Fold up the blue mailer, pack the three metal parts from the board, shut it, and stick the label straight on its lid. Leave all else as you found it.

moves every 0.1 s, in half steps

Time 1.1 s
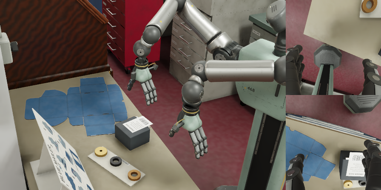C533 R505740625501600500570499428126t500425645i523574647m500574647r477574647e544648686 L549737534501600500430501571126t500576645i523426647m500426647r477426647e625650527

R504498499 L504498501
hold
R502498501
R501498506498502500500
R502498508496504499500
R504500509496504499500
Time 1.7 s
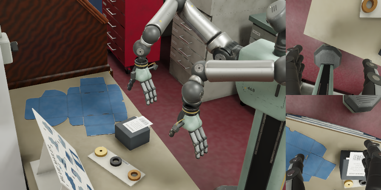C533 R505740626501600499569499428126t500425645i523574647m500574647r477574647e544649687 L549737534501600500430501571126t500576645i523426647m500426647r477426647e625650527

R505502511495506497500e503508514
R505502511493506498500e504510517
R505502511491506496500e506514523
R505506513491508496500e504518526
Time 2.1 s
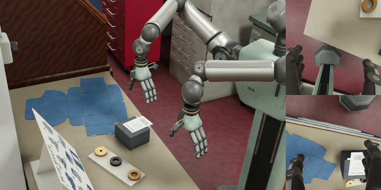C533 R505741627502600494566494425126t500425645i523574647m500574647r477574647e545652692 L549736534501600500430501571126t500576645i523426647m500426647r477426647e625650527

R507508513490510494500e505522530
R511510510488508493500e503528530
R512512507486508493500e503534530
R514514505485508491500
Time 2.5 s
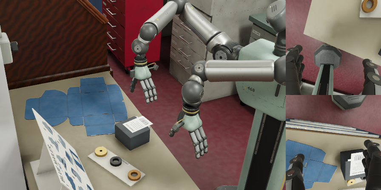C533 R507744630507598483560482422126t500425645i523574647m500574647r477574647e547658700 L549737534501600500430501571126t500576645i523426647m500426647r477426647e625650527

R516516500485508491500
R519518493483506490500
R521520486483504488500
R524522480483504488500e493556520
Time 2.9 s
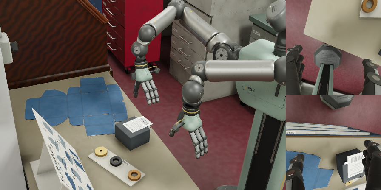C533 R510748628514595471555468423126t500425645i523574647m500574647r477574647e548667706 L549737534501600500430501571126t500576645i523426647m500426647r477426647e625650527

R526522473481502488500e492562518
R530520464480500486500e489562513
R535518456480498486500e484564504
R537516450480494486500e481564498
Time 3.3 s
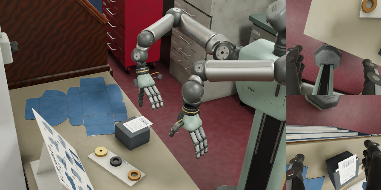C533 R516753619523587457551452429126t500425645i523574647m500574647r477574647e546680710 L549736534501600500430501571126t500576645i523426647m500426647r477426647e625650527

R541514440480492486500e478564493 L504500499
R542510436480490486500e476560485
R547504431483488488500e471556476
R550500428483486490500
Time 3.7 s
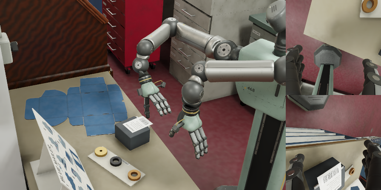C533 R525755605535578448550437440126t500425645i523574647m500574647r477574647e541693707 L549737534501600500430501571126t500576645i523426647m500426647r477426647e625650526

R554496425485482489500
R554492427487480491500e464542455
R553488429488480493500e465528451
R558484428488476495500e463516443
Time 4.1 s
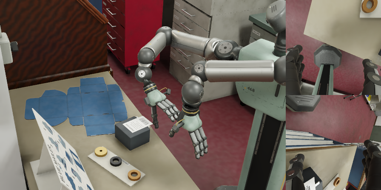C533 R536754590548570447553429454126t500425645i523574647m500574647r477574647e534701698 L549737534501600500430501571126t500576645i523426647m500426647r477426647e625650527

R558486434493476498500e462512437
R550488442497478503500e464504437
R543492450499478506500e470494435
R537494458500478510500e468484436
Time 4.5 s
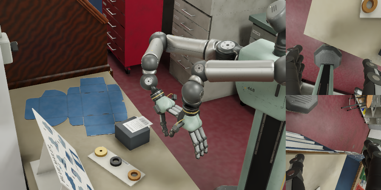C533 R547752577556569454561428466126t500425645i523574647m500574647r477574647e526702685 L549737534501600500430501571126t500576645i523426647m500426647r477426647e625650527

R532496463503476514500e473476431
R525500469506478517500e475466432
R517500475509480520500e479462433
R508498482510482522500e485458438
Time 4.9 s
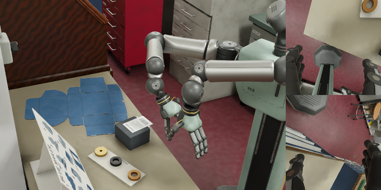C533 R551752571553578467574438474126t500425645i523574647m500574647r477574647e521695671 L549737534501600500430501571126t500576645i523426647m500426647r477426647e625650527

R501498485510482522500e489450441
R493498489510484524500e496446441
R488496495513486526500e499444447
R485492498513488526500e503442454
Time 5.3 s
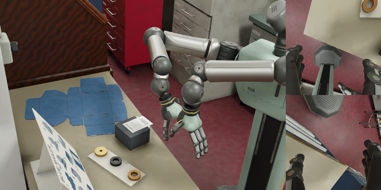C533 R549752569541589480587455480126t500425645i523574647m500574647r477574647e519683659 L549737534501600500430501571126t500576645i523426647m500426647r477426647e625650527

R480490501511490526500e508442459
R474488502511492526500e511444462
R472486505510492524500e514448464
R473484507510494524500e515450469
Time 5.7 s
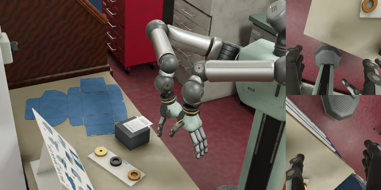C533 R542750570525596489595474483126t500425645i523574647m500574647r477574647e522671651 L549737534501600500430501571126t500576645i523426647m500426647r477426647e625650527

R473482507510496522500e516452473
R473482507509496520500e517456475
R473482509509498518500e518460479
R475482508506498517500e517466484
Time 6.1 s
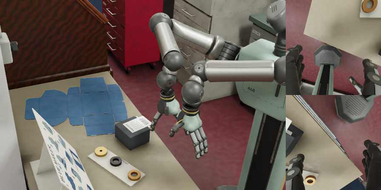C533 R535746572510599497598490484126t500425645i523574647m500574647r477574647e525661647 L549737534501600500430501571126t500576645i523426647m500426647r477426647e625650527

R479482507506498515500e513472486
R483484506505500511500e511476487
R487488505504500509500e510482489
R491490504504500507500e508486492
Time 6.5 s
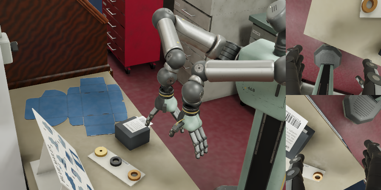C533 R530743573501600500599499484126t500425645i523574647m500574647r477574647e528656645 L549737534501600500430501571126t500576645i523426647m500426647r477426647e624650527

R497492503
R500496502500500502500
hold
hold
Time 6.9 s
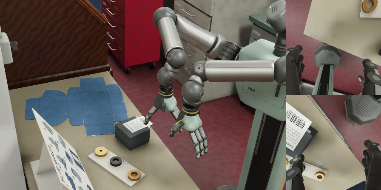C533 R529743574499600501599501484126t500425645i523574647m500574647r477574647e529655645 L549737534501600500430501571126t500576645i523426647m500426647r477426647e625650527

R504498499
hold
hold
R506496499
R508496500
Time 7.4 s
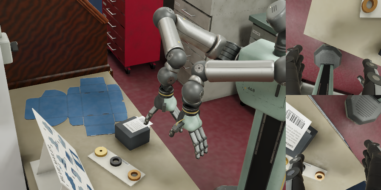C533 R530743573499600501599501484126t500425645i523574647m500574647r477574647e529655645 L549737534501600500430501571126t500576645i523426647m500426647r477426647e625650527

R506496501
hold
hold
hold
R502492500e501494496 L502492500e497496503
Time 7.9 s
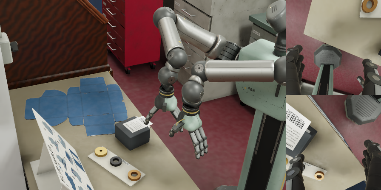C533 R530742573499600501599501484126t500425645i523574647m500574647r477574647e529655645 L549737534501600500430501571126t500576645i523426647m500426647r477426647e625650527

R504480499e501482496 L502480500e497486503
R504468501e499470496 L504468501e496474501
R504458501e499462496 L504458501e496464501
R502450501e501456496 L504450501e497458505
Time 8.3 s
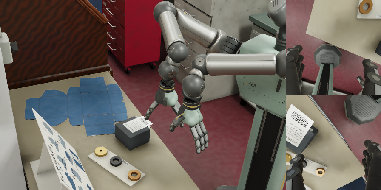C533 R530734573499600501599501484126t500425645i523574647m500574647r477574647e529648645 L549729534501600500430501571126t500576645i523426647m500426647r477426647e625644527

R502448500e501456496 L504446501e498456507
R504450499e501458496 L504450499e497460505
R504456499e499460496 L504458499e497464503
R504458499e499462496 L504460501e496464501
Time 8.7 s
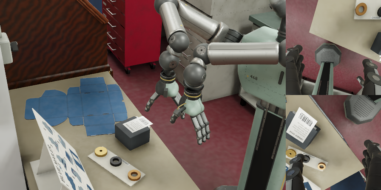C533 R530724573499600501599501484126t500425645i523574647m500574647r477574647e529639645 L549719534501600500430501571126t500576645i523426647m500426647r477426647e625634527

R502460501e499462496 L504460501e496464501
R502458501e499460496 L504458499e497462503
R504458501e499460496 L504458499e497462503
R504458501e499462494 L504458501e495464503
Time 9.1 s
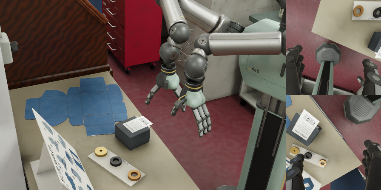C533 R530715574499600501599501484126t500425645i523574647m500574647r477574647e529630645 L549710534501600500430501571126t500576645i523426647m500426647r477426647e625625527

R504458499e499462496 L504458501e495464503
R504460499e499462494 L504460501e496464501
R504458499e499460496 L504458501e496462501
R504458501e499460496 L504458499e494462501
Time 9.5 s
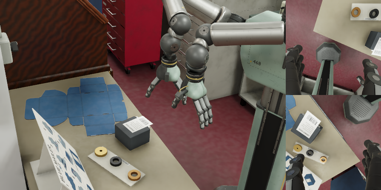C533 R530707573499600501599501484126t500425645i523574647m500574647r477574647e529621645 L549701534501600500430501571126t500576645i523426647m500426647r477426647e625616527

R502462501e499460494 L504462499e494464501
R502472501e497466495 L504472501e494470499
R504482499 L502484501e494484499
hold
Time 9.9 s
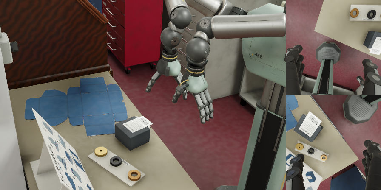C533 R530702573499600501599501484126t500425645i523574647m500574647r477574647e529614645 L549696534501600500430501571126t500576645i523426647m500426647r477426647e624609527

hold
hold
hold
hold
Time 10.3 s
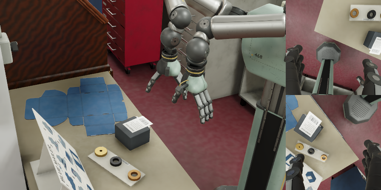C533 R530702573499600501599501484126t500425645i523574647m500574647r477574647e529614645 L549696534501600500430501571126t500576645i523426647m500426647r477426647e624609527

B501499498
B504495490
B509489479
L499500502 B514484468
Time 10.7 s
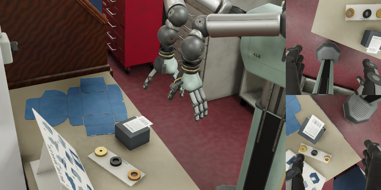C533 R526701579499600501598502480126t500425645i523574647m500574647r477574647e527614649 L543696538501600500433500574126t500576645i523426647m500426647r477426647e619609528

B518478459
B522473449
B525468441
R501498506 B527465433
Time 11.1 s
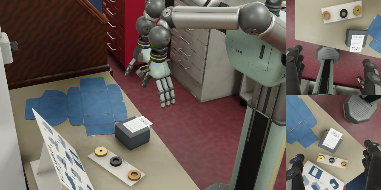C533 R507702599499600501594501467126t500425645i523574647m500574647r477574647e518614670 L519696557501600500443501582126t500576645i523426647m500426647r477426647e591610537

B528463429
B530461425
B531459423
B531459422
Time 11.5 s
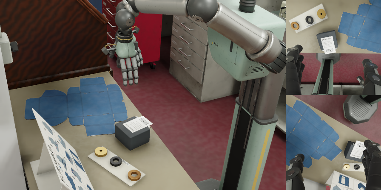C533 R483702643500600501583501444126t500425645i523574647m500574647r477574647e513614704 L484696599501600499466501594126t500576645i523426647m500426647r477426647e554609558

B531458422
B531460425
B530461427
B527466434
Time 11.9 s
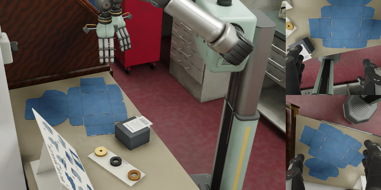C533 R472702687500600501568501427126t500425645i523574647m500574647r477574647e515614740 L463696644501600499488501599126t500576645i523426647m500426647r477426647e521609588

B524469441
B521473448
B517479458
B513484467
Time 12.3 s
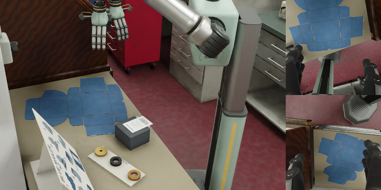C533 R471702715500600501557501418126t500425645i523574647m500574647r477574647e521614763 L455696674501600499503501600126t500576645i523426647m500426647r477426647e503609611

B510488477
B505494489
hold
hold
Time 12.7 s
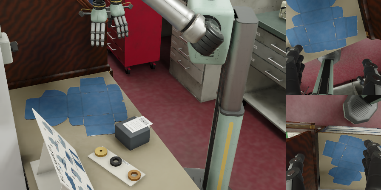C533 R471702721500600501554501416126t500425645i523574647m500574647r477574647e523614769 L454696680501600499506501600126t500576645i523426647m500426647r477426647e499609618

hold
hold
hold
hold
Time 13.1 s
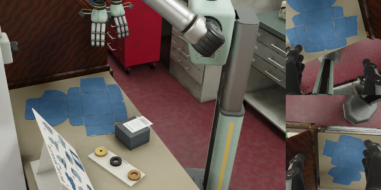C533 R471702721500600501554501416126t500425645i523574647m500574647r477574647e523614769 L454696680501600499506501600126t500576645i523426647m500426647r477426647e499609619

hold
hold
hold
hold
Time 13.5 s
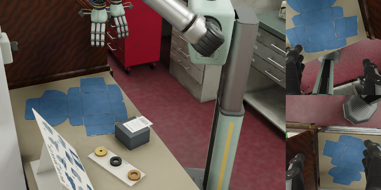C533 R471702720500600501554501416126t500425645i523574647m500574647r477574647e523614769 L454696680501600499506501600126t500576645i523426647m500426647r477426647e499609619

Lt500492504i500504502m500504502r500504502
Lt500462511i500519507m500519507r500519507
Lt500429507i500542510m500542510r500542510
Lt500406489i500553507m500553507r500553507
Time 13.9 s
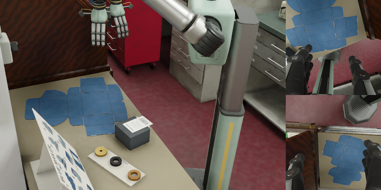C533 R471702721500600501554501416126t500425645i523574647m500574647r477574647e523614769 L454696680501600499506501600062t500532656i523453655m500453655r477453655e499609619

Lt500415475i500548502m500548502r500548502
Lt500444475i500529499m500529499r500529499
Lt500477487i500508499m500506500r500508499
Lt500489494i500501499m500510499r500501499
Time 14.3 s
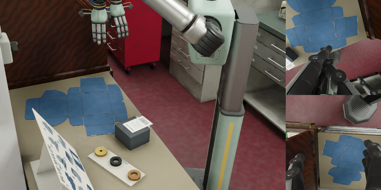C533 R471702720500600501554501416126t500425645i523574647m500574647r477574647e523614769 L454696680501600499506501600000t500481644i523488656m500470658r477488656e499609619

Lt500494495i500509491m500525490r500509491
Lt500508500i500506474m500523472r500506474
Lt500516500i500503459m500518457r500503459
Lt500519500i500492464m500514460r500492464
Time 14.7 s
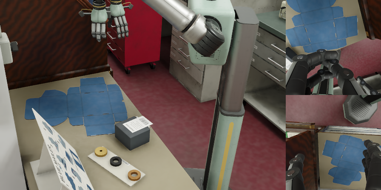C533 R471702721500600501554501416126t500425645i523574647m500574647r477574647e523614769 L454696680501600499506501600000t500490643i523498622m500478634r477498622e499609619

Lt500520504m500514470
Lt500509500i500493493r500493493
Li500496498m500499496r500496498
Lt500500499i500498499m500500496r500498499
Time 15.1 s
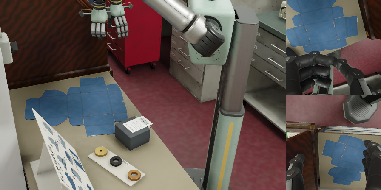C533 R471702721500600501554501416126t500425645i523574647m500574647r477574647e523614769 L454696680501600499506501600000t500501643i523489609m500487613r477489609e499609619

R495518479t500504500i500496500m500496500r500496500 L500512482498480499500t500499500m500501496
R484550450t500507500i500493500m500493500r500493500 L492534459495450495500t500500501m500501497
R474570430t500510500i500491500m500491500r500491500 L486548442494432491500e475534482
R471574423t500510500i500490500m500490500r500490500 L482552434494426491500t500500501e474534480
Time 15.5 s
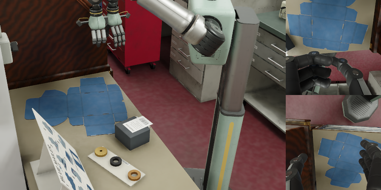C533 R466713710501600502554501416114t500433646i523565647m500565647r477565647e515617763 L452704671506600496469505595000t500501645i523489608m500488609r477489608e495614616

R471574425t500509500i500491500m500491500r500491500 L484552436492424492500t500499501m500501499e475538475
R474572428t500507499i500496499m500496499r500496499 L489550439492424492500e478534477
R476572430t500503500i500501500m500501500r500501500 L492548442492426492500t500499500e479536474
R476572430t500502501i500497500m500497500r500497500 L489548441492426494500e476544469
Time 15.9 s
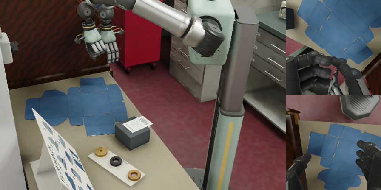C533 R460729695501600502554501416102t500440646i523560647m500560647r477560647e502626749 L448715659514599496423514563000t500500645i523489608m500489608r477489608e490621609

R474574428t500496500i500498500m500498500r500498500 L487550437492426494500e477546466
R473574426t500500499 L486552435492424492500e482540467
R474572428500498502500t500505500i500498500m500498500r500498500 L487550437492426492500e483544465
R474570430t500515501i500493501m500493501r500493501 L487548439494426491500e482550461
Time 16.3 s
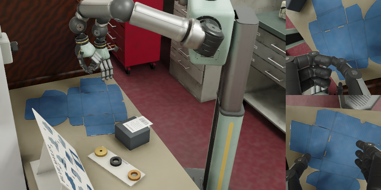C533 R453746679500600502555501416097t500442646i523556647m500556647r477556647e493637733 L445726645521598500403521511000t500500645i523489608m500489608r477489608e486630600

R477572432t500500499i500500499m500500499r500500499 L489550439498426492500
R475574434t500497499i500502500m500502500r500502500 L489548439502428493500
R481582447 L491550438507428494500
R489592466 L489550439509426494500
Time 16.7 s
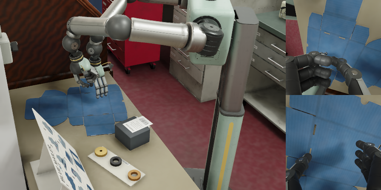C533 R448761667501600502555501416097t500442645i523557647m500557647r477557647e489651716 L442736634523596512410526465000t500500645i523489608m500489608r477489608e484641583

R498578484500500502500 L489550439511426493500
R501548498 L491548440509426494500
R503530503 L492548442509426494500
R503530505 L490548443509424494500
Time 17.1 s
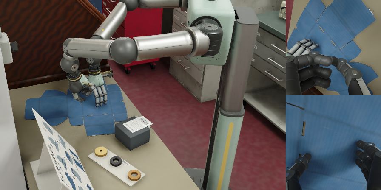C533 R447772664500600500555500417099t500441645i523558647m500558647r477558646e489660712 L439748620514594532450535421000t500500645i523489608m500489608r477489608e489654562

R501532504i500499500m500499500r500499500e502536485 L488550441509426494500
R496532499e503538481 L485552440511426493500
R491532496e504530474 L483554440511424493500
R488532495t500501501r500498501 L483552440509426494500
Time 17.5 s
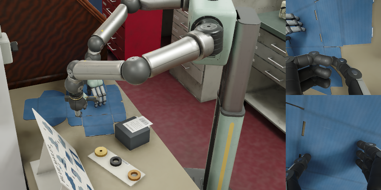C533 R445772663500600501555500416100t500441644i523558646m500558646r477558646e489663710 L436760607498591542501542409000t500500645i523489608m500489608r477489608e498666546

R495532497m500498501 L489536457507446496500
R500532502i500498501 L496516483504476499500
hold
Rt500502501m500498501
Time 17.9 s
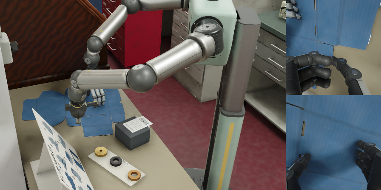C533 R444772662500600500555500416100t500441644i523558646m500558646r477558646e489663708 L435763603491590543518544412000t500500645i523489608m500489608r477489608e504670541

hold
Rr500497501
Rm500497501
Ri500497502m500497502 L497498503
Rt500502502r500497502
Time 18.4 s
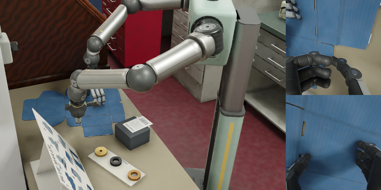C533 R444772662500600500555500416100t500441645i523558646m500558646r477558646e489663708 L435763603491590543517544412000t500500645i523489608m500489608r477489608e503670541

Rr500496502
Rm500496501
Rt500502501i500499501m500498501r500498501
R502534501502502501500t500505500i500498500m500498500r500498500 L492500502
R495534495502510501500t500509500i500496500m500496500r500496500 L469500501500510498500
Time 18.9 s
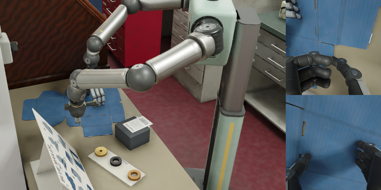C533 R444772662500600500554500416099t500441645i523558646m500558647r477558647e489663708 L434763603492590543516544412000t500500645i523489608m500489608r477489608e503670541

R489534488504518499500 L448502498500518498500
R486534487504522499500 L438502499500520500500
R489534488502520501500t500507501i500496501m500496501 L444502497498520500500
R497532495502512501500t500505501i500497501m500497501r500496501 L467498500498512500500
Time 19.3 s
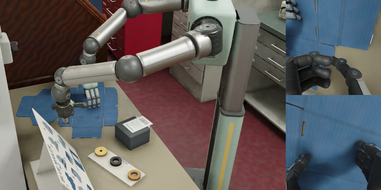C533 R440772658500600500542500409100t500441644i523558646m500558646r477558646e490666702 L422763602498590544504544410000t500500645i523489608m500489608r477489608e493669556

Rt500504501r500497501
Rt500503501i500498501 L500500500
Rm500498501r500498501
Rt500502501 L497506503
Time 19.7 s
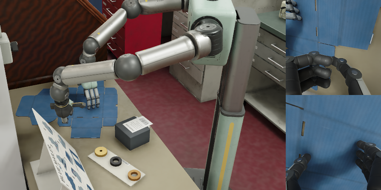C533 R440772658500600500542500409100t500440644i523558646m500558646r477558646e490666701 L421763602498590544503544410000t500500645i523489608m500489608r477489608e492669558

L494526508500498500500
L491546513
Ri500499501 L492546510500498500500
L497534505
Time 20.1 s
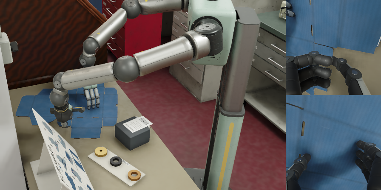C533 R440772658500600500542500409100t500440644i523557646m500558646r477558646e490666701 L420771604498590544505544410000t500500645i523489608m500489608r477489608e490674563

L500530500
L500526502
Rt500502501 L498516509
L497504513
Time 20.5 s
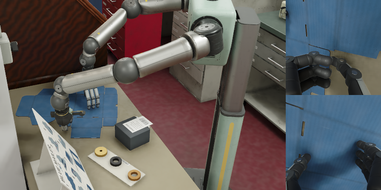C533 R440772658500600500542500409100t500440644i523557646m500557646r477557646e490666702 L420775605498590544505544410000t500499645i523489608m500489608r477489608e490677565

L498502517
L499502515
L499502511
hold
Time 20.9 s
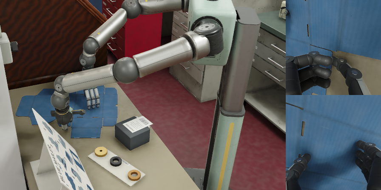C533 R440772658500600500542500409100t500440644i523557646m500557646r477557646e490666701 L420775606498590544505544410000t500500645i523489608m500489608r477489608e490677566

L500502508
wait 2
L498498509
L499492511
L499484511
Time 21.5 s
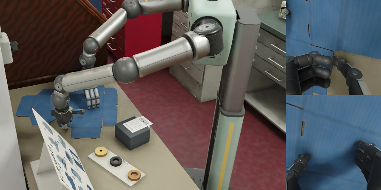C533 R440772658500600500542500409100t500440644i523557646m500557646r477557646e490666702 L420775606498590544505544410000t500502646i523489608m500489608r477489608e490676566

L499476511
L499472513t500496498
L500470516t500495497
L499468521t500494497
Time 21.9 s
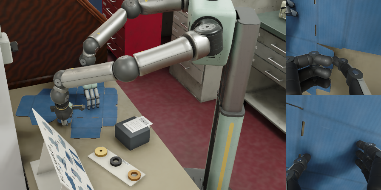C533 R440772658500600500542500409100t500440644i523557646m500557646r477557646e490666702 L420769608497590543505543410000t500504647i523489608m500489608r477489608e490673563

L498466525t500493497
L497472530t500493497
L497476532t500493497
L500486525
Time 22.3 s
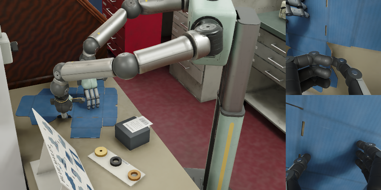C533 R440772658500600500542500409100t500440644i523557646m500557646r477557646e490666702 L419762612497590544505544410000t500499644i523489608m500489608r477489608e489670563

L500498508
L500506482494500499500t500499500
L497510462485500499500t500501501
L497522462485500499500t500503502
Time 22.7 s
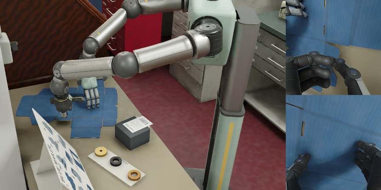C533 R440772658500600500542500409100t500440644i523557646m500557646r477557646e490666701 L419763610498591541504541409000t500496643i523489608m500489608r477489608e489669563

L500538473489500499500t500504502
L502550483493500498500
L499550494e494518526
L497534521e495512528
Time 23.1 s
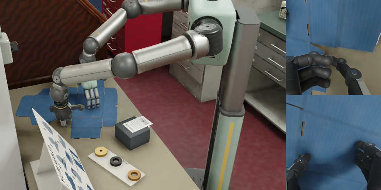C533 R440772658500600500542500409100t500440644i523557646m500557646r477557646e490666702 L419772605499594535505535406000t500499645i523489608m500489608r477489608e488673568

L496512544e493508529
L496486544e494496518
L499470529
L498460525
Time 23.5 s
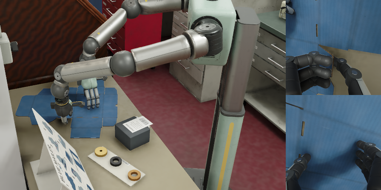C533 R440772658500600500542500409100t500440644i523557646m500557646r477557646e490666701 L419771612499594534505534406000t500500645i523489608m500489608r477489608e487672570

L497462530502500501500
L497468538506500501500
L496476544510500500500t500499499
L496484548512500499500
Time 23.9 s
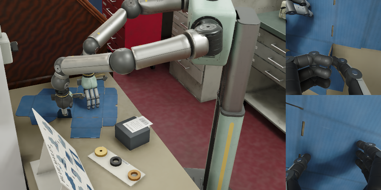C533 R440772658500600500542500409100t500440644i523557646m500557646r477557646e490666702 L418764620498592538505538408000t500501646i523489608m500489608r477489608e487669570

L496496548513500501500
L496506548513500501500t500498499
L497514548511500501500t500497499
L498524544511500501500
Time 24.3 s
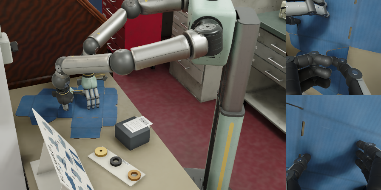C533 R440772658500600500542500409100t500440644i523557646m500557646r477557646e490666702 L418764630498589546505546411000t500501645i523489608m500489608r477489608e486672573

L497532540513500501500t500498499
L497540532510500500500
L498542523506500501500
L499528513504500501500
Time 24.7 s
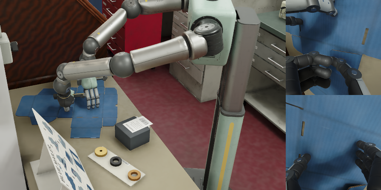C533 R440772658500600500542500409100t500440644i523557646m500557646r477557646e490666702 L418771637498585552504552415000t500499644i523489608m500489608r477489608e486679579

hold
hold
L500496498498500500500t500501500
L500470482494500499500t500501501
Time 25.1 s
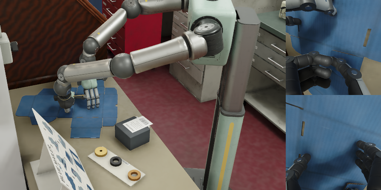C533 R440772658500600500542500409100t500440644i523557646m500557646r477557646e490666702 L418773638497585553504553415000t500498644i523489608m500489608r477489608e486680579

L501442463489500499500t500502501
L503422460
L504420466500500500500
L510452448500500500500
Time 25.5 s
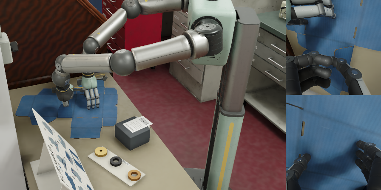C533 R440772658500600500542500409100t500440644i523557646m500557646r477557646e490666702 L418757630497587549504549413000t500500645i523489608m500489608r477489608e487670569

L521488427496500499500
L542510430495500497500e529492435
L563520447
L578526466498500499500
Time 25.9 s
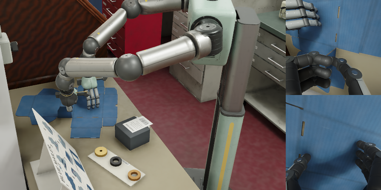C533 R440772658500600500542500409100t500440644i523557646m500557646r477557646e490666702 L427758616497588547505547412000t500500645i523489608m500489608r477489608e494669554

L587528476
L588528482498500500500
L589530484498500499500
L585528485e548504451
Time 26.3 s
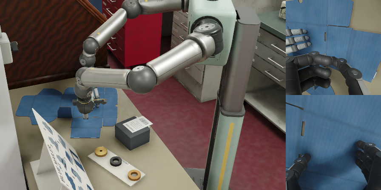C533 R440772658500600500542500409100t500440644i523557646m500557646r477557646e490666702 L446763611497589545505545411000t500500645i523489608m500489608r477489608e505672539

L589528484498502499500
L589528484
L583530486
L551530491
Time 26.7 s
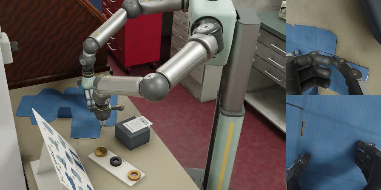C533 R440772658500600500542500409100t500440644i523557646m500557646r477557646e490666701 L465770607498590544504544410000t500500645i523489608m500489608r477489608e516673529

L516528498500500500500
L499528502
L497526505
L498516509
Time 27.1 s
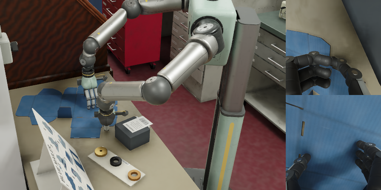C533 R440772658500600500542500409100t500440644i523557646m500557646r477557646e490666701 L467775606498590544504544410000t500499644i523489608m500489608r477489608e517676529

L497506511
L498504515
L498504515t500503502
L499504513
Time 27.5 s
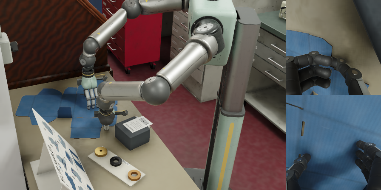C533 R440772658500600500542500409100t500440644i523557646m500557646r477557646e490666701 L467776608497590544504544410000t500499644i523489608m500489608r477489608e516676530

L499504513t500503502
hold
hold
L499500511t500502502
L499492511
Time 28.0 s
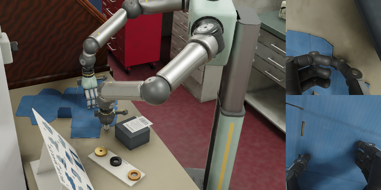C533 R440772658500600500542500409100t500440644i523557646m500557646r477557646e490667701 L467775608497590544504544410000t500501645i523489608m500489608r477489608e516676530

L497484511
L499478511
L497470513t500497499
L498468515
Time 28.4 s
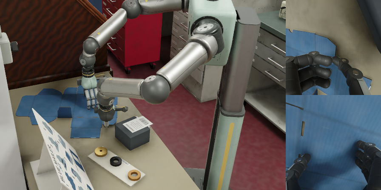C533 R440772658500600500542500409100t500440644i523557646m500557646r477557646e490666702 L467771610498590544504544410000t500506648i523489608m500489608r477489608e516674530

L497466519t500494498e492482502
L498466523
L497470530t500492497
L496476532t500491496
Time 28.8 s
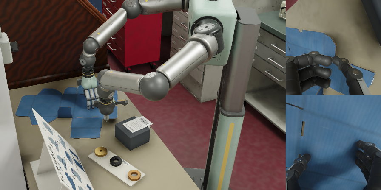C533 R440772658500600500542500409100t500440644i523557646m500557646r477557646e490666702 L467764612498590543505544410000t500506648i523489608m500489608r477489608e515671530

L496486526t500491496
L498498515500500500500t500492496
L501506487492500500500t500495497
L504510466485500499500
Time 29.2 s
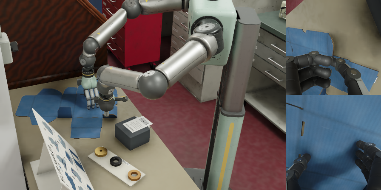C533 R439772658500600500542500409100t500440644i523557646m500557646r477557646e490666701 L467762614498591541504541409000t500496643i523489608m500489608r477489608e513671531

L503524464487500499500t500501501
L502540473489500499500t500504502
L500550484
L499548494
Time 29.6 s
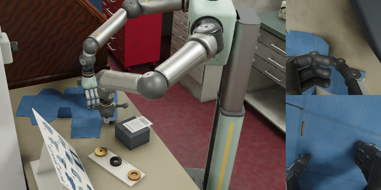C533 R439772658500600500542500409100t500440644i523557646m500557646r477557646e490666701 L467770607498594535504535406000t500498644i523489608m500489608r477489608e513672531

L499534521
L495510545
L496486544
L497468530e484484510
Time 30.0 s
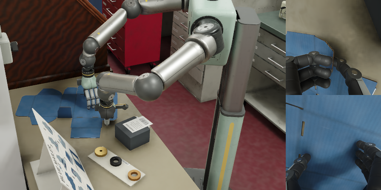C533 R439772658500600500542500409100t500440644i523557646m500557646r477557646e490666701 L467773613498594534505534406000t500499645i523489608m500489608r477489608e510675535

L498460525
L497462530502500500500
L497468538506500499500
L495476545510500500500
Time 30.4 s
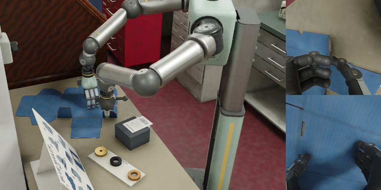C533 R439772658500600500542500409100t500440644i523557646m500557646r477557646e490666701 L467765620498593536505536407000t500501645i523489608m500489608r477489608e508672537

L496486548513502501500
L498494550513500501500
L496504550513500501500
L496514548511500501500
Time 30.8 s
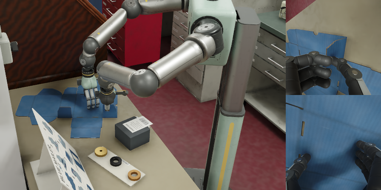C533 R439772658500600500542500409100t500440644i523557646m500557646r477557646e490666701 L466763629498590543504543410000t500501645i523489608m500489608r477489608e506675539

L496526542510500500500
L497532538513500501500
L497538532511500501500t500498499
L498540523506500501500
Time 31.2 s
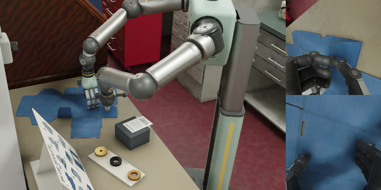C533 R439772658500600500542500409100t500440644i523557646m500557646r477557646e490666701 L466770639498586552504552414000t500500645i523489608m500489608r477489608e505681542

L498526515
L499512504502500500500
L498502500
L499496496t500501501
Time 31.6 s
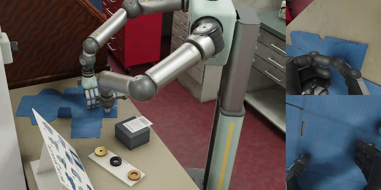C533 R439772658500600500542500409100t500440644i523557646m500557646r477557646e490666701 L466773640498585553504553415000t500498644i523489608m500489608r477489608e505683544

L502470481494500499500t500502501e498472490
L501442463487500499500
L502422465494500499500t500502501
L500420467500500500500
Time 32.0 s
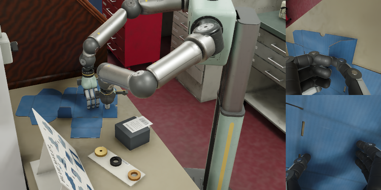C533 R439772658500600500542500409100t500440644i523557646m500557646r477557646e490666701 L466762634498587549504549413000t500499645i523489608m500489608r477489608e506675539

L496450441500500500500
L489488414496500499500
L478512404494500499500
L465524408496500499500e520486481
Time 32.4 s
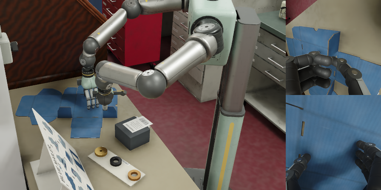C533 R439772658500600500542500409100t500440644i523557646m500557646r477557646e490666701 L464757617497588547504547412000t500500645i523489608m500489608r477489608e513670531

L456532412496500499500
L448534416
L449536418
L448536416496500499500
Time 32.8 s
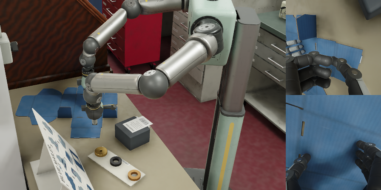C533 R439772658500600500542500409100t500440644i523557646m500557646r477557646e490666701 L453764599498589546504546411000t500500645i523489608m500489608r477489608e514670530

L450536415
L453534425
L470532454498500500500
L490530486
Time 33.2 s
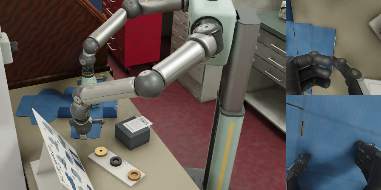C533 R439772658500600500542500409100t500440644i523557646m500557646r477557646e490666702 L444771583498589545504545411000t500500645i523489608m500489608r477489608e510672534

L500528500
L499524504
L498516509
L497506513
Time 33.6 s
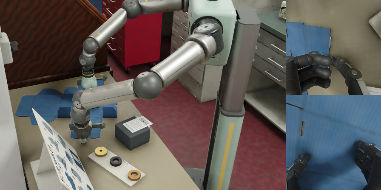C533 R439772658500600500542500409100t500440644i523557646m500557646r477557646e490666702 L444776584498590544504544410000t500499644i523489608m500489608r477489608e510674535

L498504517
L500504516
L501504512
hold
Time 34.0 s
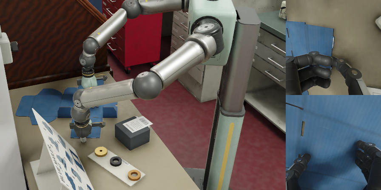C533 R439772658500600500542500409100t500440644i523557646m500557646r477557646e490666701 L444775585497590544504544410000t500499644i523489608m500489608r477489608e509675536

Lt500502501
hold
L500504510
L497498511t500502502
L495490514
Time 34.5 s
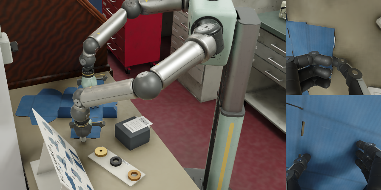C533 R439772658500600500542500409100t500440644i523557646m500557646r477557646e490666702 L444775586498590544504544410000t500502646i523489608m500489608r477489608e509674536

L495480514500500500500
L495474512
L497468513
L498464517t500496498e499478496
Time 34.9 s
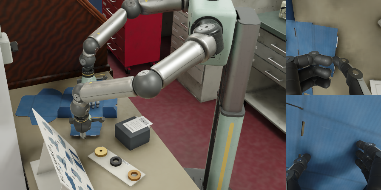C533 R439772658500600500542500409100t500440644i523557646m500557646r477557646e490666702 L443769587498590543505543410000t500506648i523489608m500489608r477489608e509672535

L497462521t500495498
L497464528t500493497
L496466534t500492496
L495470538t500491496
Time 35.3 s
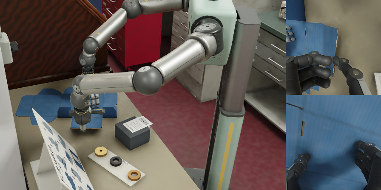C533 R439772658500600500542500409100t500440644i523557646m500557646r477557646e490666702 L443763590498590543505543410000t500506648i523489608m500489608r477489608e509668534

L497484530t500490495
L498496517500500500500t500490495
L500506498487500499500
L502510485475500498500t500496498
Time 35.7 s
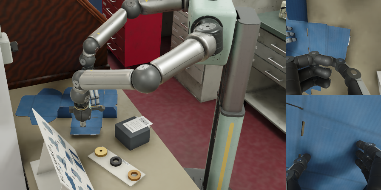C533 R439772658500600500542500409100t500440644i523557646m500557646r477557646e490666701 L443761592498593537505537407000t500496643i523489608m500489608r477489608e508667535

L504510476468500497500t500502501
L506512474468500497500t500504502
L504526476473500498500t500504502
L501542479479500499500t500503502
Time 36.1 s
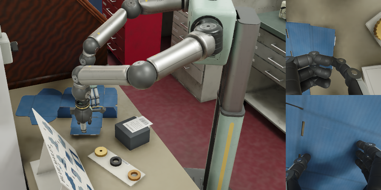C533 R439772658500600500542500409100t500440644i523557646m500557646r477557646e490666701 L444766586499599517505517402000t500498644i523489608m500489608r477489608e504666539

L499552486487500499500
L497548497
L498530525504500501500
L498508550508500500500
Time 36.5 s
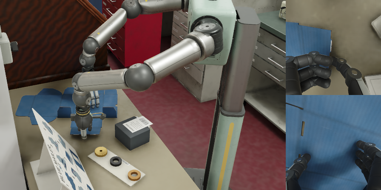C533 R439772658500600500542500409100t500440644i523557646m500557646r477557646e490666701 L444774588499599516505516401000t500500645i523489608m500489608r477489608e502670542

L497478546508500500500
L496454532509500502500e499478494
L496438526511500501500
L499432529512500499500
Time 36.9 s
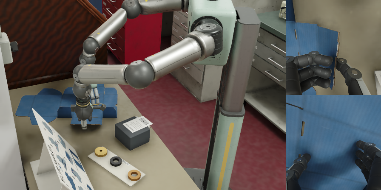C533 R439772658500600500542500409100t500440644i523557646m500557646r477557646e490666701 L444766594498598522505522403000t500500646i523489608m500489608r477489608e502667542

L496430542514500499500
L495434553515500501500
L496442567515500501500t500499499
L496452575513500501500
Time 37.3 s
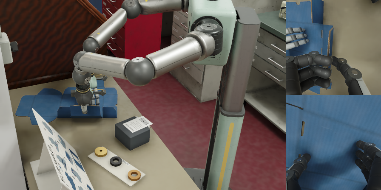C533 R439772658500600500542500409100t500440644i523557646m500557646r477557646e490666702 L443750607498594533505533406000t500501646i523489608m500489608r477489608e502664541

L495468580513500501500
L494480578515500501500
L496490548t500498499
L497498511
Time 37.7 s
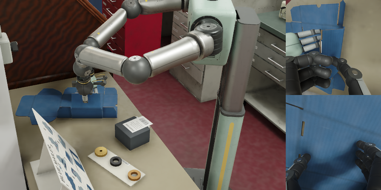C533 R439772658500600500542500409100t500440644i523557646m500557646r477557646e490666701 L442746620498592540505540408000t500501645i523489608m500489608r477489608e499664545

L499508471502500500500e507496488
L502518440t500498499e520498472
L504522425e527502467
L505522427e527502469
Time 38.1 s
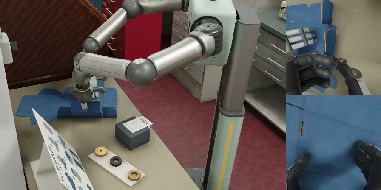C533 R439772658500600500542500409100t500440644i523557646m500557646r477557646e490666701 L443750607498591541505541409000t500499645i523489608m500489608r477489608e503664539

L504526433498500500500
L503534437492500500500t500501500
L502538440489500499500
L503530446489500499500
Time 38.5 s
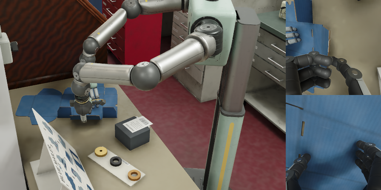C533 R439772658500600500542500409100t500440644i523557646m500557646r477557646e490666702 L444757593498593536505536407000t500500645i523489608m500489608r477489608e507665536

L501480469
L499434494
L499444504
L501480504
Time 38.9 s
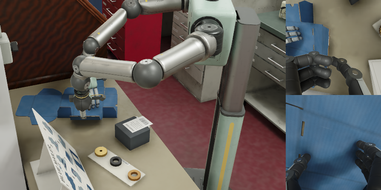C533 R439772658500600500542500409100t500440644i523557646m500557646r477557646e490666702 L444748591498594534505534406000t500500645i523489608m500489608r477489608e509661533

hold
hold
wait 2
L499502502
L499502504
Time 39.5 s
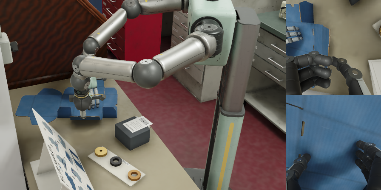C533 R439772658500600500542500409100t500440644i523557646m500557646r477557646e490666702 L444748591498594534505534406000t500500645i523489608m500489608r477489608e509661534

hold
hold
hold
Lt500504502i500499504m500499504r500499504
Lt500522507i500491521m500491521r500491521
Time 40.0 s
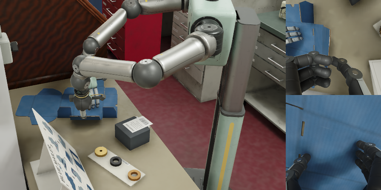C533 R439772658500600500542500409100t500440644i523557646m500557646r477557646e490666702 L444748591498594534505534406000t500502646i523488612m500488611r477488612e509661534

Lt500544508i500467537m500467537r500467537
Lt500557502i500451532m500451532r500451532
Lt500550497i500449515m500449515r500449515
Lt500534494
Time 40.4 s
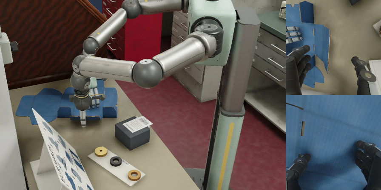C533 R439772658500600500542500409100t500440644i523557646m500557646r477557646e490666702 L444748591498594534505534406106t500558651i523434648m500435648r477434648e509661534

Lt500523493i500486498r500486498
Lt500513495i500496499r500496499
hold
R509530504 Lm500499500
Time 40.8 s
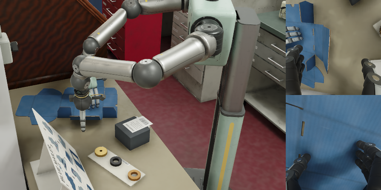C533 R439772658500600500542500409100t500440644i523557646m500557646r477557646e490666702 L444748591498594534505534406126t500574646i523426647m500427647r477426647e509661534

R509522504
R509514504 L500496518494506501500t500498499i500503500m500503500r500503500
R509504504 L508490548484518502500t500494500i500507500m500507500r500507500
R507492511500506500500 L511484571476526502500t500491500i500509500m500510500r500509500
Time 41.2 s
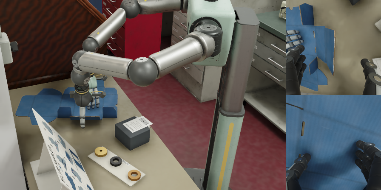C533 R440772658500600500541500409099t500440645i523557647m500557647r477557647e490666703 L444747597500596527496527404121t500570645i523432647m500432647r477432647e506660536

R504474526491516498500 L513482577472528503500t500490500i500510500m500510500r500510500e439460569
R497460538485524498500t500501500m500501500r500501500 L512486582476522504500t500491499i500510499m500509499r500510499e445460576
R492460541481526497500m500501500r500501500 L507490595486514503500t500493499i500504499m500503499r500504499e447464579
R485470541481526497500 L501500603490510500500i500503500m500503500r500503500e446474592
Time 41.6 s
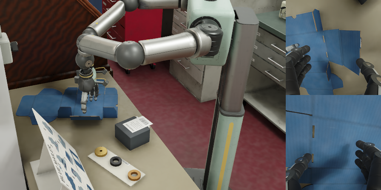C533 R439766664502600490527490404097t500442645i523557647m500557647r477557647e489662717 L446745613501599514483514402102t500561645i523442646m500442647r477442646e494653551

R477478541481526497500 L487508606488512501500t500498502i500503501m500504501r500503501e442486617
R475488541481524497500 L483520607484516502500t500504500i500501500m500502500r500501500e446500633
R468486545481524497500 L480520612484518502500t500500499e456492645
R470488545481526497500 L487540596486516501500t500496500i500501500m500501500r500501500e470504635
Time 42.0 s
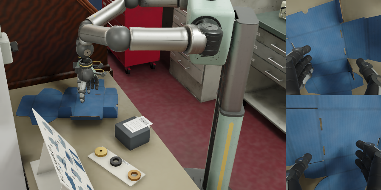C533 R431762674501597474506474404097t500442645i523557647m500557647r477557647e490663730 L442749639501600502470502405100t500561645i523443647m500444647r477443647e484650579

R474488544481524498500 L492566566490510502500t500487501i500506501m500505501r500506501
R479490532485518499500 L496588534t500499500i500499500m500499500r500499500
R491494513 L500604510i500498500r500498500
L501590496500502502500
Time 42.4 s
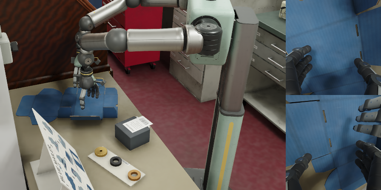C533 R427760679498594466496466406097t500442645i523557647m500557647r477557647e492665737 L441769646501600498467498406096t500557646i523444647m500444647r477444647e482660594

L503560495
R504498499500500500500 L501532498500500502500
L504526499
L508528492498500500500
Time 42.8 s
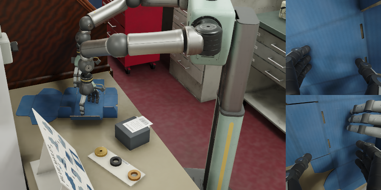C533 R428760679498594466496466406097t500442645i523557647m500557647r477557647e492665737 L440774645500600500467500406098t500559645i523443646m500443647r477443647e482665596

L513528478496502501500
L519528467494504499500
L520528458496504499500
L521528453496504499500i500503501m500502501r500502500
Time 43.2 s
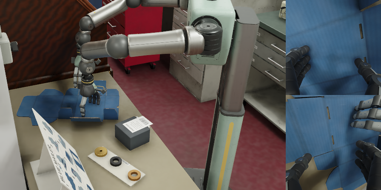C533 R428760680498594466496465406097t500442645i523557647m500557647r477557647e492665737 L442774641500600500464500407099t500557645i523441646m500441646r477441646e482665591

L521528453496504499500t500502500m500503501r500503500
L521528453496506499500t500503500i500504501r500504500
L522528455m500504501
L522528455496504499500t500503500i500505501
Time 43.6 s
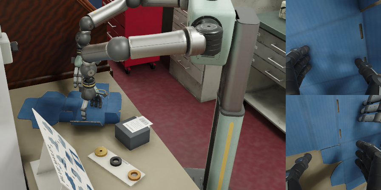C533 R428760679498594466496466406097t500442645i523557647m500557647r477557647e492665737 L445774634500600500462500408099t500558645i523441646m500441646r477443646e483664584

L522528455496506501500t500503500m500505501r500503501
L521528453i500505501
L521528453496504499500t500503500i500506502m500505501
L518528463496504499500m500505501
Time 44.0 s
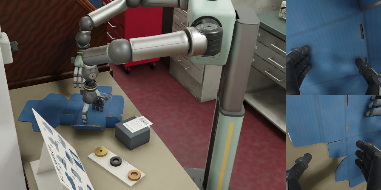C533 R428760679498594466496466406097t500442645i523557647m500557647r477557647e492665737 L447774628500600501459500409099t500558645i523442646m500442646r477443646e484663576

L515528476
L510528483m500505501
Li500506502
hold
Lm500505501
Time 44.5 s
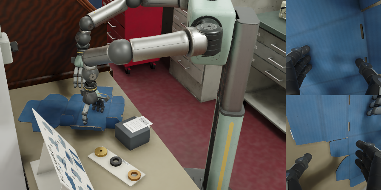C533 R428760679498594466496466406097t500442645i523557647m500557647r477557647e492665737 L447774627500600501458501409099t500559645i523442646m500443646r477444647e485663575

Lr500501501
R499502496 Lm500505501
Lt500502501
Li500507502
hold
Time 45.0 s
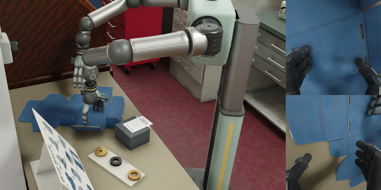C533 R428760679498594466496466406097t500442645i523557647m500557647r477557647e492666736 L447774627500600501458501409098t500559645i523442647m500444647r477444647e485663575

Lr500501500
Li500507501r500499500
Rt500514505i500494503m500494503r500494503 Lt500503500
Rt500540508i500481507m500478508r500479508
Rt500565502i500466509m500463509r500463509
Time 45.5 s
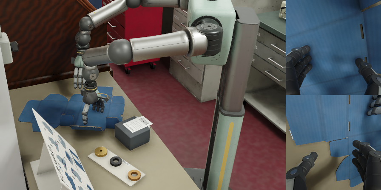C533 R428760679498594466496466406066t500462652i523546652m500546653r477546652e492666736 L447774627500600500458500409098t500559645i523442647m500444647r477444647e485663575

Rt500579485i500464506m500458504r500457504
Rt500566478i500469502m500474502r500473502
Ri500481499m500488500r500488500
Rt500522487i500495500m500488498r500493499 Li500508502m500503501
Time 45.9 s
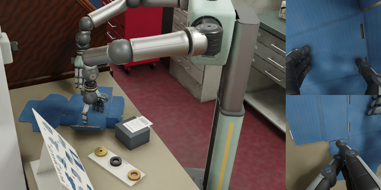C533 R428760679498594466496466406000t500518644i523514656m500529658r477515657e492666736 L447774627500600500458500409098t500559645i523442646m500444647r477444647e485663575

Rt500511493i500496497m500477494r500492496 Lr500498500
Rt500501496i500494486m500474483r500491485 Lt500503499
Rt500489500i500493467m500479465r500496467 Li500508501
Rt500482500i500503459m500483456r500506460
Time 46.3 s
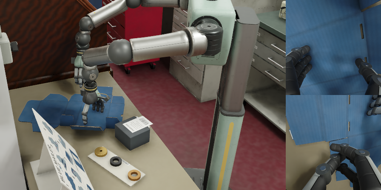C533 R428760679498594466496466406000t500518640i523502632m500529644r477501631e492666736 L447774627500600501458501409098t500559645i523442647m500443647r477444647e485663575

Rt500482501i500508469m500485464r500510470
Rt500487502m500488472
Rt500491501i500504495m500500490r500504495
Ri500502498m500501496
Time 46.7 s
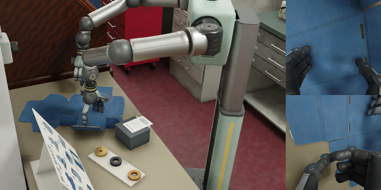C533 R428760679498594466496466406000t500501643i523510609m500514610r477510609e492666736 L447774627500600501458501409098t500559645i523442646m500443647r477444647e485663575

R500504500t500497501m500499498 Li500509502m500503501r500497500
R494530508490500500500t500499501 Lr500497499
R491556515480500501500 Li500509501
R495556512484500500500 L509528487r500499499
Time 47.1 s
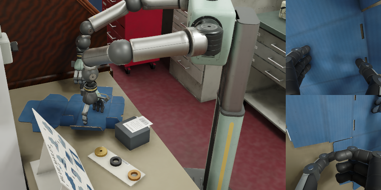C533 R427766681498591459496458409000t500499644i523511608m500513609r477511609e493671738 L447774626500600501458501409098t500559645i523443647m500444647r477441646e485663575

R497536503t500501501m500499499 Lr500501500
R501528496 Lm500501501
R501526494m500499499 Lt500501501
R501518489t500501500m500499500
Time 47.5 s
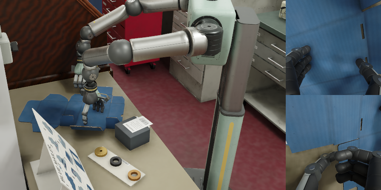C533 R426773681498590456496456410000t500502644i523511608m500512608r477511609e493676735 L447774626500600501458501409098t500560645i523443646m500444647r477442646e485663575

R501508487
R502506483t500497502 Lm500500501
R502506483 Li500508502
R503506487t500495503 Lt500501500r500501500
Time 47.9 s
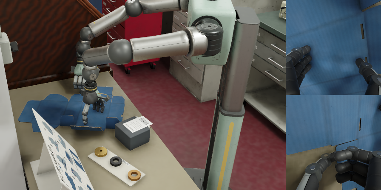C533 R426774679498590456496456410000t500503643i523511608m500511608r477511609e493676734 L447774626500600501458501409098t500559645i523443646m500444647r477442646e485663575

R501506489
Rt500494503 Lt500500501m500499501
Rt500494504 Lt500500501
R501506489 Lt500500501
R501498487t500494504 Lt500500499
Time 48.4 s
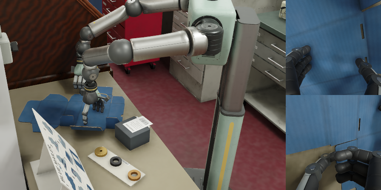C533 R426773679498590456496456410000t500502644i523511608m500511608r477511609e493676733 L447774626500600500458501409098t500559646i523443647m500444647r477443646e485663575

R500490484t500494504 Lt500500499m500498500
R500482484t500495503
R501476485t500497501
R499472488t500499500
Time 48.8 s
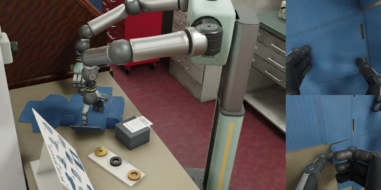C533 R426769677498590456496456410001t500493649i523511608m500511608r477511609e492674734 L447774626501600501458501409098t500559644i523442647m500443646r477443646e485663575

R499466486t500501500 Lt500500501
R500464482t500503499
R499466478t500505498
R500470473t500507497 Lm500498501
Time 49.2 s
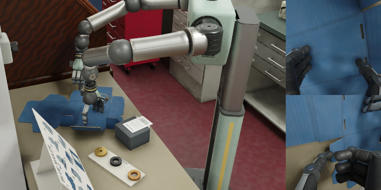C533 R425762674498590457496456410002t500491649i523511608m500511608r477511609e492671735 L447774626501600500459501409098t500559645i523443647m500444646r477443646e485663575

R499474469t500508496e496484484 Li500509502
R500484475t500509496e494488485
R501494485500498500500t500510495 Li500509501
R499504513506498501500t500510495 Lm500497500
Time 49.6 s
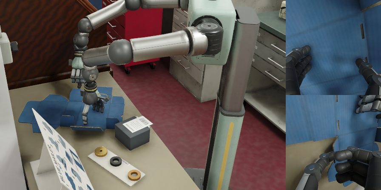C533 R425760672498590457496457410000t500500645i523511608m500511608r477511609e491668733 L448774626501600501459501409098t500559645i523443647m500444647r477443646e485663575

R496510534514500499500 Lt500499501
R495522538514500499500t500501500 Lm500496500
R500538527510500500500t500497502
R502550518506500501500t500496502
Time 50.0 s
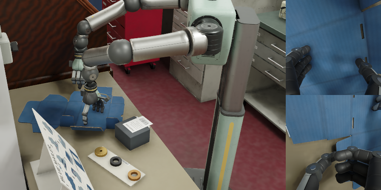C533 R425766679499594465496465406000t500502644i523511608m500511608r477511609e491669731 L448774626500600500459501409098t500559645i523443646m500444647r477443646e485663575

R501548506
R501534479 Lt500499500
R497512453 Lm500496500
R499486455
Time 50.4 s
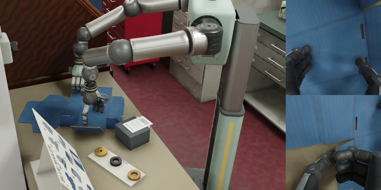C533 R425771674499594465496465406000t500500645i523511608m500511608r477511609e491673725 L447774626501600501459501409098t500559645i523443646m500444646r477443646e485663575

R499468471
R498460476 Lt500499501
R499462469498500499500 Li500510502m500496501
R499466461494500499500
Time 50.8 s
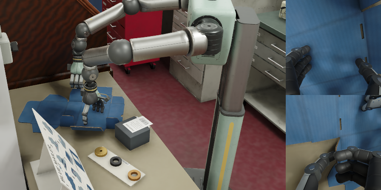C533 R424763668499593465496465407000t500499645i523511608m500511608r477511609e490670723 L447774626500600500459501409098t500559645i523443646m500444647r477443646e485663575

R499474455490500500500
R499484453488500501500 Lm500495500
R499494453488500501500t500502499
R499506453488500501500 Lt500499500
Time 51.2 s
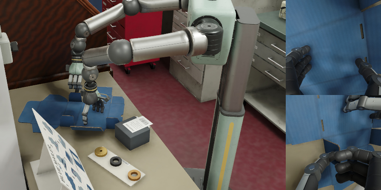C533 R424760659498591458496458409000t500499646i523511608m500511608r477511609e490670721 L447774626500600501459501409098t500559645i523443647m500443647r477443646e485663575

R499516453488500501500
R500524457488500501500t500502499 Li500510501
R499532463490500500500t500502499
R499538469492500500500
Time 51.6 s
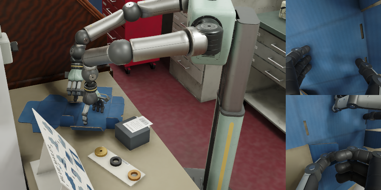C533 R423766648498586449497449414000t500501645i523511608m500511608r477511609e491676715 L447774626500600501459501409098t500559645i523442646m500443647r477443646e485663575

R501540477492500500500e508530465 Li500511502m500495500
R501526487
hold
hold
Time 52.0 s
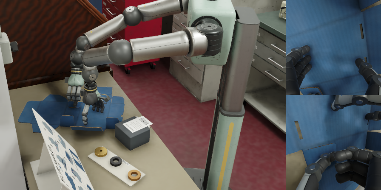C533 R423770646498585447497447415000t500502644i523511608m500511608r477511609e492679710 L447774626501600501459501409098t500558645i523442647m500443647r477443646e485663575

R501496504t500499501 Lt500499501
R501470520506502501500
R501442539512502499500
R501422539506500499500 Li500512502
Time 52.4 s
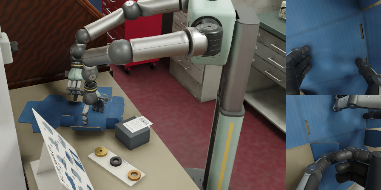C533 R423762651498587451496451413000t500501645i523511608m500511608r477511609e490674717 L447774626501600500459501409098t500558645i523442647m500443647r477443646e485663575

R502420534
R509448553
R520486573504500499500 Li500512501
R543508574506500499500
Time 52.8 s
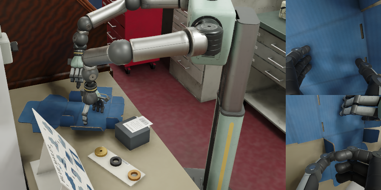C533 R427754664497588453496453412000t500501645i523511608m500511608r477511609e491667732 L447774626501600500459501409098t500559645i523443647m500443647r477443646e485663575

R563516554
R578524534502500500500e526506580 Li500512501
R586528522502500500500
R589528517
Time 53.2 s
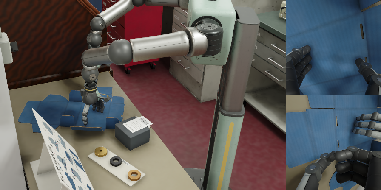C533 R444759672497589454496454411000t500501645i523511608m500511608r477511609e497668751 L448774626500600500459501409098t500559645i523444646m500444647r477443646e485663574

R589526517501500498500
R589528519503500497500 Lm500494499
R587526518
R589528517502498500500
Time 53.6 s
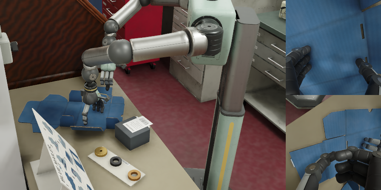C533 R461764676498589455496455411000t500501645i523511608m500511608r477511609e505672763 L448774626500600500459500409101t500559645i523444646m500441646r477443646e485663575

R580528517e530510536 Li500510502m500496500
R549528508502500500500 Lm500502501r500500501
R516526500 Lm500505501
R501528496 Lt500497501i500509503
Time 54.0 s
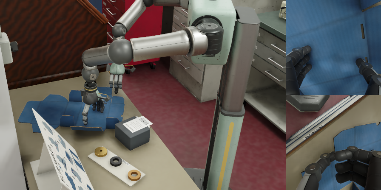C533 R473771679498590456496456410000t500501645i523511608m500511608r477511609e510675768 L448774626500600500459500409103t500560645i523445646m500440646r477443646e485663575

R499526496 Lt500496500i500508503m500504500
R500516492 Lm500504500
R499506486
R500502484t500499500 Li500508502m500501500
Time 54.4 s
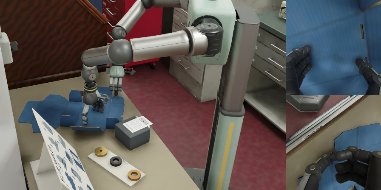C533 R472774677498590456496456410000t500501645i523511608m500511608r477511609e509677767 L448774626501600501459501409098t500559644i523444647m500444646r477443647e485663575

R500500484 Lt500496501
Rt500499501
Lm500499500
Li500507502
hold
Rt500501500 Lt500495501
R499500488 Li500506502
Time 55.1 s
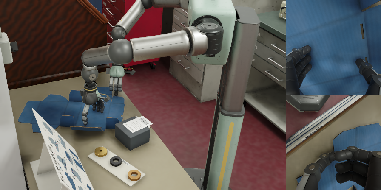C533 R472773676498590457496457410000t500499645i523511608m500511608r477511609e508677766 L448774626501600501459501409099t500560644i523444647m500443646r477443647e485663575

R499492488
R499484486t500502499
R499476488
R499470486498498500500t500506497 Lt500495501i500506502
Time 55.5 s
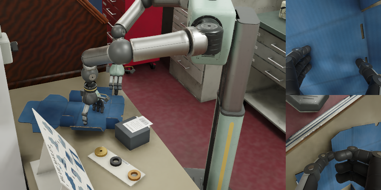C533 R473770675498590457496457410000t500496647i523511608m500511608r477511609e508676766 L448774626501600501458501409099t500559645i523444647m500443646r477443647e485663575

R498466484 Lt500494501i500505502
R499464478t500508496 Lt500494502
R497466472
R496470468t500509496
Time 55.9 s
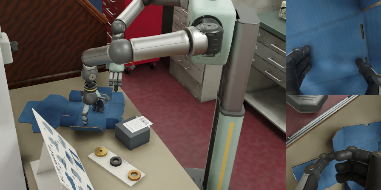C533 R473763673498590457497456410000t500498645i523511608m500511608r477511609e507673766 L448774626501600500458501409099t500559645i523444647m500443646r477443647e485663575

R496474466 Lr500501500
R498486474 Li500504502
R498498490
R504502516508500498500e498490500 Lt500494501
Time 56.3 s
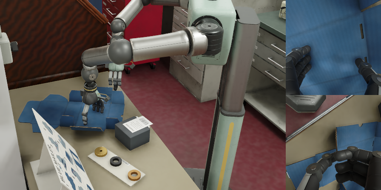C533 R473760670498590457497457410000t500505642i523511608m500511608r477511609e506672764 L447774625501600500458500409098t500559645i523443647m500443646r477442646e484663575

R509508537514500499500t500499501e499482504
R507522537515500501500t500496502
R503540528512500499500t500496502 Lr500502500
R502550518t500496502
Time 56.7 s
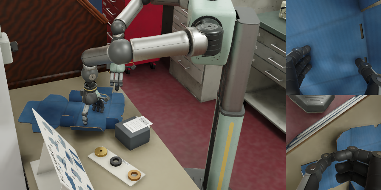C533 R474765677499594465497465406000t500503644i523511608m500511608r477511609e505671764 L447774625501600500458500409098t500558645i523443647m500443646r477443646e484663575

R501550506
R499532478 Lt500495500r500502501
R499512455 Li500504502
R498486457
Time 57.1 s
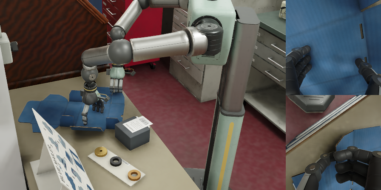C533 R474772672499594466497466406000t500501645i523511608m500511608r477511609e503675760 L447774625501600500458501409098t500558645i523443647m500443646r477443647e485663575

R499466469
R497458472e486476485
R499462469498500500500e485478483 Lt500496501i500505502
R499468463494500499500
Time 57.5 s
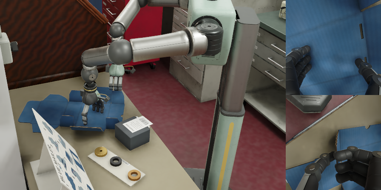C533 R473765667499594465497465406000t500499646i523511608m500511608r477511609e501672756 L447774625501600501458501409098t500558645i523443647m500443646r477443647e485663575

R498476457490500500500
R497484453488500501500t500501499 Lt500496501
R496494451488500501500
R498504451488500501500t500502499
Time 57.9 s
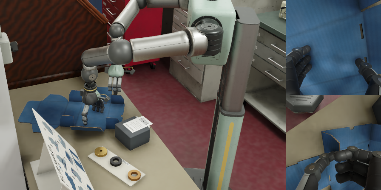C533 R473761657498591458497458409000t500499646i523511608m500511608r477511609e499673753 L447774625501600501458501409098t500558645i523443647m500443646r477443647e485663575

R499514453488500501500
R498524457488502501500t500502499
R499532463488502501500 Lt500496501
R499538471490500500500
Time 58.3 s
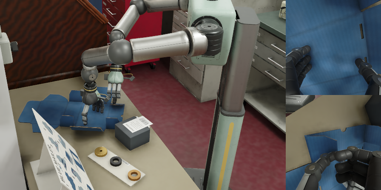C533 R473767647498586449497449414000t500500645i523511608m500511608r477511609e499680750 L447774625501600501458501409098t500558645i523443647m500443646r477443647e485663575

R501540477494500499500e500524482
R501528487496500501500 Lr500502500
Li500504501
hold
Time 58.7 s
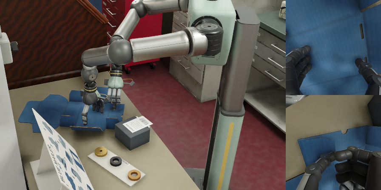C533 R473771644498585447497447415000t500501644i523511608m500511608r477511609e500683748 L447774625501600500458501409098t500558645i523443647m500443646r477443646e485663575

R499496504502500500500 Lt500497501
R498470519506500499500
R500440535510500500500t500499501
R501420537
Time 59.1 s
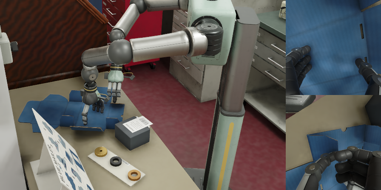C533 R473762650498587451497451413000t500501645i523511608m500511608r477511609e499678751 L447774625501600500458501409098t500559645i523443646m500443646r477443646e485663575

R498420533500500500500
R494452557500500498500 Lm500500501r500501501
R488488585504500499500e526470553
R476512596506498499500e526480547
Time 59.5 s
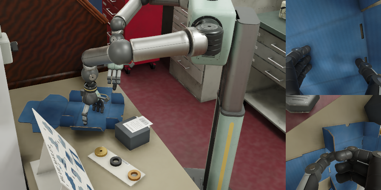C533 R471754664498588452497452412000t500500645i523511608m500511608r477511609e504670761 L447774625500600500458501409098t500559645i523443646m500443647r477443647e485663575

R463522594506498499500e526494539
R454532590504500499500e522498530
R449536585 Li500503502
R446536583504500501500 Lm500501500
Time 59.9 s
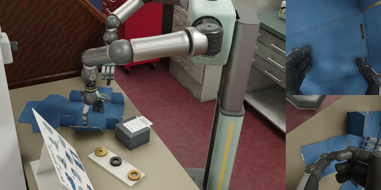C533 R461761683498589454497454411000t500500645i523511608m500511608r477511609e508669768 L447774625500600501458501409098t500559645i523443647m500443647r477443647e485663574

R450538582
R449536585504500499500
R453536577504500499500
R470532545
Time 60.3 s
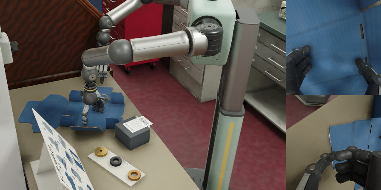C533 R451768701499590456497456410000t500500645i523511608m500511608r477511609e509671769 L447774625501600501458501409098t500559645i523443647m500443647r477443647e485663574

R489528513
R500526498
R501526496
R500516492 Lr500500499
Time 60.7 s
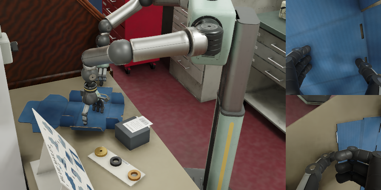C533 R450773701499590456497456410000t500501645i523511608m500511608r477511609e509674767 L447774625501600501458501409098t500559645i523443647m500443647r477443647e485663574

R499506486 Li500502501m500499500r500500499
R500504482t500497501
R502504483 Lr500499500
Rt500496502
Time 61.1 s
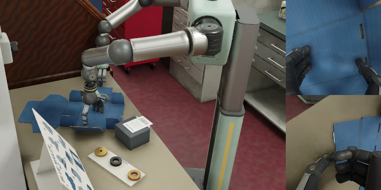C533 R450773699498590456497456410000t500502644i523511608m500511608r477511609e508674766 L447774625501600500458501409098t500559645i523443646m500443646r477443646e485663575

R502504491500500500500t500496502
hold
R502506491t500496502
R502504491
R501498487t500496503
R501490485
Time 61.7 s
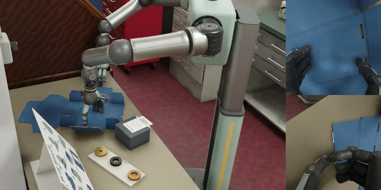C533 R450773698498590456497456410000t500499645i523511608m500511608r477511609e508674766 L447774625501600500458501409098t500559645i523443646m500443646r477443646e485663575

R500482484
R499474486e496484499
R499466486e496480501 Li500501502
R498462482498502500500t500504499e496482501
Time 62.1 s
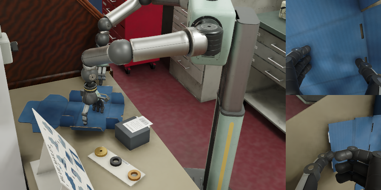C533 R450768697498590457497457410001t500493649i523511608m500511608r477511609e507671767 L447774625501600500458500409098t500558645i523443646m500443646r477443646e485663575

R499462478t500505498
R497464472t500508496
R497464464t500510496
R497470462t500511495
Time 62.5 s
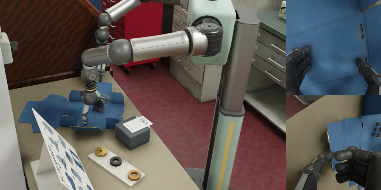C533 R450761694498590457496457410002t500492649i523511608m500511608r477511609e507668767 L447774625501600500458501409098t500559645i523443647m500443647r477443646e485663575

R499484469
R499498480500498500500t500511495 Li500501501
R501506498512498499500t500509496
R503510512524500498500t500506497 Lm500499501
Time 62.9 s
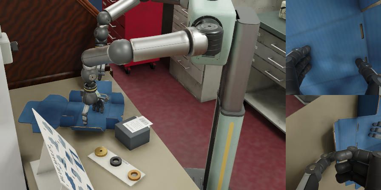C533 R450759691498591458496458409000t500502644i523511608m500511608r477511609e505666765 L447774625501600500459501409098t500559645i523443647m500443647r477443646e485663575

R503510520531500499500t500501499
R504512524533500498500t500497502
R501526522529500499500t500495503 Li500501501
R501542520520500499500
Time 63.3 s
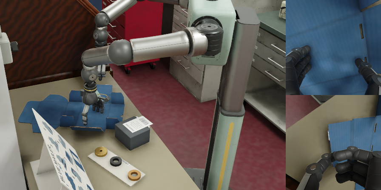C533 R450763697499598481496481402000t500503644i523511608m500511608r477511609e500664758 L447774625501600500459501409098t500558645i523443647m500443647r477443646e485663574

R501552514512500499500
R501548504e493520481
R500530475496500501500e491516480
R498506451492500500500
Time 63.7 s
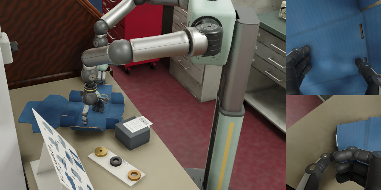C533 R450772699500599486496486401000t500501645i523511608m500511608r477511609e499668754 L447774625501600500459501409098t500558645i523443647m500443647r477443646e485663574

R499478453490500500500 Lt500498500
R499456469490500500500 Lm500501500
R498438476490500500500
R497430472490500500500 Lt500498501
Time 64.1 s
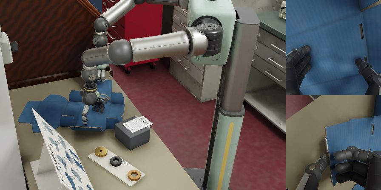C533 R450766690499598479496479402000t500500646i523511608m500511608r477511609e499665754 L447774625501600500459501409098t500558645i523443647m500443647r477443646e485663574

R496428458488500501500 Lt500498501
R495434448486500501500t500501499
R496442435485500499500e490484486
R496452427485500499500e486488477
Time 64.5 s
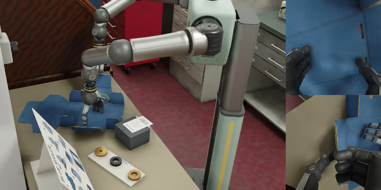C533 R450750679498595469496469405000t500499646i523511608m500511608r477511609e498661754 L447774625501600500458501409098t500559645i523443646m500443646r477443646e485663575

R494464419485500499500e488496470 Lm500500501
R495478421488500501500e487502466
R498492451492500500500t500502498
R499500488
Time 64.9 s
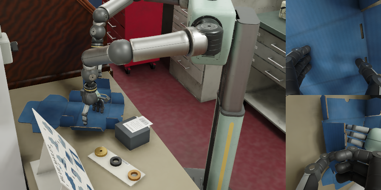C533 R449744664498592461496461408000t500500645i523511608m500511608r477511609e495661748 L447774625501600500458501409098t500559645i523443646m500443646r477443646e485663575

R501510531 Lt500498501
R503516563
R502520576498500500500
R502522576t500500501
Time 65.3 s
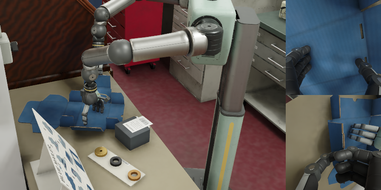C533 R449747674498592460496460409000t500501644i523511608m500511608r477511609e499662756 L447774625501600500458500409098t500558645i523443646m500443647r477443646e485663575

R504528567504500499500
R505534561508500500500t500499501
R502538559510500500500
R501528553508500500500
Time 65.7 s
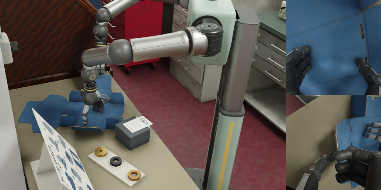C533 R450754688498593463496463407000t500500645i523511608m500511608r477511609e503664763 L447774625501600500458501409098t500559645i523443647m500443647r477443646e485663575

R500478533e503476514
R507432502 Li500500502
R538438470496500499500
R569470452489500499500 Li500500501
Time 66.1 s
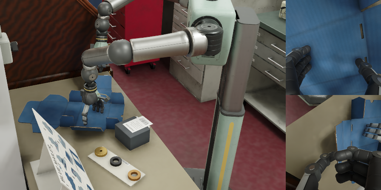C533 R453745690498593464496464407000t500500645i523511608m500511608r477511609e506659767 L447774625501600500458501409098t500558645i523443647m500443647r477443646e485663574

R553492466 Li500500501
hold
R500500498
hold
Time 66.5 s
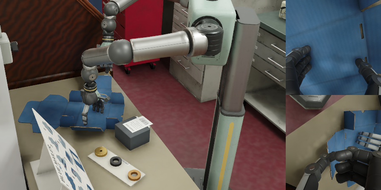C533 R460744686498592461496461408000t500500645i523511608m500511608r477511609e508660769 L447774625501600500458501409098t500559645i523443647m500443647r477443646e485663575

hold
hold
Lt500498500
R500502500 Li500499500
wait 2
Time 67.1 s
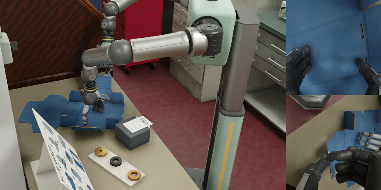C533 R460745686498592461496461408000t500500645i523511608m500511608r477511609e508660770 L447774625501600500458501409098t500558645i523443646m500443647r477443646e485663574

hold
R539494474494500499500
R578490450488500501500 Lm500501500
R594490440484500502500e525516527 Lt500499501
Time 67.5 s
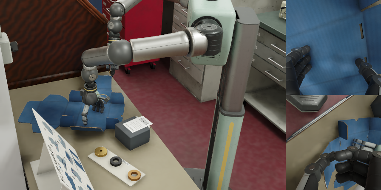C533 R471743679498590455497455411000t500500645i523511608m500511608r477511609e511662772 L447774625501600500458500409098t500558645i523443646m500443646r477443646e485663574

R589496437482502500500 Li500500501
R571520437475502500500
R552544436467500502500 Lr500500501
R538560437461500501500
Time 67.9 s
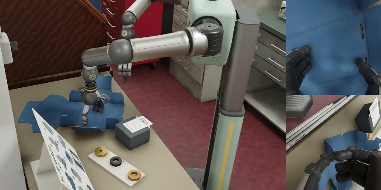C533 R486749665497579438497438421000t500500645i523511608m500511608r477511609e516671776 L447774625501600500458500409098t500559645i523443646m500443646r477443646e485663575

R531568441463500501500 Lm500501501
R519584458474500502500
R504592476486500501500e507560480
R487562491494500501500e495530481
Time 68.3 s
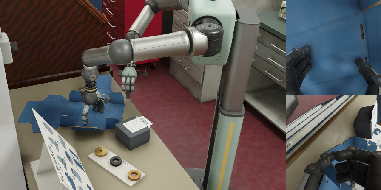C533 R489765657497567426497426433000t500500645i523511608m500511608r477511609e520687774 L447774625500600501458501409098t500559645i523443646m500443647r477443647e485663574

R475524498 Lm500500501
R469502501
R471498501
R471494501 Li500499501
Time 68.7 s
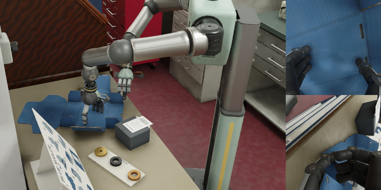C533 R484766657497567426497425433000t500501644i523511608m500511608r477511608e518687772 L447774626500600501459501409099t500559645i523442646m500443647r477443647e485663574

R475486500
R473478498508502500500
R468474497516500500500 Lt500496500
R464472495520500499500t500498501 Lm500502500
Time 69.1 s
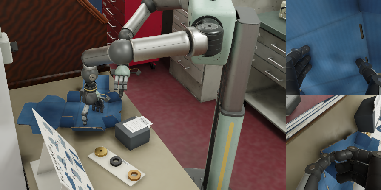C533 R479762657498572431497431428000t500501644i523511608m500511608r477511608e515684770 L447774626500600501459501409100t500560645i523441647m500442647r477443647e485663574

R462472495522502499500
R460474496525502500500t500498502 Lt500496501i500502501
R460480497525500500500 Lr500501500
R458486498518500500500 Li500503502
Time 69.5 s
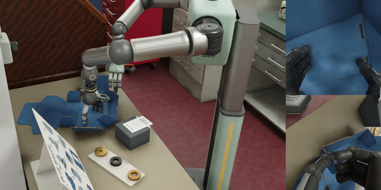C533 R472757657498583444496444418000t500501645i523511608m500511608r477511608e506677763 L447774626500600501459501409100t500560644i523441646m500442646r477442647e485663574

R454492499t500497501 Lt500495502m500503501
R455498501 Li500504502
R455506503e485490479
R457512502t500495502e486494479 Lt500494501i500504501r500501500
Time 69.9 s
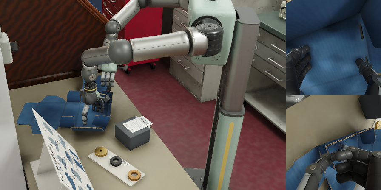C533 R463756657498583445496445417000t500503643i523511608m500511608r477511608e502674758 L447774626500600500459501409100t500560645i523441647m500442647r477443647e485663575

R461516501t500494503 Lt500495500i500502500m500502500r500502500
R476514502t500493504 Lt500493501i500503501m500503501r500503501
R496510501t500492504 Lt500492501i500504501m500504501r500504501
R529498499t500491504 Lt500493501
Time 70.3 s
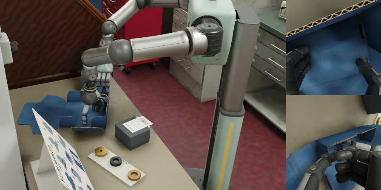C533 R460756657497583445496445417000t500503643i523511608m500511608r477511608e501674756 L447774626500600501459501409100t500560645i523441646m500442646r477442646e485663575

R555488499 Lt500494501i500503501
R565482498t500491504 Lm500503501r500503501
R564474501502500500500
R557452521510500500500t500497501 Lt500495501
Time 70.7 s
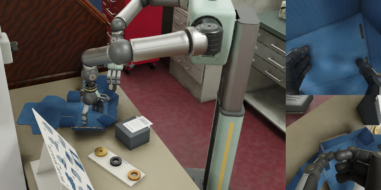C533 R473752658498584446496446416000t500495647i523511608m500511608r477511608e504673762 L447774626500600501459501409100t500560645i523441646m500442646r477442647e485663574

R540436537516498500500t500503499e503442520
R482452529516498498500t500505498
R424478509514500497500
R391492494510500498500
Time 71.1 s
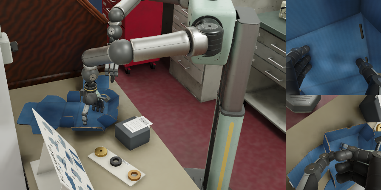C533 R466743663498590456496456410000t500499646i523511608m500511608r477511608e502664761 L447774626500600501459501409100t500560645i523441646m500442646r477443647e485663574

R387500491508498500500
R388502491508500500500e460482421
R392502490508500500500e466482414
R390500490507500502500e464484406
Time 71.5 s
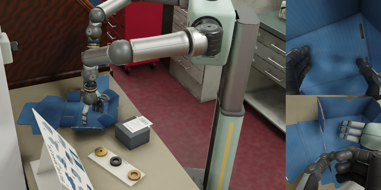C533 R442743661499592461496461408000t500499645i523511608m500511608r477511608e494660744 L447774626500600501459501409100t500560645i523441646m500442646r477443647e485663574

R391502492508500500500
R399502492508500500500 Lt500494501
R409504492507500502500e485490374
R431500494e495494396
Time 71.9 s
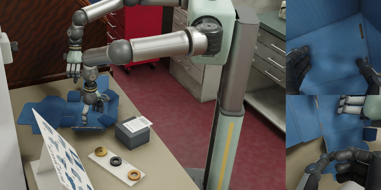C533 R421744659500594465496465406000t500499645i523511608m500511608r477511608e489657719 L447774626500600501459501409100t500560645i523441646m500442646r477442647e485663574

R463494499503502503500e501498444
hold
Lt500494501i500504501m500504501
hold
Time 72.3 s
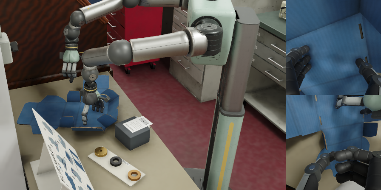C533 R418743659498594466496466406000t500499645i523511608m500511608r477511608e488657712 L447774626500600501459501409100t500559645i523441646m500442646r477442647e485663574

hold
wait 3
Rt500498501i500501503m500500503r500501503
Rt500481506i500508519m500508519r500508519
Rt500461508i500531536m500530536r500531536
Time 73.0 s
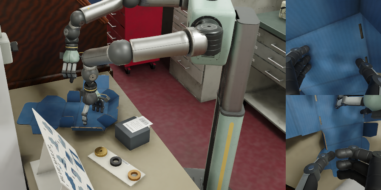C533 R418743659498594466496466406007t500491649i523515622m500515622r477515622e488657713 L447774626500600501459501409100t500559645i523441646m500442646r477442647e485663574

Rt500441502i500553533m500553533r500553533
Rt500444495i500549517m500549517r500549517
Rt500459492m500530503
Rt500477493i500511499
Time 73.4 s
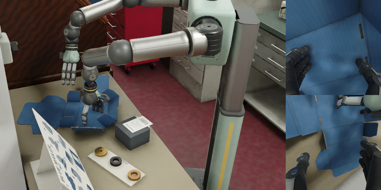C533 R418743659498594466496466406119t500432648i523568648m500569648r477568648e488657713 L447774626500600501459501409100t500559645i523441646m500442646r477442647e485663574

Rt500488496i500507499m500507499r500507499
Ri500505499
R502502500t500501498i500497499m500498499r500497499
R500506500500498500500t500507500i500492500m500492500r500491500
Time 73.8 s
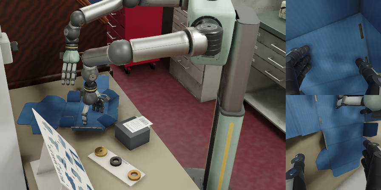C533 R419743659498594466496466406126t500427646i523570647m500570647r477569647e488657713 L447774626500600501459501409100t500559645i523441646m500442646r477442647e485663574

R498510500t500510499i500489500m500490500r500489500
R498512500500498500500t500510499i500490500m500490500r500490500
R498512500500498500500t500509499i500490499m500490499r500490499
R498510500500498500500t500508500i500490500m500490500r500490500
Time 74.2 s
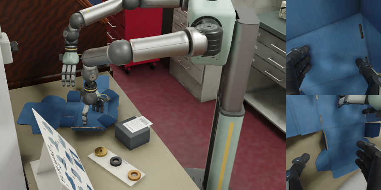C533 R418746659499594466497466406101t500438645i523556647m500557647r477556647e489659710 L447774626500600501459501409100t500559645i523441646m500442646r477442647e485663574

R498510500500496500500t500507500i500489500m500490500r500489500
R500510500t500507500i500489500m500489500r500489500
R500510500t500508499i500488500m500489500r500489500
R500512500500498500500t500508499i500489500m500489500r500489500
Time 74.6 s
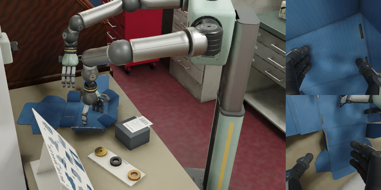C533 R417748659500594466499466406080t500447645i523543647m500544647r477543647e489660708 L447774626500600501459501409100t500559645i523441646m500442646r477442647e485663574

R500512500t500509500i500489500m500489500r500488500
R500510500t500510500i500489500m500488500r500488500
R500510500t500510500i500488500m500488500r500488500
R500510502t500510500i500488500m500488500r500489500
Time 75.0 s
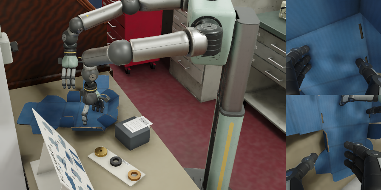C533 R417750659500594466500466406056t500457645i523529647m500530647r477529647e489662705 L447774626500600501459501409100t500559645i523441646m500442646r477442647e485663574

R502512501500498500500t500510500i500495500m500495500r500495500
R502512500t500511500i500496500m500495500r500496500
R502512500t500511500m500497500
R502510500t500512500i500498500
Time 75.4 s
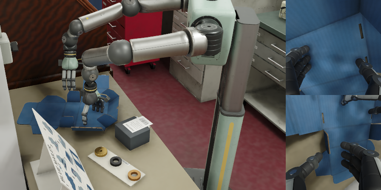C533 R417753659500594466501466406040t500467645i523524647m500525647r477524647e489664704 L447774626500600501459501409100t500559645i523441646m500442646r477442647e485663574

R502510501t500503499i500497499m500497499r500497499
R502510501t500501500i500499500m500499500r500499500
R500512502t500503500
R502512501t500505499i500499500m500499500r500499500
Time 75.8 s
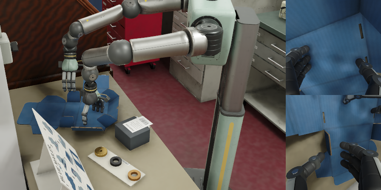C533 R416755659500594466501466406032t500473645i523523647m500523647r477523647e490666703 L447774626500600501459501409100t500559645i523441646m500442646r477442647e485663574

R504510499t500501500i500501500m500501500r500501500
R502510500t500501500i500501500m500499500r500501500
R502510500t500501500m500501500
R502510501
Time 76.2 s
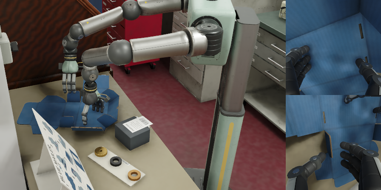C533 R416757659500594465501465406031t500475645i523523647m500523647r477523647e490668702 L447774626500600501459501409100t500559645i523441646m500442646r477442647e485663574

R502510501
R502512501
R502512501
R504510501
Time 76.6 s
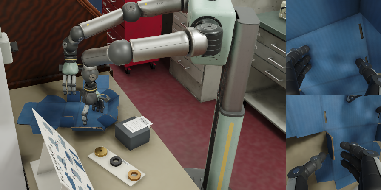C533 R416760659500594466501466406031t500475645i523523647m500524647r477523647e491670700 L447774626500600501459501409100t500559645i523441646m500442646r477442647e485663574

R504510499m500499500
R502510501
R502510501
R502510500
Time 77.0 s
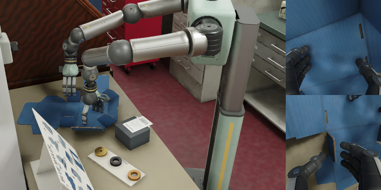C533 R416762659500594465500465406030t500475645i523523647m500523647r477523647e491672700 L447774626500600501459501409100t500559645i523441646m500442646r477442647e485663574

R504512499
R504510501
R502508501
hold
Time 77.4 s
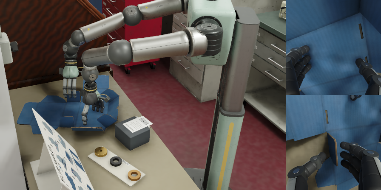C533 R416764659500594465501465406030t500475645i523523647m500523647r477523647e492674698 L447774626500600501459501409100t500559645i523441646m500442646r477442647e485663574

hold
Rt500501500i500499500m500499500r500499500
Rt500504500i500495500m500495500r500495500
Rt500505500
Ri500495500m500495500r500495500
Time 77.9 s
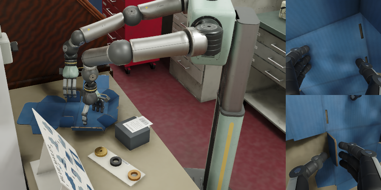C533 R416764659500594465500465406022t500478645i523519647m500519647r477519647e492674698 L447774626500600501459501409100t500559645i523441646m500442646r477442647e485663574

Rt500505500i500495500m500495500r500495500
Rt500504500i500495500m500495500r500495500
Rt500504500i500495500m500495500r500495500
Rt500504500i500495500m500495500r500495500
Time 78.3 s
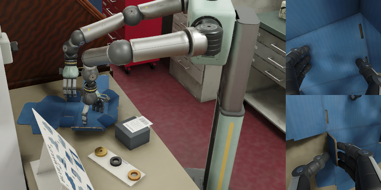C533 R416764659500594465500465406012t500483645i523514647m500513647r477514647e492674698 L447774626500600501459501409100t500559645i523441646m500442646r477442647e485663574

Rt500504500i500495500m500495500r500495500
Rt500504500i500495500m500495500r500495500
Rt500504500i500495500m500495500r500495500
Rt500504500i500495500m500495500r500495500
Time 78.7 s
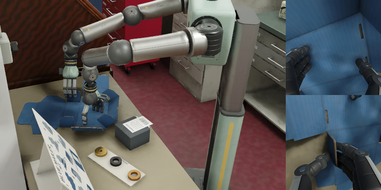C533 R416764659500594465500465406002t500487645i523508647m500507647r477508647e492674698 L447774626500600501459501409100t500559645i523441646m500442646r477442647e485663574

Rt500504500i500495500r500495500
Rt500501500i500499500m500499500r500499500
Rt500504498i500498499m500497499r500498499
Rt500509495i500496497m500495497r500496497
Rt500512494i500494497m500493496r500494497
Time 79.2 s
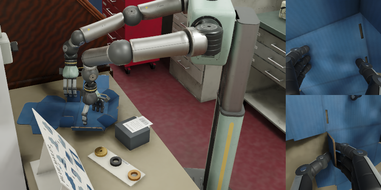C533 R416765659500594466500466406000t500489644i523506646m500505647r477505646e492674698 L447774626500600501459501409100t500559645i523441646m500442646r477442647e485663574

hold
Rt500511495
hold
R502498500
hold
R504498499
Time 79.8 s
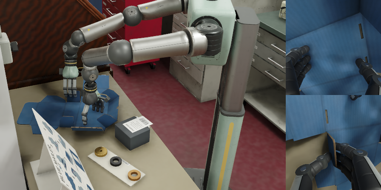C533 R416765659500594466500466406000t500489644i523506646m500505646r477505646e492675698 L447774626500600501459501409100t500559645i523441646m500442646r477442647e485663574

hold
L511526495
R502500500 L511518495
L511508493
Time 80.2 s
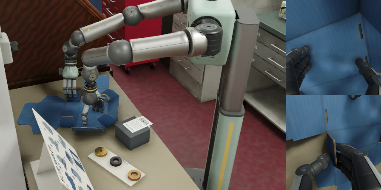C533 R416765658500594466500466406000t500489644i523506646m500505646r477505646e492674698 L447774625500600500459500409100t500559645i523441646m500442646r477442647e485663574

R504498499 L509498496
R504498501 L506490499r500503500
R503498514500502500500 L500488510496504501500
R504498526500504500500 L495490520t500504499i500499499m500498499r500498499
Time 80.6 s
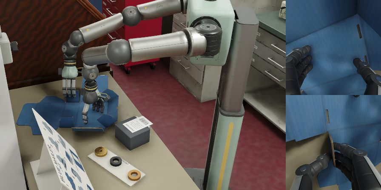C533 R415765659501594466500466406000t500489644i523505646m500505646r477505646e492674698 L448773625500600499457499409092t500554646i523444647m500445647r477446647e485662575

R502498533500506502500 L492494525498506500500m500498499
R500498533500506502500 L490498525i500499500r500498500
R503498522 L492506518
L496516509500496500500t500501500
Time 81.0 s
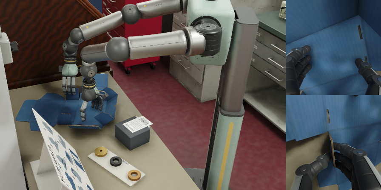C533 R414765665499594466497466406000t500489644i523505646m500505646r477505646e491673702 L445774630500600498455498411098t500558645i523443647m500443646r477443647e483662580

L499514502500494500500
R508496500 L503498497500502500500
hold
hold
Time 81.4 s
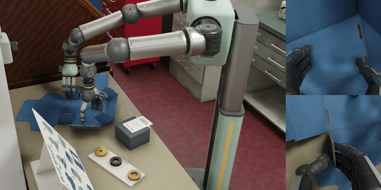C533 R414765664499594466497466406000t500489644i523505646m500505646r477505646e491673702 L445774630501600499455499411099t500559645i523443647m500443646r477443647e483663580

hold
hold
L504508501
Rt500516493i500492497m500491497r500492497 L502518501
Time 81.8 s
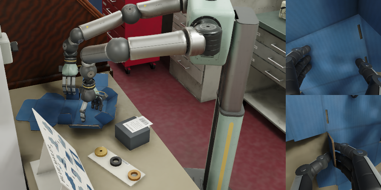C533 R414765664499594466497466406000t500489644i523505646m500505646r477505646e491673702 L445774630500600499455499411099t500559645i523443647m500443646r477443647e483663580

R512490497499498496500t500517492i500492496m500490496r500492496 L504528499
R517484492501496494500 L503534497
R521482493500496492500 L503534497
R526484498500498490500 L503534497494498501500
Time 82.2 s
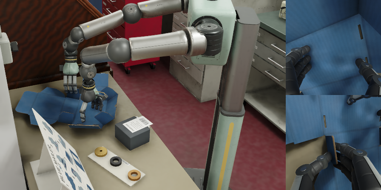C533 R417762663503594466498466406000t500489644i523505646m500505647r477504645e491672701 L445774630501600500455501411099t500559644i523443646m500443646r477443646e483664580

R529486499500500490500 Lm500501501
R533490500498500490500
R531492499498500500500t500518491i500490495r500494498 Lt500499501r500503501
R528492497499500513500 Li500503501r500504501
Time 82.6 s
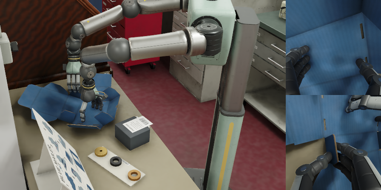C533 R422761664502594466497467406000t500489644i523507647m500505647r477504645e489668709 L445774631501600500455501411102t500560644i523441646m500441646r477440646e483664581

R526490496499498521500 Li500504501m500504501
R528490495498498525500e510506609 Lt500498501r500505501
R531492492499500531500 Li500504502m500505502
R533496494500500535500 Lt500497502i500505502r500505502
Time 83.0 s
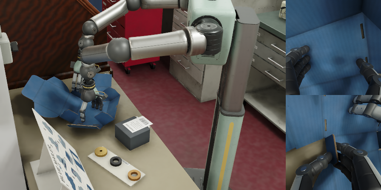C533 R426759664480592467505467406000t500489644i523507647m500505647r477504645e491668734 L445774631501600500455501411102t500560644i523441646m500441646r477441646e483664581

R533500494498498535500e526522578 Lt500496502m500505502r500506502
R535504493498498535500
R536508495500498533500t500517491i500488494r500494498 Li500505501m500506501r500506501
R534512496 Lt500495501i500506501r500507501
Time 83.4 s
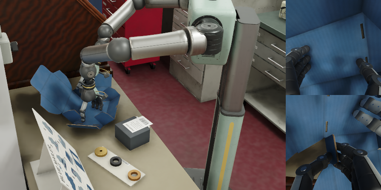C533 R431759664456584467514470406000t500490644i523507647m500505647r477505646e497672748 L445774631501600500455501411102t500561645i523442646m500442646r477442646e483664581

R532516494499498496500
R529520493498498484500 Lt500494501
R530524495500498482500 Lt500493501
R530530495500498484500t500514493i500486493m500488494 Lm500506502
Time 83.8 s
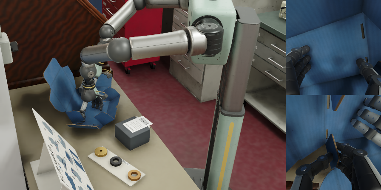C533 R435761664461586466512468406000t500492642i523508648m500506647r477505646e498673749 L445774631501600500455501411102t500561645i523442646m500442646r477442646e483664581

R530534495500498484500 Lt500493501i500506502r500507502
R523530494t500512495i500484491r500492497 Lt500492501m500507502r500508502
R516524496502498491500t500510497m500486494
Li500507501
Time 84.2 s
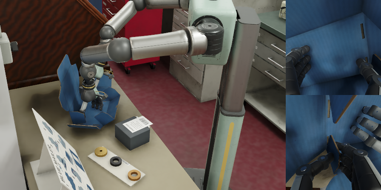C533 R437763664464587466511468406000t500494641i523509648m500507647r477506646e498674749 L445774631501600501455501411101t500561645i523442647m500442647r477442647e483664581

Lt500491501r500509501
Rt500511496i500482490m500485493r500491496 Li500508501m500508501
R511522495t500515493i500479488m500482491r500488495 Lt500490501
R513528495t500516493 Lr500509501
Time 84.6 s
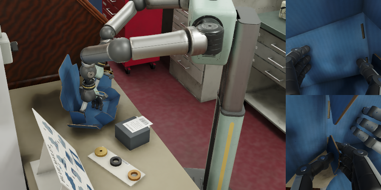C533 R438763664464587466510468406000t500494641i523509648m500507647r477505646e498674749 L445774631501600501455501411101t500561644i523442646m500442646r477442647e483664581

R517532494i500478487 Lt500489501m500508501
R517534494t500518491i500484491m500485493r500487494 Li500508501r500509501
R515532494 Lt500488501r500510501
Lm500508501
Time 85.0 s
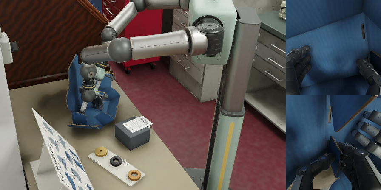C533 R439765663464587466511468406000t500496640i523511649m500508647r477505646e498676749 L445774631501600501455501411101t500561644i523442646m500442646r477442646e483664581

hold
Lt500487502i500509502m500509502
hold
R509524496
R509526496 Lt500487502r500510502
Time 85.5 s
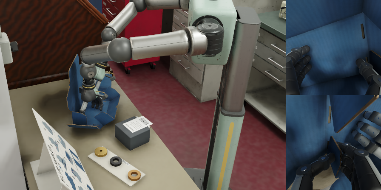C533 R439765663464587466511468406000t500496639i523511649m500508647r477505646e498676749 L445774631501600500455501411100t500560644i523442646m500442646r477443646e483664581

L502528491m500510502
L502522491t500487502
L502512491
L502502491i500508501
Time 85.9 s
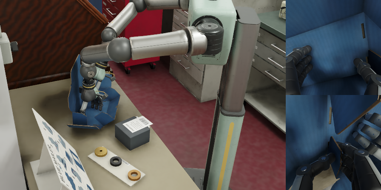C533 R439766663464587466511467406000t500496639i523511649m500509647r477506646e498676749 L445774631501600500455500411090t500553646i523446647m500446647r477447647e483664581

R506522499 L505470488502488500500
L506428484510474498500t500501500i500502500m500503500r500503500
L507402478514466497500t500508499i500495499m500495499r500495499
L511406470515466494500t500509499i500493499m500493499r500492499e521456427
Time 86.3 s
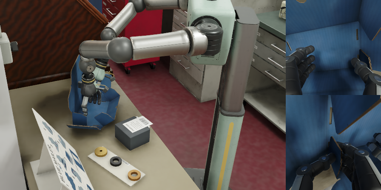C533 R439766663465587465511467406000t500497639i523512649m500509647r477506646e498676749 L446761628502600506470506405084t500551646i523450648m500450648r477451648e486658570

L517418453517466494500t500507499i500493499m500493499
L522434433517466494500r500496499
L525444418517466494500t500503499
L526448413517468496500
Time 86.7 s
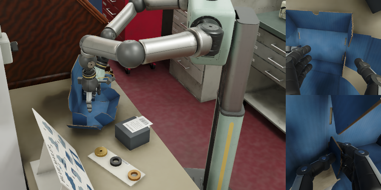C533 R439766663465587465511467406000t500497639i523512649m500509647r477506646e498676749 L450745615502598519497519402096t500557645i523443647m500444647r477444647e496652548

L519468444512480497500r500499500
L509488477503490497500t500501500
L500498502500498498500
hold
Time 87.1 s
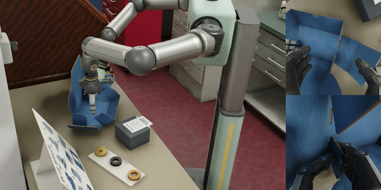C533 R439766662465587466511467406000t500497639i523512649m500509647r477506646e498676749 L453741607502597524507524403098t500559645i523443647m500443647r477443647e503652540

hold
L502502500
L501502498
L503502495
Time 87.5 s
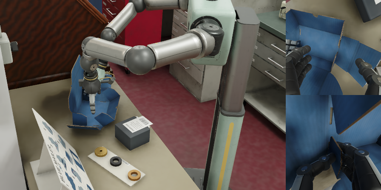C533 R439766662465587465511467406000t500497639i523512649m500509647r477507646e498676749 L453741607502597524506524403098t500559645i523443647m500443647r477443647e503652540

hold
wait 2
Lt500503500i500496500m500496500r500497500
Lt500516497i500485497m500484497r500485497
Lt500531489i500473492m500471491r500473492
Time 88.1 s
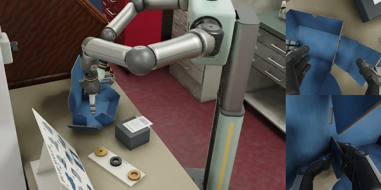C533 R439766662465587465511467406000t500497639i523512649m500509647r477507646e498676749 L453741607502597524506524403108t500563645i523438646m500438647r477438646e503652540

Lt500536483i500465486m500469488r500465486
Lt500528484i500472487m500471485r500472487
Li500484491r500484491
Lt500509493i500491494m500490493r500491494
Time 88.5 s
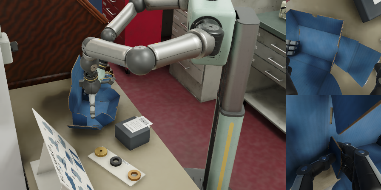C533 R439766662465587465511467406000t500497639i523512649m500509647r477507646e498676749 L453741607502597524506524403126t500597630i523403632m500402632r477403632e503652540

Lt500506495i500495496r500495496
hold
L499500494505492495500m500498499
L498498482511480487500
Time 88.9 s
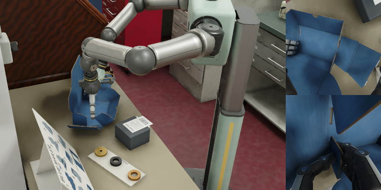C533 R439766662465587465511467406000t500497639i523512649m500509647r477507646e498676749 L453741607503597526509525404126t500602625i523398629m500398629r477398629e503652539

L495498472515474484500
L494498468517472484500
L495498470517470484500
L495498472516470482500e513508486
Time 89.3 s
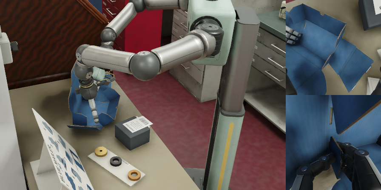C533 R439766662465587465511467406000t500497639i523512649m500509647r477507646e498676749 L452741600508592538533534412126t500602625i523398629m500397629r477398629e507655535

L495498472516472482500e512506489
L495496472517472484500
L495498472517470484500
L495498472518470481500
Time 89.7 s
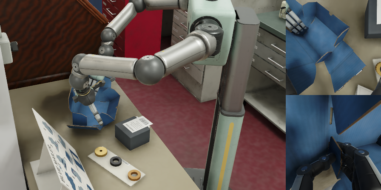C533 R439766662465587465511467406000t500497639i523512649m500509647r477507646e498676749 L450740595510585551556538426126t500602625i523398629m500397629r477398629e511657531

L495498472516472482500
L495498472516472482500
L496500474517470484500
L496502476517470484500
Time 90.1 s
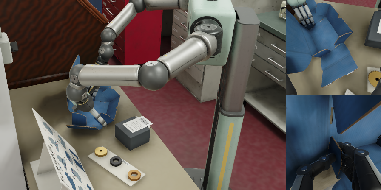C533 R439766662465587465511467406000t500497639i523512649m500509647r477507646e498676749 L449739589509577563575537445126t500602625i523398629m500397629r477398629e515661528

L498504482518472481500
L495506489519474479500
L495512497519476479500
L495516505521478476500
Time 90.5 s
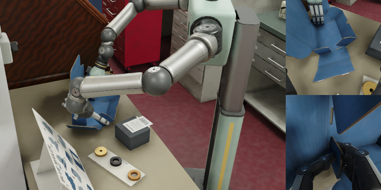C533 R439766662465587465511467406000t500497639i523512649m500509647r477507646e498676749 L448741586506566575589530467126t500602625i523398629m500397629r477398629e517665527

L494520510521480476500
L493520512521482476500
L495520512521480476500
L495518514521480478500
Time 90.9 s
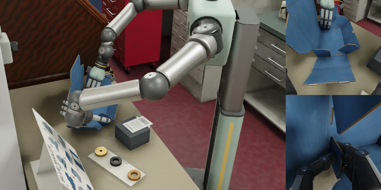C533 R439766662465587465511467406000t500497639i523512649m500509647r477507646e498676749 L446745588505552585598516485126t500602625i523398629m500397629r477398629e515672530

L497522521520482481500
L496526534517484484500
L499546539512490491500
L500576535505496503500
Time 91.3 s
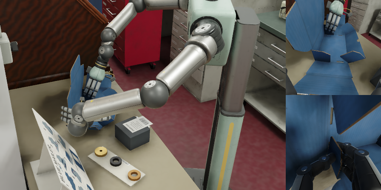C533 R439766662465587466511467406000t500497639i523512649m500509647r477507646e498676749 L446752594501541591600505497126t500602625i523398629m500397629r477398629e516682532

L503594536500498508500
L505598544500498510500
L503572536500500508500
L500530516
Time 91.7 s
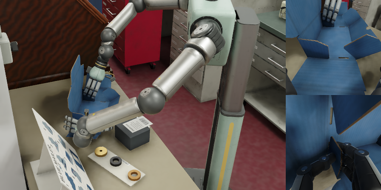C533 R439766662465587465511467406000t500497639i523512649m500509647r477507646e498676749 L446769602498540592599510497126t500602625i523398629m500397629r477398629e514693540

hold
hold
hold
hold
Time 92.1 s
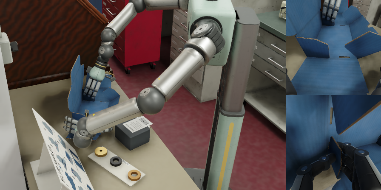C533 R439766662465587465511467406000t500497639i523512649m500509647r477507646e498676749 L446771603498540592599511497126t500602625i523398629m500397629r477398629e514693540

hold
L499496504
hold
hold
hold
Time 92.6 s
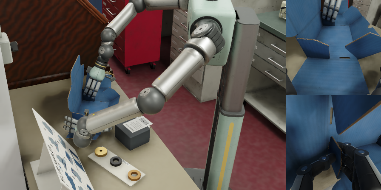C533 R439766662465587465511467406000t500497639i523512649m500509647r477507646e498676749 L446771603498540592599511497126t500602625i523398629m500397629r477398629e514693540

L504510526
L506518548
L506516550e497512511
L503506538t500498501i500502501m500502501r500502501
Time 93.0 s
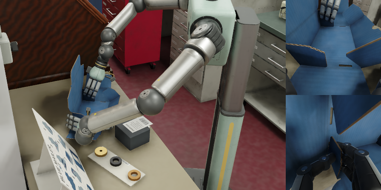C533 R439766662465587465511467406000t500497639i523512649m500509647r477507646e498676749 L447774611498540592599511497126t500602625i523398629m500397629r477398629e514696541

L499496521500500498500i500501501m500501501r500501501
L498492509499500496500t500495504i500502502m500503502r500502502
L496492501501498494500t500498502i500503502r500503502
L498492500500500492500t500502499i500505503m500505503r500505503
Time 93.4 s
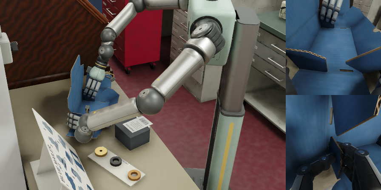C533 R439766662465587465511467406000t500497639i523512649m500509647r477507646e498676749 L446773613499540591600508498126t500600627i523402632m500401631r477402631e513695542

L499490502500500492500i500504502m500504502r500504502
L497488503500500492500i500505502m500504502r500505502
L497490503500500492500i500505503m500504502r500505503
L497490503500500492500i500505503m500505502r500505503
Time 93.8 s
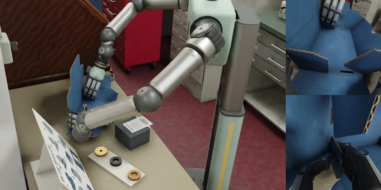C533 R439766662465587465511467406000t500497639i523512649m500509647r477507646e498676749 L446771613501540591600503497126t500602625i523407634m500406634r477407634e511694543

L498490500500500492500i500505504m500504503r500505504
L498490499500500490500i500505503m500505503r500505503
L496490499500500490500i500505504m500505504r500505504
L496492499500500492500t500495503i500503501m500503501r500503501
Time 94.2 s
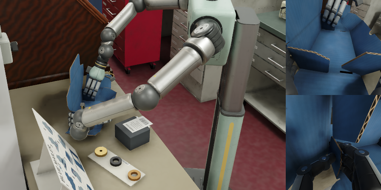C533 R439766662465587465511467406000t500497639i523512649m500509647r477506646e498676750 L445769613504540591600497497126t500602625i523413639m500412638r477413639e509693545

L496492499500500492500t500487509i500507503m500506503r500506503
L498492499500500492500t500480513i500511505m500510505r500511505
L498494499499498494500t500480513i500511505m500510505r500511505
Lt500482511i500510505m500510505r500510505
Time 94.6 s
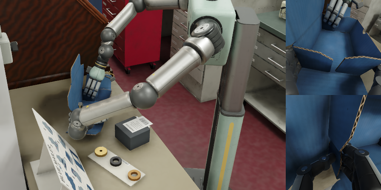C533 R439766662465587465511467406000t500497639i523512649m500509647r477506646e498676749 L444768612505540591600493497126t500588635i523423643m500421642r477422643e507692546

Lt500484508i500509504m500509504r500511504
Lt500476511i500517507m500518508r500520508
Lt500478510i500516507m500517507r500519508
L501498506m500516506
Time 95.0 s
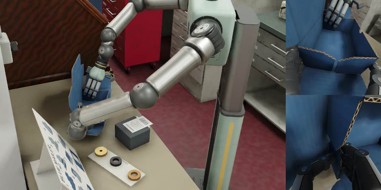C533 R439766662465587465511467406000t500497639i523512649m500509647r477506646e498676750 L444768611505541591600492498126t500584639i523428647m500426646r477427647e507692546

hold
L504500509
L504510509500502502500
L502518510501502504500t500479508i500512503m500513504r500514503
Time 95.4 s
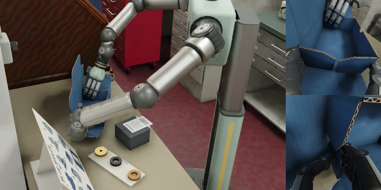C533 R439766662465587466511467406000t500497639i523512649m500509647r477507646e498676750 L444769611504541591600493499126t500585639i523429647m500428647r477429648e508692545

L502516510501502504500t500483507i500510503m500511504r500511503
Lt500487506i500506502m500508503r500507502
Lt500492504i500503501m500504502r500504502
Lt500495503i500501501m500503501r500502501
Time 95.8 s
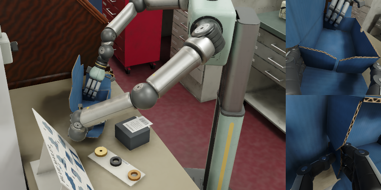C533 R439766662465587466511467406000t500497639i523512649m500509647r477507646e498676749 L444769611504540591600494499126t500587638i523429647m500427647r477429648e507693547

Rt500511496i500485494m500486495r500489496 Lt500497501i500499500m500501500r500501500
R507516502t500504499i500495498m500495499r500496499 Lt500498501r500501500
R504510501t500499500i500501500m500501500r500501500 Li500499500m500499500r500499500
R502506500 Lt500498502m500499500
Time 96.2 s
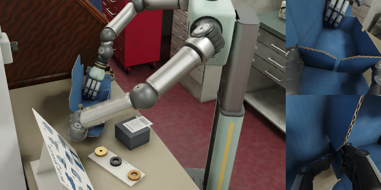C533 R439766662466588466511468406000t500497639i523515650m500512648r477508647e498676749 L444770612504540591600494498126t500590636i523426647m500426646r477426647e507693546

R501500498t500498500i500500499m500500499r500500499 Lt500497502m500499500
R502498500i500499499m500500499r500501499 Li500502501
Rt500496501i500501499m500502499r500503500 Lt500489506i500505502m500503501r500505502
Rt500489503i500505498m500508499r500508500 Lt500482509i500509503m500507503r500508503
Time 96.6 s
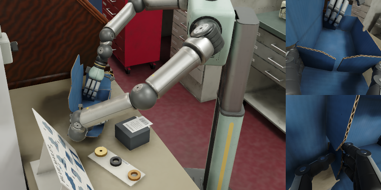C533 R439766662467588466511468406001t500494639i523516649m500513647r477510646e498676748 L444770612504540591600495498126t500589636i523425646m500425646r477426647e507693546

R504492501500500498500t500479505i500510497m500511499r500512500 Lt500474512i500514504m500513504r500514504
R513458509504502493500t500476505i500510498m500511500r500514500e494468501 Lt500474510i500515504m500514504r500515504
R520424522507502486500t500480503i500510499m500511500r500513500e491442504 Lt500474510i500515504m500515504r500517504
R518422547510504483500t500485502i500509500m500510500r500513500 Lt500472510i500515503m500515504r500517503
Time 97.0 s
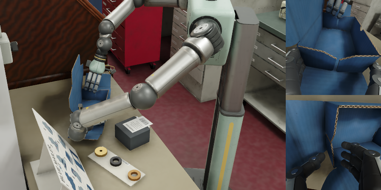C533 R442756665473591470507471405037t500471644i523527647m500526647r477525646e497669749 L444770612504540591600494498126t500586639i523430647m500428647r477429647e507693547

R516442572512504483500t500487501i500510500m500511500r500512500 Lt500474510i500513503
R510458590510504483500i500508500m500509500r500510500 Lt500478509i500511502m500512503r500514503
R508470599510504481500r500506500 Lt500484507i500508502m500509503r500511503
R506476599510504483500t500498500 Lt500489505i500505501m500506502r500508502
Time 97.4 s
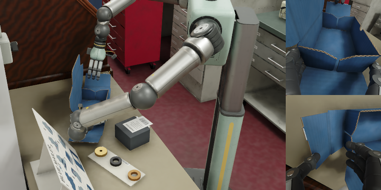C533 R444748685484596478501478402057t500461645i523536647m500536647r477536646e500661757 L444770612505540591600494498126t500586639i523430647m500428647r477429647e507693547

R504476598510504483500t500501500e512472524 Lt500493504i500503501m500505502r500506502
R508486597512504483500t500501500e507472519 Lt500494504i500502501m500504502r500505502
R506500589514504482500 Lt500495503i500501501m500503501r500504502
R505540554516504488500 Li500500501m500502501r500503502
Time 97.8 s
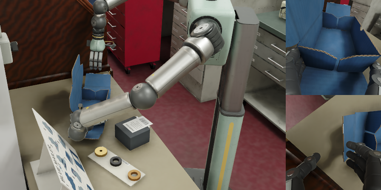C533 R445746705495599487495487401057t500462645i523536647m500536647r477536646e502656761 L444770612504540591600494498126t500587638i523429647m500428647r477428647e507693547

R504574516514502497500 Li500501500r500503501
R502554483502500501500 Li500503501m500503501r500504501
R500510465490500500500 Lt500493503i500504501m500505501r500506501
R500480451 Lt500492504i500504501m500505502
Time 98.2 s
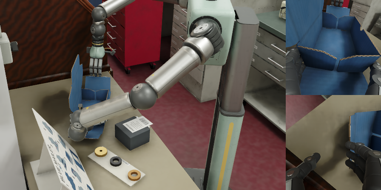C533 R445754701496599487494487401056t500462645i523535646m500536646r477534646e500661758 L444770612504540591600495498126t500587638i523429647m500428647r477428646e507693546

R500468442r500504501
R499466438i500503500 Lr500506502
R498472441r500505501
R498472433i500503500e475484450
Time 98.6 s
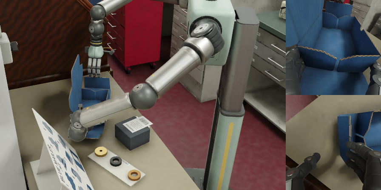C533 R445748689496599487494487401057t500462645i523536646m500536647r477536647e497659752 L444770612504540591600495498126t500587638i523429647m500427647r477429646e507693546

R497472422498500500500 Le494502510
R497482412i500502501
R495494406
R499512412r500499500
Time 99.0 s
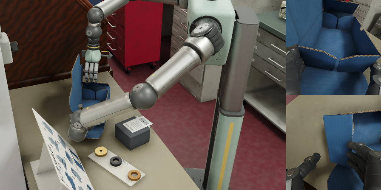C533 R444745669496599486495486401057t500462645i523537647m500536647r477539647e492656738 L444770612504540591600495498126t500587638i523429647m500428647r477429646e507693547

R498520424
R499532445i500501500r500498500
R501540461
R501542477
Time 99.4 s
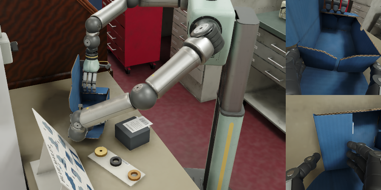C533 R443752658496599486495486401057t500462645i523538647m500536647r477537647e489661725 L444770612504540591600495498126t500587638i523429647m500428647r477429646e507693547

R501542487500500502500t500502500i500499500m500498500r500498500
R503540495506500501500m500499500
R505538497510500500500t500507499i500497499m500497499r500497499
R504532499t500508499i500497500m500497500r500497499
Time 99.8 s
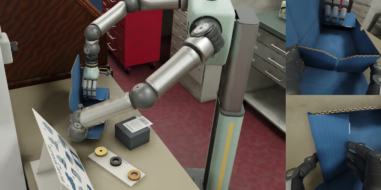C533 R443761657496600491494491401055t500462645i523536646m500534646r477535646e489665719 L444770612504540591600495498126t500587638i523429647m500428647r477429646e507693547

R504528501502498501500t500509499i500496500m500497500r500497500
R503526505t500510499i500496500m500496500r500497500
R503524505498500500500t500510499i500496500m500496500r500496500
R504522507490500500500t500511498i500495499m500495499r500495499
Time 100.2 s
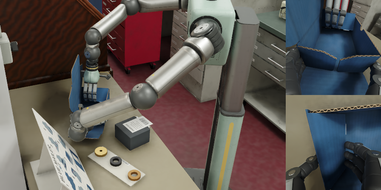C533 R443765658496600491495491401045t500468644i523531646m500530646r477531646e489668718 L444770612504540591600495498126t500587638i523429647m500428647r477429646e507693547

R504520509482500500500t500511498i500495499m500495499r500494499
R503516512478500501500t500511498i500495499m500494499r500495499
R502512510478498501500t500511499i500495500m500494500r500494500
R504510507478498501500t500510499i500495500m500493500r500494500
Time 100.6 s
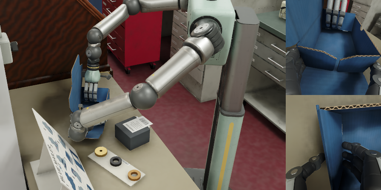C533 R443768660495597477496476403032t500476643i523526646m500526646r477526646e491672729 L444770612504540591600495498126t500587638i523429647m500427647r477429646e507693547

R504510507480500501500t500509499i500495500m500492499r500493499
R504508507486500501500t500510498i500494499m500491498r500492498
R503506505492498500500t500509499i500493499m500491498r500491498 Lt500495503i500502501m500503501r500504502
R503504505494498499500t500509499i500493499m500489498r500490498 Lt500498501i500501500m500501500r500501500
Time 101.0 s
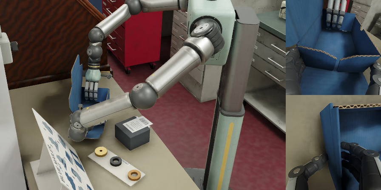C533 R443769661495595469496469405023t500482641i523522646m500522646r477523646e493675736 L444770612504540591600495498126t500588638i523429647m500427647r477428647e507693547

R503504505494500499500t500508499i500492498m500488497r500489497 Lt500501500i500499500m500499500r500499500
R503502505494500501500t500508499i500492498 Lt500501500m500499500
R503502503496500501500r500490497 Lt500500499i500499500r500499500
Rt500509498i500491497m500488496r500488496 Lt500500499i500499500m500499499r500498500
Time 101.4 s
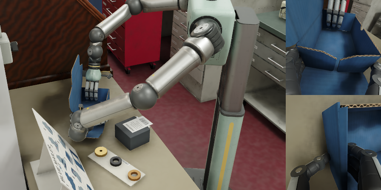C533 R443770662495594467496467406014t500486641i523518645m500518646r477519646e494675738 L444770612504540591600495498126t500589637i523427646m500426647r477427646e508693546

Rt500509498i500491497m500487496r500488496 Lt500503497i500497499m500497498r500496499
R504502499492500500500t500509498i500491497m500487495r500488496 Lt500504497i500491496m500493496r500490496
R502504501488500501500t500509498i500491497m500488495r500488496 Lt500501499i500489494m500493496r500487493
R501504504490500500500t500509498i500491497m500488495r500488496 Lt500498502i500493496r500487493
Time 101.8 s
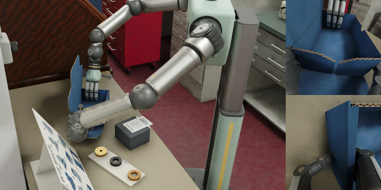C533 R443771662495592462496462408004t500492639i523513644m500513645r477513645e495677740 L444771612504540591600495498126t500591635i523418642m500419643r477418642e508693546

Ri500491497m500488495r500489496 Lt500495503i500498498m500497498r500491494
Rt500508498i500490497m500487495r500488496 Lt500494504r500494496
Rt500509498i500489496m500486495r500487495
Lt500497502r500499499
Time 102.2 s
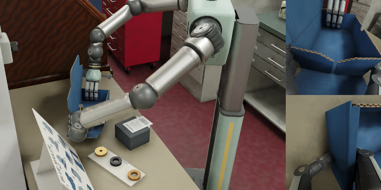C533 R443770662495592461496461408003t500492640i523513645m500513645r477513645e495677741 L444771612504540591600495498126t500586638i523417641m500417642r477412638e507693547

Lt500498502r500501500
Lt500498501m500502501r500503501
L503498503t500493503i500503501m500505502r500507503
Ri500488495m500485493r500487494 Lt500495502i500502501m500504502r500505503
Lt500496502
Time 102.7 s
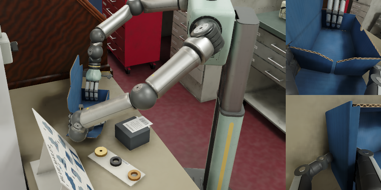C533 R443770662495592461496461408003t500492641i523513645m500513646r477513645e495677741 L444771612504540591600495498126t500583640i523418641m500419642r477416640e507693547

Li500501501m500503501
Lt500496503i500502502m500504502r500503502
Lt500498502i500501501m500501501r500501501
Lt500499500i500500499m500499500r500500499
Lt500500499i500500499m500499499r500499499
Li500499499m500499499r500499499
Rt500508498r500486494 Lt500501499i500498499m500499499r500498499
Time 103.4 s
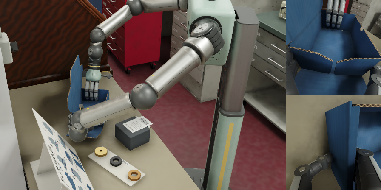C533 R443770662495592461496461408003t500492641i523513645m500512646r477513645e495677741 L444771612504540591600495498126t500584639i523418641m500418642r477415639e507693547

Lt500502499i500498499m500498499
Lt500504498i500496498m500497498r500496497
Lt500503498i500497498m500497498r500495497
Lt500501499r500495496
hold
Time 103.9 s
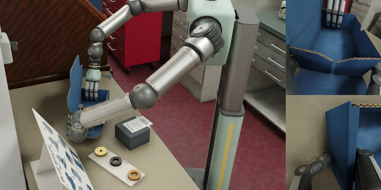C533 R443770662495592461496461408003t500492641i523513645m500512646r477513645e495677741 L444771612504540591600495498126t500587637i523414639m500415640r477411636e507693547

hold
Lr500501501
hold
Rt500507498i500488494m500485492
L506496499
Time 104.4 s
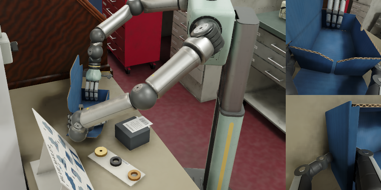C533 R443770662495592461496461408003t500491641i523513645m500512645r477512645e495677741 L444771612504540591600495498126t500587637i523414638m500415640r477410636e507693547

L508494492
L508488475500498500500
L505478453
L519472450t500501500i500501501m500502502r500502502
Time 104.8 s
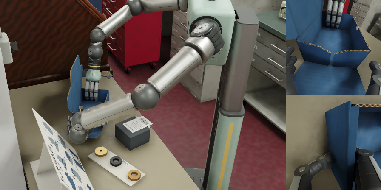C533 R443770662495592461496461408003t500491641i523512645m500512645r477512645e495677741 L445768605503540591600495499126t500587637i523414639m500415640r477411636e509691543

L545468464504500499500t500498503i500505504m500506504r500506505
L563464480507500496500t500494505i500508506m500509506r500509507
L563454489509500496500t500490506i500510506m500506503r500511507
L556444494509500494500i500505503m500505503r500508504
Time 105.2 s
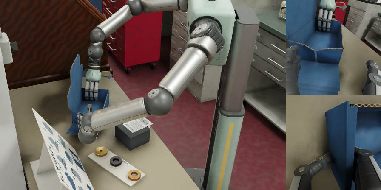C533 R443770662495592461496461408003t500491641i523512645m500512645r477512645e495677741 L457759600504536593600492499126t500581642i523422644m500422645r477420644e521688531

L551438500509500494500t500494503i500505503m500505502r500507504
L548436503509500496500i500504502r500505503
L548436501509500496500r500504502
L545448522513500495500t500498502
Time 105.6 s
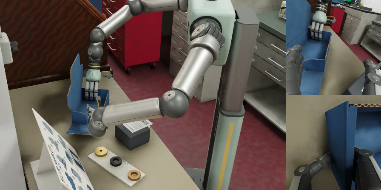C533 R443770662495592461496461408003t500491641i523512644m500512645r477512645e495677741 L467745600505530595599488499126t500577644i523426646m500426646r477426647e533684522

L535472559519500493500t500501500m500502501
L529490585523502492500t500495502i500504502m500504502r500504501e503534512
L527494594525502492500t500498501i500501501m500501501r500500499
L526496597523502492500t500498501i500500499m500499500r500499500
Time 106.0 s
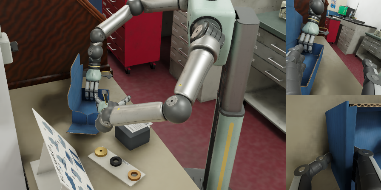C533 R443770662495592461496461408003t500491641i523512644m500512645r477512645e495677741 L474743618507513599598483495126t500575645i523428647m500428647r477428647e536689523

Ri500488494m500484492r500486493 L522500596517502494500t500500499i500499499
L515504595510500498500t500499500
L509508595
L505510596
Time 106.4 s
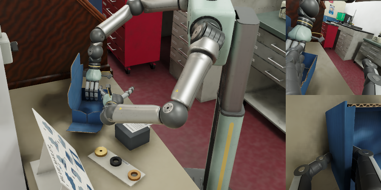C533 R443770662495592461496461408003t500491641i523512644m500511645r477512645e495677741 L477744638508507599598481493126t500574645i523427647m500427647r477426647e535700529

L503508596500500500500e473538540
L504508598e470536545
L503510596e471538548
L504512573e480530542
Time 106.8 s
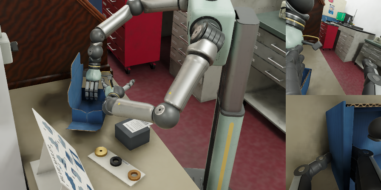C533 R443770662495592461496461408003t500491641i523512644m500511645r477511645e495677741 L477746658509506599598481493126t500574645i523427647m500427647r477427647e529709539

L502516534
L502518510
L502518500
L501518498
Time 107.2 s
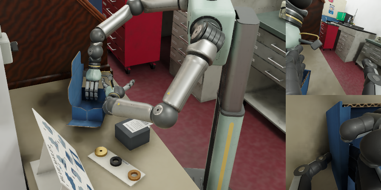C533 R443770662495592461496461408003t500490641i523511644m500511645r477511645e495677741 L477749661508506599598483493126t500574645i523427647m500427647r477428648e528711543

L503522497r500499499
L503526497
R504504501500500500500 L503532497r500497498
L505534495
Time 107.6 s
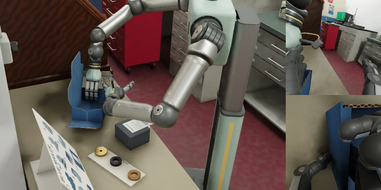C533 R443770662494592461496461408003t500490641i523511644m500511645r477511645e495677741 L477750661507506600599487493126t500574645i523427647m500427647r477431648e527711543

Lr500494498
L505530497r500493497
Lr500493497
Lr500492497
R502502501t500505499i500494497m500492496r500493497
R502498500t500499500i500499500m500499500r500499500 Lr500491497
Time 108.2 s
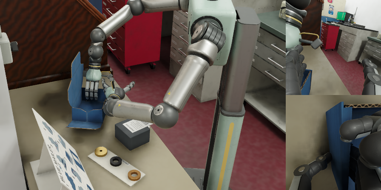C533 R443770662494592461496461408003t500490641i523512644m500511645r477511645e495677741 L477750661507506600599489494126t500574645i523427647m500427647r477430648e528712543

R501494498i500501500m500501500r500501500 Lr500491496
R501490496500502500500 Lr500490496
R501492494t500499500i500501500m500501500r500501500
R501494496i500501500m500501500r500501500 Lr500489496
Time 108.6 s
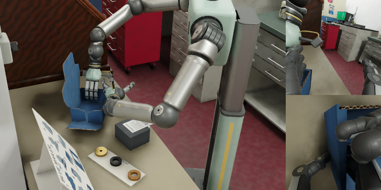C533 R443769662494592462495462408009t500486642i523513644m500513645r477513645e495677741 L477750661507506600599488494126t500574645i523427647m500427647r477430647e528712543

Rt500499499i500504500m500504500r500504500
Rt500499499i500502500 Lr500489495
R500486498502500500500 Lr500488495
R500464498510500500500t500501499e488468484
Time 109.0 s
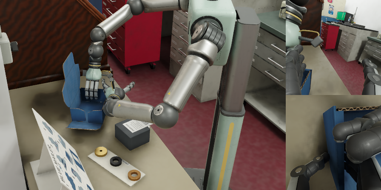C533 R443769661494592462495462408014t500484642i523515644m500516645r477516645e495676740 L477750661507506600599488494126t500574645i523427647m500427647r477429647e528712543

R500448498514500499500e485454479 Lr500488495
R499442496516500498500e482454469 Lr500489495
R499442496518500498500t500504498e488454468
R499440496518500498500t500505498e489452466 Lr500490495
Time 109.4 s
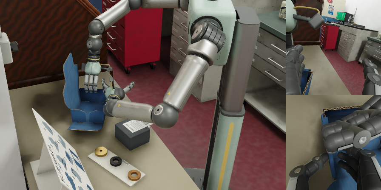C533 R443758661495596472495472404017t500481643i523515644m500516645r477517645e492667735 L477750661507506600599489493126t500574645i523427647m500427647r477426647e528711543

R500456500521500495500t500506498
R499482511529500493500t500502500i500501500m500501500r500501500
R499498515527500491500t500496502i500503501m500503501r500503501e489474429
Rt500493503i500504502m500503501r500503501e495480462 Lr500492496
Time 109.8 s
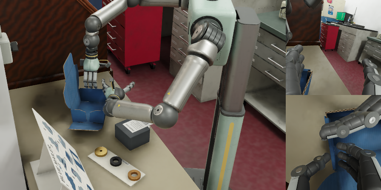C533 R443751663499600491494491401015t500485642i523516645m500517645r477518645e489659723 L477750661508505600599489493126t500574645i523427647m500427647r477426646e527712543

R499498504504500499500i500504502m500503501r500503501
Rt500495502i500503501 Lr500492497
hold
Rm500501500
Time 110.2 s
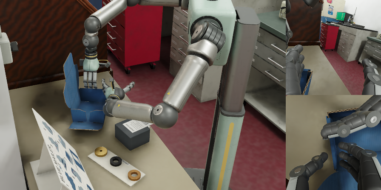C533 R443751663500600493493493400024t500479644i523520646m500520646r477520646e489658721 L477750661508505600599489493126t500574645i523427647m500427647r477426646e527712543

Rr500501500 Lr500493497
R499500502i500501500
R499500504 Lr500493497
Lr500493497
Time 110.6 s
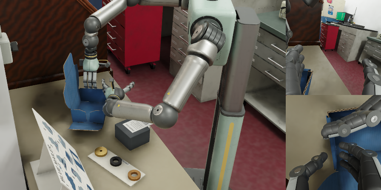C533 R443751663500600493493493400025t500478645i523521646m500521646r477521646e489658721 L477750661508505600599489493126t500574645i523427647m500427647r477426646e527712543

hold
Lr500494497
R499500504
R495508520500498500500
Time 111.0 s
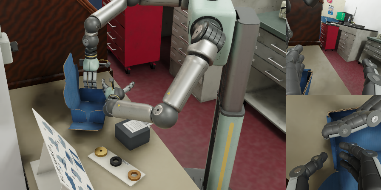C533 R443751663500600493493493400025t500478645i523521646m500521646r477521646e489658722 L477750661508505600599489493126t500574645i523427647m500427647r477426646e527712543

R492514533500496500500 L506526499r500494498
R494518524 L503520503
R499518511 L502512508496498483500
R501518504 L500506510
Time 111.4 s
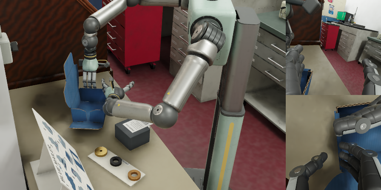C533 R441754667499600493495493400024t500478645i523521646m500519646r477520646e489659724 L477750662507506600599487494126t500574645i523427647m500427647r477426646e528712543

R503522503m500502501 L499502511
R503526505m500504502r500503502 L499496511499498488500r500497499
R505530505m500506503r500505503 L497490511
R505530505m500508504r500507504 L497476505r500499499
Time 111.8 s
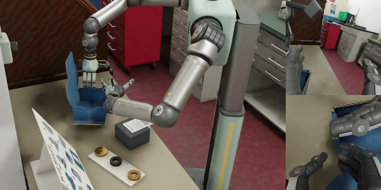C533 R441755668499600492495492400019t500478645i523521646m500515643r477515643e489660725 L476749664506507600598483495126t500574645i523427647m500427647r477422645e527712544

Rm500510506r500509505 L498462492t500499500i500502500m500501500r500503501
Rm500513506r500511505 L504466452t500495500i500505500m500504500r500508502
R506524499m500515507r500514506 L507476414498502500500t500492500i500508500m500507500r500511502
R507514496m500516506r500514505 L500484409494506508500t500490500i500510500m500509500r500511501
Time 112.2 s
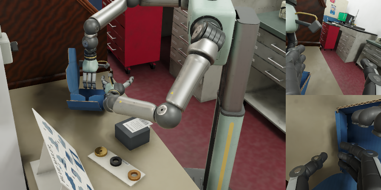C533 R441756668499600492495492400022t500478645i523525647m500518646r477518646e489661725 L477742655506508599598482495120t500570646i523433647m500432647r477430647e531707537

R505500497m500513504r500512504 L490492426489512515500t500491499i500510499m500510499r500510499e484446469
R504488499i500489498m500510503 L483494440487516522500t500493499i500510500m500510499r500509499
R503480503i500486497r500509502 L477492448484520527500t500494499i500510500m500509499r500509499
R503470503i500494499m500497499r500502500 L480494453482520527500t500494500i500511500m500510500r500510500
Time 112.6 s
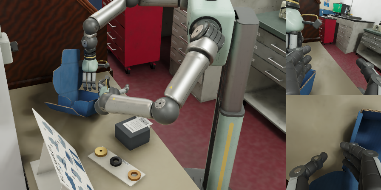C533 R441754667500600493495493400034t500478645i523521646m500530650r477528650e489659725 L473741640515518597599496485098t500560645i523446647m500445647r477443647e526696532

R504468499t500498500i500501500m500494497r500496498 L480494451480520528500t500493500i500511500m500510500r500510500
R509482487506500501500t500497500i500504501r500495497e495480470 L480496451480520528500t500492500i500511500m500511500r500511500
R513502476512500499500t500498500i500503501m500496498r500495498e494482442 L478494452482520527500t500491500i500511500m500511500r500511500
R511520477510500500500t500495500i500505500m500502499r500501499e495500446 L478496452482520527500t500491500i500505500m500505500r500511500
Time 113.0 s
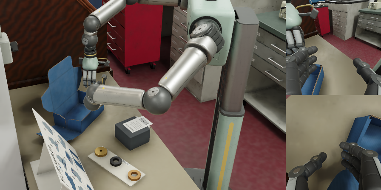C533 R442751665500600497495497400030t500476645i523523647m500524647r477524647e489655720 L468741629523535591595513471077t500552645i523459647m500457647r477456647e519686532

R506530482506500501500t500498500i500502500m500501500r500501500 L477496450482520527500t500491500i500504500m500505500r500505500
R504536493t500495500i500504500m500504500r500504500 L479496456482520525500t500490500m500504500r500504500
R506542499t500498500i500502500m500501500r500501500 L479494458480520528500t500495500i500501500m500501500r500501500
R504542499t500496500i500505500m500504500r500504500 L481496455480520528500t500495500i500505500m500504500r500505500
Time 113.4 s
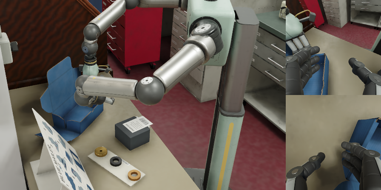C533 R443759662500600500495500400037t500472645i523526647m500526647r477526647e488659714 L463740618527552581585527454064t500543645i523462647m500462647r477462647e512676533

R503540495t500499500i500502500m500501500r500502500 L480496453480520528500t500500499i500501500m500501500r500501500
R503540495t500496500i500504500m500504500r500505500 L480496451482520527500t500497500m500501500
R503540495t500493500i500506500m500507500r500507500 L480496453482518525500t500494500i500502500m500503500r500502500
R503534487 L480496453482518525500t500486498i500506499m500507499r500506499
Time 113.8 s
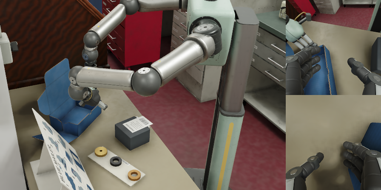C533 R443768661500600500495500400044t500468645i523531647m500530647r477531647e489665711 L458740607526567569571535439059t500540645i523464647m500464647r477464647e509669534

R503526481r500505500 L480496453480520528500t500498500i500499500m500499500r500499500e487460507
R503520487r500502500 L480496453480520528500m500498500e489458505
R503518497 L480494453482520527500e493460504
R504516501 L483496455482520527500e496466499
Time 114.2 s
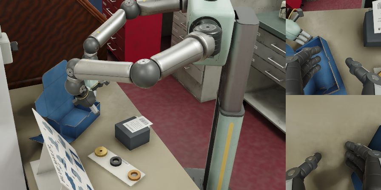C533 R443773658500600500495500400052t500464645i523534647m500534647r477534647e490669706 L452740596520581556553539425055t500537645i523464647m500464646r477464647e508660534

R505518503m500501500 L481496455482518527500m500499500
Ri500501500 L480498453482518525500
R503518503 L478498452480518526500
L478498454480518528500
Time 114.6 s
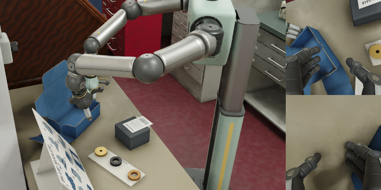C533 R443773657499600500495500400052t500463644i523534646m500533646r477534646e490669705 L448740585510590542533537413056t500537645i523464647m500464646r477464647e510655532

Rm500502501 L479498458483518525500
Ri500502501 L487498474489512515500
Rr500502501 L494498493
Rt500501501m500503501
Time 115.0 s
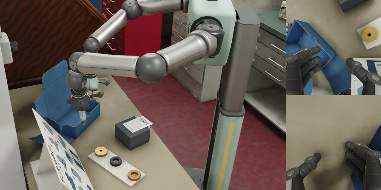C533 R443773657500600500495500400052t500463644i523534646m500533646r477534646e490669705 L445739578502594534521533408056t500537645i523464647m500464646r477464647e512654531

hold
hold
Ri500502501m500503501r500502501
hold
Rt500500501i500503501 L499500502
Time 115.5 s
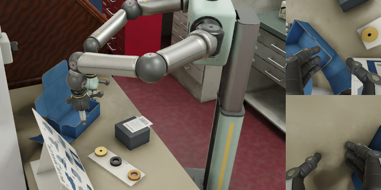C533 R443773658500600500495500400052t500464645i523534647m500534647r477534647e490669705 L445739579502594534521533408056t500537645i523464647m500464646r477464647e512654531

Rm500504501
Rr500503501
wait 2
R505512505
R506504507
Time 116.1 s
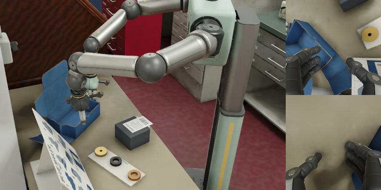C533 R443772658500600500495500400052t500465645i523535647m500535647r477535647e490669706 L444740579502594534522533408056t500537645i523464647m500464646r477464647e512654531

R511496512t500499501r500502500
R516482515500502500500i500502500m500503500
R519448512500514500500t500498500i500500499
R520418505500528500500t500500499i500498499m500498499r500499499 L507496502
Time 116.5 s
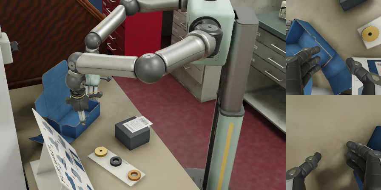C533 R445765660499600500488500401056t500464646i523536647m500538647r477536647e489666712 L444740579502594534522533408056t500537645i523464647m500464646r477464647e512654530

R518408498500536498500t500500499r500498499e496450516
R512418489500536498500m500497500r500498500e499442496
R488444460500528498500e502466448
R464472431500522500500m500499500e508494397
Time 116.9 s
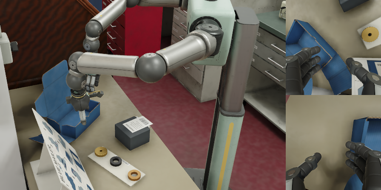C533 R446751656500600500466500406053t500464645i523535646m500535647r477535647e489655711 L444739579502594534522533408056t500537645i523464647m500464646r477464647e512654530

R459496419502516500500e520514363
R460504423502512500500e537520349
R474502447e536518386
R490494478499502502500e520512448 Le493498504
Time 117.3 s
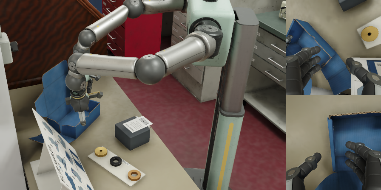C533 R437751639501600501458501409053t500464645i523535646m500534647r477534647e494658684 L444740578502594535522533408056t500537645i523464647m500464646r477464647e512654530

hold
hold
hold
hold
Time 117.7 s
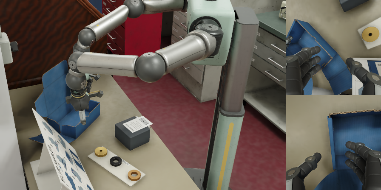C533 R437751640500600500457500410053t500464645i523535646m500534647r477534647e494658684 L444740579502594534522533408056t500537645i523464647m500464646r477464647e512653531

hold
R509498502
R509498504
hold
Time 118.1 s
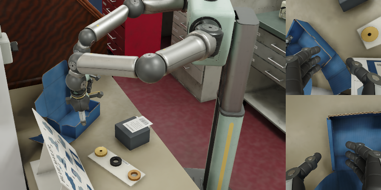C533 R437751639500600500457500410053t500464645i523535646m500534647r477534647e494658684 L444740578502594534522533408056t500537645i523464647m500464646r477464647e512653530

R505498505
hold
Rt500501500i500499500m500499500r500499500
R505504505500500502500t500505500i500495500m500495500r500495500
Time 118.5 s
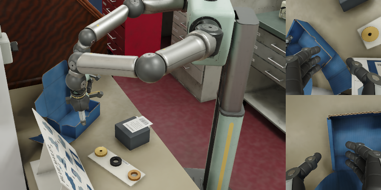C533 R437751639500600500457500410052t500464645i523534646m500534647r477534647e494658684 L444740578502594534522533408056t500537645i523464647m500464646r477464647e512653531

R505512505 L502498501
R505516505501500504500t500505500i500495500m500495500r500495500
R505514505t500505500i500495500m500495500r500495500
R505514505501500504500t500505500i500495500m500495500r500495500
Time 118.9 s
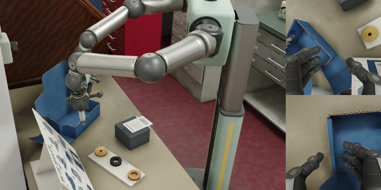C533 R437754640498600501458500409042t500469645i523529646m500529647r477528647e494659685 L444740578502594534522533408056t500537645i523464647m500464646r477464647e512653531

R505514505t500505500i500495500m500495500r500495500
R505514505501500504500t500505500i500495500m500495500r500495500
R505514505t500505500i500495500m500495500r500495500
R505514503500500502500t500505500i500495500m500495500r500495500
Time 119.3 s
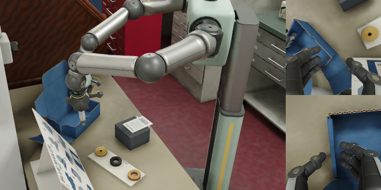C533 R437758640496600502458500409030t500475645i523523646m500523647r477522647e493661686 L444740578502594534522533408056t500537645i523464647m500464646r477464647e512653531

R505514503501500504500t500505500i500495500m500495500r500495500
R505512503t500505500i500495500m500495500r500495500
R505512505501500504500t500505500i500495500m500495500r500495500
R505508503t500505500i500495500m500495500r500495500
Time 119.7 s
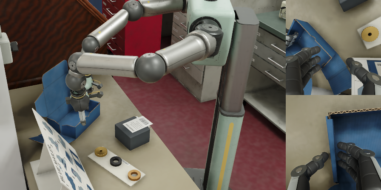C533 R437761640494600503458500409017t500481645i523516646m500516647r477516647e493663686 L444740578502594534522533408056t500537645i523464647m500464646r477464647e512653531

R505502503t500505500i500495500m500495500r500495500
Rt500505500i500495500m500495500r500495500
Rt500505500i500495500m500495500r500495500
Rt500505500i500495500m500495500r500494500
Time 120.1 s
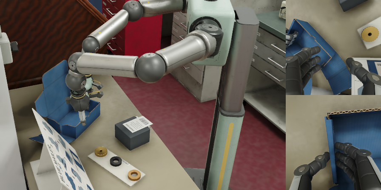C533 R437761640493600503458500409008t500486645i523511647m500511647r477511647e493663686 L444740578502594534522533408056t500537645i523464647m500464646r477464647e512653531

R504498507t500500499i500495500m500497500r500499500
R508500525t500503499i500499500m500498499r500498499
R513500546500498500500t500510496i500497498m500496498r500495498
R516498556500494500500t500515494i500495497m500494497r500493497
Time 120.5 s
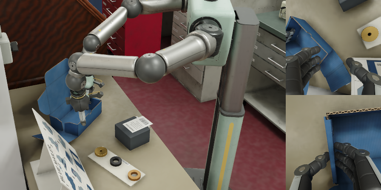C533 R439761646493600503459500409006t500486645i523510647m500510647r477510647e491662693 L444740578502594534522533408056t500537645i523464647m500464646r477464647e512653531

R514498558500492500500t500516493i500494497m500493497r500492497
R516496556500486498500i500493497m500492496r500491496
R515496554500480498500e494480551
R516496550500472500500i500492497m500492497r500492497
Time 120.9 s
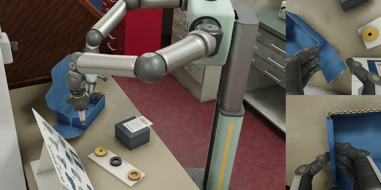C533 R441761658493600502471500404005t500487645i523510646m500510646r477509647e489658707 L444740579502594534522533408056t500537645i523464647m500464646r477464647e512653531

R517498545500466500500
R517500543500464500500
R514498540500466500500
R511498526500480500500
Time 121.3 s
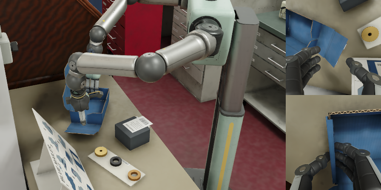C533 R444762666493600501495500400005t500487645i523510646m500510647r477509647e489654717 L444740579502594534522533408056t500537645i523464647m500464646r477464647e512653531

R507498511500492500500
hold
hold
hold
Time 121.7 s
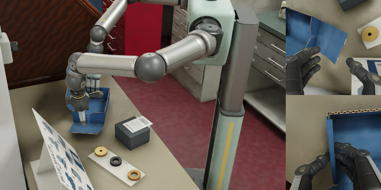C533 R445761666493600500497500400005t500487645i523510646m500510647r477509647e489653719 L444740578502594534522533408056t500537645i523464647m500464646r477464647e512653531

hold
R501496504
R499496504
R499496504
hold
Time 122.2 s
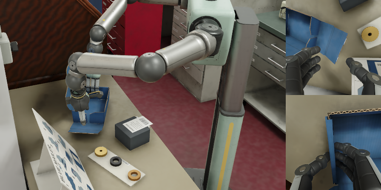C533 R444761667493600500497500400005t500487645i523510646m500510647r477509647e489653719 L444740578502594534522533408056t500537645i523464647m500464646r477464647e512653531

hold
Rt500508496i500496498m500496498r500495498
Rt500501500i500499500m500499500r500499500
Rt500499500i500501500m500501500r500501500
hold
Rt500500499i500501500m500501500r500501500
Rt500499500i500501500m500501500r500501500
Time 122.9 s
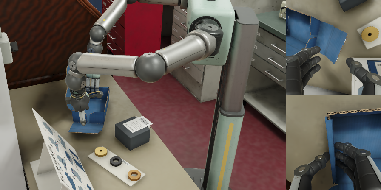C533 R444761667493600500497500400008t500485645i523511647m500511647r477511647e489653719 L444740578502594534522533408056t500537645i523464647m500464646r477464647e512653531

Rt500496500i500504500m500504500r500505500
Rt500491500i500508500m500508500r500509500
Rt500492500i500508500m500509500r500509500
Rt500496500i500506500
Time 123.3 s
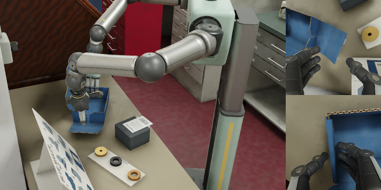C533 R444761667493600500497500400021t500479645i523518647m500518647r477518647e489653719 L444740578502594534522533408056t500537645i523464647m500464646r477464647e512653531

hold
hold
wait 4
R503490503
R501470504500500498500
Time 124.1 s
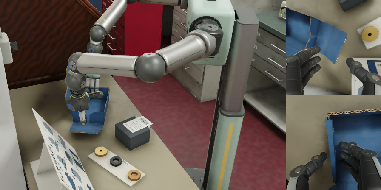C533 R444761667493600501497500400026t500477645i523521647m500521647r477521647e489653719 L444740578502594534522533408056t500537645i523464647m500464646r477464647e512653531

R499454504499502496500
R499450504499502496500
R497460511497500495500
R490482525490500492500
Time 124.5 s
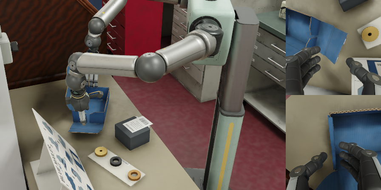C533 R444751668496600499496499400026t500477645i523521647m500521647r477521647e489648721 L444740578502594534522533408056t500537645i523464647m500464646r477464647e512653531

R485500532486500493500
R494512524
R501516512
R505518503
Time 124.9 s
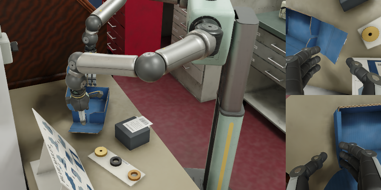C533 R441753672500600493496493400026t500477645i523521647m500521647r477521647e490650726 L444740579502594534522533408056t500537645i523464647m500464646r477464647e512653531

R504516501
R505516503
R503522505m500501500r500501500
R504528507
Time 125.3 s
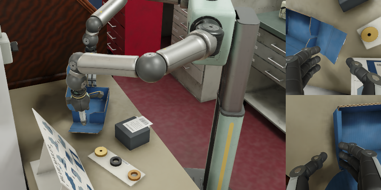C533 R441754672499600492496492400024t500477645i523519646m500519646r477519646e489651726 L445740578502594534522533408056t500537645i523464647m500464646r477464647e512653531

R504530509i500502501m500502501
Ri500503502m500503502r500503502
Rr500504502
Ri500504503m500504503
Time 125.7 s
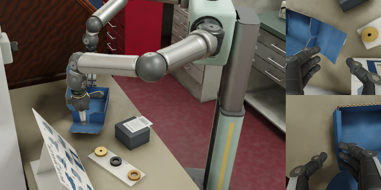C533 R441754672499600491496491401024t500477645i523519645m500519645r477519645e490652727 L445740578502594534522533408056t500537645i523464647m500464646r477464647e512653531

Rr500505503
R506524507i500504503m500504503
R505516505i500504503m500504503e498500482
R505508503
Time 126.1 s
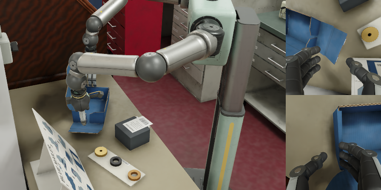C533 R441754672499600491496491401026t500477645i523521646m500521646r477521646e490651727 L444740579502594534522533408056t500537645i523464647m500464646r477464647e512653531

R506498501i500504502m500504502r500504502
R506488499
R506474499
R507472494504500501500t500498500i500500499m500501499r500501499
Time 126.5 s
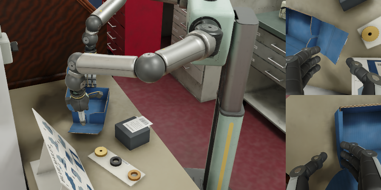C533 R442752672500600493496493400029t500477645i523524648m500524648r477524648e490648726 L444740578502594534522533408056t500537645i523464647m500464646r477464647e512653531

R510486483508500500500t500497500
R513508476512500499500t500498500m500499499r500499499
R509526479t500496499i500503499m500502499r500502499
R505536486504500501500t500498499i500501499m500501499r500501499
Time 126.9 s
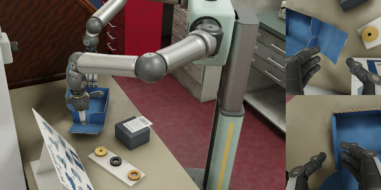C533 R443753667500600499496499400032t500475645i523524647m500524647r477524647e489649719 L444740578502594534522533408056t500537645i523464647m500464646r477464647e512653531

R503538495t500495500i500504500m500504500r500504500
R504540499t500498500i500502500m500502500r500502500
R504540499t500495500i500505500m500505500r500505500
R505540495500500500500t500497500i500503500m500503500r500503500
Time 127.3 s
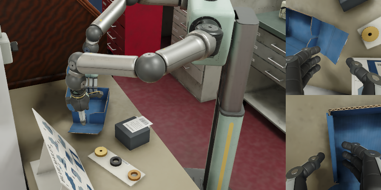C533 R443761666500600500496500400037t500472645i523527647m500527647r477527647e488655715 L444740579502594534522533408056t500537645i523464647m500464646r477464647e512653531

R502540493t500495500i500505500m500505500r500505500
R502538491t500494500i500506500m500506500r500506500
R502530485
R504524484m500503500r500503500
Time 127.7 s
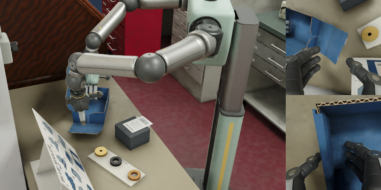C533 R443770663500600500496500400050t500466645i523533647m500534647r477533647e489661711 L444740578502594534522533408056t500537645i523464647m500464646r477464647e512653531

R502518493
R502516500
R503518503
R505520505
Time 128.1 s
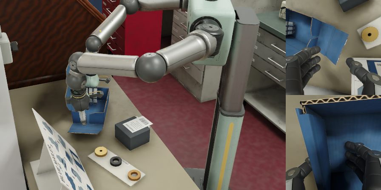C533 R443772662499600499496499400051t500464645i523533646m500533646r477533646e489664709 L445739578502594534522533408056t500537645i523464647m500464646r477464647e512653531

hold
R505520505i500502501m500502501r500502501
hold
hold
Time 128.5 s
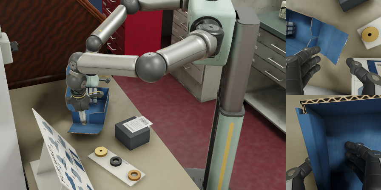C533 R443772662499600498496498400051t500464645i523533646m500533646r477533646e489664710 L445740579502594534522533408056t500537645i523464647m500464646r477464647e512653531

Rm500503501r500503501 L505518480491510504500
Ri500503502m500503502r500503502 L510538458482520509500
Rr500504502 L503544452480524511500
Ri500504502m500504502 L493546454480524511500
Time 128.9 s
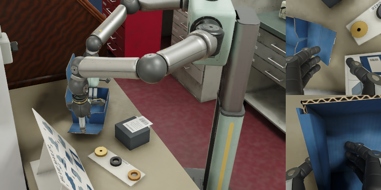C533 R443772662499600497496497400051t500464645i523533646m500533646r477533646e489664710 L445746571500597525508525403056t500537645i523464647m500464646r477464647e512654530

L488552460480520509500
R505520505 L486560470479516507500
Rr500505501 L492574485483510504500
Ri500504501m500504501 L497578505486504503500
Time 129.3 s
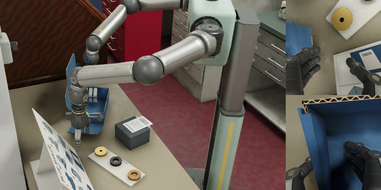C533 R443772662499600497496497400052t500464645i523534646m500534646r477534646e489664710 L443760564497599511495511401056t500537645i523464647m500464646r477464647e509658534

Rm500505501 L499542521498500500500
Ri500504501 L500494535510500500500
Ri500504502r500505502 L498464544511500501500e496484499
Rm500505502 L496450550i500495500
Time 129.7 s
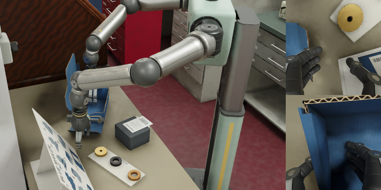C533 R443772662499600498496498400052t500464645i523534646m500534646r477534646e489664710 L443763570497599514495514401056t500537645i523468646m500464646r477464647e507660535

L489440564i500494501
Ri500504501 L484438576i500493501
Ri500504501r500505501 L484450576i500493501
L488466569i500497500
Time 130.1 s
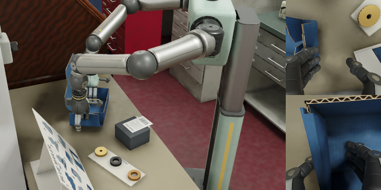C533 R443772662499600497496497400053t500464645i523535647m500535647r477535647e489664710 L440751584497599514494514401056t500537645i523463647m500464646r477464646e503655539

Rm500504501 L495472565i500499500
L499476564
L501482578e471488540
L503492594
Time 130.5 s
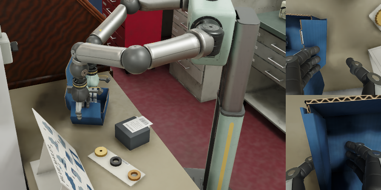C533 R443772662499600497496497400053t500464645i523535647m500535647r477535647e489664710 L440746598497599514495514401056t500538645i523462647m500464646r477464647e498653546

L504508590i500500499
L504522582i500500499
L502534559
L502540543
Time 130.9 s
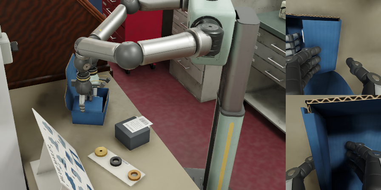C533 R443772662499600497496497400053t500464645i523535647m500535647r477535647e489664710 L441750615497599514495513401056t500538645i523465646m500464646r477464647e492656555

Ri500503501 L501542529i500498501
Rr500504500 L502544516t500498500i500500501m500501500r500502500
L499542506494500499500t500497500r500501500
Rm500503500 L501538504490500500500t500493499i500503501m500504500r500504500
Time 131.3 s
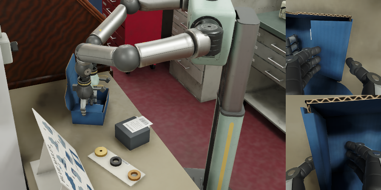C533 R443772662499600497496497400053t500464645i523535647m500535647r477535647e489664710 L441759619497599512495512401055t500536645i523465646m500464646r477464647e490661560

Ri500503501 L500532500492498500500t500485497i500507499m500508499r500508499
Rm500503501r500503501 L501528498t500478494i500511498m500511498r500511498
L501524496i500511498m500509498r500509498
Ri500502501 L501526498502502501500t500479494i500513498m500512498r500510498
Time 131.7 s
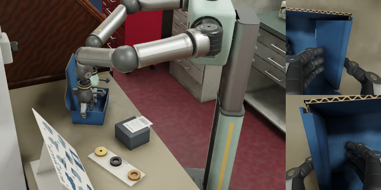C533 R443772662500600497496497400053t500464645i523535646m500535646r477536646e489664710 L441764618497600508496508400038t500527643i523471645m500472645r477473645e489663562

Rr500503501 L500528500510502500500i500512498m500511498r500510498e509512487
Ri500503501r500503501 L500526500520502499500t500483496i500512498m500511498r500510498
L502522500524502498500t500484496i500511497m500510498r500510498
L502518500522502499500t500488498i500509498
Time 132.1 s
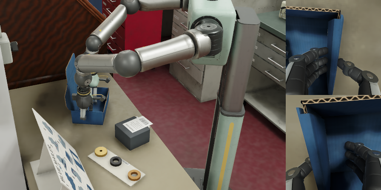C533 R443772662499600498496498400051t500464645i523533646m500533646r477534646e489664710 L441768616497598519495518402016t500515639i523481644m500481644r477481644e492666557

Ri500505501m500506501 L502518501520502499500t500490498i500506499m500505499r500505499
Ri500505502m500506502 L502520500518502500500t500490498m500507499r500506499
L503520497514502499500t500490498i500508498m500508498r500507498
Ri500506502m500506502 L503520497510500498500t500490498i500509497r500508498
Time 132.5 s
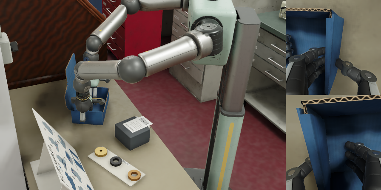C533 R443772662499600498495498400052t500464645i523533646m500533646r477534646e489664710 L441768615497595531494531405015t500511638i523479646m500479646r477479645e495668551

Rm500506502r500504502 L503520495506500499500
Rm500507502 L503520495504500499500
hold
Rr500504501
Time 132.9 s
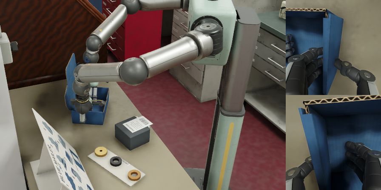C533 R443772663499600498495498400052t500464645i523534647m500534647r477535647e489664710 L441769614497594535494534406014t500509637i523478646m500478646r477478646e497669549

hold
L504520499500500498500
Ri500506501 L504522499506502499500
Rm500507501r500503501 L503526497510502498500
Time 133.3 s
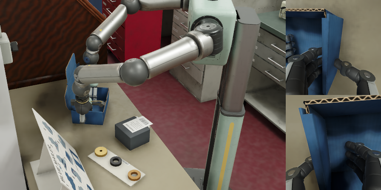C533 R443772663499600498495498400052t500464645i523534647m500534647r477535647e489664710 L440769614498593537494537407013t500509637i523478646m500478646r477478646e497669548

L503526497
hold
hold
Rr500503500 L502522501496500499500t500498501i500510497m500510497r500509497
L500522502491500498500t500500503i500509498m500509498r500508498
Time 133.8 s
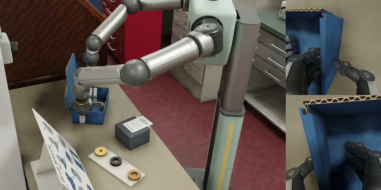C533 R443772663499600498495498400052t500464645i523534647m500534647r477535647e489664710 L440769614498592540494540408013t500508636i523477646m500477646r477477646e498670548

L501522504491500498500t500502503i500508498m500508498r500507498
Rm500507501 L499522504491500498500m500507498
Lt500502503i500507498
Rr500502501 Lr500506499
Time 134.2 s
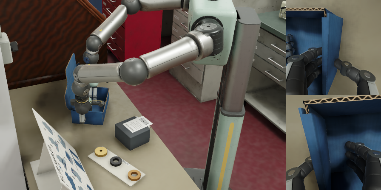C533 R443772663499600498495498400052t500464645i523534646m500534646r477535646e489664710 L440769614498593536494535407014t500509637i523477646m500477646r477477645e496669550

hold
Lr500507499
Lt500500502i500506499m500505499r500505499
Lt500500501i500502500m500502500r500502500
Lt500501500i500499500m500499500r500499500
hold
Rm500508501 Lt500502501
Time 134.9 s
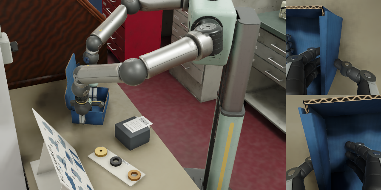C533 R443772663499600498496498400052t500464645i523534646m500534646r477535646e489664710 L440771614499594535494535407018t500510636i523474646m500475646r477475646e496670550

Ri500507502r500502501 Li500501500m500501500r500501500
Lt500502502i500500499m500500499r500500499
Lt500502502i500500499m500500499
Lt500502502m500501500r500501500
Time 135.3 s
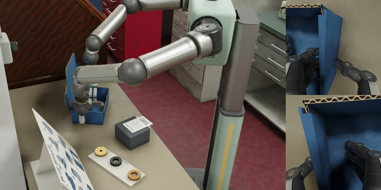C533 R443772662499600498496498400054t500464645i523534646m500536646r477535646e489664710 L440771614499594535494535406020t500511637i523474645m500474645r477474645e496670550

Rm500506501r500502501 Lt500502501i500501500
Lt500502501
Rm500505501 Li500501501
hold
L502504500i500502501
Ri500508502m500504501 L502506500i500502500
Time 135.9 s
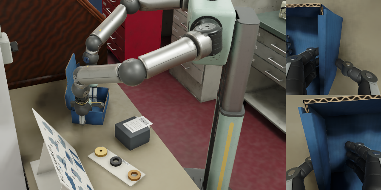C533 R443772662499600498496498400054t500464645i523534646m500536646r477535646e489664710 L440772614499594535494535406021t500513638i523474646m500474646r477474646e496670550

Rm500504502 L500508500t500510507m500501501r500501501
L500504500t500500504i500506499m500506500r500506500
Rm500503501 L500500500t500489497i500510498m500510498r500510498
Rm500502501r500501501 L500496498t500482493i500512497m500512497r500511497
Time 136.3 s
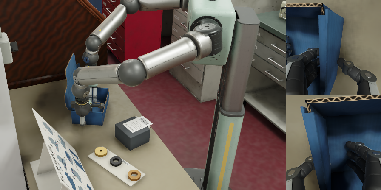C533 R442772662500600497496497400055t500464645i523535647m500537647r477536647e489664710 L440772614499594535494534406022t500516642i523477646m500477646r477477646e496670551

L500494500t500481491i500513496m500513496r500513496
Rm500501501 Lt500481491
Rm500500501r500500501 Lt500481491i500512497
Lt500480491m500509498r500509498
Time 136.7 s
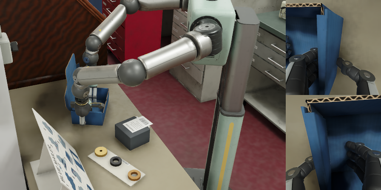C533 R442772662499600497496497400055t500464645i523535647m500537647r477535647e489664710 L440772614499594534494534406015t500514642i523482645m500482645r477482645e496670550

hold
Ri500507501m500499500 Lt500480490r500508498
Lt500479489i500508498m500508498
Lr500508498
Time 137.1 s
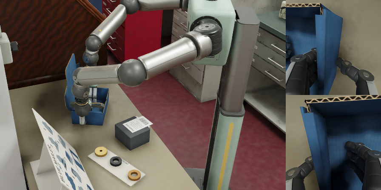C533 R442772662499600497496497400055t500464645i523535647m500536647r477535647e489664710 L440772614499594534494534406012t500513642i523484645m500484645r477484645e496670550

Rm500498500 Lt500479489
Rr500500501
Rr500500501 Lt500478489
Rr500500501
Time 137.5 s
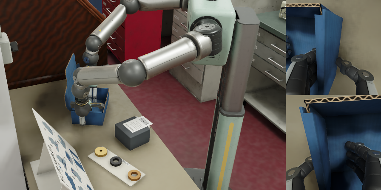C533 R442772662499600497496497400054t500464645i523534647m500536647r477535647e489664710 L440772614499594534494534406010t500513642i523485644m500485645r477485645e496670550

Rm500497500r500501500
Rr500501500 Lt500478488i500507498m500507498r500507498
hold
R508520506m500497501 L501496506502502501500r500508498
R508522508r500500501 L500496502506502501500
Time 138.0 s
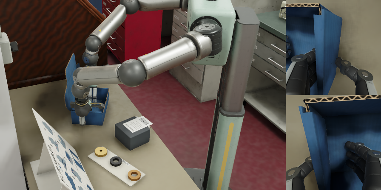C533 R442772662500600497496497400054t500464645i523534646m500536646r477534646e489664710 L440772614499594534494534406010t500512643i523485645m500485645r477485645e496670550

R508522508m500496501 L502496500508500500500
R509524510r500500501 L501496498508500500500
L501494496508500500500
L500494498t500478488i500509498m500509498
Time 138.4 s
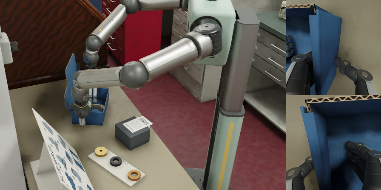C533 R442772662499600496496496400055t500464645i523535646m500536647r477535647e489664711 L440772613499591541494540409009t500511642i523484645m500484645r477484646e498671548

Rm500494500
R509524510 Lt500479488i500510497m500510497r500510497
hold
Rm500493500
hold
R508520508 L500496500498500500500
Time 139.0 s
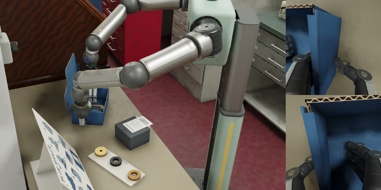C533 R442772662499600497496496400055t500464645i523535646m500536647r477535647e489664711 L440772613499591541494541409005t500508642i523486645m500486645r477486646e498671548

R508512506m500492500 L501498504496502501500t500479488i500509497m500509497r500510497
R507504504 L499498506
R507496502e500492475 L499498506496500499500
R510474506504504499500 Li500510497m500510497r500511496
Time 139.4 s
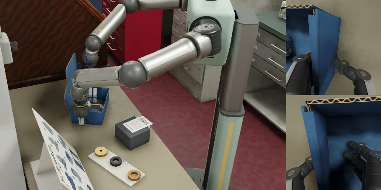C533 R443771662500600499496499400047t500464645i523540648m500529647r477535647e489662710 L439772614499592538493538408004t500507642i523486645m500485646r477485646e497671549

R512440514500508500500i500502500m500503500 L505498503498500500500
R517422518494512499500i500496499m500505500
R524422513485518499500i500494499m500505500r500500499
R528424505481524498500
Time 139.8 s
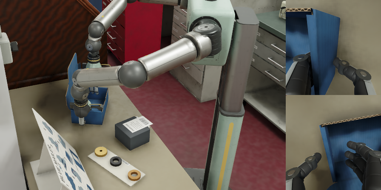C533 R447756664499600492484492402052t500464645i523537647m500533647r477534647e489653722 L440772613499593538493538408004t500507642i523486646m500486646r477486646e497671549

R530428503481524497500 L502500501
R527440500478524495500t500496500i500502500m500504500r500504500
R524468496477526491500t500493500i500506500m500508500r500507500e513504552
R522488497478526485500t500490500i500509500m500510500r500510500
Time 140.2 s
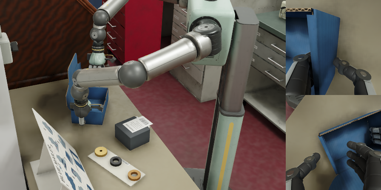C533 R452746663501597476465478409061t500460645i523539647m500539647r477539646e492650737 L440773613499593538493538408004t500507642i523486646m500486646r477486646e497671549

R519492495477524483500t500488500i500511500m500511500r500511500
R519494495478524485500t500488500i500511500m500512500r500511500
R523494494476524487500t500487500i500512500m500512500r500511500
R522494497476524487500t500488500i500512500m500512500r500512500
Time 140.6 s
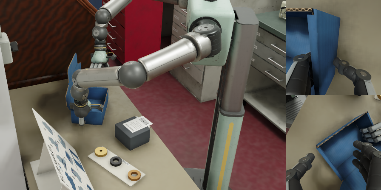C533 R456744662505592461449469420085t500448645i523551647m500551647r477551647e495656748 L440772613499593538493538408004t500507642i523486646m500486646r477486646e497671549

R522492497478524485500t500488500i500511500m500511500r500512500
R521494495478526485500t500489500i500511499m500511500r500511500
R521494495476526485500t500489500i500511499m500511499r500511499
R521494495476524485500t500487500i500511500m500509500r500508501
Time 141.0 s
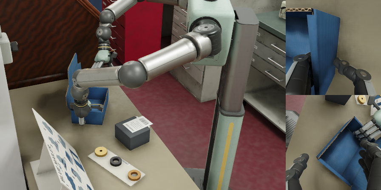C533 R461743660506582443429463440116t500433645i523567647m500567647r477567647e501664758 L440772613499593538493538408004t500507642i523486646m500486646r477486646e497671549

R521494493476524485500m500508500r500508500
R518496491478524485500m500504500
R518496491478524487500e528532530
R517494487476524485500
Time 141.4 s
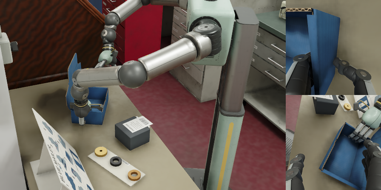C533 R464742657502570429416463460126t500425645i523573647m500573647r477573647e507672766 L440772614499593538493538408004t500507642i523486646m500486646r477486646e497671549

R520496481475522483500
R520498474477520481500
R519498467477518481500
R515498461474518480500
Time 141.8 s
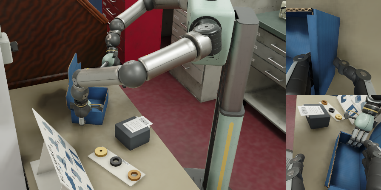C533 R467741651500558419408469477126t500425645i523573647m500573647r477573647e513680770 L440772614499593538493538408004t500507642i523486646m500486646r477486646e497671549

R513500460474518480500
R513500460474518480500
R514500457474518480500
R514502457474518480500
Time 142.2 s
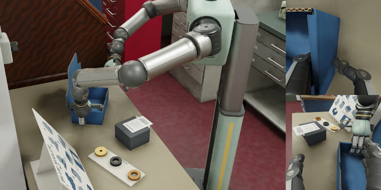C533 R470740641496540408401484497126t500425645i523573647m500573647r477573647e516691768 L440772614499593538493538408004t500507642i523486646m500486646r477486646e497671549

R513502460475518482500e515546484
R514502457474518480500
R514500457474518480500
R515502459477518481500
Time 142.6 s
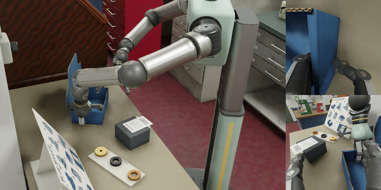C533 R472741631489523403401500512126t500425645i523573647m500573647r477573647e520702765 L440772614499593538493538408004t500507642i523486646m500486646r477486646e497671549

R514502457477518481500
R512502456474516480500
R509506454477516481500
R504512441482512486500
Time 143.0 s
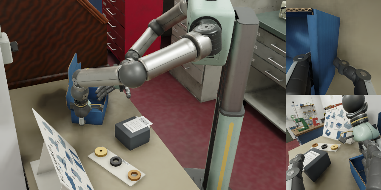C533 R474741621480509402404517521126t500425645i523573647m500573647r477573647e526714758 L440772614499593538493538408004t500507642i523486646m500486646r477486646e497671549

R494520419e487536423
R490520426e478520429
R494508460e487508462
Re496502493
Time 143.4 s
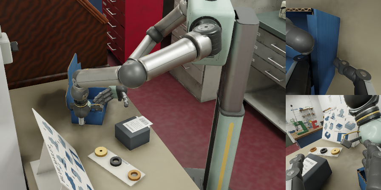C533 R472744608479507402404519522126t500425645i523573647m500573647r477573647e524719745 L439773613499592538493538408004t500507642i523486646m500486646r477486646e497671549

R503498505500502500500
R503498505
hold
hold
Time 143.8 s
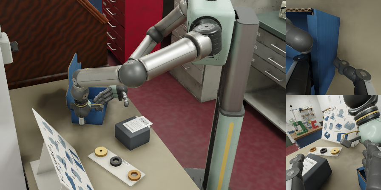C533 R472744609478507403405519523126t500425645i523573647m500573647r477573647e524720745 L440772614499593538493538408004t500507642i523486646m500486646r477486646e497671549

Li500511496m500511496
R502498500 L504498499
hold
hold
hold
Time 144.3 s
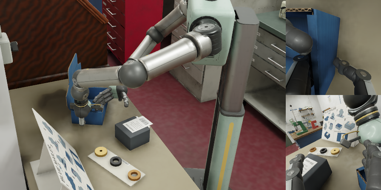C533 R472744609478507403405519523126t500425645i523573647m500573647r477573647e524720745 L440773613499593538493538408004t500507642i523486646m500486646r477486646e497671549

R500508502
R500516502
R503518503
R503516503
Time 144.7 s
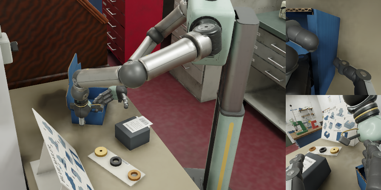C533 R471746609478506403404519523126t500425645i523573647m500573647r477573647e524720744 L440773613499593538493538408004t500507642i523486646m500486646r477486646e497671549

R503520505502500500500
R503526505
R503530505
R505534505
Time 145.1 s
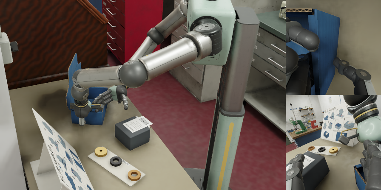C533 R471747609478505403404515523126t500425645i523573647m500573647r477569648e525721744 L440773613499593538493538408004t500507642i523486646m500486646r477486646e497671549

R505534505r500505498
hold
Rr500507497
Rr500508497 L502496501
Rr500509496 Lt500485492i500508497m500508497r500508497
Rr500510496 L501492504t500495498i500503499m500503499r500503499
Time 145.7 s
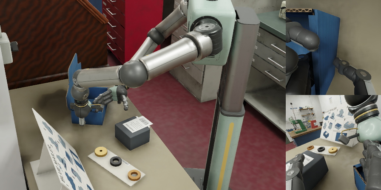C533 R471748609477504403404513523126t500425645i523573647m500573647r477569648e525721744 L440773613499593538493537408004t500507642i523486646m500486646r477486646e497671549

Rr500511496 L501488504502500500500t500501500i500499500m500499500r500499500
R505530505r500511496 L499484504
Rr500511496 L499484504t500499499i500499500m500499500r500499500
Rr500511495 L499490502502500501500t500499499i500498500m500498500r500499500
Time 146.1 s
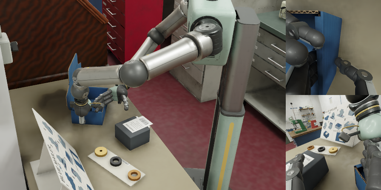C533 R472748609477504403403513523126t500425645i523573647m500573647r477571648e525721744 L440770614499592538494538408009t500511643i523485646m500485646r477485646e497670549

Rr500511495 Lt500500499i500497500m500497500r500497500
Rr500511495 Lt500506500i500495500m500495500r500494500
L500494500t500510500r500495500
Rr500511495 L500476502494500499500t500510501r500497500
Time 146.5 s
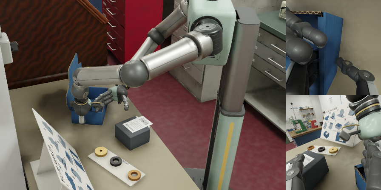C533 R472748609478504403403513523126t500425645i523573647m500573647r477571647e525721744 L440770614498592539493539408018t500516643i523481646m500480646r477480646e498670548

Rr500512495 L500456502485500499500t500506501e486462512
L499446504484500500500t500503501
L499444502482500500500t500501501
Rr500512495 L500446502482500500500t500501501
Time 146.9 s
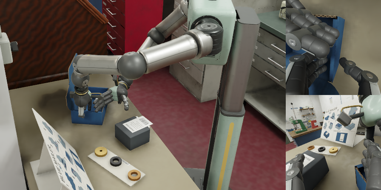C533 R472748609478504403403513523126t500425645i523573647m500573647r477572647e525721743 L440759614498596528493528404025t500522644i523479646m500479646r477479646e495662550

L500448502482500500500
L501470494474498496500
L497490488469498493500
Rr500511495 L498502490478500495500
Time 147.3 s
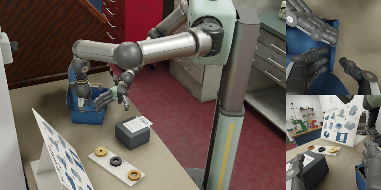C533 R472748609478504403403513522126t500425645i523573647m500573647r477573647e525721743 L440752612500599510494510401026t500523645i523479646m500479646r477479646e491656558

hold
hold
hold
hold
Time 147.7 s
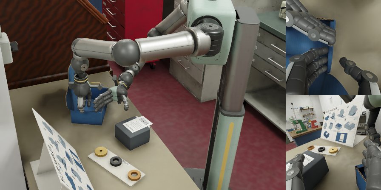C533 R471748609478504403403513522126t500425645i523573647m500573647r477574647e525721743 L440753612500600507494507400026t500523645i523479646m500479646r477479646e490656560

hold
L498502500
Rr500510495
L500502500
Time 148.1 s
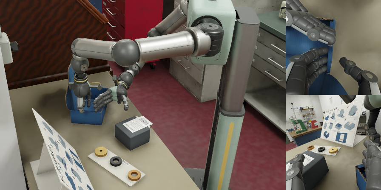C533 R471748609478504403403512522126t500425645i523573647m500573647r477574646e525721743 L439753612500600507494507400026t500523645i523479646m500479646r477479646e490656560

hold
Rr500509496
L500500498
Rr500508496 L498508492500502500500
R503530505 L497514488
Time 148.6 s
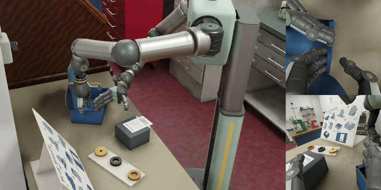C533 R471748609478504403403512522126t500425645i523573647m500573647r477575646e525721743 L439754611500600507493507400026t500523645i523479646m500479646r477479646e490656560

R503524505r500508497 L498518490500502500500
R501518504502502483500r500507497 L499518496
R500512502 L500516498
R500508502 L500516498i500499501m500499501
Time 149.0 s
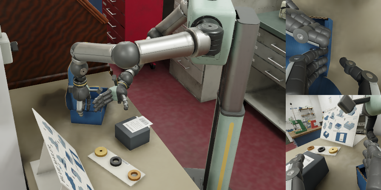C533 R471747609477505403404514523126t500425645i523573647m500573647r477575646e525721743 L439756610500600507492507401025t500523645i523480645m500480646r477480646e490658560

R499502502501502489500r500505498 L499522496r500499501
R497496503 L501528494i500498502
R497480503500502492500r500502499e492492510 Lm500498502
R497464513t500501500i500499500m500498500r500497501
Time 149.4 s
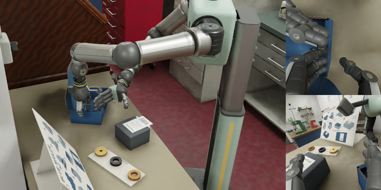C533 R471745609477507403405518524126t500425645i523573647m500573647r477579644e524720744 L439757610500600509492509401025t500523645i523481645m500481645r477480646e490658559

R506466550t500505500i500496500m500495500r500490502 L501518496i500497503m500497502r500498502
R515476585500500500500t500508500i500493500m500492500r500487503 L503508497
R513486587508494506500t500510499i500491499m500491499r500487501e512460575 L504500501i500497503m500497502r500498502e496492507
R504488575516486515500t500509499i500490499m500490499r500488500e491444562 L505490503i500497502m500497502
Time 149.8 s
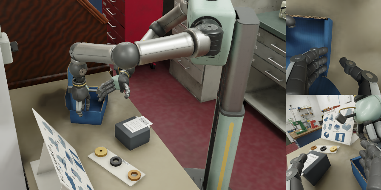C533 R473740623478509403404517524113t500433645i523565647m500564647r477566647e527714759 L438756610501600508492508401027t500523645i523480647m500479647r477479647e490657559

R496490561520480522500t500508500i500490500m500490500r500489500e478440545 L505478503
R495492553522480523500t500506500i500490500m500490500r500489500e475440533 L505470497498502500500t500501500i500498499m500500499r500499499
R492492551524480523500t500506500i500489500m500489500r500489500 L514476474498514500500t500505501i500496499m500497499r500496499
R492494551524480523500t500507500i500489500m500489500r500489500 L520488450499528502500t500508500i500494499m500494499r500493499
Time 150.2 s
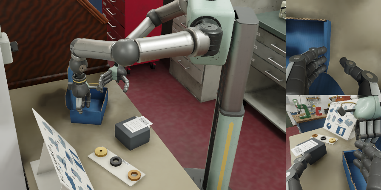C533 R472739636489523403401497511092t500441645i523552647m500551646r477551647e523701768 L439751608501600506488506401030t500524645i523476647m500477647r477477647e491654557

R490496550524480523500t500508500i500489500m500489500r500489500 L524498438500534502500t500511500i500491499m500490499r500490499
R490496550526480522500t500509499i500489500m500489500r500489500 L524500438500534500500t500512500i500489500m500489500r500489500
R490496550526478522500t500509499i500488500m500488500r500488500 L526504440498534500500t500512500i500489500m500489500r500489500
R490496552524478521500t500510500i500489500m500490500r500489500 L531510443496534501500t500512500i500489500m500489500r500489500
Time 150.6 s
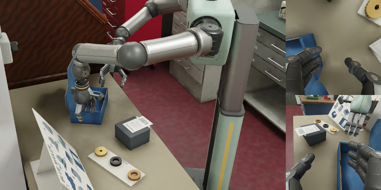C533 R470739648498540408402479494070t500450645i523539647m500538646r477538647e519689772 L444752594501600506463506407054t500536645i523465647m500465647r477465647e497652547

R490496552524480521500t500510500i500495500m500495500r500495500 L534512444498534500500
R490494552524480523500t500510500i500496500m500497500r500496500 L536514446498534500500
R494494549524480523500t500510500m500498500r500498500e483448504 L537514448498534500500
R492496549524480523500t500502500e484448504 L536514446499534502500
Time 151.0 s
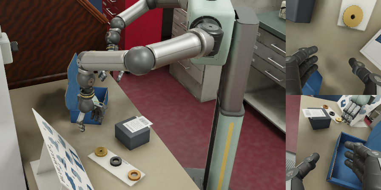C533 R467739659503555417409466475053t500461645i523532647m500532646r477532647e517679775 L451755583502600504440505420069t500544645i523458647m500458647r477458647e504652539

R492496551526480522500t500510499i500493499m500493499r500494499e486450503 L536514446499534502500i500499500e527496469
R492496551526480522500t500502500i500499500m500499500r500499500 L537514448498534500500
R492496551524480523500 L534512446498534500500
R492498551524480523500t500501500r500502500 L536514446498534500500
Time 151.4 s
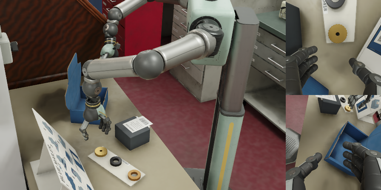C533 R465738671503570429421458455046t500465645i523529647m500529646r477529647e515669776 L458758570502600503422503438069t500544645i523457647m500458647r477458647e511652531

R492496551524480523500t500502500 L537514448498534500500
R493496547524482521500m500501500r500501500 L535514450498532500500
R498498527515488513500 L521506470499520502500
R500498510 L508500490
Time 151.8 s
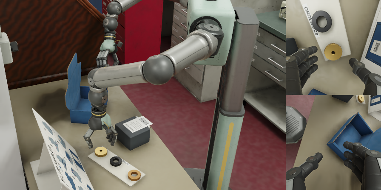C533 R463738680500581441434456439046t500467645i523530647m500530646r477530646e515662776 L465761560502600501410502456069t500544645i523457647m500458647r477457647e519653525

hold
L500500502
hold
hold
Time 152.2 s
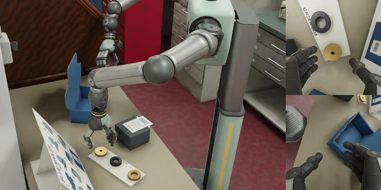C533 R463738680500581441434456439046t500467645i523530647m500531646r477531646e514662776 L464761560502600501410502457069t500544645i523457647m500458647r477457647e519653525

L504496501
R504498501 L504496501
R504500501 L504496501
hold
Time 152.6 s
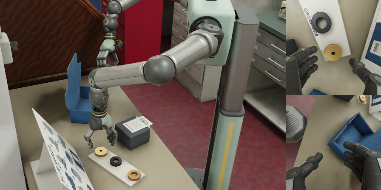C533 R463738680500581441434456439046t500467645i523530647m500531646r477531646e515662776 L465761560502600501410502457069t500544645i523457647m500458647r477457647e519653525

hold
hold
R494496516511492510500 L499532506
R487496530519484520500 L500560508
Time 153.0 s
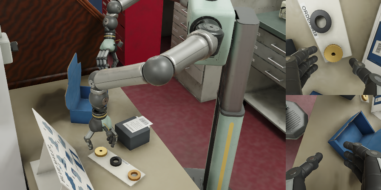C533 R462738683498584445439456434046t500467645i523530647m500531646r477531646e514661776 L465765561502600501410502457069t500544645i523457647m500457647r477457647e518654526

R480496528520476522500 L501558504
R480498517515470517500e478474477 L500538502t500498500i500502500m500502500r500502500
R480496509512466516500e474472471 L502518501500500500500t500495500i500505500m500505500r500505500e492518508
R479498505510466516500 L502504500t500491500i500508500m500509500r500509500
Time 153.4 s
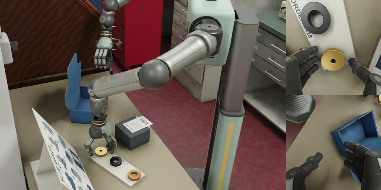C533 R457738686498589454462457418046t500467645i523530647m500531646r477531646e510655772 L464773561502600501410502457064t500542645i523460647m500460647r477460647e515658528

R478498501510466514500 L504502499t500489500i500510500m500510500r500511500
R475498500510466514500 Lt500492500i500507500m500506500r500506500
R473498498510464516500 Lt500493499i500503500
R474498496510468514500 L504504501t500481495i500509498m500510498r500508498
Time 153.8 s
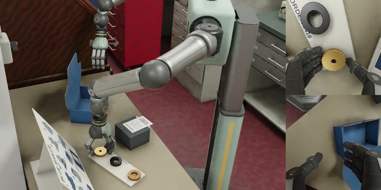C533 R451738686500592460489461409046t500467645i523530647m500531646r477531646e505652766 L464773561501600501410502457051t500536645i523467647m500467647r477468647e516659528

R483498498506480509500 Lt500472492i500514497m500515497r500514497
Lm500516496
Lt500476493i500509498m500521496r500511498
Lt500478494i500507499r500509498
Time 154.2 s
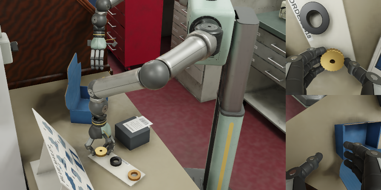C533 R450738686500593462495462408046t500467645i523530647m500531646r477531646e503650763 L464773561502600501410502457048t500531644i523475645m500466646r477474646e515659528

Lt500480494i500505499m500517497r500508498
Lt500482496i500504500m500515498r500507499
Lt500483496i500503499m500514498r500506499
R500498502 Lt500484496
Lt500485497r500505499
Li500502500m500515498
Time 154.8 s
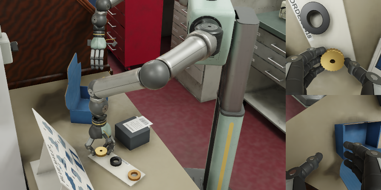C533 R450738686500593462495462408046t500467645i523530647m500531646r477531646e503650763 L464773561502600501410502457048t500532644i523475645m500466647r477474646e516659528

Lm500516497
Lt500486497
R496498499503492503500 L504494501
R485498498507478511500 L504480501m500515497
R476498496510468514500 L496456509500502500500t500487497r500504499
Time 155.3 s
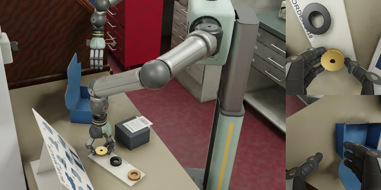C533 R448738686499593464503464407046t500467645i523530647m500531646r477531646e502649761 L464771561502600501410502457049t500532644i523475646m500466647r477474646e516658527

R474498496510466514500 L485432524500504500500
R473496498510464516500e478478454 L470426546500506500500
R473496500510464516500e481478455 L458444570500510500500
R473498500510466514500e484482459 L448462583500512502500
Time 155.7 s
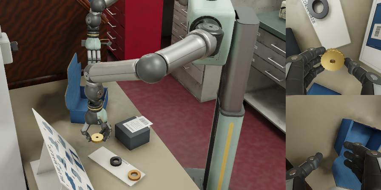C533 R441737685498596471532474409046t500467645i523530647m500531646r477531646e498645752 L458759570502600501408502461049t500532644i523475646m500466647r477474646e511653531

R473500500510466514500 L445470588500514502500
R473498498510466516500 L445470586500514500500
R474496496510466516500 L447468587500512500500
R477496498510466516500 L461474592500512502500e446486575
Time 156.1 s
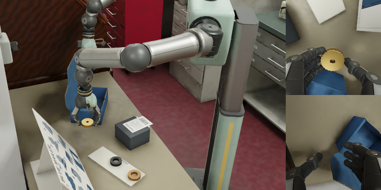C533 R435737685494597478556485419046t500467645i523530647m500531646r477531646e495641745 L446753589502600501405502470049t500532644i523475646m500466647r477474646e498651546

R477496499510466516500 L481482599500514502500
R482496500507474513500 L498490601500514502500
L506494606500514502500
L509498603500512502500
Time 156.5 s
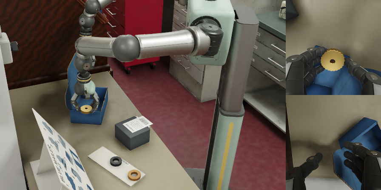C533 R430737684490598481571494430046t500467645i523530647m500531646r477531646e494639741 L444751611501600501402501481049t500532644i523475646m500466647r477474646e490650560

R504500501500500500500 L508498605500512502500
L508496605500512502500
L508496605500512502500e475498589
L509498605500514502500
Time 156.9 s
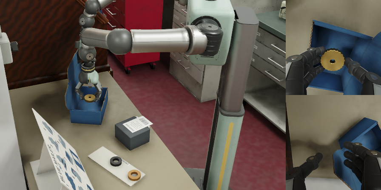C533 R430737684490598482571494430046t500467645i523530647m500531646r477531646e494640741 L445751634500600501401500490049t500532644i523475646m500466647r477474646e484650576

L507496603500514502500
L506514591500512502500
L505548563500508502500
R502498500 L501578531
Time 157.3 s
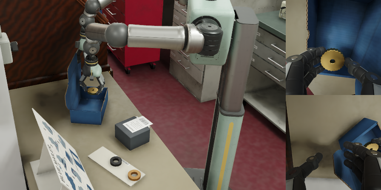C533 R430737685490598481571494430046t500467645i523530647m500531646r477531646e494640741 L446756653499600501400499498049t500532644i523475646m500466647r477474646e482654593

L499594511
L498580499
L501552496
L504520499
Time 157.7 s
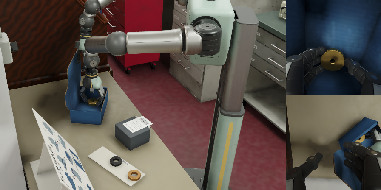C533 R430737685490598481571494430046t500467645i523530647m500531646r477531646e494639741 L445772655499600502400499499049t500532644i523475646m500466647r477474646e482665598

hold
hold
L501498498
hold
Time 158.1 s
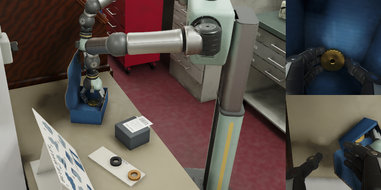C533 R430737685490598481571494430046t500467645i523530647m500531646r477531646e494639741 L446774655499600502400499499049t500532644i523475646m500466647r477474646e482666598

hold
hold
R503498497
hold
hold
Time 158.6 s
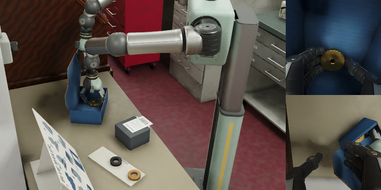C533 R430737684490598481571494430046t500467645i523530647m500531646r477531646e494640741 L446774654499600502400499499048t500532644i523475646m500466647r477474646e482666598

hold
R504498499 Lt500493499i500501499m500507499r500502499
Lt500499500i500501500m500501500r500501500
Lt500501500i500499500m500499500r500499500
hold
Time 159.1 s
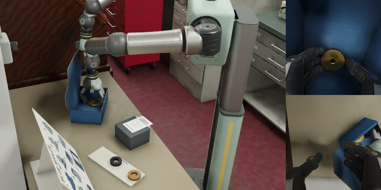C533 R430737684490598481571494430046t500467645i523530647m500531646r477531646e494640741 L446774654499600502400499499052t500534645i523474646m500465647r477473646e482666598

Lt500500499i500498500m500499500r500499500
Lt500501500i500498500m500499500r500498500
Lt500504500i500494500m500495500r500494500
Lt500508500i500489501m500491500r500490501
Lt500506500i500490501m500493500r500491501
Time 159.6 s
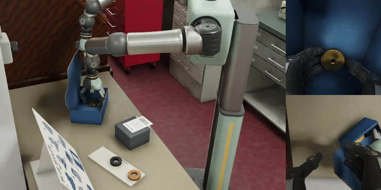C533 R430737684490598481571494430046t500467645i523530647m500531646r477531646e494640741 L446774654499600502400499499060t500538645i523468646m500460647r477467646e482665598

L502500500t500503500m500497500
Li500495500r500497500
Lm500502500
Li500496500
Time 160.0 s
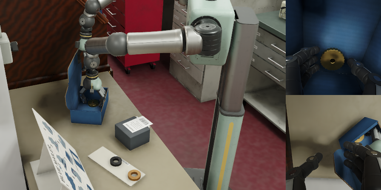C533 R430737684490598481571494430046t500467645i523530647m500531646r477531646e494640741 L445774655499600502400499499065t500540645i523462646m500458647r477461647e482666598

Li500496500m500503500
hold
L504498499500500500500i500496500m500503500
L502474500t500502500i500495501m500501500r500498500
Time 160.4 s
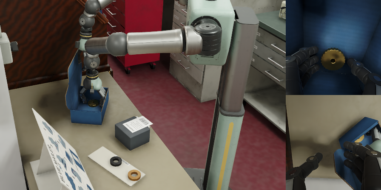C533 R430737684490598481571494430046t500467645i523530647m500531646r477531646e494640741 L446773655499600501400499499063t500540645i523459646m500460647r477461647e482666598

L500430500
L500400492i500500501m500499500
L502394481i500502500e499432469
L503422454500496498500
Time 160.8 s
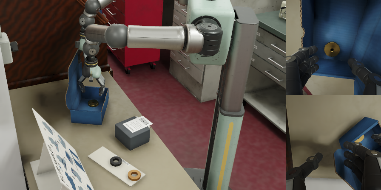C533 R430737684490598481571494430046t500467645i523530647m500531646r477531646e494639741 L445753652499600502400499498065t500542645i523458647m500460647r477460647e482654593

L501460419500490498500i500502499
L499492395500488498500
L497500387500490498500
L497500389500490498500
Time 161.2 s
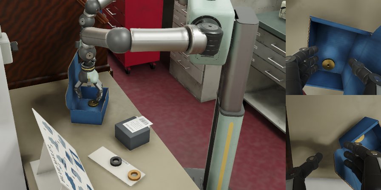C533 R430737684490598481571494430046t500467645i523530647m500531646r477531646e494639741 L444751630500600501400500490065t500542645i523460646m500460647r477460647e484650576

L499498389500488500500
L500498391500488500500
L500498393500490500500e529496435
L504500392500490498500e531494441
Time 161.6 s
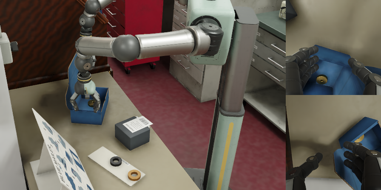C533 R430737684490598481571494430046t500467645i523530647m500531646r477531646e494639741 L443751606500600502402500482065t500542645i523460646m500460647r477460647e491650558

L513502396500488498500e535498440
L529506400500488498500
L550510411498488500500
L567514413498488500500
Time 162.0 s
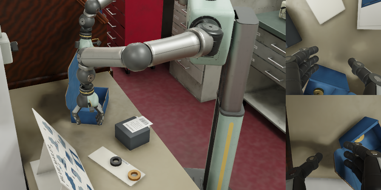C533 R430737684490598481571494430046t500467645i523530647m500531646r477531646e494639741 L449753587501600501403501474065t500542645i523460646m500460647r477460647e501650543

L572514416500490500500
L571514419500490498500
L570516417500488498500
L570516417500488498500
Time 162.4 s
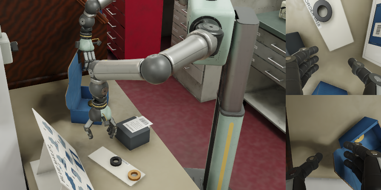C533 R430737684490598482571494430046t500467645i523530647m500531646r477531646e494639741 L466757566501600501406501465065t500542645i523460646m500460647r477460647e517653527

L570516417500488498500
L569514419498490499500
L570514417498490499500
L554512437500492500500
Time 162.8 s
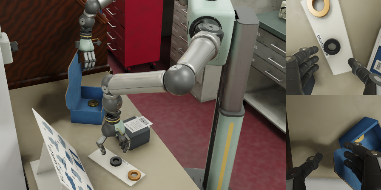C533 R430737684490598482571494430046t500467645i523530647m500531646r477531646e494640741 L480760547502600501409502458065t500542645i523460646m500460647r477460647e535656516

L526504473500496500500
hold
L499498504
hold
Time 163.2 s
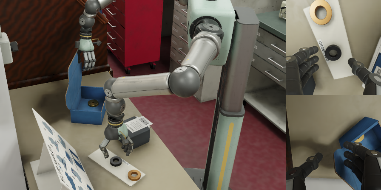C533 R430737684490598481571494430046t500467645i523530647m500531646r477531646e494640741 L481761546502600501410502457065t500542645i523460646m500460647r477460647e539657515

L501514504
L500546508
L498558509
L499546506
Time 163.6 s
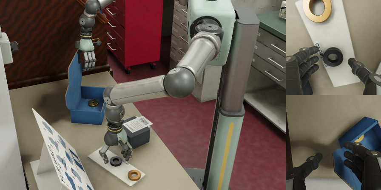C533 R430737684490598482571494430046t500467645i523530647m500531646r477531646e494640740 L481770547502600501410503457065t500542645i523460646m500460647r477460647e536659516

L501526504
L502508501
hold
hold
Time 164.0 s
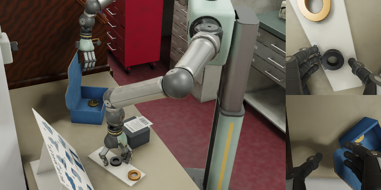C533 R431737684490598482571494430046t500467645i523530647m500531646r477531646e494640741 L481773547502600501410502457065t500542645i523460646m500460647r477460647e534660517

L502500501t500496500i500504500m500503500r500503500
Lt500492500i500507500m500507500r500507500
Lt500489500i500510500m500510500r500510500
Lt500488500i500511500m500512500r500511500
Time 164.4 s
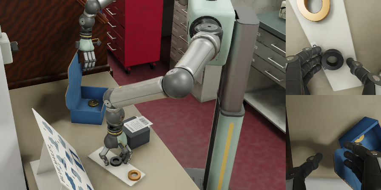C533 R430737684490598482571494430046t500467645i523530647m500531646r477531646e494640740 L481773547502600501410502457053t500537645i523467646m500466647r477467647e534660517

Lt500496500i500502500m500502500r500502500
Lt500487497i500505499m500505498r500505498
Lt500478494i500508498m500509498r500509498
Lt500476492i500511497m500512497r500511497
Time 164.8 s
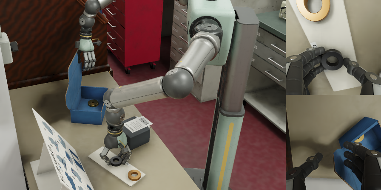C533 R430737684490598482571494430046t500467645i523530647m500531646r477531646e494640740 L481773547502600501410502457044t500528644i523475645m500467646r477475645e534660517

Lt500478493i500511498m500519496r500512498
L503500503t500479493i500510498m500523495r500511497
Lt500480494i500508499r500510498
L502502501t500481495i500506499m500521496r500508499
Lt500483495i500505499m500520496r500507499
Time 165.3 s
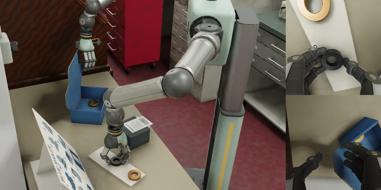C533 R431737684490598482571494430046t500467645i523530647m500531646r477531646e494640740 L481773547502600501410502457043t500528644i523477645m500468646r477477646e534660517

Lt500484496m500516498r500506499
Lt500485496i500504499m500514498r500505498
Lt500486496i500503499m500513498
Lt500487497r500504499
L502494501
L502480501m500515497
L493458512t500487497m500517497
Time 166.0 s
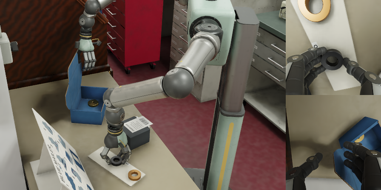C533 R430737684490598482571494430046t500467645i523530647m500531646r477531646e494640740 L481771547502600501410502457044t500529644i523477645m500467647r477476646e535659516

L481434530500502500500
L463432550500508500500i500502500m500516497r500504499
L446452571500512502500t500488497
L434472584500512502500m500515497r500503499
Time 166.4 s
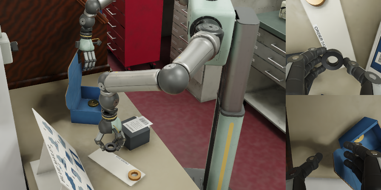C533 R431737684490598482571494430046t500467645i523530647m500531646r477531646e494640741 L473759557501600501408502462044t500529644i523477646m500468647r477477646e528656519

L430478585500512500500e409482556
L430478585500512500500t500489497
L434476582499512502500
L436476584500514502500
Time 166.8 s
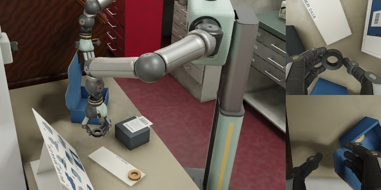C533 R430737684490598482571494430046t500467645i523530647m500531646r477531646e494640741 L458755575501600501405501470044t500529644i523477646m500468647r477477646e510653532

L436478584500514502500i500501499m500514497
L441480587500512502500
L451482594500512502500
L471486600500514502500e448494581
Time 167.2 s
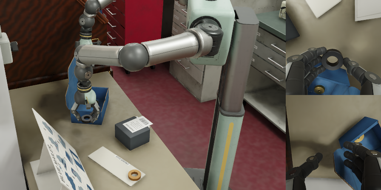C533 R430737684490598482571494430046t500467645i523530647m500531646r477531646e494639741 L445752594501600501402501480044t500529644i523477645m500468647r477477646e496652548

L491492607500514502500e455496577
L504494608500512502500e462502571
L509496611500512502500e465502575
L508498609500512502500
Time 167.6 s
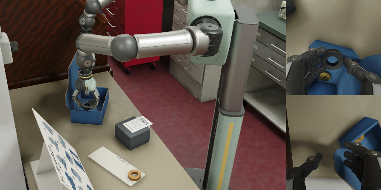C533 R430737684490598482571494430046t500467645i523530647m500531646r477531646e494639741 L444751618500600501401500490044t500529644i523477645m500468647r477477646e488651564

L508498609500512502500
L506514598500512502500
L505546571500510502500
L502576543
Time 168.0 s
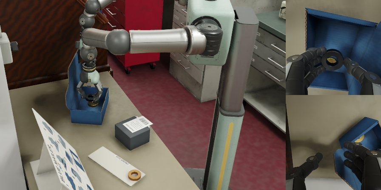C533 R430737684490598481571494430046t500467645i523530647m500531646r477531646e494640741 L445756638499600501400499498044t500529644i523477645m500468647r477477646e483655580

L500596516
L498584500
L501552496
L501520498
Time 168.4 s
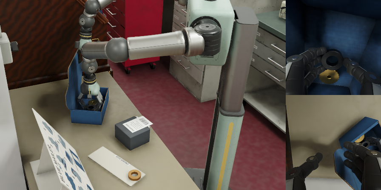C533 R430737684490598481571494430046t500467645i523530647m500531646r477531646e494640741 L444773641499600502400499499044t500529644i523477645m500468647r477477646e483666585

L504504499
hold
hold
hold
hold
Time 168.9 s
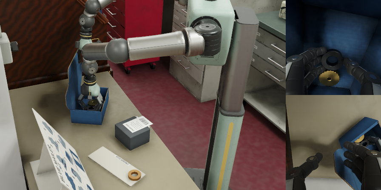C533 R430737684490598481571494430046t500467645i523530647m500531646r477531646e494640741 L445774641499600502400499499044t500529644i523477645m500468647r477477646e483666585

Lt500491498i500502500m500511498
Lt500497500i500501500m500504500r500501500
Lt500501500i500499500m500499500r500499500
hold
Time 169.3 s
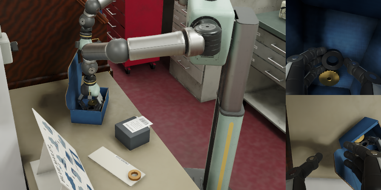C533 R430737684490598481571494430046t500467645i523530647m500531646r477531646e494640741 L444774641499600502400499499047t500531645i523476645m500467647r477476646e483666585

Li500498500m500499500r500499500
Lt500500499i500498500m500499500r500498500
Lt500503500i500497500m500497500r500496500
Lt500507500i500491500m500493500r500491500
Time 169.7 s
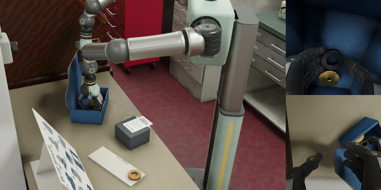C533 R430737684490598481571494430046t500467645i523530647m500531646r477531646e494640741 L445774640499600502400499499050t500533645i523473646m500465647r477473646e483666585

Lt500507500i500490500m500492499r500490500
Li500492501m500495500
Lt500502500m500499500
Lm500502500r500498501
Lm500503500
Li500499500m500503500
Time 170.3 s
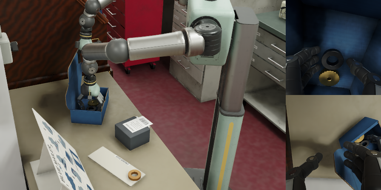C533 R430737684490598481571494430046t500467645i523530647m500531646r477531646e494640741 L445774640499600502400499499060t500538645i523464646m500461647r477464647e483666585

Lm500503500
Lm500502500
L502492500t500502500i500498500m500499500r500498500
L502452500t500505500i500494500m500495500r500494500
L501410498t500505500
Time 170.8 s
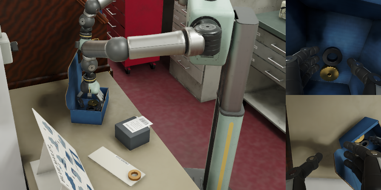C533 R430737684490598481571494430046t500467645i523530647m500531646r477531646e494640741 L444767640499600502400499499063t500540645i523461646m500460647r477460647e483664584

L501394489e501436479
L503406470500498498500e505442470
L501442438500494498500e512464450
L499478403500490498500
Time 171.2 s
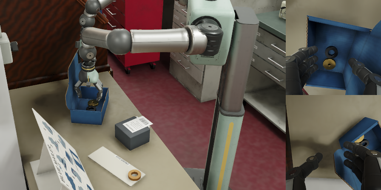C533 R431737684490598481571494430046t500467645i523530647m500531646r477531646e494640741 L444751634499600502400499497067t500543645i523458646m500458647r477458647e484652575

L499496387500490498500
L499500387500490498500
L500500391500490500500
L504500392500490500500
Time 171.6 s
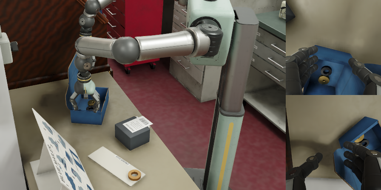C533 R430737684490598482571494430046t500467645i523530647m500531646r477531646e494640741 L443751609500600502401500489067t500543645i523458646m500458647r477458647e491652558

L517500395500490498500
L533502399498490499500e542498436
L552506409498490500500e551498432
L570510415500490500500e562502425
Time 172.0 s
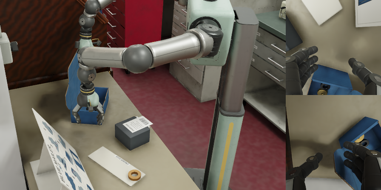C533 R430737684490598481571494430046t500467645i523530647m500531646r477531646e494640741 L451752585500600501402500480067t500543645i523458646m500458647r477458647e501651542

L575510420500490498500
L574510418500488498500
L575512420500490498500
L573510420500490500500
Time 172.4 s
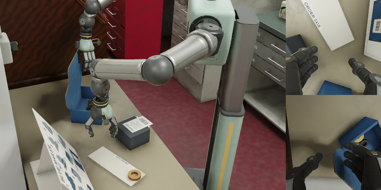C533 R430737684490598482571494430046t500467645i523530647m500531646r477531646e494639741 L465755569501600501404501474067t500543645i523458646m500458647r477458647e518653526

L573510420500490500500
L573510420498490499500
L573510420498490499500
L573510422500490498500
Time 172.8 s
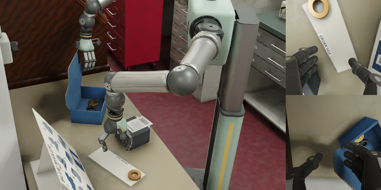C533 R430737684490598482571494430046t500467645i523530647m500531646r477531646e494639741 L482758548501600501406501465067t500543645i523458646m500458647r477458647e538656515

L573510420500490498500
L572510418500490498500
L573510420500490500500
L569508427498490500500e581518494
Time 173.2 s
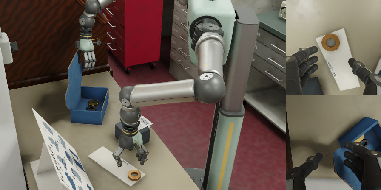C533 R430737684490598481571494430046t500467645i523530647m500531646r477531646e494639741 L498760530502600502409502458067t500543645i523458646m500458647r477458647e559659510

L544504454e549514496
L515500486
hold
hold
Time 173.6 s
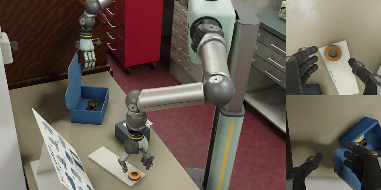C533 R430737684490598482571494430046t500467645i523530647m500531646r477531646e494640740 L501761526502600501410502457067t500543645i523458646m500458647r477458647e566661510

hold
hold
L501530506
L499560511
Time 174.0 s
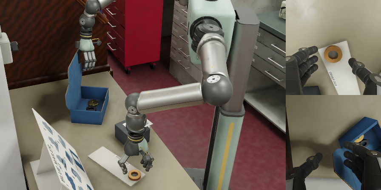C533 R431737684490598482571494430046t500467645i523530647m500531646r477531646e494640740 L501766527502600501410502457067t500543645i523458646m500458647r477458647e565661510

L498558509
L499536504
L503516503
hold
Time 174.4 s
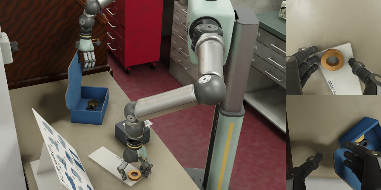C533 R430737684490598482571494430046t500467645i523530647m500531646r477531646e494640740 L500773528502600501410502457067t500543645i523458646m500458647r477458647e560661510

hold
Lt500498500i500502500m500502500r500502500
Lt500494500i500505500m500505500r500505500
L500500500t500491500i500509500m500509500r500508500
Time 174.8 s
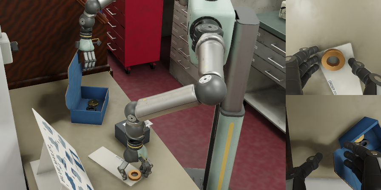C533 R430737684490598482571494430046t500467645i523530647m500531646r477531646e494640740 L501773528502600501410502457063t500541645i523461646m500461647r477461647e560661510

Lt500488500i500511500m500511500r500510500
Lt500488500i500511500m500511500r500507500
Lt500496500i500499500m500500499r500503499
Li500496500m500498500
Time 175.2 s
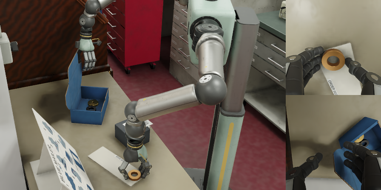C533 R431737684490598482571494430046t500467645i523530647m500531646r477531646e494640740 L501773528501600501410502457051t500534645i523469647m500466647r477464647e560661510

L502502501t500493499i500501500m500504500r500508499
Li500504499m500507499
Lt500493499i500505499r500506500
L502504501t500492499i500504500m500509499r500505500
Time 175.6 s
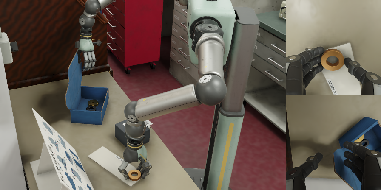C533 R430737684490598482571494430046t500467645i523530647m500531646r477531646e494640740 L500773528501600501410501457049t500532644i523471646m500466646r477471646e560661510

Lt500491499i500504500m500509499
Lt500490498m500510499r500504499
Lt500489497i500504499m500512498r500504499
Lt500488497m500513498r500504499
L504500501t500487497i500503499m500514498r500505499
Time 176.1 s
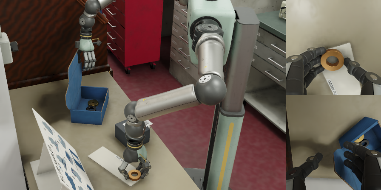C533 R430737684490598482571494430046t500467645i523530647m500531646r477531646e494640740 L500773528501600501410502457048t500531644i523475646m500466646r477474646e560661510

L504488501t500486497i500503500
L501472506i500504500m500515498r500505499
L484446520500502500500t500485496i500504499r500506498
L470430538500504500500t500484496m500516497
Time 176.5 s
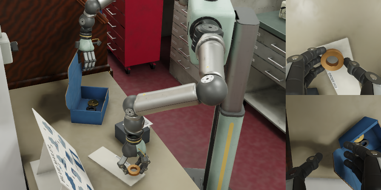C533 R431737684490598482571494430046t500467645i523530647m500531646r477531646e494640741 L498765530502600501409502458047t500531644i523476646m500466647r477474646e561661510

L449444562500508500500i500504499r500506499
L435470578500510500500
L426482584500512500500
L429486581500512500500
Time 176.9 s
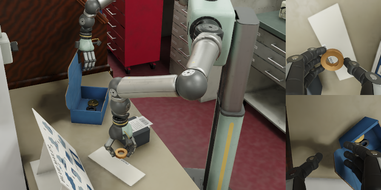C533 R430737684490598482571494430046t500467645i523530647m500531646r477531646e494640740 L484759546502600501406502465047t500530644i523476646m500466647r477474646e545658513

L430484583500512502500t500485496i500503499e401484535
L430482583500510502500m500515497e401482541
L430482583500510502500t500486497r500505499
L428482586502512501500
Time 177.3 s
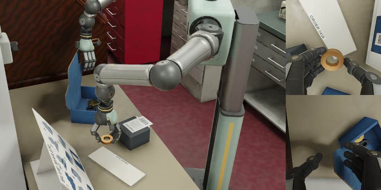C533 R431737684490598482571494430046t500467645i523530647m500531646r477531646e494640741 L468756564501600501404501473047t500531644i523476646m500466647r477474646e524655522

L430482583500512502500
L429482581500512502500
L428482584500512502500
L430482585500512502500
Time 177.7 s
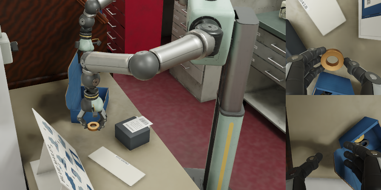C533 R430737684490598482571494430046t500467645i523530647m500531646r477531646e494640741 L452753582501600501402501482047t500531645i523476646m500466647r477474646e507654535

L438484590500512502500t500487497i500502500e429490581
L448486591500512502500e438488583
L470488602500512502500m500514497
L495494606500510502500r500504499
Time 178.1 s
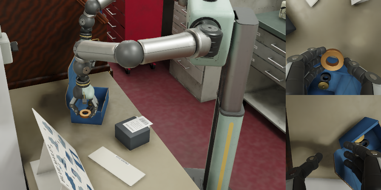C533 R430737684490598482571494430046t500467645i523530647m500531646r477531646e494640741 L443751603500600502400500491047t500531645i523476646m500466647r477474646e494652552

L505494612501510504500
L508502607500512502500
L505530587500510500500
L501562564500506500500
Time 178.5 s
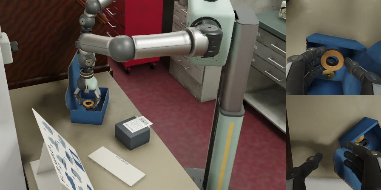C533 R431737684490598481571494430046t500467645i523530647m500531646r477531646e494640741 L444756624500600502400500498047t500531645i523476646m500466647r477474646e487655567

L499586529
L500594508
L501570496500500502500
L503534495
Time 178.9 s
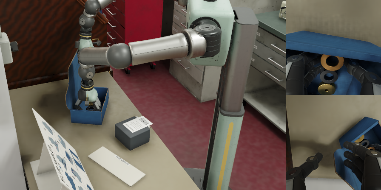C533 R430737684490598482571494430046t500467645i523530647m500531646r477531646e494640741 L443773626499600502400499499047t500531645i523476646m500466647r477474646e485666573

L504512499
hold
hold
hold
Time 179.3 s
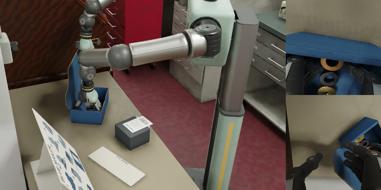C533 R430737684490598481571494430046t500467645i523530647m500531646r477531646e494640741 L444774627499600502400499499047t500531645i523476646m500466647r477474646e485667574

Lt500491498i500502499m500511498r500503499
Lt500497500i500501500m500504500r500501500
L502498500t500501500i500499500m500499500r500499500
hold
Li500498500m500499500r500499500
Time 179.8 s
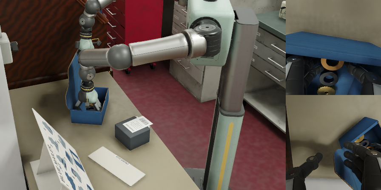C533 R430737684490598481571494430046t500467645i523530647m500531646r477531646e494640741 L443774626499600502400499499050t500533645i523475646m500465647r477473646e485667574

Lt500500499m500499500r500499500
Lt500502500i500496500m500497500r500497500
Lt500507500i500491500m500493500r500491500
Lt500508500i500489500m500491499r500490500
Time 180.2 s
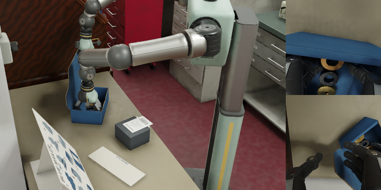C533 R430737684490598481571494430046t500467645i523530647m500531646r477531646e494640741 L443774626499600502400499499053t500534645i523472646m500464647r477471646e485667574

Lt500505500m500492499
Lm500497500
Lm500502500
Lm500504500
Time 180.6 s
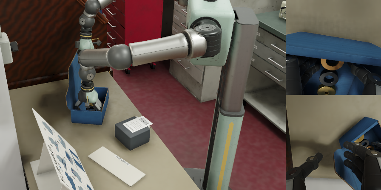C533 R430737684490598481571494430046t500467645i523530647m500531646r477531646e494640741 L443774626499600502400499499065t500540645i523463646m500457646r477463646e485667574

Lm500504500
Lm500504500
hold
L502492500
R503498497 L504456499
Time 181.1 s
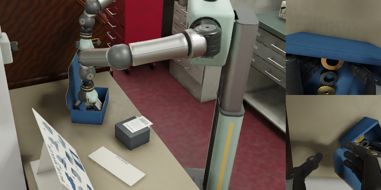C533 R430737684490598481571494430046t500467645i523530647m500531646r477531646e494640741 L444772626499600502400499499061t500540645i523463646m500462646r477462646e485666573

R505498495 L504418501t500498500i500501500m500502500r500502500e501450489
R504498491 L505402497t500495500i500505500m500505500r500505500
R503498489 L506404490500498500500
R503500487 L501426469504488499500t500495500i500505500m500505500r500505500
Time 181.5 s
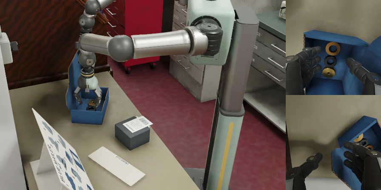C533 R431737682490598481571494430046t500467645i523530647m500531646r477531646e494640740 L444752625498600502400498497053t500536645i523467646m500466646r477466646e486655569

R501498485 L495450446508476498500t500497500i500501500m500501500r500501500
R501498485 L493466430510470498500t500490499i500504500m500505500r500505500
R502498485 L492472426512468499500t500498500i500501500m500502500r500501500
R503498487 L491472424512466499500t500494499i500503500m500504500r500504500
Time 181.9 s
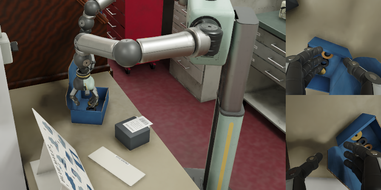C533 R430737679490598482571494430046t500467645i523530647m500531646r477531646e493640737 L441745610498600510403501474044t500530645i523469646m500469647r477470646e492653555

R503498487 L487472431510468500500t500502500i500500501m500501500r500499500
R501496489 L471474448510468500500m500499500r500499500
R501498489 L453478468510468500500i500499500m500499500
R500498490 L439482488510468500500
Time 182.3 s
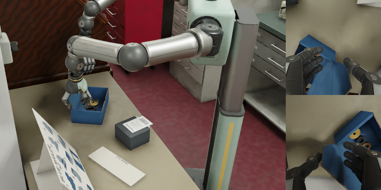C533 R430737676490598482571494430046t500467645i523530647m500531646r477531646e493640735 L433740600496598517412504452045t500532645i523469647m500469647r477469646e497653547

R500500490 L440484509508470500500e477500532
R502500491 L462488545504480501500e472494546
R504498491500502500500 L485492574502490501500
R506496492500512500500 L502494557500486502500
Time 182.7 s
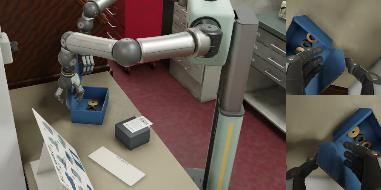C533 R430737673490598482570494429046t500467645i523530647m500531646r477531646e492641733 L426739610493598520420506440045t500532645i523469646m500469647r477469646e492652555

R507496494500524500500 L508496525500476500500
R507498494500530498500 L508498506502472500500
R507498494498528499500e496506493 L507498504502472500500
R507500496500526498500 L509500504500474500500
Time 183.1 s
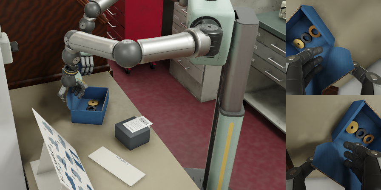C533 R431737672487598484554493416046t500467645i523530647m500531646r477531646e492642733 L427738612489598518434507425045t500532645i523469646m500469647r477469646e492653555

R510498498500524500500 L509498504500478498500
R510498500500520500500 L509498504500480498500
R510498500500520498500 L512498505500480498500
R510498498500520498500 L512498505501480498500
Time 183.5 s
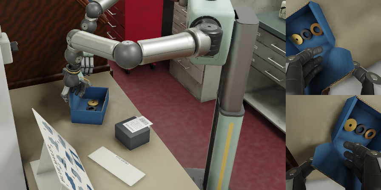C533 R432737672485598486541493409046t500467645i523530647m500531646r477531647e492642733 L428738612488598516445507417046t500533645i523469646m500469647r477469646e493654554

R509498496500520498500 L509498504501480498500
R507498496499520496500 L509498504500480498500
R509498496497522497500t500501500 L510498506500478498500e496496509
R511496495497528497500 L513496509503474495500e496488509
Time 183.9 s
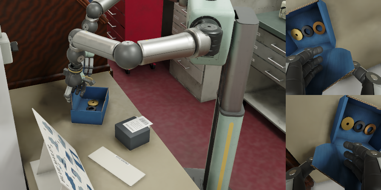C533 R433737671485598487524491403046t500467645i523530647m500531646r477531647e492643733 L430738613487598515461509408046t500533645i523469646m500469647r477469646e493654554

R513496493495532495500 L513494511505468495500t500500501e497494505
R514494490488534495500 L515494511511466493500e502506493
R514490488483532496500t500502500 L515490513517468494500e508512482
R514486488474526496500 L515486513525474494500r500499501e517514469
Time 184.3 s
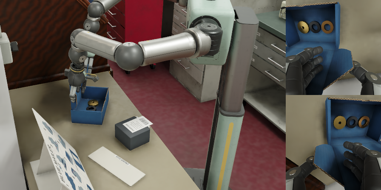C533 R436736668485597481501481402047t500466645i523530647m500531646r477530646e492645737 L432737615488597521484519403048t500535646i523469646m500469647r477470646e494654551

R515482486468520496500r500502500 L516484515533482492500t500498500
R513482485464510497500 L516484517535490491500
R510484483462504497500t500504499e518530557 L515484519537496491500t500496499
R508486484463498499500 L512486522537502493500t500495499r500500499e517536477
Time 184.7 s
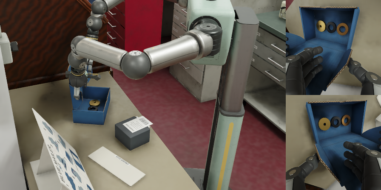C533 R438733664486591460493459409048t500465645i523530647m500531646r477531646e496652750 L435735618492590542493541409049t500536646i523469646m500469647r477469647e500658543

R506486482463494501500t500505499r500499500 L508484523536508495500
R503486481464490503500t500506499e517538535 L507486521536510497500t500494498
R498484482462490503500e517534529 L501482520537510499500
R496488484462490505500t500506499 L499488521537510499500t500494498
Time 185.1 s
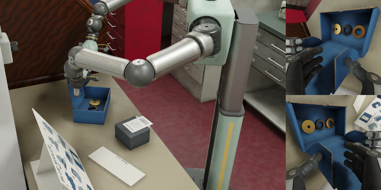C533 R438730659488574433500433426047t500466645i523530647m500531646r477531646e500659758 L436731624499574567489567427047t500534645i523469646m500469647r477469646e504664539

R494484491466494502500t500504499i500503500m500503500r500502500 L496484516534508498500t500497499i500498500m500497500r500497500
R499454511479504491500t500500499i500506500m500505500r500505500 L498456492520496489500t500501499i500495500m500495500r500495500
R503426528494514477500t500499499i500505500 L502426473502484477500t500502500
R508408523503520470500t500498500 L507410478493480471500t500503500
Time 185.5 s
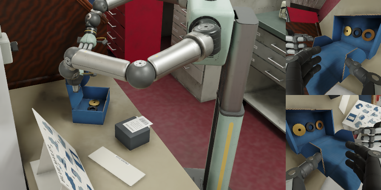C533 R437718661491566425489425435051t500466644i523535647m500535646r477535646e504661763 L435720622503566575501575434052t500535644i523465646m500465647r477465646e505665538

R506412509504520468500t500498500 L505410495490480469500t500502500
R494434499505520470500t500497500 L495434503490480469500t500502500
R481460498503522470500 L481460507493478471500
R471480499499524471500 L473482507495476472500
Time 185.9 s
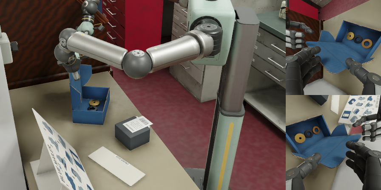C533 R435706661494569428462432437054t500463644i523536647m500535646r477535646e502654760 L432707622506569572528568432054t500536644i523464646m500464646r477464646e500657542

R469492499497526472500 L471490507498474474500e473482533
R473498498500526473500 L473496509498474474500e476478535
R479500497500526473500 L477496508498474474500
R487508497498526474500 L487508507498474474500
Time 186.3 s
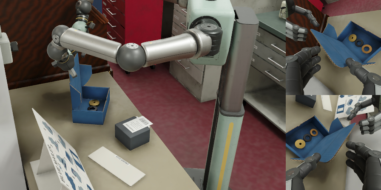C533 R428706661495570428438442448055t500463644i523536647m500535646r477535646e498654754 L426707623506570572554558439055t500537644i523464646m500464646r477464646e496654549

R494514499498524476500 L496514507498476476500
R500510498499514486500 L499512506501486485500
R502504500
R502498501500502500500 L504498499500498500500
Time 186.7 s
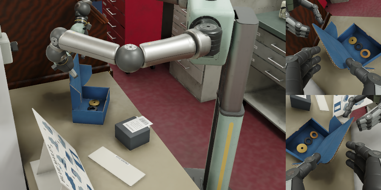C533 R427708660495569428428447454055t500463644i523536647m500535646r477535646e497657753 L425709624506569572564553444055t500537644i523464646m500464646r477464646e495656551

hold
L504498501
hold
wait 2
R503498503 L505498503
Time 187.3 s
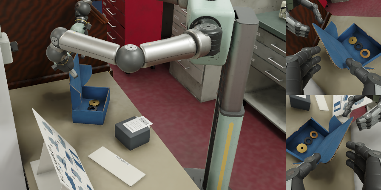C533 R427708660494569428428448455055t500463644i523536647m500535646r477535646e497657753 L425709624505569572564553444055t500537644i523464646m500464646r477464646e495656550

hold
hold
hold
R514482505501488512500e503482505
R526468506502478524500t500501501i500498500m500499500r500498500
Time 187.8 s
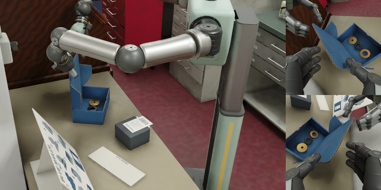C533 R428706661494570428431445452055t500463644i523536647m500535646r477535646e498655754 L425709624505569572564553444055t500537644i523464646m500464646r477464646e495656550

R543470508506474525500t500505501i500495500m500495500r500495500
R558486508512474524500t500508500i500491500m500492500r500492500
R566502510516474523500t500511500i500489500m500489500r500490500
R564520511519476518500t500508500i500493500m500493500r500493500
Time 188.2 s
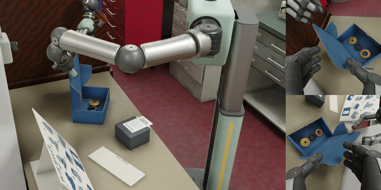C533 R439704663495574433453439436041t500469645i523528647m500528646r477528647e502651761 L425709624505569572564553444055t500537644i523464646m500464646r477464646e495656550

R559540512526478514500t500507498i500497499m500497499r500497499
R550556512530482511500t500501500i500499500m500499500r500499500
R550564512532484511500t500503500i500496500m500497500r500497500e492484483
R551566514533484510500t500505499i500497499m500498500
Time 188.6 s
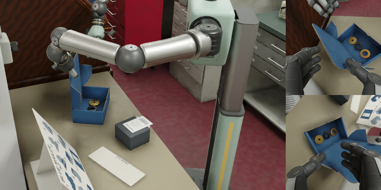C533 R450715666495586449469450419032t500474644i523524647m500524646r477524646e502648761 L425709624505569572564553444055t500537644i523464646m500464646r477464646e495656550

R547568513533482510500t500516495i500492498m500492498r500492498
R538572511533482508500t500501500i500499500m500498500r500499500
R521586509534484504500t500502500i500498500m500498500r500498500
R504600507535484502500t500494502i500502501m500501501r500501501
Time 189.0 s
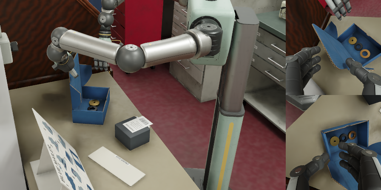C533 R457732669495596472483471406021t500481643i523519646m500520646r477520646e498648753 L426709624505569572564553444055t500537644i523464646m500464646r477464646e495656550

R493608504535484502500t500496502m500501501r500501501e461520409
R491598504533486502500
R497558503521492501500
R502516501
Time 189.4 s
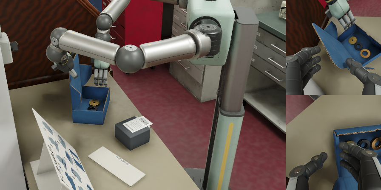C533 R455752670497600493492493401026t500478645i523520646m500521647r477521647e491653736 L425710624506569572564553444055t500537644i523464646m500464646r477464646e495656550

hold
hold
hold
hold
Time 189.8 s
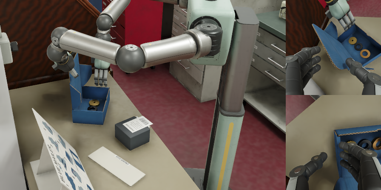C533 R455752671496600493492493401026t500477645i523520646m500521647r477521647e491653736 L426709624505569572564553444055t500537644i523464646m500464646r477464646e495656550

hold
R502500500
hold
hold
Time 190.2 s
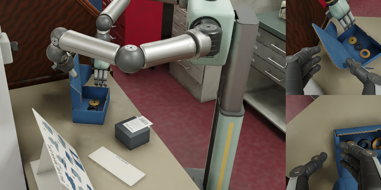C533 R455752670496600493492493401026t500477645i523520646m500521647r477521647e491653735 L425709624505569572564553444055t500537644i523464646m500464646r477464646e495656550

hold
R497502505
R494508508500498500500
R496512507
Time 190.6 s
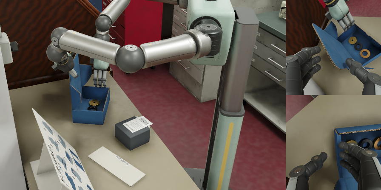C533 R454753671496600493493493400026t500477645i523520646m500521647r477521647e491653735 L425709624505569572564553444055t500537644i523464646m500464646r477464646e495656550

R501514504
R503516503
R503520505
R504528509i500502502
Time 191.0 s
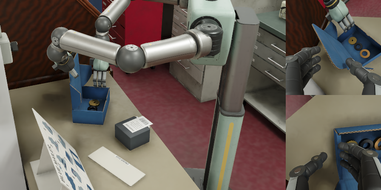C533 R454755671497600492493492401026t500477645i523519644m500521647r477521647e491655735 L426709624505569572564553444055t500537644i523464646m500464646r477464646e495656550

R505532511i500503503
R505532511
Ri500504505
hold
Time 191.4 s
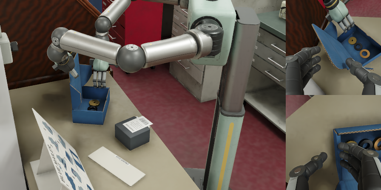C533 R454755671497600491493490401026t500477645i523519643m500521646r477521647e491656736 L426709624505569572564553444055t500537644i523464646m500464646r477464646e495656551

Ri500505506
R505528511i500506507
R505522511
R504514509i500507507
R504508507i500507506
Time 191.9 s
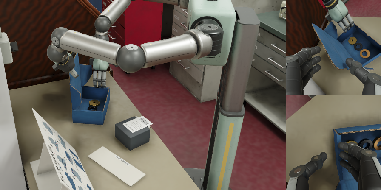C533 R454754671498600491493491401026t500477645i523520646m500521647r477521647e491655736 L426709624505569572564553444055t500537644i523464646m500464646r477464646e495656551

R505502505i500507505
R504498501
R504490499
R503482497i500506501
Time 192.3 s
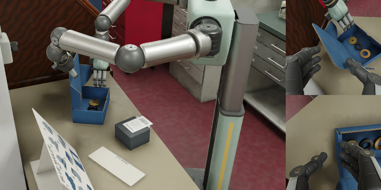C533 R454753672497600493493492401026t500477645i523525651m500521647r477521647e491654736 L425709624506569572564553444055t500537644i523464646m500464646r477464646e495656551

R504476499i500498498
R504484501i500496496
Ri500496497
Ri500498498
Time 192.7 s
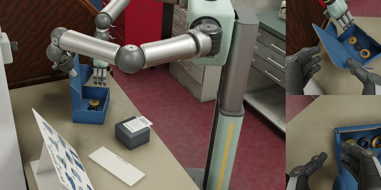C533 R454750671496600493493493400026t500477645i523521647m500521647r477521647e491652736 L425709624505569572564553444055t500537644i523464646m500464646r477464646e495656550

hold
hold
hold
R505498503
hold
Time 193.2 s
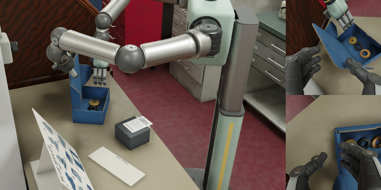C533 R454750671496600493493493400026t500477645i523521647m500521647r477521647e491652736 L425709624505569572564553444055t500537644i523464646m500464646r477464646e495656550

R503498503
hold
hold
R509458502485508499500t500498500i500502500m500501500r500501500
R515416502471514501500t500495500i500505500m500505500r500505500e527472578
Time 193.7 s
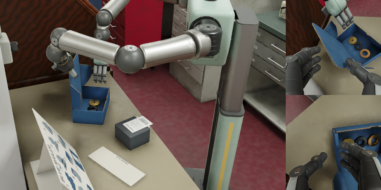C533 R455744671496599487489486402027t500477645i523522647m500522647r477522647e492652739 L425709624506569572564553444055t500537644i523464646m500464646r477464646e495656550

R517398504463516501500t500492500i500508500m500508500r500508500
R517404502465514498500t500490500i500510500m500510500r500511500
R495412495466516494500t500489500i500511500m500511500r500511500
R472422488467516492500
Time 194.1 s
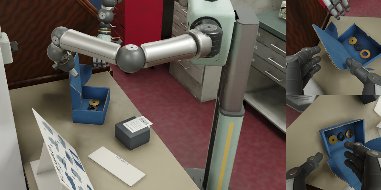C533 R456724670495592462477462411049t500466645i523533647m500533647r477533647e501647758 L426709625505569572564553444055t500537644i523464646m500464646r477464646e495656550

R459430483468516489500
R452430481467516490500
R454432482467516490500e503504505
R453432483466518488500
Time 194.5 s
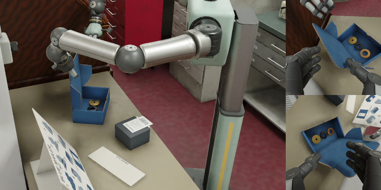C533 R445709665496581441463444426055t500463645i523536647m500536647r477536647e503648761 L425709624505569572564553444055t500537644i523464646m500464646r477464646e495656550

R449450486472520486500
R444470489477522483500
R442490490483524480500
R444504491486526477500
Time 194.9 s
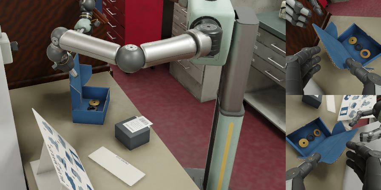C533 R432703662496571429443440444055t500463645i523536647m500536647r477536647e500652758 L425709624505569572564553444055t500537644i523464646m500464646r477464646e495656550

R465518490492526475500
R488526493496526476500
R501520496499516486500
hold
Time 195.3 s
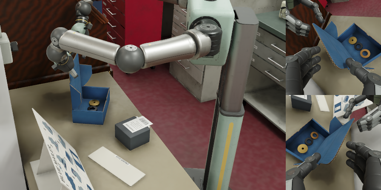C533 R429707660495569428428447454055t500463645i523536647m500536647r477536647e498656754 L425709624505569572564553444055t500537644i523464646m500464646r477464646e495656550

hold
hold
R515508501 L517510502
R524516498500498502500 L531518501500502502500
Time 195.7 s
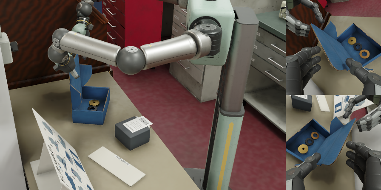C533 R430709660495569428428447454055t500463645i523536647m500536647r477536647e498657755 L427711624505569572564553444055t500537644i523464646m500464646r477464646e496657549

R531514499501490512500 L536516497501510512500
R532508503501480522500 L534510496501520520500
R532508504502474526500 L532508496500526527500
R528512505502474526500e505496513 L528512497500526527500
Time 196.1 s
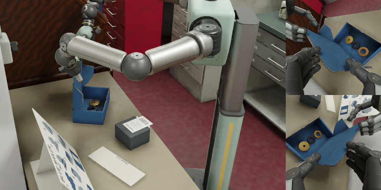C533 R436711660495570428445438444055t500463645i523536647m500536647r477536647e501659759 L434714623505570572546562436055t500537644i523464646m500464647r477464646e500660543

R525514502502474526500e505496511 L526516496502526526500
R530518503502476526500e508500517 L530518495502526526500
R543520500501478522500 L542522496501522522500
R553520499501480520500 L555524497501520520500e530508470
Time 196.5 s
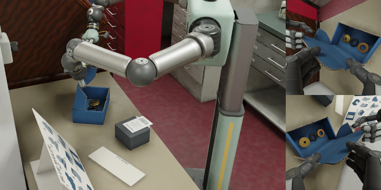C533 R443716660495570428468431435056t500463645i523536647m500536647r477536647e504659764 L441718622505569572522569432056t500537644i523464646m500463647r477464646e505662537

R559528498500482518500 L559532496500518518500m500502500e532506470
R553532499500484518500 L553532497500516516500e527512477
R543538500501486514500 L543538498501514514500e520518483
R533538500502490510500m500498500 L533540500500510510500m500505500
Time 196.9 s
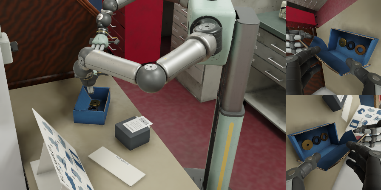C533 R454723660494569428485428432060t500463645i523536647m500540646r477536647e508661769 L451725621505569572505572431061t500537644i523464647m500458646r477464646e513664530

R520530499501494504500i500499500m500496500 L521532501499506504500m500507500
R506514499m500493500 Lm500511500
R502504500m500491501 Lt500501501m500513500
Ri500502499m500490500 L502504501m500514500
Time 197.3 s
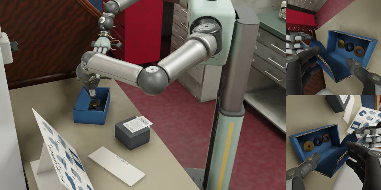C533 R455725660494569428487428432061t500463645i523534647m500542646r477536647e509663770 L453727621505569573503573431063t500537644i523465647m500456646r477464646e514665529

R502504501m500489500 Li500498500m500516500
R505516503502496501500m500488500 L506516501496502501500m500517500
R505528505503492503500i500503500 L510526500497502503500i500497500m500518500
R498528507502494501500m500486500 L504528499i500496500m500519499
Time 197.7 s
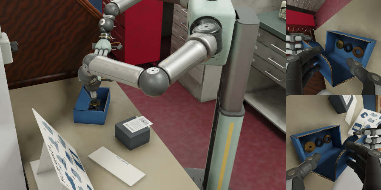C533 R456729660495569428491428432059t500463645i523534646m500540647r477537647e509664770 L454730621504569572501572431060t500538645i523467647m500460647r477463646e515666529

R487522507i500504500m500486499 L492522500498500500500i500495500m500519499
R481518505i500504500m500488498r500498500 L482518500i500495500m500517498
R481510507501502498500i500501500 L479508497500498498500i500499500m500510498
R491480529500508490500i500499500m500502500 L485480473498490490500i500501500m500506498r500502501
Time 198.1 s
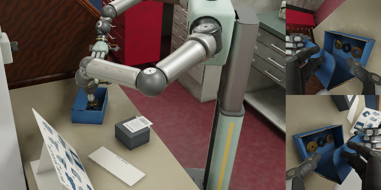C533 R452731662496569428490428431047t500463645i523537646m500528646r477540647e507666768 L450733620504569572502572431047t500538645i523462647m500474646r477462646e513668530

R498450552500518482500m500507501r500495499 L494452450498482482500i500502500m500502499
R497448554499524478500m500508501 L491450449498476476500m500500499
R492466543498524476500r500499500 L486466460498474474500m500498500
R481480538498526474500 L477480466498474474500m500497500r500500499
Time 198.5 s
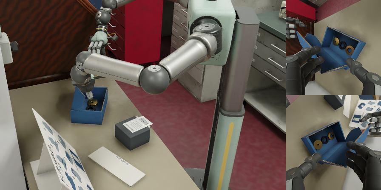C533 R451722672495569428466431436055t500463645i523537646m500535647r477535646e512662774 L447724610503570572527569432048t500538645i523464647m500472646r477464647e515664528

R473488533498526474500 L470488470500474475500m500495501
R465500527500526475500 L462498479500474475500m500493501
R460512520500526475500 L458510488498474476500r500499500
R456520515500526475500 L455518493498472476500m500496500
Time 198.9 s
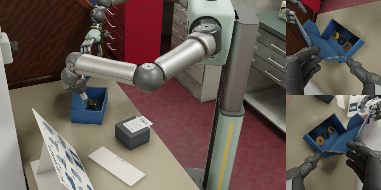C533 R442723678494570429441440446055t500463645i523537646m500536647r477536647e511663772 L438725605502570572552561440055t500538645i523464647m500466647r477464646e511664532

R454522513500528475500 L453522493498472476500
R455524511498528476500e478506468 L453522495498472476500
R459526510499528478500e474508469 L458524496498472476500
R474530504499528478500 L474530502498474476500
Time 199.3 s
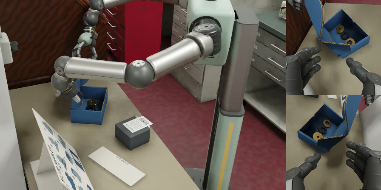C533 R432729680492570429421452461055t500463645i523537646m500536647r477535647e506665767 L428731604501570571574548452056t500538645i523464647m500464647r477464646e503666540

R489534497499526480500 L490534509499474480500
R499524496499516488500 L499522506499482488500
R503506497499506496500
hold
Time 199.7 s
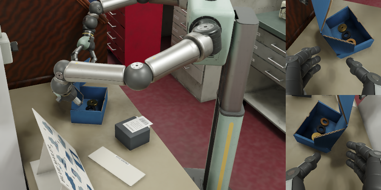C533 R431733679491570430414459470055t500463645i523537646m500536647r477535647e506668765 L427735605499571571582541460056t500538645i523464647m500464647r477464646e502669542

hold
R489500480 L495500522
R478500462500498500500 L489502538
R486500460 L491502539
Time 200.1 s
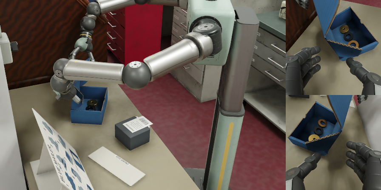C533 R428733674492570430414459469055t500463645i523537646m500536647r477535647e503669761 L425735610499571571582541460056t500538645i523464647m500464647r477464646e500669544

R498500466 L502500534e493500512
R512498466501500504500 L517498535500500502500
R522496464 L525496535501498504500
R520498466499500504500 L523496535501498506500
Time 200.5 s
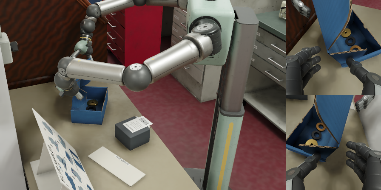C533 R430733666491571430415458468055t500462645i523537646m500536647r477535647e501670758 L428735617497571571582542461056t500538645i523464647m500464647r477464646e501671543

R517500467500500508500 L521500534500500508500
R521504478500500518500 L524506523500502518500
R531508490501502531500 L529508509501500531500
R536510497501502537500e537518549 L536510503503500536500t500500499
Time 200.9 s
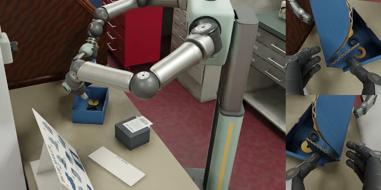C533 R434735662479569431423444468055t500463645i523537646m500536647r477535647e505673762 L433737621486569571573556460056t500538645i523464647m500464647r477464646e509674536

R537510499501500537500e535520541 L537510501503500536500
R533514500501500537500e533526533 L535514500503500536500
R531520499501500537500 L531518501503500536500
R529520499501500537500 L529520501503500538500
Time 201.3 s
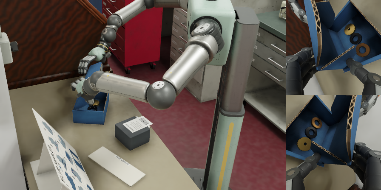C533 R441738662461561431442425467055t500463645i523537646m500536647r477535647e513678771 L439740621468561573555574461055t500537644i523463647m500464647r477464646e522678526

R529522501501500537500 L527522500501500539500t500501501
R528524503502500534500 L526526498500500535500
R527528508501502531500t500499500 L525528494501498531500
R523522527i500498500 L520520474i500502500
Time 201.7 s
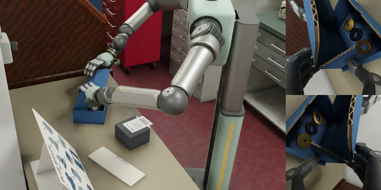C533 R445742662448552432459415467055t500463645i523538646m500536647r477535647e521685776 L444744620455552573537585462056t500537645i523463647m500464647r477464646e532681521

R521516542500500500500 L516516457500500500500
R510506533i500497500 L509508469
Ri500496500 Li500503499
L502500500
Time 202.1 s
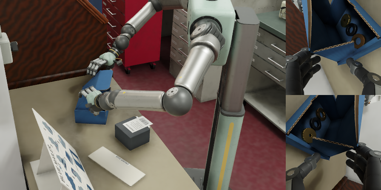C533 R448744668448551432459415467056t500462645i523537647m500536647r477535647e525685779 L446746614455552573537585463056t500538645i523463647m500464647r477464646e536679519

Ri500496500
R504500501i500496500
R508502500 L508502500i500503500
R511506501i500496500 L512504499i500504500
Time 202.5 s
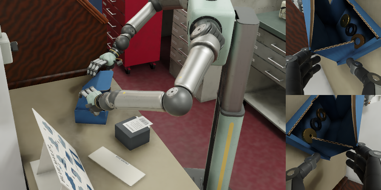C533 R448745668448552432459415467056t500462645i523537647m500536647r477535647e525685780 L446747614455552573537585463057t500538645i523463646m500464647r477464646e536679519

R513508501 L513508501
R513508501i500496500 L513508501
R513510501 L515508501
R513510501 L512508499
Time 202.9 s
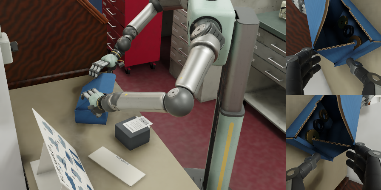C533 R451747668448551432459415467056t500462645i523536647m500536647r477535647e526686780 L449749614455552573537585463057t500538645i523465647m500464647r477464646e537680519

Ri500496499 L508506500
R504500501
Li500502500
hold
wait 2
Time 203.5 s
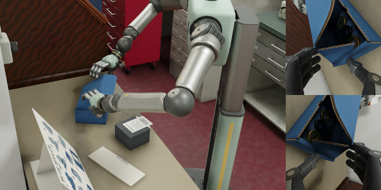C533 R451748668448552432459415467056t500462645i523536647m500536647r477535647e527687780 L449750614455552573537585463057t500538645i523465647m500464647r477464646e537680519

R501478531e508476517 Li500501500
R499462554
R498470544i500499500
R502490516i500502500
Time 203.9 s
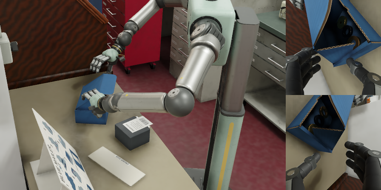C533 R451743676448552432459415467056t500462645i523533646m500536647r477535647e530682785 L449749614455552573537585463057t500538645i523464647m500464647r477464646e537680519

Ri500503500
hold
hold
hold
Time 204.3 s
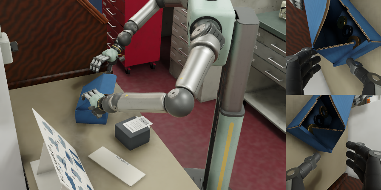C533 R451743675448552432459415467056t500462645i523535646m500536647r477535647e530682785 L449750614455552573537585463057t500538645i523464647m500464647r477464646e537680519

R504474501507506486500t500498500i500503500m500503500r500503500
R508450500512512474500 Li500502499
R514438488515516469500
R522440474515516469500
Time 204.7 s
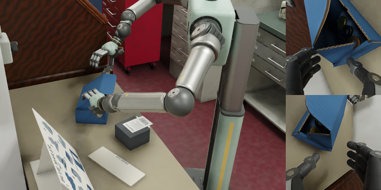C533 R453733674453566441442427464060t500461645i523538646m500538647r477538646e525675783 L449750614455552573537585463057t500538645i523464646m500464647r477464646e537680519

R523438468515516469500e431444453
R522440466515516469500e426438442 Li500503500
R521444462517514469500e422436427
R519456458517514469500e425438420
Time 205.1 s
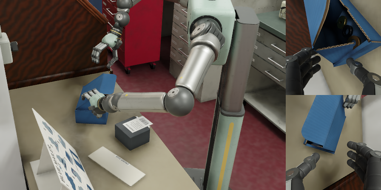C533 R458722667464582455423446465060t500460645i523538646m500538647r477538646e510662772 L449750614455552573537585463057t500538645i523464646m500464647r477464646e537679519

R508478449517516469500
R499496436517516469500 Li500503500
R495508431515516469500
R495514429515516469500
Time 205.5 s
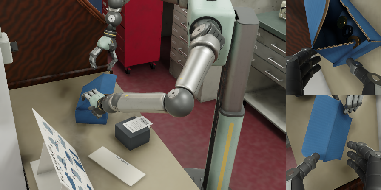C533 R457722656477592468411467469060t500460645i523538646m500538647r477538646e496654749 L449750614455552573537585463057t500538645i523463646m500464647r477464646e537680519

R496518427515516469500e460468370
R500520432514514474500e474458379
R500512459508508484500e488470418 Li500504500
R501504489503502495500
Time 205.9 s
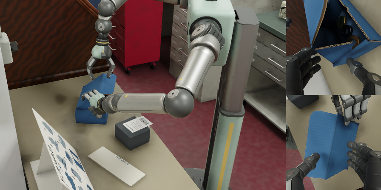C533 R457726643493598480404488476060t500460645i523538646m500538647r477538646e490648726 L449750613455552573537585463057t500538645i523463647m500464647r477464646e537680519

hold
Li500505500
hold
hold
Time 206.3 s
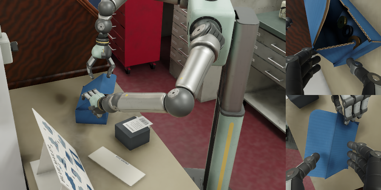C533 R457726643493598479404488476060t500460645i523538646m500538647r477538646e490648726 L449749614455552573537585463057t500538645i523464647m500464647r477464646e537680519

hold
R502498500
R502498501
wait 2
Li500504499
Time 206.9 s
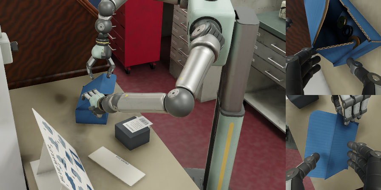C533 R457726643492598479404488476060t500460645i523538646m500538647r477538646e490648725 L449749614455552573537585463057t500538645i523464647m500464647r477464646e537680519

R510506506
R519522512
R520532514
R513536509
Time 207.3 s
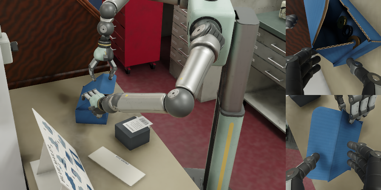C533 R459730644492598479404487476060t500460645i523538646m500538647r477538646e490650728 L449750614455552573537585463057t500538645i523464647m500464647r477464646e537680519

R507534502
R502530501
R500522502501500506500 Li500501500
R500516502500500516500 Li500498500
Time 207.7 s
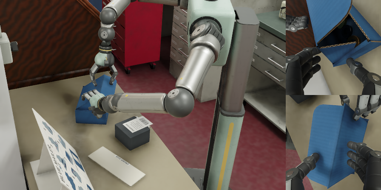C533 R459737644491598480404486476061t500460645i523538646m500538647r477538646e490654728 L449750613455552573537585463057t500538645i523467646m500464647r477464646e537680519

R502510501500500518500 L487494499495506497500i500497500
L460488496486518493500e448492521
L435492497479526489500
R500502502498500500500 L418502504476530487500
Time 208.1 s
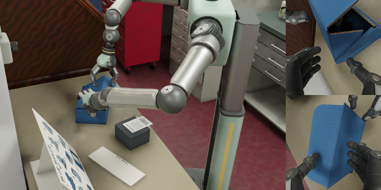C533 R459738644483597480405479476061t500459645i523538646m500538647r477538646e490655728 L441749612466560572536579451057t500538645i523465646m500464647r477464646e528679523

L418512510478528487500
L417510512476528487500
L428514524476528487500
L447522544479526489500
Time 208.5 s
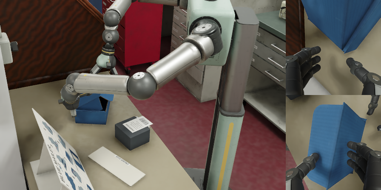C533 R459738644484597480405479476062t500459645i523538646m500538647r477538646e490655729 L425752614485572568531568434057t500538645i523464646m500464647r477464646e503677543

Rt500502500 L469530567479522491500
L493536586482518494500
L508542597484516494500
L513546602484516494500
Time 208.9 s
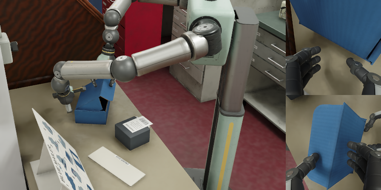C533 R459738644484596480405479476061t500460645i523538646m500538647r477538646e490655729 L421761633503582558522556420057t500538645i523464646m500464647r477464646e488675570

L518540580489512497500
L530532538
L530522505
L517506494500500500500
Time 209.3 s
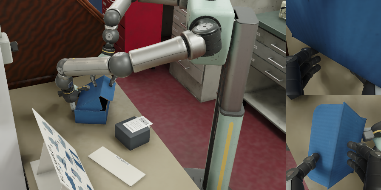C533 R459738645484596479405479476061t500460645i523538646m500538647r477538646e490655729 L425768643507584553519551416056t500538645i523463646m500464647r477464646e486678578

hold
L507502502i500503501
hold
Rt500503500
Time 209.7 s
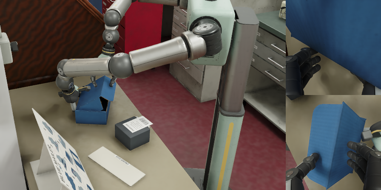C533 R459738644484596479405479476062t500459645i523538646m500538647r477538646e490655729 L425768643508584553519551416056t500538645i523462647m500464647r477464646e486678578

Li500503500
hold
R499500502501500506500m500499500r500499500 Li500504500
R494500501501500514500
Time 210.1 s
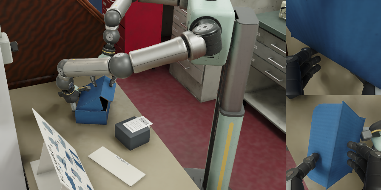C533 R459738644481596480406476476061t500459645i523538646m500538647r477538647e490655729 L425768643508584553519551416056t500538645i523463647m500464647r477464646e486678578

R494502501500498518500t500504500i500497501m500497500r500497500
R497504503499500521500t500503500i500499501m500499500r500499500 Li500504500
R499508504499500521500t500511499i500495500m500495500r500495500e499500504
R501508504501500520500t500520497i500491499m500491499r500491499
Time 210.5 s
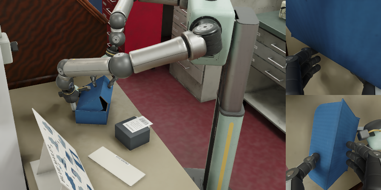C533 R458739645468593480410464475055t500462645i523535647m500535647r477535647e490655730 L425768643507584553519551416056t500538645i523463647m500464647r477464646e486678578

R501508504501500522500t500521495i500490498m500490498r500490498 Li500504500
R499508502501500522500t500515497i500494499m500494499r500494499
R498508500499500523500t500497502i500501501m500501501r500502501 Li500505500
R500508500499500523500t500493503i500503501m500503501
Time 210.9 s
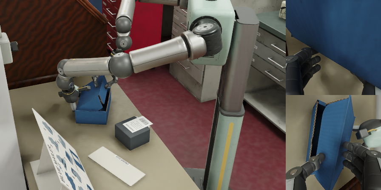C533 R458741645454586480417450475039t500472644i523529646m500529646r477529646e490656730 L425768643507584553519551416056t500538645i523463647m500464647r477464646e486678579

R502516501500500525500i500501501m500502501r500502501 Li500505499
R509524502502502533500t500496501
R515530502502502534500t500495501i500501500m500502500r500501500 Lt500499500
R519534503500500527500e503552487
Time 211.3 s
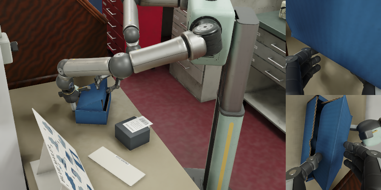C533 R459745645436575481430433475047t500466645i523531647m500531647r477531647e489660726 L425768643507584553519551416056t500538645i523464646m500464647r477464646e486678579

R517528502500500518500e503552497 Le497496505
Rr500501500e504532501
R502502501t500499500 Li500505500
Rt500501500 Lt500501500
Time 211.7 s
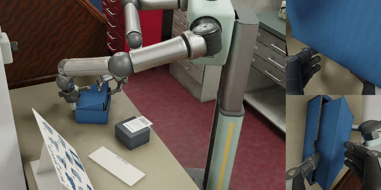C533 R461748645432571481433430475050t500464646i523531647m500532646r477531646e490668725 L425768643507584553519551416056t500537645i523464646m500464647r477464646e486678578

R502500501
R500498502501500498500t500502500
R499500502501500489500e503508514
R497504505499500480500t500503500e509516527
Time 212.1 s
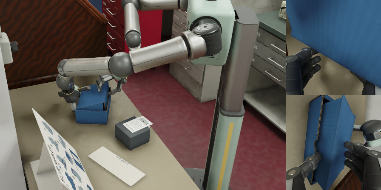C533 R461749645437575481429434475049t500465645i523531647m500532646r477531646e490668726 L425768643507584553519551416056t500538645i523464647m500464647r477464646e486678578

R498506507500500473500
R498504507500500473500
R497504505500500473500t500502500
R497504505500500473500
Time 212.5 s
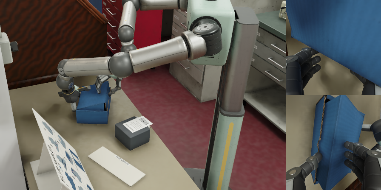C533 R461750646453586481417450475048t500466645i523531647m500532646r477532646e491669730 L425768643507584553519551416056t500538645i523464647m500464647r477464646e486678578

R505506503502502473500
R510508500501506471500
R516508498503506470500e496490474
R516506496505506472500t500500499e494486467
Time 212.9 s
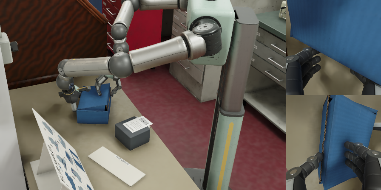C533 R463752646471595485408469478047t500468645i523532646m500532646r477534647e490668728 L426769643508584553519551416056t500538645i523467646m500464647r477464646e486678578

R516506496507506471500t500499500r500498500
R516506496507506471500r500497500 Li500498500
R514508499510504473500r500496500e495490454 Li500497500
R510510500511502477500e494476452 Li500496500
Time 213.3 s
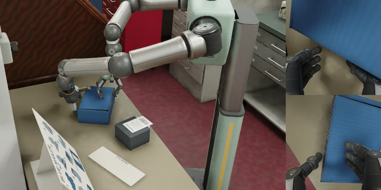C533 R466754645491599493402489481048t500467645i523532646m500532646r477533647e489666721 L426768643508584553519551416056t500538645i523466646m500464647r477464646e486678578

R506512501507500486500r500496500e495478462
R504514501e498492482
hold
hold
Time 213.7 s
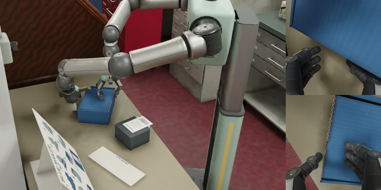C533 R466755645494600495402493481048t500467645i523532646m500532646r477532646e489662716 L426768643508584553519551416056t500538645i523464646m500464647r477464646e486678578

R505508503500500498500
hold
Rr500497501 L502496500
R505498503e500498500 L502488501e499490511
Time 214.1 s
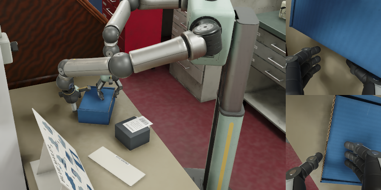C533 R466755645494600496402493480048t500467645i523532646m500532646r477532646e489662716 L426768643508584553519551416056t500538645i523464646m500464647r477464646e486678578

R505484503r500497501e500484500 L502474501e499476511
R502464501e500468500 L504458501e498464509
R502448501r500501500e500456502 L504446501e498456507
R504448501e500456500 L506448501e498456507
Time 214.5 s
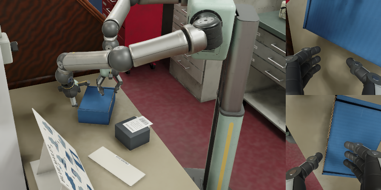C533 R466747645495600495402494481048t500467645i523532646m500532646r477530647e489655716 L426759642507584553519551416056t500538645i523464646m500464647r477464646e486670577

R504454501r500502500e500460500 L504454501e497458511
R502460501e500464498 L505460503e497462513
R500460502e500464498 L503460503e497462513
R500460502e500462498 L503460503e497462513
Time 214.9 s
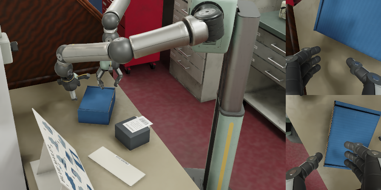C533 R466738645495600495402494481048t500467645i523532646m500532646r477531647e489647716 L426750643508584553519551416056t500538645i523464646m500464647r477464646e486661577

R502464501e500464498 L504464501e497464513
R504476501e501474496 L504476501e498472517
Le498488519
hold
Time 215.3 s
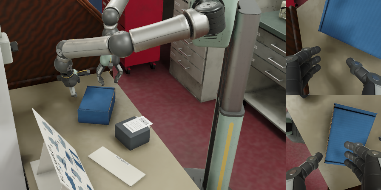C533 R466734645495600495402494481048t500467645i523532646m500532646r477531647e489641716 L426746643508584553519551416056t500538645i523464646m500464647r477464646e486655578

hold
hold
hold
L506496501 B499499503
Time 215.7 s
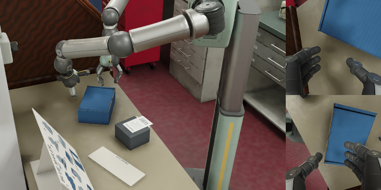C533 R466734645495600495402494480048t500467645i523532646m500532646r477531647e489641716 L426747643508584553519551416056t500538645i523464646m500464647r477464646e486656578

B497495515
B495490531
B493485547
B491481559
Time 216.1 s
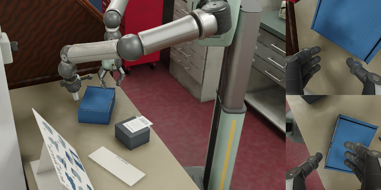C533 R470734636495600494405494470048t500467645i523532646m500532646r477531647e486641711 L430747629502584553528551419056t500538645i523464646m500464647r477464646e495656573

B489478565
B489478565
B490480561
B492483552
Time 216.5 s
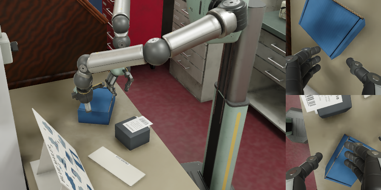C533 R481734623496600494412494452048t500467645i523532646m500532646r477531647e482641699 L443746609491584553543551425056t500538645i523464646m500464647r477464646e518656565

R499500502 B494488539
B497494522
hold
hold
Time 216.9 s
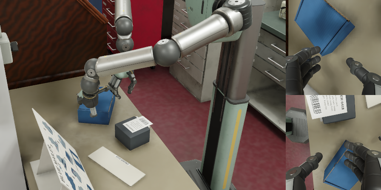C533 R484734620497600493415494447048t500467645i523532646m500532646r477531647e481641694 L447747603488584552547551428056t500538645i523464646m500464647r477464646e527656564

hold
hold
hold
hold
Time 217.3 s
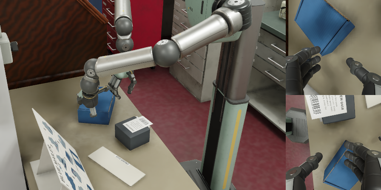C533 R484734619497600493415494448048t500467645i523532646m500532646r477531647e480641694 L447746603489584552547551428056t500538645i523464646m500464647r477464646e527656563

hold
hold
R491500515500484502500t500499500i500501500r500501500
R482500527502468501500 L509498504500498500500t500498500i500502500m500502500r500502500
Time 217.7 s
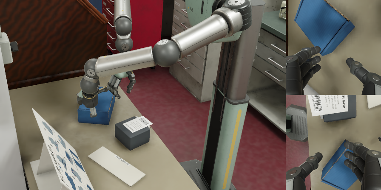C533 R483734621497600494420494441048t500467645i523532646m500532646r477532647e480641695 L447747603488584552547551428056t500538645i523464646m500464647r477464646e527656563

R481500531502464501500 L534500504499490502500t500495500i500505500m500505500r500505500
R481500531502464501500 L559502504499480504500t500491500i500508500m500509500r500508500
R483500531502464501500 L560498502499472506500t500489500i500510500m500511500r500510500
R482500529502464501500 L548496501498466507500t500488500i500511500m500512500r500511500
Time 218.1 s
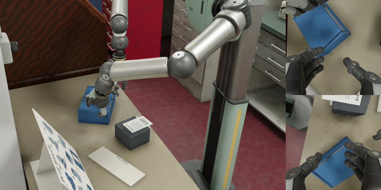C533 R478735628498600495439495421048t500466645i523532646m500532646r477532647e479638700 L457747603477585548556552436038t500529645i523473646m500474647r477473646e540660549

R479502532503464503500 L540498504498464507500t500497500i500501500m500502500r500501500e570534458
R478502534503464503500 L539498507499464506500t500489497i500505499m500506499r500505499e566536467
R476500535504462501500 L543498506498464507500t500497500i500502500m500503500r500502500
R478502534504462501500 L547498505498464507500t500496500i500504500m500504500r500504500
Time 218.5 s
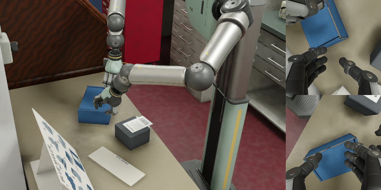C533 R473735634498600498463497407048t500466645i523532646m500532646r477532647e478636704 L466747603461584538569554452025t500522644i523478646m500480647r477478646e556666540

R481500531502464501500e497482513 L551498506498464507500i500504501r500504501
R481500531502464501500 L555498505498464507500t500492498i500504499m500505499r500504499
R479500532502462501500 L555498505498464509500t500500501i500501500m500501500r500501500
R479502532503462503500 L553500505498464509500i500501500r500501500
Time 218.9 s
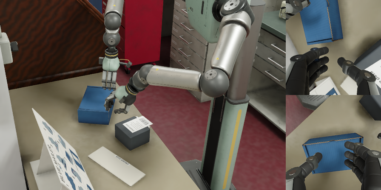C533 R468736641497600499491499400048t500466645i523532646m500532646r477532647e477632707 L477747603448582524577557472019t500519644i523481646m500482646r477481646e568669536

R478502534503464503500 L553500507498464507500t500503501
R479500532502464501500 L551500506498464507500t500501500m500499500
R479500532502464501500 L549500506498464507500
R481502531502464501500 L548500504498464507500e519516503
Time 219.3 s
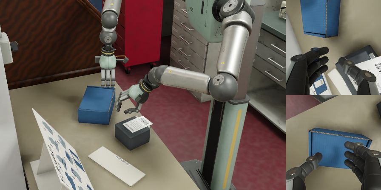C533 R463736648496600501518501402048t500466645i523532646m500532646r477532647e476630711 L487747603439579507579561493022t500520645i523481646m500481646r477481646e576673535

R481502531505462503500 L547500505498464507500e514518507
R481500530503462503500 L543502506498464507500e511522510
R481500530502466501500 L541502506496466507500e498516509
R481502531502468501500 L541500508496468507500e470496505
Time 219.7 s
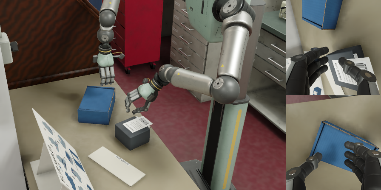C533 R459737654494600502544504410048t500466645i523532646m500532646r477532647e476627714 L496747604436576489575565512022t500520645i523481646m500481646r477481646e578676536

R482502527502472501500 L541502508498472507500e437472503
R487500522502476501500 L536502505499476504500e413456507
R490500517502480501500 L538504503499480502500e402450514
R490500517500482502500 L539504501499480502500e409456523
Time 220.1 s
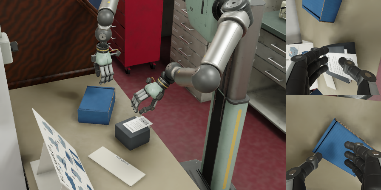C533 R456737658493600503559506420048t500466645i523532646m500532646r477532647e476625716 L504748604437574478570567524022t500520645i523481646m500481646r477481646e561667538

R487500522502476501500 L546508501497476505500e426476533
R484500529502468501500 L552510504497468505500e449508535
R481500531502464501500 L557510506498464507500e479540532
R481500531502464501500e498506523 L557512506497464505500e506560525
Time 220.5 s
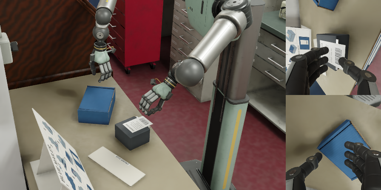C533 R451738664492600503577508437048t500466645i523532646m500532646r477532647e476623719 L514749604440570462559571538022t500520645i523481646m500481646r477481646e547666546

R487500524502474501500e498512519 L540508503497474505500e514548515
Le512524505
L504500499
hold
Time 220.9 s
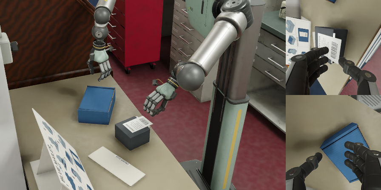C533 R450738666491600503582509443048t500466645i523532646m500532646r477532647e476625722 L518750604443569456555572542022t500520645i523481646m500481646r477481646e549672548

hold
hold
R493498514500484502500 L494528499e511518503
R484500527503468503500e499510521 L485554498t500498500i500501500m500501500r500501500
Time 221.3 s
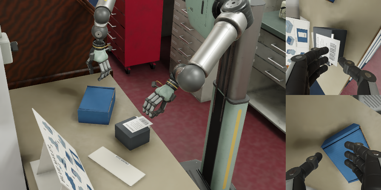C533 R449738667490599503586510449048t500466645i523532646m500532646r477532647e476624722 L516754603443569456555572542022t500520645i523481646m500481646r477481646e549673548

R480502534503462503500e499512529 L484544492
R480502534504462501500e499508523 L483516490t500495498i500502499m500502499r500502499
R479500532504464501500e500508518 L485502487t500498500i500502500m500502500r500502500
R482502529502466501500e501508520 L486500487t500498499i500501500m500501500r500501500
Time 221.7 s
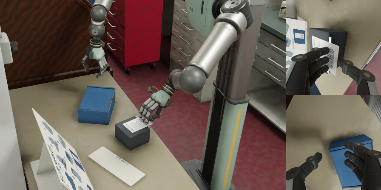C533 R444739674489599503596511475048t500466645i523532646m500532646r477532647e476626728 L512759601443569456555572542017t500517644i523483646m500483646r477483646e550674548

R490500519500478502500e500508516 L492498492t500496499i500502500m500502500r500502500
Re499506504 Lt500501500i500499500m500499500r500499500
L502500501t500499500i500501500m500501500r500501500
Lt500501501
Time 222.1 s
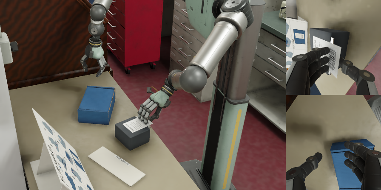C533 R443739676488599502598512482048t500466645i523532646m500532646r477532647e476627731 L511759600443569456555572542015t500516644i523484646m500484646r477484646e551674547

Lt500497501i500504500m500504500r500504500
hold
Lt500496500i500504500m500504500r500504500
Lt500496500i500504500m500504500r500504500
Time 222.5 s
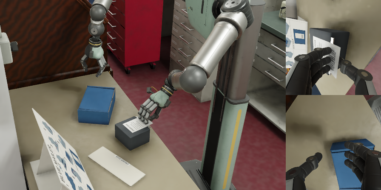C533 R443739675488599502598512482048t500466645i523532646m500532646r477532647e476627731 L511759600443569456555572542009t500514645i523487646m500487646r477487646e551674547

Lt500496500i500504500m500504500r500504500
Lt500496500i500504500m500504500r500504500
Lt500499500i500500499m500501500r500501500
Lt500497498i500501499m500502499r500502499
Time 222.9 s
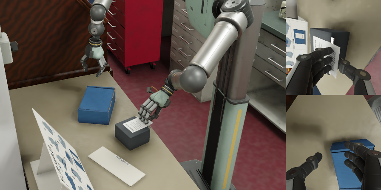C533 R443739676488599502598512482048t500466645i523532646m500532646r477532647e476627731 L511758600443569456555572542005t500511645i523489646m500489647r477489647e551673547

Lt500496498i500502499
Lt500495498i500503500m500504499r500504499
hold
Li500503499
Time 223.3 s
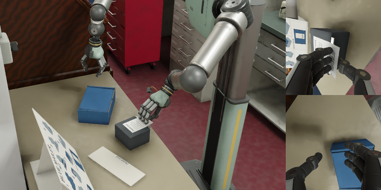C533 R443739676488599502598512482048t500466645i523532646m500532646r477532647e476627731 L511758600442569456555572542003t500510644i523490647m500489647r477489647e551673547

Lt500497499
Lm500504498r500504498
L502498501
L502488501
L500470500
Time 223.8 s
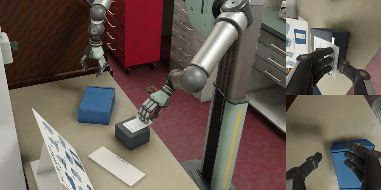C533 R443739675488599502598512482048t500466645i523532646m500532646r477532647e476627731 L511757600443569456555572542001t500509644i523490646m500490646r477491646e551673547

L492440494
L479418491500502500500r500501500
L457434517500512500500t500498499m500501500
L438460550500522500500
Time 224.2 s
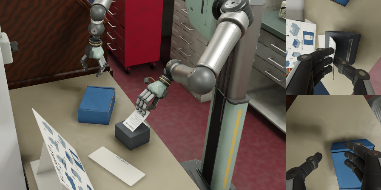C533 R443739675488599502598512482048t500466645i523532646m500532646r477532647e476627731 L506744601441570459557572540000t500508643i523492645m500492646r477493645e558672542

L427472570500528500500
L425474572498528500500
L427474570499530502500
L430474569500532502500
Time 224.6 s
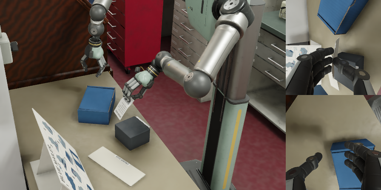C533 R443739676488599502598512482048t500466645i523532646m500532646r477532647e476627731 L489738616434570471564572527000t500507643i523492645m500492646r477493645e556680549

L434472566500530502500
L436472559500528500500
L433478556500526500500
L431488554500526502500m500502499
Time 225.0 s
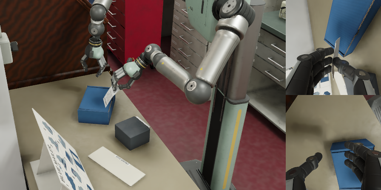C533 R443739675488599502598512482048t500466645i523532646m500532646r477532647e476627731 L474733630430570486569571513000t500507643i523492645m500492646r477493645e559694559

L426496559500528502500
L423504562500530502500
L421506565500530502500
L427508561500528500500
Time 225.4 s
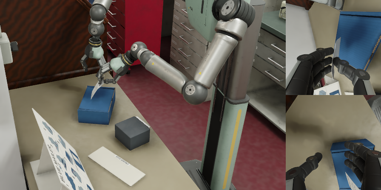C533 R443739676488599502598512482048t500466645i523532646m500532646r477532647e476627731 L459733641428570499570572501000t500507643i523492645m500492646r477493645e559704575

L458522539500518500500
L491536515
L518542500
L538544495
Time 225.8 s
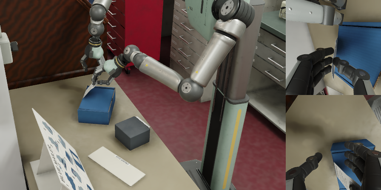C533 R443739676488599502598512482048t500466645i523532646m500532646r477532647e476627731 L452740649429570507569572493000t500507643i523492645m500492646r477493645e557705579

L542544494
L536544495
L534544498
L533542498
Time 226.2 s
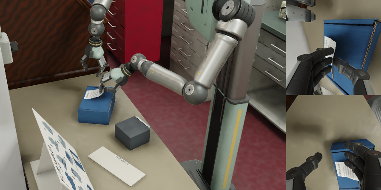C533 R443739676488599502598512482048t500466645i523532646m500532646r477532647e476627731 L460750648429570507569572493000t500507643i523492645m500492646r477493645e560705574

L520524499
hold
hold
hold
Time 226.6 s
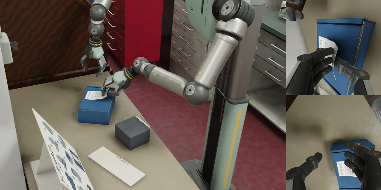C533 R443739676488599502598512482048t500466645i523532646m500532646r477532647e476627731 L463753648429570507569572493000t500507643i523492645m500492646r477493645e561704573

hold
hold
L504498499t500499500
hold
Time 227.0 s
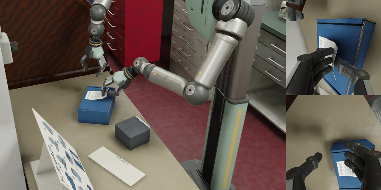C533 R443739676488599502598512482048t500466645i523532646m500532646r477532647e476627731 L463753648429570507569572493000t500508643i523492645m500492646r477493645e561705573

hold
R486510460 Li500501500
R470522421 Lt500498499
R466528403
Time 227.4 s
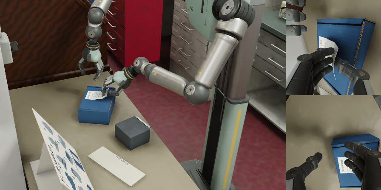C533 R439741668488599502598512482048t500466645i523532646m500532646r477532647e475630722 L463753648429570507569572493000t500508644i523493645m500492646r477493645e561705573

R468530403
R474538412 L503498497
R480546427500500502500
R490538459
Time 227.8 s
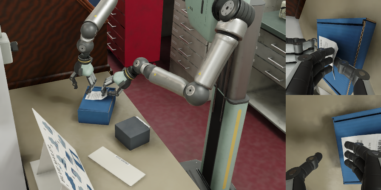C533 R432750648489599502598511482048t500466645i523532646m500532646r477532647e479641699 L463753647429570507569572493000t500507643i523493645m500492646r477493645e561704573

R500522490
R499516504e505526495
R501518506 Lt500499500
R501520506m500501501 Lm500501500
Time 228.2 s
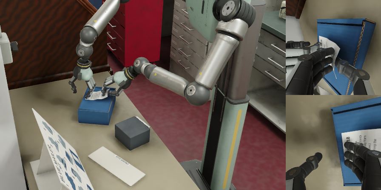C533 R432753646489599502598511482048t500466645i523532646m500531646r477531646e480645696 L463753647428569507569572493000t500508644i523493645m500491646r477493645e561705573

Ri500501501r500502501 Lt500500499m500500499
Lt500501500i500499500m500499500r500499500
Rm500502501 Li500498500r500498500
Ri500502502r500503501 Lt500502500m500499500
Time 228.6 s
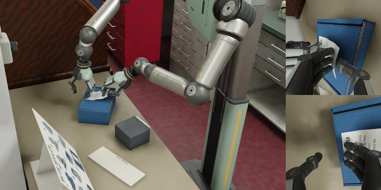C533 R432753646490599501598510482047t500466645i523531646m500531646r477531646e480646696 L463753647428570507569572493000t500508644i523492645m500490646r477492645e561705573

Rm500503501 Lt500504500i500496500m500497500r500496500
Lt500509500i500493500m500493500r500493500
Rm500503502 Lt500511501i500493501m500494501r500493501
Ri500503502r500504501 Lt500510501
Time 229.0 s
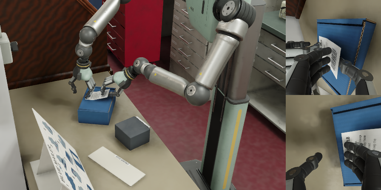C533 R432753646490599502598510481048t500466645i523532646m500531646r477531646e480646696 L463753647428570507569572493013t500516644i523486646m500485646r477486646e561705573

Rm500503502 L506498501500502500500t500508500i500497501
Rm500504502 L526494498500508500500e513494478
L546490493500514500500m500499500r500499500
Rr500501501 L551486483500518500500
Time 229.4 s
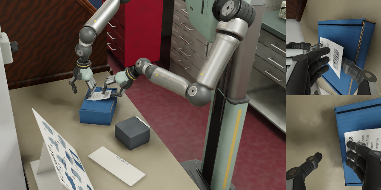C533 R433752646491600502598509482055t500466645i523540647m500539647r477535647e480645696 L466752646428569511568573490020t500521645i523484646m500484647r477484646e563704569

Ri500494501m500495501r500499500 L548484476500520498500t500501499
Ri500490501m500487501r500497500 L533488482
Ri500493500m500486500 Lt500498500
Ri500495500m500487500 Lt500497500
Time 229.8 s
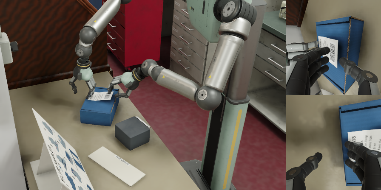C533 R433753645491600502598509482054t500466645i523531647m500537647r477533647e481646695 L473750643430569517567572484022t500522644i523483646m500483647r477483646e570703563

Rm500489500
Ri500501500r500501500
Rm500492501 L500500500
Ri500505501m500493501r500503500 L498500500
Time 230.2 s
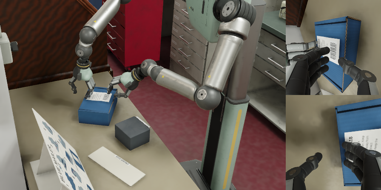C533 R432753646490600502598510482049t500466645i523527646m500532646r477530646e480646696 L472750643430569517568572484019t500520644i523483646m500483647r477483646e570703563

Ri500506501 L496502499
Ri500507501r500505501
Ri500508501m500494502
Ri500509501r500505501 L499500502
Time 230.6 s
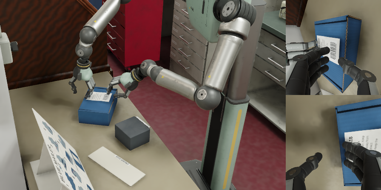C533 R432753646490599501598510482049t500466645i523528646m500533646r477531646e480646696 L472750643430569517568572484019t500519644i523483646m500483647r477483646e570703563

Ri500510501r500505501
R499514506i500510501r500506501 L497492488500506500500
R501498504i500509501 L496474450500520500500e518474454
R504490509501504504500 L493460415500530500500e523450426
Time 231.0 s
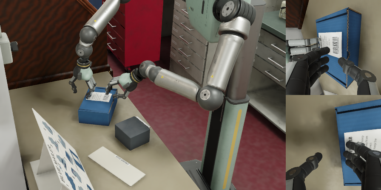C533 R432752646490599502598511481044t500466645i523537647m500528648r477535647e480645696 L471747636432569523565572477019t500519644i523483646m500483647r477483646e571701559

R511488526501508504500i500503500m500498500r500501500 L496452400500534500500e520434421
R517494537501510504500i500496500m500504500r500497500 L500450401500534500500e515428426
R513508528i500495499m500505499r500497499 L501448403500534500500
R507512513500502500500i500495500 L501458421500530498500
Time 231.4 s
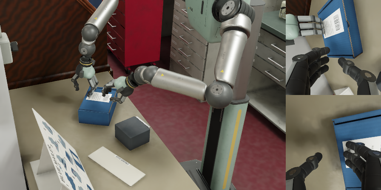C533 R434752651488599503596512476046t500466645i523535647m500530647r477533647e478643703 L470737614439569539558572462019t500519644i523483646m500483647r477483646e576686543

R501498504i500497500 L499476455
R507488496i500498500m500503500r500499500
R525490477m500502500
R538500470m500501500
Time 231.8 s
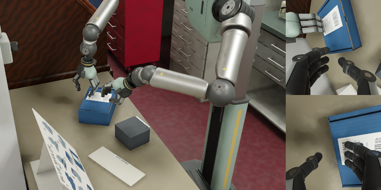C533 R436751649488599503596512476049t500466645i523533647m500532647r477532646e478643702 L470736611442570542557572460019t500519644i523483646m500483647r477483646e576682540

R528512481
R509512496
R502496501
R510488506r500501500
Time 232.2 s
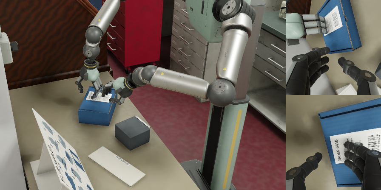C533 R440752646488599503596512476049t500466645i523532646m500532647r477532646e479644700 L470736611442570541557572460019t500519644i523483646m500483647r477483646e576682540

R530490513
R544500518
R530512513
R512512505
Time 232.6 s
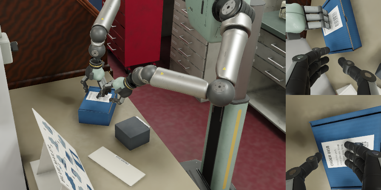C533 R446753648488599503596512476048t500466645i523532646m500532646r477532646e478643705 L470735611441570541557572460019t500519644i523483646m500483647r477483646e576682540

R500496502
R507486496
R529488483
R539500476
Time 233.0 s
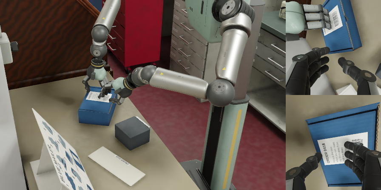C533 R450752645488599503596512476049t500466645i523532646m500533647r477532646e478642705 L470736611442570541557572460019t500519644i523483646m500483647r477483646e576682540

R527514485
R510514498
R501496504
R508486500e500490500
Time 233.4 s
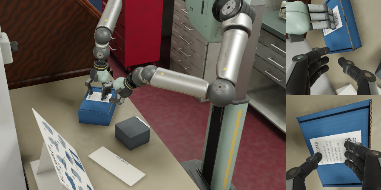C533 R452752644488599503596512476049t500466645i523532646m500532647r477532646e478644703 L470736611442570541557572460019t500519644i523483646m500483647r477483646e576682540

R529488493e501492496
R543500489e503500487
R529512493
R510514500
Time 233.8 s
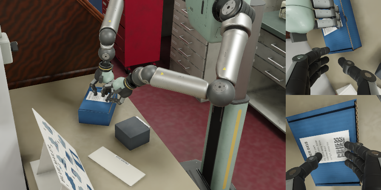C533 R458754642488599503596513476048t500466645i523532646m500532646r477532646e478643702 L470736611441570541557572460019t500519644i523483646m500483647r477483646e576682540

R500496502
R500484510
R503486530
R508498539
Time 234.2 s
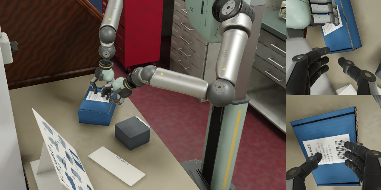C533 R458752646488599503596513476049t500466645i523532646m500533647r477532646e478642704 L470736611442570542557572460019t500519644i523483646m500483647r477483646e576682540

R507512527
R502518510
R500512502
R500500500
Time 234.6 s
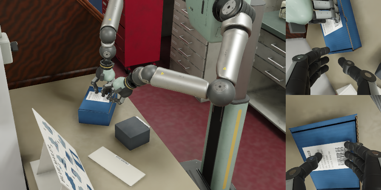C533 R459754648488599503596512477048t500466645i523532646m500532646r477532646e477643707 L470735611441570541557572460019t500519644i523483646m500483647r477483646e576682540

R500482500r500500501
R501460514
R508446548
R512444575
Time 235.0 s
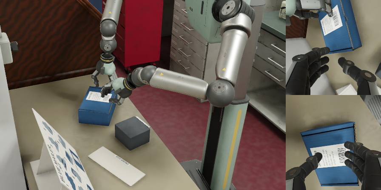C533 R459745654488599503596513477049t500466645i523532646m500533647r477532647e476638713 L470736611442570542557572460019t500519644i523483646m500483647r477483646e576682540

R513444585e494456586
R511446586e500456584
R511446586500502498500e507456585
R509454570e509470570
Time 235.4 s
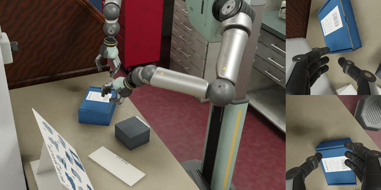C533 R462734672488599503596512476049t500466645i523532646m500533647r477532647e476628732 L470736611442570541557572460019t500519644i523483646m500483647r477483646e576682540

R507476537e506484533
R503492512e501496506
hold
hold
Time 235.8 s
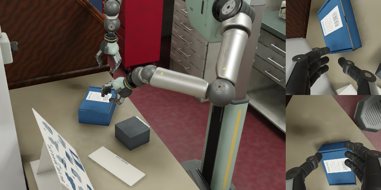C533 R462732675488599503596512476049t500466645i523532646m500533647r477532647e477626737 L470736611442570541557572460019t500519644i523483646m500483647r477483646e576682540

hold
hold
L505498503
L505498505
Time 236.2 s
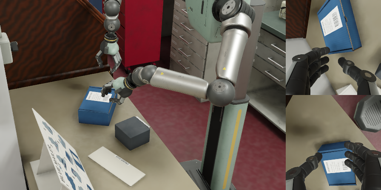C533 R462732675488599503596512476049t500466645i523532646m500533647r477532647e477626737 L470736611442570541557572460019t500519644i523483646m500483647r477483646e576682540

hold
L502498501
hold
hold
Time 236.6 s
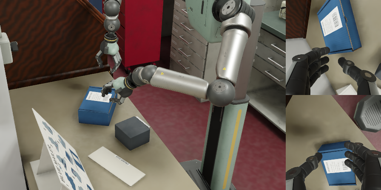C533 R462732675489599503596512476049t500466645i523532646m500533647r477532647e477626737 L470736611442570541557572460019t500519644i523483646m500483647r477483646e576682540

hold
hold
hold
hold
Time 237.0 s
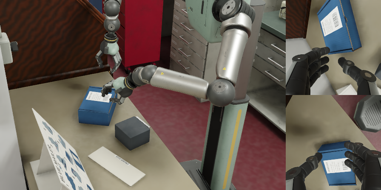C533 R462732675488599503596512476049t500466645i523532646m500533647r477532647e477626737 L470736611442570541557572460019t500519644i523483646m500483647r477483646e576682540

done
